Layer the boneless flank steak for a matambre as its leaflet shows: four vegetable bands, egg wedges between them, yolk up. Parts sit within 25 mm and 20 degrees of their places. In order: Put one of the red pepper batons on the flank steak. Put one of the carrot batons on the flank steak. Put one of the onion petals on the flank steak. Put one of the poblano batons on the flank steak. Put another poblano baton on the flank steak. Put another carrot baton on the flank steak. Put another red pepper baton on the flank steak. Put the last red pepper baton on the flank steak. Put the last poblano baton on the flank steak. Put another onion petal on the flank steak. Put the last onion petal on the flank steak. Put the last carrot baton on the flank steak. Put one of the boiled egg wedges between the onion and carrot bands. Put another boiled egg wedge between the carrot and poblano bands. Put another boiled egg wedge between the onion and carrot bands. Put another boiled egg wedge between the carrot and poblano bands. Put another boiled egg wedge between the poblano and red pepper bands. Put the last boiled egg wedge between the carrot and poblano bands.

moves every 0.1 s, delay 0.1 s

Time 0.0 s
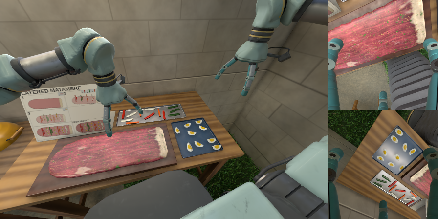C542 R576558354500600500407500464142t500418647i571541647m429541647e614511296 L456580326500600500593500536142t500582647i571459647m429459647e399534286 E479542

R499498498 L499499498
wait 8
Rt500501500i499500500m501500500 L498498498
Rt500509500i492496500m508496500 L491497492500498500500
Rt500512500i490494500m510494500 L481496485500495500500
Rt500511500i491494500m509494500 L466494473500491500500
Rt500508499i491495499m509495499 L452493464500486500500
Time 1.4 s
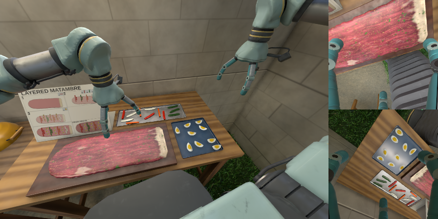C542 R576558354500600500407500464124t500430647i561535647m439535647e614511295 L451580322500600500592500540142t500582647i571459647m429459647e394534283 E479542

Rt500506500i491495500m509495500 L440491455500481500500
Rt500505500i491495500m509495500 L433491450500477500500
Rt500506500i490494500m510494500 L430490447500474500500e446506438
Rt500507500i490494500m510494500 L429490446500472500500
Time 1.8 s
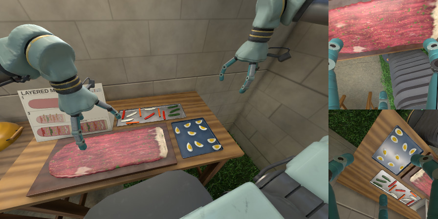C542 R576558354500600500407500464103t500437647i550529647m450529647e614511296 L432577309500600500581500559142t500582647i571459647m429459647e377534267 E479542

Rt500508500i490494500m510494500 L430489447500471500500
Rt500508500i490494498m510494498 L430490447500470500500
Rt500508500i490494494m510494494 L430489446499471500500
Rt500508500i490494490m510494490 L430490446499473500500
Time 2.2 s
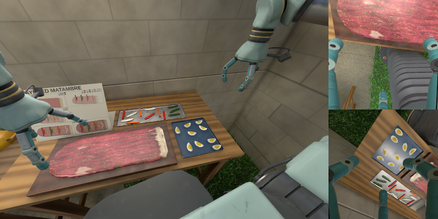C542 R577558355500600500407500464076t500447647i537521645m463521645e615511296 L410574293500600501558499581142t500582647i571459647m429459647e364536243 E479542

Rt500508500i489494488m511494488 L433490449499476500500
Rt500512494i492495492m508495492 L438491453500479500500
R500499499t500512490i497498495m503498495 L450493461500484500500
Rt500512488i498499498m502499498 L462495471500489501500
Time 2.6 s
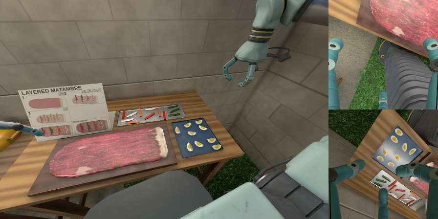C542 R577558355500600500407500464050t500461641i526515633m474515633e615511296 L390572278501600501537499593142t500582647i571459647m429459647e358538220 E479542

Rt500510492 L478497482
Rt500507500i493496497m507496497 L489498491
Rt500495505i499500500m501500500
Rt500498501
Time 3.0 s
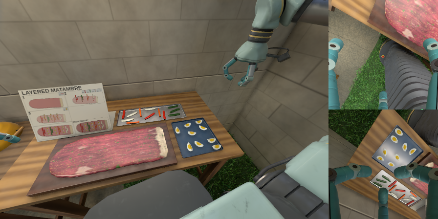C542 R577558355500600500407500464039t500469637i523513631m477513631e614511296 L385571274500600501532499595142t500582647i571459647m429459647e358539214 E479542

Rt500501495
Rt500503496i498499500m502499500 L500498499500500500500
Rt500507496i491494496m509494496
Rt500500499i499499500m501499500
Rt500501499i503502501m497502501
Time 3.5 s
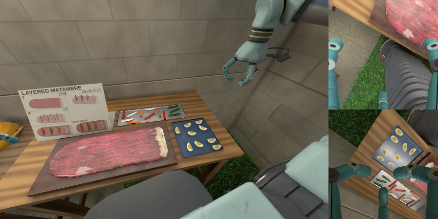C542 R577558355500600500407500464033t500472633i520512630m480512630e614511296 L384571274500600500532500595142t500582647i571459647m429459647e358539214 E479542

Rt500499500
hold
R501498497 L501498498
hold
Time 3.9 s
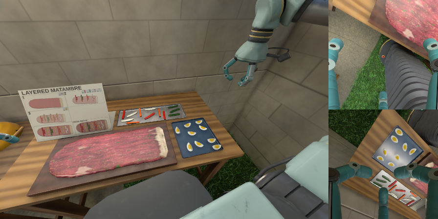C542 R577558355500600500407500464041t500471633i524515632m476515632e614511296 L384571274500600500532500595142t500582647i571459647m429459647e358539214 E479542

hold
hold
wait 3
R502499498
R505499496500500501500
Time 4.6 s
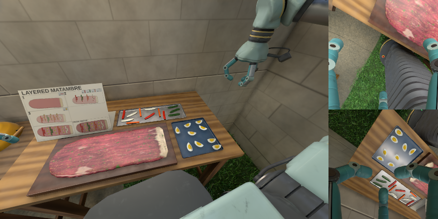C542 R577558354500600500407500464041t500471633i524515632m476515632e615511296 L385571274500600500532500595142t500582647i571459647m429459647e358538214 E479542

R509500495
R512501493500500502500
R514502492500500503500
R516504490499500504500e511509490
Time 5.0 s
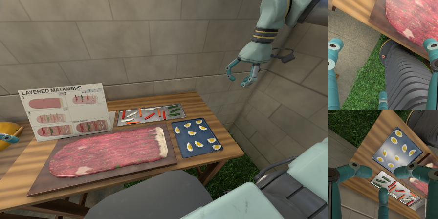C542 R580558353498600500407498464041t500471633i524515632m476515632e617513294 L385571273500600500532500595142t500582647i571459647m429459647e358538214 E479542

R518505489499499505500e513510488
R519507488499499505500e514512487
R519509487499498506500e516516487
R518512486499498507500e517520487
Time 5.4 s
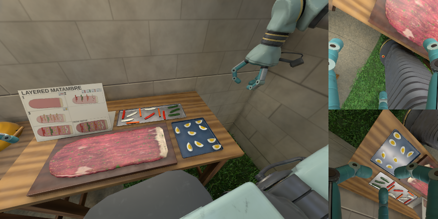C542 R585560350493600499407493464041t500471633i524515632m476515632e622517290 L385571274500600500532500595142t500582647i571459647m429459647e358538214 E479542

R517515485498497508500
R515517484498495509500
R512520485498494510500
R508522485498492510500e515532492
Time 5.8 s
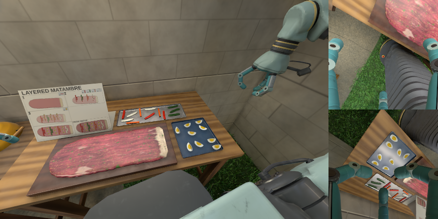C542 R590566346483598497410483460041t500471633i524515632m476515632e628526286 L385571274500600500532500595142t500582647i571459647m429459647e358538214 E479542

R504524487498491511500
R499524488498489511500
R494525490499488512500
R489524492500486512500e506537505
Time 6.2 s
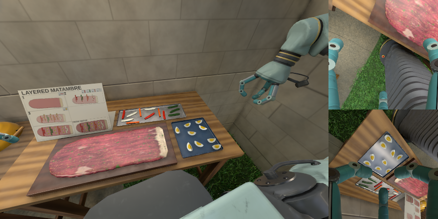C542 R590573342472596492418472451041t500471633i524515632m476515632e632537284 L385570274500600500532500595142t500582647i571459647m429459647e358538214 E479542

R485523495501484512500e504539508
R481520498502482511500e500537514
R479518500504481510500e498533516
R477515503505480509500e495531518
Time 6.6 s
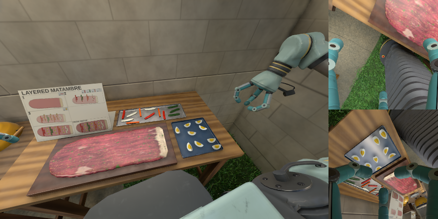C542 R585580341462592488432463437041t500471633i524515632m476515632e633548287 L384570274500600500532500595142t500582647i571459647m429459647e358538214 E479542

R475512505506479509500e493529521
R473510507507479508500e490525524 Le501498501
R472508509508478506500e488520525 Le501498501
R472507511509477504500e487516527
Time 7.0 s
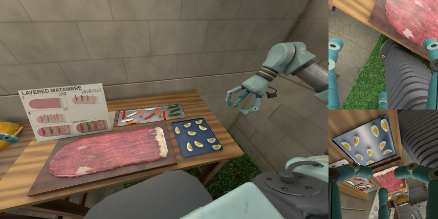C542 R577585344457589485451462421041t500471633i524515632m476515632e631556293 L385571274500600500532500595142t500582647i571459647m429459647e358538214 E479542

R471505513510476503500e484511530
R471504514510476501500e482506530 Le500499501
R471504514510476500500e482501530
R473503514510477498500e481497529 Le500503503
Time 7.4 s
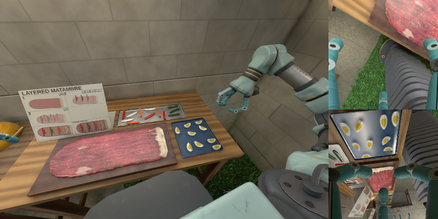C542 R568587348459590483474470408041t500471633i524515632m476515632e626559301 L385571274500600500532500595142t500582647i571459647m429459647e358538214 E479542

R475501514510477497500e481493529
R477498514510478496500e480489527 Le500501501
R479495514510478495500e479485525
R482494513510479494500e480481522
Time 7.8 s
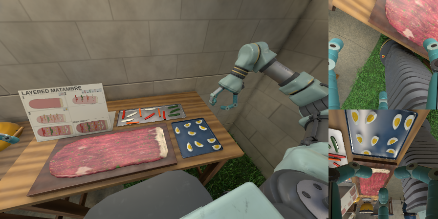C542 R561587353467593483497481402041t500471633i524515632m476515632e620556309 L385571273500600500532500595142t500582647i571459647m429459647e358538214 E479542

R485492512510480493500e482479519
R487490512510481492500e482478518
R490488511509483491500e483475515
R492487511509484491500e484475513
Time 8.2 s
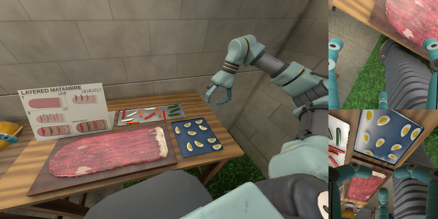C542 R556585357478597487517490402041t500471633i524515632m476515632e615549315 L385571273500600500532500595142t500582647i571459647m429459647e358538214 E479542

R495487510508485491500e485477511
R497486509508487492500e486477509
R499486508507488492500e488477506
R500487507507489492500e489479505
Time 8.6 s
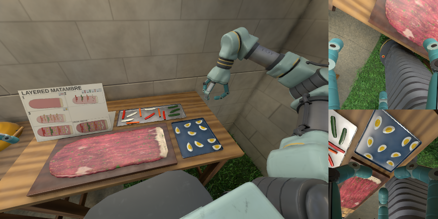C542 R555581361488599492532496405041t500471633i524515632m476515632e611541317 L385571273500600500532500595142t500582647i571459647m429459647e358538213 E479542

R501487506506491493500e490480504
R502488505505492493500e491482503
R502489505504494494500e492484502
R503490504503495495500e493487502
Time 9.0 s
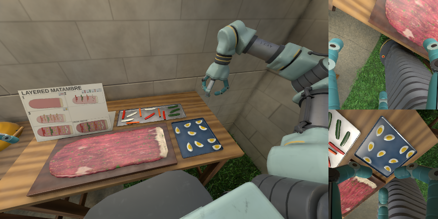C542 R556578363496600497540499408041t500471633i524515632m476515632e608536318 L385571273500600500532500595142t500582647i571459647m429459647e358538213 E479542

R502492502503496496500e495490501
R502494501e496492501
R502496500
hold
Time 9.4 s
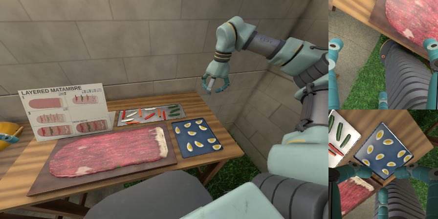C542 R557576364500600500543500410041t500471633i524515632m476515632e608533318 L385571273500600500532500595142t500582647i571459647m429459647e358538213 E479542

hold
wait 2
R500495499 L500495499
R500488499e497490502 L500488498e500492503
R500479499e497481502 L500479499e500483504
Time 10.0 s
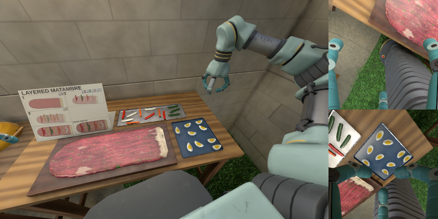C542 R557575364500600500543500410041t500471633i524515632m476515632e607532317 L385570273500600500532500595142t500582647i571459647m429459647e358538214 E479542

R500469499e497472502 L500470499e500474504
R500465498e497468502 L501466499e500469503
R500466498e497468502 L501466498e500468503
R500468499e498469502 L501468498e500469502
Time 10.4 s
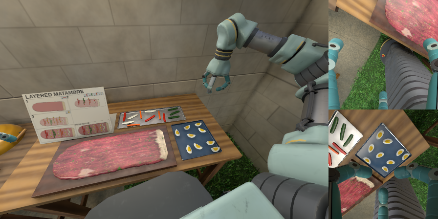C542 R557574364500600500543500410041t500471633i524515632m476515632e607532317 L385569273500600500532500595142t500582647i571459647m429459647e358538214 E479542

R501469499e498469502 L500469499e500469502
R501469499e498469502 L500469499e500469502
R501471499e498471502 L500471499e500470502
R500477499e499475502 L500477499e499475501
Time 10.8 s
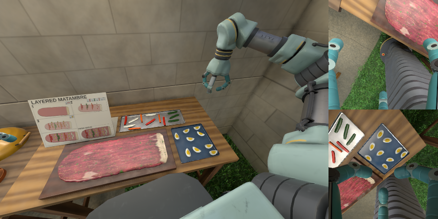C542 R557574364500600500543500410041t500471633i524515632m476515632e607532317 L385569273500600500532500595142t500582647i571459647m429459647e358538214 E479542

hold
hold
L501498498
hold
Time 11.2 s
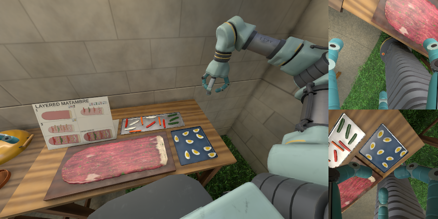C542 R557576364500600500543500410041t500471633i524515632m476515632e607533318 L385571273500600500532500595142t500582647i571459647m429459647e358539214 E479542

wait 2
R501498498
E490501
E465503
E430506
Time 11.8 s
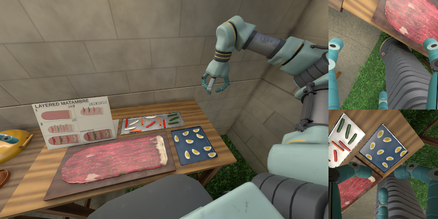C542 R555576365500600500545500411041t500471633i524515632m476515632e606533319 L384571271500600500530500595142t500582647i571459647m429459647e358539211 E478542

E398508
E380510
E383510
E405508
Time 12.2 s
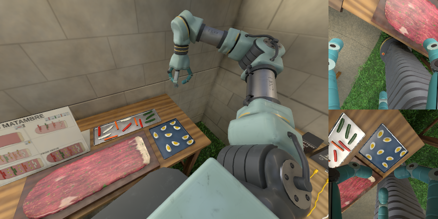C544 R498575376500600500576500435041t500471633i524515632m476515632e563532353 L376570224500600500491500600142t500582647i571459647m429459647e376538158 E456544

E440505
hold
hold
hold
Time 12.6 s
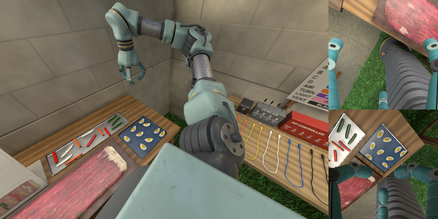C545 R459575370500600500590500457041t500471633i524515632m476515632e528532366 L382569192500600500466500594142t500582647i571459647m429459647e398538129 E440545

hold
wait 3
B500500505
B499499512
B498499522
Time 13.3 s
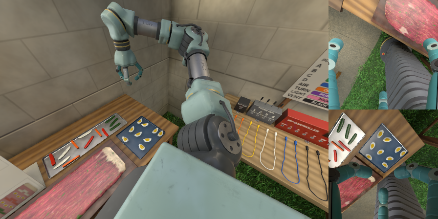C545 R458575370500600500591500457041t500471633i524515632m476515632e526531366 L382569191500600500465500594142t500582647i571459647m429459647e400538127 E440545

B496498530
B496498539
B495497546
B495496554
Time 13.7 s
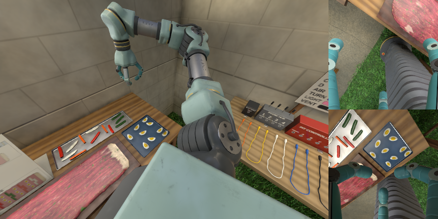C545 R459575370500600500591500457041t500471633i524515632m476515632e525532366 L382569191500600500465500594142t500582647i571459647m429459647e401538126 E440545

B493496560
B493496567
B493495572
B492494578
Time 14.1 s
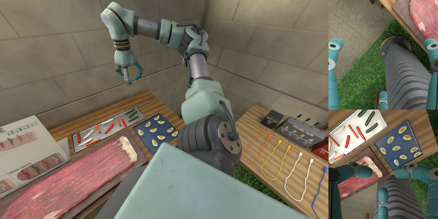C545 R459575370500600500591500457041t500471633i524515632m476515632e524531366 L382569191500600500465500594142t500582647i571459647m429459647e402538125 E440545

B492495582
B491495585
B491494586
B491494588
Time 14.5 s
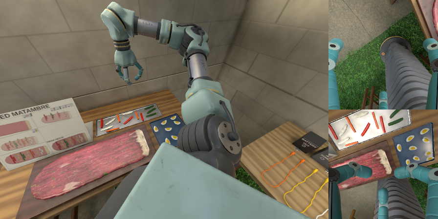C545 R459575370500600500591500457041t500471633i524515632m476515632e524531367 L382569191500600500465500594142t500582647i571459647m429459647e403538125 E440545

B492494589
B491494589
B491494587
B491494585
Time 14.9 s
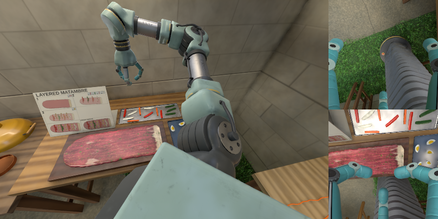C545 R459575370500600500591500457041t500471633i524515632m476515632e524531367 L382569191500600500465500594142t500582647i571459647m429459647e403538125 E440545

B492494581
B492495577
B493495573
B493496568
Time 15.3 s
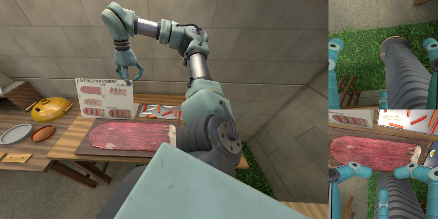C545 R458575370500600500591500457041t500471633i524515632m476515632e524531367 L382569191500600500465499594142t500582647i571459647m429459647e402538125 E440545

B494496562
B494497554
B495497547
B496497539
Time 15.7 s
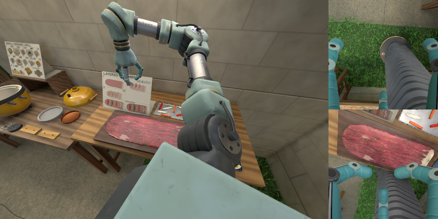C545 R458575370500600500591500457041t500471633i524515632m476515632e525531366 L382570191500600500465500594142t500582647i571459647m429459647e401538126 E440545

B497498531
B498499522
B499499513
hold
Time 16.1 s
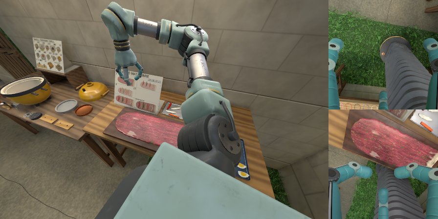C545 R458575370500600500591500457041t500471633i524515632m476515632e526531366 L382569191500600500465499594142t500582647i571459647m429459647e399538128 E440545

hold
hold
hold
hold
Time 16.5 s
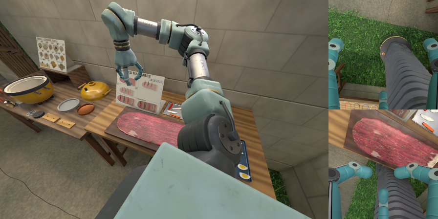C545 R458575370500600500591500457041t500471633i524515632m476515632e527531366 L382569191500600500465500594142t500582647i571459647m429459647e399538128 E440545

hold
hold
R509504501500501500500
R519511504500503500500
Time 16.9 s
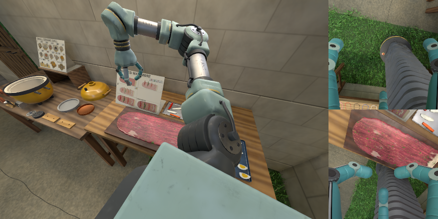C545 R459575370500600500590500457041t500471633i524515632m476515632e528532366 L382569191500600500465500594142t500582647i571459647m429459647e399538128 E440545

R535522508500507500500
R549531511500511500500
R561539514500515500500
R568543515500517500500
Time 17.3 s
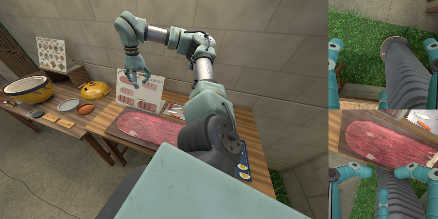C545 R471583373500600500586500449041t500471633i524515632m476515632e540539366 L382569191500600500465500594142t500582647i571459647m429459647e399538128 E440545

R572546516500520500500
R573547516500521500500
R573547516500523500500
R573548516500524500500
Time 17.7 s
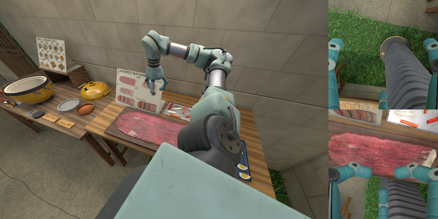C545 R493598379499600500573500431041t500471633i524515632m475515632e560553361 L382569191500600500465500594142t500582647i571459647m429459647e399538128 E440545

R573547516500524499500
R573548516500524499500e551535466
R573547516500524499500e546532465
R573548516501524500500e541532464
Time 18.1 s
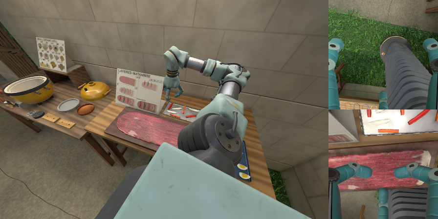C545 R516614384500600499552500415041t500471633i524515632m475515632e577564351 L382569191500600500465500594142t500582647i571459647m429459647e399538128 E440545

R573548516501523500500e536530464
R573547516501521500500e531528465
R570545515500519499500
R566542514500516499500
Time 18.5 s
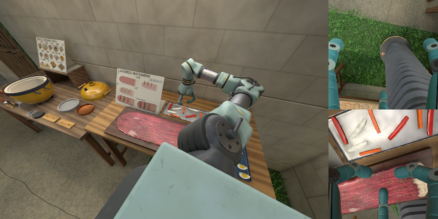C545 R538629390499600500530500405041t500471633i524515632m475515632e588573340 L382569191500600500465500594142t500582647i571459647m429459647e398538128 E440545

R554535511500513499500
R542527508501509500500
R526516504
hold
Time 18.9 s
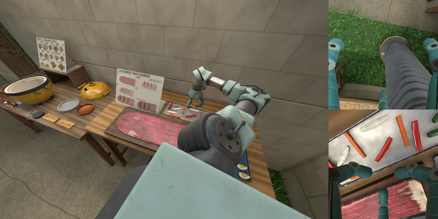C545 R553639393500600500519500402041t500471633i524515632m475515632e591577335 L382570191500600500465500594142t500582647i571459647m429459647e398538128 E440545

hold
hold
hold
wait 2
R500498499
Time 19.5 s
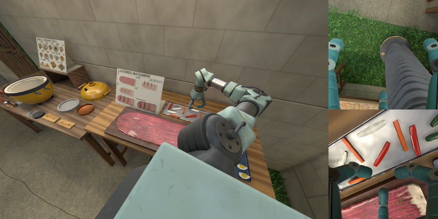C545 R554640393500600500519500402041t500471633i524515632m475515632e592577334 L382570191500600500465500594142t500582647i571459647m429459647e398538128 E440545

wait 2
R500508499e497507501
R500520499e496513500
R500536498e494520499
R500547498e492524499
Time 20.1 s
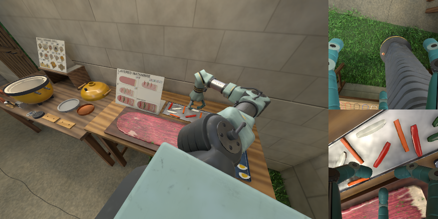C545 R554645394500600500519500402041t500471633i524515632m475515632e591580334 L382569191500600500465500594142t500582647i571459647m429459647e398538128 E440545

R500554498e490527499
R500556499500500500500e488528499
R500549499e488526499
R500539499
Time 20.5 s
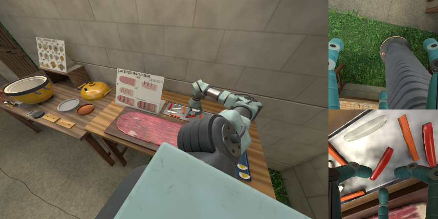C545 R553662393500600500519500402041t500471633i524515632m475515632e588588334 L382569191500600500465500594142t500582647i571459647m429459647e398537128 E440545

R500526498
R501516498
R501509499
R501505499
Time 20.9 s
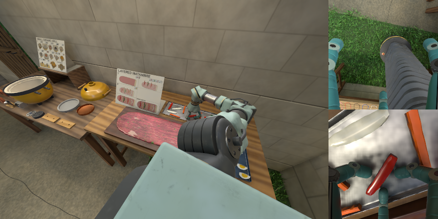C545 R553669393500600500519500402041t500471632i524515632m476515632e586592334 L382569191500600500465500594142t500582647i571459647m429459647e398538128 E440545

Ri501500501m499500501
hold
hold
hold
Rt500508501i494496501m506496501
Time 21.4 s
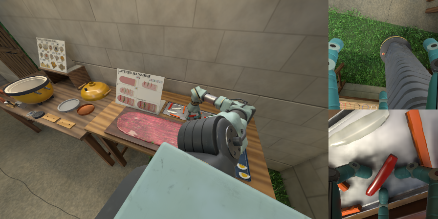C545 R553669394500600500519500402041t500471632i525515632m476515632e586592334 L382570191500600500465500594142t500582647i571459647m429459647e398538129 E440545

Rt500512501i491494501m509494501
Ri491494501m509494501
Rt500499500i499499500m501499500
Rt500499498i498498497m502498497
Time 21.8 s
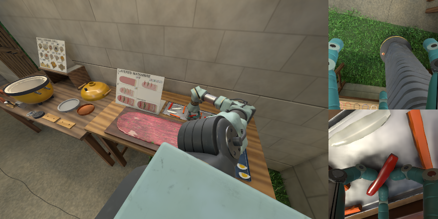C545 R553669394500600500519500402024t500480632i518510632m483510632e586592334 L382570191500600500465500594142t500582647i571459647m429459647e398538129 E440545

Rt500502496i495497495m505496495
R501500499t500503498m505497497
R501493499t500505499i495497498m505497498
R501487498i497497499m504497499
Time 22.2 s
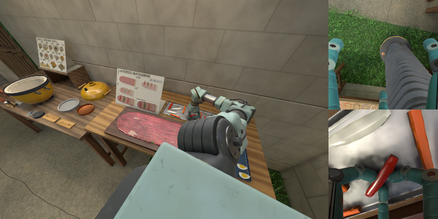C545 R553669393500600500519500402020t500480630i515509629m485509629e586592333 L382569191500600500465500594142t500582647i571459647m429459647e398537128 E440545

R501482499
R500478499t500506498i497496499m504495498
R500475499
R500474499t500507498i496495499e505489501
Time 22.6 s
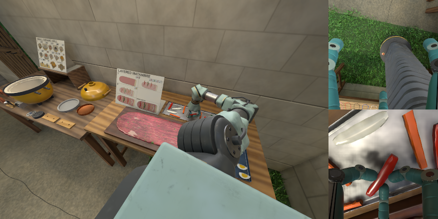C545 R553664393500600500519500402019t500481631i514509630m486509630e587589334 L382569191500600500465500594142t500582647i571459647m429459647e398538128 E440545

R500476499
R501482498
R500488499t500507496i497494497m503494497
hold
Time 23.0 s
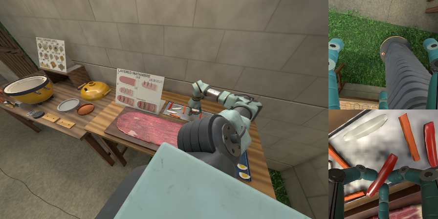C545 R554658393500600500519500402018t500481632i514509631m486509630e589586334 L382569191500600500465500594142t500582647i571459647m429459647e398537128 E440545

R500497499
hold
hold
hold
R497487499
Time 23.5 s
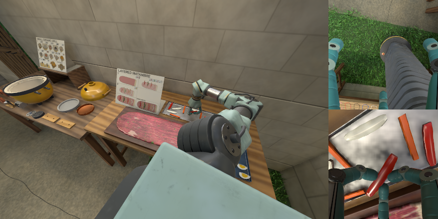C545 R553657393500600500519500402018t500481632i514509631m486509630e589586334 L382569191500600500465500594142t500582647i571459647m429459647e398537128 E440545

R491476499i498494497m502494498
R470469497
R448471495e485479525
R427478494e474469538
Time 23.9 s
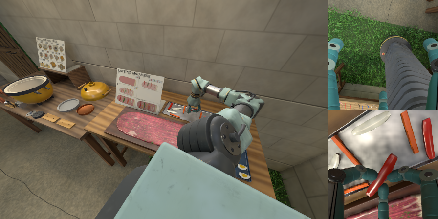C545 R546650393500600500519500402018t500481632i514508631m486508631e588582337 L382569191500600500465500594142t500582647i571459647m429459647e398537128 E440545

R415485493e462457549
R410492492e450446555
R409496491e436442557
R408498491499496501500e424444553
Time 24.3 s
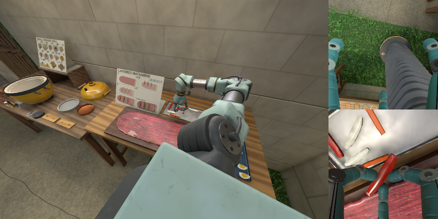C545 R520647391501600500519500402018t500481632i514508631m486508631e574567353 L382569191500600500465500594142t500582647i571459647m429459647e398537128 E440545

R408499491499490501500i499494498m501494498e417457546 Le499500501
R407499492500479501500e415475537 Le499501501
R406500492500468501500e415492528 Le499500501
R402501491499457501500e412501521
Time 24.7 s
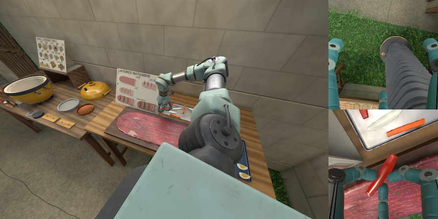C545 R491646390501600500535500407018t500481632i514508631m486508631e549556365 L382569191500600500465500594142t500582647i571459647m429459647e399538128 E440545

R404501493499451501500e410503515
R406500496499449501500
R408501500500451501500
R415509502500457501500t500508494
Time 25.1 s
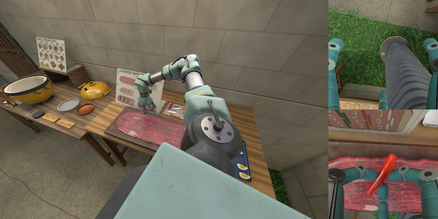C545 R462647389501600499578499437018t500481632i514508631m486508631e522557369 L382569191500600500465500594142t500582647i571459647m429459647e399538128 E440545

R425519502501466501500
R448528501501478501500
R471531500501488501500t500506497i494497496m506497496
R489526500
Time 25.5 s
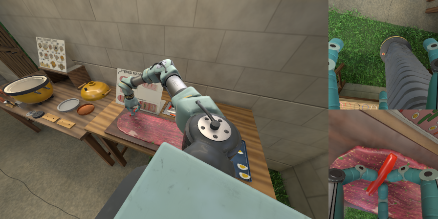C545 R442654389501600500593499463018t500481632i514508631m486508631e501563366 L382570191500600500465500594142t500582647i571459647m429459647e400538128 E440545

R498518500i495497496
R501509500t500503498i500499499m500498499
Rt500497500i506502502m494502502
Rt500493501i510504503m489504503
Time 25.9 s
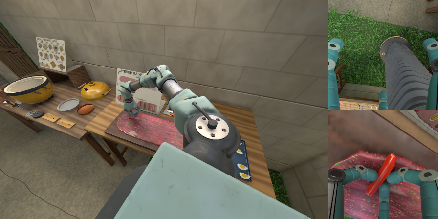C545 R441659389500600500594500465017t500480632i512509630m488509629e498566365 L382569191500600500465500594142t500582647i571459647m429459647e399538128 E440545

Rt500493501i511504503m489505503
Rt500495501m491504502
Ri503502501m497502501
hold
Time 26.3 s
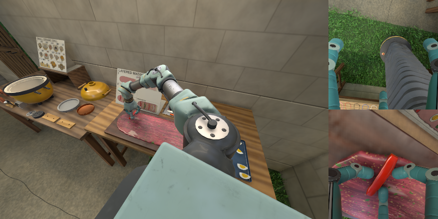C545 R441660390500600500594500465037t500473633i522513633m477513633e499566365 L382570191500600500465500594142t500582647i571459647m429459647e399538128 E440545

Rt500501500
Rt500501500
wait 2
R501489499
R503479499i499499500m500499500
R515466498500504500500t500503498i496498498m503498498
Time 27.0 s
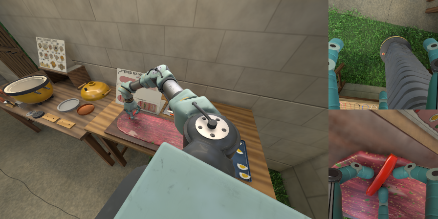C545 R441658389500600500594500465036t500474633i522513633m477513633e499565365 L382569191500600500465500594142t500582647i571459647m429459647e399538128 E440545

R531460496500508500500t500500499i500499500m500499500
R554463494500513500500t500501500m501500500
R571472492500517500500t500499501i501501501
R582484491500520500500
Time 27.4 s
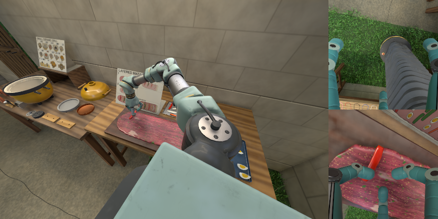C545 R451647389500600500590500457034t500475632i522512632m478512632e516557369 L383570191500600500465500594142t500582647i571459647m429459647e400538128 E440545

R586492491499523500500
R587496495499524500500
R587498500499526500500
R586499507500526500500
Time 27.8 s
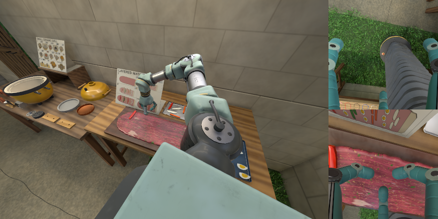C545 R477645387500600500577500436034t500475633i521513633m479513632e542556367 L382569191500600500465500594142t500582647i571459647m429459647e399538128 E440545

R586499514500527499500
R584499521500527499500
R582499528500526499500
R580499535500525500500
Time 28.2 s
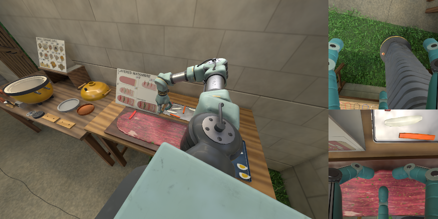C545 R504645392500600500555500417034t500475633i521513633m479513632e563558360 L382569191500600500465500594142t500582647i571459647m429459647e399538128 E440545

R577499539500524500500e530507482
R573499541500522500500e522507486
R567499539500519500500
R555499533500514500500
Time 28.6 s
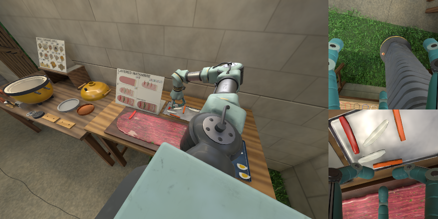C545 R527645404500600500532500405034t500475633i521513633m479513632e572560355 L382569191500600500465500594142t500582647i571459647m429459647e398538128 E440545

R542498525500510499500
R526498515
hold
hold
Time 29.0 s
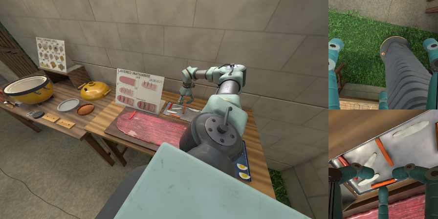C545 R540645412500600499522499402034t500475633i521513633m479513632e572560355 L382569191500600500465500594142t500582647i571459647m429459647e398538128 E440545

R502498499501500500500
hold
hold
hold
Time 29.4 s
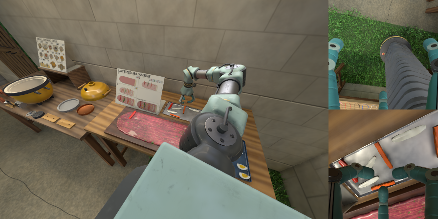C545 R541645412500600500522500402034t500475633i521513633m479513632e573561355 L382569191500600500465500594142t500582647i571459647m429459647e398538128 E440545

R500510499
R501524500
R502542501
R503553501
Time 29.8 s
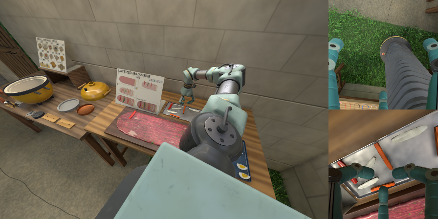C545 R541649412500600500522500402034t500475633i521513633m479513632e569560357 L382569191500600500465500594142t500582647i571459647m429459647e398538128 E440545

R503552501e462505519
R502545500e468511515 Le498501501
R502531499
R501520498t500505500i496497500m503498500
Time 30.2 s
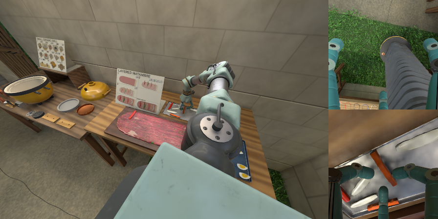C545 R541665413500600500522499402034t500475633i521513633m479513632e559562361 L382569191500600500465500594142t500582647i571459647m429459647e399538128 E440545

Rm508495500
R500504499t500505500i496497500m504497500
Rt500503500i496498500m504497500
Rt500503500i496498500m503498500
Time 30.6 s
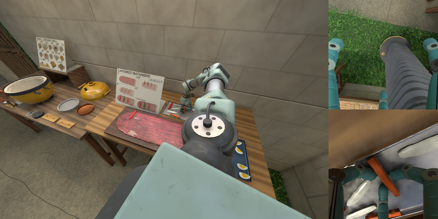C545 R542668413500600500522500402023t500480632i517510632m484509632e557563362 L382569191500600500465500594142t500582647i571459647m429459647e398538128 E440545

Ri496498501
Rt500503501i501500501m500501501
Rt500499500i499499500m501500500
Rt500502498i496497497m504498497
Rt500504497i492495495m508496495
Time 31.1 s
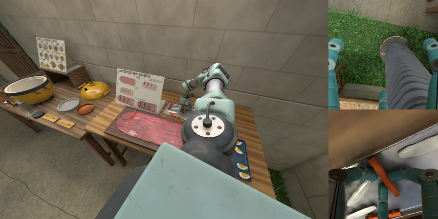C545 R542668413500600500522500402019t500482632i516509632m485508632e558563362 L382569191500600500465500594142t500582647i571459647m429459647e398538129 E440545

Rt500505497i491495495m508495495
R500496499m507497496
R500492498m506499497
R499487498
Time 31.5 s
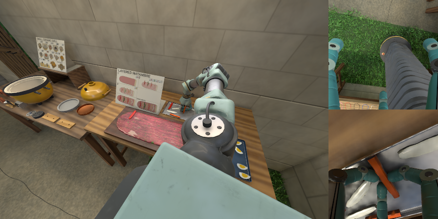C545 R542669413500600500522500402014t500484631i514508631m488504630e558563362 L382569191500600500465500594142t500582647i571459647m429459647e398538128 E440545

R500482498
R501477499
R500474499m507501497
R501474499
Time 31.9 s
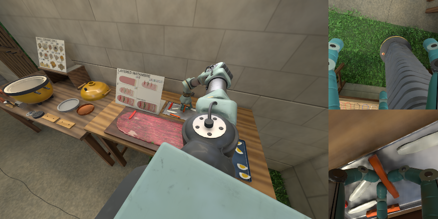C545 R542664413500600500522500402014t500484631i514508631m487504630e562561360 L382569191500600500465500594142t500582647i571459647m429459647e398538128 E440545

R500478499
R501484499i492495495
R500491499
hold
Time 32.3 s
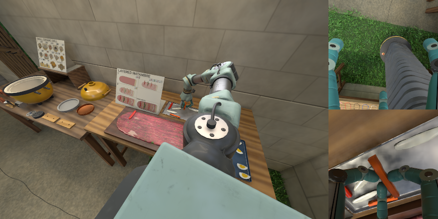C545 R541658413500600500522500402014t500484631i515508631m488505630e565560359 L382569191500600500465500594142t500582647i571459647m429459647e398538128 E440545

hold
Rm507501497
hold
R500493498
R498482496
R490474488i492495495m507502497
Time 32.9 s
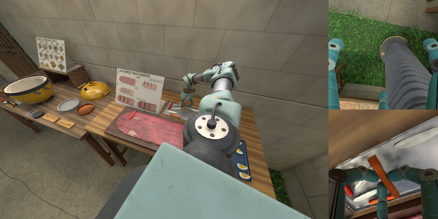C545 R541657413500600500522500402014t500484631i515508631m488505630e566560358 L382569191500600500465500594142t500582647i571459647m429459647e398538128 E440545

R476470475
R461474460
R450480448500501500500
R443487442
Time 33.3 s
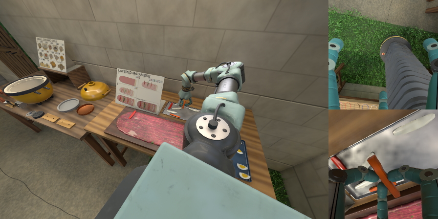C545 R534649405500600500522500402014t500484631i515508631m488505630e572558355 L382569191500600500465500594142t500582647i571459647m429459647e398538128 E440545

R441493439
R439497438500501500500
R439501438
R443508440
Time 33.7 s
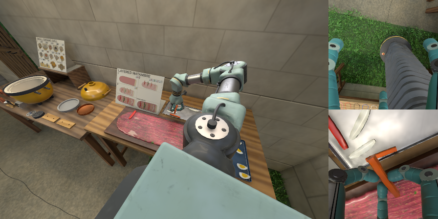C545 R515647387500600501521500402014t500484631i515508631m488505630e570558357 L382569191500600500465500594142t500582647i571459647m429459647e398538128 E440545

R448516445499501501500
R460523456
R475528472
R488526485
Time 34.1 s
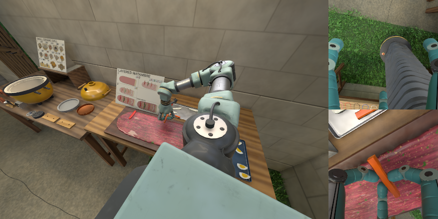C545 R499652371500600500520500402014t500484631i515508631m488505630e560560362 L382569191500600500465500594142t500582647i571459647m429459647e399538128 E440545

R496520494
R500512498t500501500i496497498m504501499
R501506499t500501500i499500500m501500500
Rt500498500i501501500m499501500
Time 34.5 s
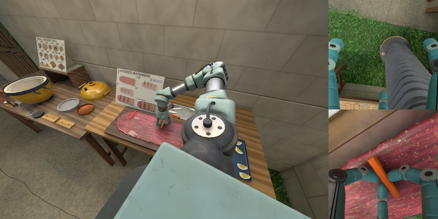C545 R498659369500600500520500402015t500484631i515508631m488505631e557562363 L382569191500600500465500594142t500582647i571459647m429459647e399538128 E440545

R500500499t500497500i502501500m497502500
Rt500496500i503501499m496502500
Rt500496500i503501500m496502500
Ri502501500m496503500
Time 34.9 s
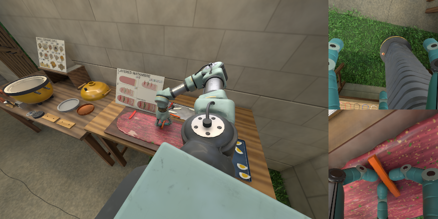C545 R497659369500600500520500402021t500481631i518510631m485507631e556562363 L382569191500600500465500594142t500582647i571459647m429459647e399538128 E440545

Rt500498501m496503501
Rt500498501i500501501m497503501
Ri500501501
Rm499502501
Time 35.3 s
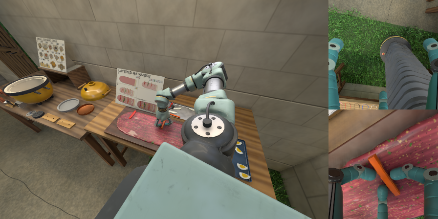C545 R497659369500600500520500402028t500478632i519511632m481510632e556562363 L382569191500600500465500594142t500582647i571459647m429459647e399538128 E440545

hold
Rt500500501
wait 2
R501488499
R502477502500502500500t500496500i504502500m496502500
R509465515500510500500t500494500i506503500m494503500
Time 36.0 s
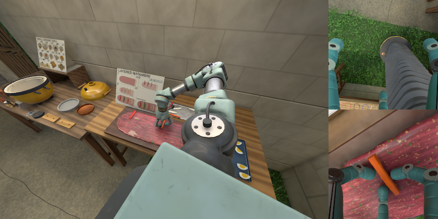C545 R497657369500600500519500402031t500476633i520511633m480512632e558561362 L382569191500600500465500594142t500582647i571459647m429459647e399538128 E440545

R520460530500521500500i505503500m495503500
R532465549500534500500
R541474563500545500500
R547485572500553500500
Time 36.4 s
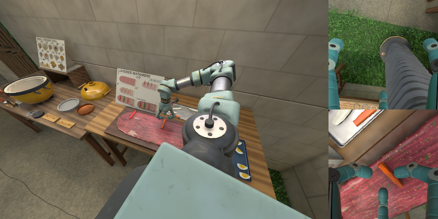C545 R505646381500600500490500401042t500471633i525514633m475514633e565558359 L382569191500600500465500594142t500582647i571459647m429459647e399538128 E440545

R549493576500556500500
R548497574500554499500
R545498570501548499500
R537498557501538499500
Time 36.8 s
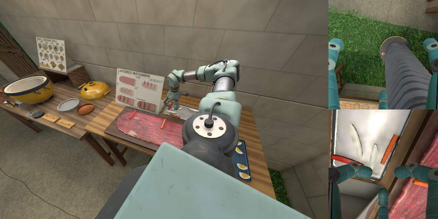C545 R519645405500600499437499423042t500471633i525514633m475515633e565558359 L382569191500600500465500594142t500582647i571459647m429459647e398538128 E440545

R530498544501527500500
R519498526501515500500
R510498513501507500500
hold
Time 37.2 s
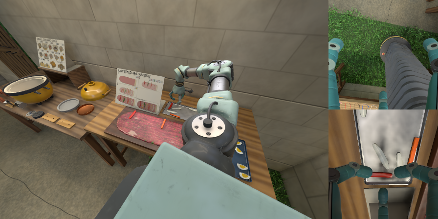C545 R527645416500600499420499440042t500471633i525514633m475515633e561559361 L382569191500600500465500594142t500582647i571459647m429459647e398538128 E440545

hold
hold
hold
R501510499
R501524500500501500500
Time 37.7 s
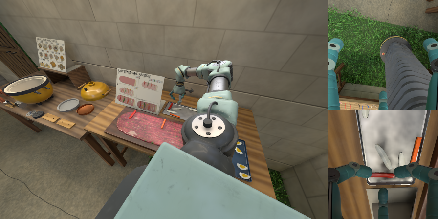C545 R527645417500600500420500440042t500471633i525514633m475515633e561559361 L382569191500600500465500594142t500582647i571459647m429459647e398538128 E440545

R502542500
R501553501
R501552500501501500500
R501545500501501500500
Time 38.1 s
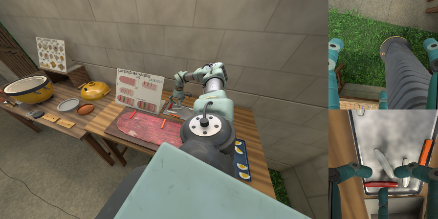C545 R527660417500600499419500441042t500471633i525514633m475515633e554564363 L382569191500600500465500594142t500582647i571459647m429459647e398538128 E440545

R501531499
R502519499t500506500i496498500m504498500
R501509498t500512500i489494500m510494500
Rm510494500
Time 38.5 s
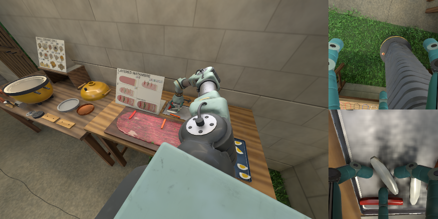C545 R528668417500600500419500441033t500477633i521512632m478513632e550568364 L382569191500600500465500594142t500582647i571459647m429459647e399538128 E440545

Rt500501499i498499499m502499499
Rt500501498i497498497m503499497
Rt500504496i494496494m506498495
Ri493496496
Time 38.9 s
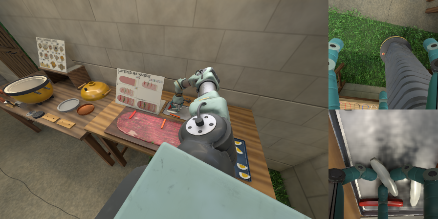C545 R528669417500600500419500441024t500481631i518510631m482509631e550569364 L382569191500600500465500594142t500582647i571459647m429459647e398538128 E440545

R500496499t500505498i492495496m507497497
R500491499i492495497m506498498
R501486499
R501482499t500505498i491494495m506499498
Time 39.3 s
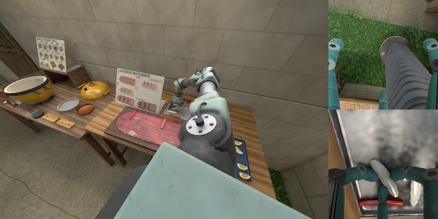C545 R528667417500600500419500441021t500482631i518510632m484507630e551568364 L382569191500600500465500594142t500582647i571459647m429459647e398538128 E440545

R501478499
R500475499
R500475499
R500477498t500503499i490494494m505501499
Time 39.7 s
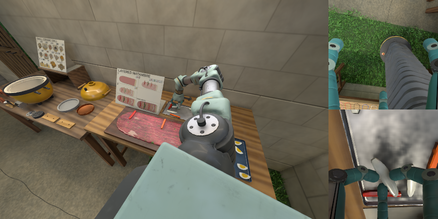C545 R528661417500600500419500441018t500484630i517510632m486507630e554564363 L382569191500600500465500594142t500582647i571459647m429459647e398538128 E440545

R500484498
hold
Rt500503498i491495494m505498497
hold
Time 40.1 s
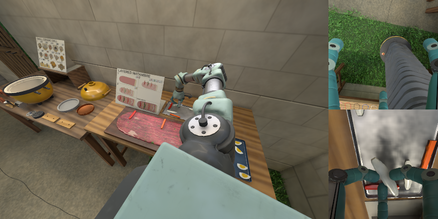C545 R528657417500600500419500441018t500484631i517510632m486507630e556563363 L382569191500600500465500594142t500582647i571459647m429459647e398538128 E440545

hold
R500488497
R500478493500499500500t500503499m504500498
R500471476500491500500i491494494
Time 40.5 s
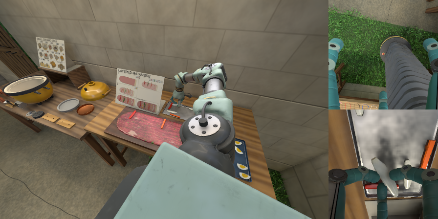C545 R528655417500600500419500441017t500485630i517510632m486505629e558562362 L382569191500600500465500594142t500582647i571459647m429459647e399538128 E440545

R501471457500481500500
R500477438500468500500
R500483426500458500500
R499490420500451500500e541486475
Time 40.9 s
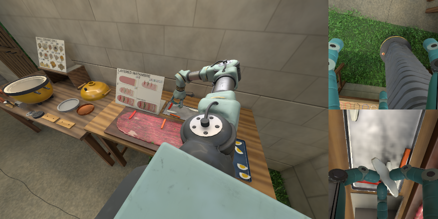C545 R527648401500600500438501422017t500485630i517510633m486506629e571556356 L382569191500600500465500594142t500582647i571459647m429459647e398538128 E440545

R499495417500448500500m504501499e535490476
R498500417499447500500
R498504418499450500500
R499513423499458500500i492495494m504500498
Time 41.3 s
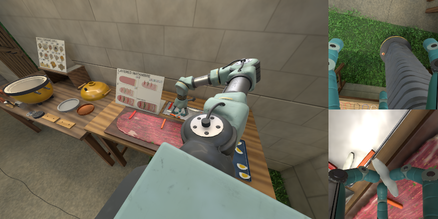C545 R527647376501600501489501401017t500485630i517510633m487506630e581553349 L382569191500600500465500594142t500582647i571459647m429459647e398538129 E440545

R500520433499468501500
R499526454499480501500t500502499i492495495
R500527474
R500523489m503500499
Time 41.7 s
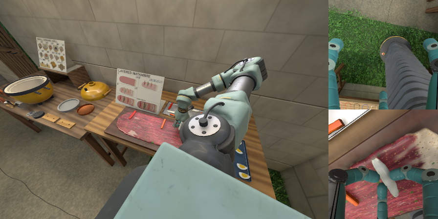C545 R527655360500600501518501402017t500485630i517510633m487506629e581552349 L382569191500600500465500594142t500582647i571459647m429459647e398538129 E440545

R501516496
R501508498t500499500i495497496m500502500
R501503499t500493502i501500499m495505502
Rt500489503i505502500m492507503
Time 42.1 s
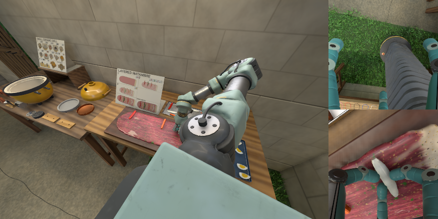C545 R527659359500600500519500402019t500483630i517510632m485506630e579553350 L382569191500600500465500594142t500582647i571459647m429459647e398538128 E440545

Rt500490503i506503500m492507503
R501500499t500493501m493506502
Rt500498500m497502501
Ri500500501
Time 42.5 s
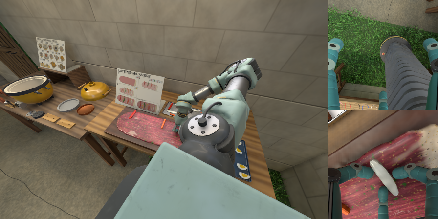C545 R527659359500600500519500402037t500473633i523513632m477514633e579553351 L382569191500600500465500594142t500582647i571459647m429459647e398538128 E440545

hold
Rt500501500
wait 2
R501489499
R503478500500501500500t500497500i503502500m498501500
R515466504500507500500
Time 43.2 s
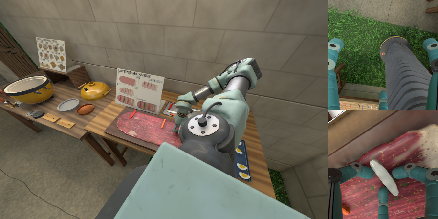C545 R527658359500600500519500402036t500474633i522513633m477513633e580553350 L382569191500600500465500594142t500582647i571459647m429459647e398538128 E440545

R531460509500514500500e534482468
R552465516500523500500e541481458
R568474521500531500500
R579485524500537500500
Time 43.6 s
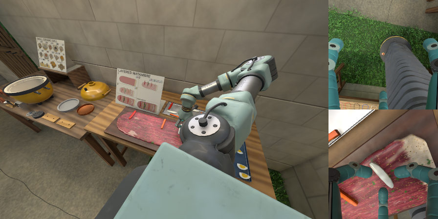C545 R537647362500600500503500400042t500471633i525515633m475514633e591547338 L382569191500600500465500594142t500582647i571459647m429459647e398538128 E440545

R584492526500542500500
R585496527500544500500e525498464
R585497527500546500500e521504469
R585498526500545500500
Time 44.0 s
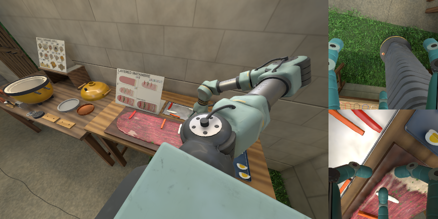C545 R562645371500600500460500409042t500471633i525515633m475515633e600545326 L382569191500600500465500594142t500582647i571459647m429459647e398538129 E440545

R584498526501544500500
R582499524501539500500
R576499523501534499500
R563499519500526499500e501515500
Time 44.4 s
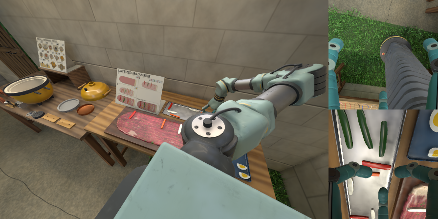C545 R588645379499600500423499437042t500471633i525515633m475515633e603548322 L382569191500600500465500594142t500582647i571459647m429459647e398538129 E440545

R548499515500518499500e499513503
R530499509500510500500e499510503
hold
hold
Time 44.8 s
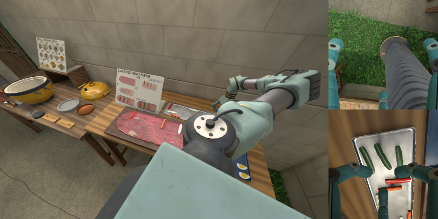C545 R602645384500600500412499453042t500471633i525515633m475514633e602551323 L381569191500600500465500594142t500582647i571459647m429459647e398538129 E440545

hold
hold
R501510499
R501524499
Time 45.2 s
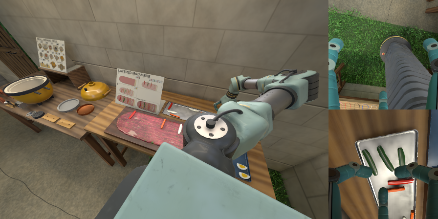C545 R603645384500600500411500454042t500471633i525515633m475514633e602552323 L382569191500600500465500594142t500582647i571459647m429459647e398538129 E440545

R501542499
R500553500
R500552500
R501544500501500499500
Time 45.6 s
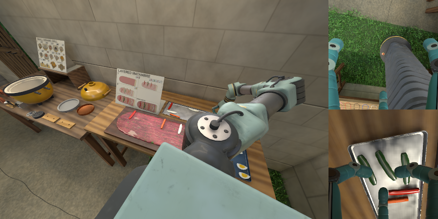C545 R603660384499600499411499454042t500471633i525515633m475514633e600561326 L381569191500600500465500594142t500582647i571459647m429459647e398538129 E440545

R500530499e495526505
R501519498t500506500i496498500m504498500e497517502
R500509498t500512500i489494500m511494500
Rt500503498i497498498m503498498
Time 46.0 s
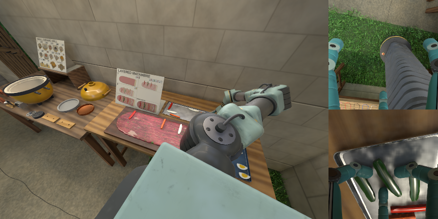C545 R603668384500600500411500454033t500477633i522513633m479513633e599567327 L382569191500600500465500594142t500582647i571459647m429459647e398538129 E440545

Rt500504497i494497496m505497496
Rt500505497i493496495m507496495
Rt500507498i492495496m508495496
hold
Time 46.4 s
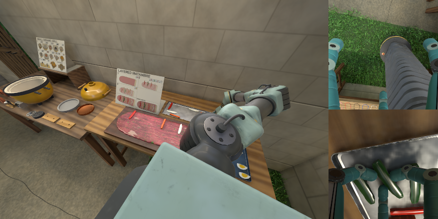C545 R603669384500600500411500454021t500482631i517510630m484508629e599568328 L382569191500600500465500594142t500582647i571459647m429459647e398538129 E440545

R501496499m505499498
R501492499i493495496m504501499
R501487499t500503498
R500482499m504502499
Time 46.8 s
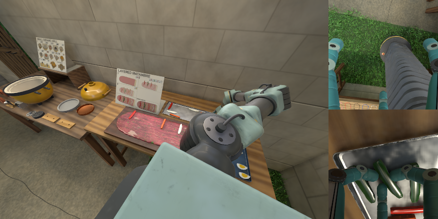C545 R603667384500600500411500454020t500482631i517510631m485506629e599566327 L382569191500600500465500594142t500582647i571459647m429459647e398538129 E440545

R500478499
R500475499
R500476498m504503499
R501478499i493494496
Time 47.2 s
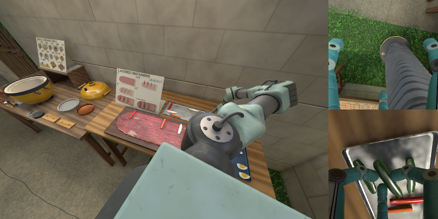C545 R603660384500600500411501454020t500483631i517510631m485507629e600561326 L382569191500600500465500594142t500582647i571459647m429459647e398538129 E440545

R500485499
hold
R500496499i492494495m504503499
hold
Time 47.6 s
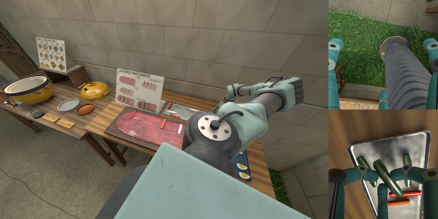C545 R603657384500600500411500454020t500483631i518510631m486507630e601559326 L382569191500600500465500594142t500582647i571459647m429459647e398538129 E440545

Rm504504499
hold
R499493498
R497482499
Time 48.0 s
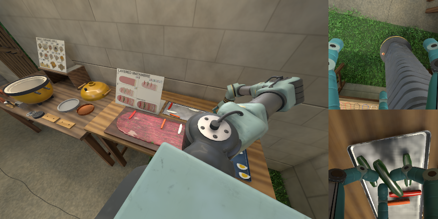C545 R603657384500600500411500454020t500483631i518510631m485508630e601558326 L382569191500600500465500594142t500582647i571459647m429459647e398538129 E440545

R483474498500498500500e502482497
R463471498500493500500e501479498
R441475498500488500500i492493494m504503499
R425482498500484500500
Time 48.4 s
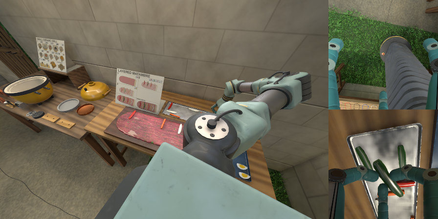C545 R594649384500600500414500449020t500483631i518510631m485508630e601552325 L381569191500600500465500594142t500582647i571459647m429459647e398538129 E440545

R416489498500480500500m504504499
R412494497500478500500e482494526
R411497497500476501500e479500529
R411498497500474501500i493494495m504504500e474504534
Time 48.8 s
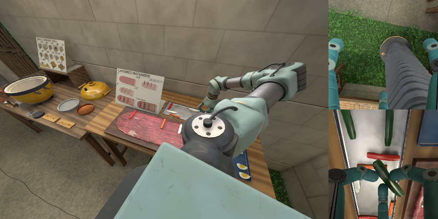C545 R568647383501600500427501431020t500483631i518510631m485508630e596549332 L382569191500600500465500594142t500582647i571459647m429459647e398538129 E440545

R412499497500473501500e468505538
R412499496500472500500i492494494e463510541
R412499496500472500500i491493494
R411498497500472501500t500502499i491494494m504502498
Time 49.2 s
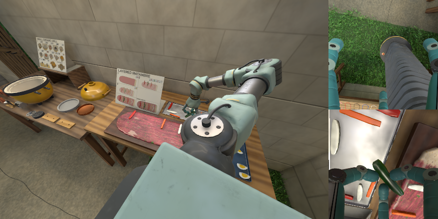C545 R540647383501600500451501413021t500483631i518510631m485509631e586551344 L382569191500600500465500594142t500582647i571459647m429459647e398538129 E440545

R411498498500472501500
R411499497500472501500
R411499497500473500500
R412498497500474500500
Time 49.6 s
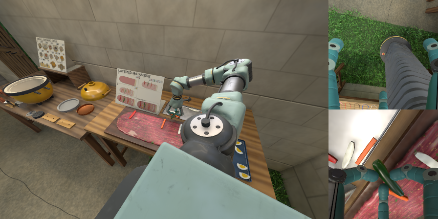C545 R512647382500600500479500402021t500483631i518510631m485509631e570556356 L382569191500600500465500594142t500582647i571459647m429459647e398538128 E440545

R412499497500475500500
R412502496500477500500
R415507497500480500500e423518523
R421515497500484500500
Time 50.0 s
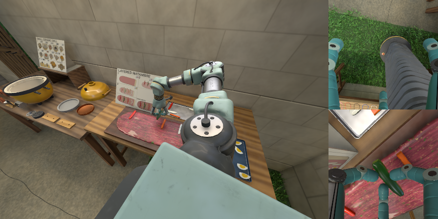C545 R485648382500600500505500400021t500483631i518510631m485509631e548563365 L382569191500600500465500594142t500582647i571459647m429459647e399538128 E440545

R438522497500488501500
R461528497
R482527498
R495521499
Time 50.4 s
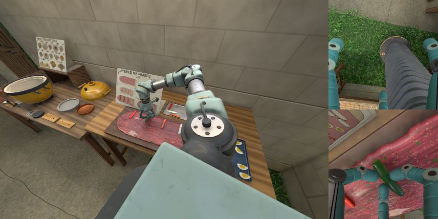C545 R469656381500600499515499401021t500483631i518510631m485509631e533568368 L382569191500600500465500594142t500582647i571459647m429459647e399538128 E440545

R500512500t500501499i495497497m502501499
R501506499t500500499i499500500m501500500
Rt500498500i501501500m499501500
R500500499t500497500i503501500m497502500
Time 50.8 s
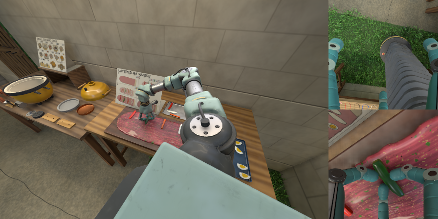C545 R469659381500600500515500401022t500482631i519511631m485509631e531570368 L382569191500600500465500594142t500582647i571459647m429459647e399538128 E440545

Rt500496500i504502500m496503500
Rt500496500m496502500
Rt500496501m496502501
Rt500496501
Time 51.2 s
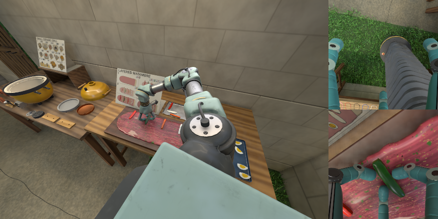C545 R469659381500600500515500401031t500477631i522512632m481512631e531570368 L382569191500600500465500594142t500582647i571459647m429459647e399538128 E440545

Rt500497501i500500501m497501501
Rm498501501
hold
Rt500500501
Ri500501500
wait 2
R501489499
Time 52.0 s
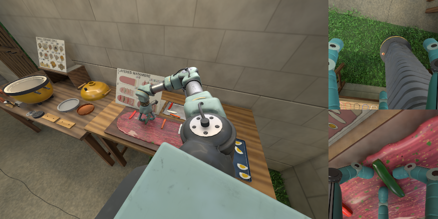C545 R469659381500600500515500401036t500474633i523513632m478513632e531570368 L382569191500600500465500594142t500582647i571459647m429459647e399538128 E440545

R504478499t500497499i503501500m497502500
R517465498500502500500
R535460497500504500500t500497500i502501500
R557464496500506500500
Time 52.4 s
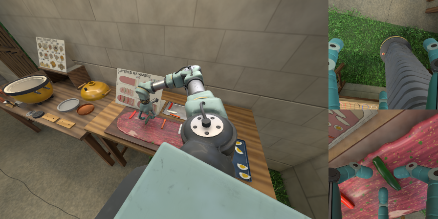C545 R473651381500600500514500401041t500471632i525514633m475515632e537566368 L382569191500600500465500594142t500582647i571459647m429459647e399538128 E440545

R574473494500507500500
R584484493500508500500
R589492493500509499500
R590496493500510499500
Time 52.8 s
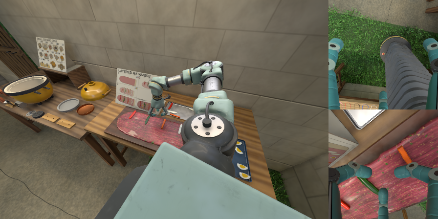C545 R496645380499600500506500400042t500471633i525514633m475515632e559559362 L382569191500600500465500594142t500582647i571459647m429459647e399538128 E440545

R590498492499511499500e566481464
R590498492499512500500e564481459
R590499492500512500500e560482455
R590499492500512500500e555482453
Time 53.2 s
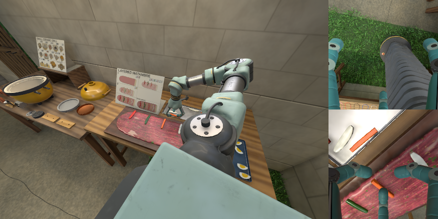C545 R524644378500600500493500400042t500471633i525514633m475515632e580553349 L382569191500600500465500594142t500582647i571459647m429459647e398538128 E440545

R590499492500511500500e549483452
R590499492500511500500
R590499492500511500500
R590499492500511500500
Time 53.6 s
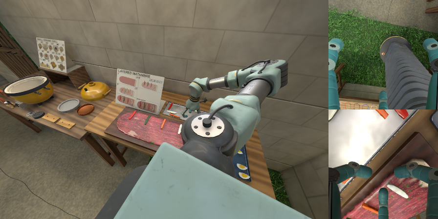C545 R552645376500600500481500402042t500471633i525514633m475515632e594548334 L382570191500600500465500594142t500582647i571459647m429459647e398538128 E440545

R590498492500510499500e528492457
R587498493500509499500
R581499493500508499500
R568499494500506500500
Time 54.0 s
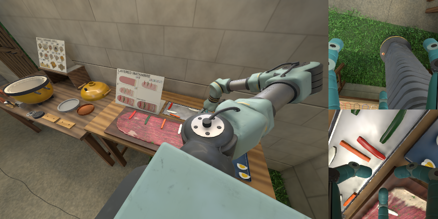C545 R579645374500600500471500404042t500471633i525514633m475515632e603546322 L382569191500600500465500594142t500582647i571459647m429459647e398538129 E440545

R552499495500504500500
R532498497
hold
hold
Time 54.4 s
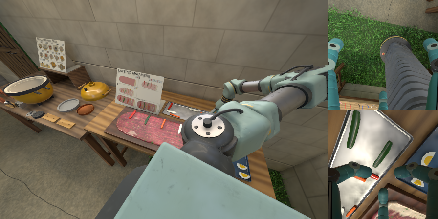C545 R592645373500600500468500405042t500471633i525514633m475515632e605545317 L381569192500600500465500594142t500582647i571459647m429459647e398538129 E440545

R502499499
hold
hold
hold
R501510499500501500500
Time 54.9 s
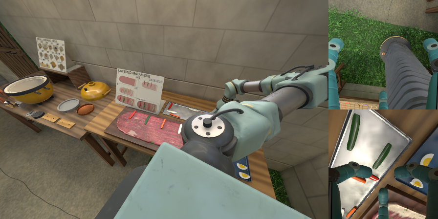C545 R592645373500600500468500405042t500471633i525514633m475515632e605545317 L382569191500600500465500594142t500582647i571459647m429459647e398538129 E440545

R501524498500502500500e500517503
R501542498500503500500e498530509
R501553498501504500500e497538510 Le500500500
R501553499501504500500e495538511
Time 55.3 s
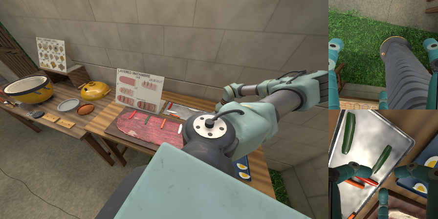C545 R593655373500600499465499406042t500471633i525514633m475515632e605552319 L382569191500600500465500594142t500582647i571459647m429459647e398538129 E440545

R501545499
R500531499
R500519499t500506500i496498500m503498500
R500509499t500513500i490494500m510494500
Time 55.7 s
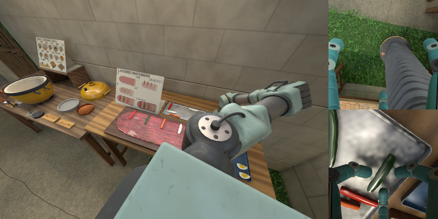C545 R592667372500600500463500407040t500472633i524514633m475515632e603561322 L382569191500600500465500594142t500582647i571459647m429459647e398538129 E440545

Ri490494500
Rt500500499i499499499m501499499
Rt500500498i498498497m502498497
Rt500503496i495497495m505496495
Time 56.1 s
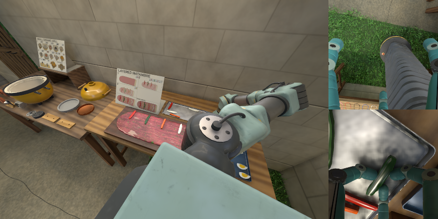C545 R593668373500600500463500407026t500479632i518510632m482511631e603562322 L382569192500600500465500594142t500582647i571459647m429459647e398538129 E440545

Ri493496496m506496496
R501496499t500506498i493496497m506496497
R500492499m504496498
R500486499t500507498i497495499m503496499
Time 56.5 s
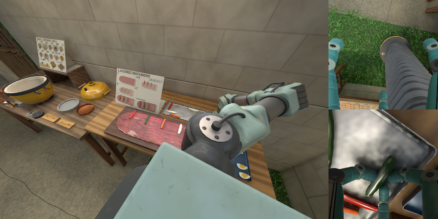C545 R593668373500600500463500407019t500480631i513510630m486510629e603561322 L382569191500600500465500594142t500582647i571459647m429459647e398538129 E440545

R500482499t500507497
R501478498m502495499
R501476498
R501476499i499493498m502494498
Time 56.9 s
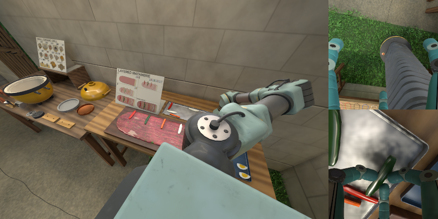C545 R593662372500600500463500407018t500481631i512510631m487510631e604557321 L382569191500600500465500594142t500582647i571459647m429459647e398538129 E440545

R500479499
R500485499
hold
hold
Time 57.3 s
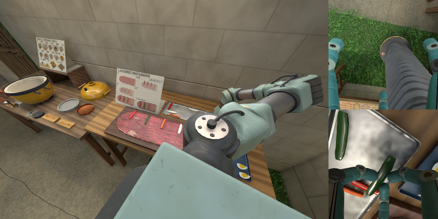C545 R592657372500600500463500407018t500481631i512509631m487510631e604553320 L382569191500600500465500594142t500582647i571459647m429459647e398538129 E440545

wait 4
R501499499
hold
Ri500493497m500494497
hold
hold
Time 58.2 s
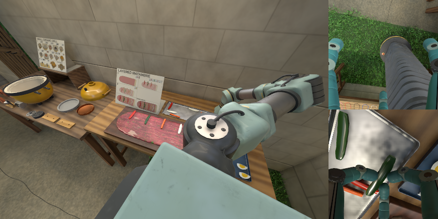C545 R593657372500600500463500407018t500481631i513509631m487510631e604553319 L382569191500600500465500594142t500582647i571459647m429459647e398538129 E440545

R498488499
R493478498500499500500e502488495
R475471495500495500500e500481498
R454472492500489500500e497480503
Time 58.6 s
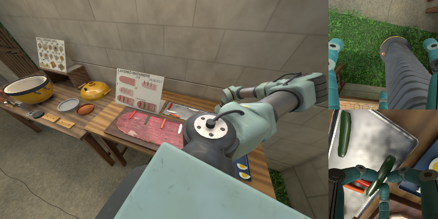C545 R591652372500600500464500407018t500481631i513509631m487510631e605550318 L381569191500600500465500594142t500582647i571459647m429459647e398538129 E440545

R434479489500482500500e491483514
R421486487500476500500m499493498e487489522
R416492486500472500500e482495530
R414495486500470500500e477500537
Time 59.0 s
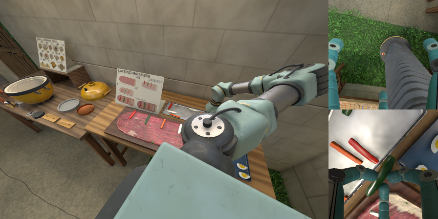C545 R568647369501600500486500401018t500481631i513509631m487509631e601546324 L381569192500600500465500594142t500582647i571459647m429459647e398538129 E440545

R414498486500468501500e472504542
R414499486499467501500e467509546
R413499486500465501500
R413499486500464500500
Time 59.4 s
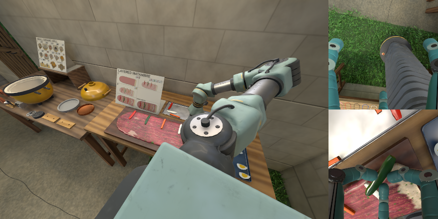C545 R541647365500600500521500402018t500481631i513509631m486509631e592548337 L382569191500600500465500594142t500582647i571459647m429459647e398538129 E440545

R413498486500464500500
R413498485500464500500
R413499486500464501500
R413499485500465501500
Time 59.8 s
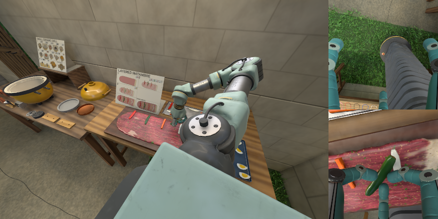C545 R514647361500600500557500418018t500481631i513509631m486509631e575554353 L382569191500600500465500594142t500582647i571459647m429459647e398538129 E440545

R414499486500466501500
R413499486500468500500
R413501486500470500500e416524529
R414504486500472500500
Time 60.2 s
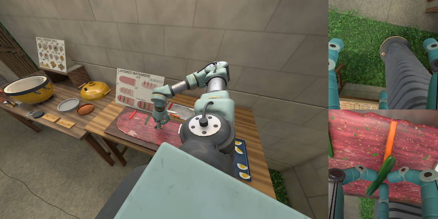C545 R487647357500600500582500443018t500481631i513509631m486509631e552563364 L382569191500600500465500594142t500582647i571459647m429459647e398538128 E440545

R420511487500476501500
R431519488500481501500
R452526491
R473528495
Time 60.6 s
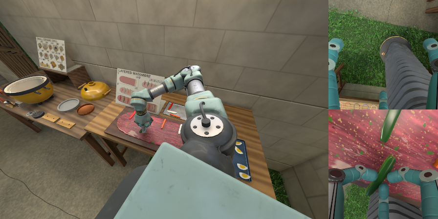C545 R464653353500600500593500463018t500481631i513509631m486509631e529569368 L382570191500600500465500594142t500582647i571459647m429459647e399538128 E440545

R490524498501498500500
R498516499t500505497i499497498m501496498
R501509499t500502499i500498499m500498499
Rt500499500i501500500m499500500
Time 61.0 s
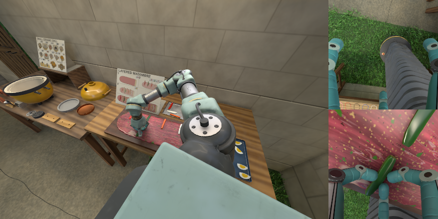C545 R461659353500600500594500465018t500481631i512509631m486509631e524573368 L382569191500600500465500594142t500582647i571459647m429459647e399538128 E440545

Rt500497500i502501500m498501500
Rt500497500i504502500m497502500
Rt500496500i505502500m496502500
Rt500495501i507503501m494503501
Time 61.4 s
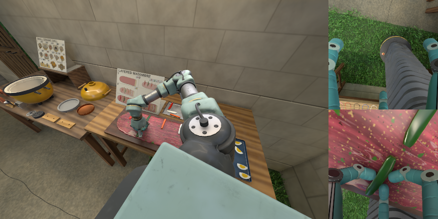C545 R461660353500600500594500465025t500477631i516511631m484511631e525573368 L382570191500600500465500594142t500582647i571459647m429459647e399538128 E440545

Rt500497501i506502502
Rm496501502
hold
Ri502500501m498500501
hold
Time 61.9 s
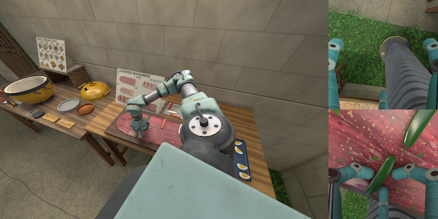C545 R461660353500600500594500465035t500474632i521513632m478513633e525573368 L382569191500600500465500594142t500582647i571459647m429459647e399538128 E440545

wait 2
R501490500
R503480500t500501500m501500500
R515467505
R530461510i499500500
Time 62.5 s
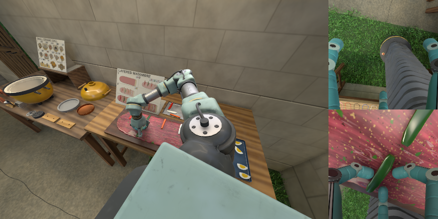C545 R462655353500600500594500465035t500474632i522513633m478513633e526571368 L382569191500600500465500594142t500582647i571459647m429459647e399538128 E440545

R550464517
R566473523500499500500
R577483527
R581491528
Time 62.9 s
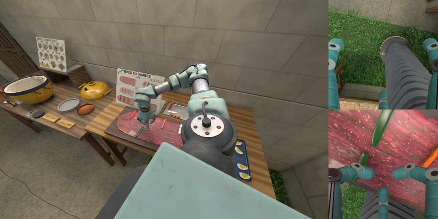C545 R479646360500600501594500465034t500475632i521513633m479513632e546563366 L382569191500600500465500594142t500582647i571459647m429459647e399538128 E440545

R582496528500498499500
R582498529
R582498529500498500500e562481469
R583498529e559482466
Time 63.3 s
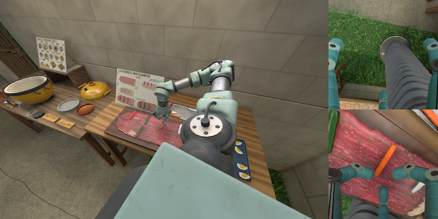C545 R505645369500600500594500467034t500475632i521513633m479513632e568557358 L382569191500600500465500594142t500582647i571459647m429459647e398538128 E440545

R583498529500499500500e552485465
R583499529500499500500
R583499529500498500500
R583499529
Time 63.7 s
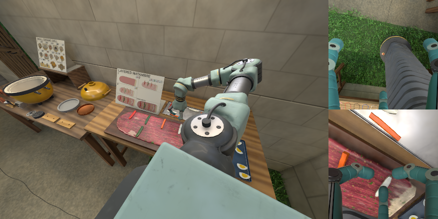C545 R530645378500600500595500468034t500475632i521513633m479513632e583552347 L382569191500600500465500594142t500582647i571459647m429459647e398538128 E440545

R583499528
R582499528e521494478
R579499527500499500500e516499483
R573498525e512502487
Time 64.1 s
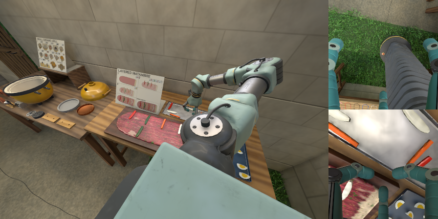C545 R555645388500600500595500469034t500475632i521513633m479513632e591549339 L382569191500600500465500594142t500582647i571459647m429459647e398538129 E440545

R561498521
R547498516501499499500
R529498509501499499500
R515498504
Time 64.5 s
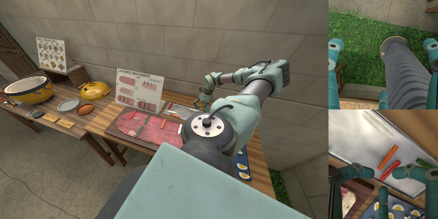C545 R572645394500600500595500470034t500475632i521513633m479513632e592549337 L382569191500600500465500594142t500582647i571459647m429459647e398538128 E440545

hold
hold
hold
R501510498500502500500
R501523497500504500500
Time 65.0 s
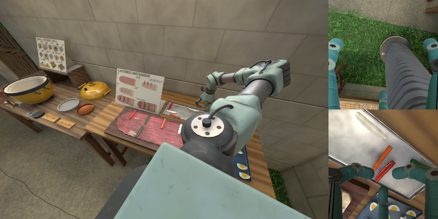C545 R573645394500600500596500471034t500475632i521513633m479513632e592550337 L382569191500600500465500594142t500582647i571459647m429459647e398538129 E440545

R500540496500506500500
R500550496500508500500e488524514 Le500500500
R500549496
R500542498
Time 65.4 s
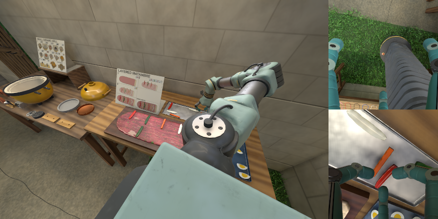C545 R573657393500600499593499464034t500475632i521513633m479513632e589556341 L382569191500600500465500594142t500582647i571459647m429459647e398538129 E440545

R501528499
R500518499
R498510499
R496506500
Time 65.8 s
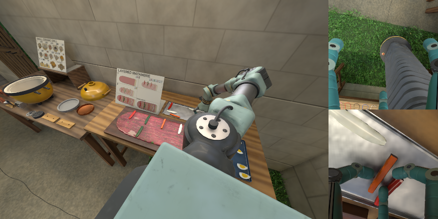C545 R573667393500600499593500462034t500475632i521513633m479513632e586559344 L382569191500600500465500594142t500582647i571459647m429459647e398537128 E440545

R494504501
R494503502t500504500i496498500m503498500
R495503502t500510500i496497500m508495500
Ri496497500m504497500
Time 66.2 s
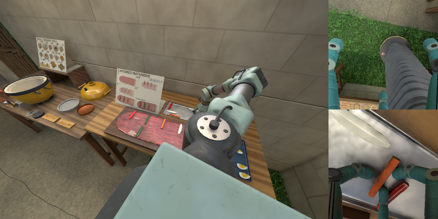C545 R572668394500600500593499463030t500477632i519512632m480512632e584560346 L382569191500600500465500594142t500582647i571459647m429459647e398538129 E440545

Rt500503501i497497501m503497501
Rt500496501i497497501m499500501
Ri496497501
Rt500500499i499499499m502499499
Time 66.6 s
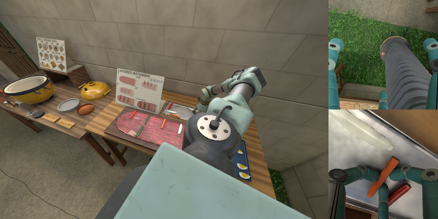C545 R571668394500600500593500462021t500481632i516509632m484509632e584560346 L382569191500600500465500594142t500582647i571459647m429459647e398538129 E440545

Rt500504498i497498497m505497497
Rt500507497i495497495m508495495
Ri494496496
R501499498m505496497
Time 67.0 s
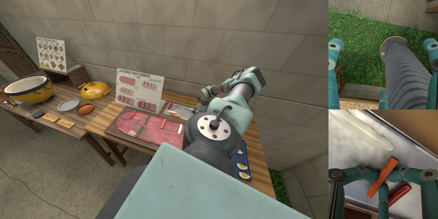C545 R571669394500600500593500463015t500483630i513508630m488508630e584560346 L382569191500600500465500594142t500582647i571459647m429459647e398538129 E440545

R502496498t500505499
R502492498i496496497m505496497
R501487498t500506498
R500482499
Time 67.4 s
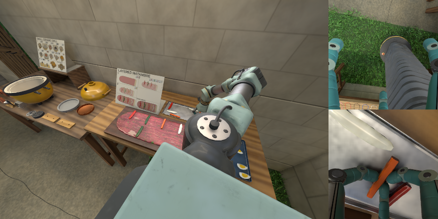C545 R571668394500600500593500462013t500483631i511508630m490509630e585559345 L382569191500600500465500594142t500582647i571459647m429459647e398538128 E440545

R500478499
R500475499
R500475499m502495497
R501478499
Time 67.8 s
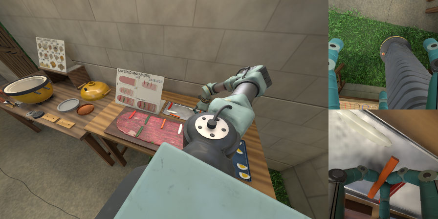C545 R571662394500600500593500462013t500484631i511509630m491509630e587556343 L382569191500600500465500594142t500582647i571459647m429459647e398537128 E440545

R500485499
R501491499
hold
hold
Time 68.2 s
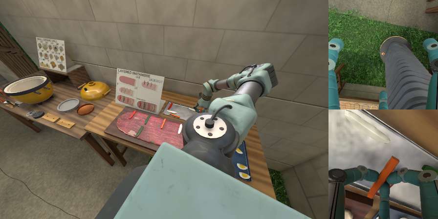C545 R571657394500600500593500462013t500483631i510509630m490508630e588555342 L382569191500600500465500594142t500582647i571459647m429459647e398538129 E440545

Ri498495498m502495498
hold
hold
R498487497
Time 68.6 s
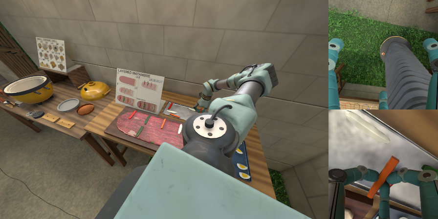C545 R571657394500600500593500462013t500483631i510509630m490508630e588554342 L382569191500600500465500594142t500582647i571459647m429459647e398537128 E440545

R493477494e508491491
R477470484t500505497i499495498m501495498e511487487
R459471473e509486489
R441478462e503490496
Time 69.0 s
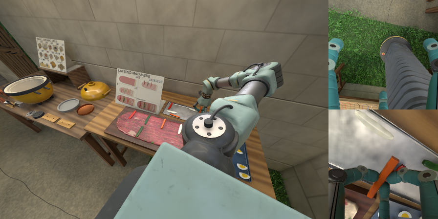C545 R565650390500600500593500462013t500483631i510508630m490508630e591551338 L382569191500600500465500594142t500582647i571459647m429459647e398538128 E440545

R431485456500499500500e497494503
R425491453t500504498i498497498m502496498e491499510
R423495451e483503518
R423498451500499500500e479508523
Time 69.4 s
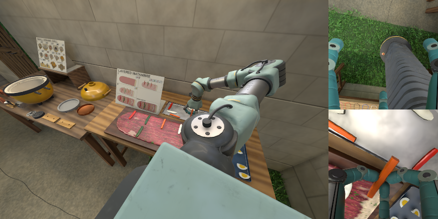C545 R543647377501600500593499463013t500483631i511508630m490508630e590550340 L382569191500600500465500594142t500582647i571459647m429459647e398538129 E440545

R424498450
R424498450500499501500
R424499450500499501500
R424501450
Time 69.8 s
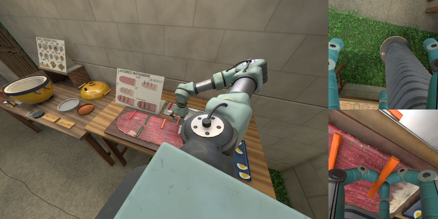C545 R519647362501600500593500464013t500483631i511508630m490508630e579554350 L382569191500600500465500594142t500582647i571459647m429459647e398538129 E440545

R424504451
R429511454
R437519459
R456526470500499501500
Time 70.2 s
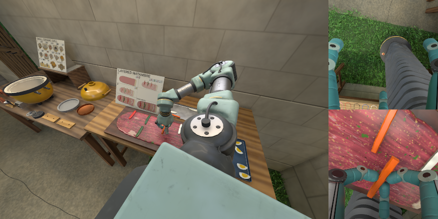C545 R497650348501600500594500465013t500483631i511508630m490508630e558561362 L382569191500600500465500594142t500582647i571459647m429459647e399538128 E440545

R475529482
R490524492
R498517497t500503498m501497498e486506503
R501509499t500501499i500499499m500499499
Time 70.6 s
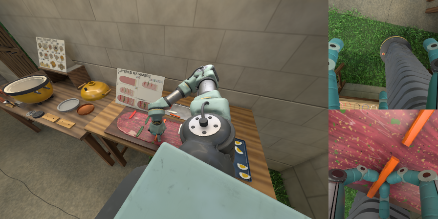C545 R490658343500600500594500466013t500483631i511508630m490508630e549566365 L382569191500600500465500594142t500582647i571459647m429459647e399538128 E440545

R501504499500500500500t500499500i501500500m499500500
R500501500t500498500i502501500m498501500
Rt500497500i503502500m497502500
Rt500496500i504502500m496502500
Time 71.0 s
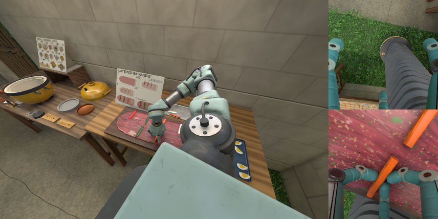C545 R490659343500600500594500466017t500480632i512509630m489509630e547566366 L382569191500600500465500594142t500582647i571459647m429459647e399538128 E440545

Rt500496500i506502501m493503501
Rt500498500i506502502m494502502
Rt500499501m495501502
Ri503501502
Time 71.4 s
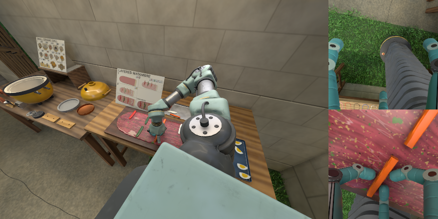C545 R490659343500600500594500466028t500477632i518511631m482512632e547566366 L382569191500600500465500594142t500582647i571459647m429459647e399538128 E440545

Rm498500501
Ri501500501
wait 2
R501489499
R503479501500501500500t500496500i504502500m496502500
R515466506500505500500t500494500i505503500m495503500
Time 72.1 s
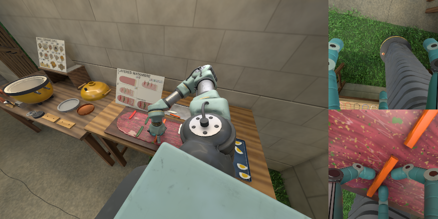C545 R490658343500600500594500466030t500477633i520512633m480512633e548566365 L382569191500600500465500594142t500582647i571459647m429459647e399538128 E440545

R531461513500511500500
R551465523500517500500
R566474530500523500500
R576484534500528500500i501500500m499500500
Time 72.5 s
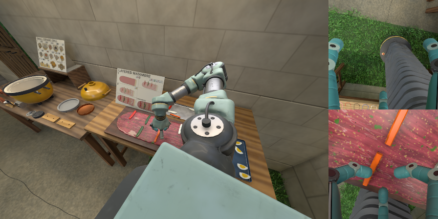C545 R500648348500600500589500455041t500471633i524514633m476514633e566559359 L382569191500600500465500594142t500582647i571459647m429459647e399538128 E440545

R580491536500531500500e570480453
R581496537500533500500e562485451
R581498537500534500500
R581499537500535500500
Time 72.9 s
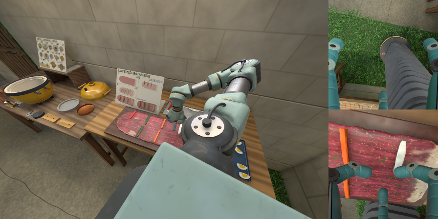C545 R523645359500600500570500428042t500471633i525514633m475514633e586552344 L382569191500600500465500594142t500582647i571459647m429459647e398538129 E440545

R582499537500535500500
R582498537501534500500e530495463
R582499537501533500500e523498470
R579499535501529500500e517503477
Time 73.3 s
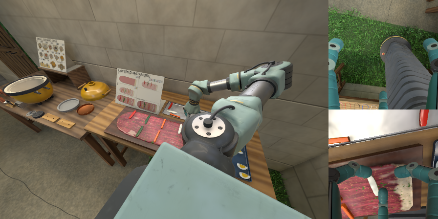C545 R549644371500600500538500408042t500471633i525514633m475514633e597550332 L382569191500600500465500594142t500582647i571459647m429459647e398537129 E440545

R574499533500525499500e511502484
R561499527500519499500
R547499520500514499500
R529498512
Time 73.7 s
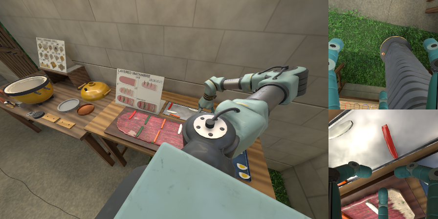C545 R571645382500600499512499401042t500471633i525514633m475514633e599551328 L382569191500600500465500594142t500582647i571459647m429459647e398538129 E440545

R515498506501504500500
R506498501
hold
hold
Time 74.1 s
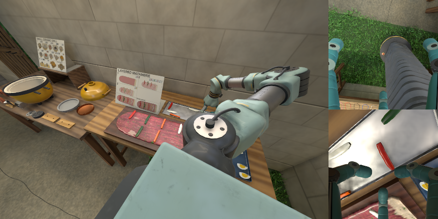C545 R576644384500600500507500400042t500471633i525514633m475514633e600551327 L382569191500600500465500594142t500582647i571459647m429459647e398537129 E440545

hold
R501511498
R501524497500501500500
R501542497500502500500e494523510 Le500500499
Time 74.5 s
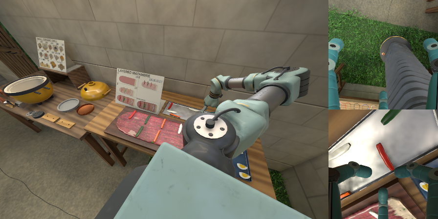C545 R576647384500600500507500400042t500471633i525514633m475514633e599552328 L382569191500600500465500594142t500582647i571459647m429459647e398537129 E440545

R501553497e491530513
R501552497500502500500e490529513
R501545498e490526512
R501530498
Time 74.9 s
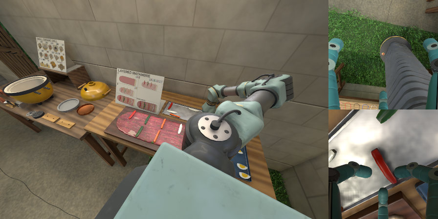C545 R576663383500600500505500400042t500471633i525514633m475514633e597561332 L382569191500600500465500594142t500582647i571459647m429459647e398538129 E440545

R500519499t500505500i496498500m504498500
R500509498t500513500i489494500m511494500
Rt500506500i494497500m506497500
Rt500501498i497498498m503498498
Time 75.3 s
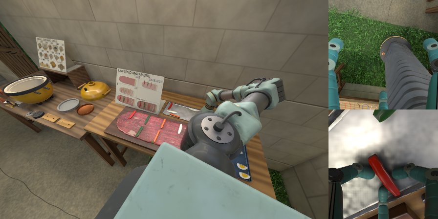C545 R576668383500600500504500400026t500480633i518511633m482510633e596564333 L382569191500600500465500594142t500582647i571459647m429459647e398538129 E440545

Rt500502497i495497496m505497496
Rt500505497i492496495m507496495
Ri493496496
R501495499t500505499i493496497m506498498
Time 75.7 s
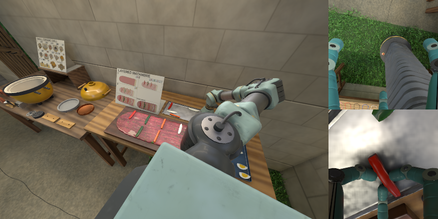C545 R576669383500600500505500400021t500481630i517509630m484508630e595564333 L382569191500600500465500594142t500582647i571459647m429459647e398538129 E440545

R501491499i493496497m506499498
R501486499t500504499i492496497m506499498
R500482499t500505498i491495496m507499497
R500479499
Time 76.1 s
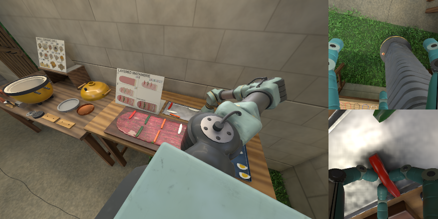C545 R577666383500600500505500400020t500483631i517510631m485507630e596562332 L382569191500600500465500594142t500582647i571459647m429459647e398537129 E440545

R500476499
R500476499
R501478499i491494495m507500498
R500485499
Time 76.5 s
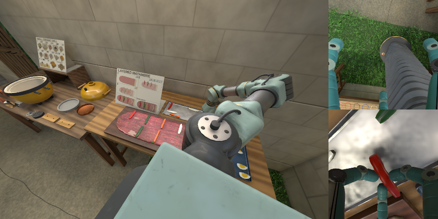C545 R576659383500600500505500400019t500483631i517510631m485507630e598558331 L382569191500600500465500594142t500582647i571459647m429459647e398537129 E440545

R500491499
hold
hold
hold
R498488499m507501497
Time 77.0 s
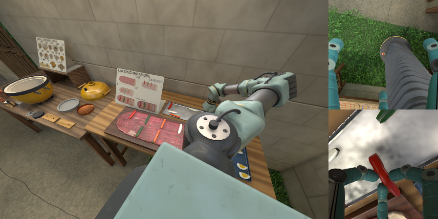C545 R576657383500600500505500400019t500483631i517509631m486507631e598557330 L382569191500600500465500594142t500582647i571459647m429459647e398537129 E440545

R493477498
R474471496e500488500
R453472493500499500500e496489505
R432478491e488496517
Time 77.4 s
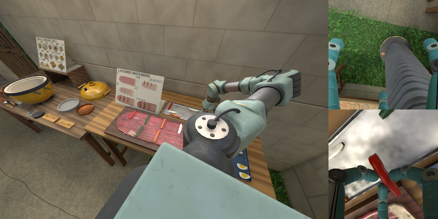C545 R570650382500600500505500400019t500483631i517509632m486507631e598554330 L382569191500600500465500594142t500582647i571459647m429459647e398538129 E440545

R421485489500498500500e480499526
R415491489500498500500e473505534
R413496488500498500500
R412498488500498500500m507502497
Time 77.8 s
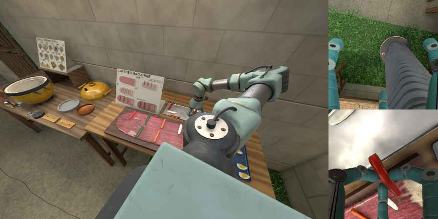C545 R545647379500600500507500400019t500483631i517509632m486507631e591554339 L382570191500600500465500594142t500582647i571459647m429459647e398538129 E440545

R412498488500497500500
R413498488500497501500
R413498487500497501500
R412498487500497501500
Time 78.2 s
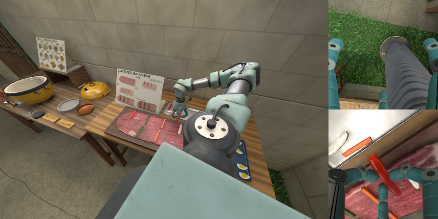C545 R518647376500600500510500400019t500483631i517509632m486508631e576557352 L382569191500600500465500594142t500582647i571459647m429459647e398538128 E440545

R412498488
R412499488500497500500
R412499488
R412498487500497500500e418508525
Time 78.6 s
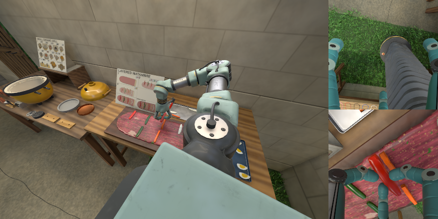C545 R490647373500600500513500401019t500483631i517509632m486508631e554560364 L382569191500600500465500594142t500582647i571459647m429459647e399538128 E440545

R413498487e416506519
R413498487500497501500e414504513
R413499488
R412500488501498501500
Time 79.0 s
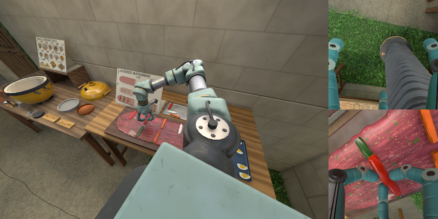C545 R463647369500600500515500401019t500483631i517509632m486508631e528561369 L382569191500600500465500594142t500582647i571459647m429459647e399538128 E440545

R414504488501498501500
R419511488t500503499m506502498
R430520489
R451526492500499501500
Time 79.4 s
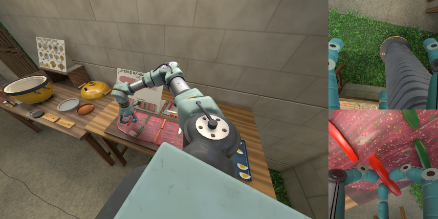C545 R437650366500600500517500401019t500483631i517509632m486508631e503565366 L382569191500600500465500594142t500582647i571459647m429459647e399538128 E440545

R473529495t500504497i491495495m505497496
R490524498
R498517500500500500500t500503497
Rt500500499i495497497m502500498
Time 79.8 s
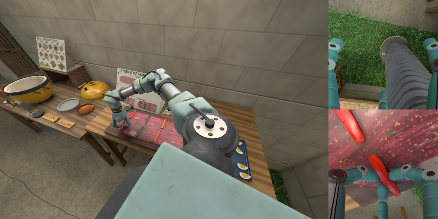C545 R430658365500600500517500402018t500484631i517510632m486506630e495571363 L383569191500600500465500594142t500582647i571459647m429459647e400538128 E440545

R501504500t500494501i501501499m496504501
Rt500491502i505503501m492507502
Rt500491502i505503501m492507503
Ri505503501m494505502
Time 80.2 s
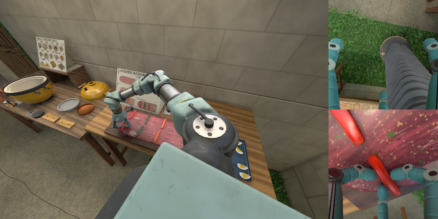C545 R429659365500600500517500401031t500476632i520512632m480512632e494571363 L382569191500600500465500594142t500582647i571459647m429459647e399538128 E440545

Rm497502501
Rm499500500
hold
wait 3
Ri500500501
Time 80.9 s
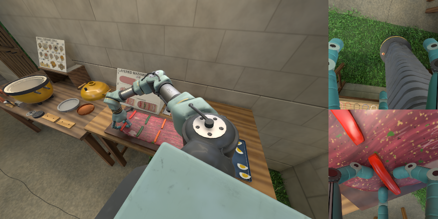C545 R430659365500600500517500401037t500474633i522513633m477513633e494571363 L382569191500600500465500594142t500582647i571459647m429459647e399538128 E440545

R502499500i499500500
Rt500501500
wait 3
R501489500
R504479501t500497501i503501501m498502500
R515466505t500497500i503501500
R532461509500501500500
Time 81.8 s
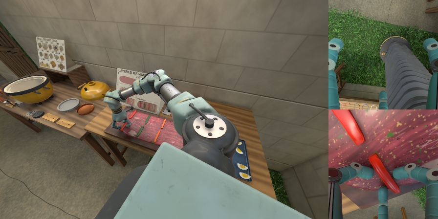C545 R430656365500600500517500401039t500473633i523514633m476514633e496569364 L382569191500600500465500594142t500582647i571459647m429459647e399538128 E440545

R553464516
R569473521500502500500
R580484524500502500500
R584491526500503500500
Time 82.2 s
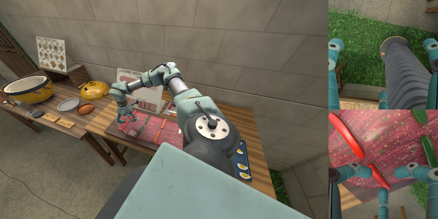C545 R445646370500600500516500401042t500471633i525514633m475515633e515562369 L383569191500600500465500594142t500582647i571459647m429459647e399538128 E440545

R585496526
R584497527500503500500
R583498529
R581499533500503499500
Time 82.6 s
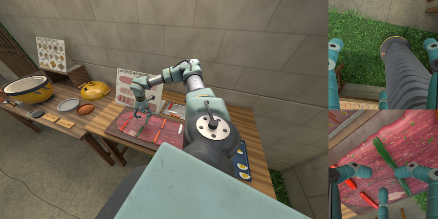C545 R471644379500600500513500401042t500471633i525514633m475515633e540560368 L382569191500600500465500594142t500582647i571459647m429459647e399538128 E440545

R578499540
R573499548500503499500
R565499558500503500500
R557499564
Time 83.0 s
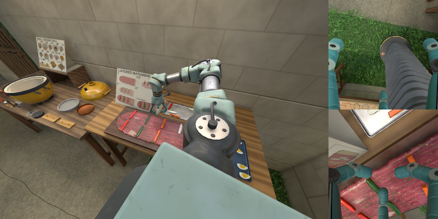C545 R495645392500600500510500401042t500471633i525514633m475515633e555559363 L382569191500600500465500594142t500582647i571459647m429459647e399538128 E440545

R547499568500502500500
R538499567e480500508
R528498558501501500500e473502509
R519497545501501500500
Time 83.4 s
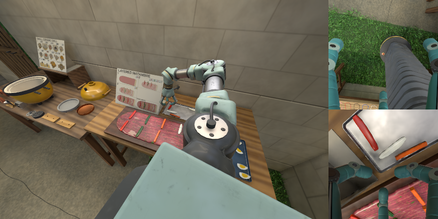C545 R509645412500600499508499400042t500471633i525514633m475515633e552560364 L382569191500600500465500594142t500582647i571459647m429459647e398538128 E440545

R512497528
hold
R503498504
hold
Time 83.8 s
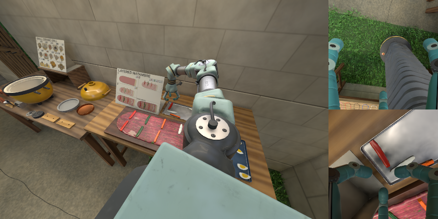C545 R513645422500600499507499400042t500471633i525514633m475515633e548560366 L382569191500600500465500594142t500582647i571459647m429459647e399538128 E440545

hold
hold
R500510500
R499523501500499500500
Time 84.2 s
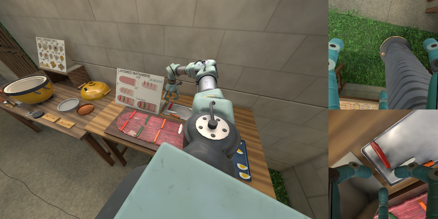C545 R513645422500600500507500400042t500471633i525514633m475515633e547560366 L382569191500600500465500594142t500582647i571459647m429459647e399538128 E440545

R498540501
R498551501501498500500
R499551500501498500500
R500543499
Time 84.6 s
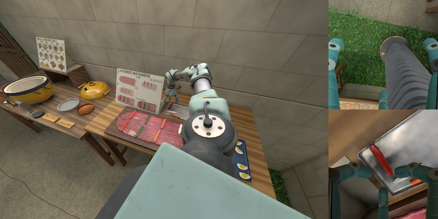C545 R513659423500600500509500400042t500471633i525514633m475515633e540567367 L382569191500600500465500594142t500582647i571459647m429459647e399538128 E440545

R500530499
R501518498
R502510498
R503504498
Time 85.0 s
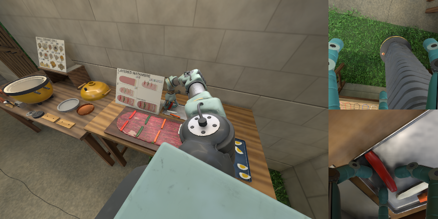C545 R513668423500600500510500400042t500471633i525514633m475515633e536573366 L382569191500600500465500594142t500582647i571459647m429459647e399538128 E440545

R503502497
R504502497t500506500i496498500m504497500
Rt500512500i490494500m510494500
Ri490494500
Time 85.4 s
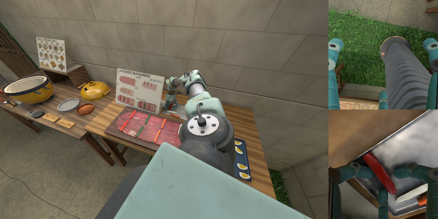C545 R514668423500600500510500400032t500477632i522512632m479512632e537573367 L382569191500600500465500594142t500582647i571459647m429459647e399538128 E440545

Rt500501499i498499499m502499499
Rt500501498i496498497m503498497
Rt500503497i494497495m506497495
R501499499m505498497
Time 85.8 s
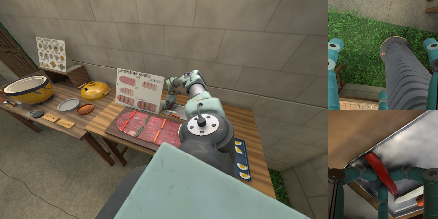C545 R514669423500600500510500400023t500481631i518510630m483509630e537573367 L382569191500600500465500594142t500582647i571459647m429459647e399538128 E440545

R501496498t500505499i493496497m506498498
R501492498
R501486498i493495498
R500481499t500505498i492494496m506499498
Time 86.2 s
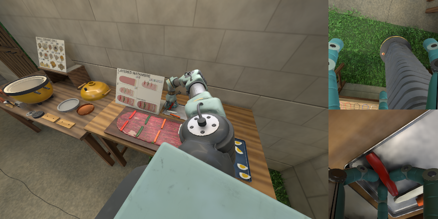C545 R514667422500600500510500400020t500483631i517510631m485507630e538572366 L382569191500600500465500594142t500582647i571459647m429459647e399538128 E440545

R500477499i491494496
R500475499
R501475499i491494495
R501478498
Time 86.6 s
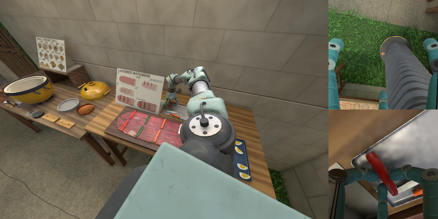C545 R514661423500600500510500400019t500484631i517510632m485507631e541568367 L382569191500600500465500594142t500582647i571459647m429459647e399538128 E440545

R500485498m506500498
R500491498
hold
hold
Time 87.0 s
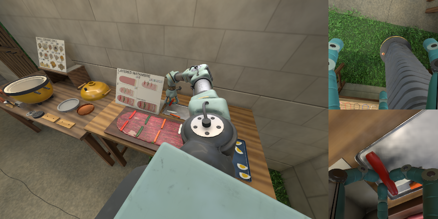C545 R514657423500600500510500400019t500484631i517510632m486507631e543566366 L382569191500600500465500594142t500582647i571459647m429459647e399538128 E440545

hold
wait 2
R500497498i492493494m506501497
hold
hold
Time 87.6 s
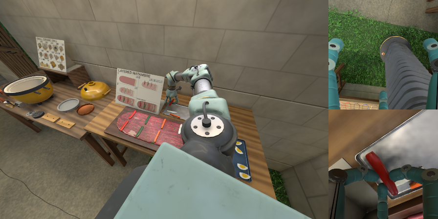C545 R514657422500600500510500400019t500484631i517510631m486507631e543566366 L382569191500600500465500594142t500582647i571459647m429459647e399538128 E440545

R500498498
R500498498i491496495m506497496
hold
hold
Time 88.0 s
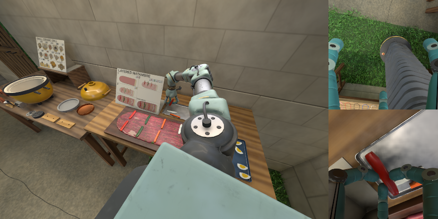C545 R514657422500600500510500400018t500484631i517510631m486507630e543566366 L382569191500600500465500594142t500582647i571459647m429459647e399538128 E440545

R501486496
R501474491500497500500i492494496m506500498
R503468475500485500500
R505470458500471500500
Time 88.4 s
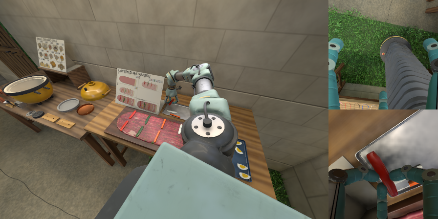C545 R514653421500600500511500401017t500484631i517510632m486505630e548563365 L382569191500600500465500594142t500582647i571459647m429459647e399538128 E440545

R506478442500457500500m505501497
R504486434500448500500
R495492434500442500500t500503498i493494495m504502498
R483496439500440500500
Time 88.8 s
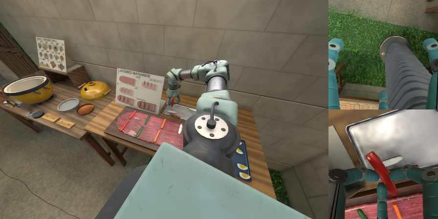C545 R515647405500600501553500415017t500484631i517510632m487505630e563558360 L382569191500600500465500594142t500582647i571459647m429459647e398538128 E440545

R470498448499439500500
R460498458499439500500
R453498467499438500500
R450499475500438500500
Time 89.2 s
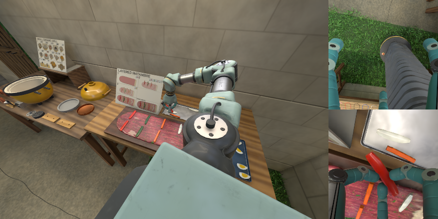C545 R506646389500600500594500465018t500484631i518510632m487506630e562559360 L382569191500600500465500594142t500582647i571459647m429459647e398538128 E440545

R448499480500439500500e460503517
R447499484500439500500e455501517
R445498487499439500500
R444498489500438500500i492493495m505502499
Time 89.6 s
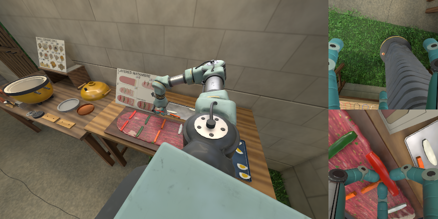C545 R490647383500600500595500531018t500484631i518510632m487506630e550560365 L382569191500600500465500594142t500582647i571459647m429459647e399538128 E440545

R443498489500438500500
R441499488500438500500
R438500488500439500500i492496495m503499497
R434502487500439501500
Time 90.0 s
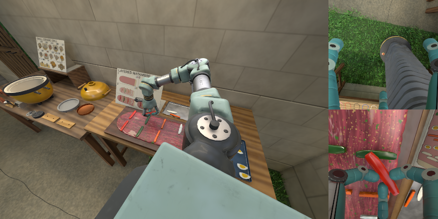C545 R472647380501600500555500583017t500484631i518509632m487507631e533560369 L382569191500600500465500594142t500582647i571459647m429459647e399538128 E440545

R431508487500442501500
R431516487500447501500
R445524489500461500500
R464530492501477500500
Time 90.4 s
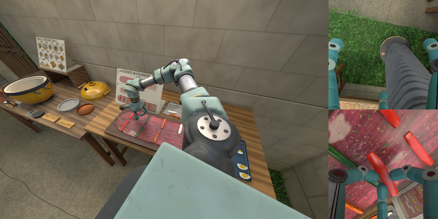C545 R450650376500600500497500600017t500485631i517510632m486506630e512562368 L382569191500600500465500594142t500582647i571459647m429459647e399538128 E440545

R483527496i492494495m505500498
R495520498
R500510499500499501500t500501499i497498498m502500499
R502505500t500499500i500501500m499500500
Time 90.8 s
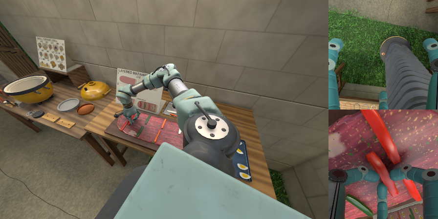C545 R444658375501600500483500599017t500485631i517510632m487506630e506567367 L383569191500600500465500594142t500582647i571459647m429459647e400538128 E440545

R501501500t500498500i501501500m498501500
Rt500497500i502501500m497502500
Rt500496500i503501499m497503500
Rt500492501i505503500m494505501
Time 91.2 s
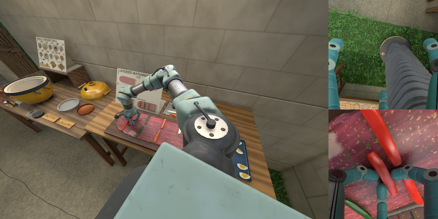C545 R444659375500600500483500599023t500482631i519512632m484507630e506567367 L382569191500600500465500594142t500582647i571459647m429459647e399538128 E440545

Ri504502500m494505502
Ri501500500
Rt500498501i500499500m498503502
hold
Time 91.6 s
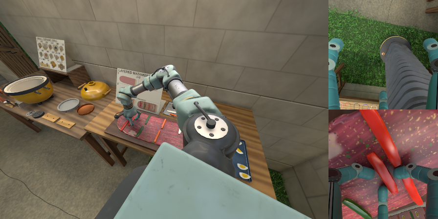C545 R444659375500600500483500599035t500475632i523513632m478512632e506567367 L382569191500600500465500594142t500582647i571459647m429459647e399538128 E440545

Rm499501501
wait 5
R502499500
hold
hold
hold
R501489499
R503479500500501500500t500496500i503502500m496502500
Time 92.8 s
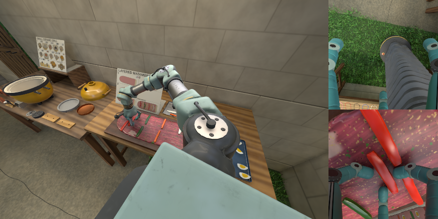C545 R444659375500600500483500599036t500474633i523513632m478513633e506567367 L382569191500600500465500594142t500582647i571459647m429459647e399538128 E440545

R515466501500506500500t500492504i511506508m489507508
R532461503500513500500t500487511i511507512m489507511e532475507
R554465505500521499500t500487512m491505510e552476507
R571473507500527499500i506504506m494503506e566482504
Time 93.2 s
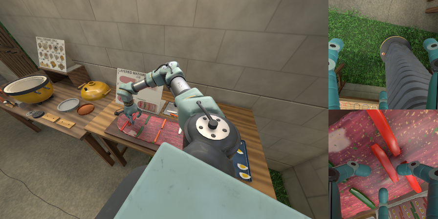C545 R449650376500600500491500600059t500463640i533519642m467519641e516560369 L382569191500600500465500594142t500582647i571459647m429459647e400538128 E440545

R582484508500533499500t500494504e576492499
R586491508500536499500t500498501
R587495508500540499500t500500499
R587498508500542499500
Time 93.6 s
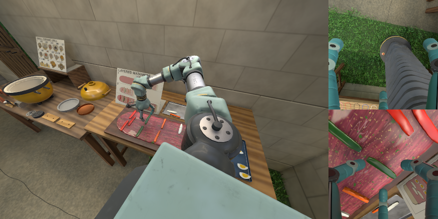C545 R473645378501600500525499597070t500456646i537522645m463521645e540558368 L382569191500600500465500594142t500582647i571459647m429459647e399538128 E440545

R587499508500544499500
R587499508500545499500
R588499508500546499500
R588498508500547499500
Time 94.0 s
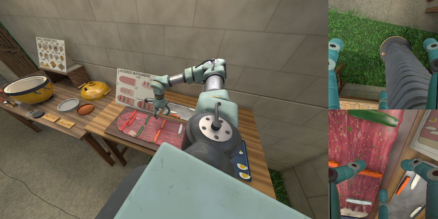C545 R500645381502600500567499575070t500457645i537522645m463521646e564558360 L382569191500600500465500594142t500582647i571459647m429459647e399538128 E440545

R588498508500548499500e559503462
R588498508499549499500
R587499508499549499500
R587500508499548499500
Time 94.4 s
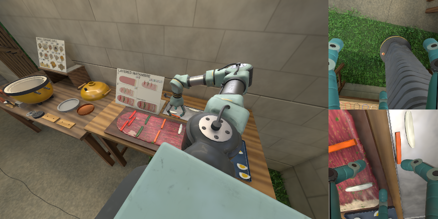C545 R527645384502600498595499531070t500457645i537522645m463521646e582559347 L382569191500600500465500594142t500582647i571459647m429459647e398538128 E440545

R588499508499547499500e538504462
R588499508499546499500e533505464
R588498508500544499500e529507465
R588499507500543499500
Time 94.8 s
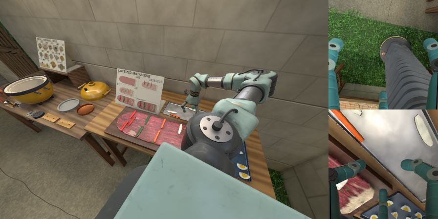C545 R554645387501600496598498480070t500457645i537522645m463521646e594560335 L382569191500600500465500594142t500582647i571459647m429459647e398538128 E440545

R588499507500541500500
R587499507499538500500
R583499507500534500500e508505489
R577498507500529500500e504507493
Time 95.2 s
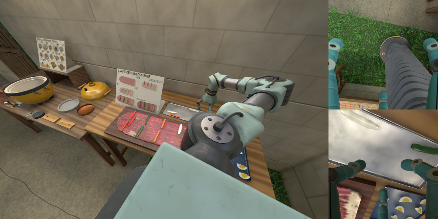C545 R581645390499600495580498440070t500457645i537522645m463521646e599562329 L382570191500600500465500594142t500582647i571459647m429459647e398538129 E440545

R564498505500523499500e501508497
R550498504500516499500
R531498501500510499500
hold
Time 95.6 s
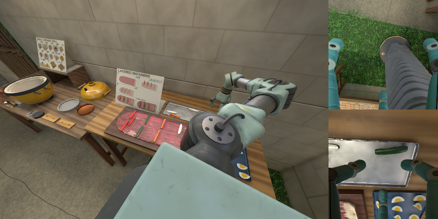C545 R601645392498600495563497422070t500457645i537522645m463521646e599563328 L382569191500600500465500594142t500582647i571459647m429459647e398538129 E440545

hold
R502499499
R501499499
hold
hold
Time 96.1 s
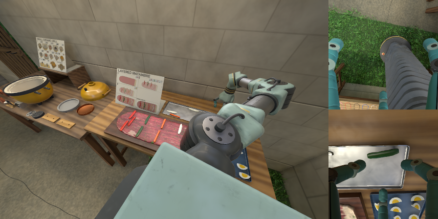C545 R604645392498600495561497421070t500457645i537522645m463521646e598564328 L382569191500600500465500594142t500582647i571459647m429459647e398538129 E440545

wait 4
R500507499
R501518500
R501532501500499500500
R501540502
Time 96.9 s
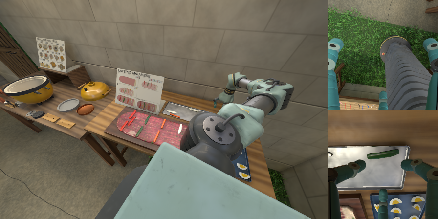C545 R604648392498600495561497421070t500457645i537522645m463521646e597566330 L382569191500600500465500594142t500582647i571459647m429459647e398538129 E440545

R501540501
R501534500
R501524499
R501515498
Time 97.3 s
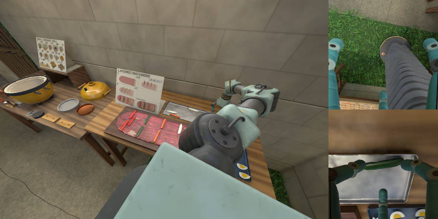C545 R604660393498600495561497421070t500457645i537522645m463521646e594573332 L382569191500600500465500594142t500582647i571459647m429459647e398538128 E440545

R500509496
R499506494
R497504490e506505491
R495502487
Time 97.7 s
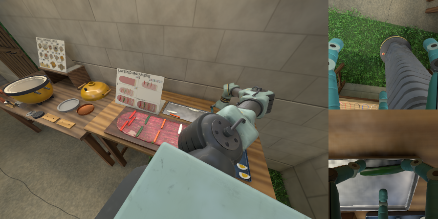C545 R604664392499600495562497421070t500458645i537522645m463521646e594575332 L382569191500600500465500594142t500582647i571459647m429459647e398538129 E440545

R493500482
R493498479
R494492483
R497486490t500503496i496498495m504498495
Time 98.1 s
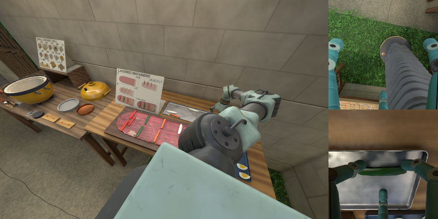C545 R601665387499600495562497421070t500458645i537522645m463521646e598574326 L382569191500600500465500594142t500582647i571459647m429459647e398538129 E440545

R499481496t500508492i489494487m510494487
R500477500t500512488i490494488m510494488
R501473502502500500500t500510494i499499500m501500500
R502470504503500499500t500503499i498499501m503499501
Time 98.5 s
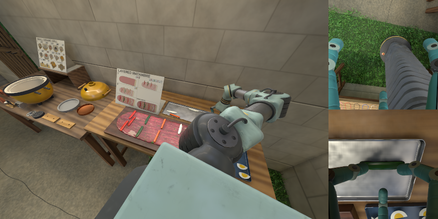C545 R601659386499600495561497421047t500468635i527516634m473516634e600570325 L382569191500600500465500594142t500582647i571459647m429459647e398538129 E440545

R503471504504500499500t500496502i497499498m503499498
R503475504504500499500t500497498i498499495m502499495
R502483503t500502496i499499496m500500496
Rt500501498i498499498m501499498
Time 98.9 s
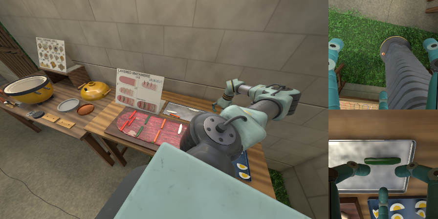C545 R602651388500600499562500421046t500467635i526515633m474515633e602565323 L382569191500600500465500594142t500582647i571459647m429459647e398538129 E440545

R501496500t500502500i494497498m506496498
Rt500501499i499500500m501499500
Ri498499500m502499500
Rt500504497i496497498m504498498
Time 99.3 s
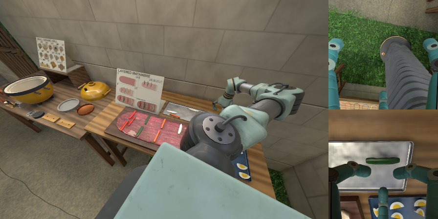C545 R602650388500600500561500421040t500470633i523514632m477513632e602565323 L382569191500600500465500594142t500582647i571459647m429459647e398538129 E440545

Rt500501500i501500501m499500501
Ri503501501m497501501
R501499498
hold
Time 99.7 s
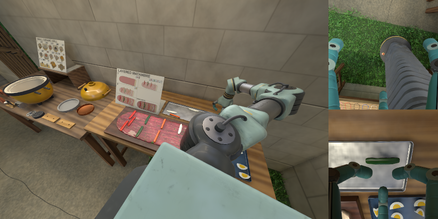C545 R602650388500600500561500421039t500471632i523513632m476513632e602565323 L382569191500600500465500594142t500582647i571459647m429459647e398538129 E440545

Rm499501500
hold
hold
R500508500e498509501
R500518501500499500500e495516505
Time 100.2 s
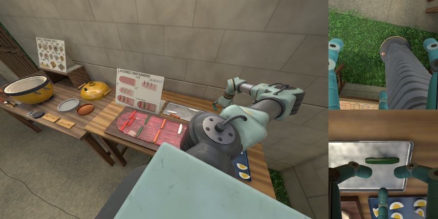C545 R602650388500600500561500421042t500471633i525514632m475514633e602565323 L382569191500600500465500594142t500582647i571459647m429459647e398538129 E440545

R500532502e492524506
R500541503500498500500e489528508
R501541502
R501535501
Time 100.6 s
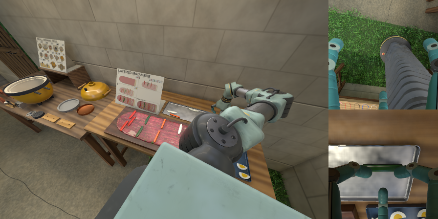C545 R602661389500600500563500422042t500471633i525514632m475514633e599573325 L382569191500600500465500594142t500582647i571459647m429459647e398538129 E440545

R501524500
R500515499t500505500i497498500m504498500
R500508498t500513500i490494500m510494500
Rm510494500
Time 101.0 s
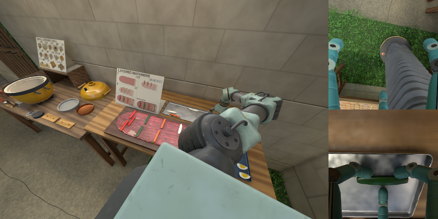C545 R602668389500600500563500422033t500476633i522512632m478513633e597577327 L382569191500600500465500594142t500582647i571459647m429459647e398537129 E440545

Rt500500499i498499499m502499499
Rt500500498i497499497m504498497
Rt500503497i494498495m507496495
R501499499i493497496
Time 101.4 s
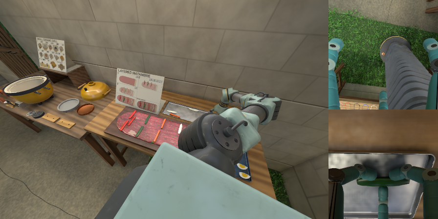C545 R602668389500600500563500422024t500480631i517509631m482510631e597578327 L382569191500600500465500594142t500582647i571459647m429459647e398537129 E440545

R501495499t500505498i493497497m508495496
R501491499t500505498m509495496
R500486499
R500482499i494501498
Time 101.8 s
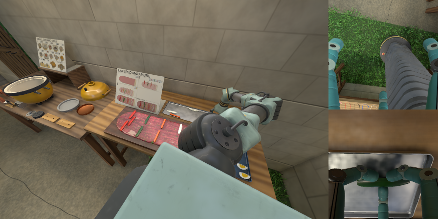C545 R602667389500600500563500422019t500483631i515505630m484510631e598576326 L382569191500600500465500594142t500582647i571459647m429459647e398537129 E440545

R500478499
R501476499m507494496
R500476499
R500479499i494502498
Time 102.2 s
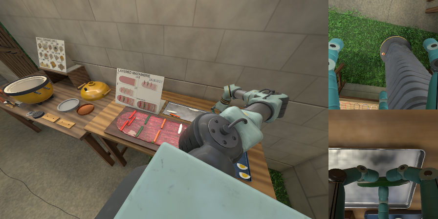C545 R602660389500600500563500422019t500483631i515505630m483510631e599571325 L382569191500600500465500594142t500582647i571459647m429459647e398537129 E440545

R500485499
hold
Ri494502497
hold
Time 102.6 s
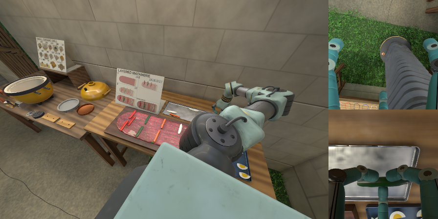C545 R602657389500600500563500422018t500483631i514506631m483509631e600569325 L382569191500600500465500594142t500582647i571459647m429459647e398537129 E440545

hold
R498487498e503496496
R493477497500501500500i494503497
R475470493500505500500
R454472489500511500500
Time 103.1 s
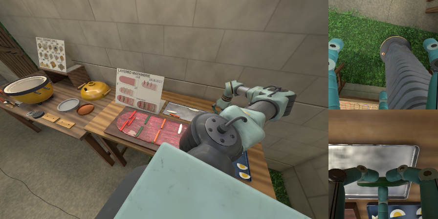C545 R601653389500600500562500422018t500483631i514506631m483509631e601567323 L382569191500600500465500594142t500582647i571459647m429459647e398537129 E440545

R435478485500518500500e505489493
R423485483500523500500e501498498
R417491482500527500500e496505506
R415495482500529500500e490509515
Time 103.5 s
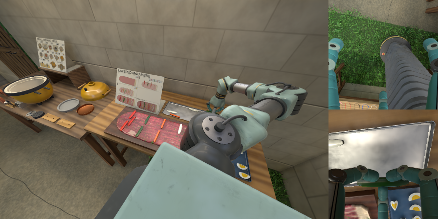C545 R581647385500600500547500412018t500483631i514506631m483509631e602565323 L381569192500600500465500594142t500582647i571459647m429459647e398538129 E440545

R414498482500531500500i494504498e487512519
R414498482500533501500e482515525
R414498481500535501500e476516531
R415498481500536501500e471514536
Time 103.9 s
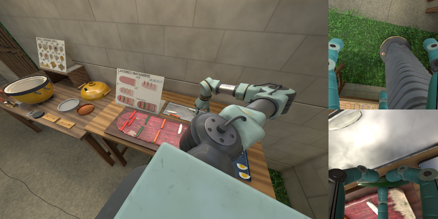C545 R554647379500600500516500401018t500483631i514506631m483509631e597569329 L382569191500600500465500594142t500582647i571459647m429459647e398538129 E440545

R415498481500536500500e465508542
R415498482500536500500e457493550
R415498483500536501500t500503498i495499496m508496496e446477557
R415498482500535501500e435466560
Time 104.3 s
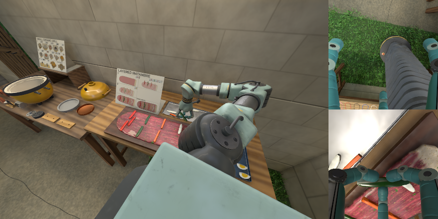C545 R527647374501600500478501403018t500483631i514506631m483509631e585568344 L382569191500600500465500594142t500582647i571459647m429459647e398538129 E440545

R415498481500534501500e425465559
R414499480500533501500e417470552
R414502479499531501500e412481545 Le499500501
R415506480499528501500e410490536
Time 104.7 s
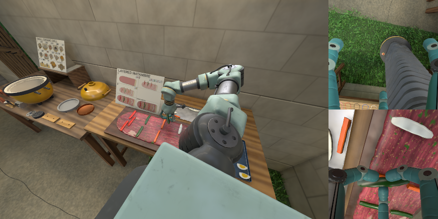C545 R501647369501600501445501417018t500483631i514505630m483510631e561558361 L382569191500600500465500594142t500582647i571459647m429459647e398538128 E440545

R421513481499523501500m507495497e412499527
R430520483500519501500i494501498e419504519
R452526488500512501500
R473528492
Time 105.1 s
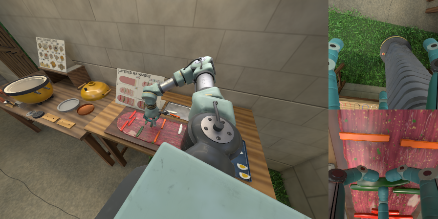C545 R477651364501600500426501433018t500483631i514505630m483510631e536558368 L382569191500600500465500594142t500582647i571459647m429459647e399538128 E440545

R490524496i494502497m507494496
R498516499i496501497m506496497
R501508500t500501499i499500499m502499499
R501504500t500499500i501500500m500501500
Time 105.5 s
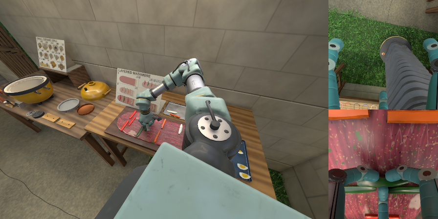C545 R472658362500600500423500436018t500483631i514505630m483510631e531561369 L382569191500600500465500594142t500582647i571459647m429459647e399538128 E440545

Rt500498500i502501500m498501500
Rt500496500i503502500m497501500
Rt500495501i504503501m497502500
Rt500494501i508507502m494503501
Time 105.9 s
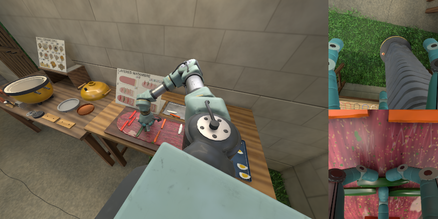C545 R472659363500600500423500436024t500480631i516505630m481511631e531562369 L382569191500600500465500594142t500582647i571459647m429459647e399538128 E440545

Rt500495501i506506502m496502501
Rm499500501
Ri501502501
Ri500502500
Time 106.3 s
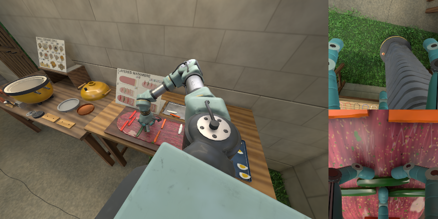C545 R472659362500600500424500436035t500474632i522512632m478513632e531562369 L382569191500600500465500594142t500582647i571459647m429459647e399538128 E440545

hold
Ri500501500
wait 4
R501499500m499501500
hold
hold
hold
R501488499
R500476499500498500500t500497500i503502500m498501500
R497456501500489500500
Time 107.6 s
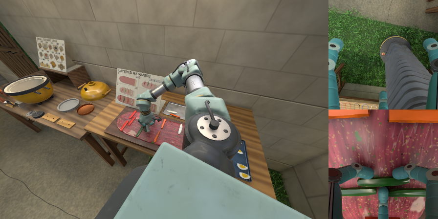C545 R472658363500600500424500436036t500474632i522513632m477513632e532561369 L382569191500600500465500594142t500582647i571459647m429459647e399538128 E440545

R494441504500477500500
R490430507500463500500
R487425510500452500500e501468499
R485425511500446500500e496467499
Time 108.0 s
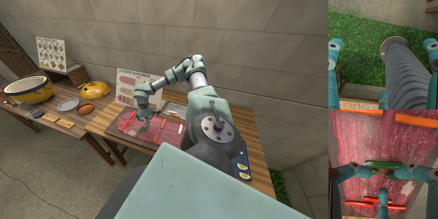C545 R470641364500600500442500419041t500471632i525515632m475514632e535553369 L382569191500600500465500594142t500582647i571459647m429459647e399538128 E440545

R484426511500443499500e491464498
R484428512500442499500
R484428512500442499500
R484427512500445500500
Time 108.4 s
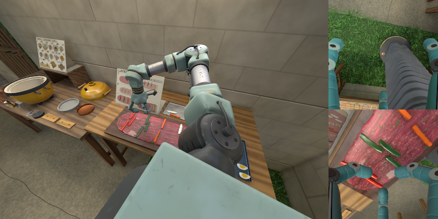C545 R465618368500600500499500400041t500471632i525515632m475514632e533542368 L382569191500600500465500594142t500582647i571459647m429459647e399538128 E440545

R484429512500450500500
R486439510500460500500
R490452508500471500500
R494470504500483500500
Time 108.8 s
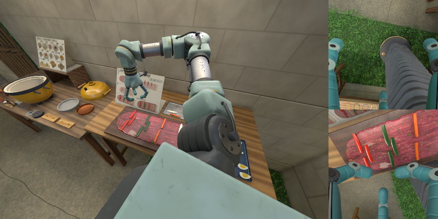C545 R460597372500600500548500412041t500471632i525515632m475514632e530532366 L382569191500600500465500594142t500582647i571459647m429459647e399537128 E440545

R497484502500491500500
hold
hold
hold
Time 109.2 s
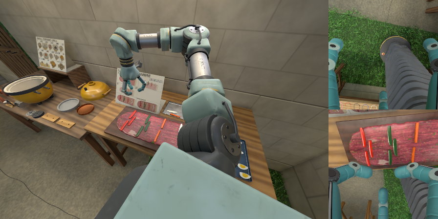C545 R458591373500600500558500418041t500471632i525515632m475514632e529530366 L382569191500600500465500594142t500582647i571459647m429459647e399537128 E440545

hold
B497499501
B489494503
B476488505
B463482508
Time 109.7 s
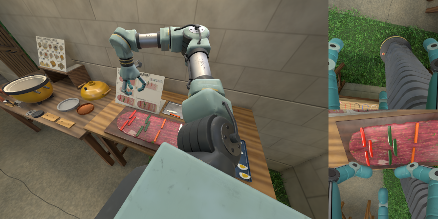C545 R459592373501600500558499418041t500471632i525515632m475514632e533530365 L383569191500600500465500594142t500582647i571459647m429459647e404537128 E440545

B453477510
R510497499 B446473512
B442471512
B441471513
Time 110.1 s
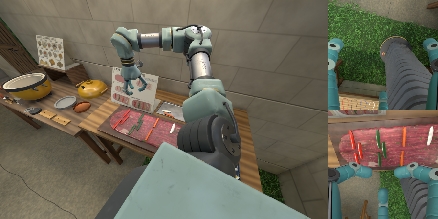C545 R460591372500600500558500418041t500471632i525515632m475514632e533531366 L383568191499600501465499594142t500582647i571459647m429459647e403537127 E440545

B445472512
B452475511
B461480509
B471486506
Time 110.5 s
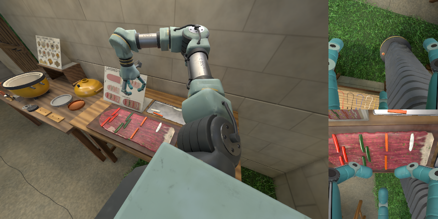C545 R457591373500600500558500418041t500471632i525515632m475514632e528530366 L381568191500600500465500594142t500582647i571459647m429459647e399537129 E440545

B484493503
hold
hold
hold
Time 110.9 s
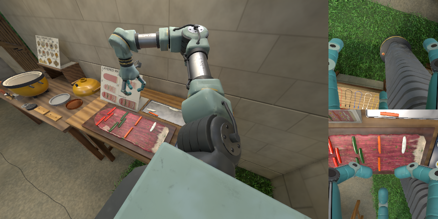C545 R457591373500600500558500418041t500471632i525515632m475514632e526530366 L381568191499600500465499594142t500582647i571459647m429459647e397538129 E440545

hold
hold
hold
hold
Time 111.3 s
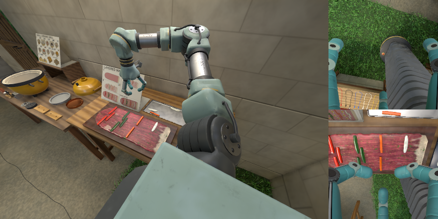C545 R459591373500600500558500418041t500471632i525515632m475514632e530530365 L383569191500600500465500594142t500582647i571459647m429459647e400537128 E440545

hold
hold
hold
hold
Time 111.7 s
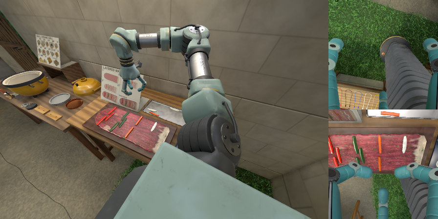C545 R458591373500600500558500418041t500471632i525515632m475514632e528530366 L382569191500600500465500594142t500582647i571459647m429459647e399537128 E440545

hold
hold
R505506505500503500500
R508515513500507500500
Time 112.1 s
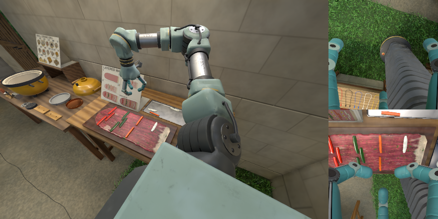C545 R458591373500600500558500418041t500471632i525515632m475514632e529531366 L382569191500600500465500594142t500582647i571459647m429459647e399537128 E440545

R513530525500516500500
R518542535500524500500
R523553543500533500500
R526559549500540500500
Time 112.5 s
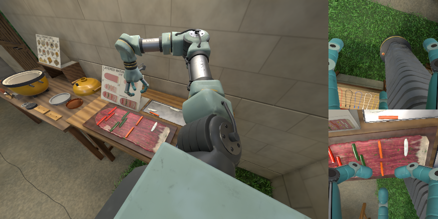C545 R462601380500600499543499410041t500471632i525515632m475514632e532537367 L382569191500600500465500594142t500582647i571459647m429459647e399537128 E440545

R528563551501544500500
R528564552501546500500
R527562550501543500500
R525558547501538501500
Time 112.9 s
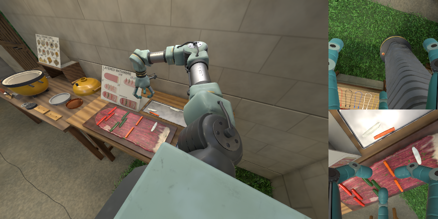C545 R470621396500600499498499400041t500471632i525515632m475514632e532547368 L382569191500600500465500594142t500582647i571459647m429459647e399537128 E440545

R521547539501529501500
R517536530501521500500
R510521518501512500500
R506510508
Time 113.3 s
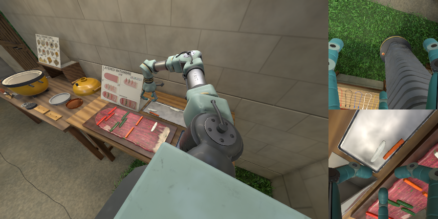C545 R476636409500600499466499406041t500471632i525515632m475514632e529554369 L382569191500600500465500594142t500582647i571459647m429459647e399537128 E440545

hold
hold
hold
hold
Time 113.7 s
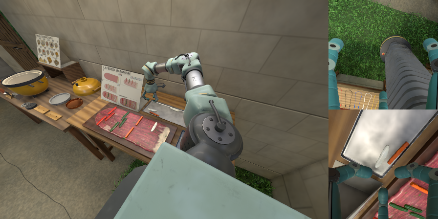C545 R477638410500600500464500407041t500471632i525515632m475514632e529554369 L382569191500600500465500594142t500582647i571459647m429459647e399537128 E440545

hold
hold
R500498499
hold
hold
R500498498
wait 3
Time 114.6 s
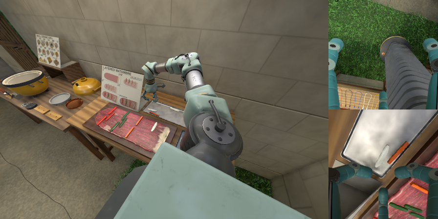C545 R477638410500600500464500407041t500471632i525515632m475514632e529554369 L382569191500600500465500594142t500582647i571459647m429459647e399537128 E440545

R501508499
R500518498
R499534498500499500500e485514500
R498545497e480520500
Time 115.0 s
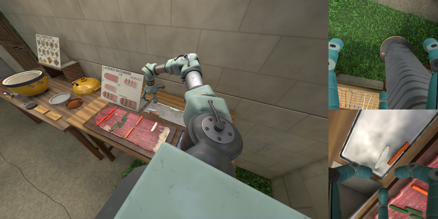C545 R477642410500600500464500407041t500471632i525515632m475514632e528556369 L382569191500600500465500594142t500582647i571459647m429459647e399537128 E440545

R498553498
R498554498
R499548498501499501500
R500538498
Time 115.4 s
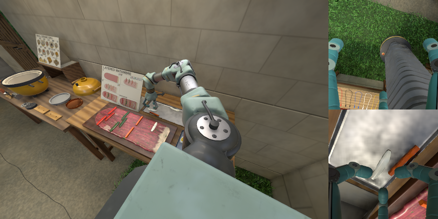C545 R476659410500600499465500406041t500471632i525515632m475514632e521564369 L382568191500600500465500594142t500582647i571459647m429459647e399537128 E440545

R501526498
R501516499
R502509501
R502506503
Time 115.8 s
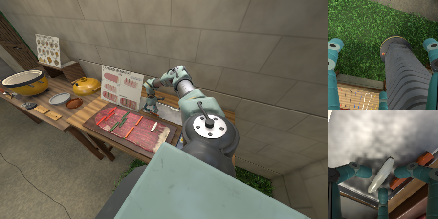C545 R476667410500600500465500406041t500471632i525515632m475514632e519569368 L382568191500600500465500594142t500582647i571459647m429459647e399537128 E440545

R503504505
R503502506t500506500i497498500m503498500
R503501504t500512500i490494500m510494500
R502500502
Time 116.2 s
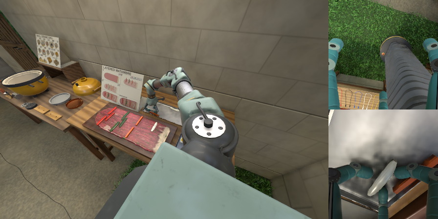C545 R477668412499600500465500406033t500477632i522513632m478513632e518571368 L382569191500600500465500594142t500582647i571459647m429459647e399537128 E440545

Rt500499500i499499500m501499500
Rt500500498i498498497m502498497
Rt500503496i495496495m505497495
R501499499t500505497m506496496
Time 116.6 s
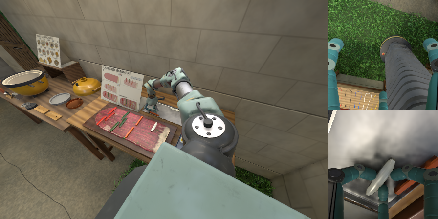C545 R477668412500600500465500406024t500479631i517511630m483510631e517571368 L382569191500600500465500594142t500582647i571459647m429459647e399537128 E440545

R501495499t500506498i495496498
R501491499m504496498
R501486499t500506498i496495498m503495498
R501482499i497495498m502495499
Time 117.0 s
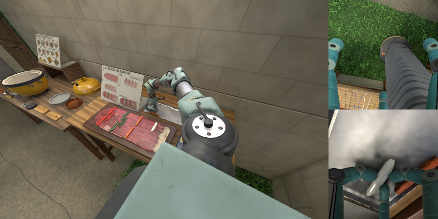C545 R477666412499600500465500406020t500480631i514510630m486510630e518570368 L382568191500600500465500594142t500582647i571459647m429459647e399537128 E440545

R501478498t500506497i498495498m502494498
R501475499
R501475499
R501478499
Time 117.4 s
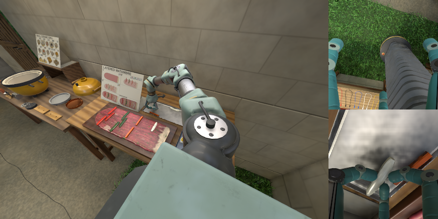C545 R477660412499600500465500406020t500480631i514510631m486510631e521566369 L382568191500600500465500594142t500582647i571459647m429459647e399537128 E440545

R501484499i499494498m501493498
hold
hold
hold
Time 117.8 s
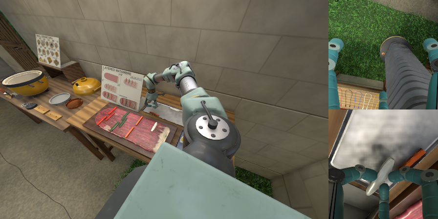C545 R477656412500600500465500406020t500480631i514510631m486510631e522564369 L382568191500600500465500594142t500582647i571459647m429459647e399537128 E440545

hold
R501488496
R501477491500498500500i500494498m500493498
R501470473500490500500
R500471453500480500500
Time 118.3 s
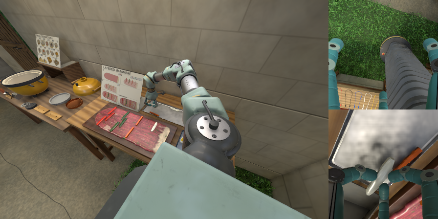C545 R477652410500600500468500405020t500480631i514510631m486510631e526560369 L382568191500600500465500594142t500582647i571459647m429459647e399537128 E440545

R499478433500467500500
R498485421500457500500
R498491416500449500500
R498495415499445500500
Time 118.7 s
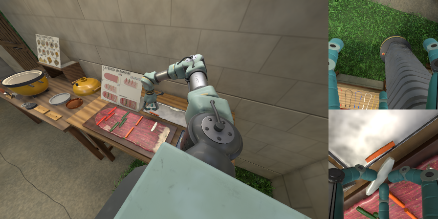C545 R476646388500600501507501400020t500480631i514510631m486510631e536556368 L382568191500600500465500594142t500582647i571459647m429459647e399537128 E440545

R498497415499443500500
R498499415499443500500
R498501414500445500500e490504502
R499504414500448500500e480507503 Le498501502
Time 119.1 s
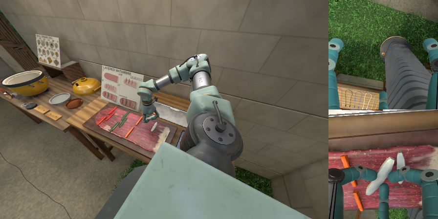C545 R475646362500600500564501423020t500480631i514510631m486510631e538555368 L382568191500600500465500594142t500582647i571459647m429459647e399537128 E440545

R499512419500456499500
R499519429499466500500
R499526450499479500500
R501529471
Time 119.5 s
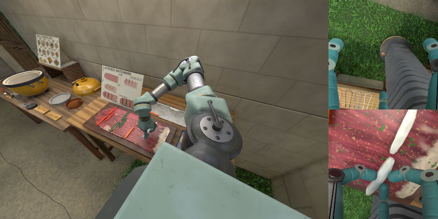C545 R475652339500600501590500455020t500480631i514510631m486509631e529559369 L382569191500600500465500594142t500582647i571459647m429459647e399538129 E440545

R501524488
R501516496t500505498i500497499m500497499
R501509499t500502499i500498499m500498499
Rt500499500i501500500m499500500
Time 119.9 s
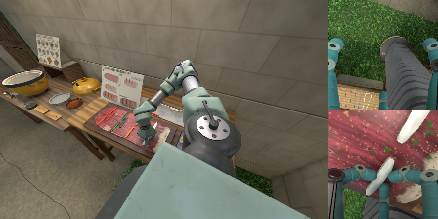C545 R475658336500600500591500458020t500480631i514510631m486510631e525563369 L382569191500600500465500594142t500582647i571459647m429459647e399538128 E440545

Rt500497500i502501500m498501500
Rt500496500i503502500m497502500
Rt500496500i504502500m496502500
Ri505502501m494502501
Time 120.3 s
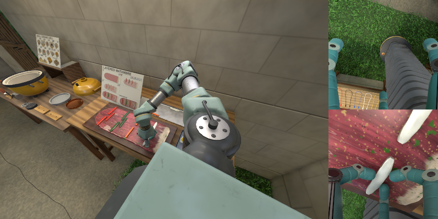C545 R475659336500600500591500458027t500476631i517511631m484511631e525563369 L382569191500600500465500594142t500582647i571459647m429459647e399538129 E440545

Rt500498501i505502501m495502501 L501499500
Ri504501501m496501501
hold
hold
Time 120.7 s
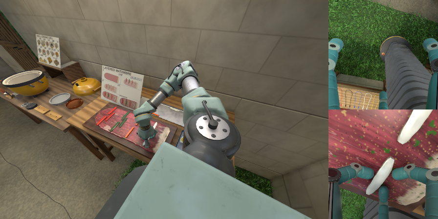C545 R475659336500600500591500458035t500474632i522513632m478513632e525563369 L382569191500600500465500594142t500582647i571459647m429459647e399538129 E440545

Ri501500501
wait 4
R502499500
hold
hold
hold
R501488500
R503477502500499500500t500496500i503502500m496502500
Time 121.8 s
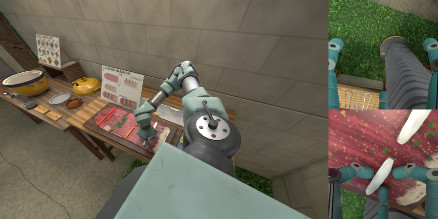C545 R475659337500600500591500458036t500474632i523513633m478513632e526563369 L382569191500600500465500594142t500582647i571459647m429459647e399538129 E440545

R511464516500492500500t500492504i511506507m488506508
R523460532500483500500t500487511i511506511m488506511
R534466549501472501500t500487512i509505510m491505510
R542476560500465501500i506504506m494504506
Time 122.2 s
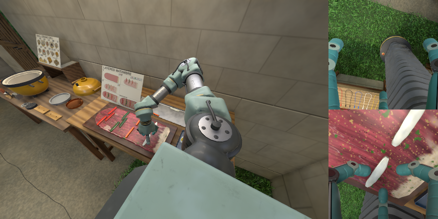C545 R479649342500600500595500467059t500463640i533519641m467519641e539557368 L382569191500600500465500594142t500582647i571459647m429459647e399538129 E440545

R546486566500459501500t500494504
R546493568500456502500t500498501
R546497568500453502500t500500499
R546498568500452502500t500501499
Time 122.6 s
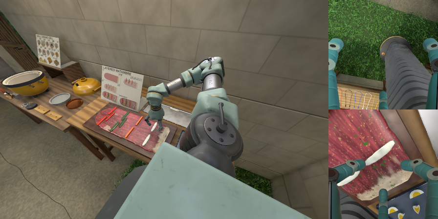C545 R491644362498600499600502509070t500456646i537521645m463522645e559558362 L382569191500600500465500594142t500582647i571459647m429459647e398538129 E440545

R546498568500451501500
R547498569500452501500
R548499570500453501500
R548499570500456501500
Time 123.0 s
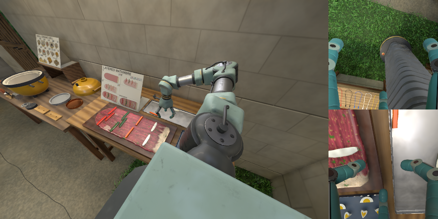C545 R506644384497600497582504557070t500457645i537521645m463522645e567559358 L382569191500600500465500594142t500582647i571459647m429459647e398538129 E440545

R546499568500460501500
R539498557500468501500
R530498545501476501500
R519498527501486500500
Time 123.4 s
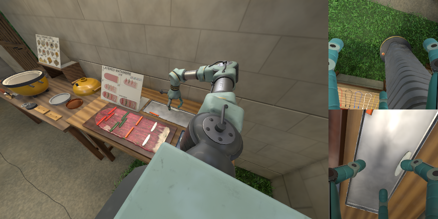C545 R519644404497600495553506585070t500457645i537521645m463522645e564559359 L382569191500600500465500594142t500582647i571459647m429459647e398538128 E440545

hold
R505498504
hold
R501498499
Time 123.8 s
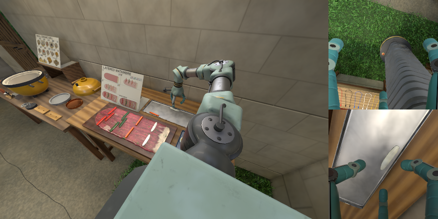C545 R523644410498600495545505589070t500457645i537521645m463522645e563559360 L382569191500600500465500594142t500582647i571459647m429459647e398538128 E440545

hold
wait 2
R499498498
hold
hold
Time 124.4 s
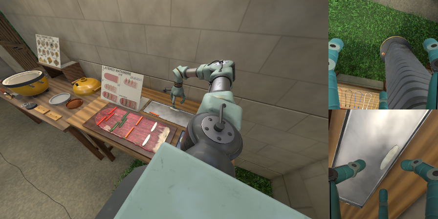C545 R523644410498600495545505589070t500457645i537521645m463522645e563559360 L382569191500600500465500594142t500582647i571459647m429459647e398538128 E440545

hold
hold
R500508500
R499518501
R498532502
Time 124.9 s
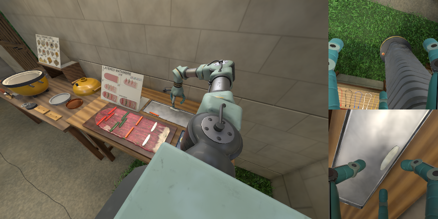C545 R522646410498600495545505589070t500457645i537521645m463522645e562559361 L382569191500600500465500594142t500582647i571459647m429459647e398538129 E440545

R497540502
R498540501
R500534500
R501524499
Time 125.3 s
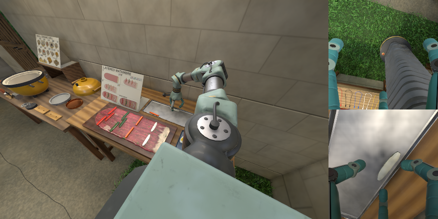C545 R521659411498600495545505589070t500457645i537521645m463522645e554561363 L382569191500600500465500594142t500582647i571459647m429459647e398538128 E440545

R501516498
R499509496
R498505494
R496503491
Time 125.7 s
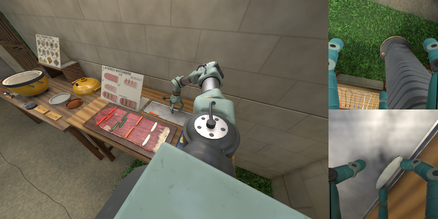C545 R521663410498600496545505589070t500457645i537521645m463521645e552562364 L382569191500600500465500594142t500582647i571459647m429459647e398538129 E440545

R494502488
R492501482
R491499479i501499501
R493494482
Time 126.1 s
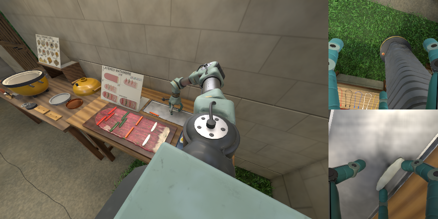C545 R519664406498600496545505589070t500457645i537523645m463522645e554562364 L382569191500600500465500594142t500582647i571459647m429459647e398538129 E440545

R496488490t500504496i500498500m504498495
R499481496t500508492m511494488
R501476500t500511488
R502471502501499499500t500510493i498499500m501499499
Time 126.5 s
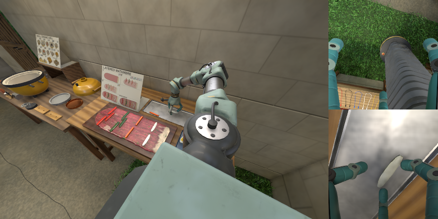C545 R518660404498600496545505589057t500465638i537521645m472516635e557561362 L382569191500600500465500594142t500582647i571459647m429459647e398538128 E440545

R503469504503500499500t500503500i493496497m499500503
R503471504504500498500t500494504i497499496m501499497
R504476504504500498500t500499499i492495488m502499495
R503484503t500499497i493496490m502499496
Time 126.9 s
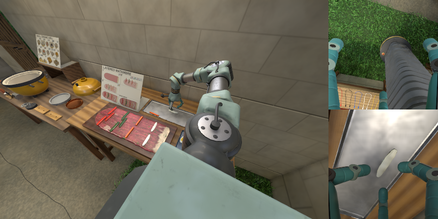C545 R519651405499600499545501589051t500466637i531518640m473515634e562559361 L382569191500600500465500594142t500582647i571459647m429459647e398538129 E440545

Rt500502496i498499495m502499499
Rt500501498i498499498
Rt500502499
Rt500503499
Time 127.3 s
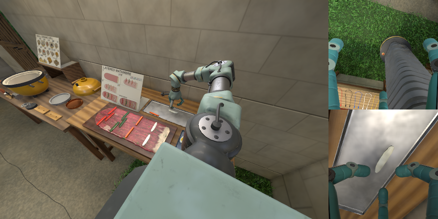C545 R519649406500600500545500590045t500468633i526515633m475515633e563559360 L382569191500600500465500594142t500582647i571459647m429459647e398538128 E440545

R500498498t500500501i497498499m503498499
R500503499t500501500i499500500m499500500
R501512500i497498499m502499499
R501525502t500504497i495497497m505497497
R501537503t500501499i501501500m499501500
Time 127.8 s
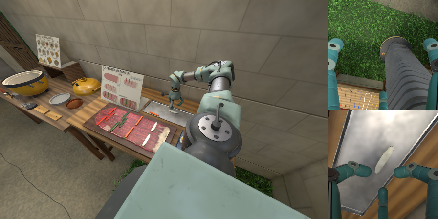C545 R519651406500600500544500590040t500470633i523514632m476514632e561559361 L382569191500600500465500594142t500582647i571459647m429459647e398538129 E440545

R501541502
R501539501
R501530500i502501501
R501520499
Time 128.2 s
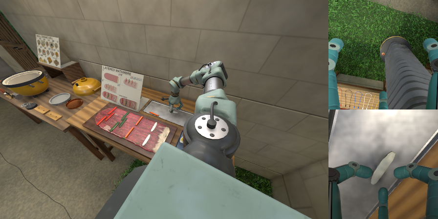C545 R519664407500600500544500590042t500471632i524515632m475514632e554562364 L382569191500600500465500594142t500582647i571459647m429459647e398538128 E440545

R501511499t500509500i493495500m507496500
Rt500513500i490494500m510494500
Rm510494500
Rt500499499i498499499m502499499
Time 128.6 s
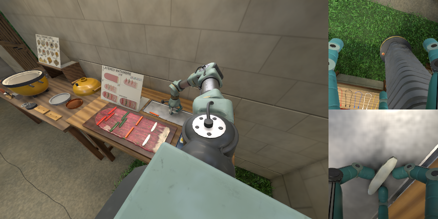C545 R519668408500600500544500590026t500480633i518511632m481511632e552564364 L382569191500600500465500594142t500582647i571459647m429459647e398538129 E440545

Rt500500497i497497496m503498496
R501501499t500503496i494495494m505496494
R501498499i495496496m504496496
R501493499t500506498i495496498m504496498
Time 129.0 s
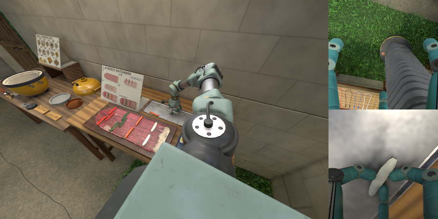C545 R519668407500600500544500590022t500479631i515510630m485510629e552564364 L382569191500600500465500594142t500582647i571459647m429459647e398538128 E440545

R501488499m503496500
R501484499t500507498i497495499m503495500
R501480499m502495499
R500476498
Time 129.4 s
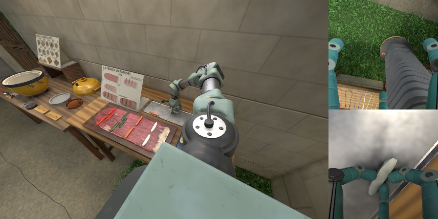C545 R520665407500600500545500590020t500480631i513510631m486510631e554562363 L382569191500600500465500594142t500582647i571459647m429459647e398538128 E440545

R500475499i499494497m502494497
R500476499
R500481499
R500488499500501500500
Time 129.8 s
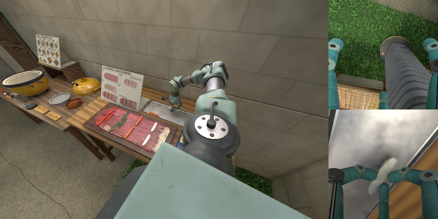C545 R519658408500600500544500590019t500480631i513510631m486510631e558560362 L382569191500600500465500594142t500582647i571459647m429459647e398538128 E440545

hold
Ri500493498m501494497
R501498499
hold
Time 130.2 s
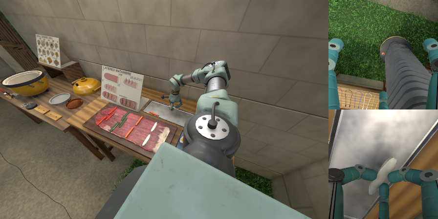C545 R519657408500600500545500589019t500480631i513509631m486510631e558560362 L382569191500600500465500594142t500582647i571459647m429459647e398538129 E440545

hold
hold
R499487497i501493498m500493498
R497477493500502500500
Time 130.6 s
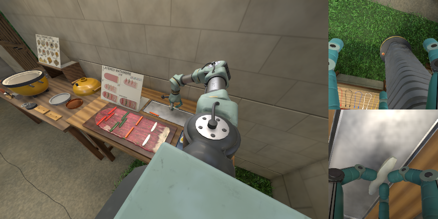C545 R520656407500600500545500589019t500480631i513509631m487510631e559560362 L382569191500600500465500594142t500582647i571459647m429459647e398538128 E440545

R488470477500511500500
R480472460500522500500
R470478444500535500500
R466484436500544500500
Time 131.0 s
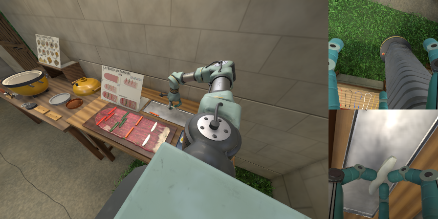C545 R514648398500600500561500580019t500479632i513509631m487509631e565559359 L382569191500600500465500594142t500582647i571459647m429459647e398538128 E440545

R464490433500550500500
R465494434500553500500
R465497435500554500500
R466499436499554500500
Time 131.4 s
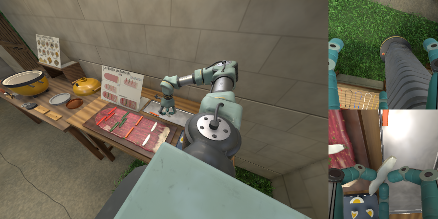C545 R503646378500600501593499537019t500479632i513509631m487509631e565558359 L382569191500600500465500594142t500582647i571459647m429459647e398538129 E440545

R466501435499553501500
R466502434500552501500
R466508435500547501500
R467516438500540500500
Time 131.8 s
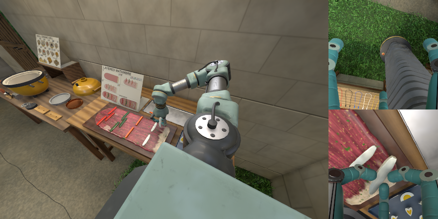C545 R492647358500600501598500482019t500479632i513509631m487509631e556560363 L382569191500600500465500594142t500582647i571459647m429459647e398538129 E440545

R474524450499529500500
R483528467499518500500
R492526483
R498520493
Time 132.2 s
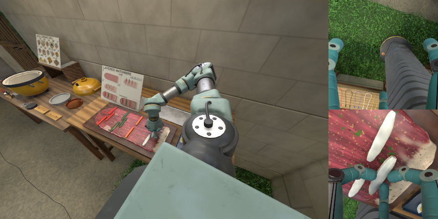C545 R485655346501600500591500458019t500479632i513509631m487509631e545565366 L382569191500600500465500594142t500582647i571459647m429459647e399538129 E440545

R501512498t500503498i500497499m500497499
Rt500499500i499500500m499500500
R501502500t500498500i501501500m499501500
Rt500497500i503501500m497502500
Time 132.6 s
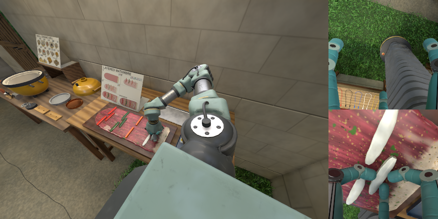C545 R485658345500600500590500457021t500478632i513510631m486510631e543566367 L382569191500600500465500594142t500582647i571459647m429459647e398538129 E440545

Rt500496500i505502500m496502500
Rt500496500i507503500m494503500
Rt500498501i506503501m494502501
hold
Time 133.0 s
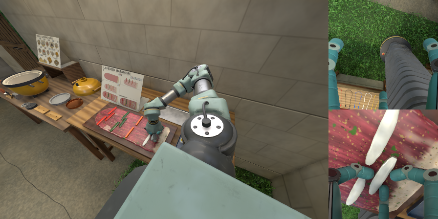C545 R485659345500600500590500457032t500474632i520512631m481513631e543566367 L382569191500600500465500594142t500582647i571459647m429459647e398538129 E440545

Ri503501501
hold
Rm499500501
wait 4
R502499500
hold
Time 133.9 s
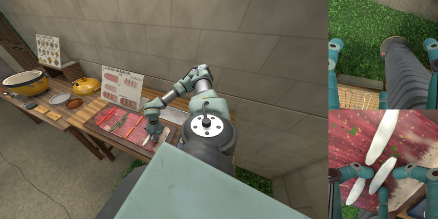C545 R485659345500600500590500457036t500474633i522513632m478513633e543566367 L382569191500600500465500594142t500582647i571459647m429459647e398538129 E440545

hold
hold
R501489499
R501477502500502500500t500496500i504502501m496502500
R500465516500512501500t500492504i511506508m489506507
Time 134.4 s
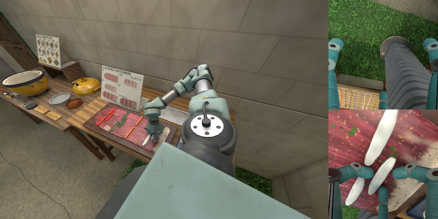C545 R485657345500600500590500457036t500474633i522513632m478513633e544565366 L382569191500600500465500594142t500582647i571459647m429459647e398538129 E440545

R500460532501526501500t500487511i511506512m489506511
R499466550501540501500t500487512i509505510m491505510
R498475561501550501500i506503506m494504506
R498485565501556501500t500494504
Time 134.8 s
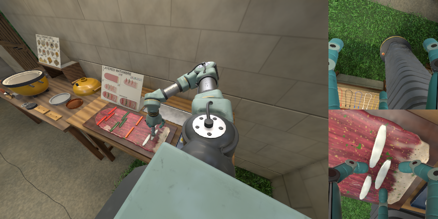C545 R485647356499600501575501434065t500459644i535520644m465520644e550561365 L382569191500600500465500594142t500582647i571459647m429459647e398538129 E440545

R498491566502558501500t500498501i502501501e497495502
R498495565502559501500t500500499
R498497565502559501500
R498498567502558500500
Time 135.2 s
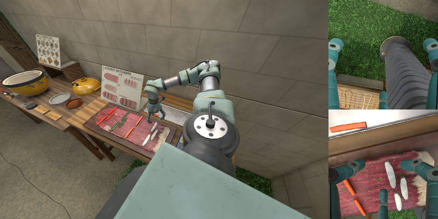C545 R484644376499600502522502403070t500457646i537521645m463522645e549560365 L382569191500600500465500594142t500582647i571459647m429459647e398538129 E440545

R497499567503554500500
R498499559502544499500
R498499547502532500500
R500499529501519500500
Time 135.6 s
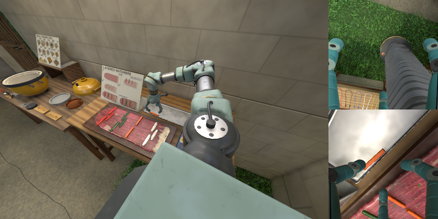C545 R483644397502600504467504406070t500457645i537521645m463522645e542561367 L382569191500600500465500594142t500582647i571459647m429459647e398538128 E440545

hold
R501498504
hold
R500498499501500500500
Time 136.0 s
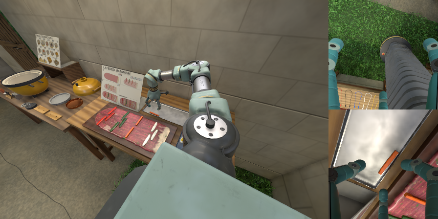C545 R483644402502600504456505410070t500457645i537521645m463522645e541562367 L382569191500600500465500594142t500582647i571459647m429459647e399538128 E440545

hold
hold
hold
R500507500
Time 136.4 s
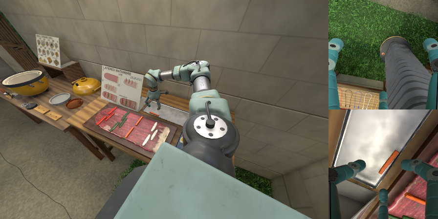C545 R483644402502600505456505410070t500457645i537521645m463522645e540562367 L382569191500600500465500594142t500582647i571459647m429459647e398538128 E440545

R499518500
R498532500
R498541500
R498541500
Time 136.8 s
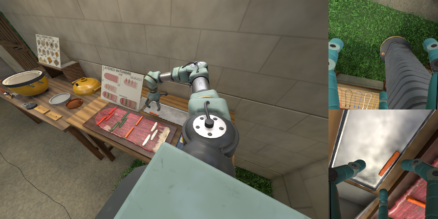C545 R482650402502600505456505410070t500457645i537521645m463522645e537565368 L382569191500600500465500594142t500582647i571459647m429459647e398538129 E440545

R499535500
R500524499
R501516499
R502509501e493503500
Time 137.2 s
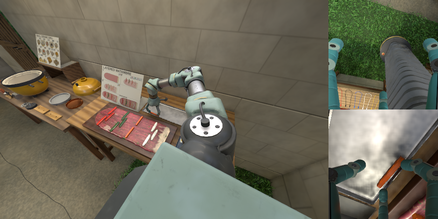C545 R482661403502600505456505410070t500457645i537521645m463522645e534569367 L382569191500600500465500594142t500582647i571459647m429459647e399538128 E440545

R504508503
R506508508
R508508512i500501502
R511508519
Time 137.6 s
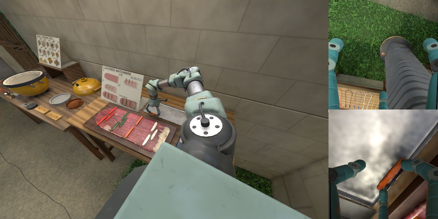C545 R482662405501600504456504410071t500457645i538523644m463523645e533569369 L382569192500600501465499594142t500582647i571459647m429459647e398538130 E440545

R513507523m499498501
R512503520i499495502m499497501
R509497512t500504496i495492496m503495496
R504487504t500508492i489491487m510493487
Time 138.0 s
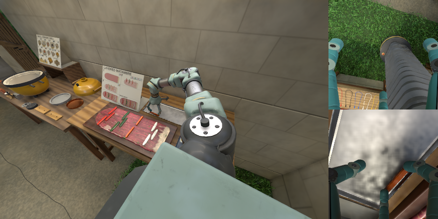C545 R485663410502600503456504411071t500457645i538523646m463522645e532570368 L382569192500600500465500594142t500582647i571459647m429459647e398538130 E440545

R501475499t500511488m510494488
R500469495499500501500t500511491i492495492m509495492
R498467492498500501500i498498498m503499498
R497470492496500502500i495497500m505498500
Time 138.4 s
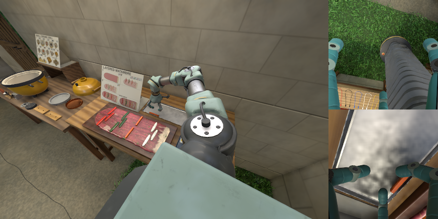C545 R485656409502600504456504410043t500471633i526515633m475514633e535566367 L382569191500600500465500594142t500582647i571459647m429459647e399538128 E440545

R497476493496500502500t500503500
R498484496t500494503i497498499m503498499
Rt500501499i494496497m506496497
Rt500503499i500500499m500499500
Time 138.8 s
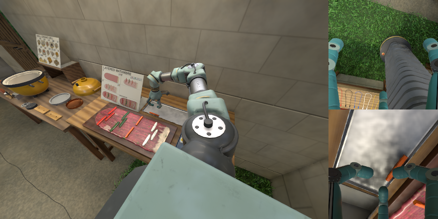C545 R484649407500600500456500410037t500470634i522512633m478513632e537564368 L382569191500600500465500594142t500582647i571459647m429459647e398538128 E440545

hold
hold
Ri501501501m499501500
hold
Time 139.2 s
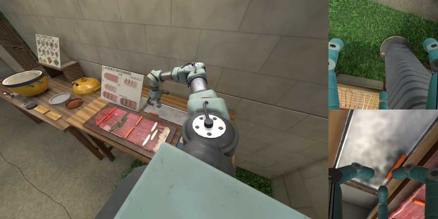C545 R484649407500600500456500410034t500475633i522513632m478512633e537564368 L382569191500600500465500594142t500582647i571459647m429459647e398538128 E440545

R500496496t500492501i508504503m492505502
R498492492502500499500t500489506i515508512m485509512
R496487488503500498500t500483513i512507511m488507511
R495484485504500498500t500488511i509506509m491505509
R495485486504500498500i503502503
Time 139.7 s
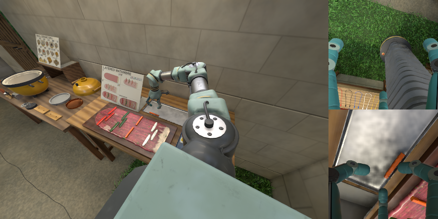C545 R483647405501600502456502410064t500461642i535520643m465520643e538563367 L382569191500600500465500594142t500582647i571459647m429459647e398538128 E440545

Rt500496502
R499494494t500500499
Rt500500499
hold
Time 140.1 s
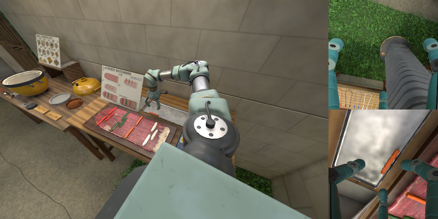C545 R482644403502600505456505410070t500457646i537521645m463521645e539562368 L382569191500600500465500594142t500582647i571459647m429459647e399538129 E440545

hold
R500508499
R500518499
R500532499
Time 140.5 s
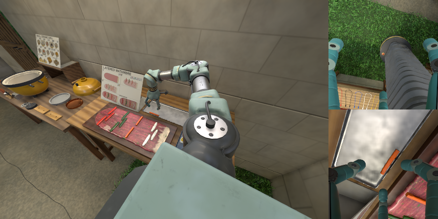C545 R482646403502600505456505410070t500457645i537521645m463521645e539563368 L382569191500600500465500594142t500582647i571459647m429459647e398538128 E440545

R499541499
R499541499
R500535499
R501524499
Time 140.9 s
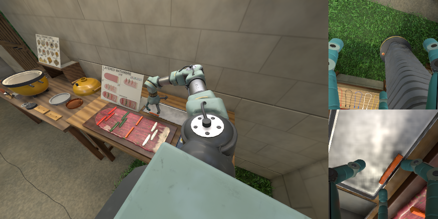C545 R482659402503600504456505410070t500457645i537521645m463521645e535568368 L382569191500600500465500594142t500582647i571459647m429459647e399538128 E440545

R502515499
R502509500
R504508503
R506508508i500501501m500501501
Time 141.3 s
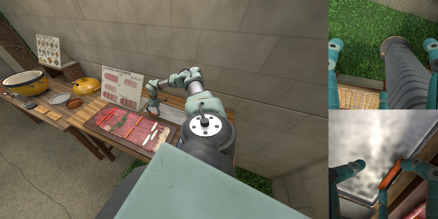C545 R482662403502600504456505411069t500457645i537521644m463521645e534570368 L382569191500600501465499594142t500582647i571459647m429459647e398538129 E440545

R508508512
R511509518m499500501
R514508522i499498502
R513503519i499496502m498497501
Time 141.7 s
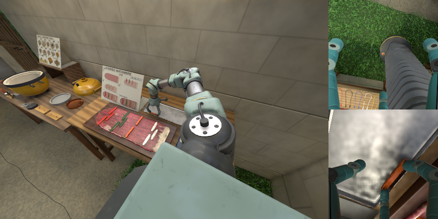C545 R483662408501600503456503410072t500457645i537526645m464525645e533570369 L382569192500600501465499594142t500582647i571459647m429459647e398538130 E440545

R510497512t500504496i496493496m502494496
R503487505t500509492i490491487m510492487e502490501
R500475499t500512488i490494488m510494488
R499469495500500501500t500511491i491495492m509495492
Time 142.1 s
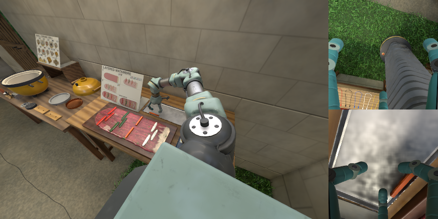C545 R485660409502600504456505410050t500466638i528516635m472516635e533568367 L382569191500600500465500594142t500582647i571459647m429459647e398538128 E440545

R498467492498500502500i498499497m503499497
R498470492496500502500i496498499m505498499
R498476494496500502500t500502500i497498500
R499484496t500495503i497498499m503499499
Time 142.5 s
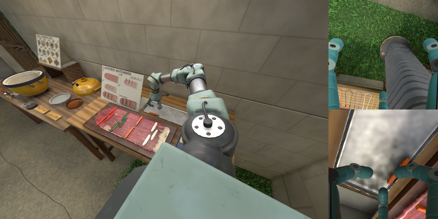C545 R485651408500600502456502410038t500473633i523513633m477513632e536565368 L382569191500600500465500594142t500582647i571459647m429459647e398538129 E440545

Rt500499500i493496497m507496497
R500496498499500500500t500503498i499499499m501499499
Rt500508496i497498499m503498499
Rt500509496i496498498m504498498
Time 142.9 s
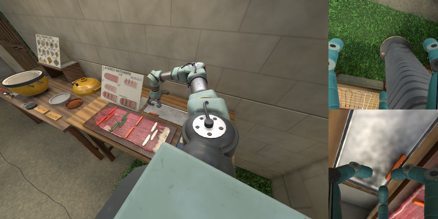C545 R484649407500600500456500410031t500474632i520511631m481511631e537564368 L382569191500600500465500594142t500582647i571459647m429459647e398538128 E440545

Rt500501501i502501502m498501502
R501498499i503502502
R501498498t500493502i507504502m493504502
R499494495501500499500t500489503i512507506m488507506
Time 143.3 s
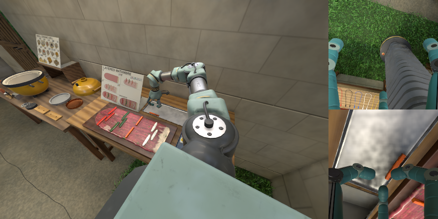C545 R484649407500600500456500410033t500475633i521512632m479512632e537564368 L382569191500600500465500594142t500582647i571459647m429459647e399538128 E440545

R497489490503500499500t500487509i513507511m487507511
R495485486504500498500t500486512
R494483485504500498500t500490509i508505507m492504507
R495487488503500499500i504503504m496502504
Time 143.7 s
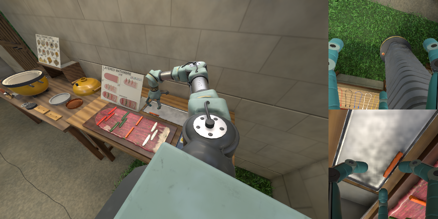C545 R483646404502600503456504410065t500459644i535520643m465520643e539562368 L382569191500600500465500594142t500582647i571459647m429459647e398538128 E440545

hold
hold
hold
hold
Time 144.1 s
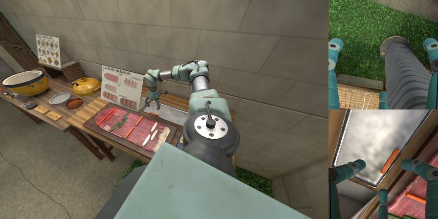C545 R482644403502600505456505410070t500457645i538522646m463521646e539562368 L382569191500600500465500594142t500582647i571459647m429459647e399538128 E440545

R501507499
R501518499
R500532499
R500541499
R500541499
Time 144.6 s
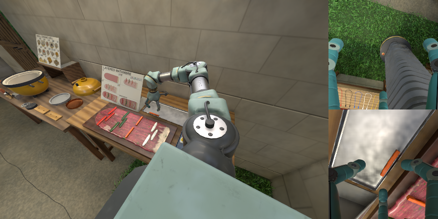C545 R482650403502600504456505410070t500457645i537522646m463521646e537565368 L382569191500600500465500594142t500582647i571459647m429459647e398538128 E440545

R501535499
R500524499
R501515499
R501509500
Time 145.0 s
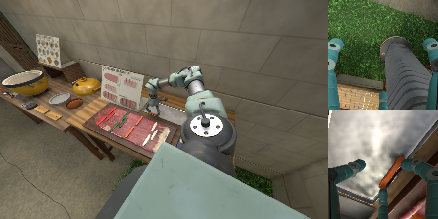C545 R482661403502600504456505410070t500457645i538522645m463521645e534569367 L382569191500600500465500594142t500582647i571459647m429459647e399538128 E440545

R503508503
R505508508m500501500
R508509512501500499500
R511509519i498500501
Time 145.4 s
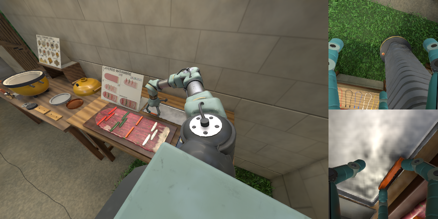C545 R482662405501600504456504410071t500457645i539523645m464522645e532570369 L382569192500600501465499594142t500582647i571459647m429459647e398538130 E440545

R514508522i498497501m499499501
R513503519i497494501m498498501
R510496512t500504496i494492496m502495496
R503487504t500509492i489491488m510493487
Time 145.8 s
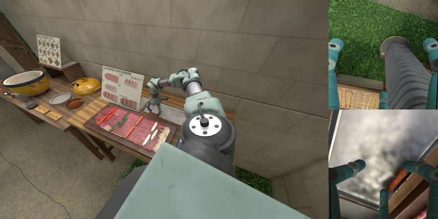C545 R485663410503600504456504411070t500457645i537522645m463522645e532571368 L382569192500600500465500594142t500582647i571459647m429459647e398538130 E440545

R501476499t500512488i490494488m510494488
R500470495499500501500t500511491i492495492m509495492
R499467493497500502500i498499497m503499497
R497470492496500502500i496498500m505498500
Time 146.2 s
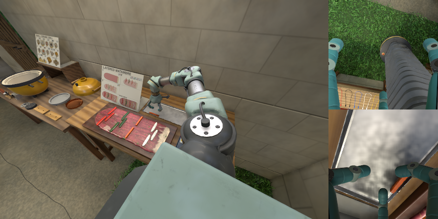C545 R485657409502600504456504410042t500471633i525515633m474515633e535567367 L382569191500600500465500594142t500582647i571459647m429459647e399538128 E440545

R497475493496500502500t500503499i497498500
R498484495t500494503i497498499m502498499
Rt500500499i494496497m506496497
Rt500503499i499500500m501499500
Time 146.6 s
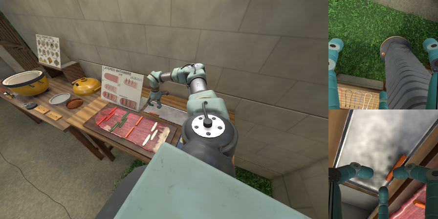C545 R484650407500600500456500410037t500470634i522513632m478513632e537565368 L382569191500600500465500594142t500582647i571459647m429459647e398538128 E440545

hold
Rt500503500
hold
Ri501500500
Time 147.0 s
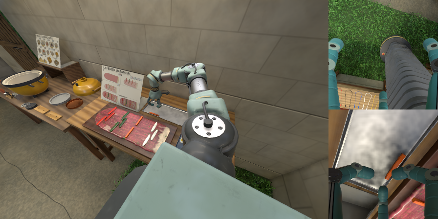C545 R484649407500600500456500410033t500475633i521513632m479512633e537565368 L382569191500600500465500594142t500582647i571459647m429459647e398538128 E440545

R500498499t500496500i504502500m496502500
R499494495501500499500t500491503i511506506m489507506
R497489491503500499500t500487510i514508513m485508512
R495485486504500498500t500487512m488507511
R495484485504501498500i507504507
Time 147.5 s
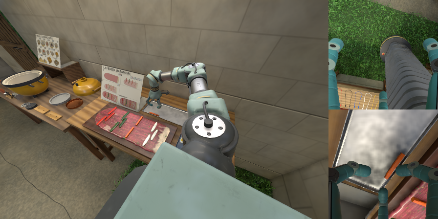C545 R483648406501600501456501410059t500464639i533519642m467519641e538563367 L382569191500600500465500594142t500582647i571459647m429459647e399538128 E440545

R496487488503501499500
hold
R500496497501500500500
R500498498t500499500
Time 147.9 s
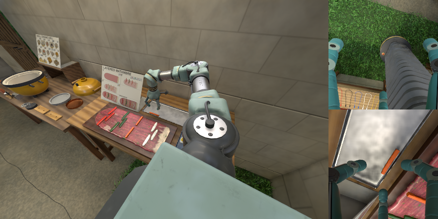C545 R482644403502600505455505411069t500458646i537522646m463521645e539562368 L382569191500600500465500594142t500582647i571459647m429459647e398538129 E440545

Rt500499500
hold
R501500499t500491501i507504501m492505502
R501501500t500483501i515508501m485509502
R502504501t500480501i517510501m483510501
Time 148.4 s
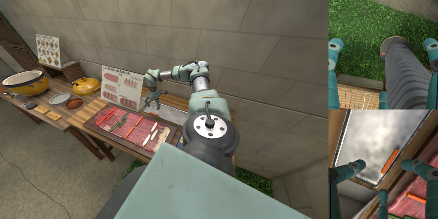C545 R482644403502600505455505411078t500453646i541524646m459524646e539562367 L382569191500600500465500594142t500582647i571459647m429459647e398538128 E440545

R502506503m488507500
R502508503
R502510504501499500500
R502511504
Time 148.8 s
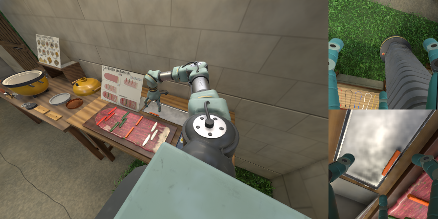C545 R483647404502600505455505411111t500436647i555532647m445532647e539563368 L382569191500600500465500594142t500582647i571459647m429459647e398538128 E440545

R503514504e492504501
R503516503501499499500e490504501
R503517503501498499500
R502518502
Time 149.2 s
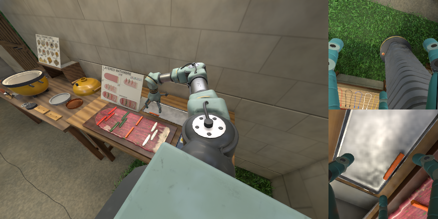C545 R483651405503600506456506410112t500436647i555532647m445532647e536564368 L382569191500600500465500594142t500582647i571459647m429459647e398538128 E440545

R501518502
R501517501
R501515500
R501512499
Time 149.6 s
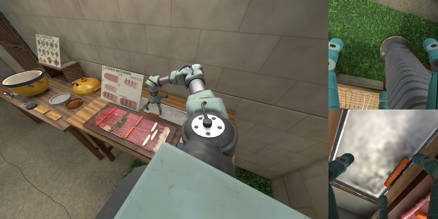C545 R483657406503600506458507410112t500436647i555532647m445532647e534567368 L382569191500600500465500594142t500582647i571459647m429459647e399538128 E440545

R501510499
R500508499
R500507499
R500506499
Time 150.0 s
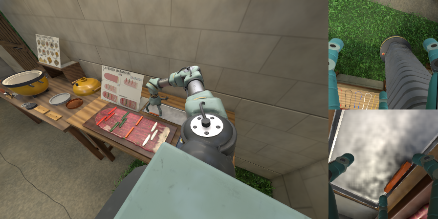C545 R483661406503600506458507410112t500436647i555532647m445532647e533569368 L382569191500600500465500594142t500582647i571459647m429459647e399538128 E440545

R501506499
R501505499t500507500i494496500m507496500
Ri492495500m509495500
Rt500505500i497498500m504498500
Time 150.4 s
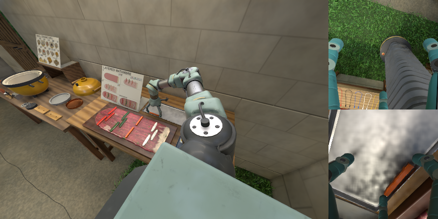C545 R483663406503600506458507410105t500439647i553531647m448530647e532570368 L382569191500600500465500594142t500582647i571459647m429459647e399538128 E440545

Ri496498500m504498500
Ri501500500m499500500
Rt500501500m499500500
Rt500503500m500501500
Rt500501500i497499500m503499500
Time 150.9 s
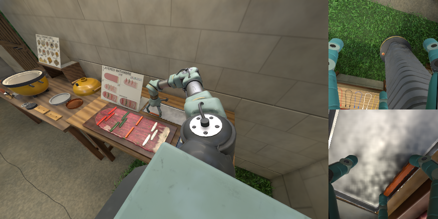C545 R483663406503600506458507410100t500443647i551529647m450529647e532570368 L382569191500600500465500594142t500582647i571459647m429459647e399538128 E440545

Rt500504500i492496500m508496500
Rt500504500m508495500
Rt500505500i491495500m509495500
hold
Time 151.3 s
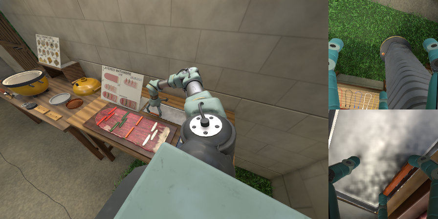C545 R483664406503600506458507410093t500448647i550527647m451526647e532570368 L382569191500600500465500594142t500582647i571459647m429459647e399538129 E440545

Rt500501500i492497500
hold
R503499503t500497500i497501500m502501500
R506499509m502502500
R509499515i496501500
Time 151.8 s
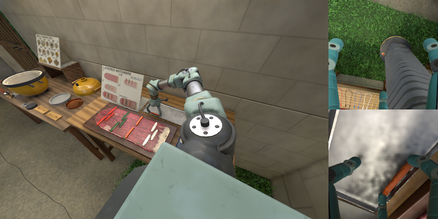C545 R484664407503600506458507410095t500447647i550527646m451527646e532570368 L382569191500600500465500594142t500582647i571459647m429459647e399538129 E440545

R510499519m504501500
R509499517t500490500i504505500m495505500
Rt500490500i506506500m493506500
Ri507506500m493506500
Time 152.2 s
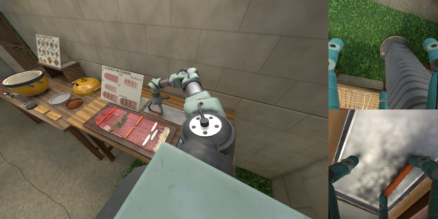C545 R487664413503600506458507410106t500439647i552531647m447532647e531571368 L382569191500600500465500594142t500582647i571459647m429459647e398538128 E440545

R501499501i506504500m494503500
Ri505502500m496502500
hold
R500496499i502500500m499500500
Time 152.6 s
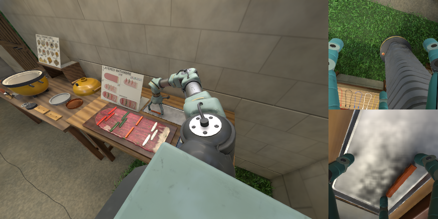C545 R487664413503600506458507410117t500436647i558535647m442535647e531571368 L382569191500600500465500594142t500582647i571459647m429459647e399538128 E440545

R501490499i500499500m500499500
R500483498t500509500i494495500m506495500
R500476496t500511500i490494500m510493500
R497472491499500501500t500508500i490494500m510494500
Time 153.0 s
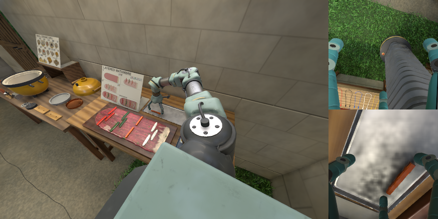C545 R487660413503600506458507410104t500443647i553531647m447531647e533569368 L382569191500600500465500594142t500582647i571459647m429459647e399538128 E440545

R494469484497500502500t500504500i490494500m510494500
R491471478495500502500i490494500m510494500
R490475477495500502500t500503500i490494499m510494499
R492482482496500502500t500506500i490494495m510494495
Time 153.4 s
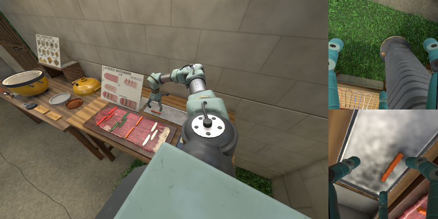C545 R484651408501600503457503410083t500447647i541524646m459524646e536565368 L382569191500600500465500594142t500582647i571459647m429459647e398538128 E440545

Rt500508500i490494491m510494491
Rt500511495i489493488m511493488
R500498498499500500500t500512491i490494491m510494491
Rt500512488i491495495m509495495
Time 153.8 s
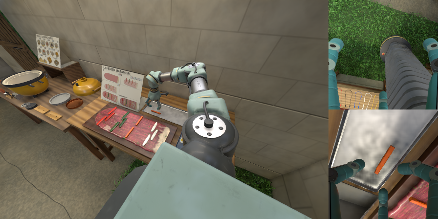C545 R483649405500600500457500410053t500460642i528516635m473516635e537564368 L382569191500600500465500594142t500582647i571459647m429459647e398538128 E440545

Rt500512490i497499498m502499498
Ri496498499m503498499
Rt500506498
Rt500502500i499499499m501499499
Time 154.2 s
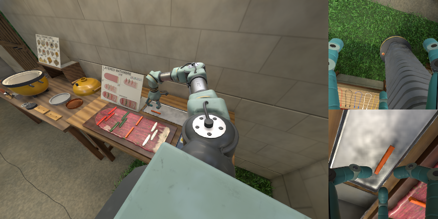C545 R483649405500600500457500409037t500472633i522513633m477513633e537564368 L382569191500600500465500594142t500582647i571459647m429459647e399538128 E440545

Rt500496502i496497498m505498498
Rt500502500i500499500m501500500
R501502498t500503499i500500501
R501507497
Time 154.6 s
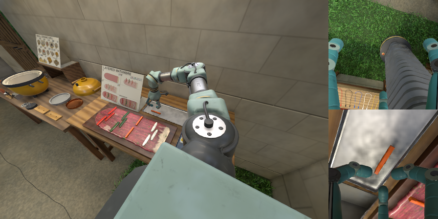C545 R483649405500600500457500409034t500474633i521512632m479512632e537564368 L382569191500600500465500594142t500582647i571459647m429459647e398538128 E440545

R501514497
R500519496
R500525496
R500529496500499500500
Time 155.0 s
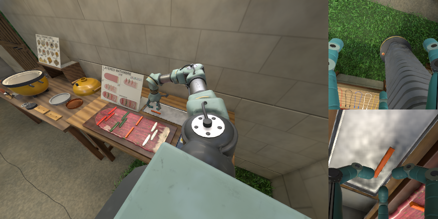C545 R483655404500600500458500409034t500475633i521512633m479513632e536566368 L382569191500600500465500594142t500582647i571459647m429459647e398538128 E440545

R500529497
R501527498
R501522498
R501517499
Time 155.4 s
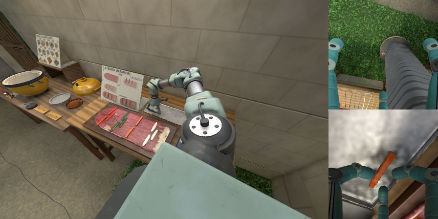C545 R483664404500600500458500409034t500475633i521512633m479513632e533571367 L382569191500600500465500594142t500582647i571459647m429459647e399538128 E440545

R501512499
R500509499t500503500i497498500m503498500
R500505498t500510500i495497500m508495500
Rm504498500
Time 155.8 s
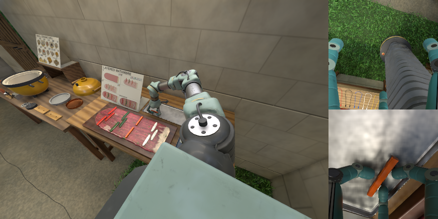C545 R483668404500600500458500409027t500479633i519511633m481511632e531573367 L382569191500600500465500594142t500582647i571459647m429459647e399538128 E440545

R501501499t500503500i496498500m504498500
Rt500497500i496498500m499500500
Rt500499499i497499499m503498499
Rt500503498i496497497m506496497
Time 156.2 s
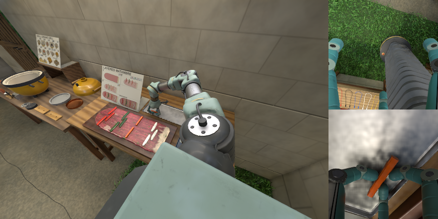C545 R482668404500600500458500409021t500481632i515509632m484510632e531573367 L382569191500600500465500594142t500582647i571459647m429459647e398538129 E440545

Rt500506497i493496495m509495495
Rt500506497
R501496499t500506498i495496497m505496497
R501492498t500506498i497495498m502495498
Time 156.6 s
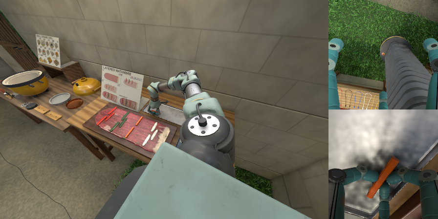C545 R483668404500600500458500409012t500483631i510508630m491508630e531573367 L382569191500600500465500594142t500582647i571459647m429459647e398538128 E440545

R501487499t500506498
R501483499
R501478499
R500475499
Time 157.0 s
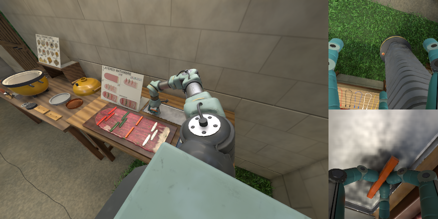C545 R483664404500600500458500409012t500483631i510508630m491508630e533571367 L382569191500600500465500594142t500582647i571459647m429459647e399538128 E440545

R501475499i499494498m500494498
R500477499i500495498
R501484499t500505498i498497498m502496498
hold
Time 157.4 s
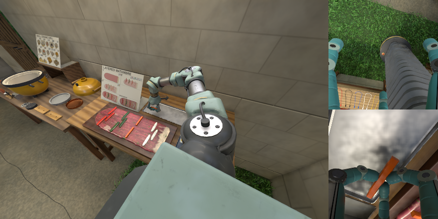C545 R483657404500600500458500409012t500483632i510508630m490508630e535568368 L382569191500600500465500594142t500582647i571459647m429459647e398538128 E440545

hold
Ri499497498
Rt500504498
Rm501497499
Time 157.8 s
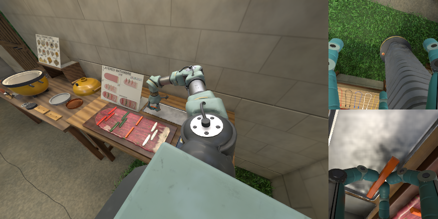C545 R483657404500600500458500409012t500483632i510508630m490508630e535567368 L382569191500600500465500594142t500582647i571459647m429459647e399538128 E440545

R500493498
R499481495e500490502
R493472486500491500500i500497499
R483469469500475500500
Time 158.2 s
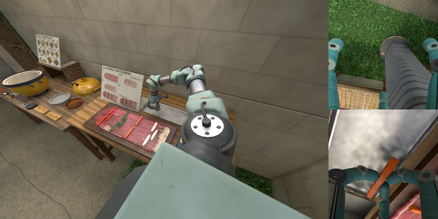C545 R482653403500600500459500409012t500483632i510508630m490508630e536565368 L382569191500600500465500594142t500582647i571459647m429459647e399538128 E440545

R475474454500459500500
R471482447500447500500
R470489446500441500500
R471494447500439500500
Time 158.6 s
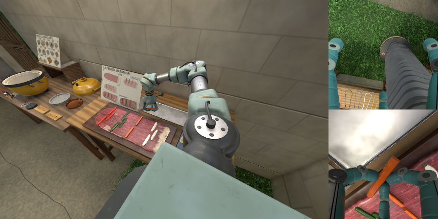C545 R474647388500600500507500400013t500483632i510508630m490508630e536562368 L382569191500600500465500594142t500582647i571459647m429459647e398538129 E440545

R471497448500438500500
R471500447500438500500
R470506445499440500500e468501502
R469514443499445500500e462502502
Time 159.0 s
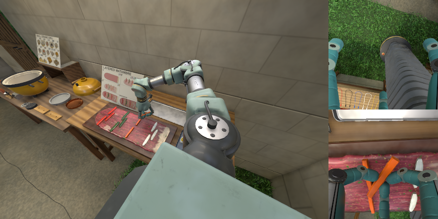C545 R465647372500600501568500426013t500483632i510508630m490508630e530562369 L382569191500600500465500594142t500582647i571459647m429459647e399538128 E440545

R472521449499456500500e460508500
R481529464500472500500e468513499
R490528480
R497522492
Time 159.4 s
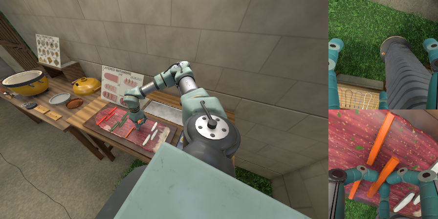C545 R457654359501600500591499458013t500483632i510508630m490508630e520565369 L382569191500600500465500594142t500582647i571459647m429459647e399538129 E440545

R501515497t500503498m500497499
Rt500500499i503500500m497499500
R501502500500500501500t500496501i508502502m492502502
Rt500495501i509503502m490503502
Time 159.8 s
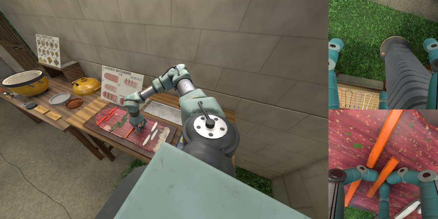C545 R457658359500600500591500458017t500481632i513509630m488508631e519567368 L382569191500600500465500594142t500582647i571459647m429459647e399538128 E440545

Rt500495501i509503502m491504502
R501499499t500497500i504502501m495502501
Rt500499500
Rm501500500
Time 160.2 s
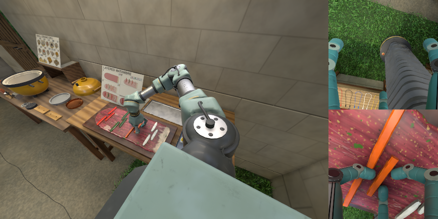C545 R457659359500600500591500458030t500477633i520512632m480512633e519567368 L382569191500600500465500594142t500582647i571459647m429459647e399538128 E440545

Rm501500500
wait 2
R501488499
R503477499t500496500i504502500m496502500
R517465498500501500500t500494500i505503500m494503500
R536460497500503500500m495503500
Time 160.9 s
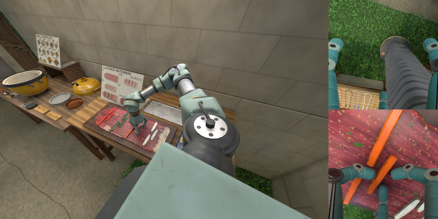C545 R457655359500600500591500458034t500475633i522513632m479512633e521564369 L382569191500600500465500594142t500582647i571459647m429459647e399538128 E440545

R559465496500505500500
R576474495500507500500
R586485494500508500500
R590492494500509500500
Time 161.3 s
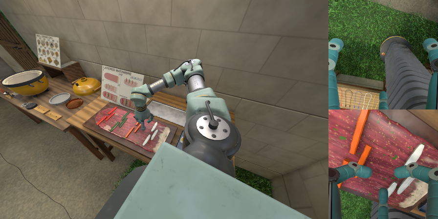C545 R475645358500600500589501454042t500471633i525514632m475515633e544560367 L382569191500600500465500594142t500582647i571459647m429459647e399538128 E440545

R591497494500509499500
R591499494499510499500
R591499493499510499500e585493451
R591499491500510500500e582492443
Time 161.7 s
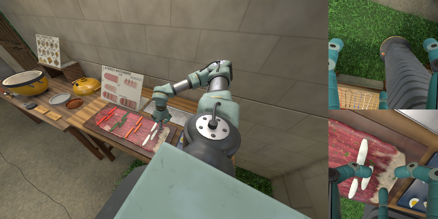C545 R502644356500600500583500445042t500471633i525515632m475515633e571558356 L382569191500600500465500594142t500582647i571459647m429459647e398538129 E440545

R590499487500509500500e578492436
R588499482500509500500e570487431
R583499475500508499500e561487429
R575499470500507499500
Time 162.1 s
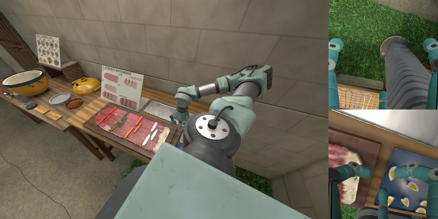C545 R530644353499600500578501437042t500471633i525515632m475515633e595554335 L382569191500600500465500594142t500582647i571459647m429459647e398538129 E440545

R559499467500505499500
R542499470500504500500
R524498479
hold
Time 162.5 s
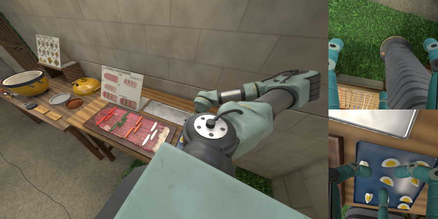C545 R548644343500600500574500432042t500471633i525515632m475515633e605550318 L381568192500600500465500594142t500582647i571459647m429459647e397538129 E440545

hold
hold
hold
hold
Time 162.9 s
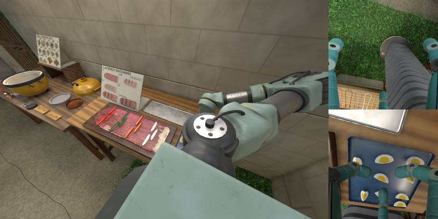C545 R550644342500600500573500432042t500471633i525515632m475515633e606549317 L381568192500600500465500594142t500582647i571459647m429459647e398538129 E440545

R502510498
R502523498500501500500
R503541499e495526512 Le500499500
R503552500500502500500e493533514
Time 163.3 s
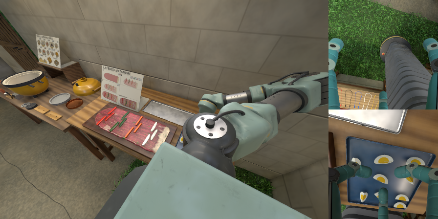C545 R550648342500600500573500432042t500471633i525515632m475515633e605553319 L382568192500600500465500594142t500582647i571459647m429459647e398538129 E440545

R503551500e491534514
R502544499e492529512
R501531499
R501522499
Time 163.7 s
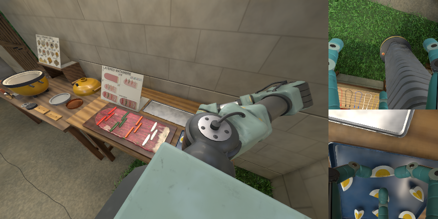C545 R551663341500600500572500430042t500471633i525515632m475515633e603562322 L382569192500600500465500594142t500582647i571459647m429459647e398538129 E440545

R501513499
R501508499
hold
hold
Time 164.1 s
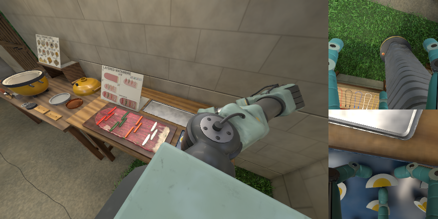C545 R551667341500600500572500431042t500471632i525515632m475515632e602564323 L382568192500600500465500594142t500582647i571459647m429459647e398537129 E440545

hold
Ri501500501
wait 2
R501498500i501500502
R501495500t500504500i498498501m502498501
R501495500t500505501i492495501m508495501
Rt500505500i496497500m504497500
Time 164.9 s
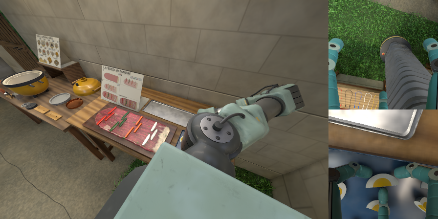C545 R551667341500600500572500430039t500473632i524514633m476514633e602563323 L381568192500600500465500594142t500582647i571459647m429459647e398537129 E440545

Rt500504500i495497500m505497500
Ri496498500m501500500
Rt500503500
Rt500499499i497499498m503498498
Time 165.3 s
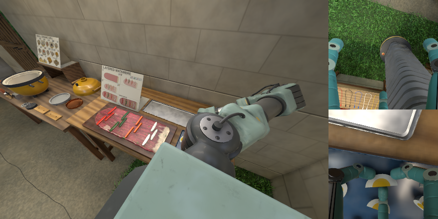C545 R551666341500600500572500430028t500477633i519510633m480511633e602563323 L382568192500600500465500594142t500582647i571459647m429459647e398537129 E440545

Rt500501498i496498496m507496496
R501498499i496498496
R501495499m506497497
R501491499i497499499
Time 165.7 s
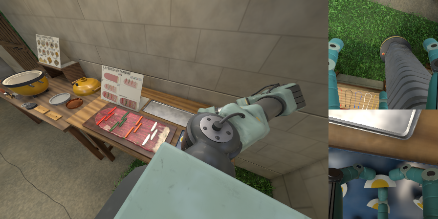C545 R551666341500600500572500430026t500477631i517509631m481510633e602563323 L382568192500600500465500594142t500582647i571459647m429459647e398537129 E440545

R501487499
R500483500
R500479500i497500499
R500476500m506498496
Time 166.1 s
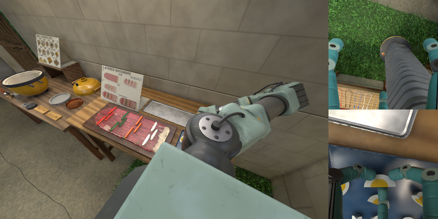C545 R551663341500600500572500430026t500478631i517509631m481510633e603560322 L382568192500600500465500594142t500582647i571459647m429459647e398537129 E440545

R500476499
R501479499
R501485499i496499498m505498497
hold
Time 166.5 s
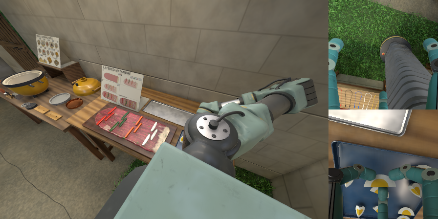C545 R551656341500600500572500430026t500478631i517509631m481510633e604556320 L382568192500600500465500594142t500582647i571459647m429459647e398537129 E440545

hold
hold
hold
R500488499e502497495
R497478501500499500500
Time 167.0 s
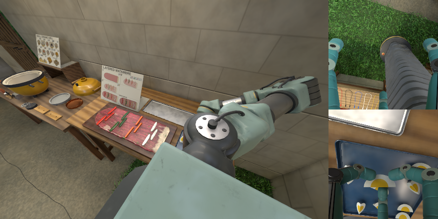C545 R551654341500600500572500430026t500478631i517508631m481510633e604555320 L381568192500600500465500594142t500582647i571459647m429459647e398537129 E440545

R483471509500493500500
R465473517500486500500
R444481521500477500500
R429489521500470500500e451507569
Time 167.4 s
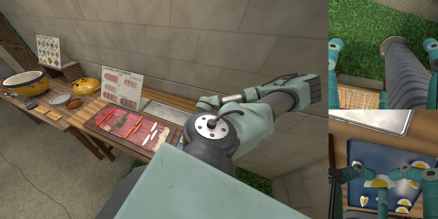C545 R545647345500600500577500437026t500478631i517508631m481510633e600553327 L381569192500600500465500594142t500582647i571459647m429459647e397538130 E440545

R421496517500465500500e440513573
R417498514500461500500e432515570
R417499510500459500500
R416498508500457501500
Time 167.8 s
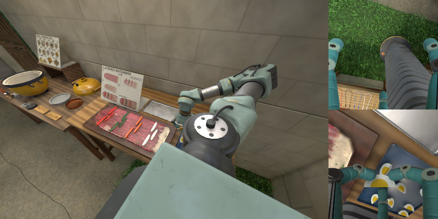C545 R521646350500600500595499469026t500478631i517508631m481510633e581556349 L382569191500600500465500594142t500582647i571459647m429459647e398538129 E440545

R416498506500458501500
R416499506500458501500
R416501506501461501500
R417505507501464501500
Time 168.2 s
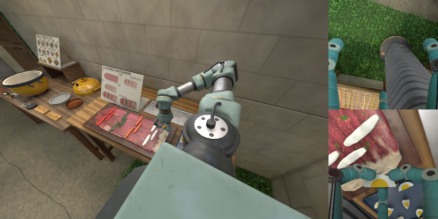C545 R495646353500600500599500515026t500478631i517508631m481510633e555560363 L382569191500600500465500594142t500582647i571459647m429459647e398538129 E440545

R423512506501470500500e415510520
R433520505500477500500e424511513
R454526503500485500500e444510507
R475528502m506497496e465514502
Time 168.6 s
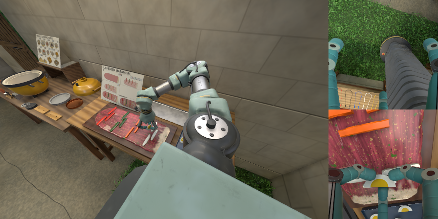C545 R471650355501600500589499545026t500478631i517508631m481510633e532563369 L382569191500600500465500594142t500582647i571459647m429459647e399538128 E440545

R491523500t500502499i495499498m507497496e482512500
R499516500i495498498e493507500
Rt500500499i498500499m504498497e496503500
R501503500t500496501i504503501m499502499
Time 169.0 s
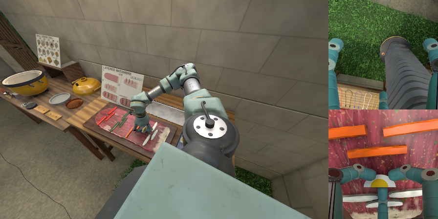C545 R467657355501600500587500549026t500478631i517508631m481510633e528566369 L382569191500600500465500594142t500582647i571459647m429459647e399538128 E440545

Rt500494502i507506502m495504500
R501500499t500494502i507506501m494504500
hold
Rm498501500
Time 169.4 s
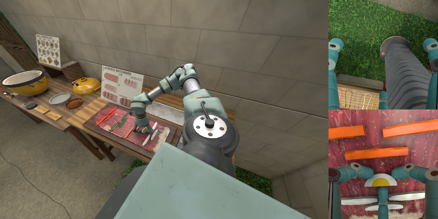C545 R467658356500600500587500549039t500472632i523514632m476513632e527566369 L382569191500600500465500594142t500582647i571459647m429459647e399538129 E440545

Ri501500500
hold
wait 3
R501490499
R504480498t500504500i497498500m503499500
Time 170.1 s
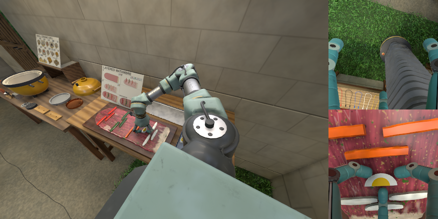C545 R467658355500600500587500549041t500471633i525514632m475514632e528566369 L382569191500600500465500594142t500582647i571459647m429459647e399538129 E440545

R515468497t500503499i498499499m503499499
R531462495500499500500t500503500i498499500m503499500
R552465493500498500500t500501499i498499499m502499499
R569474490500496500500t500501501i499500501m500500501
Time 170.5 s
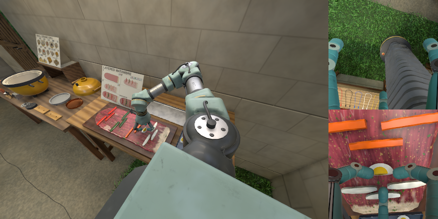C545 R472649355500600500587500550036t500474632i523513632m478513632e538561368 L382569191500600500465500594142t500582647i571459647m429459647e399538128 E440545

R580484488500496500500t500501499i498499499m502499499
R585492488500495500500t500499501i501500501m499500501
R586496488500496500500t500499500i500500501m500500501
R585498488500495499500t500500501m499500501
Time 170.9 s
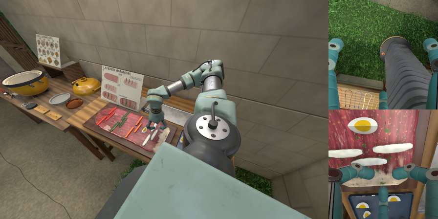C545 R496644351500600500584500554034t500475632i522512632m478513632e564559360 L382569191500600500465500594142t500582647i571459647m429459647e398538129 E440545

R581498488500496499500e575489450
R575499488500496499500e569489449
R562499490
R548499492
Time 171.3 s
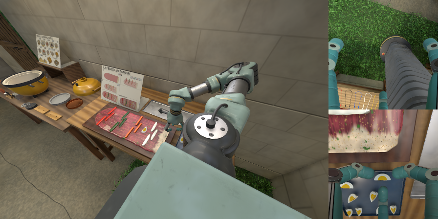C545 R520644348500600500582500557034t500475633i522513633m478513633e586555344 L382568191500600500465500594142t500582647i571459647m429459647e398538129 E440545

R530499495500499500500
hold
hold
hold
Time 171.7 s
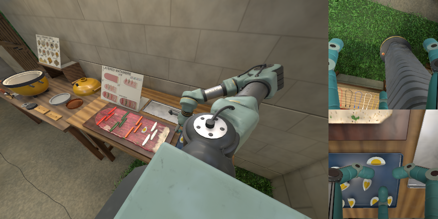C545 R530644347500600500581500558034t500475633i522513633m478513633e592553338 L382569192500600500465500594142t500582647i571459647m429459647e398538129 E440545

R501499499
hold
hold
R500508493t500498500i501501500m499501500
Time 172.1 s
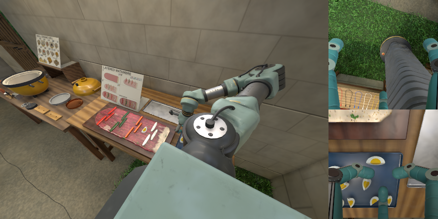C545 R530644347500600500581500558034t500475633i522513633m478513633e592553338 L382569191500600500465500594142t500582647i571459647m429459647e398538129 E440545

R499520489
R498537485500501500500
R497547485
R498548489e468509531
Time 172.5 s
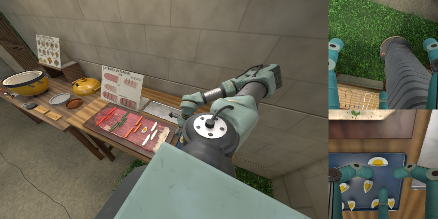C545 R530651344500600500582500558037t500473633i523513633m477513633e588556343 L382569191500600500465500594142t500582647i571459647m429459647e398538129 E440545

R499541493e468506529
R501528496e473502523
R501518497t500505500i496497500m504498500
Rt500506500i495497500m505497500
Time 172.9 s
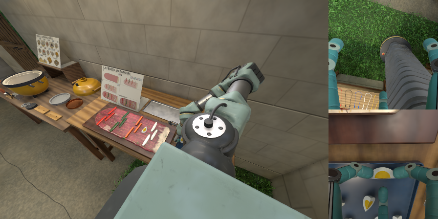C545 R529664342501600500582499557037t500473633i523513633m477513633e579557350 L382569191500600500465500594142t500582647i571459647m429459647e398538129 E440545

hold
R501500499t500501499i498499498m502499498
Rt500503498i495497497m505497497
Rt500501500i499500500m501499500
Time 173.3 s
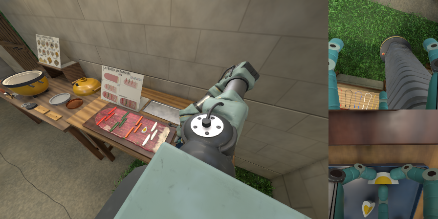C545 R529666342500600500582500557026t500479632i518510632m482511632e578557351 L382569191500600500465500594142t500582647i571459647m429459647e398538129 E440545

Rt500499500i498499500m502499500
Rt500501499i497498499m503498499
R501499499
R504499498t500500501i502501501m499501501
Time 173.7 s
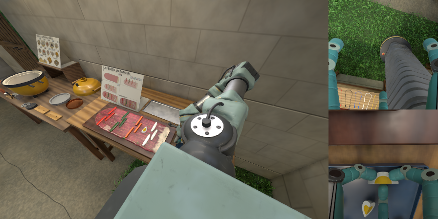C545 R529666342500600500582500557021t500480631i515508631m484509631e578557351 L382569191500600500465500594142t500582647i571459647m429459647e398538129 E440545

R508499496i503503502m498501502
R511500495i504503502m497502502e503496499
R512499494t500495501i506504501m495503501e504495498
R509499496t500490502i509506501m493504500e502496499
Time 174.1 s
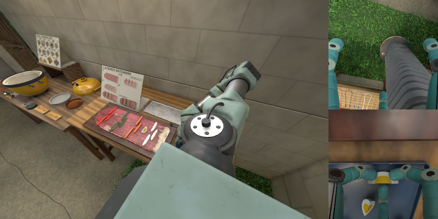C545 R531666341500600500582500557025t500480632i518510632m482510633e579556350 L382569191500600500465500594142t500582647i571459647m429459647e398538129 E440545

R505497497t500492500i506504500e502497499
R502493499t500496500i503502500e503496496
R501487499t500499499m498501500e506494494
R501481499i501500500
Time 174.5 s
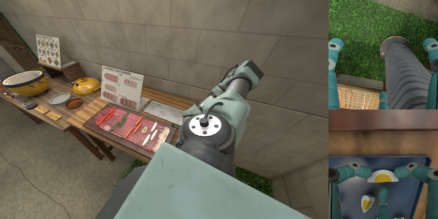C545 R533665340500600500582500557041t500471633i524514633m476514633e581555349 L382569191500600500465500594142t500582647i571459647m429459647e398538129 E440545

R501476499
R501470499
R500466499
R500468500
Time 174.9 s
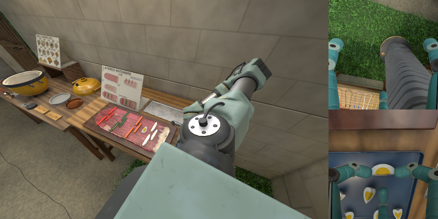C545 R533657340500600500582500557042t500471633i525514633m476514633e585551345 L382569191500600500465500594142t500582647i571459647m429459647e398538129 E440545

R500473500
R500482500
hold
hold
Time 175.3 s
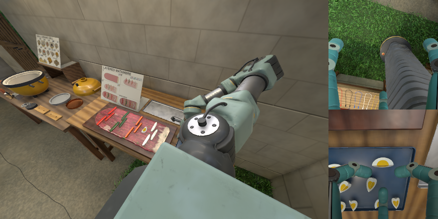C545 R533649340500600500582500557042t500471632i525514633m476514633e588548342 L382569191500600500465500594142t500582647i571459647m429459647e398538129 E440545

hold
R501499499
hold
R501504499
R500512499500499500500
R500524499500498500500
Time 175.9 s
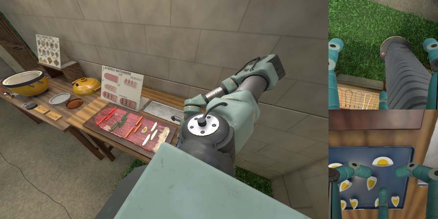C545 R533650340500600500582500558042t500471632i525514633m476514633e588548342 L382569191500600500465500594142t500582647i571459647m429459647e398538129 E440545

R500535499500497500500
R501540499500497500500
R501537499
R501528499
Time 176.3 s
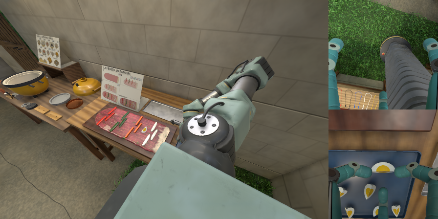C545 R532660340500600500580500560042t500471633i525514633m476514633e581553349 L382569191500600500465500594142t500582647i571459647m429459647e398538129 E440545

R501519499500499501500
R501511499t500506500i495497500m505497500
R501506498
R501502499500500500500i495497500
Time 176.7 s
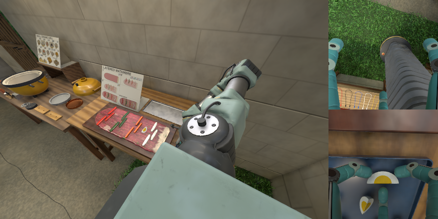C545 R533667340500600500580500561037t500474633i523513633m478513633e578555351 L382569191500600500465500594142t500582647i571459647m429459647e398538129 E440545

Rt500503500i495497500m505497500
Rt500498500i499500500m501500500
Rt500500499i497499498m503498498
Rt500501498i495498496m505497496
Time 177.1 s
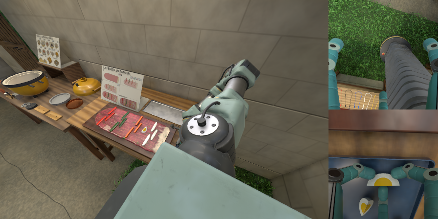C545 R533667340500600500580500560031t500476633i521511633m480512633e578555351 L382569191500600500465500594142t500582647i571459647m429459647e398538129 E440545

Rm505497497
R500497499t500503499i495497498m505497498
R500494499i496498499
R500489499m505498498
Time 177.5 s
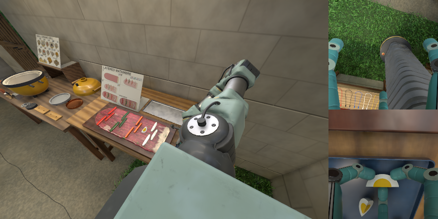C545 R533667340500600500580500561028t500477631i519510631m481510632e578555351 L382569191500600500465500594142t500582647i571459647m429459647e398538129 E440545

R501485499t500501500m506498497
R501481499t500501500i496499498
R501477499t500502499i495498497m507497496
R501476499i494498497
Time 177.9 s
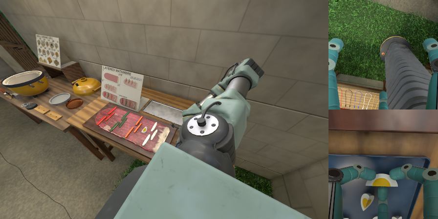C545 R533663340500600500580500560027t500478631i519509632m481510633e581553349 L382569191500600500465500594142t500582647i571459647m429459647e398538129 E440545

R501477499t500503499i493497497m508496496
R501482499
Ri494498497m508496495
R500494499
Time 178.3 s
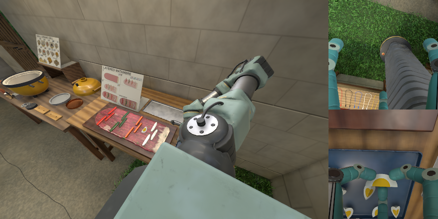C545 R533656340500600500580500560026t500478631i518509631m480510633e584550346 L382569191500600500465500594142t500582647i571459647m429459647e398538129 E440545

Rm509496495
hold
hold
R498487500
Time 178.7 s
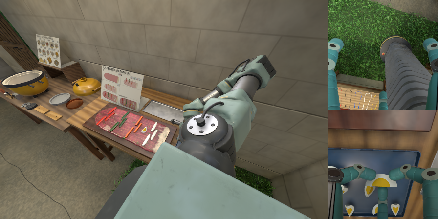C545 R533655340500600500580500561026t500478631i517509631m480510633e585549345 L382569191500600500465500594142t500582647i571459647m429459647e398538129 E440545

R491477502e506498494
R471471508
R449473514500501500500
R430481521
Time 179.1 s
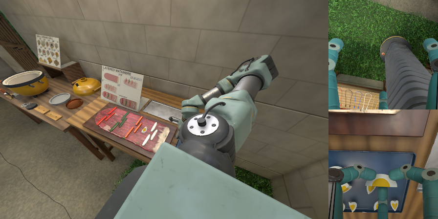C545 R526649342500600500580500560026t500478631i517509631m480510633e583550347 L382569192500600500465500594142t500582647i571459647m429459647e398538129 E440545

R418487524500502500500
R413493526500503500500
R411496526
R411497525500503500500
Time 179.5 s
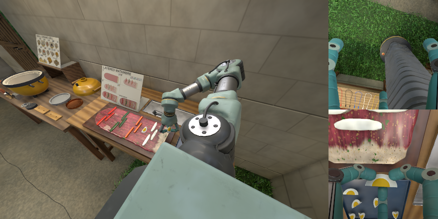C545 R500646350500600500581500558026t500478631i517509631m480510633e564559360 L382569191500600500465500594142t500582647i571459647m429459647e398538129 E440545

R411497525500503500500e417521528
R411497525e417515522
R411498525501503501500i495499498
R411500526
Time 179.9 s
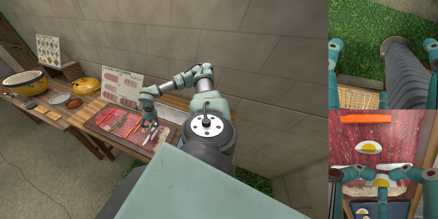C545 R472646358501600499583500556026t500478631i517509631m480510633e538565368 L382569191500600500465500594142t500582647i571459647m429459647e398538129 E440545

R412503525501502501500
R417510524500502500500
R426518521
R447526515
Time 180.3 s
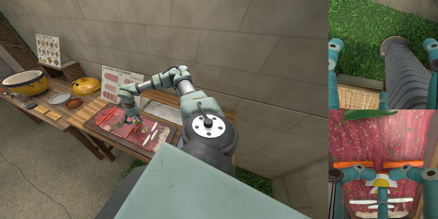C545 R446648366501600499584500554026t500478631i518509631m480510633e513569368 L382569191500600500465500594142t500582647i571459647m429459647e399538128 E440545

R470530508501501501500
R489526504
R498518501t500502499i496499499m507497496
R501509501t500501500i499500500m502499499
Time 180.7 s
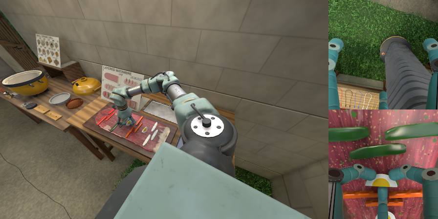C545 R438657368501600500585500553026t500478631i518509631m480510633e504574365 L382569191500600500465500594142t500582647i571459647m429459647e399538128 E440545

Rt500499500i501500500m499500500
R501501500t500498500i502501500m498501500
Rt500496500i503502499m497502500
Rt500495500i504503500m496503500
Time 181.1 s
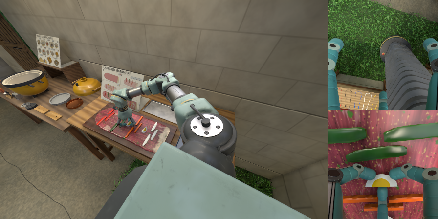C545 R438658369500600500585500553030t500476632i520510632m479511633e504575365 L382569191500600500465500594142t500582647i571459647m429459647e399538128 E440545

Ri505504501m496503500
Rt500497501
Rm499501500
hold
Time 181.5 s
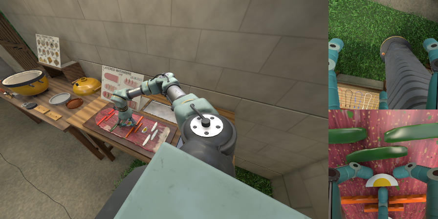C545 R438658368500600500585500553041t500471633i524513633m475514633e504575365 L382569191500600500465500594142t500582647i571459647m429459647e399538128 E440545

hold
Ri500501500
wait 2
R501489499
R502478499500501500500i501500500m500501499
R505460500500505500500
R509446501500511500500
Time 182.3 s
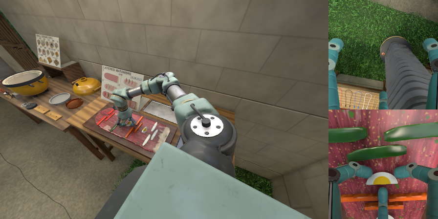C545 R438655368500600500585500553041t500471633i525514633m475514633e505572366 L382569191500600500465500594142t500582647i571459647m429459647e399538128 E440545

R515434502500519500500
R521426503500525500500
R525422504500530500500
R527421504500534500500
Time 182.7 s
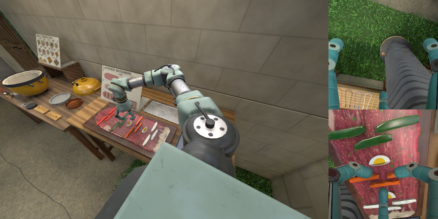C545 R442635369500600500594500535042t500471633i525514633m475515632e513562368 L382569191500600500465500594142t500582647i571459647m429459647e399538128 E440545

R528421504499535500500
R529422503499535500500
R528425503499532499500
R526431503500527499500
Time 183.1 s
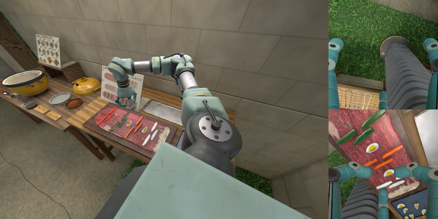C545 R450611371499600500600501499042t500471633i525514633m475515632e523552369 L382569191500600500465500594142t500582647i571459647m429459647e399538128 E440545

R522443502500520499500
R517457502500514499500
R511473501
hold
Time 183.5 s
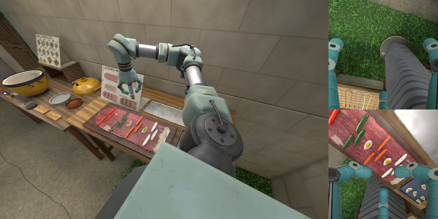C545 R457593372500600500597500476042t500471633i525514633m475515632e527546369 L382569191500600500465500594142t500582647i571459647m429459647e399538129 E440545

R502494500500502500500
hold
hold
hold
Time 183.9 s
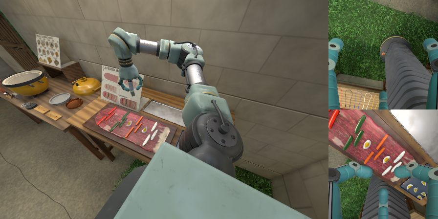C545 R457591372500600500596500474042t500471633i525514633m475515632e527545369 L382569191500600500465500594142t500582647i571459647m429459647e399538128 E440545

B502502497
B507507489
B515514476
B524522463
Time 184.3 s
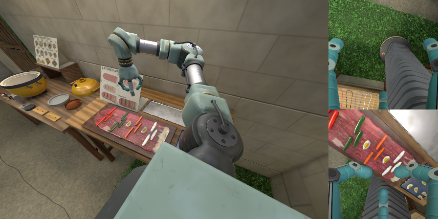C545 R457591372499600500596501474042t500471633i525514633m475515632e524545368 L382568191499600500465499594142t500582647i571459647m429459647e396538128 E440545

B532530451
B539536441
B544540432
B549544425
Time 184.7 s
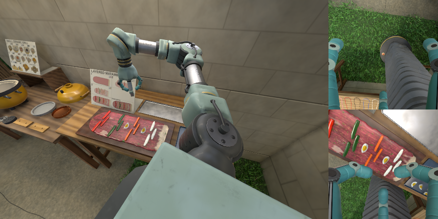C545 R456591372500600500597500474042t500471633i525514633m475515632e525545369 L381569191500600500465500594142t500582647i571459647m429459647e398538129 E440545

R503499500 B552546420
B554547418
B554546418
B552546420
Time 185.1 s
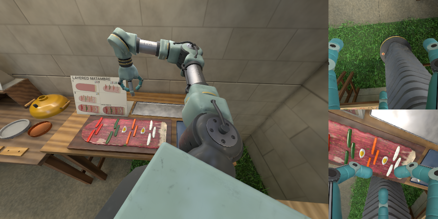C545 R457591372500600500596500474042t500471633i525514633m475515632e526545369 L382569192500600500465500594142t500582647i571459647m429459647e398538129 E440545

B549543425
B545540432
B539535441
B531529451
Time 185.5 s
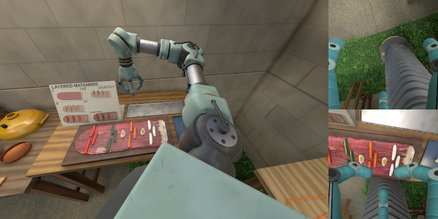C545 R458591372500600500596500474042t500471633i525514633m475515632e529545369 L383569191500600500465500594142t500582647i571459647m429459647e400538129 E440545

B524522462
R505499501 B516515475
B507507488
hold
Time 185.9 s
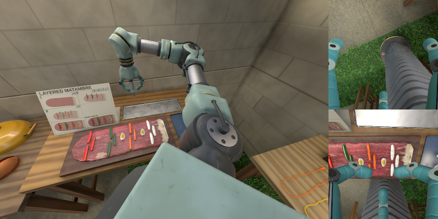C545 R459591372500600500596500474042t500471633i525514633m475515632e530545369 L383569191500600500465500594142t500582647i571459647m429459647e401538128 E440545

hold
hold
hold
hold
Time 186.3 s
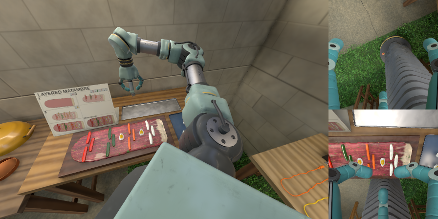C545 R457591372500600500596500474042t500471633i525514633m475515632e526545369 L382568191500600500465499594142t500582647i571459647m429459647e398538128 E440545

hold
hold
hold
hold
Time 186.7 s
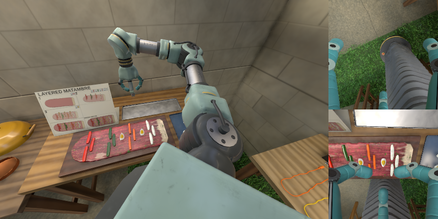C545 R458591372500600500597500474042t500471633i525514633m475515632e527545369 L382569191500600500465500594142t500582647i571459647m429459647e399538128 E440545

hold
hold
hold
R510504500500503500500
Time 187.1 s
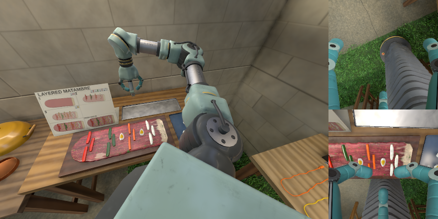C545 R457591372500600500596500474042t500471633i525514633m475515632e527545369 L382569191500600500465500594142t500582647i571459647m429459647e399538128 E440545

R522510500500507500500
R541520501500514500500
R557529502500521500500
R571537503500529500500
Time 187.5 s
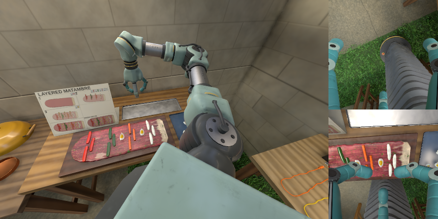C545 R467597372500600500593500463042t500471633i525514633m475515632e537549368 L382569191500600500465500594142t500582647i571459647m429459647e399538128 E440545

R579541503500535500500
R582543503500539500500
R583543502500542500500
R583543502500544500500
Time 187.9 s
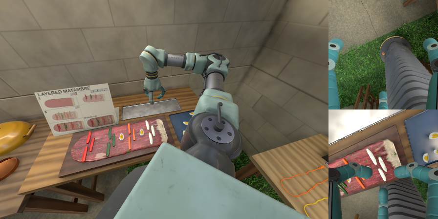C545 R491610374500600500571500430042t500471633i525514633m475515632e560555361 L382569191500600500465500594142t500582647i571459647m429459647e398538128 E440545

R583543502500544500500e568506460 Le499500501
R583543502500543500500e563507456
R583544502500542500500
R580543502500538500500
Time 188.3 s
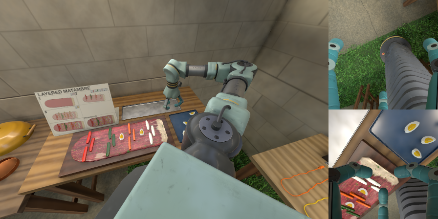C545 R517624375500600500531500405042t500471633i525514633m475515632e582557348 L382569191500600500465500594142t500582647i571459647m429459647e398538129 E440545

R576540502500533500500
R563533501500525500500
R549525500500518500500e523508473
R530515500
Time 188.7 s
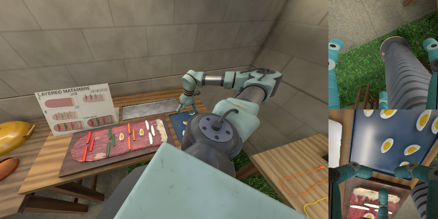C545 R538636376500600500500500400042t500471633i525514633m475515632e593558337 L382569191500600500465500594142t500582647i571459647m429459647e398538129 E440545

R516507500500505500500
hold
hold
hold
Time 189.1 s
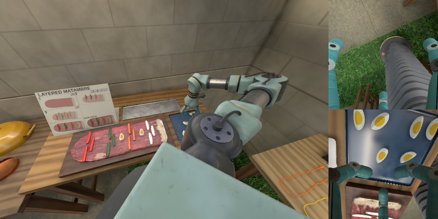C545 R542638376500600500496500400042t500471633i525514633m475515632e595560334 L382569191500600500465500594142t500582647i571459647m429459647e398538129 E440545

R500508499
R500519499500501500500
R500535499
R500546499500502500500
R500553499501502500500e488517512
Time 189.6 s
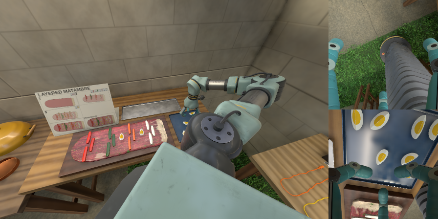C545 R542645376500600499495499400042t500471633i525514633m475515632e593562336 L382569191500600500465500594142t500582647i571459647m429459647e398538129 E440545

R500554499501503500500
R501547499
R501537499
R501525499e488502512
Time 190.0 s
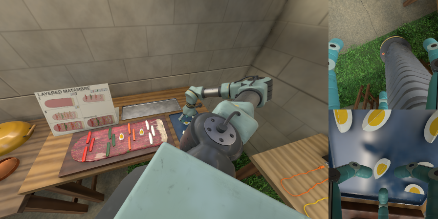C545 R541661376500600500493500400042t500471633i525514633m475515632e589566340 L382569191500600500465500594142t500582647i571459647m429459647e398538129 E440545

R501516499t500505500i496498500m503498500e490496511
R501508499i495498500m509495500
Rt500505500
Rt500503500i495498500m504497500
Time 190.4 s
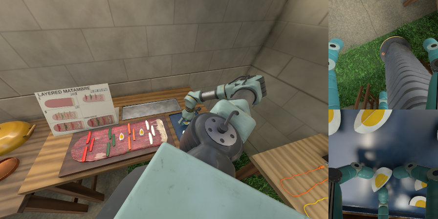C545 R542667376500600500492500400033t500476633i522513633m480512632e587565343 L382569191500600500465500594142t500582647i571459647m429459647e398538129 E440545

Rt500498500i496497500m499500500
Rt500498499i499499499m501499499
Rt500501498i497498497m505497497
Ri497498497
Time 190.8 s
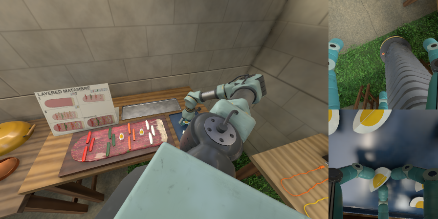C545 R542667376500600500492500400030t500475632i519511632m481511632e587565343 L382568191500600500465500594142t500582647i571459647m429459647e398538129 E440545

Rt500503500i498499499m504498499
R500495499t500503500i498498500m502498500
R500492499t500504499i497498499m502497499
R500487499m503497498e501492500
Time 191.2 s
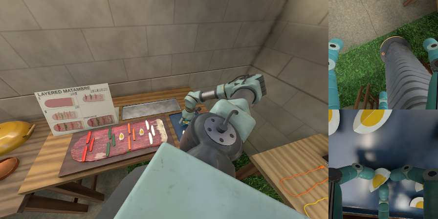C545 R541666376500600500492500400026t500476632i517510632m484510632e587565343 L382568191500600500465500594142t500582647i571459647m429459647e398538129 E440545

R501483499t500505498i496497498m504496498e502490499
R501478499
R501475499
R500476499
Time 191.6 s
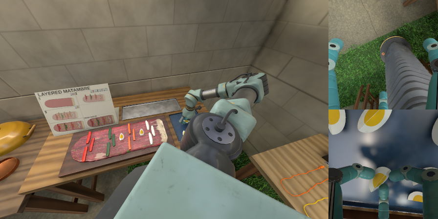C545 R542662376500600500492500400025t500476633i516510631m485510632e589562341 L382569191500600500465500594142t500582647i571459647m429459647e398538129 E440545

R500479499
R501485499
R501491499
hold
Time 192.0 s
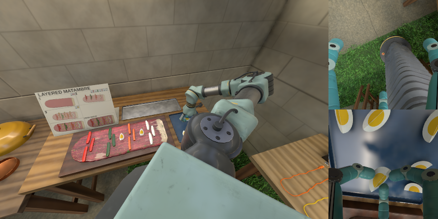C545 R542656376500600500492500400025t500476633i516510631m485510632e590561340 L382569191500600500465500594142t500582647i571459647m429459647e398538129 E440545

Rt500506497i498497499m503495498
hold
hold
R498488499
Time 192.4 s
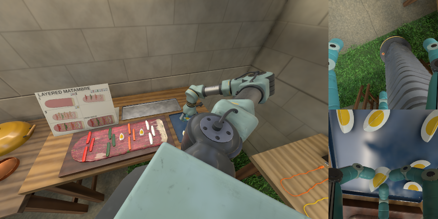C545 R542656376500600500492500400025t500476633i516510632m485510632e590561340 L382569191500600500465500594142t500582647i571459647m429459647e398538129 E440545

R492478498500498500500
R475472495500488500500
R455473492500476500500
R437480489500462500500e467497532
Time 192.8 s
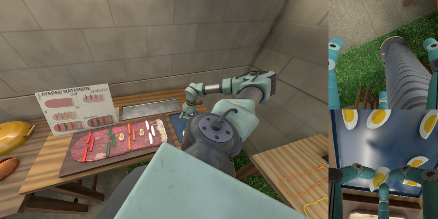C545 R538650375500600500498500400025t500476633i516510632m485510632e589559341 L382569191500600500465500594142t500582647i571459647m429459647e398538129 E440545

R428486488500452500500
R426492487500446500500
R428495487500444500500i499497499m502495498
R431497487500444500500t500506496m503494497
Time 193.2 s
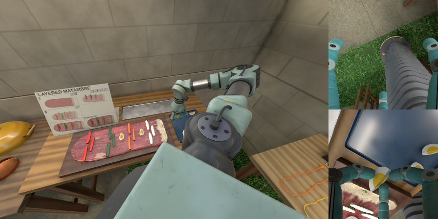C545 R516645372500600500546500411025t500476633i516510632m485510632e575558353 L382569191500600500465500594142t500582647i571459647m429459647e398538129 E440545

R433498487500443500500t500507496i498496499
R433499488500443501500i497496498m504493496
R431500488500443501500e433503528
R428502488500444501500e427501525
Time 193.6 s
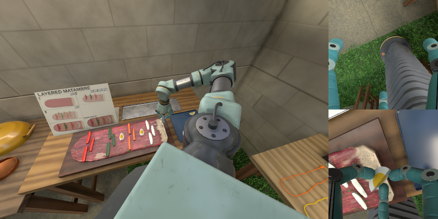C545 R495645369500600500589500455025t500476633i516510632m485510632e557559363 L382568191500600500465500594142t500582647i571459647m429459647e398538129 E440545

R425504488500445500500i498496498
R428511488500452500500
R435519488500461500500
R454526491500475500500m503493497
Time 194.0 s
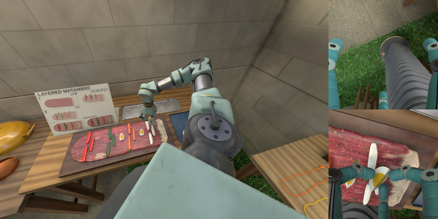C545 R472648365500600500599500510025t500476633i516510632m485510632e533560369 L382569191500600500465500594142t500582647i571459647m429459647e399538129 E440545

R474528494
R490523497
R499516499t500505497i499497499m502495498
R501508499t500502499i500499500m501498499
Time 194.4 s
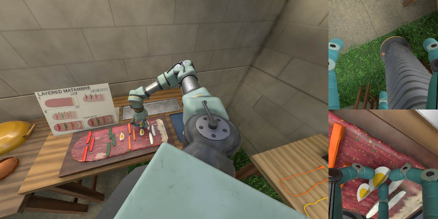C545 R463656363501600500596499526025t500476633i516510632m485509633e524563369 L382569191500600500465500594142t500582647i571459647m429459647e399538128 E440545

R501504500t500499500i501500500m499500500
Rt500498500i502501500m498501500
Rt500496500i504502500m496502500
Rt500495500i505503500m495503500
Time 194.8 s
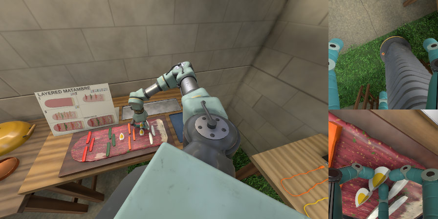C545 R463658364500600500597500526027t500474633i517510632m484510632e524564369 L382568191500600500465500594142t500582647i571459647m429459647e399538129 E440545

Rt500495500i507504500m491505500
Rt500499499m493503500
Rt500501500
Rm499500500
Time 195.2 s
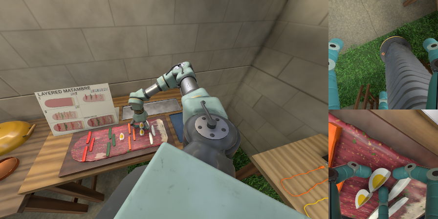C545 R463658364500600500597500526041t500470632i524514632m476514632e524564369 L382569191500600500465500594142t500582647i571459647m429459647e399538128 E440545

hold
Ri500500501
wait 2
R501488499
R504477499500499500500i501500500m499501500
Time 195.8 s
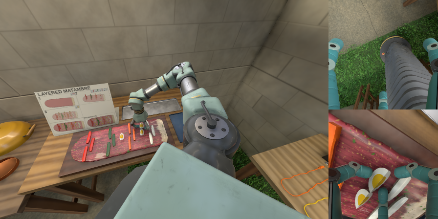C545 R463658364500600500597500526041t500471633i525515633m475514632e524564369 L382569191500600500465500594142t500582647i571459647m429459647e399538128 E440545

R520465498500496500500
R540460497500491500500
R564466496500485500500
R580476496500480500500
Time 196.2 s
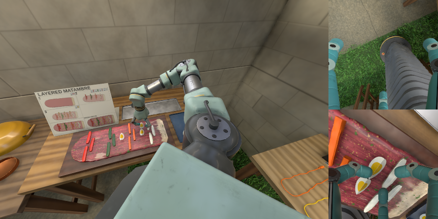C545 R469648363500600500595500531042t500471633i525515633m475515632e537559368 L382569191500600500465500594142t500582647i571459647m429459647e399538128 E440545

R590487495500477500500
R593493495500474500500
R594497494500473500500
R594499494500472499500e587502449
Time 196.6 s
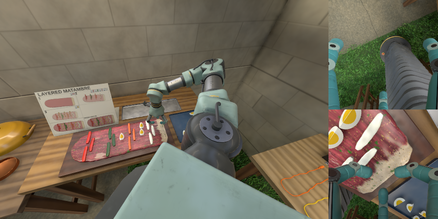C545 R496644362499600500584500554042t500471633i525515633m474515633e565559359 L382568191500600500465500594142t500582647i571459647m429459647e398538129 E440545

R594499494500472499500e582500442
R594499494500473499500e575494437
R591499493500476500500e566489435
R586499494500479500500e555486438
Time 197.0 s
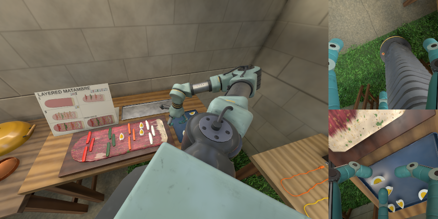C545 R525644361500600500565500576042t500471633i525515633m474515633e590558340 L382569191500600500465500594142t500582647i571459647m429459647e398538129 E440545

R572499495500483500500
R555498497500488499500
R534499498500493499500
R518499499
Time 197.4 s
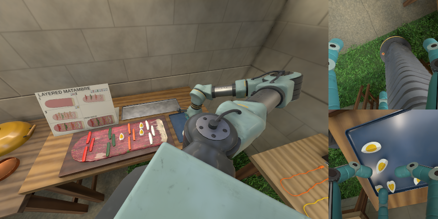C545 R547644360500600500551500586042t500471633i525515633m474515633e601554326 L381569192500600500465500594142t500582647i571459647m429459647e397538129 E440545

hold
hold
hold
hold
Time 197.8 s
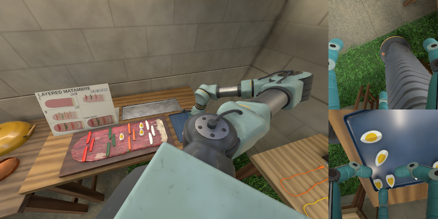C545 R550644359500600500549500587042t500471633i525515633m474515633e602553325 L382569192500600500465500594142t500582647i571459647m429459647e398538129 E440545

R501510499
R500523499e496512508
R500540499e492520513 Le500501500
R500551499500501500500e490525515
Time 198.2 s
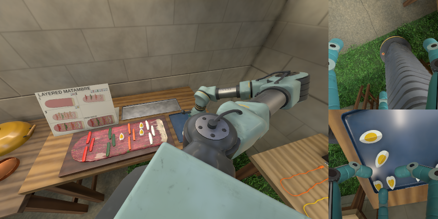C545 R550650360500600500549500587042t500471633i525515633m474515633e600555327 L382569192500600500465500594142t500582647i571459647m429459647e398538129 E440545

R500550499e489523516
R501543499e489521514
R501530499
R501519499t500505500i496498500m503498500
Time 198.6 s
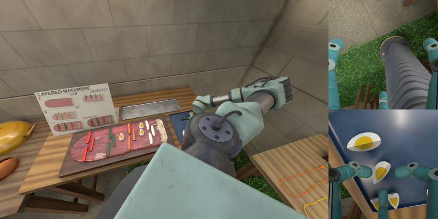C545 R550665359500600499550500587042t500471633i525515633m474515633e597562331 L382569191500600500465500594142t500582647i571459647m429459647e398538129 E440545

Ri495497500m509495500
Rt500505500
R500500499t500503500i495497500m504497500
Rt500498500i495497500
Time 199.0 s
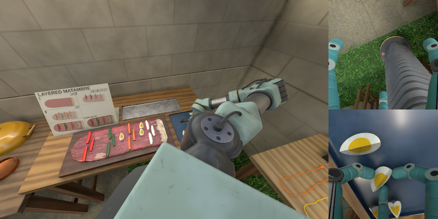C545 R550667359500600500550500587030t500476633i521512633m481511633e596563332 L382569191500600500465500594142t500582647i571459647m429459647e398538129 E440545

Rt500499498i498499498m502498498
Rt500502498i497498497m505497497
hold
Rt500501500m501499500
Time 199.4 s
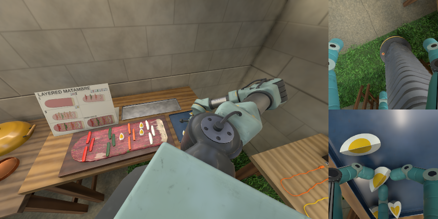C545 R550667359500600500550500587026t500476632i518511631m484510631e596564332 L382569191500600500465500594142t500582647i571459647m429459647e398538129 E440545

R501496499t500502499
R501492499i499498499m500498500
R501487499i498499499m503498498
R501483499t500504499i496497499m505497498
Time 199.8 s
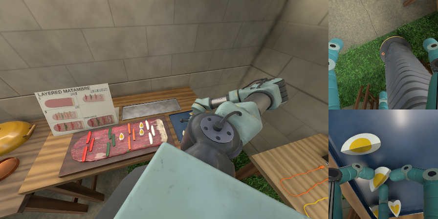C545 R550665359500600500550500587026t500476632i517510631m484510631e597563331 L382569191500600500465500594142t500582647i571459647m429459647e398538129 E440545

R501479499
R501476499t500505498
R500476499m503497498
R500478499e505493493
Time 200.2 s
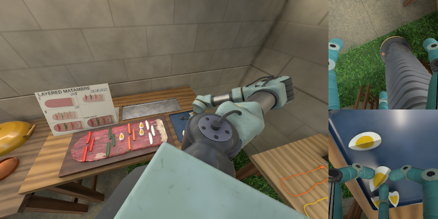C545 R550659359500600500550500587025t500476633i517510632m485510632e598559330 L382569191500600500465500594142t500582647i571459647m429459647e398538129 E440545

R500485499e504495495
hold
hold
hold
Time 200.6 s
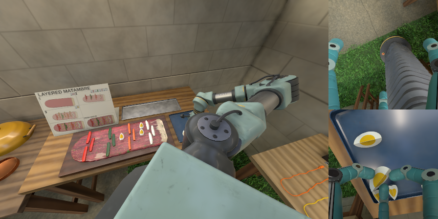C545 R550655359500600500550500587025t500476633i517510632m485510632e599558328 L382569192500600500465500594142t500582647i571459647m429459647e398538129 E440545

hold
R498488498
R491477496500501500500
R472471490500505500500e496495507
R451473484500511500500e485505521
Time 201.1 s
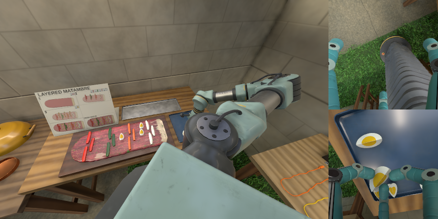C545 R547651358500600500551500586025t500476633i517510632m485510632e599556328 L382569191500600500465500594142t500582647i571459647m429459647e398538129 E440545

R431480478500518500500
R420487476500522500500
R415492474500526500500i496497497m503495498
R414495473500528500500t500505497m504495497
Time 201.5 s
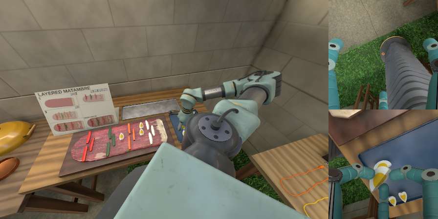C545 R524646352500600500568500574025t500476633i516510632m485510632e588560342 L381569192500600500465500594142t500582647i571459647m429459647e398538129 E440545

R414497472500530500500t500506497i495496496
R414498472500530501500m505495496
R414500471500529501500i495495496
R414504472500527501500
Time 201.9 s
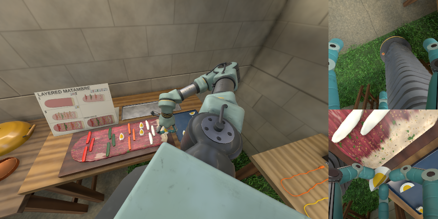C545 R497645343500600500587500549025t500476633i516510631m485510632e559559362 L382569191500600500465500594142t500582647i571459647m429459647e398538129 E440545

R419511473500523500500
R428519475500519500500
R449526481
R470530488500507501500
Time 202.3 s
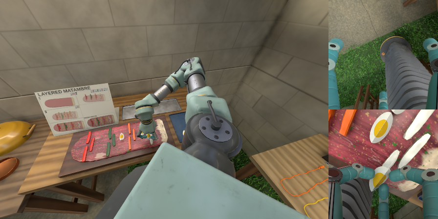C545 R474650336501600500596499529024t500476633i516510631m485510632e527561369 L382569191500600500465500594142t500582647i571459647m429459647e399538129 E440545

R489525495
R497517498t500505498i497496498m503496498
R501509500t500502499i499499499m501499499
Rt500499500i501500500m499500500
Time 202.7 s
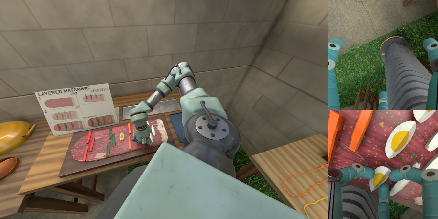C545 R471657335500600500596499526024t500476633i516510631m485510632e522565369 L382568191500600500465500594142t500582647i571459647m429459647e399538128 E440545

Rt500498500i502501500m498501500
Rt500496500i503502500m496502500
Rt500495500i504503500m496503500
Rt500497500i506503501m493504501
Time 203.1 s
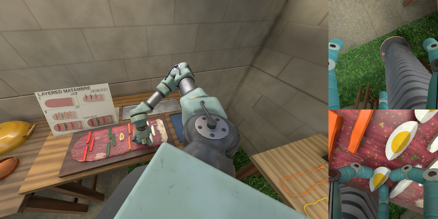C545 R471658335500600500596500527031t500472633i519512631m482511632e522565369 L382569191500600500465500594142t500582647i571459647m429459647e399538129 E440545

R501499499i506503501m494503501
Rm495502501
Rt500501500
hold
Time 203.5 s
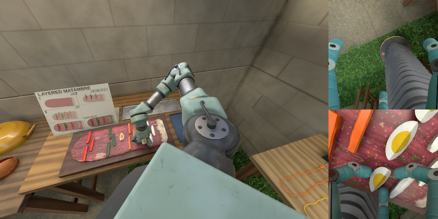C545 R470658335500600500596500527041t500471633i524515632m476514633e522565369 L382569191500600500465500594142t500582647i571459647m429459647e399538129 E440545

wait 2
R501488500
R503477501t500499500m499500500
R515463507
R531458514500501500500
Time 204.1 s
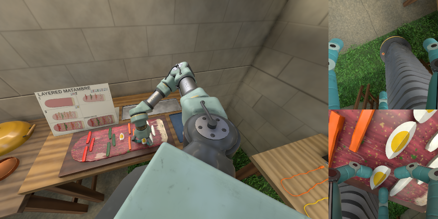C545 R471654335500600500596500527041t500471633i524515632m475514633e524562369 L382569191500600500465500594142t500582647i571459647m429459647e399538129 E440545

R552465524
R568477530500502500500
R580489532
R586496529500502500500
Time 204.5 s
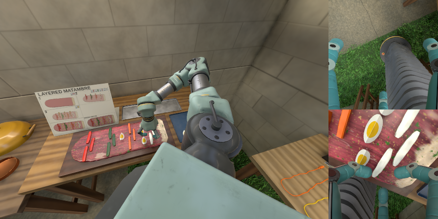C545 R486644342500600500597500525042t500471633i524515632m475514633e551558365 L382569191500600500465500594142t500582647i571459647m429459647e399538129 E440545

R589499523500502500500
R590499517e596505439
R588499512500502499500e586504434
R583499508
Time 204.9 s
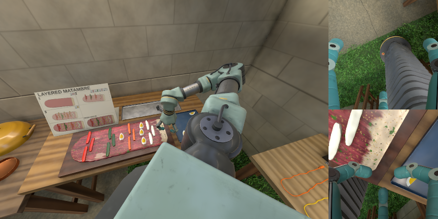C545 R513644350499600500597501523042t500471633i524515632m475514633e582560347 L382568191500600500465500594142t500582647i571459647m429459647e398538129 E440545

R570499505
R555499504501501500500
R534499503
hold
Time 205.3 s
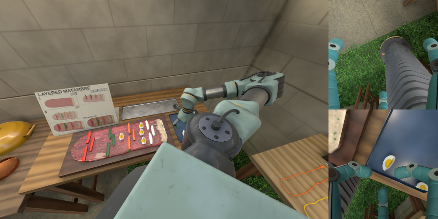C545 R534644352500600500598500522042t500471633i524515632m475514633e597558332 L382568192500600500465500594142t500582647i571459647m429459647e398538129 E440545

hold
R502499500500500499500
hold
hold
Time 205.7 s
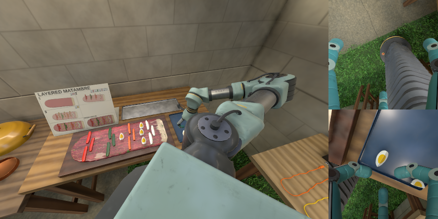C545 R537644353500600500598500522042t500471633i524515632m475514633e598558331 L382569192500600500465500594142t500582647i571459647m429459647e398538129 E440545

hold
R501510499
R500523499
R500540499
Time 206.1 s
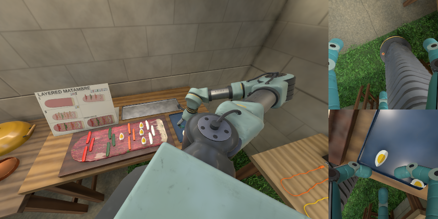C545 R537646353500600500598500522042t500471633i524515632m475514633e597558332 L382568192500600500465500594142t500582647i571459647m429459647e398538129 E440545

R500551499
R501550500e478506526
R501543499e476502527
R501530499e481497522
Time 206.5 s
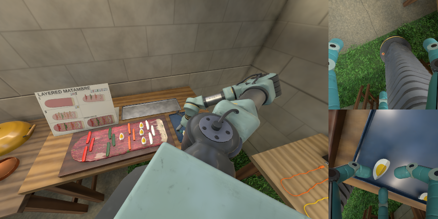C545 R537662353501600500598499522042t500471633i524515632m475514633e591561339 L382569191500600500465500594142t500582647i571459647m429459647e398538129 E440545

R501519498t500505500i497498501m504498500e485498516
R501509498t500506500m505497500e491499509
R501503499i496497500e495499505
Rt500504500i495497500m505497500
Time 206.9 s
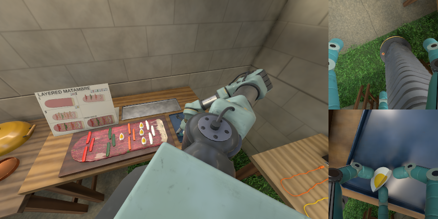C545 R537667352500600500598500522033t500476633i522513633m479512633e587560343 L382569191500600500465500594142t500582647i571459647m429459647e398538129 E440545

Ri495497500m505497500
Rt500499499i499499499m501499499
Rt500501498i497498497m503498497
Rt500502498i497498497m504497497
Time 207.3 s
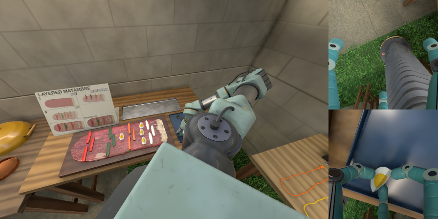C545 R537667353500600500598500522029t500476632i519511632m481511632e587560343 L382569191500600500465500594142t500582647i571459647m429459647e398538129 E440545

Rt500504498i496498498m504497498
R501496499i498498500
R501492499e501494500
R501487499t500504498i499497499m504497498e502491499
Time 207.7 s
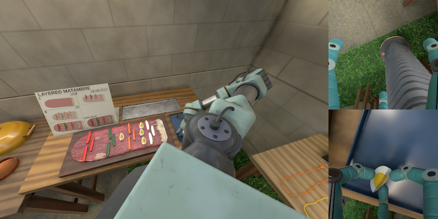C545 R537666352500600500598500522026t500477632i517510632m483510632e588560343 L382569191500600500465500594142t500582647i571459647m429459647e398538129 E440545

R501483499t500506498i497496498m504496498e504489497
R501478499
R500475499t500507497i496496497m505495497
R500476499
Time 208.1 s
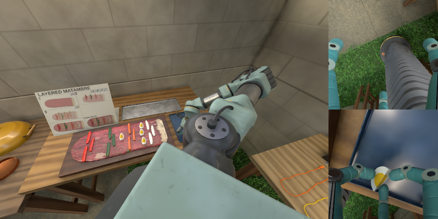C545 R537661352500600500598500522026t500477633i517510632m483510632e590557341 L382569191500600500465500594142t500582647i571459647m429459647e398538129 E440545

R500479499
R501485499
Rt500506497i496495498m504494497
hold
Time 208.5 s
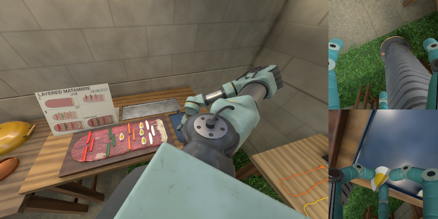C545 R537656352500600500598500522026t500477633i517510632m483510632e591555339 L382569191500600500465500594142t500582647i571459647m429459647e398538129 E440545

hold
hold
R498488499
R492478499
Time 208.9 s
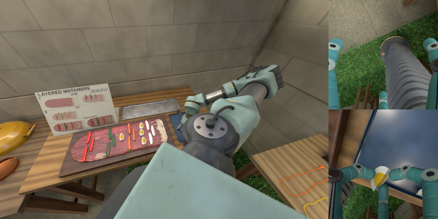C545 R537655352500600500598500522025t500477633i517510632m483510632e592554338 L382569191500600500465500594142t500582647i571459647m429459647e398538129 E440545

R473472500
R452474500
R432480501
R420487502
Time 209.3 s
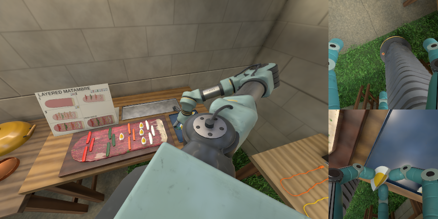C545 R525647353500600500598500522025t500477633i517510632m483510632e585555345 L382569192500600500465500594142t500582647i571459647m429459647e398538129 E440545

R415492502t500507496i498495497m504494497
R413496502500499500500
R413497501
R412498500500499501500e411510537
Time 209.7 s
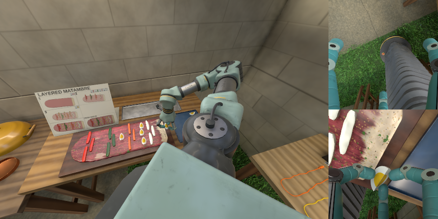C545 R499646354501600500597499523025t500476633i517510632m483510632e563559360 L382569191500600500465500594142t500582647i571459647m429459647e398538129 E440545

R412498500e411508529
R412497500e409503522
R412498501e409505514
R412498501e410504507
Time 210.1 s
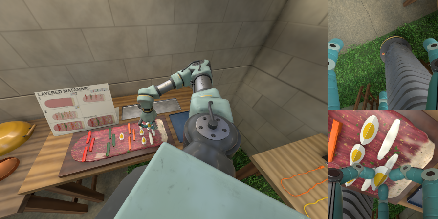C545 R471645354500600500597500523025t500476633i517510632m483510632e535561368 L382569191500600500465500594142t500582647i571459647m429459647e399538129 E440545

R413500501500499501500
R414504501
R420511501
R430519500
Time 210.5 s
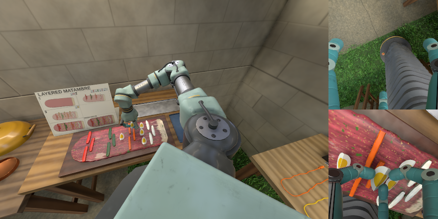C545 R444647355500600500597500524025t500476633i517510632m483510632e509563368 L382569191500600500465500594142t500582647i571459647m429459647e399538128 E440545

R452526500
R473528500
R490524500
R498517500t500505497i499496499m502496498
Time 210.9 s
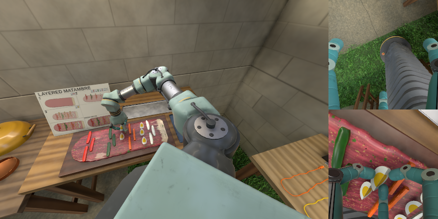C545 R432655355500600500597500524025t500476633i517509632m483510632e497569364 L382569191500600500465500594142t500582647i571459647m429459647e399538128 E440545

R501509500t500502499i500499500m501498500
R501504500t500499500i501500500m499500500
Rt500498500i502501500m498501500
Rt500496500i503502500m496502500
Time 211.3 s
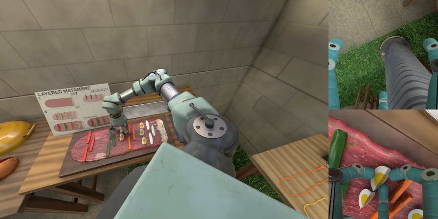C545 R431658355500600500597500524027t500475633i517510632m483510632e495570364 L382569191500600500465500594142t500582647i571459647m429459647e399538128 E440545

Rt500495500i505503500m495503500
Ri506504500m493504500
Rm495503500
Rt500500499
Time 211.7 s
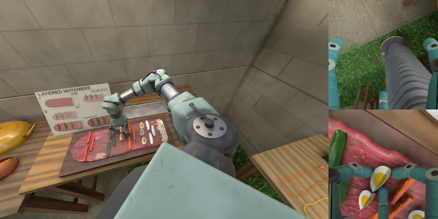C545 R431658355500600500597500524039t500471633i523513632m476514632e496571364 L382569191500600500465500594142t500582647i571459647m429459647e399538128 E440545

hold
hold
R501489500
R503479500i501500500
R516467503
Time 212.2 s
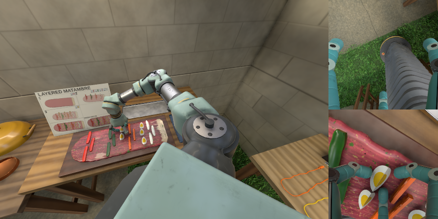C545 R431657355500600500597500524041t500471632i524514632m475514632e496569364 L382569191500600500465500594142t500582647i571459647m429459647e399538128 E440545

R533462507500501500500
R554466513500502500500
R570474517
R580485519500503500500
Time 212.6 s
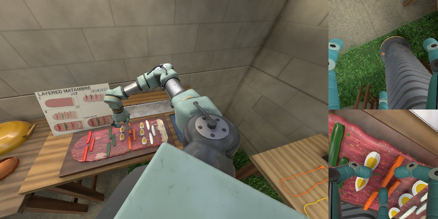C545 R441646358499600500597500523042t500471632i525514632m475514632e511563368 L382569191500600500465500594142t500582647i571459647m429459647e399538128 E440545

R584492520
R585496520500503500500
R585498520500503499500
R585499520500503499500
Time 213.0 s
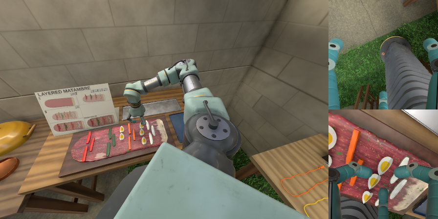C545 R466644364499600500598501520042t500471632i525514632m475514632e536560368 L382569191500600500465500594142t500582647i571459647m429459647e399538128 E440545

R586499520500503499500
R586499520499504500500
R586499519500504500500
R586499519500504500500
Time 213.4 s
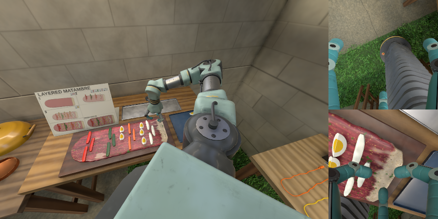C545 R493644371499600500599501516042t500471632i525514632m475514632e561559361 L382569191500600500465500594142t500582647i571459647m429459647e399538128 E440545

R585499520500503499500e561495463
R585499520500503499500e557496462
R585499520500503499500e551497461
R585499519500503500500
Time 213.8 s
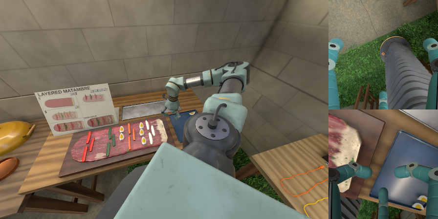C545 R519644377500600500599500513042t500471632i525514632m475514632e580557349 L382569191500600500465500594142t500582647i571459647m429459647e398538129 E440545

R585499520500503500500
R582499519
R576499518500502499500e525495473
R563499514
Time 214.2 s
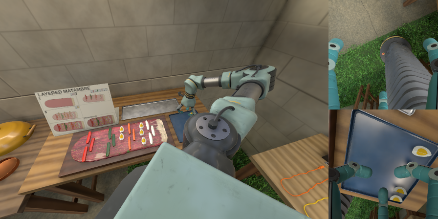C545 R545644384499600500600501510042t500471632i525514632m475514632e592555338 L382569191500600500465500594142t500582647i571459647m429459647e398538129 E440545

R548499511501502500500
R530498506501501500500
hold
hold
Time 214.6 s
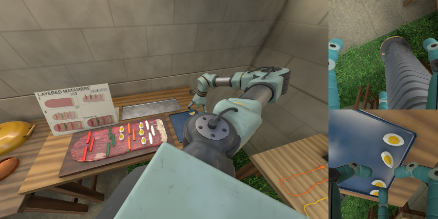C545 R560644387499600500600501508042t500471632i525514632m475514632e595554334 L382569191500600500465500594142t500582647i571459647m429459647e398538129 E440545

R502499499
R501499499
hold
R501505499
R500515499500501500500
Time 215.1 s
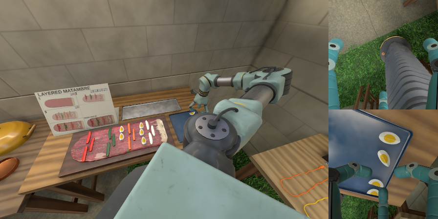C545 R561644388500600500600500508042t500471632i525514632m475514632e595554334 L382569191500600500465500594142t500582647i571459647m429459647e398538129 E440545

R500531499500502500500
R500546500500503500500e488519513
R500551500e486521515
R500547500e486519514
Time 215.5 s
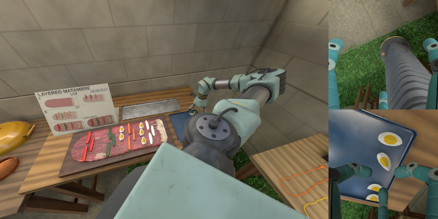C545 R560654388500600500600500506042t500471632i525514632m475514632e592559338 L382569191500600500465500594142t500582647i571459647m429459647e398538129 E440545

R500536499e487514513
R501524499e490510510 L501499498
R501513499t500505500i493496500m504497500
Ri491495500
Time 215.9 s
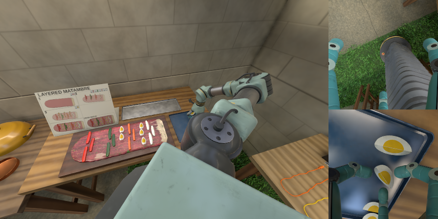C545 R560666388500600500600500505041t500471632i525514632m475514632e589563341 L382569191500600500465500594142t500582647i571459647m429459647e398538128 E440545

Rt500505500i496498500m504498500
Rt500503500i496498500m504498500
Rt500499500i499499499m501500499
Rt500500499i495497498m504498498
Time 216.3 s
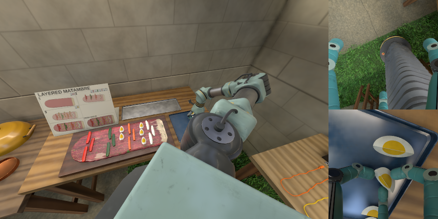C545 R560667388500600500600500505030t500476632i519511633m479512633e588563341 L382569191500600500465500594142t500582647i571459647m429459647e398538129 E440545

R500498499i495497497m504498497
R500494499t500503499i494497498m505497498
R500489499
R501485498
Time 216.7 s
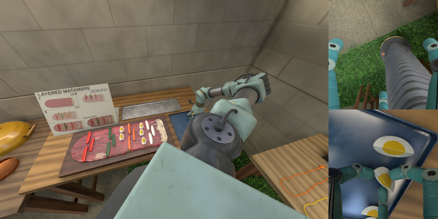C545 R560667388500600500600500505029t500476632i518510633m480511632e589563341 L382569191500600500465500594142t500582647i571459647m429459647e398538129 E440545

R501480498i494498497
R501476498
R500475499
R500477499
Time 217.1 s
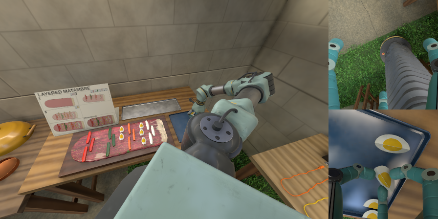C545 R561661388500600500600500505028t500477632i518510633m480510632e591560339 L382569191500600500465500594142t500582647i571459647m429459647e398538129 E440545

R500482499
R501488499
hold
hold
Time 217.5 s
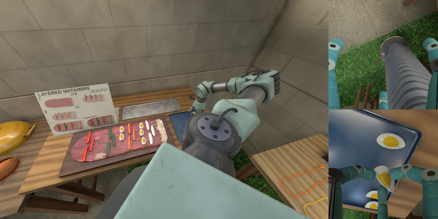C545 R560656388500600500600500505028t500477632i518510633m480510632e592558338 L382569191500600500465500594142t500582647i571459647m429459647e398538129 E440545

hold
hold
R497487498e502499498
R491477496e504495496
R472471489500503500500e502494498
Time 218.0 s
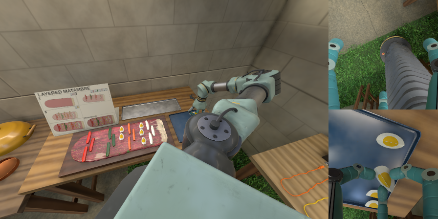C545 R560654387500600500600500505028t500477632i518510633m480510632e593558337 L382569191500600500465500594142t500582647i571459647m429459647e398538129 E440545

R452473481500505500500e495494507
R433480474500508500500e486500515
R421487471500509500500
R415492469500511500500
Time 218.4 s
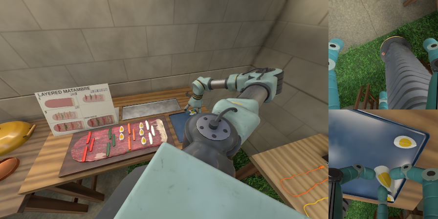C545 R545647382500600500600500500028t500477632i518510633m480510632e590557340 L382569191500600500465500594142t500582647i571459647m429459647e398538129 E440545

R414496469500512500500
R414497468500513500500
R415498468500513501500
R415498467500514501500i494497496m505499498
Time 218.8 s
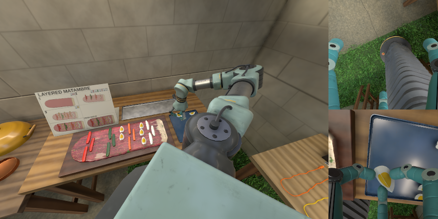C545 R519646373501600500599499487028t500477632i518510633m480510632e576558352 L382569191500600500465500594142t500582647i571459647m429459647e398538129 E440545

R415498467500514501500
R414498468500515500500
R414498468500515500500e414503533
R414499468500516500500e410501527
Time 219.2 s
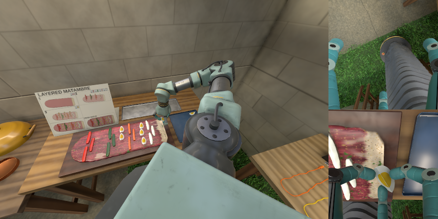C545 R492646363500600500596500473028t500477632i519510633m481510632e553559364 L382569191500600500465500594142t500582647i571459647m429459647e398538129 E440545

R414499468500515501500
R414498467500515501500
R414498467500515501500
R415498467500515500500
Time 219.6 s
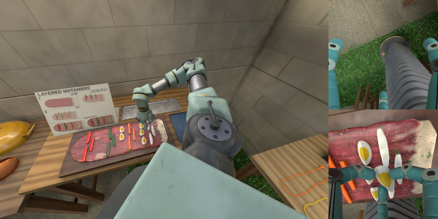C545 R465645354500600500590500457028t500477632i519510633m481510632e525560369 L382569191500600500465500594142t500582647i571459647m429459647e399538128 E440545

R415498468500514500500
R415498468500513501500
R414499467500513501500t500503498i492496495m506498497
R414501468500512501500m507498497
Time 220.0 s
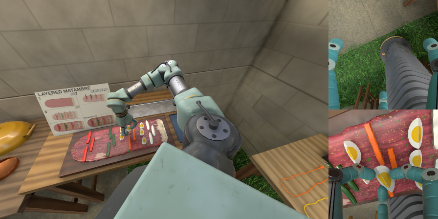C545 R438645344501600500583500444028t500477632i519510633m481510632e497563365 L382569191500600500465500594142t500582647i571459647m429459647e399538128 E440545

R416504468500511501500
R421511470500509501500
R430518473500508501500i491496495
R451526481
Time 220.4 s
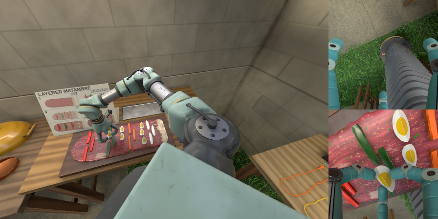C545 R412647335501600500576500435027t500477631i519510633m481510632e473568353 L382569191500600500465500594142t500582647i571459647m429459647e399538128 E440545

R473530489
R490525497
R498517500t500502499i493497496m504498498
R501509501t500501500i498499499m502499500
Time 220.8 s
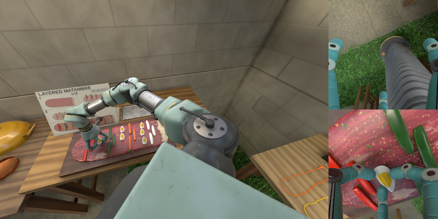C545 R402656331501600500573499432027t500477631i519510633m481510632e467574347 L383569191500600500465500594142t500582647i571459647m429459647e400538129 E440545

Rt500499500i501500500m499500500
Rt500498500i502501500m498501500
Rt500496500i503502500m497502500
Rt500495501i504503500m496503500
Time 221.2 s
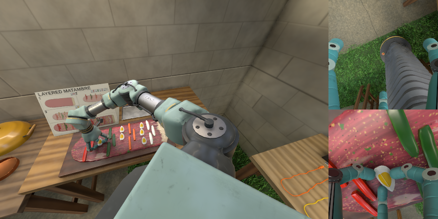C545 R402658331500600500573500432030t500476631i520510633m480510632e466575347 L382569191500600500465500594142t500582647i571459647m429459647e399538128 E440545

Ri505504499
Rm497502500
hold
Rm499501500
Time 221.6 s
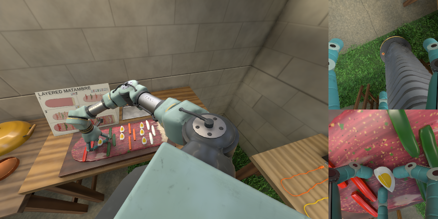C545 R402658331500600500573500432040t500472632i525514632m476513632e467575347 L383569191500600500465500594142t500582647i571459647m429459647e399538128 E440545

hold
Ri499500500
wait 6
R502488501
R504477502i501500500m500501500
R517465508500499500500
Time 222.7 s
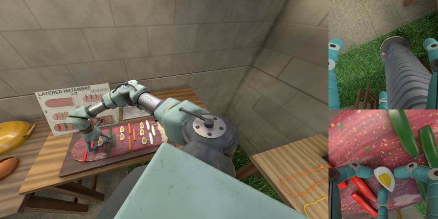C545 R402657331500600500573500432041t500471632i524514632m475514632e467573347 L383569191500600500465500594142t500582647i571459647m429459647e399538128 E440545

R535461515500498500500
R556467525500496500500e549471537
R572476532500495500500e563477540
R581486536500494500500e573483538
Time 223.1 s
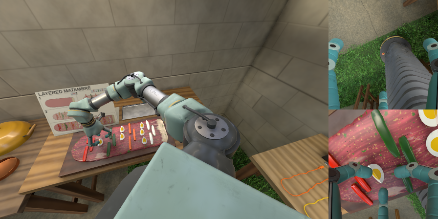C545 R412646336500600501575501434041t500471632i525514632m475514632e480565358 L383569191500600501465500594142t500582647i571459647m429459647e400538129 E440545

R584493537499494499500e578488533
R584496537499493499500
R584498537499492499500
R584499537500492499500
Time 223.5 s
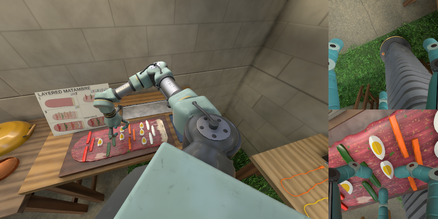C545 R437644348500600500579500439041t500471632i525514632m475514632e505561367 L382569191500600500465500594142t500582647i571459647m429459647e399538128 E440545

R585499537500492500500
R584499537500492500500
R585499537500491500500
R584499537500491499500
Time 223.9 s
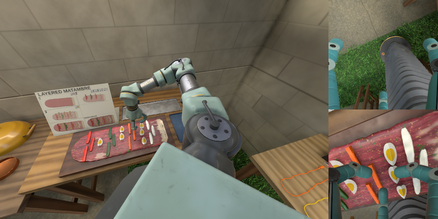C545 R463644359499600500585501447041t500471632i525514632m475514632e532559369 L382569191500600500465500594142t500582647i571459647m429459647e399538128 E440545

R585499537500491499500
R584499537500492499500
R584499537500492500500
R584499537500492500500
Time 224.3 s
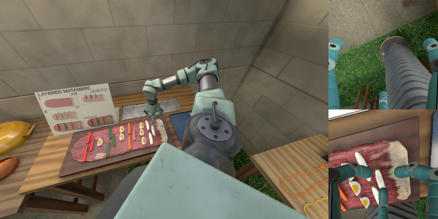C545 R489644371500600500589500455041t500471632i525514632m475514632e557558363 L382569191500600500465500594142t500582647i571459647m429459647e398538128 E440545

R584499537500492500500
R584499537501492500500e553499468
R584499536501492499500e545502470
R584499536501492499500
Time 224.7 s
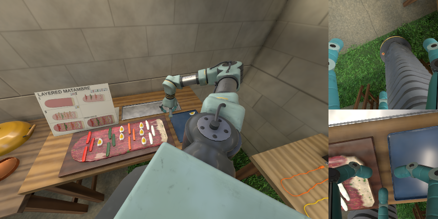C545 R515644383500600500593500463041t500471632i525514632m475514632e575558353 L382569191500600500465500594142t500582647i571459647m429459647e398538129 E440545

R584499536500493499500
R581499535500493500500
R576498533500494500500
R563498527
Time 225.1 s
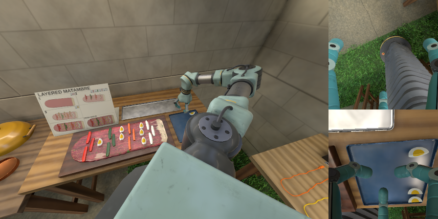C545 R541644395500600499595500470041t500471632i525514632m475514632e584558346 L382569191500600500465500594142t500582647i571459647m429459647e398538129 E440545

R549498521501497500500e507501493
R531498512
R516498506
hold
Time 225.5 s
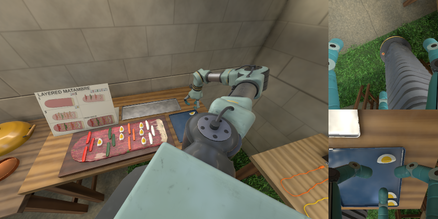C545 R555644402499600500596501473041t500471632i525514632m475514632e586558344 L382568191500600500465500594142t500582647i571459647m429459647e398538129 E440545

hold
hold
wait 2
R499499498
hold
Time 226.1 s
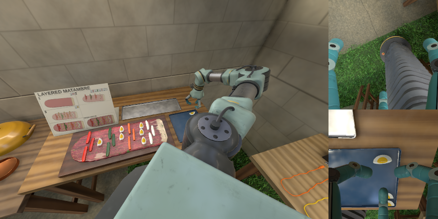C545 R556644402500600500596500473041t500471632i525514632m475514632e586558344 L382568191500600500465500594142t500582647i571459647m429459647e398538129 E440545

hold
hold
R500498498
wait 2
R500510498
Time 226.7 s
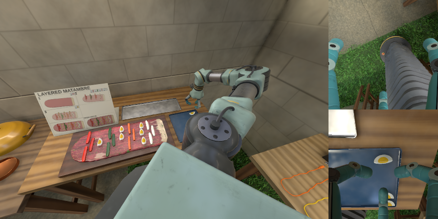C545 R556644402500600500596500473041t500471632i525514632m475514632e586558344 L382568191500600500465500594142t500582647i571459647m429459647e398538129 E440545

R500523499t500503499i497499499m503498499
R500540499t500502500i498499500m502499500
R500551499500500500500i497499499m502499499
R500550499t500499501i500500501m499500501
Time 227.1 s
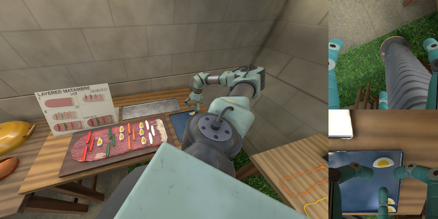C545 R556654402500600500596500473037t500473632i523513632m477513632e582559347 L382568191500600500465500594142t500582647i571459647m429459647e398538129 E440545

R501543499t500501499i498499499m502499499e474503520
R501529500t500499501i500500501m499500501e478500516
R502517499t500504500i497498500m503498500e484498512
R502508499t500504501i496498501m503498501
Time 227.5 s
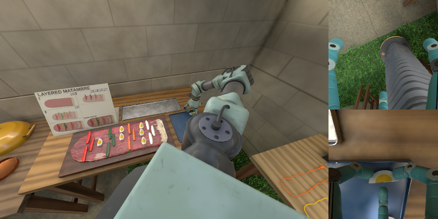C545 R556666402500600500596500473036t500474633i522513632m478513632e575561352 L382569191500600500465500594142t500582647i571459647m429459647e398538128 E440545

Rt500505500m504498500
Rt500504500i496498500m504498500
hold
Rt500500499i497499498m502498498
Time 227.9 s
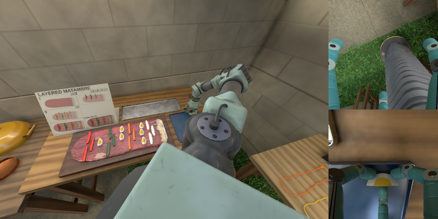C545 R556667402500600500596500473028t500478633i519511633m480511633e575560353 L382569191500600500465500594142t500582647i571459647m429459647e398538129 E440545

Rt500501498i495497497m505497497
Ri496498497
R500499499
R500496499m505498498
R500492499
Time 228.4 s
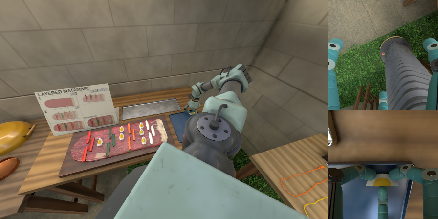C545 R556667402500600500596500473026t500478631i517509631m480511632e575560353 L382569191500600500465500594142t500582647i571459647m429459647e398538129 E440545

R500487499t500502499i496499498m506497497
R500482498i496499499m505497497
R500478498t500501500
R501475499
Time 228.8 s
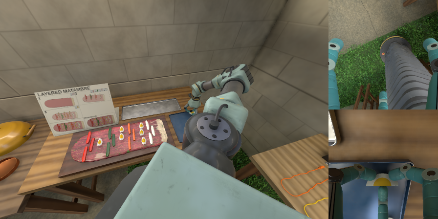C545 R556664402500600500596500473026t500478631i517509631m480511632e578559351 L382569191500600500465500594142t500582647i571459647m429459647e398538128 E440545

R501475499
R500478499
R500485499t500502499m506498497
R500491499
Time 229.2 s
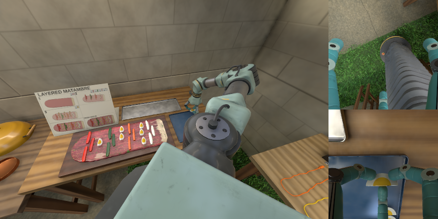C545 R556657402500600500596500473026t500478632i517508631m480511632e581558349 L382569191500600500465500594142t500582647i571459647m429459647e398538129 E440545

hold
hold
hold
R498488497
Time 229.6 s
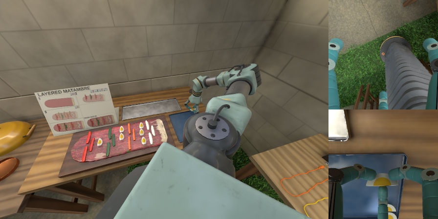C545 R556655402500600500596500473026t500478631i517508632m480511632e581558348 L382569191500600500465500594142t500582647i571459647m429459647e398538129 E440545

R492477495
R474471489500504500500
R454472482500509500500
R435479476500515500500
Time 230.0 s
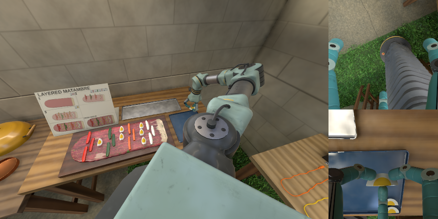C545 R550649399500600500595500470026t500478631i517508632m480511632e582556347 L382568191500600500465500594142t500582647i571459647m429459647e398538129 E440545

R424486472500518500500
R418492470500521500500
R416496469500523500500
R416498469500525500500t500502499i495499497
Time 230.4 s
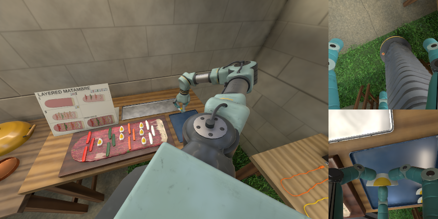C545 R525646391500600500587500451026t500478631i517508632m480511632e576556353 L382569191500600500465500594142t500582647i571459647m429459647e398538129 E440545

R417498468500526500500t500503498i494498496m507497496
R417498468499527500500
R417498468499528501500
R417498468499529501500t500503499m508496496
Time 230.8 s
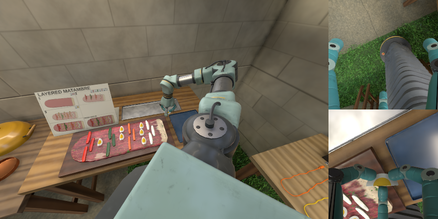C545 R499645382500600500570500429026t500479631i517508631m480511632e561559361 L382569191500600500465500594142t500582647i571459647m429459647e398538129 E440545

R417498469500530500500e430509523
R416498468500530500500e424506520
R416498469500530500500e421508515
R416498469501529500500e418508510
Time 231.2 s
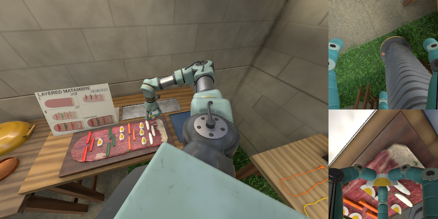C545 R473646372500600500544499410026t500479631i517508631m480511633e539562368 L382569191500600500465500594142t500582647i571459647m429459647e399538128 E440545

R417498469500529501500
R417499468500528501500
R417498469500528501500
R417498469500527500500
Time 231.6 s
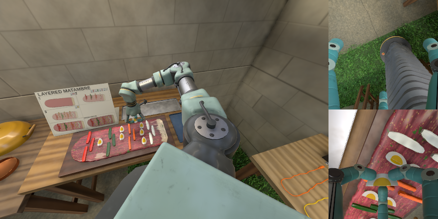C545 R447645363500600500515500401026t500479631i517508631m480511633e514565368 L382568191500600500465500594142t500582647i571459647m429459647e399538128 E440545

R417499469500525500500
R417501468500523500500
R418504468500521501500t500502499i495499497m507497497
R424512470500518501500t500501500i496500498m505498498
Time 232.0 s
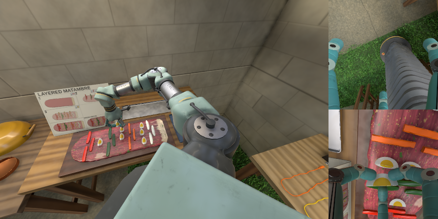C545 R421646354501600499488500401026t500479631i517508631m480511633e489569361 L382568191500600500465500594142t500582647i571459647m429459647e399538128 E440545

R433519474500515501500t500501499i495500497m506497497
R454526482t500502499i495499497m507497496
R474529490501505501500t500503498i494499496m508497495
R491524497i494499497
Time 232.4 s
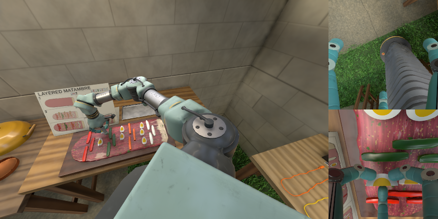C545 R403653347500600499475499403026t500479631i517508631m480511633e472575350 L383569191500600500465500594142t500582647i571459647m429459647e400538129 E440545

R499517499501501500500t500502499i495499498m506497497
R501509501t500501500i498500499m502499499
R502504500500500500500t500499500i501500500m499500500
Rt500497500i502501500m498501500
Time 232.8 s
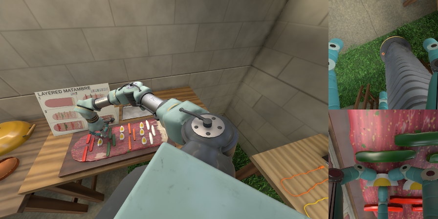C545 R402658347501600500475500403026t500479631i517508631m480511633e470578348 L383568191500600500465500594142t500582647i571459647m429459647e399538128 E440545

Rt500496500i503502500m497502500
Rt500495500i504503500m496503500
Rt500496501i506504501
Rt500497501i505504501
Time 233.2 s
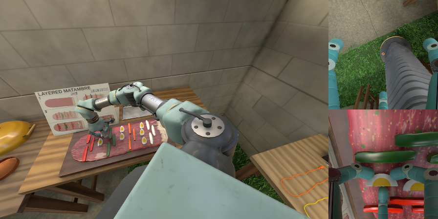C545 R402658347500600500475500403036t500473632i521511631m476513633e470578348 L382569191500600500465500594142t500582647i571459647m429459647e399538128 E440545

hold
hold
Ri501501501
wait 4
R502499501
R503499501
hold
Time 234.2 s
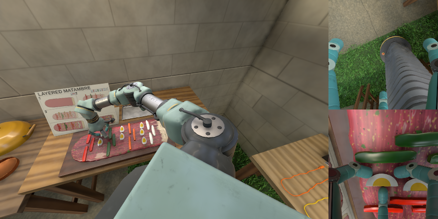C545 R402658347500600500475500403041t500472632i525514633m475514633e470578348 L382569191500600500465500594142t500582647i571459647m429459647e399538128 E440545

hold
hold
hold
R502488500
R505478500t500501500i499500500m501500500
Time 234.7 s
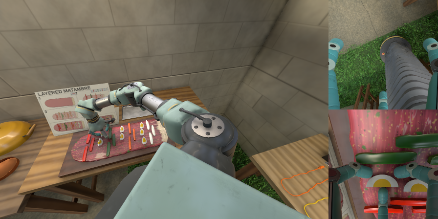C545 R403658347500600500475500403041t500472632i525514633m475514633e470578349 L382569191500600500465500594142t500582647i571459647m429459647e399538128 E440545

R518466501500499500500t500503499i496498498m504498498
R537462503500498500500t500501500i499500500m501500500
R559466506500497500500t500502499i497498499m503499499
R576474508500497500500t500500501i500500501m500500501
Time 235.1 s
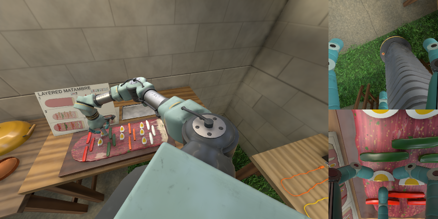C545 R409649347500600500476500403037t500473632i523513632m477513632e480571356 L383569191500600500465500594142t500582647i571459647m429459647e400538129 E440545

R587485510500496500500
R591492510499496499500
R592496510499495499500
R591498509499495499500
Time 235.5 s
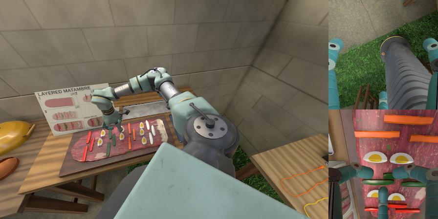C545 R434644350500600501480501402036t500474633i522513633m477513633e504567366 L382568191500600500465500594142t500582647i571459647m429459647e399538128 E440545

R591499508500494500500
R591499508500494500500
R591499508500494500500
R591499509499494499500
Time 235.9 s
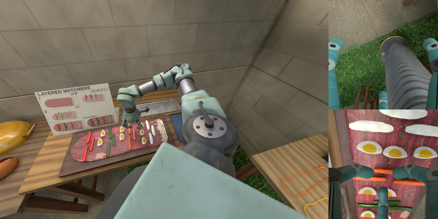C545 R462644353499600500486500401036t500473633i522513633m477513633e532565368 L382568191500600500465500594142t500582647i571459647m429459647e399538128 E440545

R591499509499494499500
R591499508499494499500
R590499508500494500500
R591499508500495500500
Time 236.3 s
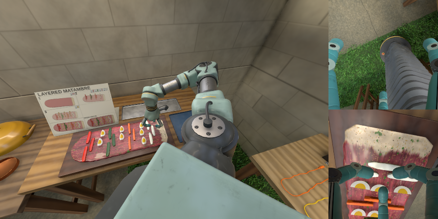C545 R490644356500600500493500400036t500473633i522513633m477513633e559560362 L382568191500600500465500594142t500582647i571459647m429459647e398538128 E440545

R591499508500495500500e577478456
R591498508500495499500e570478452
R590498509500494500500e565478447
R590498508500494500500e558477445
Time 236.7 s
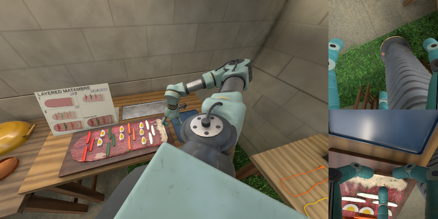C545 R518644359500600500498500400036t500474633i522513633m477513633e583552347 L382568191500600500465500594142t500582647i571459647m429459647e398537129 E440545

R590499509500495500500e549477446
R590499508501496499500e542478447
R587499509501496500500e534480451
R582499507501496500500e526483458
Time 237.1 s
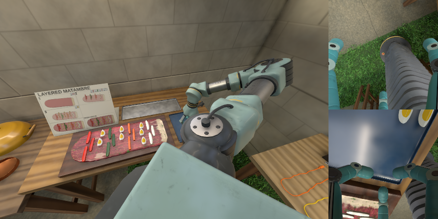C545 R545644363500600500504500400036t500474633i522513633m477513633e597545330 L382568191500600500465500594142t500582647i571459647m429459647e398538129 E440545

R568499506e518487468
R553498504500498499500e513491476
R533498503e506496488
hold
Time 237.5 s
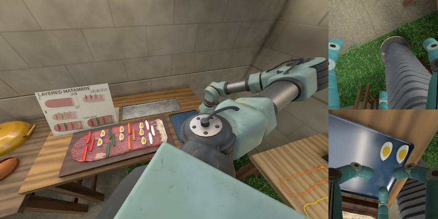C545 R566644365500600500507500400036t500474633i522513633m477513633e602542321 L382569191500600500465500594142t500582647i571459647m429459647e398538129 E440545

hold
hold
hold
hold
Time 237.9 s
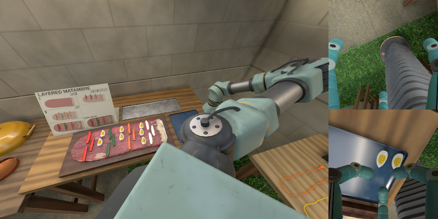C545 R569644365501600500507500400036t500474633i522513633m477513633e602542321 L382569191500600500465500594142t500582647i571459647m429459647e398538129 E440545

hold
hold
R500499498
R499499498
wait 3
R501510499500499500500
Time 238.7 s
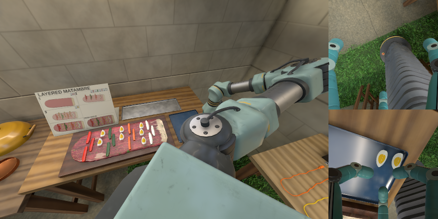C545 R569644365501600500507500400036t500474633i522513633m477513633e603542321 L382569191500600500465500594142t500582647i571459647m429459647e398538129 E440545

R501523499
R501541499500498500500
R501551499500498501500e492530519
R501551499e491531519
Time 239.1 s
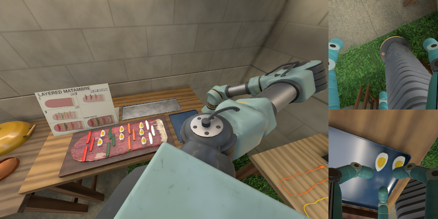C545 R569654365500600499509499400036t500474633i522513633m477513633e601547325 L382569191500600500465500594142t500582647i571459647m429459647e398538129 E440545

R501543500e493528514
R501530499501499500500e494519511
R501519499t500505500i496498500m504498500
Ri496497500
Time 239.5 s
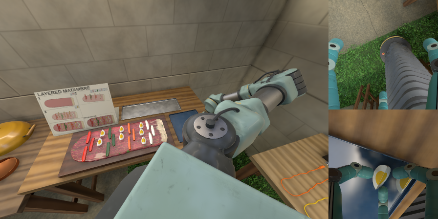C545 R569666365500600500510500401035t500475633i522513633m478513633e599554329 L382568191500600500465500594142t500582647i571459647m429459647e398537129 E440545

Rt500505500i496497500m504497500
Rt500501500i497498500m504498500
Rt500500498i497498498m502498498
Rt500502498i496497497m504497497
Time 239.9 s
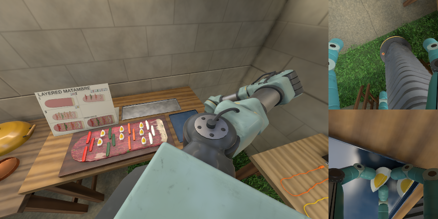C545 R569667365500600500510500401028t500477633i519511633m481511633e599555329 L382569191500600500465500594142t500582647i571459647m429459647e398538129 E440545

Rt500503498
R501496499t500505498i496497498m504497498
R501492499t500506498
R501487499t500507497i496496498m504496498
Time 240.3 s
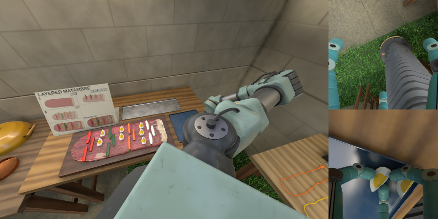C545 R569666365500600500510500401026t500477633i517510632m483511631e599554329 L382569191500600500465500594142t500582647i571459647m429459647e398538129 E440545

R500483499
R500479499
R500476499i496495497m504495497
R501476499
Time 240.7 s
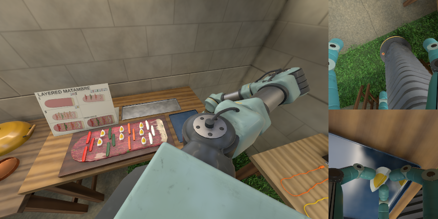C545 R569661365500600500510500401025t500477633i516510632m483511632e600551327 L382568191500600500465500594142t500582647i571459647m429459647e398538129 E440545

R501478499
R500485499
hold
Rm503494497
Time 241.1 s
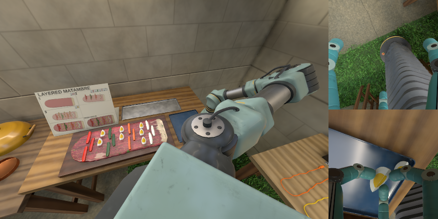C545 R569655365500600500510500401025t500477633i516510632m483511632e601548325 L382569191500600500465500594142t500582647i571459647m429459647e398538129 E440545

R501498499
Rt500507496i497494498
hold
R499493499
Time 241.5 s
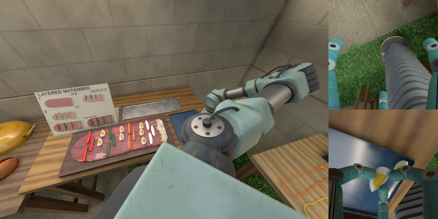C545 R569655365500600500510500401025t500477633i516510632m483510632e601547325 L382568191500600500465500594142t500582647i571459647m429459647e398538129 E440545

R496482498e502493495
R483474494500497500500e501489496
R463472487500492500500e496489504
R441477481500486500500e489493517
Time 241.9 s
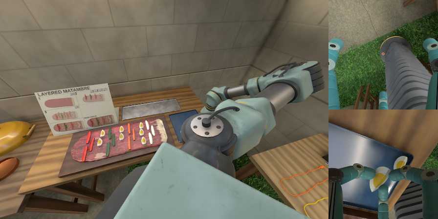C545 R565649363500600500513500401025t500477633i516510632m483510632e601545324 L382568191500600500465500594142t500582647i571459647m429459647e398538129 E440545

R426484477500482500500t500507495i498494498m502494498e479502531
R418490475500478500500e472509541
R415495474500476500500
R414497474500474500500
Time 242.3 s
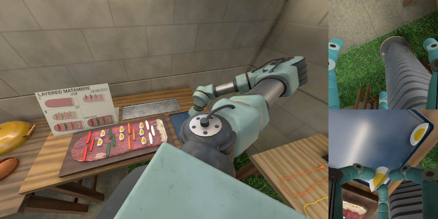C545 R541645357500600500534500406025t500476633i516510632m483510632e594546335 L381569191500600500465500594142t500582647i571459647m429459647e398538129 E440545

R414498473500472501500
R414499473500470501500
R414499473500469501500
R414499473500468501500
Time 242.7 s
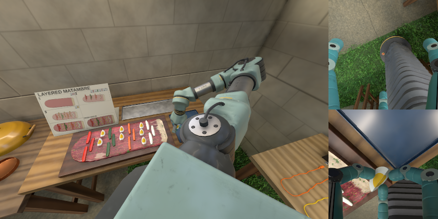C545 R514645349500600500561500421025t500476633i516509632m483509632e576554353 L382569191500600500465500594142t500582647i571459647m429459647e398538129 E440545

R414498473500468500500
R414498473500468500500
R414498473500468500500e401525530
R414498473500468501500
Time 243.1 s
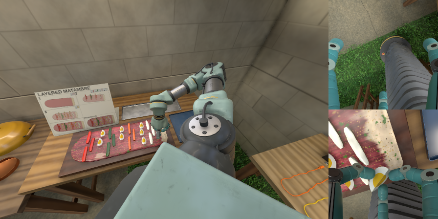C545 R487646340500600500584500446025t500476633i516509632m483509632e548564365 L382569191500600500465500594142t500582647i571459647m429459647e398538129 E440545

R414498473500468501500
R415498474500468501500
R415498473500469500500
R415498473500470500500
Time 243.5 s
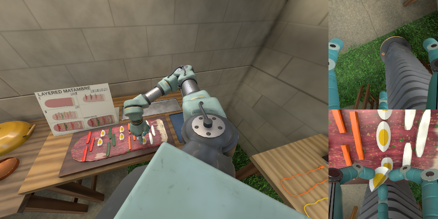C545 R460645333500600500598500478025t500476633i516510632m483509632e518568368 L382569191500600500465500594142t500582647i571459647m429459647e399538129 E440545

R414498473500471501500
R414499474500473501500
R414501474500475501500
R418507475500478501500
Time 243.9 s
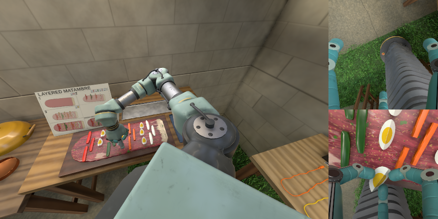C545 R433646325501600500600500509025t500476633i516510632m483509632e490569362 L382569191500600500465500594142t500582647i571459647m429459647e399538128 E440545

R424515476500482501500
R441523481500487501500
R463528488500492501500
R483527495
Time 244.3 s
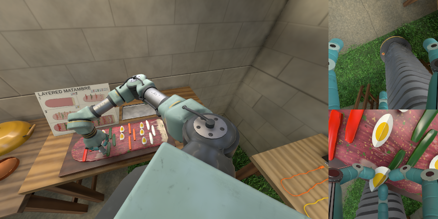C545 R412652318501600500597499525025t500476633i516510632m483509632e471573351 L383569191500600500465500594142t500582647i571459647m429459647e400538129 E440545

R496521499
R500513500t500504498i500497499m501497499
Rt500499500i499500500m501500500
R501502500t500498500i501501500m499501500
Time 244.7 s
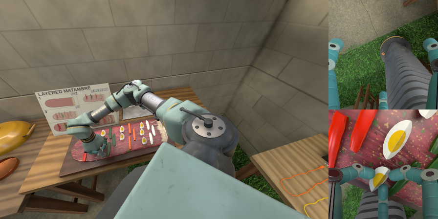C545 R410657318500600500596500526025t500476633i516510632m483509632e470576349 L383569191500600500465500594142t500582647i571459647m429459647e399538128 E440545

R501500500t500497500i503502500m497502500
Rt500496500i504502500m496502500
Rt500495500i507504500m493504500
Rt500498499i506503500
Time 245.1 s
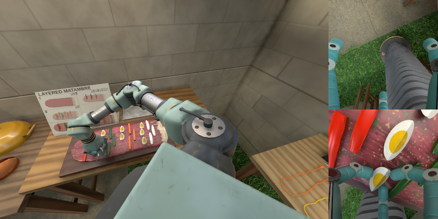C545 R410658318500600500596500526034t500471633i520512632m479512632e470577349 L382569191500600500465500594142t500582647i571459647m429459647e399538129 E440545

hold
Rt500501500
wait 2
Rm500500501
hold
R502499501
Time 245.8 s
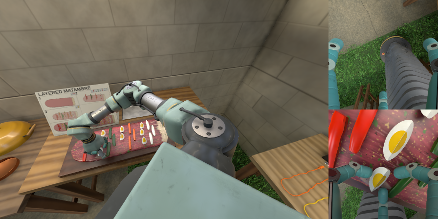C545 R410658318500600500596500526041t500471633i524514632m475514633e470577349 L382569191500600500465500594142t500582647i571459647m429459647e399538129 E440545

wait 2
R502488500
R505477500t500501499m501499499
R518465506500504500500t500503499i497498499m504498498
R536461513500508500500t500501500i500500501m501500500
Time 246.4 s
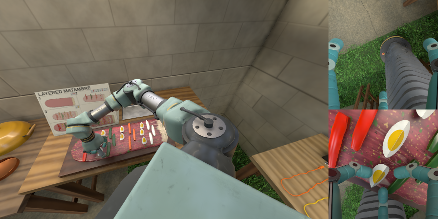C545 R412653318500600500597500526039t500472632i524514632m476513632e471573351 L382569191500600500465500594142t500582647i571459647m429459647e399538129 E440545

R557466523500513500500t500502499i498498499m503499499
R572475529500516500500t500500501i500500501m499500501
R582486533500519500500
R585493534500521499500
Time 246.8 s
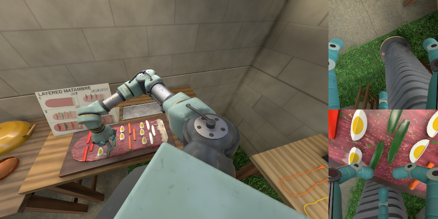C545 R430644326499600500599501511037t500473633i523513633m477513632e489568362 L383569191500600500465500594142t500582647i571459647m429459647e399538129 E440545

R586497534500523499500
R586499534500524499500
R586499534500525499500
R586499534500526500500
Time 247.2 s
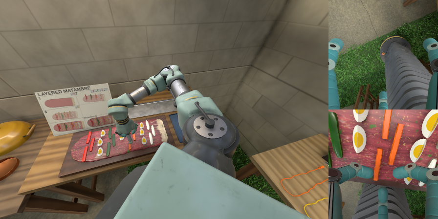C545 R457644337499600500599501485037t500473633i523513633m477513633e517567368 L382569191500600500465500594142t500582647i571459647m429459647e399538128 E440545

R587499534500527500500
R587499533500527500500
R587499530500527499500
R588499527500527499500
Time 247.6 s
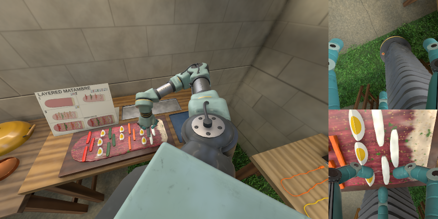C545 R483644347499600500590501457037t500473633i523513633m477513633e548563366 L382569191500600500465500594142t500582647i571459647m429459647e399538128 E440545

R589499523500528499500
R590499519500528500500
R591499514500527500500e579473451
R591498509500526500500e572476445
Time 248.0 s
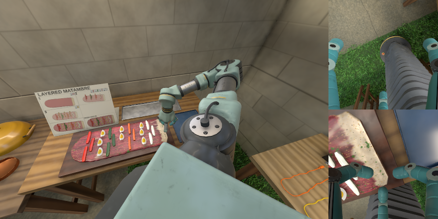C545 R511644354500600500574500432037t500473633i523513633m477513633e575554353 L382569191500600500465500594142t500582647i571459647m429459647e398538129 E440545

R592498504500525500500e567479439
R592499501500525500500
R592499499500524500500
R591499497500522500500
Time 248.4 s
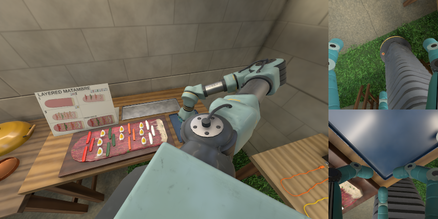C545 R539644356499600500553500415037t500473633i523513633m477513633e595547334 L382569191500600500465500594142t500582647i571459647m429459647e398538129 E440545

R588499496500520499500e536482439
R583499497500517499500e530486443
R570499497500513499500
R554499498500510500500
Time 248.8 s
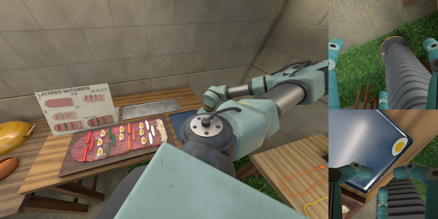C545 R565644355500600500535500406037t500473633i523513633m477513633e605542316 L382568191500600500465500594142t500582647i571459647m429459647e398538129 E440545

R534498498
hold
hold
R502499499
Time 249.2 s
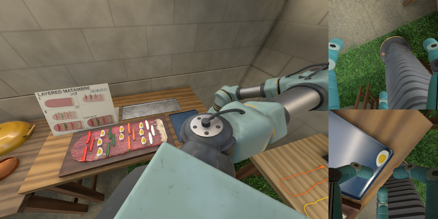C545 R573643355500600500530500405037t500473633i523513633m477513633e607541311 L381568192500600500465500594142t500582647i571459647m429459647e398538129 E440545

hold
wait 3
R500500499
hold
hold
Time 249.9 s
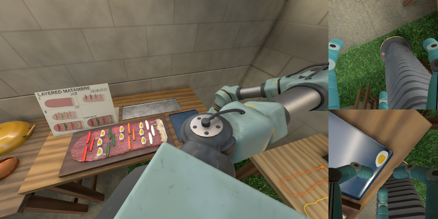C545 R574644355500600500530500405037t500473633i523513633m477513633e607541311 L381568191500600500465500594142t500582647i571459647m429459647e398538129 E440545

R500499499
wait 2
R501509499
R501521499
R501537499
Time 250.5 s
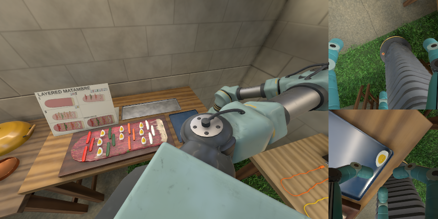C545 R574645355500600500530500405037t500473633i523513633m477513633e607542312 L381568192500600500465500594142t500582647i571459647m429459647e398538129 E440545

R500547500
R500547499e497533514
R500540499
R501528499
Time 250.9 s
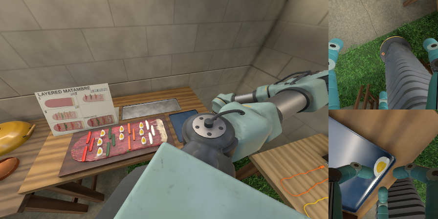C545 R573659354500600500530500405037t500473633i523513633m477513633e606552316 L381568191500600500465500594142t500582647i571459647m429459647e398538129 E440545

R501517499t500505500i496498500m504498500
Ri495497500m505498500
Rt500505500m505498500
Rt500499499i499499499m501500499
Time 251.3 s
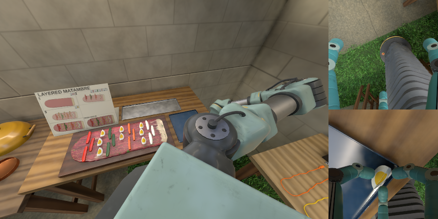C545 R574665354500600500530500405029t500477633i519511633m480511633e605555318 L382569191500600500465500594142t500582647i571459647m429459647e398538129 E440545

Rt500501498i497498498m503498498
Rt500502500i499499500m501499500
Rt500501500i498499500m502499500
Rt500502499i496498498m504498498
R499499500t500501500i499500500m501500500
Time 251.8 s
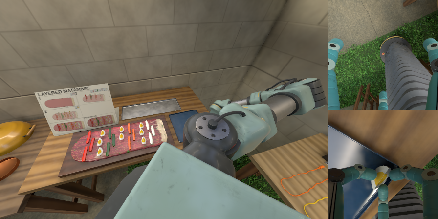C545 R574665354500600500530500405024t500479632i517510632m483510632e605555318 L381569191500600500465500594142t500582647i571459647m429459647e398538129 E440545

R493499502t500503499i497498499m503498499
R486499506t500500501i502501502m498501502
R481499508i502501501
R480499509t500495501i506503501m494503501
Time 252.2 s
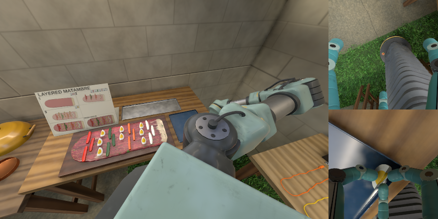C545 R571665356500600500530500405021t500481632i515509632m485509632e604556320 L381569192500600500465500594142t500582647i571459647m429459647e398538129 E440545

R485499507t500491500i508505500m492504500
R491497504i507504500m493504500
R497493501t500496500i505503500
R500487499t500499500
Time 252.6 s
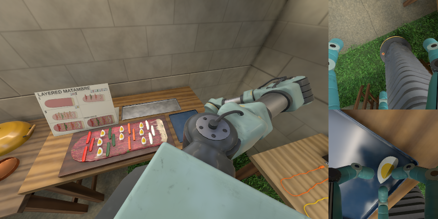C545 R566665358500600500530500405038t500472632i523513632m477513632e603556323 L382569191500600500465500594142t500582647i571459647m429459647e398538129 E440545

R501481498t500499500i502501500m498501500
R501476499e504488492
R501470499e505486489
R501467499e506482487
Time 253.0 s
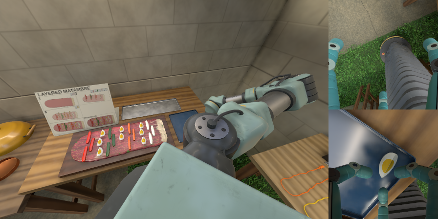C545 R566660358500600500530500405042t500471632i525515632m475514633e604553321 L382569191500600500465500594142t500582647i571459647m429459647e398538129 E440545

R501469498
R500473498
R500482499
R500490499
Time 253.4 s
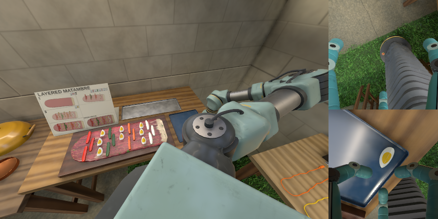C545 R566650358500600500530500405042t500471632i525515632m475515633e605547318 L382568191500600500465500594142t500582647i571459647m429459647e398537129 E440545

hold
hold
hold
R507505501500498500500t500502500i499499500m502499500
R513513502500497500500t500504499i496498498m504498498
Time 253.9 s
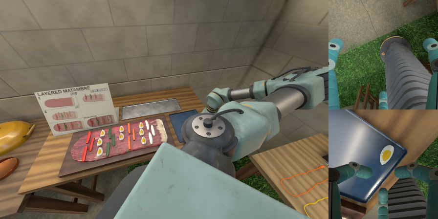C545 R566649358500600500530500405042t500471632i525515632m475515633e605547318 L382568191500600500465500594142t500582647i571459647m429459647e398537129 E440545

R516527503500495500500t500501500i499499500m501499500
R515537502500494500500t500503500i497498499m503498499
R511539501501494500500t500499500i500500501m501500500e497524509
R506534501t500502499i497498499m504498499
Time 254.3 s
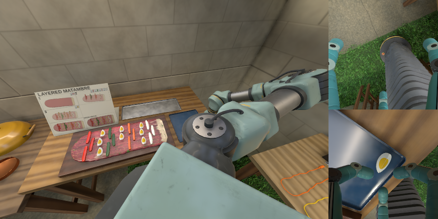C545 R571657359500600499535500406036t500475632i523513632m477513632e604551320 L382568191500600500465500594142t500582647i571459647m429459647e398537129 E440545

R503524500t500499501i500500501m499501501
R501515500t500503501i497499501m502499501
Rt500504501i497498501m503498501
Rt500501499i498499499m502499499
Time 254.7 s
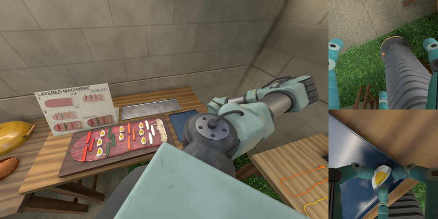C545 R571665359500600500538500407033t500476633i521512633m479512632e603556321 L382568191500600500465500594142t500582647i571459647m429459647e398538129 E440545

R501500499t500503498i495497497m505497497
Rt500499500i499499500m501499500
Rt500502500i497498499m503498499
Rt500503499i495497498m504497498
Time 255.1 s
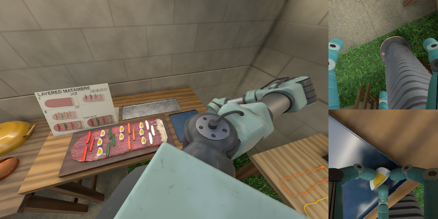C545 R572666359500600500538500407026t500478632i518510631m482510631e603556322 L382568191500600500465500594142t500582647i571459647m429459647e398538129 E440545

Rt500500501i499500500m500500501
R500499499t500500501i502501501m498501502
R497499499i503501502m496502503
R493499499
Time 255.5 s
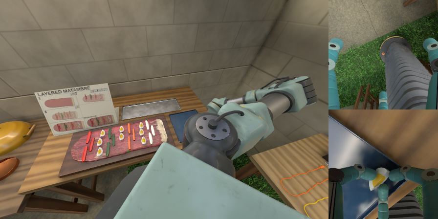C545 R571666359500600500537500407025t500478632i517510632m483510632e603556322 L382568191500600500465500594142t500582647i571459647m429459647e398538129 E440545

R490499500t500501501i501500501
R489499501t500496501i503502500m495503501
R491499500t500492501i506504500m491505501
R495498500t500493500m493504500
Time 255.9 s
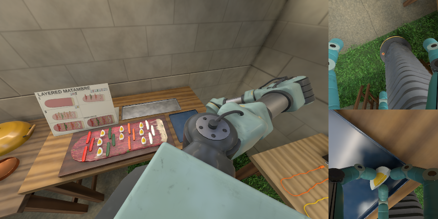C545 R569666359500600500538500407031t500477633i520511633m479512633e602557323 L381568191500600500465500594142t500582647i571459647m429459647e398538129 E440545

R498493499t500497499i503502500m497501499
R500487499t500499499i502501500m500500499
R501480499
R501475499
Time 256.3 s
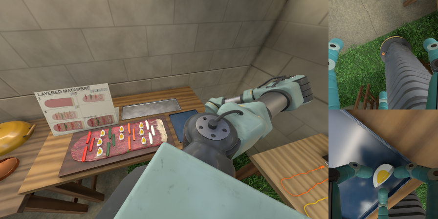C545 R568664359500600500537500407042t500471633i525514633m475515633e603555323 L382568191500600500465500594142t500582647i571459647m429459647e398538129 E440545

R501469499
R501465498e505482488
R501467498
R500472498
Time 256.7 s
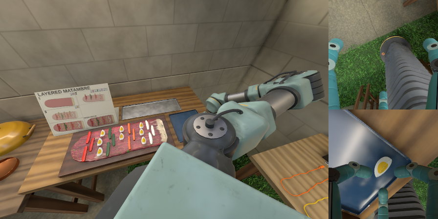C545 R568654359500600500538500407042t500471633i525514633m475515633e604549319 L382568191500600500465500594142t500582647i571459647m429459647e398538129 E440545

R501482498
R501490499
hold
hold
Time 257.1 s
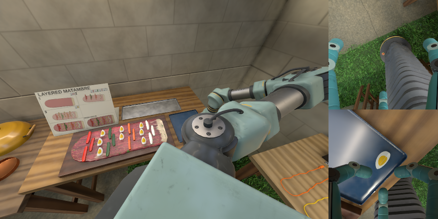C545 R568649359500600501538500407042t500471633i525514633m475515633e605546318 L382568191500600500465500594142t500582647i571459647m429459647e398538129 E440545

hold
R502507500500504500500
R503517500500508500500
R504531501500513500500
R504539502500516500500
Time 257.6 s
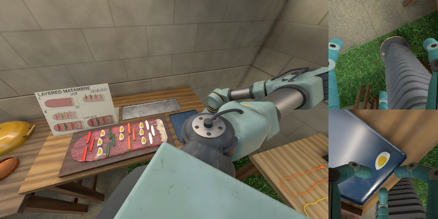C545 R568652359500600500533500406042t500471633i525514633m475515633e605549319 L382569191500600500465500594142t500582647i571459647m429459647e398538129 E440545

R502539501500513500500e496530510 Le500499500
R502533500e495526509
R501524500e497520505
R501515499t500505500i496498500m504498500e498512503
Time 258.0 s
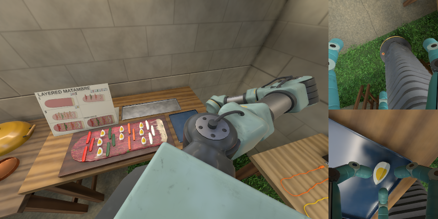C545 R569664359500600500521500402042t500471633i525514633m475515633e603558322 L382569191500600500465500594142t500582647i571459647m429459647e398538129 E440545

R500508499t500506500i495497500m509495500e498507503
Rm504497500
Rt500503500i495497500m504497500
Rt500498500i499499500m501500500
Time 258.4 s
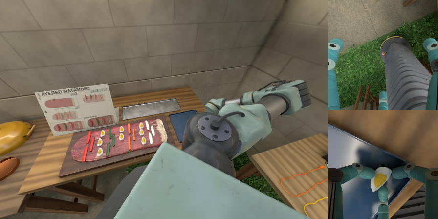C545 R569667360500600500520500402031t500476633i521512633m480511633e603560322 L382569191500600500465500594142t500582647i571459647m429459647e398538129 E440545

Rt500500499i497498498m504498498
R501499499t500501498i496498497m505497497
R501496499
R501492499t500504499i496498499m504497499
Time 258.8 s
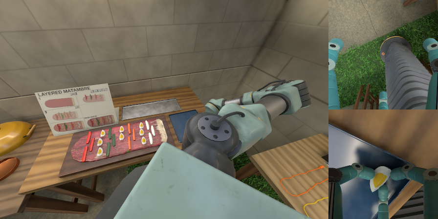C545 R569667359500600500520500402027t500476632i518511631m484510631e603559322 L382569191500600500465500594142t500582647i571459647m429459647e398538129 E440545

R501487499i497497499m504497499
R501483499t500505499i496497498m505496498
R500478500t500506498i494496497m506495497
R500476499t500507497m507495496
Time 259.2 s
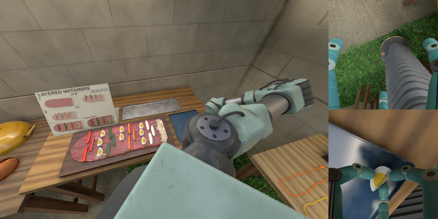C545 R569664359500600500520500402025t500476633i516510632m485510632e604556321 L382569191500600500465500594142t500582647i571459647m429459647e398538129 E440545

R500476499
R500479499
R501485499
hold
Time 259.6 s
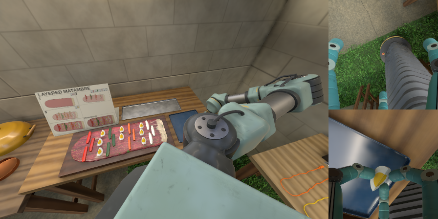C545 R569657360500600500520500402024t500476633i515510632m486510632e604552319 L382569191500600500465500594142t500582647i571459647m429459647e398538129 E440545

Ri496496497m505494496
Rm504494496
hold
hold
R498488499i497496498
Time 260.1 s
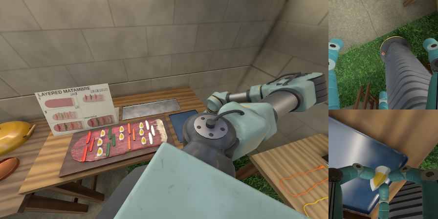C545 R569656359500600500520500402024t500476633i515510632m486510632e605551319 L382569191500600500465500594142t500582647i571459647m429459647e398538129 E440545

R492478498500499500500e501489497
R473472494500494500500e497488504
R453473490500488500500e491491516
R433480487500482500500m503494497e483498531
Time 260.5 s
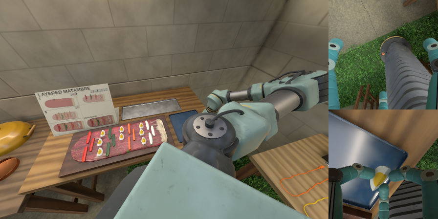C545 R565650359500600500523500403024t500476633i515510632m486510632e604548320 L381569191500600500465500594142t500582647i571459647m429459647e398538129 E440545

R421487486500477500500i498496498e472505546
R416493484500473500500t500506497e462510556
R414496483500470500500e454514561
R414497482500468500500
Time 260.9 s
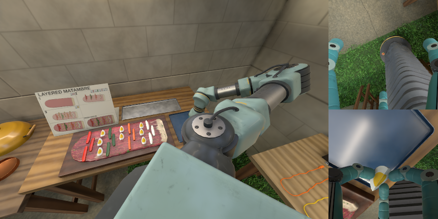C545 R541645355501600500546500411024t500476633i515510632m485510632e594550335 L381569192500600500465500594142t500582647i571459647m429459647e398537129 E440545

R414498480500467501500
R415499479499465501500
R414499477499464501500
R415499476500464501500i499497499
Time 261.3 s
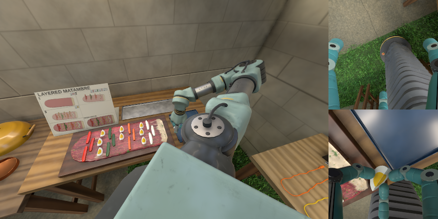C545 R514645349500600500575500433024t500476633i515510632m485510632e574556354 L382568191500600500465500594142t500582647i571459647m429459647e398537129 E440545

R415498474500464501500m502494497
R416498473500465501500e403518535
R416498473500465500500e399516527
R416498472500466500500e397510519
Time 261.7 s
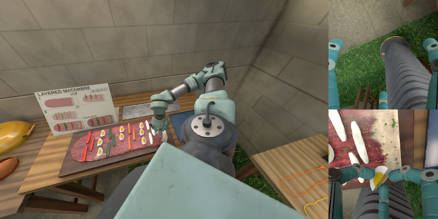C545 R487645341500600500594500467024t500476633i515510632m485510632e545563366 L382568191500600500465500594142t500582647i571459647m429459647e398537129 E440545

R417499472500467500500
R416501471500470501500
R418504471500472501500
R423511473500477501500
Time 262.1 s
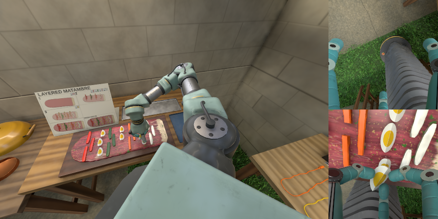C545 R461646333500600500600500501024t500476633i515510632m485510632e514566368 L382569191500600500465500594142t500582647i571459647m429459647e399538128 E440545

R433519476500482501500
R454526483500488501500
R475529490
R491524496
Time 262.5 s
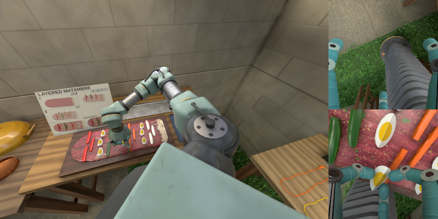C545 R441652326500600500598500521024t500476633i515510632m485510632e495571364 L382569191500600500465500594142t500582647i571459647m429459647e399538129 E440545

R499517499t500505497i500498499m501496498
Rt500502499i500499500m500499499
R501504500t500499500i501500500m499500500
Rt500497500i502501500m498501500
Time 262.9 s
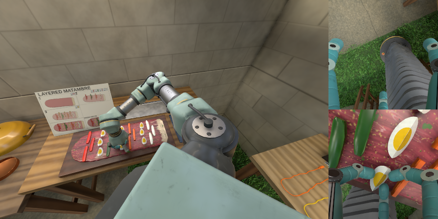C545 R439658325500600500597500522024t500476633i515510632m485510632e494573363 L382569191500600500465500594142t500582647i571459647m429459647e399538128 E440545

Rt500496500i504502500m497502500
Rt500495500i505503500m496502500
Ri507504501m492504501
Rt500499500i506503501
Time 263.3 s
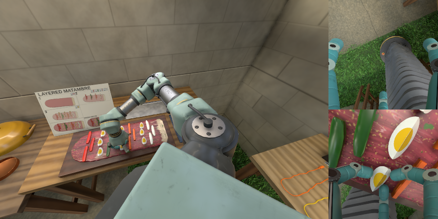C545 R439658325500600500598500522033t500471633i519512632m482512632e494574363 L382569191500600500465500594142t500582647i571459647m429459647e399538129 E440545

hold
Rt500501499
Ri501500500m499500500
hold
hold
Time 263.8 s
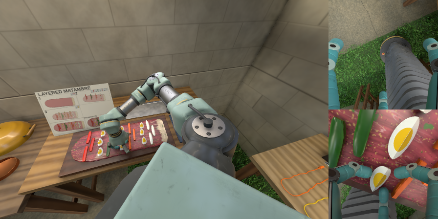C545 R439658325500600500598500522041t500471632i524514633m476514633e494574363 L382569191500600500465500594142t500582647i571459647m429459647e399538128 E440545

hold
hold
R502499501
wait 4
R501488500
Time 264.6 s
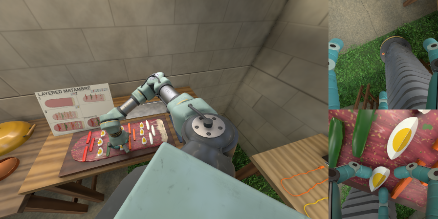C545 R440658326500600500598500522041t500471632i524514633m476514633e494574363 L382569191500600500465500594142t500582647i571459647m429459647e399538128 E440545

R502476502
R504458509500503500500
R509446519500507500500t500496501i504502500m496502500
R514438533500512500500t500493506i511506510m489506510
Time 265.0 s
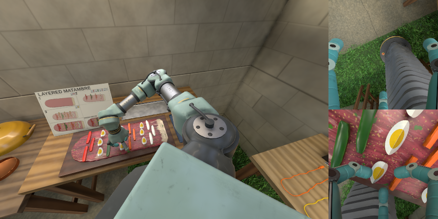C545 R440648328500600500598500520042t500471632i525515633m475515633e497568365 L382569191500600500465500594142t500582647i571459647m429459647e399538128 E440545

R518435544500515500500t500483513i517509513m483509513
R522437553500517500500t500481512i515508510m485508510
R524439558500519499500i511506505m489506505
R525441561500520499500t500493502i506504502
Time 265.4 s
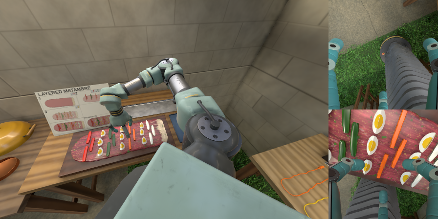C545 R446629343499600500600501503082t500451646i542524645m458524646e511557368 L382569191500600500465500594142t500582647i571459647m429459647e399538128 E440545

R525443562500520499500
R524446560500518499500t500498500
R522450556500516500500t500498500
R519458546500512500500
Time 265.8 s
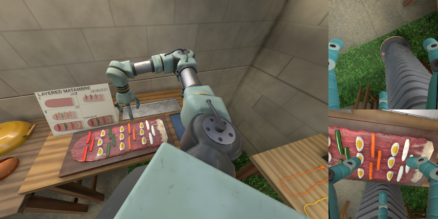C545 R453612362500600500598500482089t500448647i545526647m455526647e523549369 L382569191500600500465500594142t500582647i571459647m429459647e399538128 E440545

R515468535500508500500
R510480521
R505489511501502499500
hold
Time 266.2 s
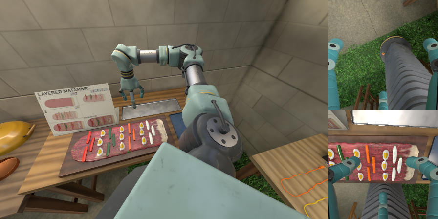C545 R457604371500600499597500475089t500447646i546526647m455526647e527546369 L382569191500600500465500594142t500582647i571459647m429459647e399538128 E440545

hold
R501499499
hold
hold
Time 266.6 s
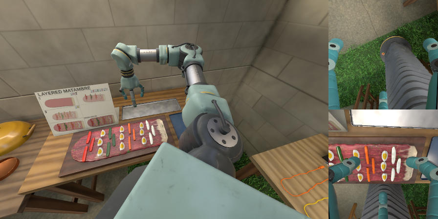C545 R457604371500600500597500475089t500447646i546526647m455526647e527546369 L382569191500600500465500594142t500582647i571459647m429459647e399538128 E440545

hold
hold
hold
hold
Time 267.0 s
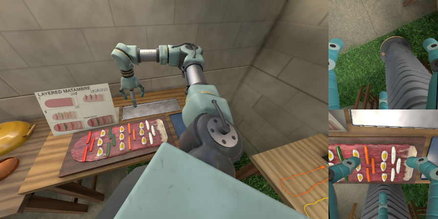C545 R457604371500600500597500475089t500447646i546526647m455526647e527546369 L382569191500600500465500594142t500582647i571459647m429459647e399538128 E440545

hold
hold
hold
hold
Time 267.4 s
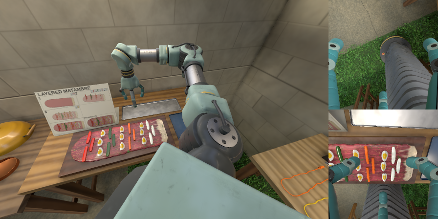C545 R457604371500600500597500475089t500447646i546526647m455526647e527546369 L382569191500600500465500594142t500582647i571459647m429459647e399538128 E440545

done
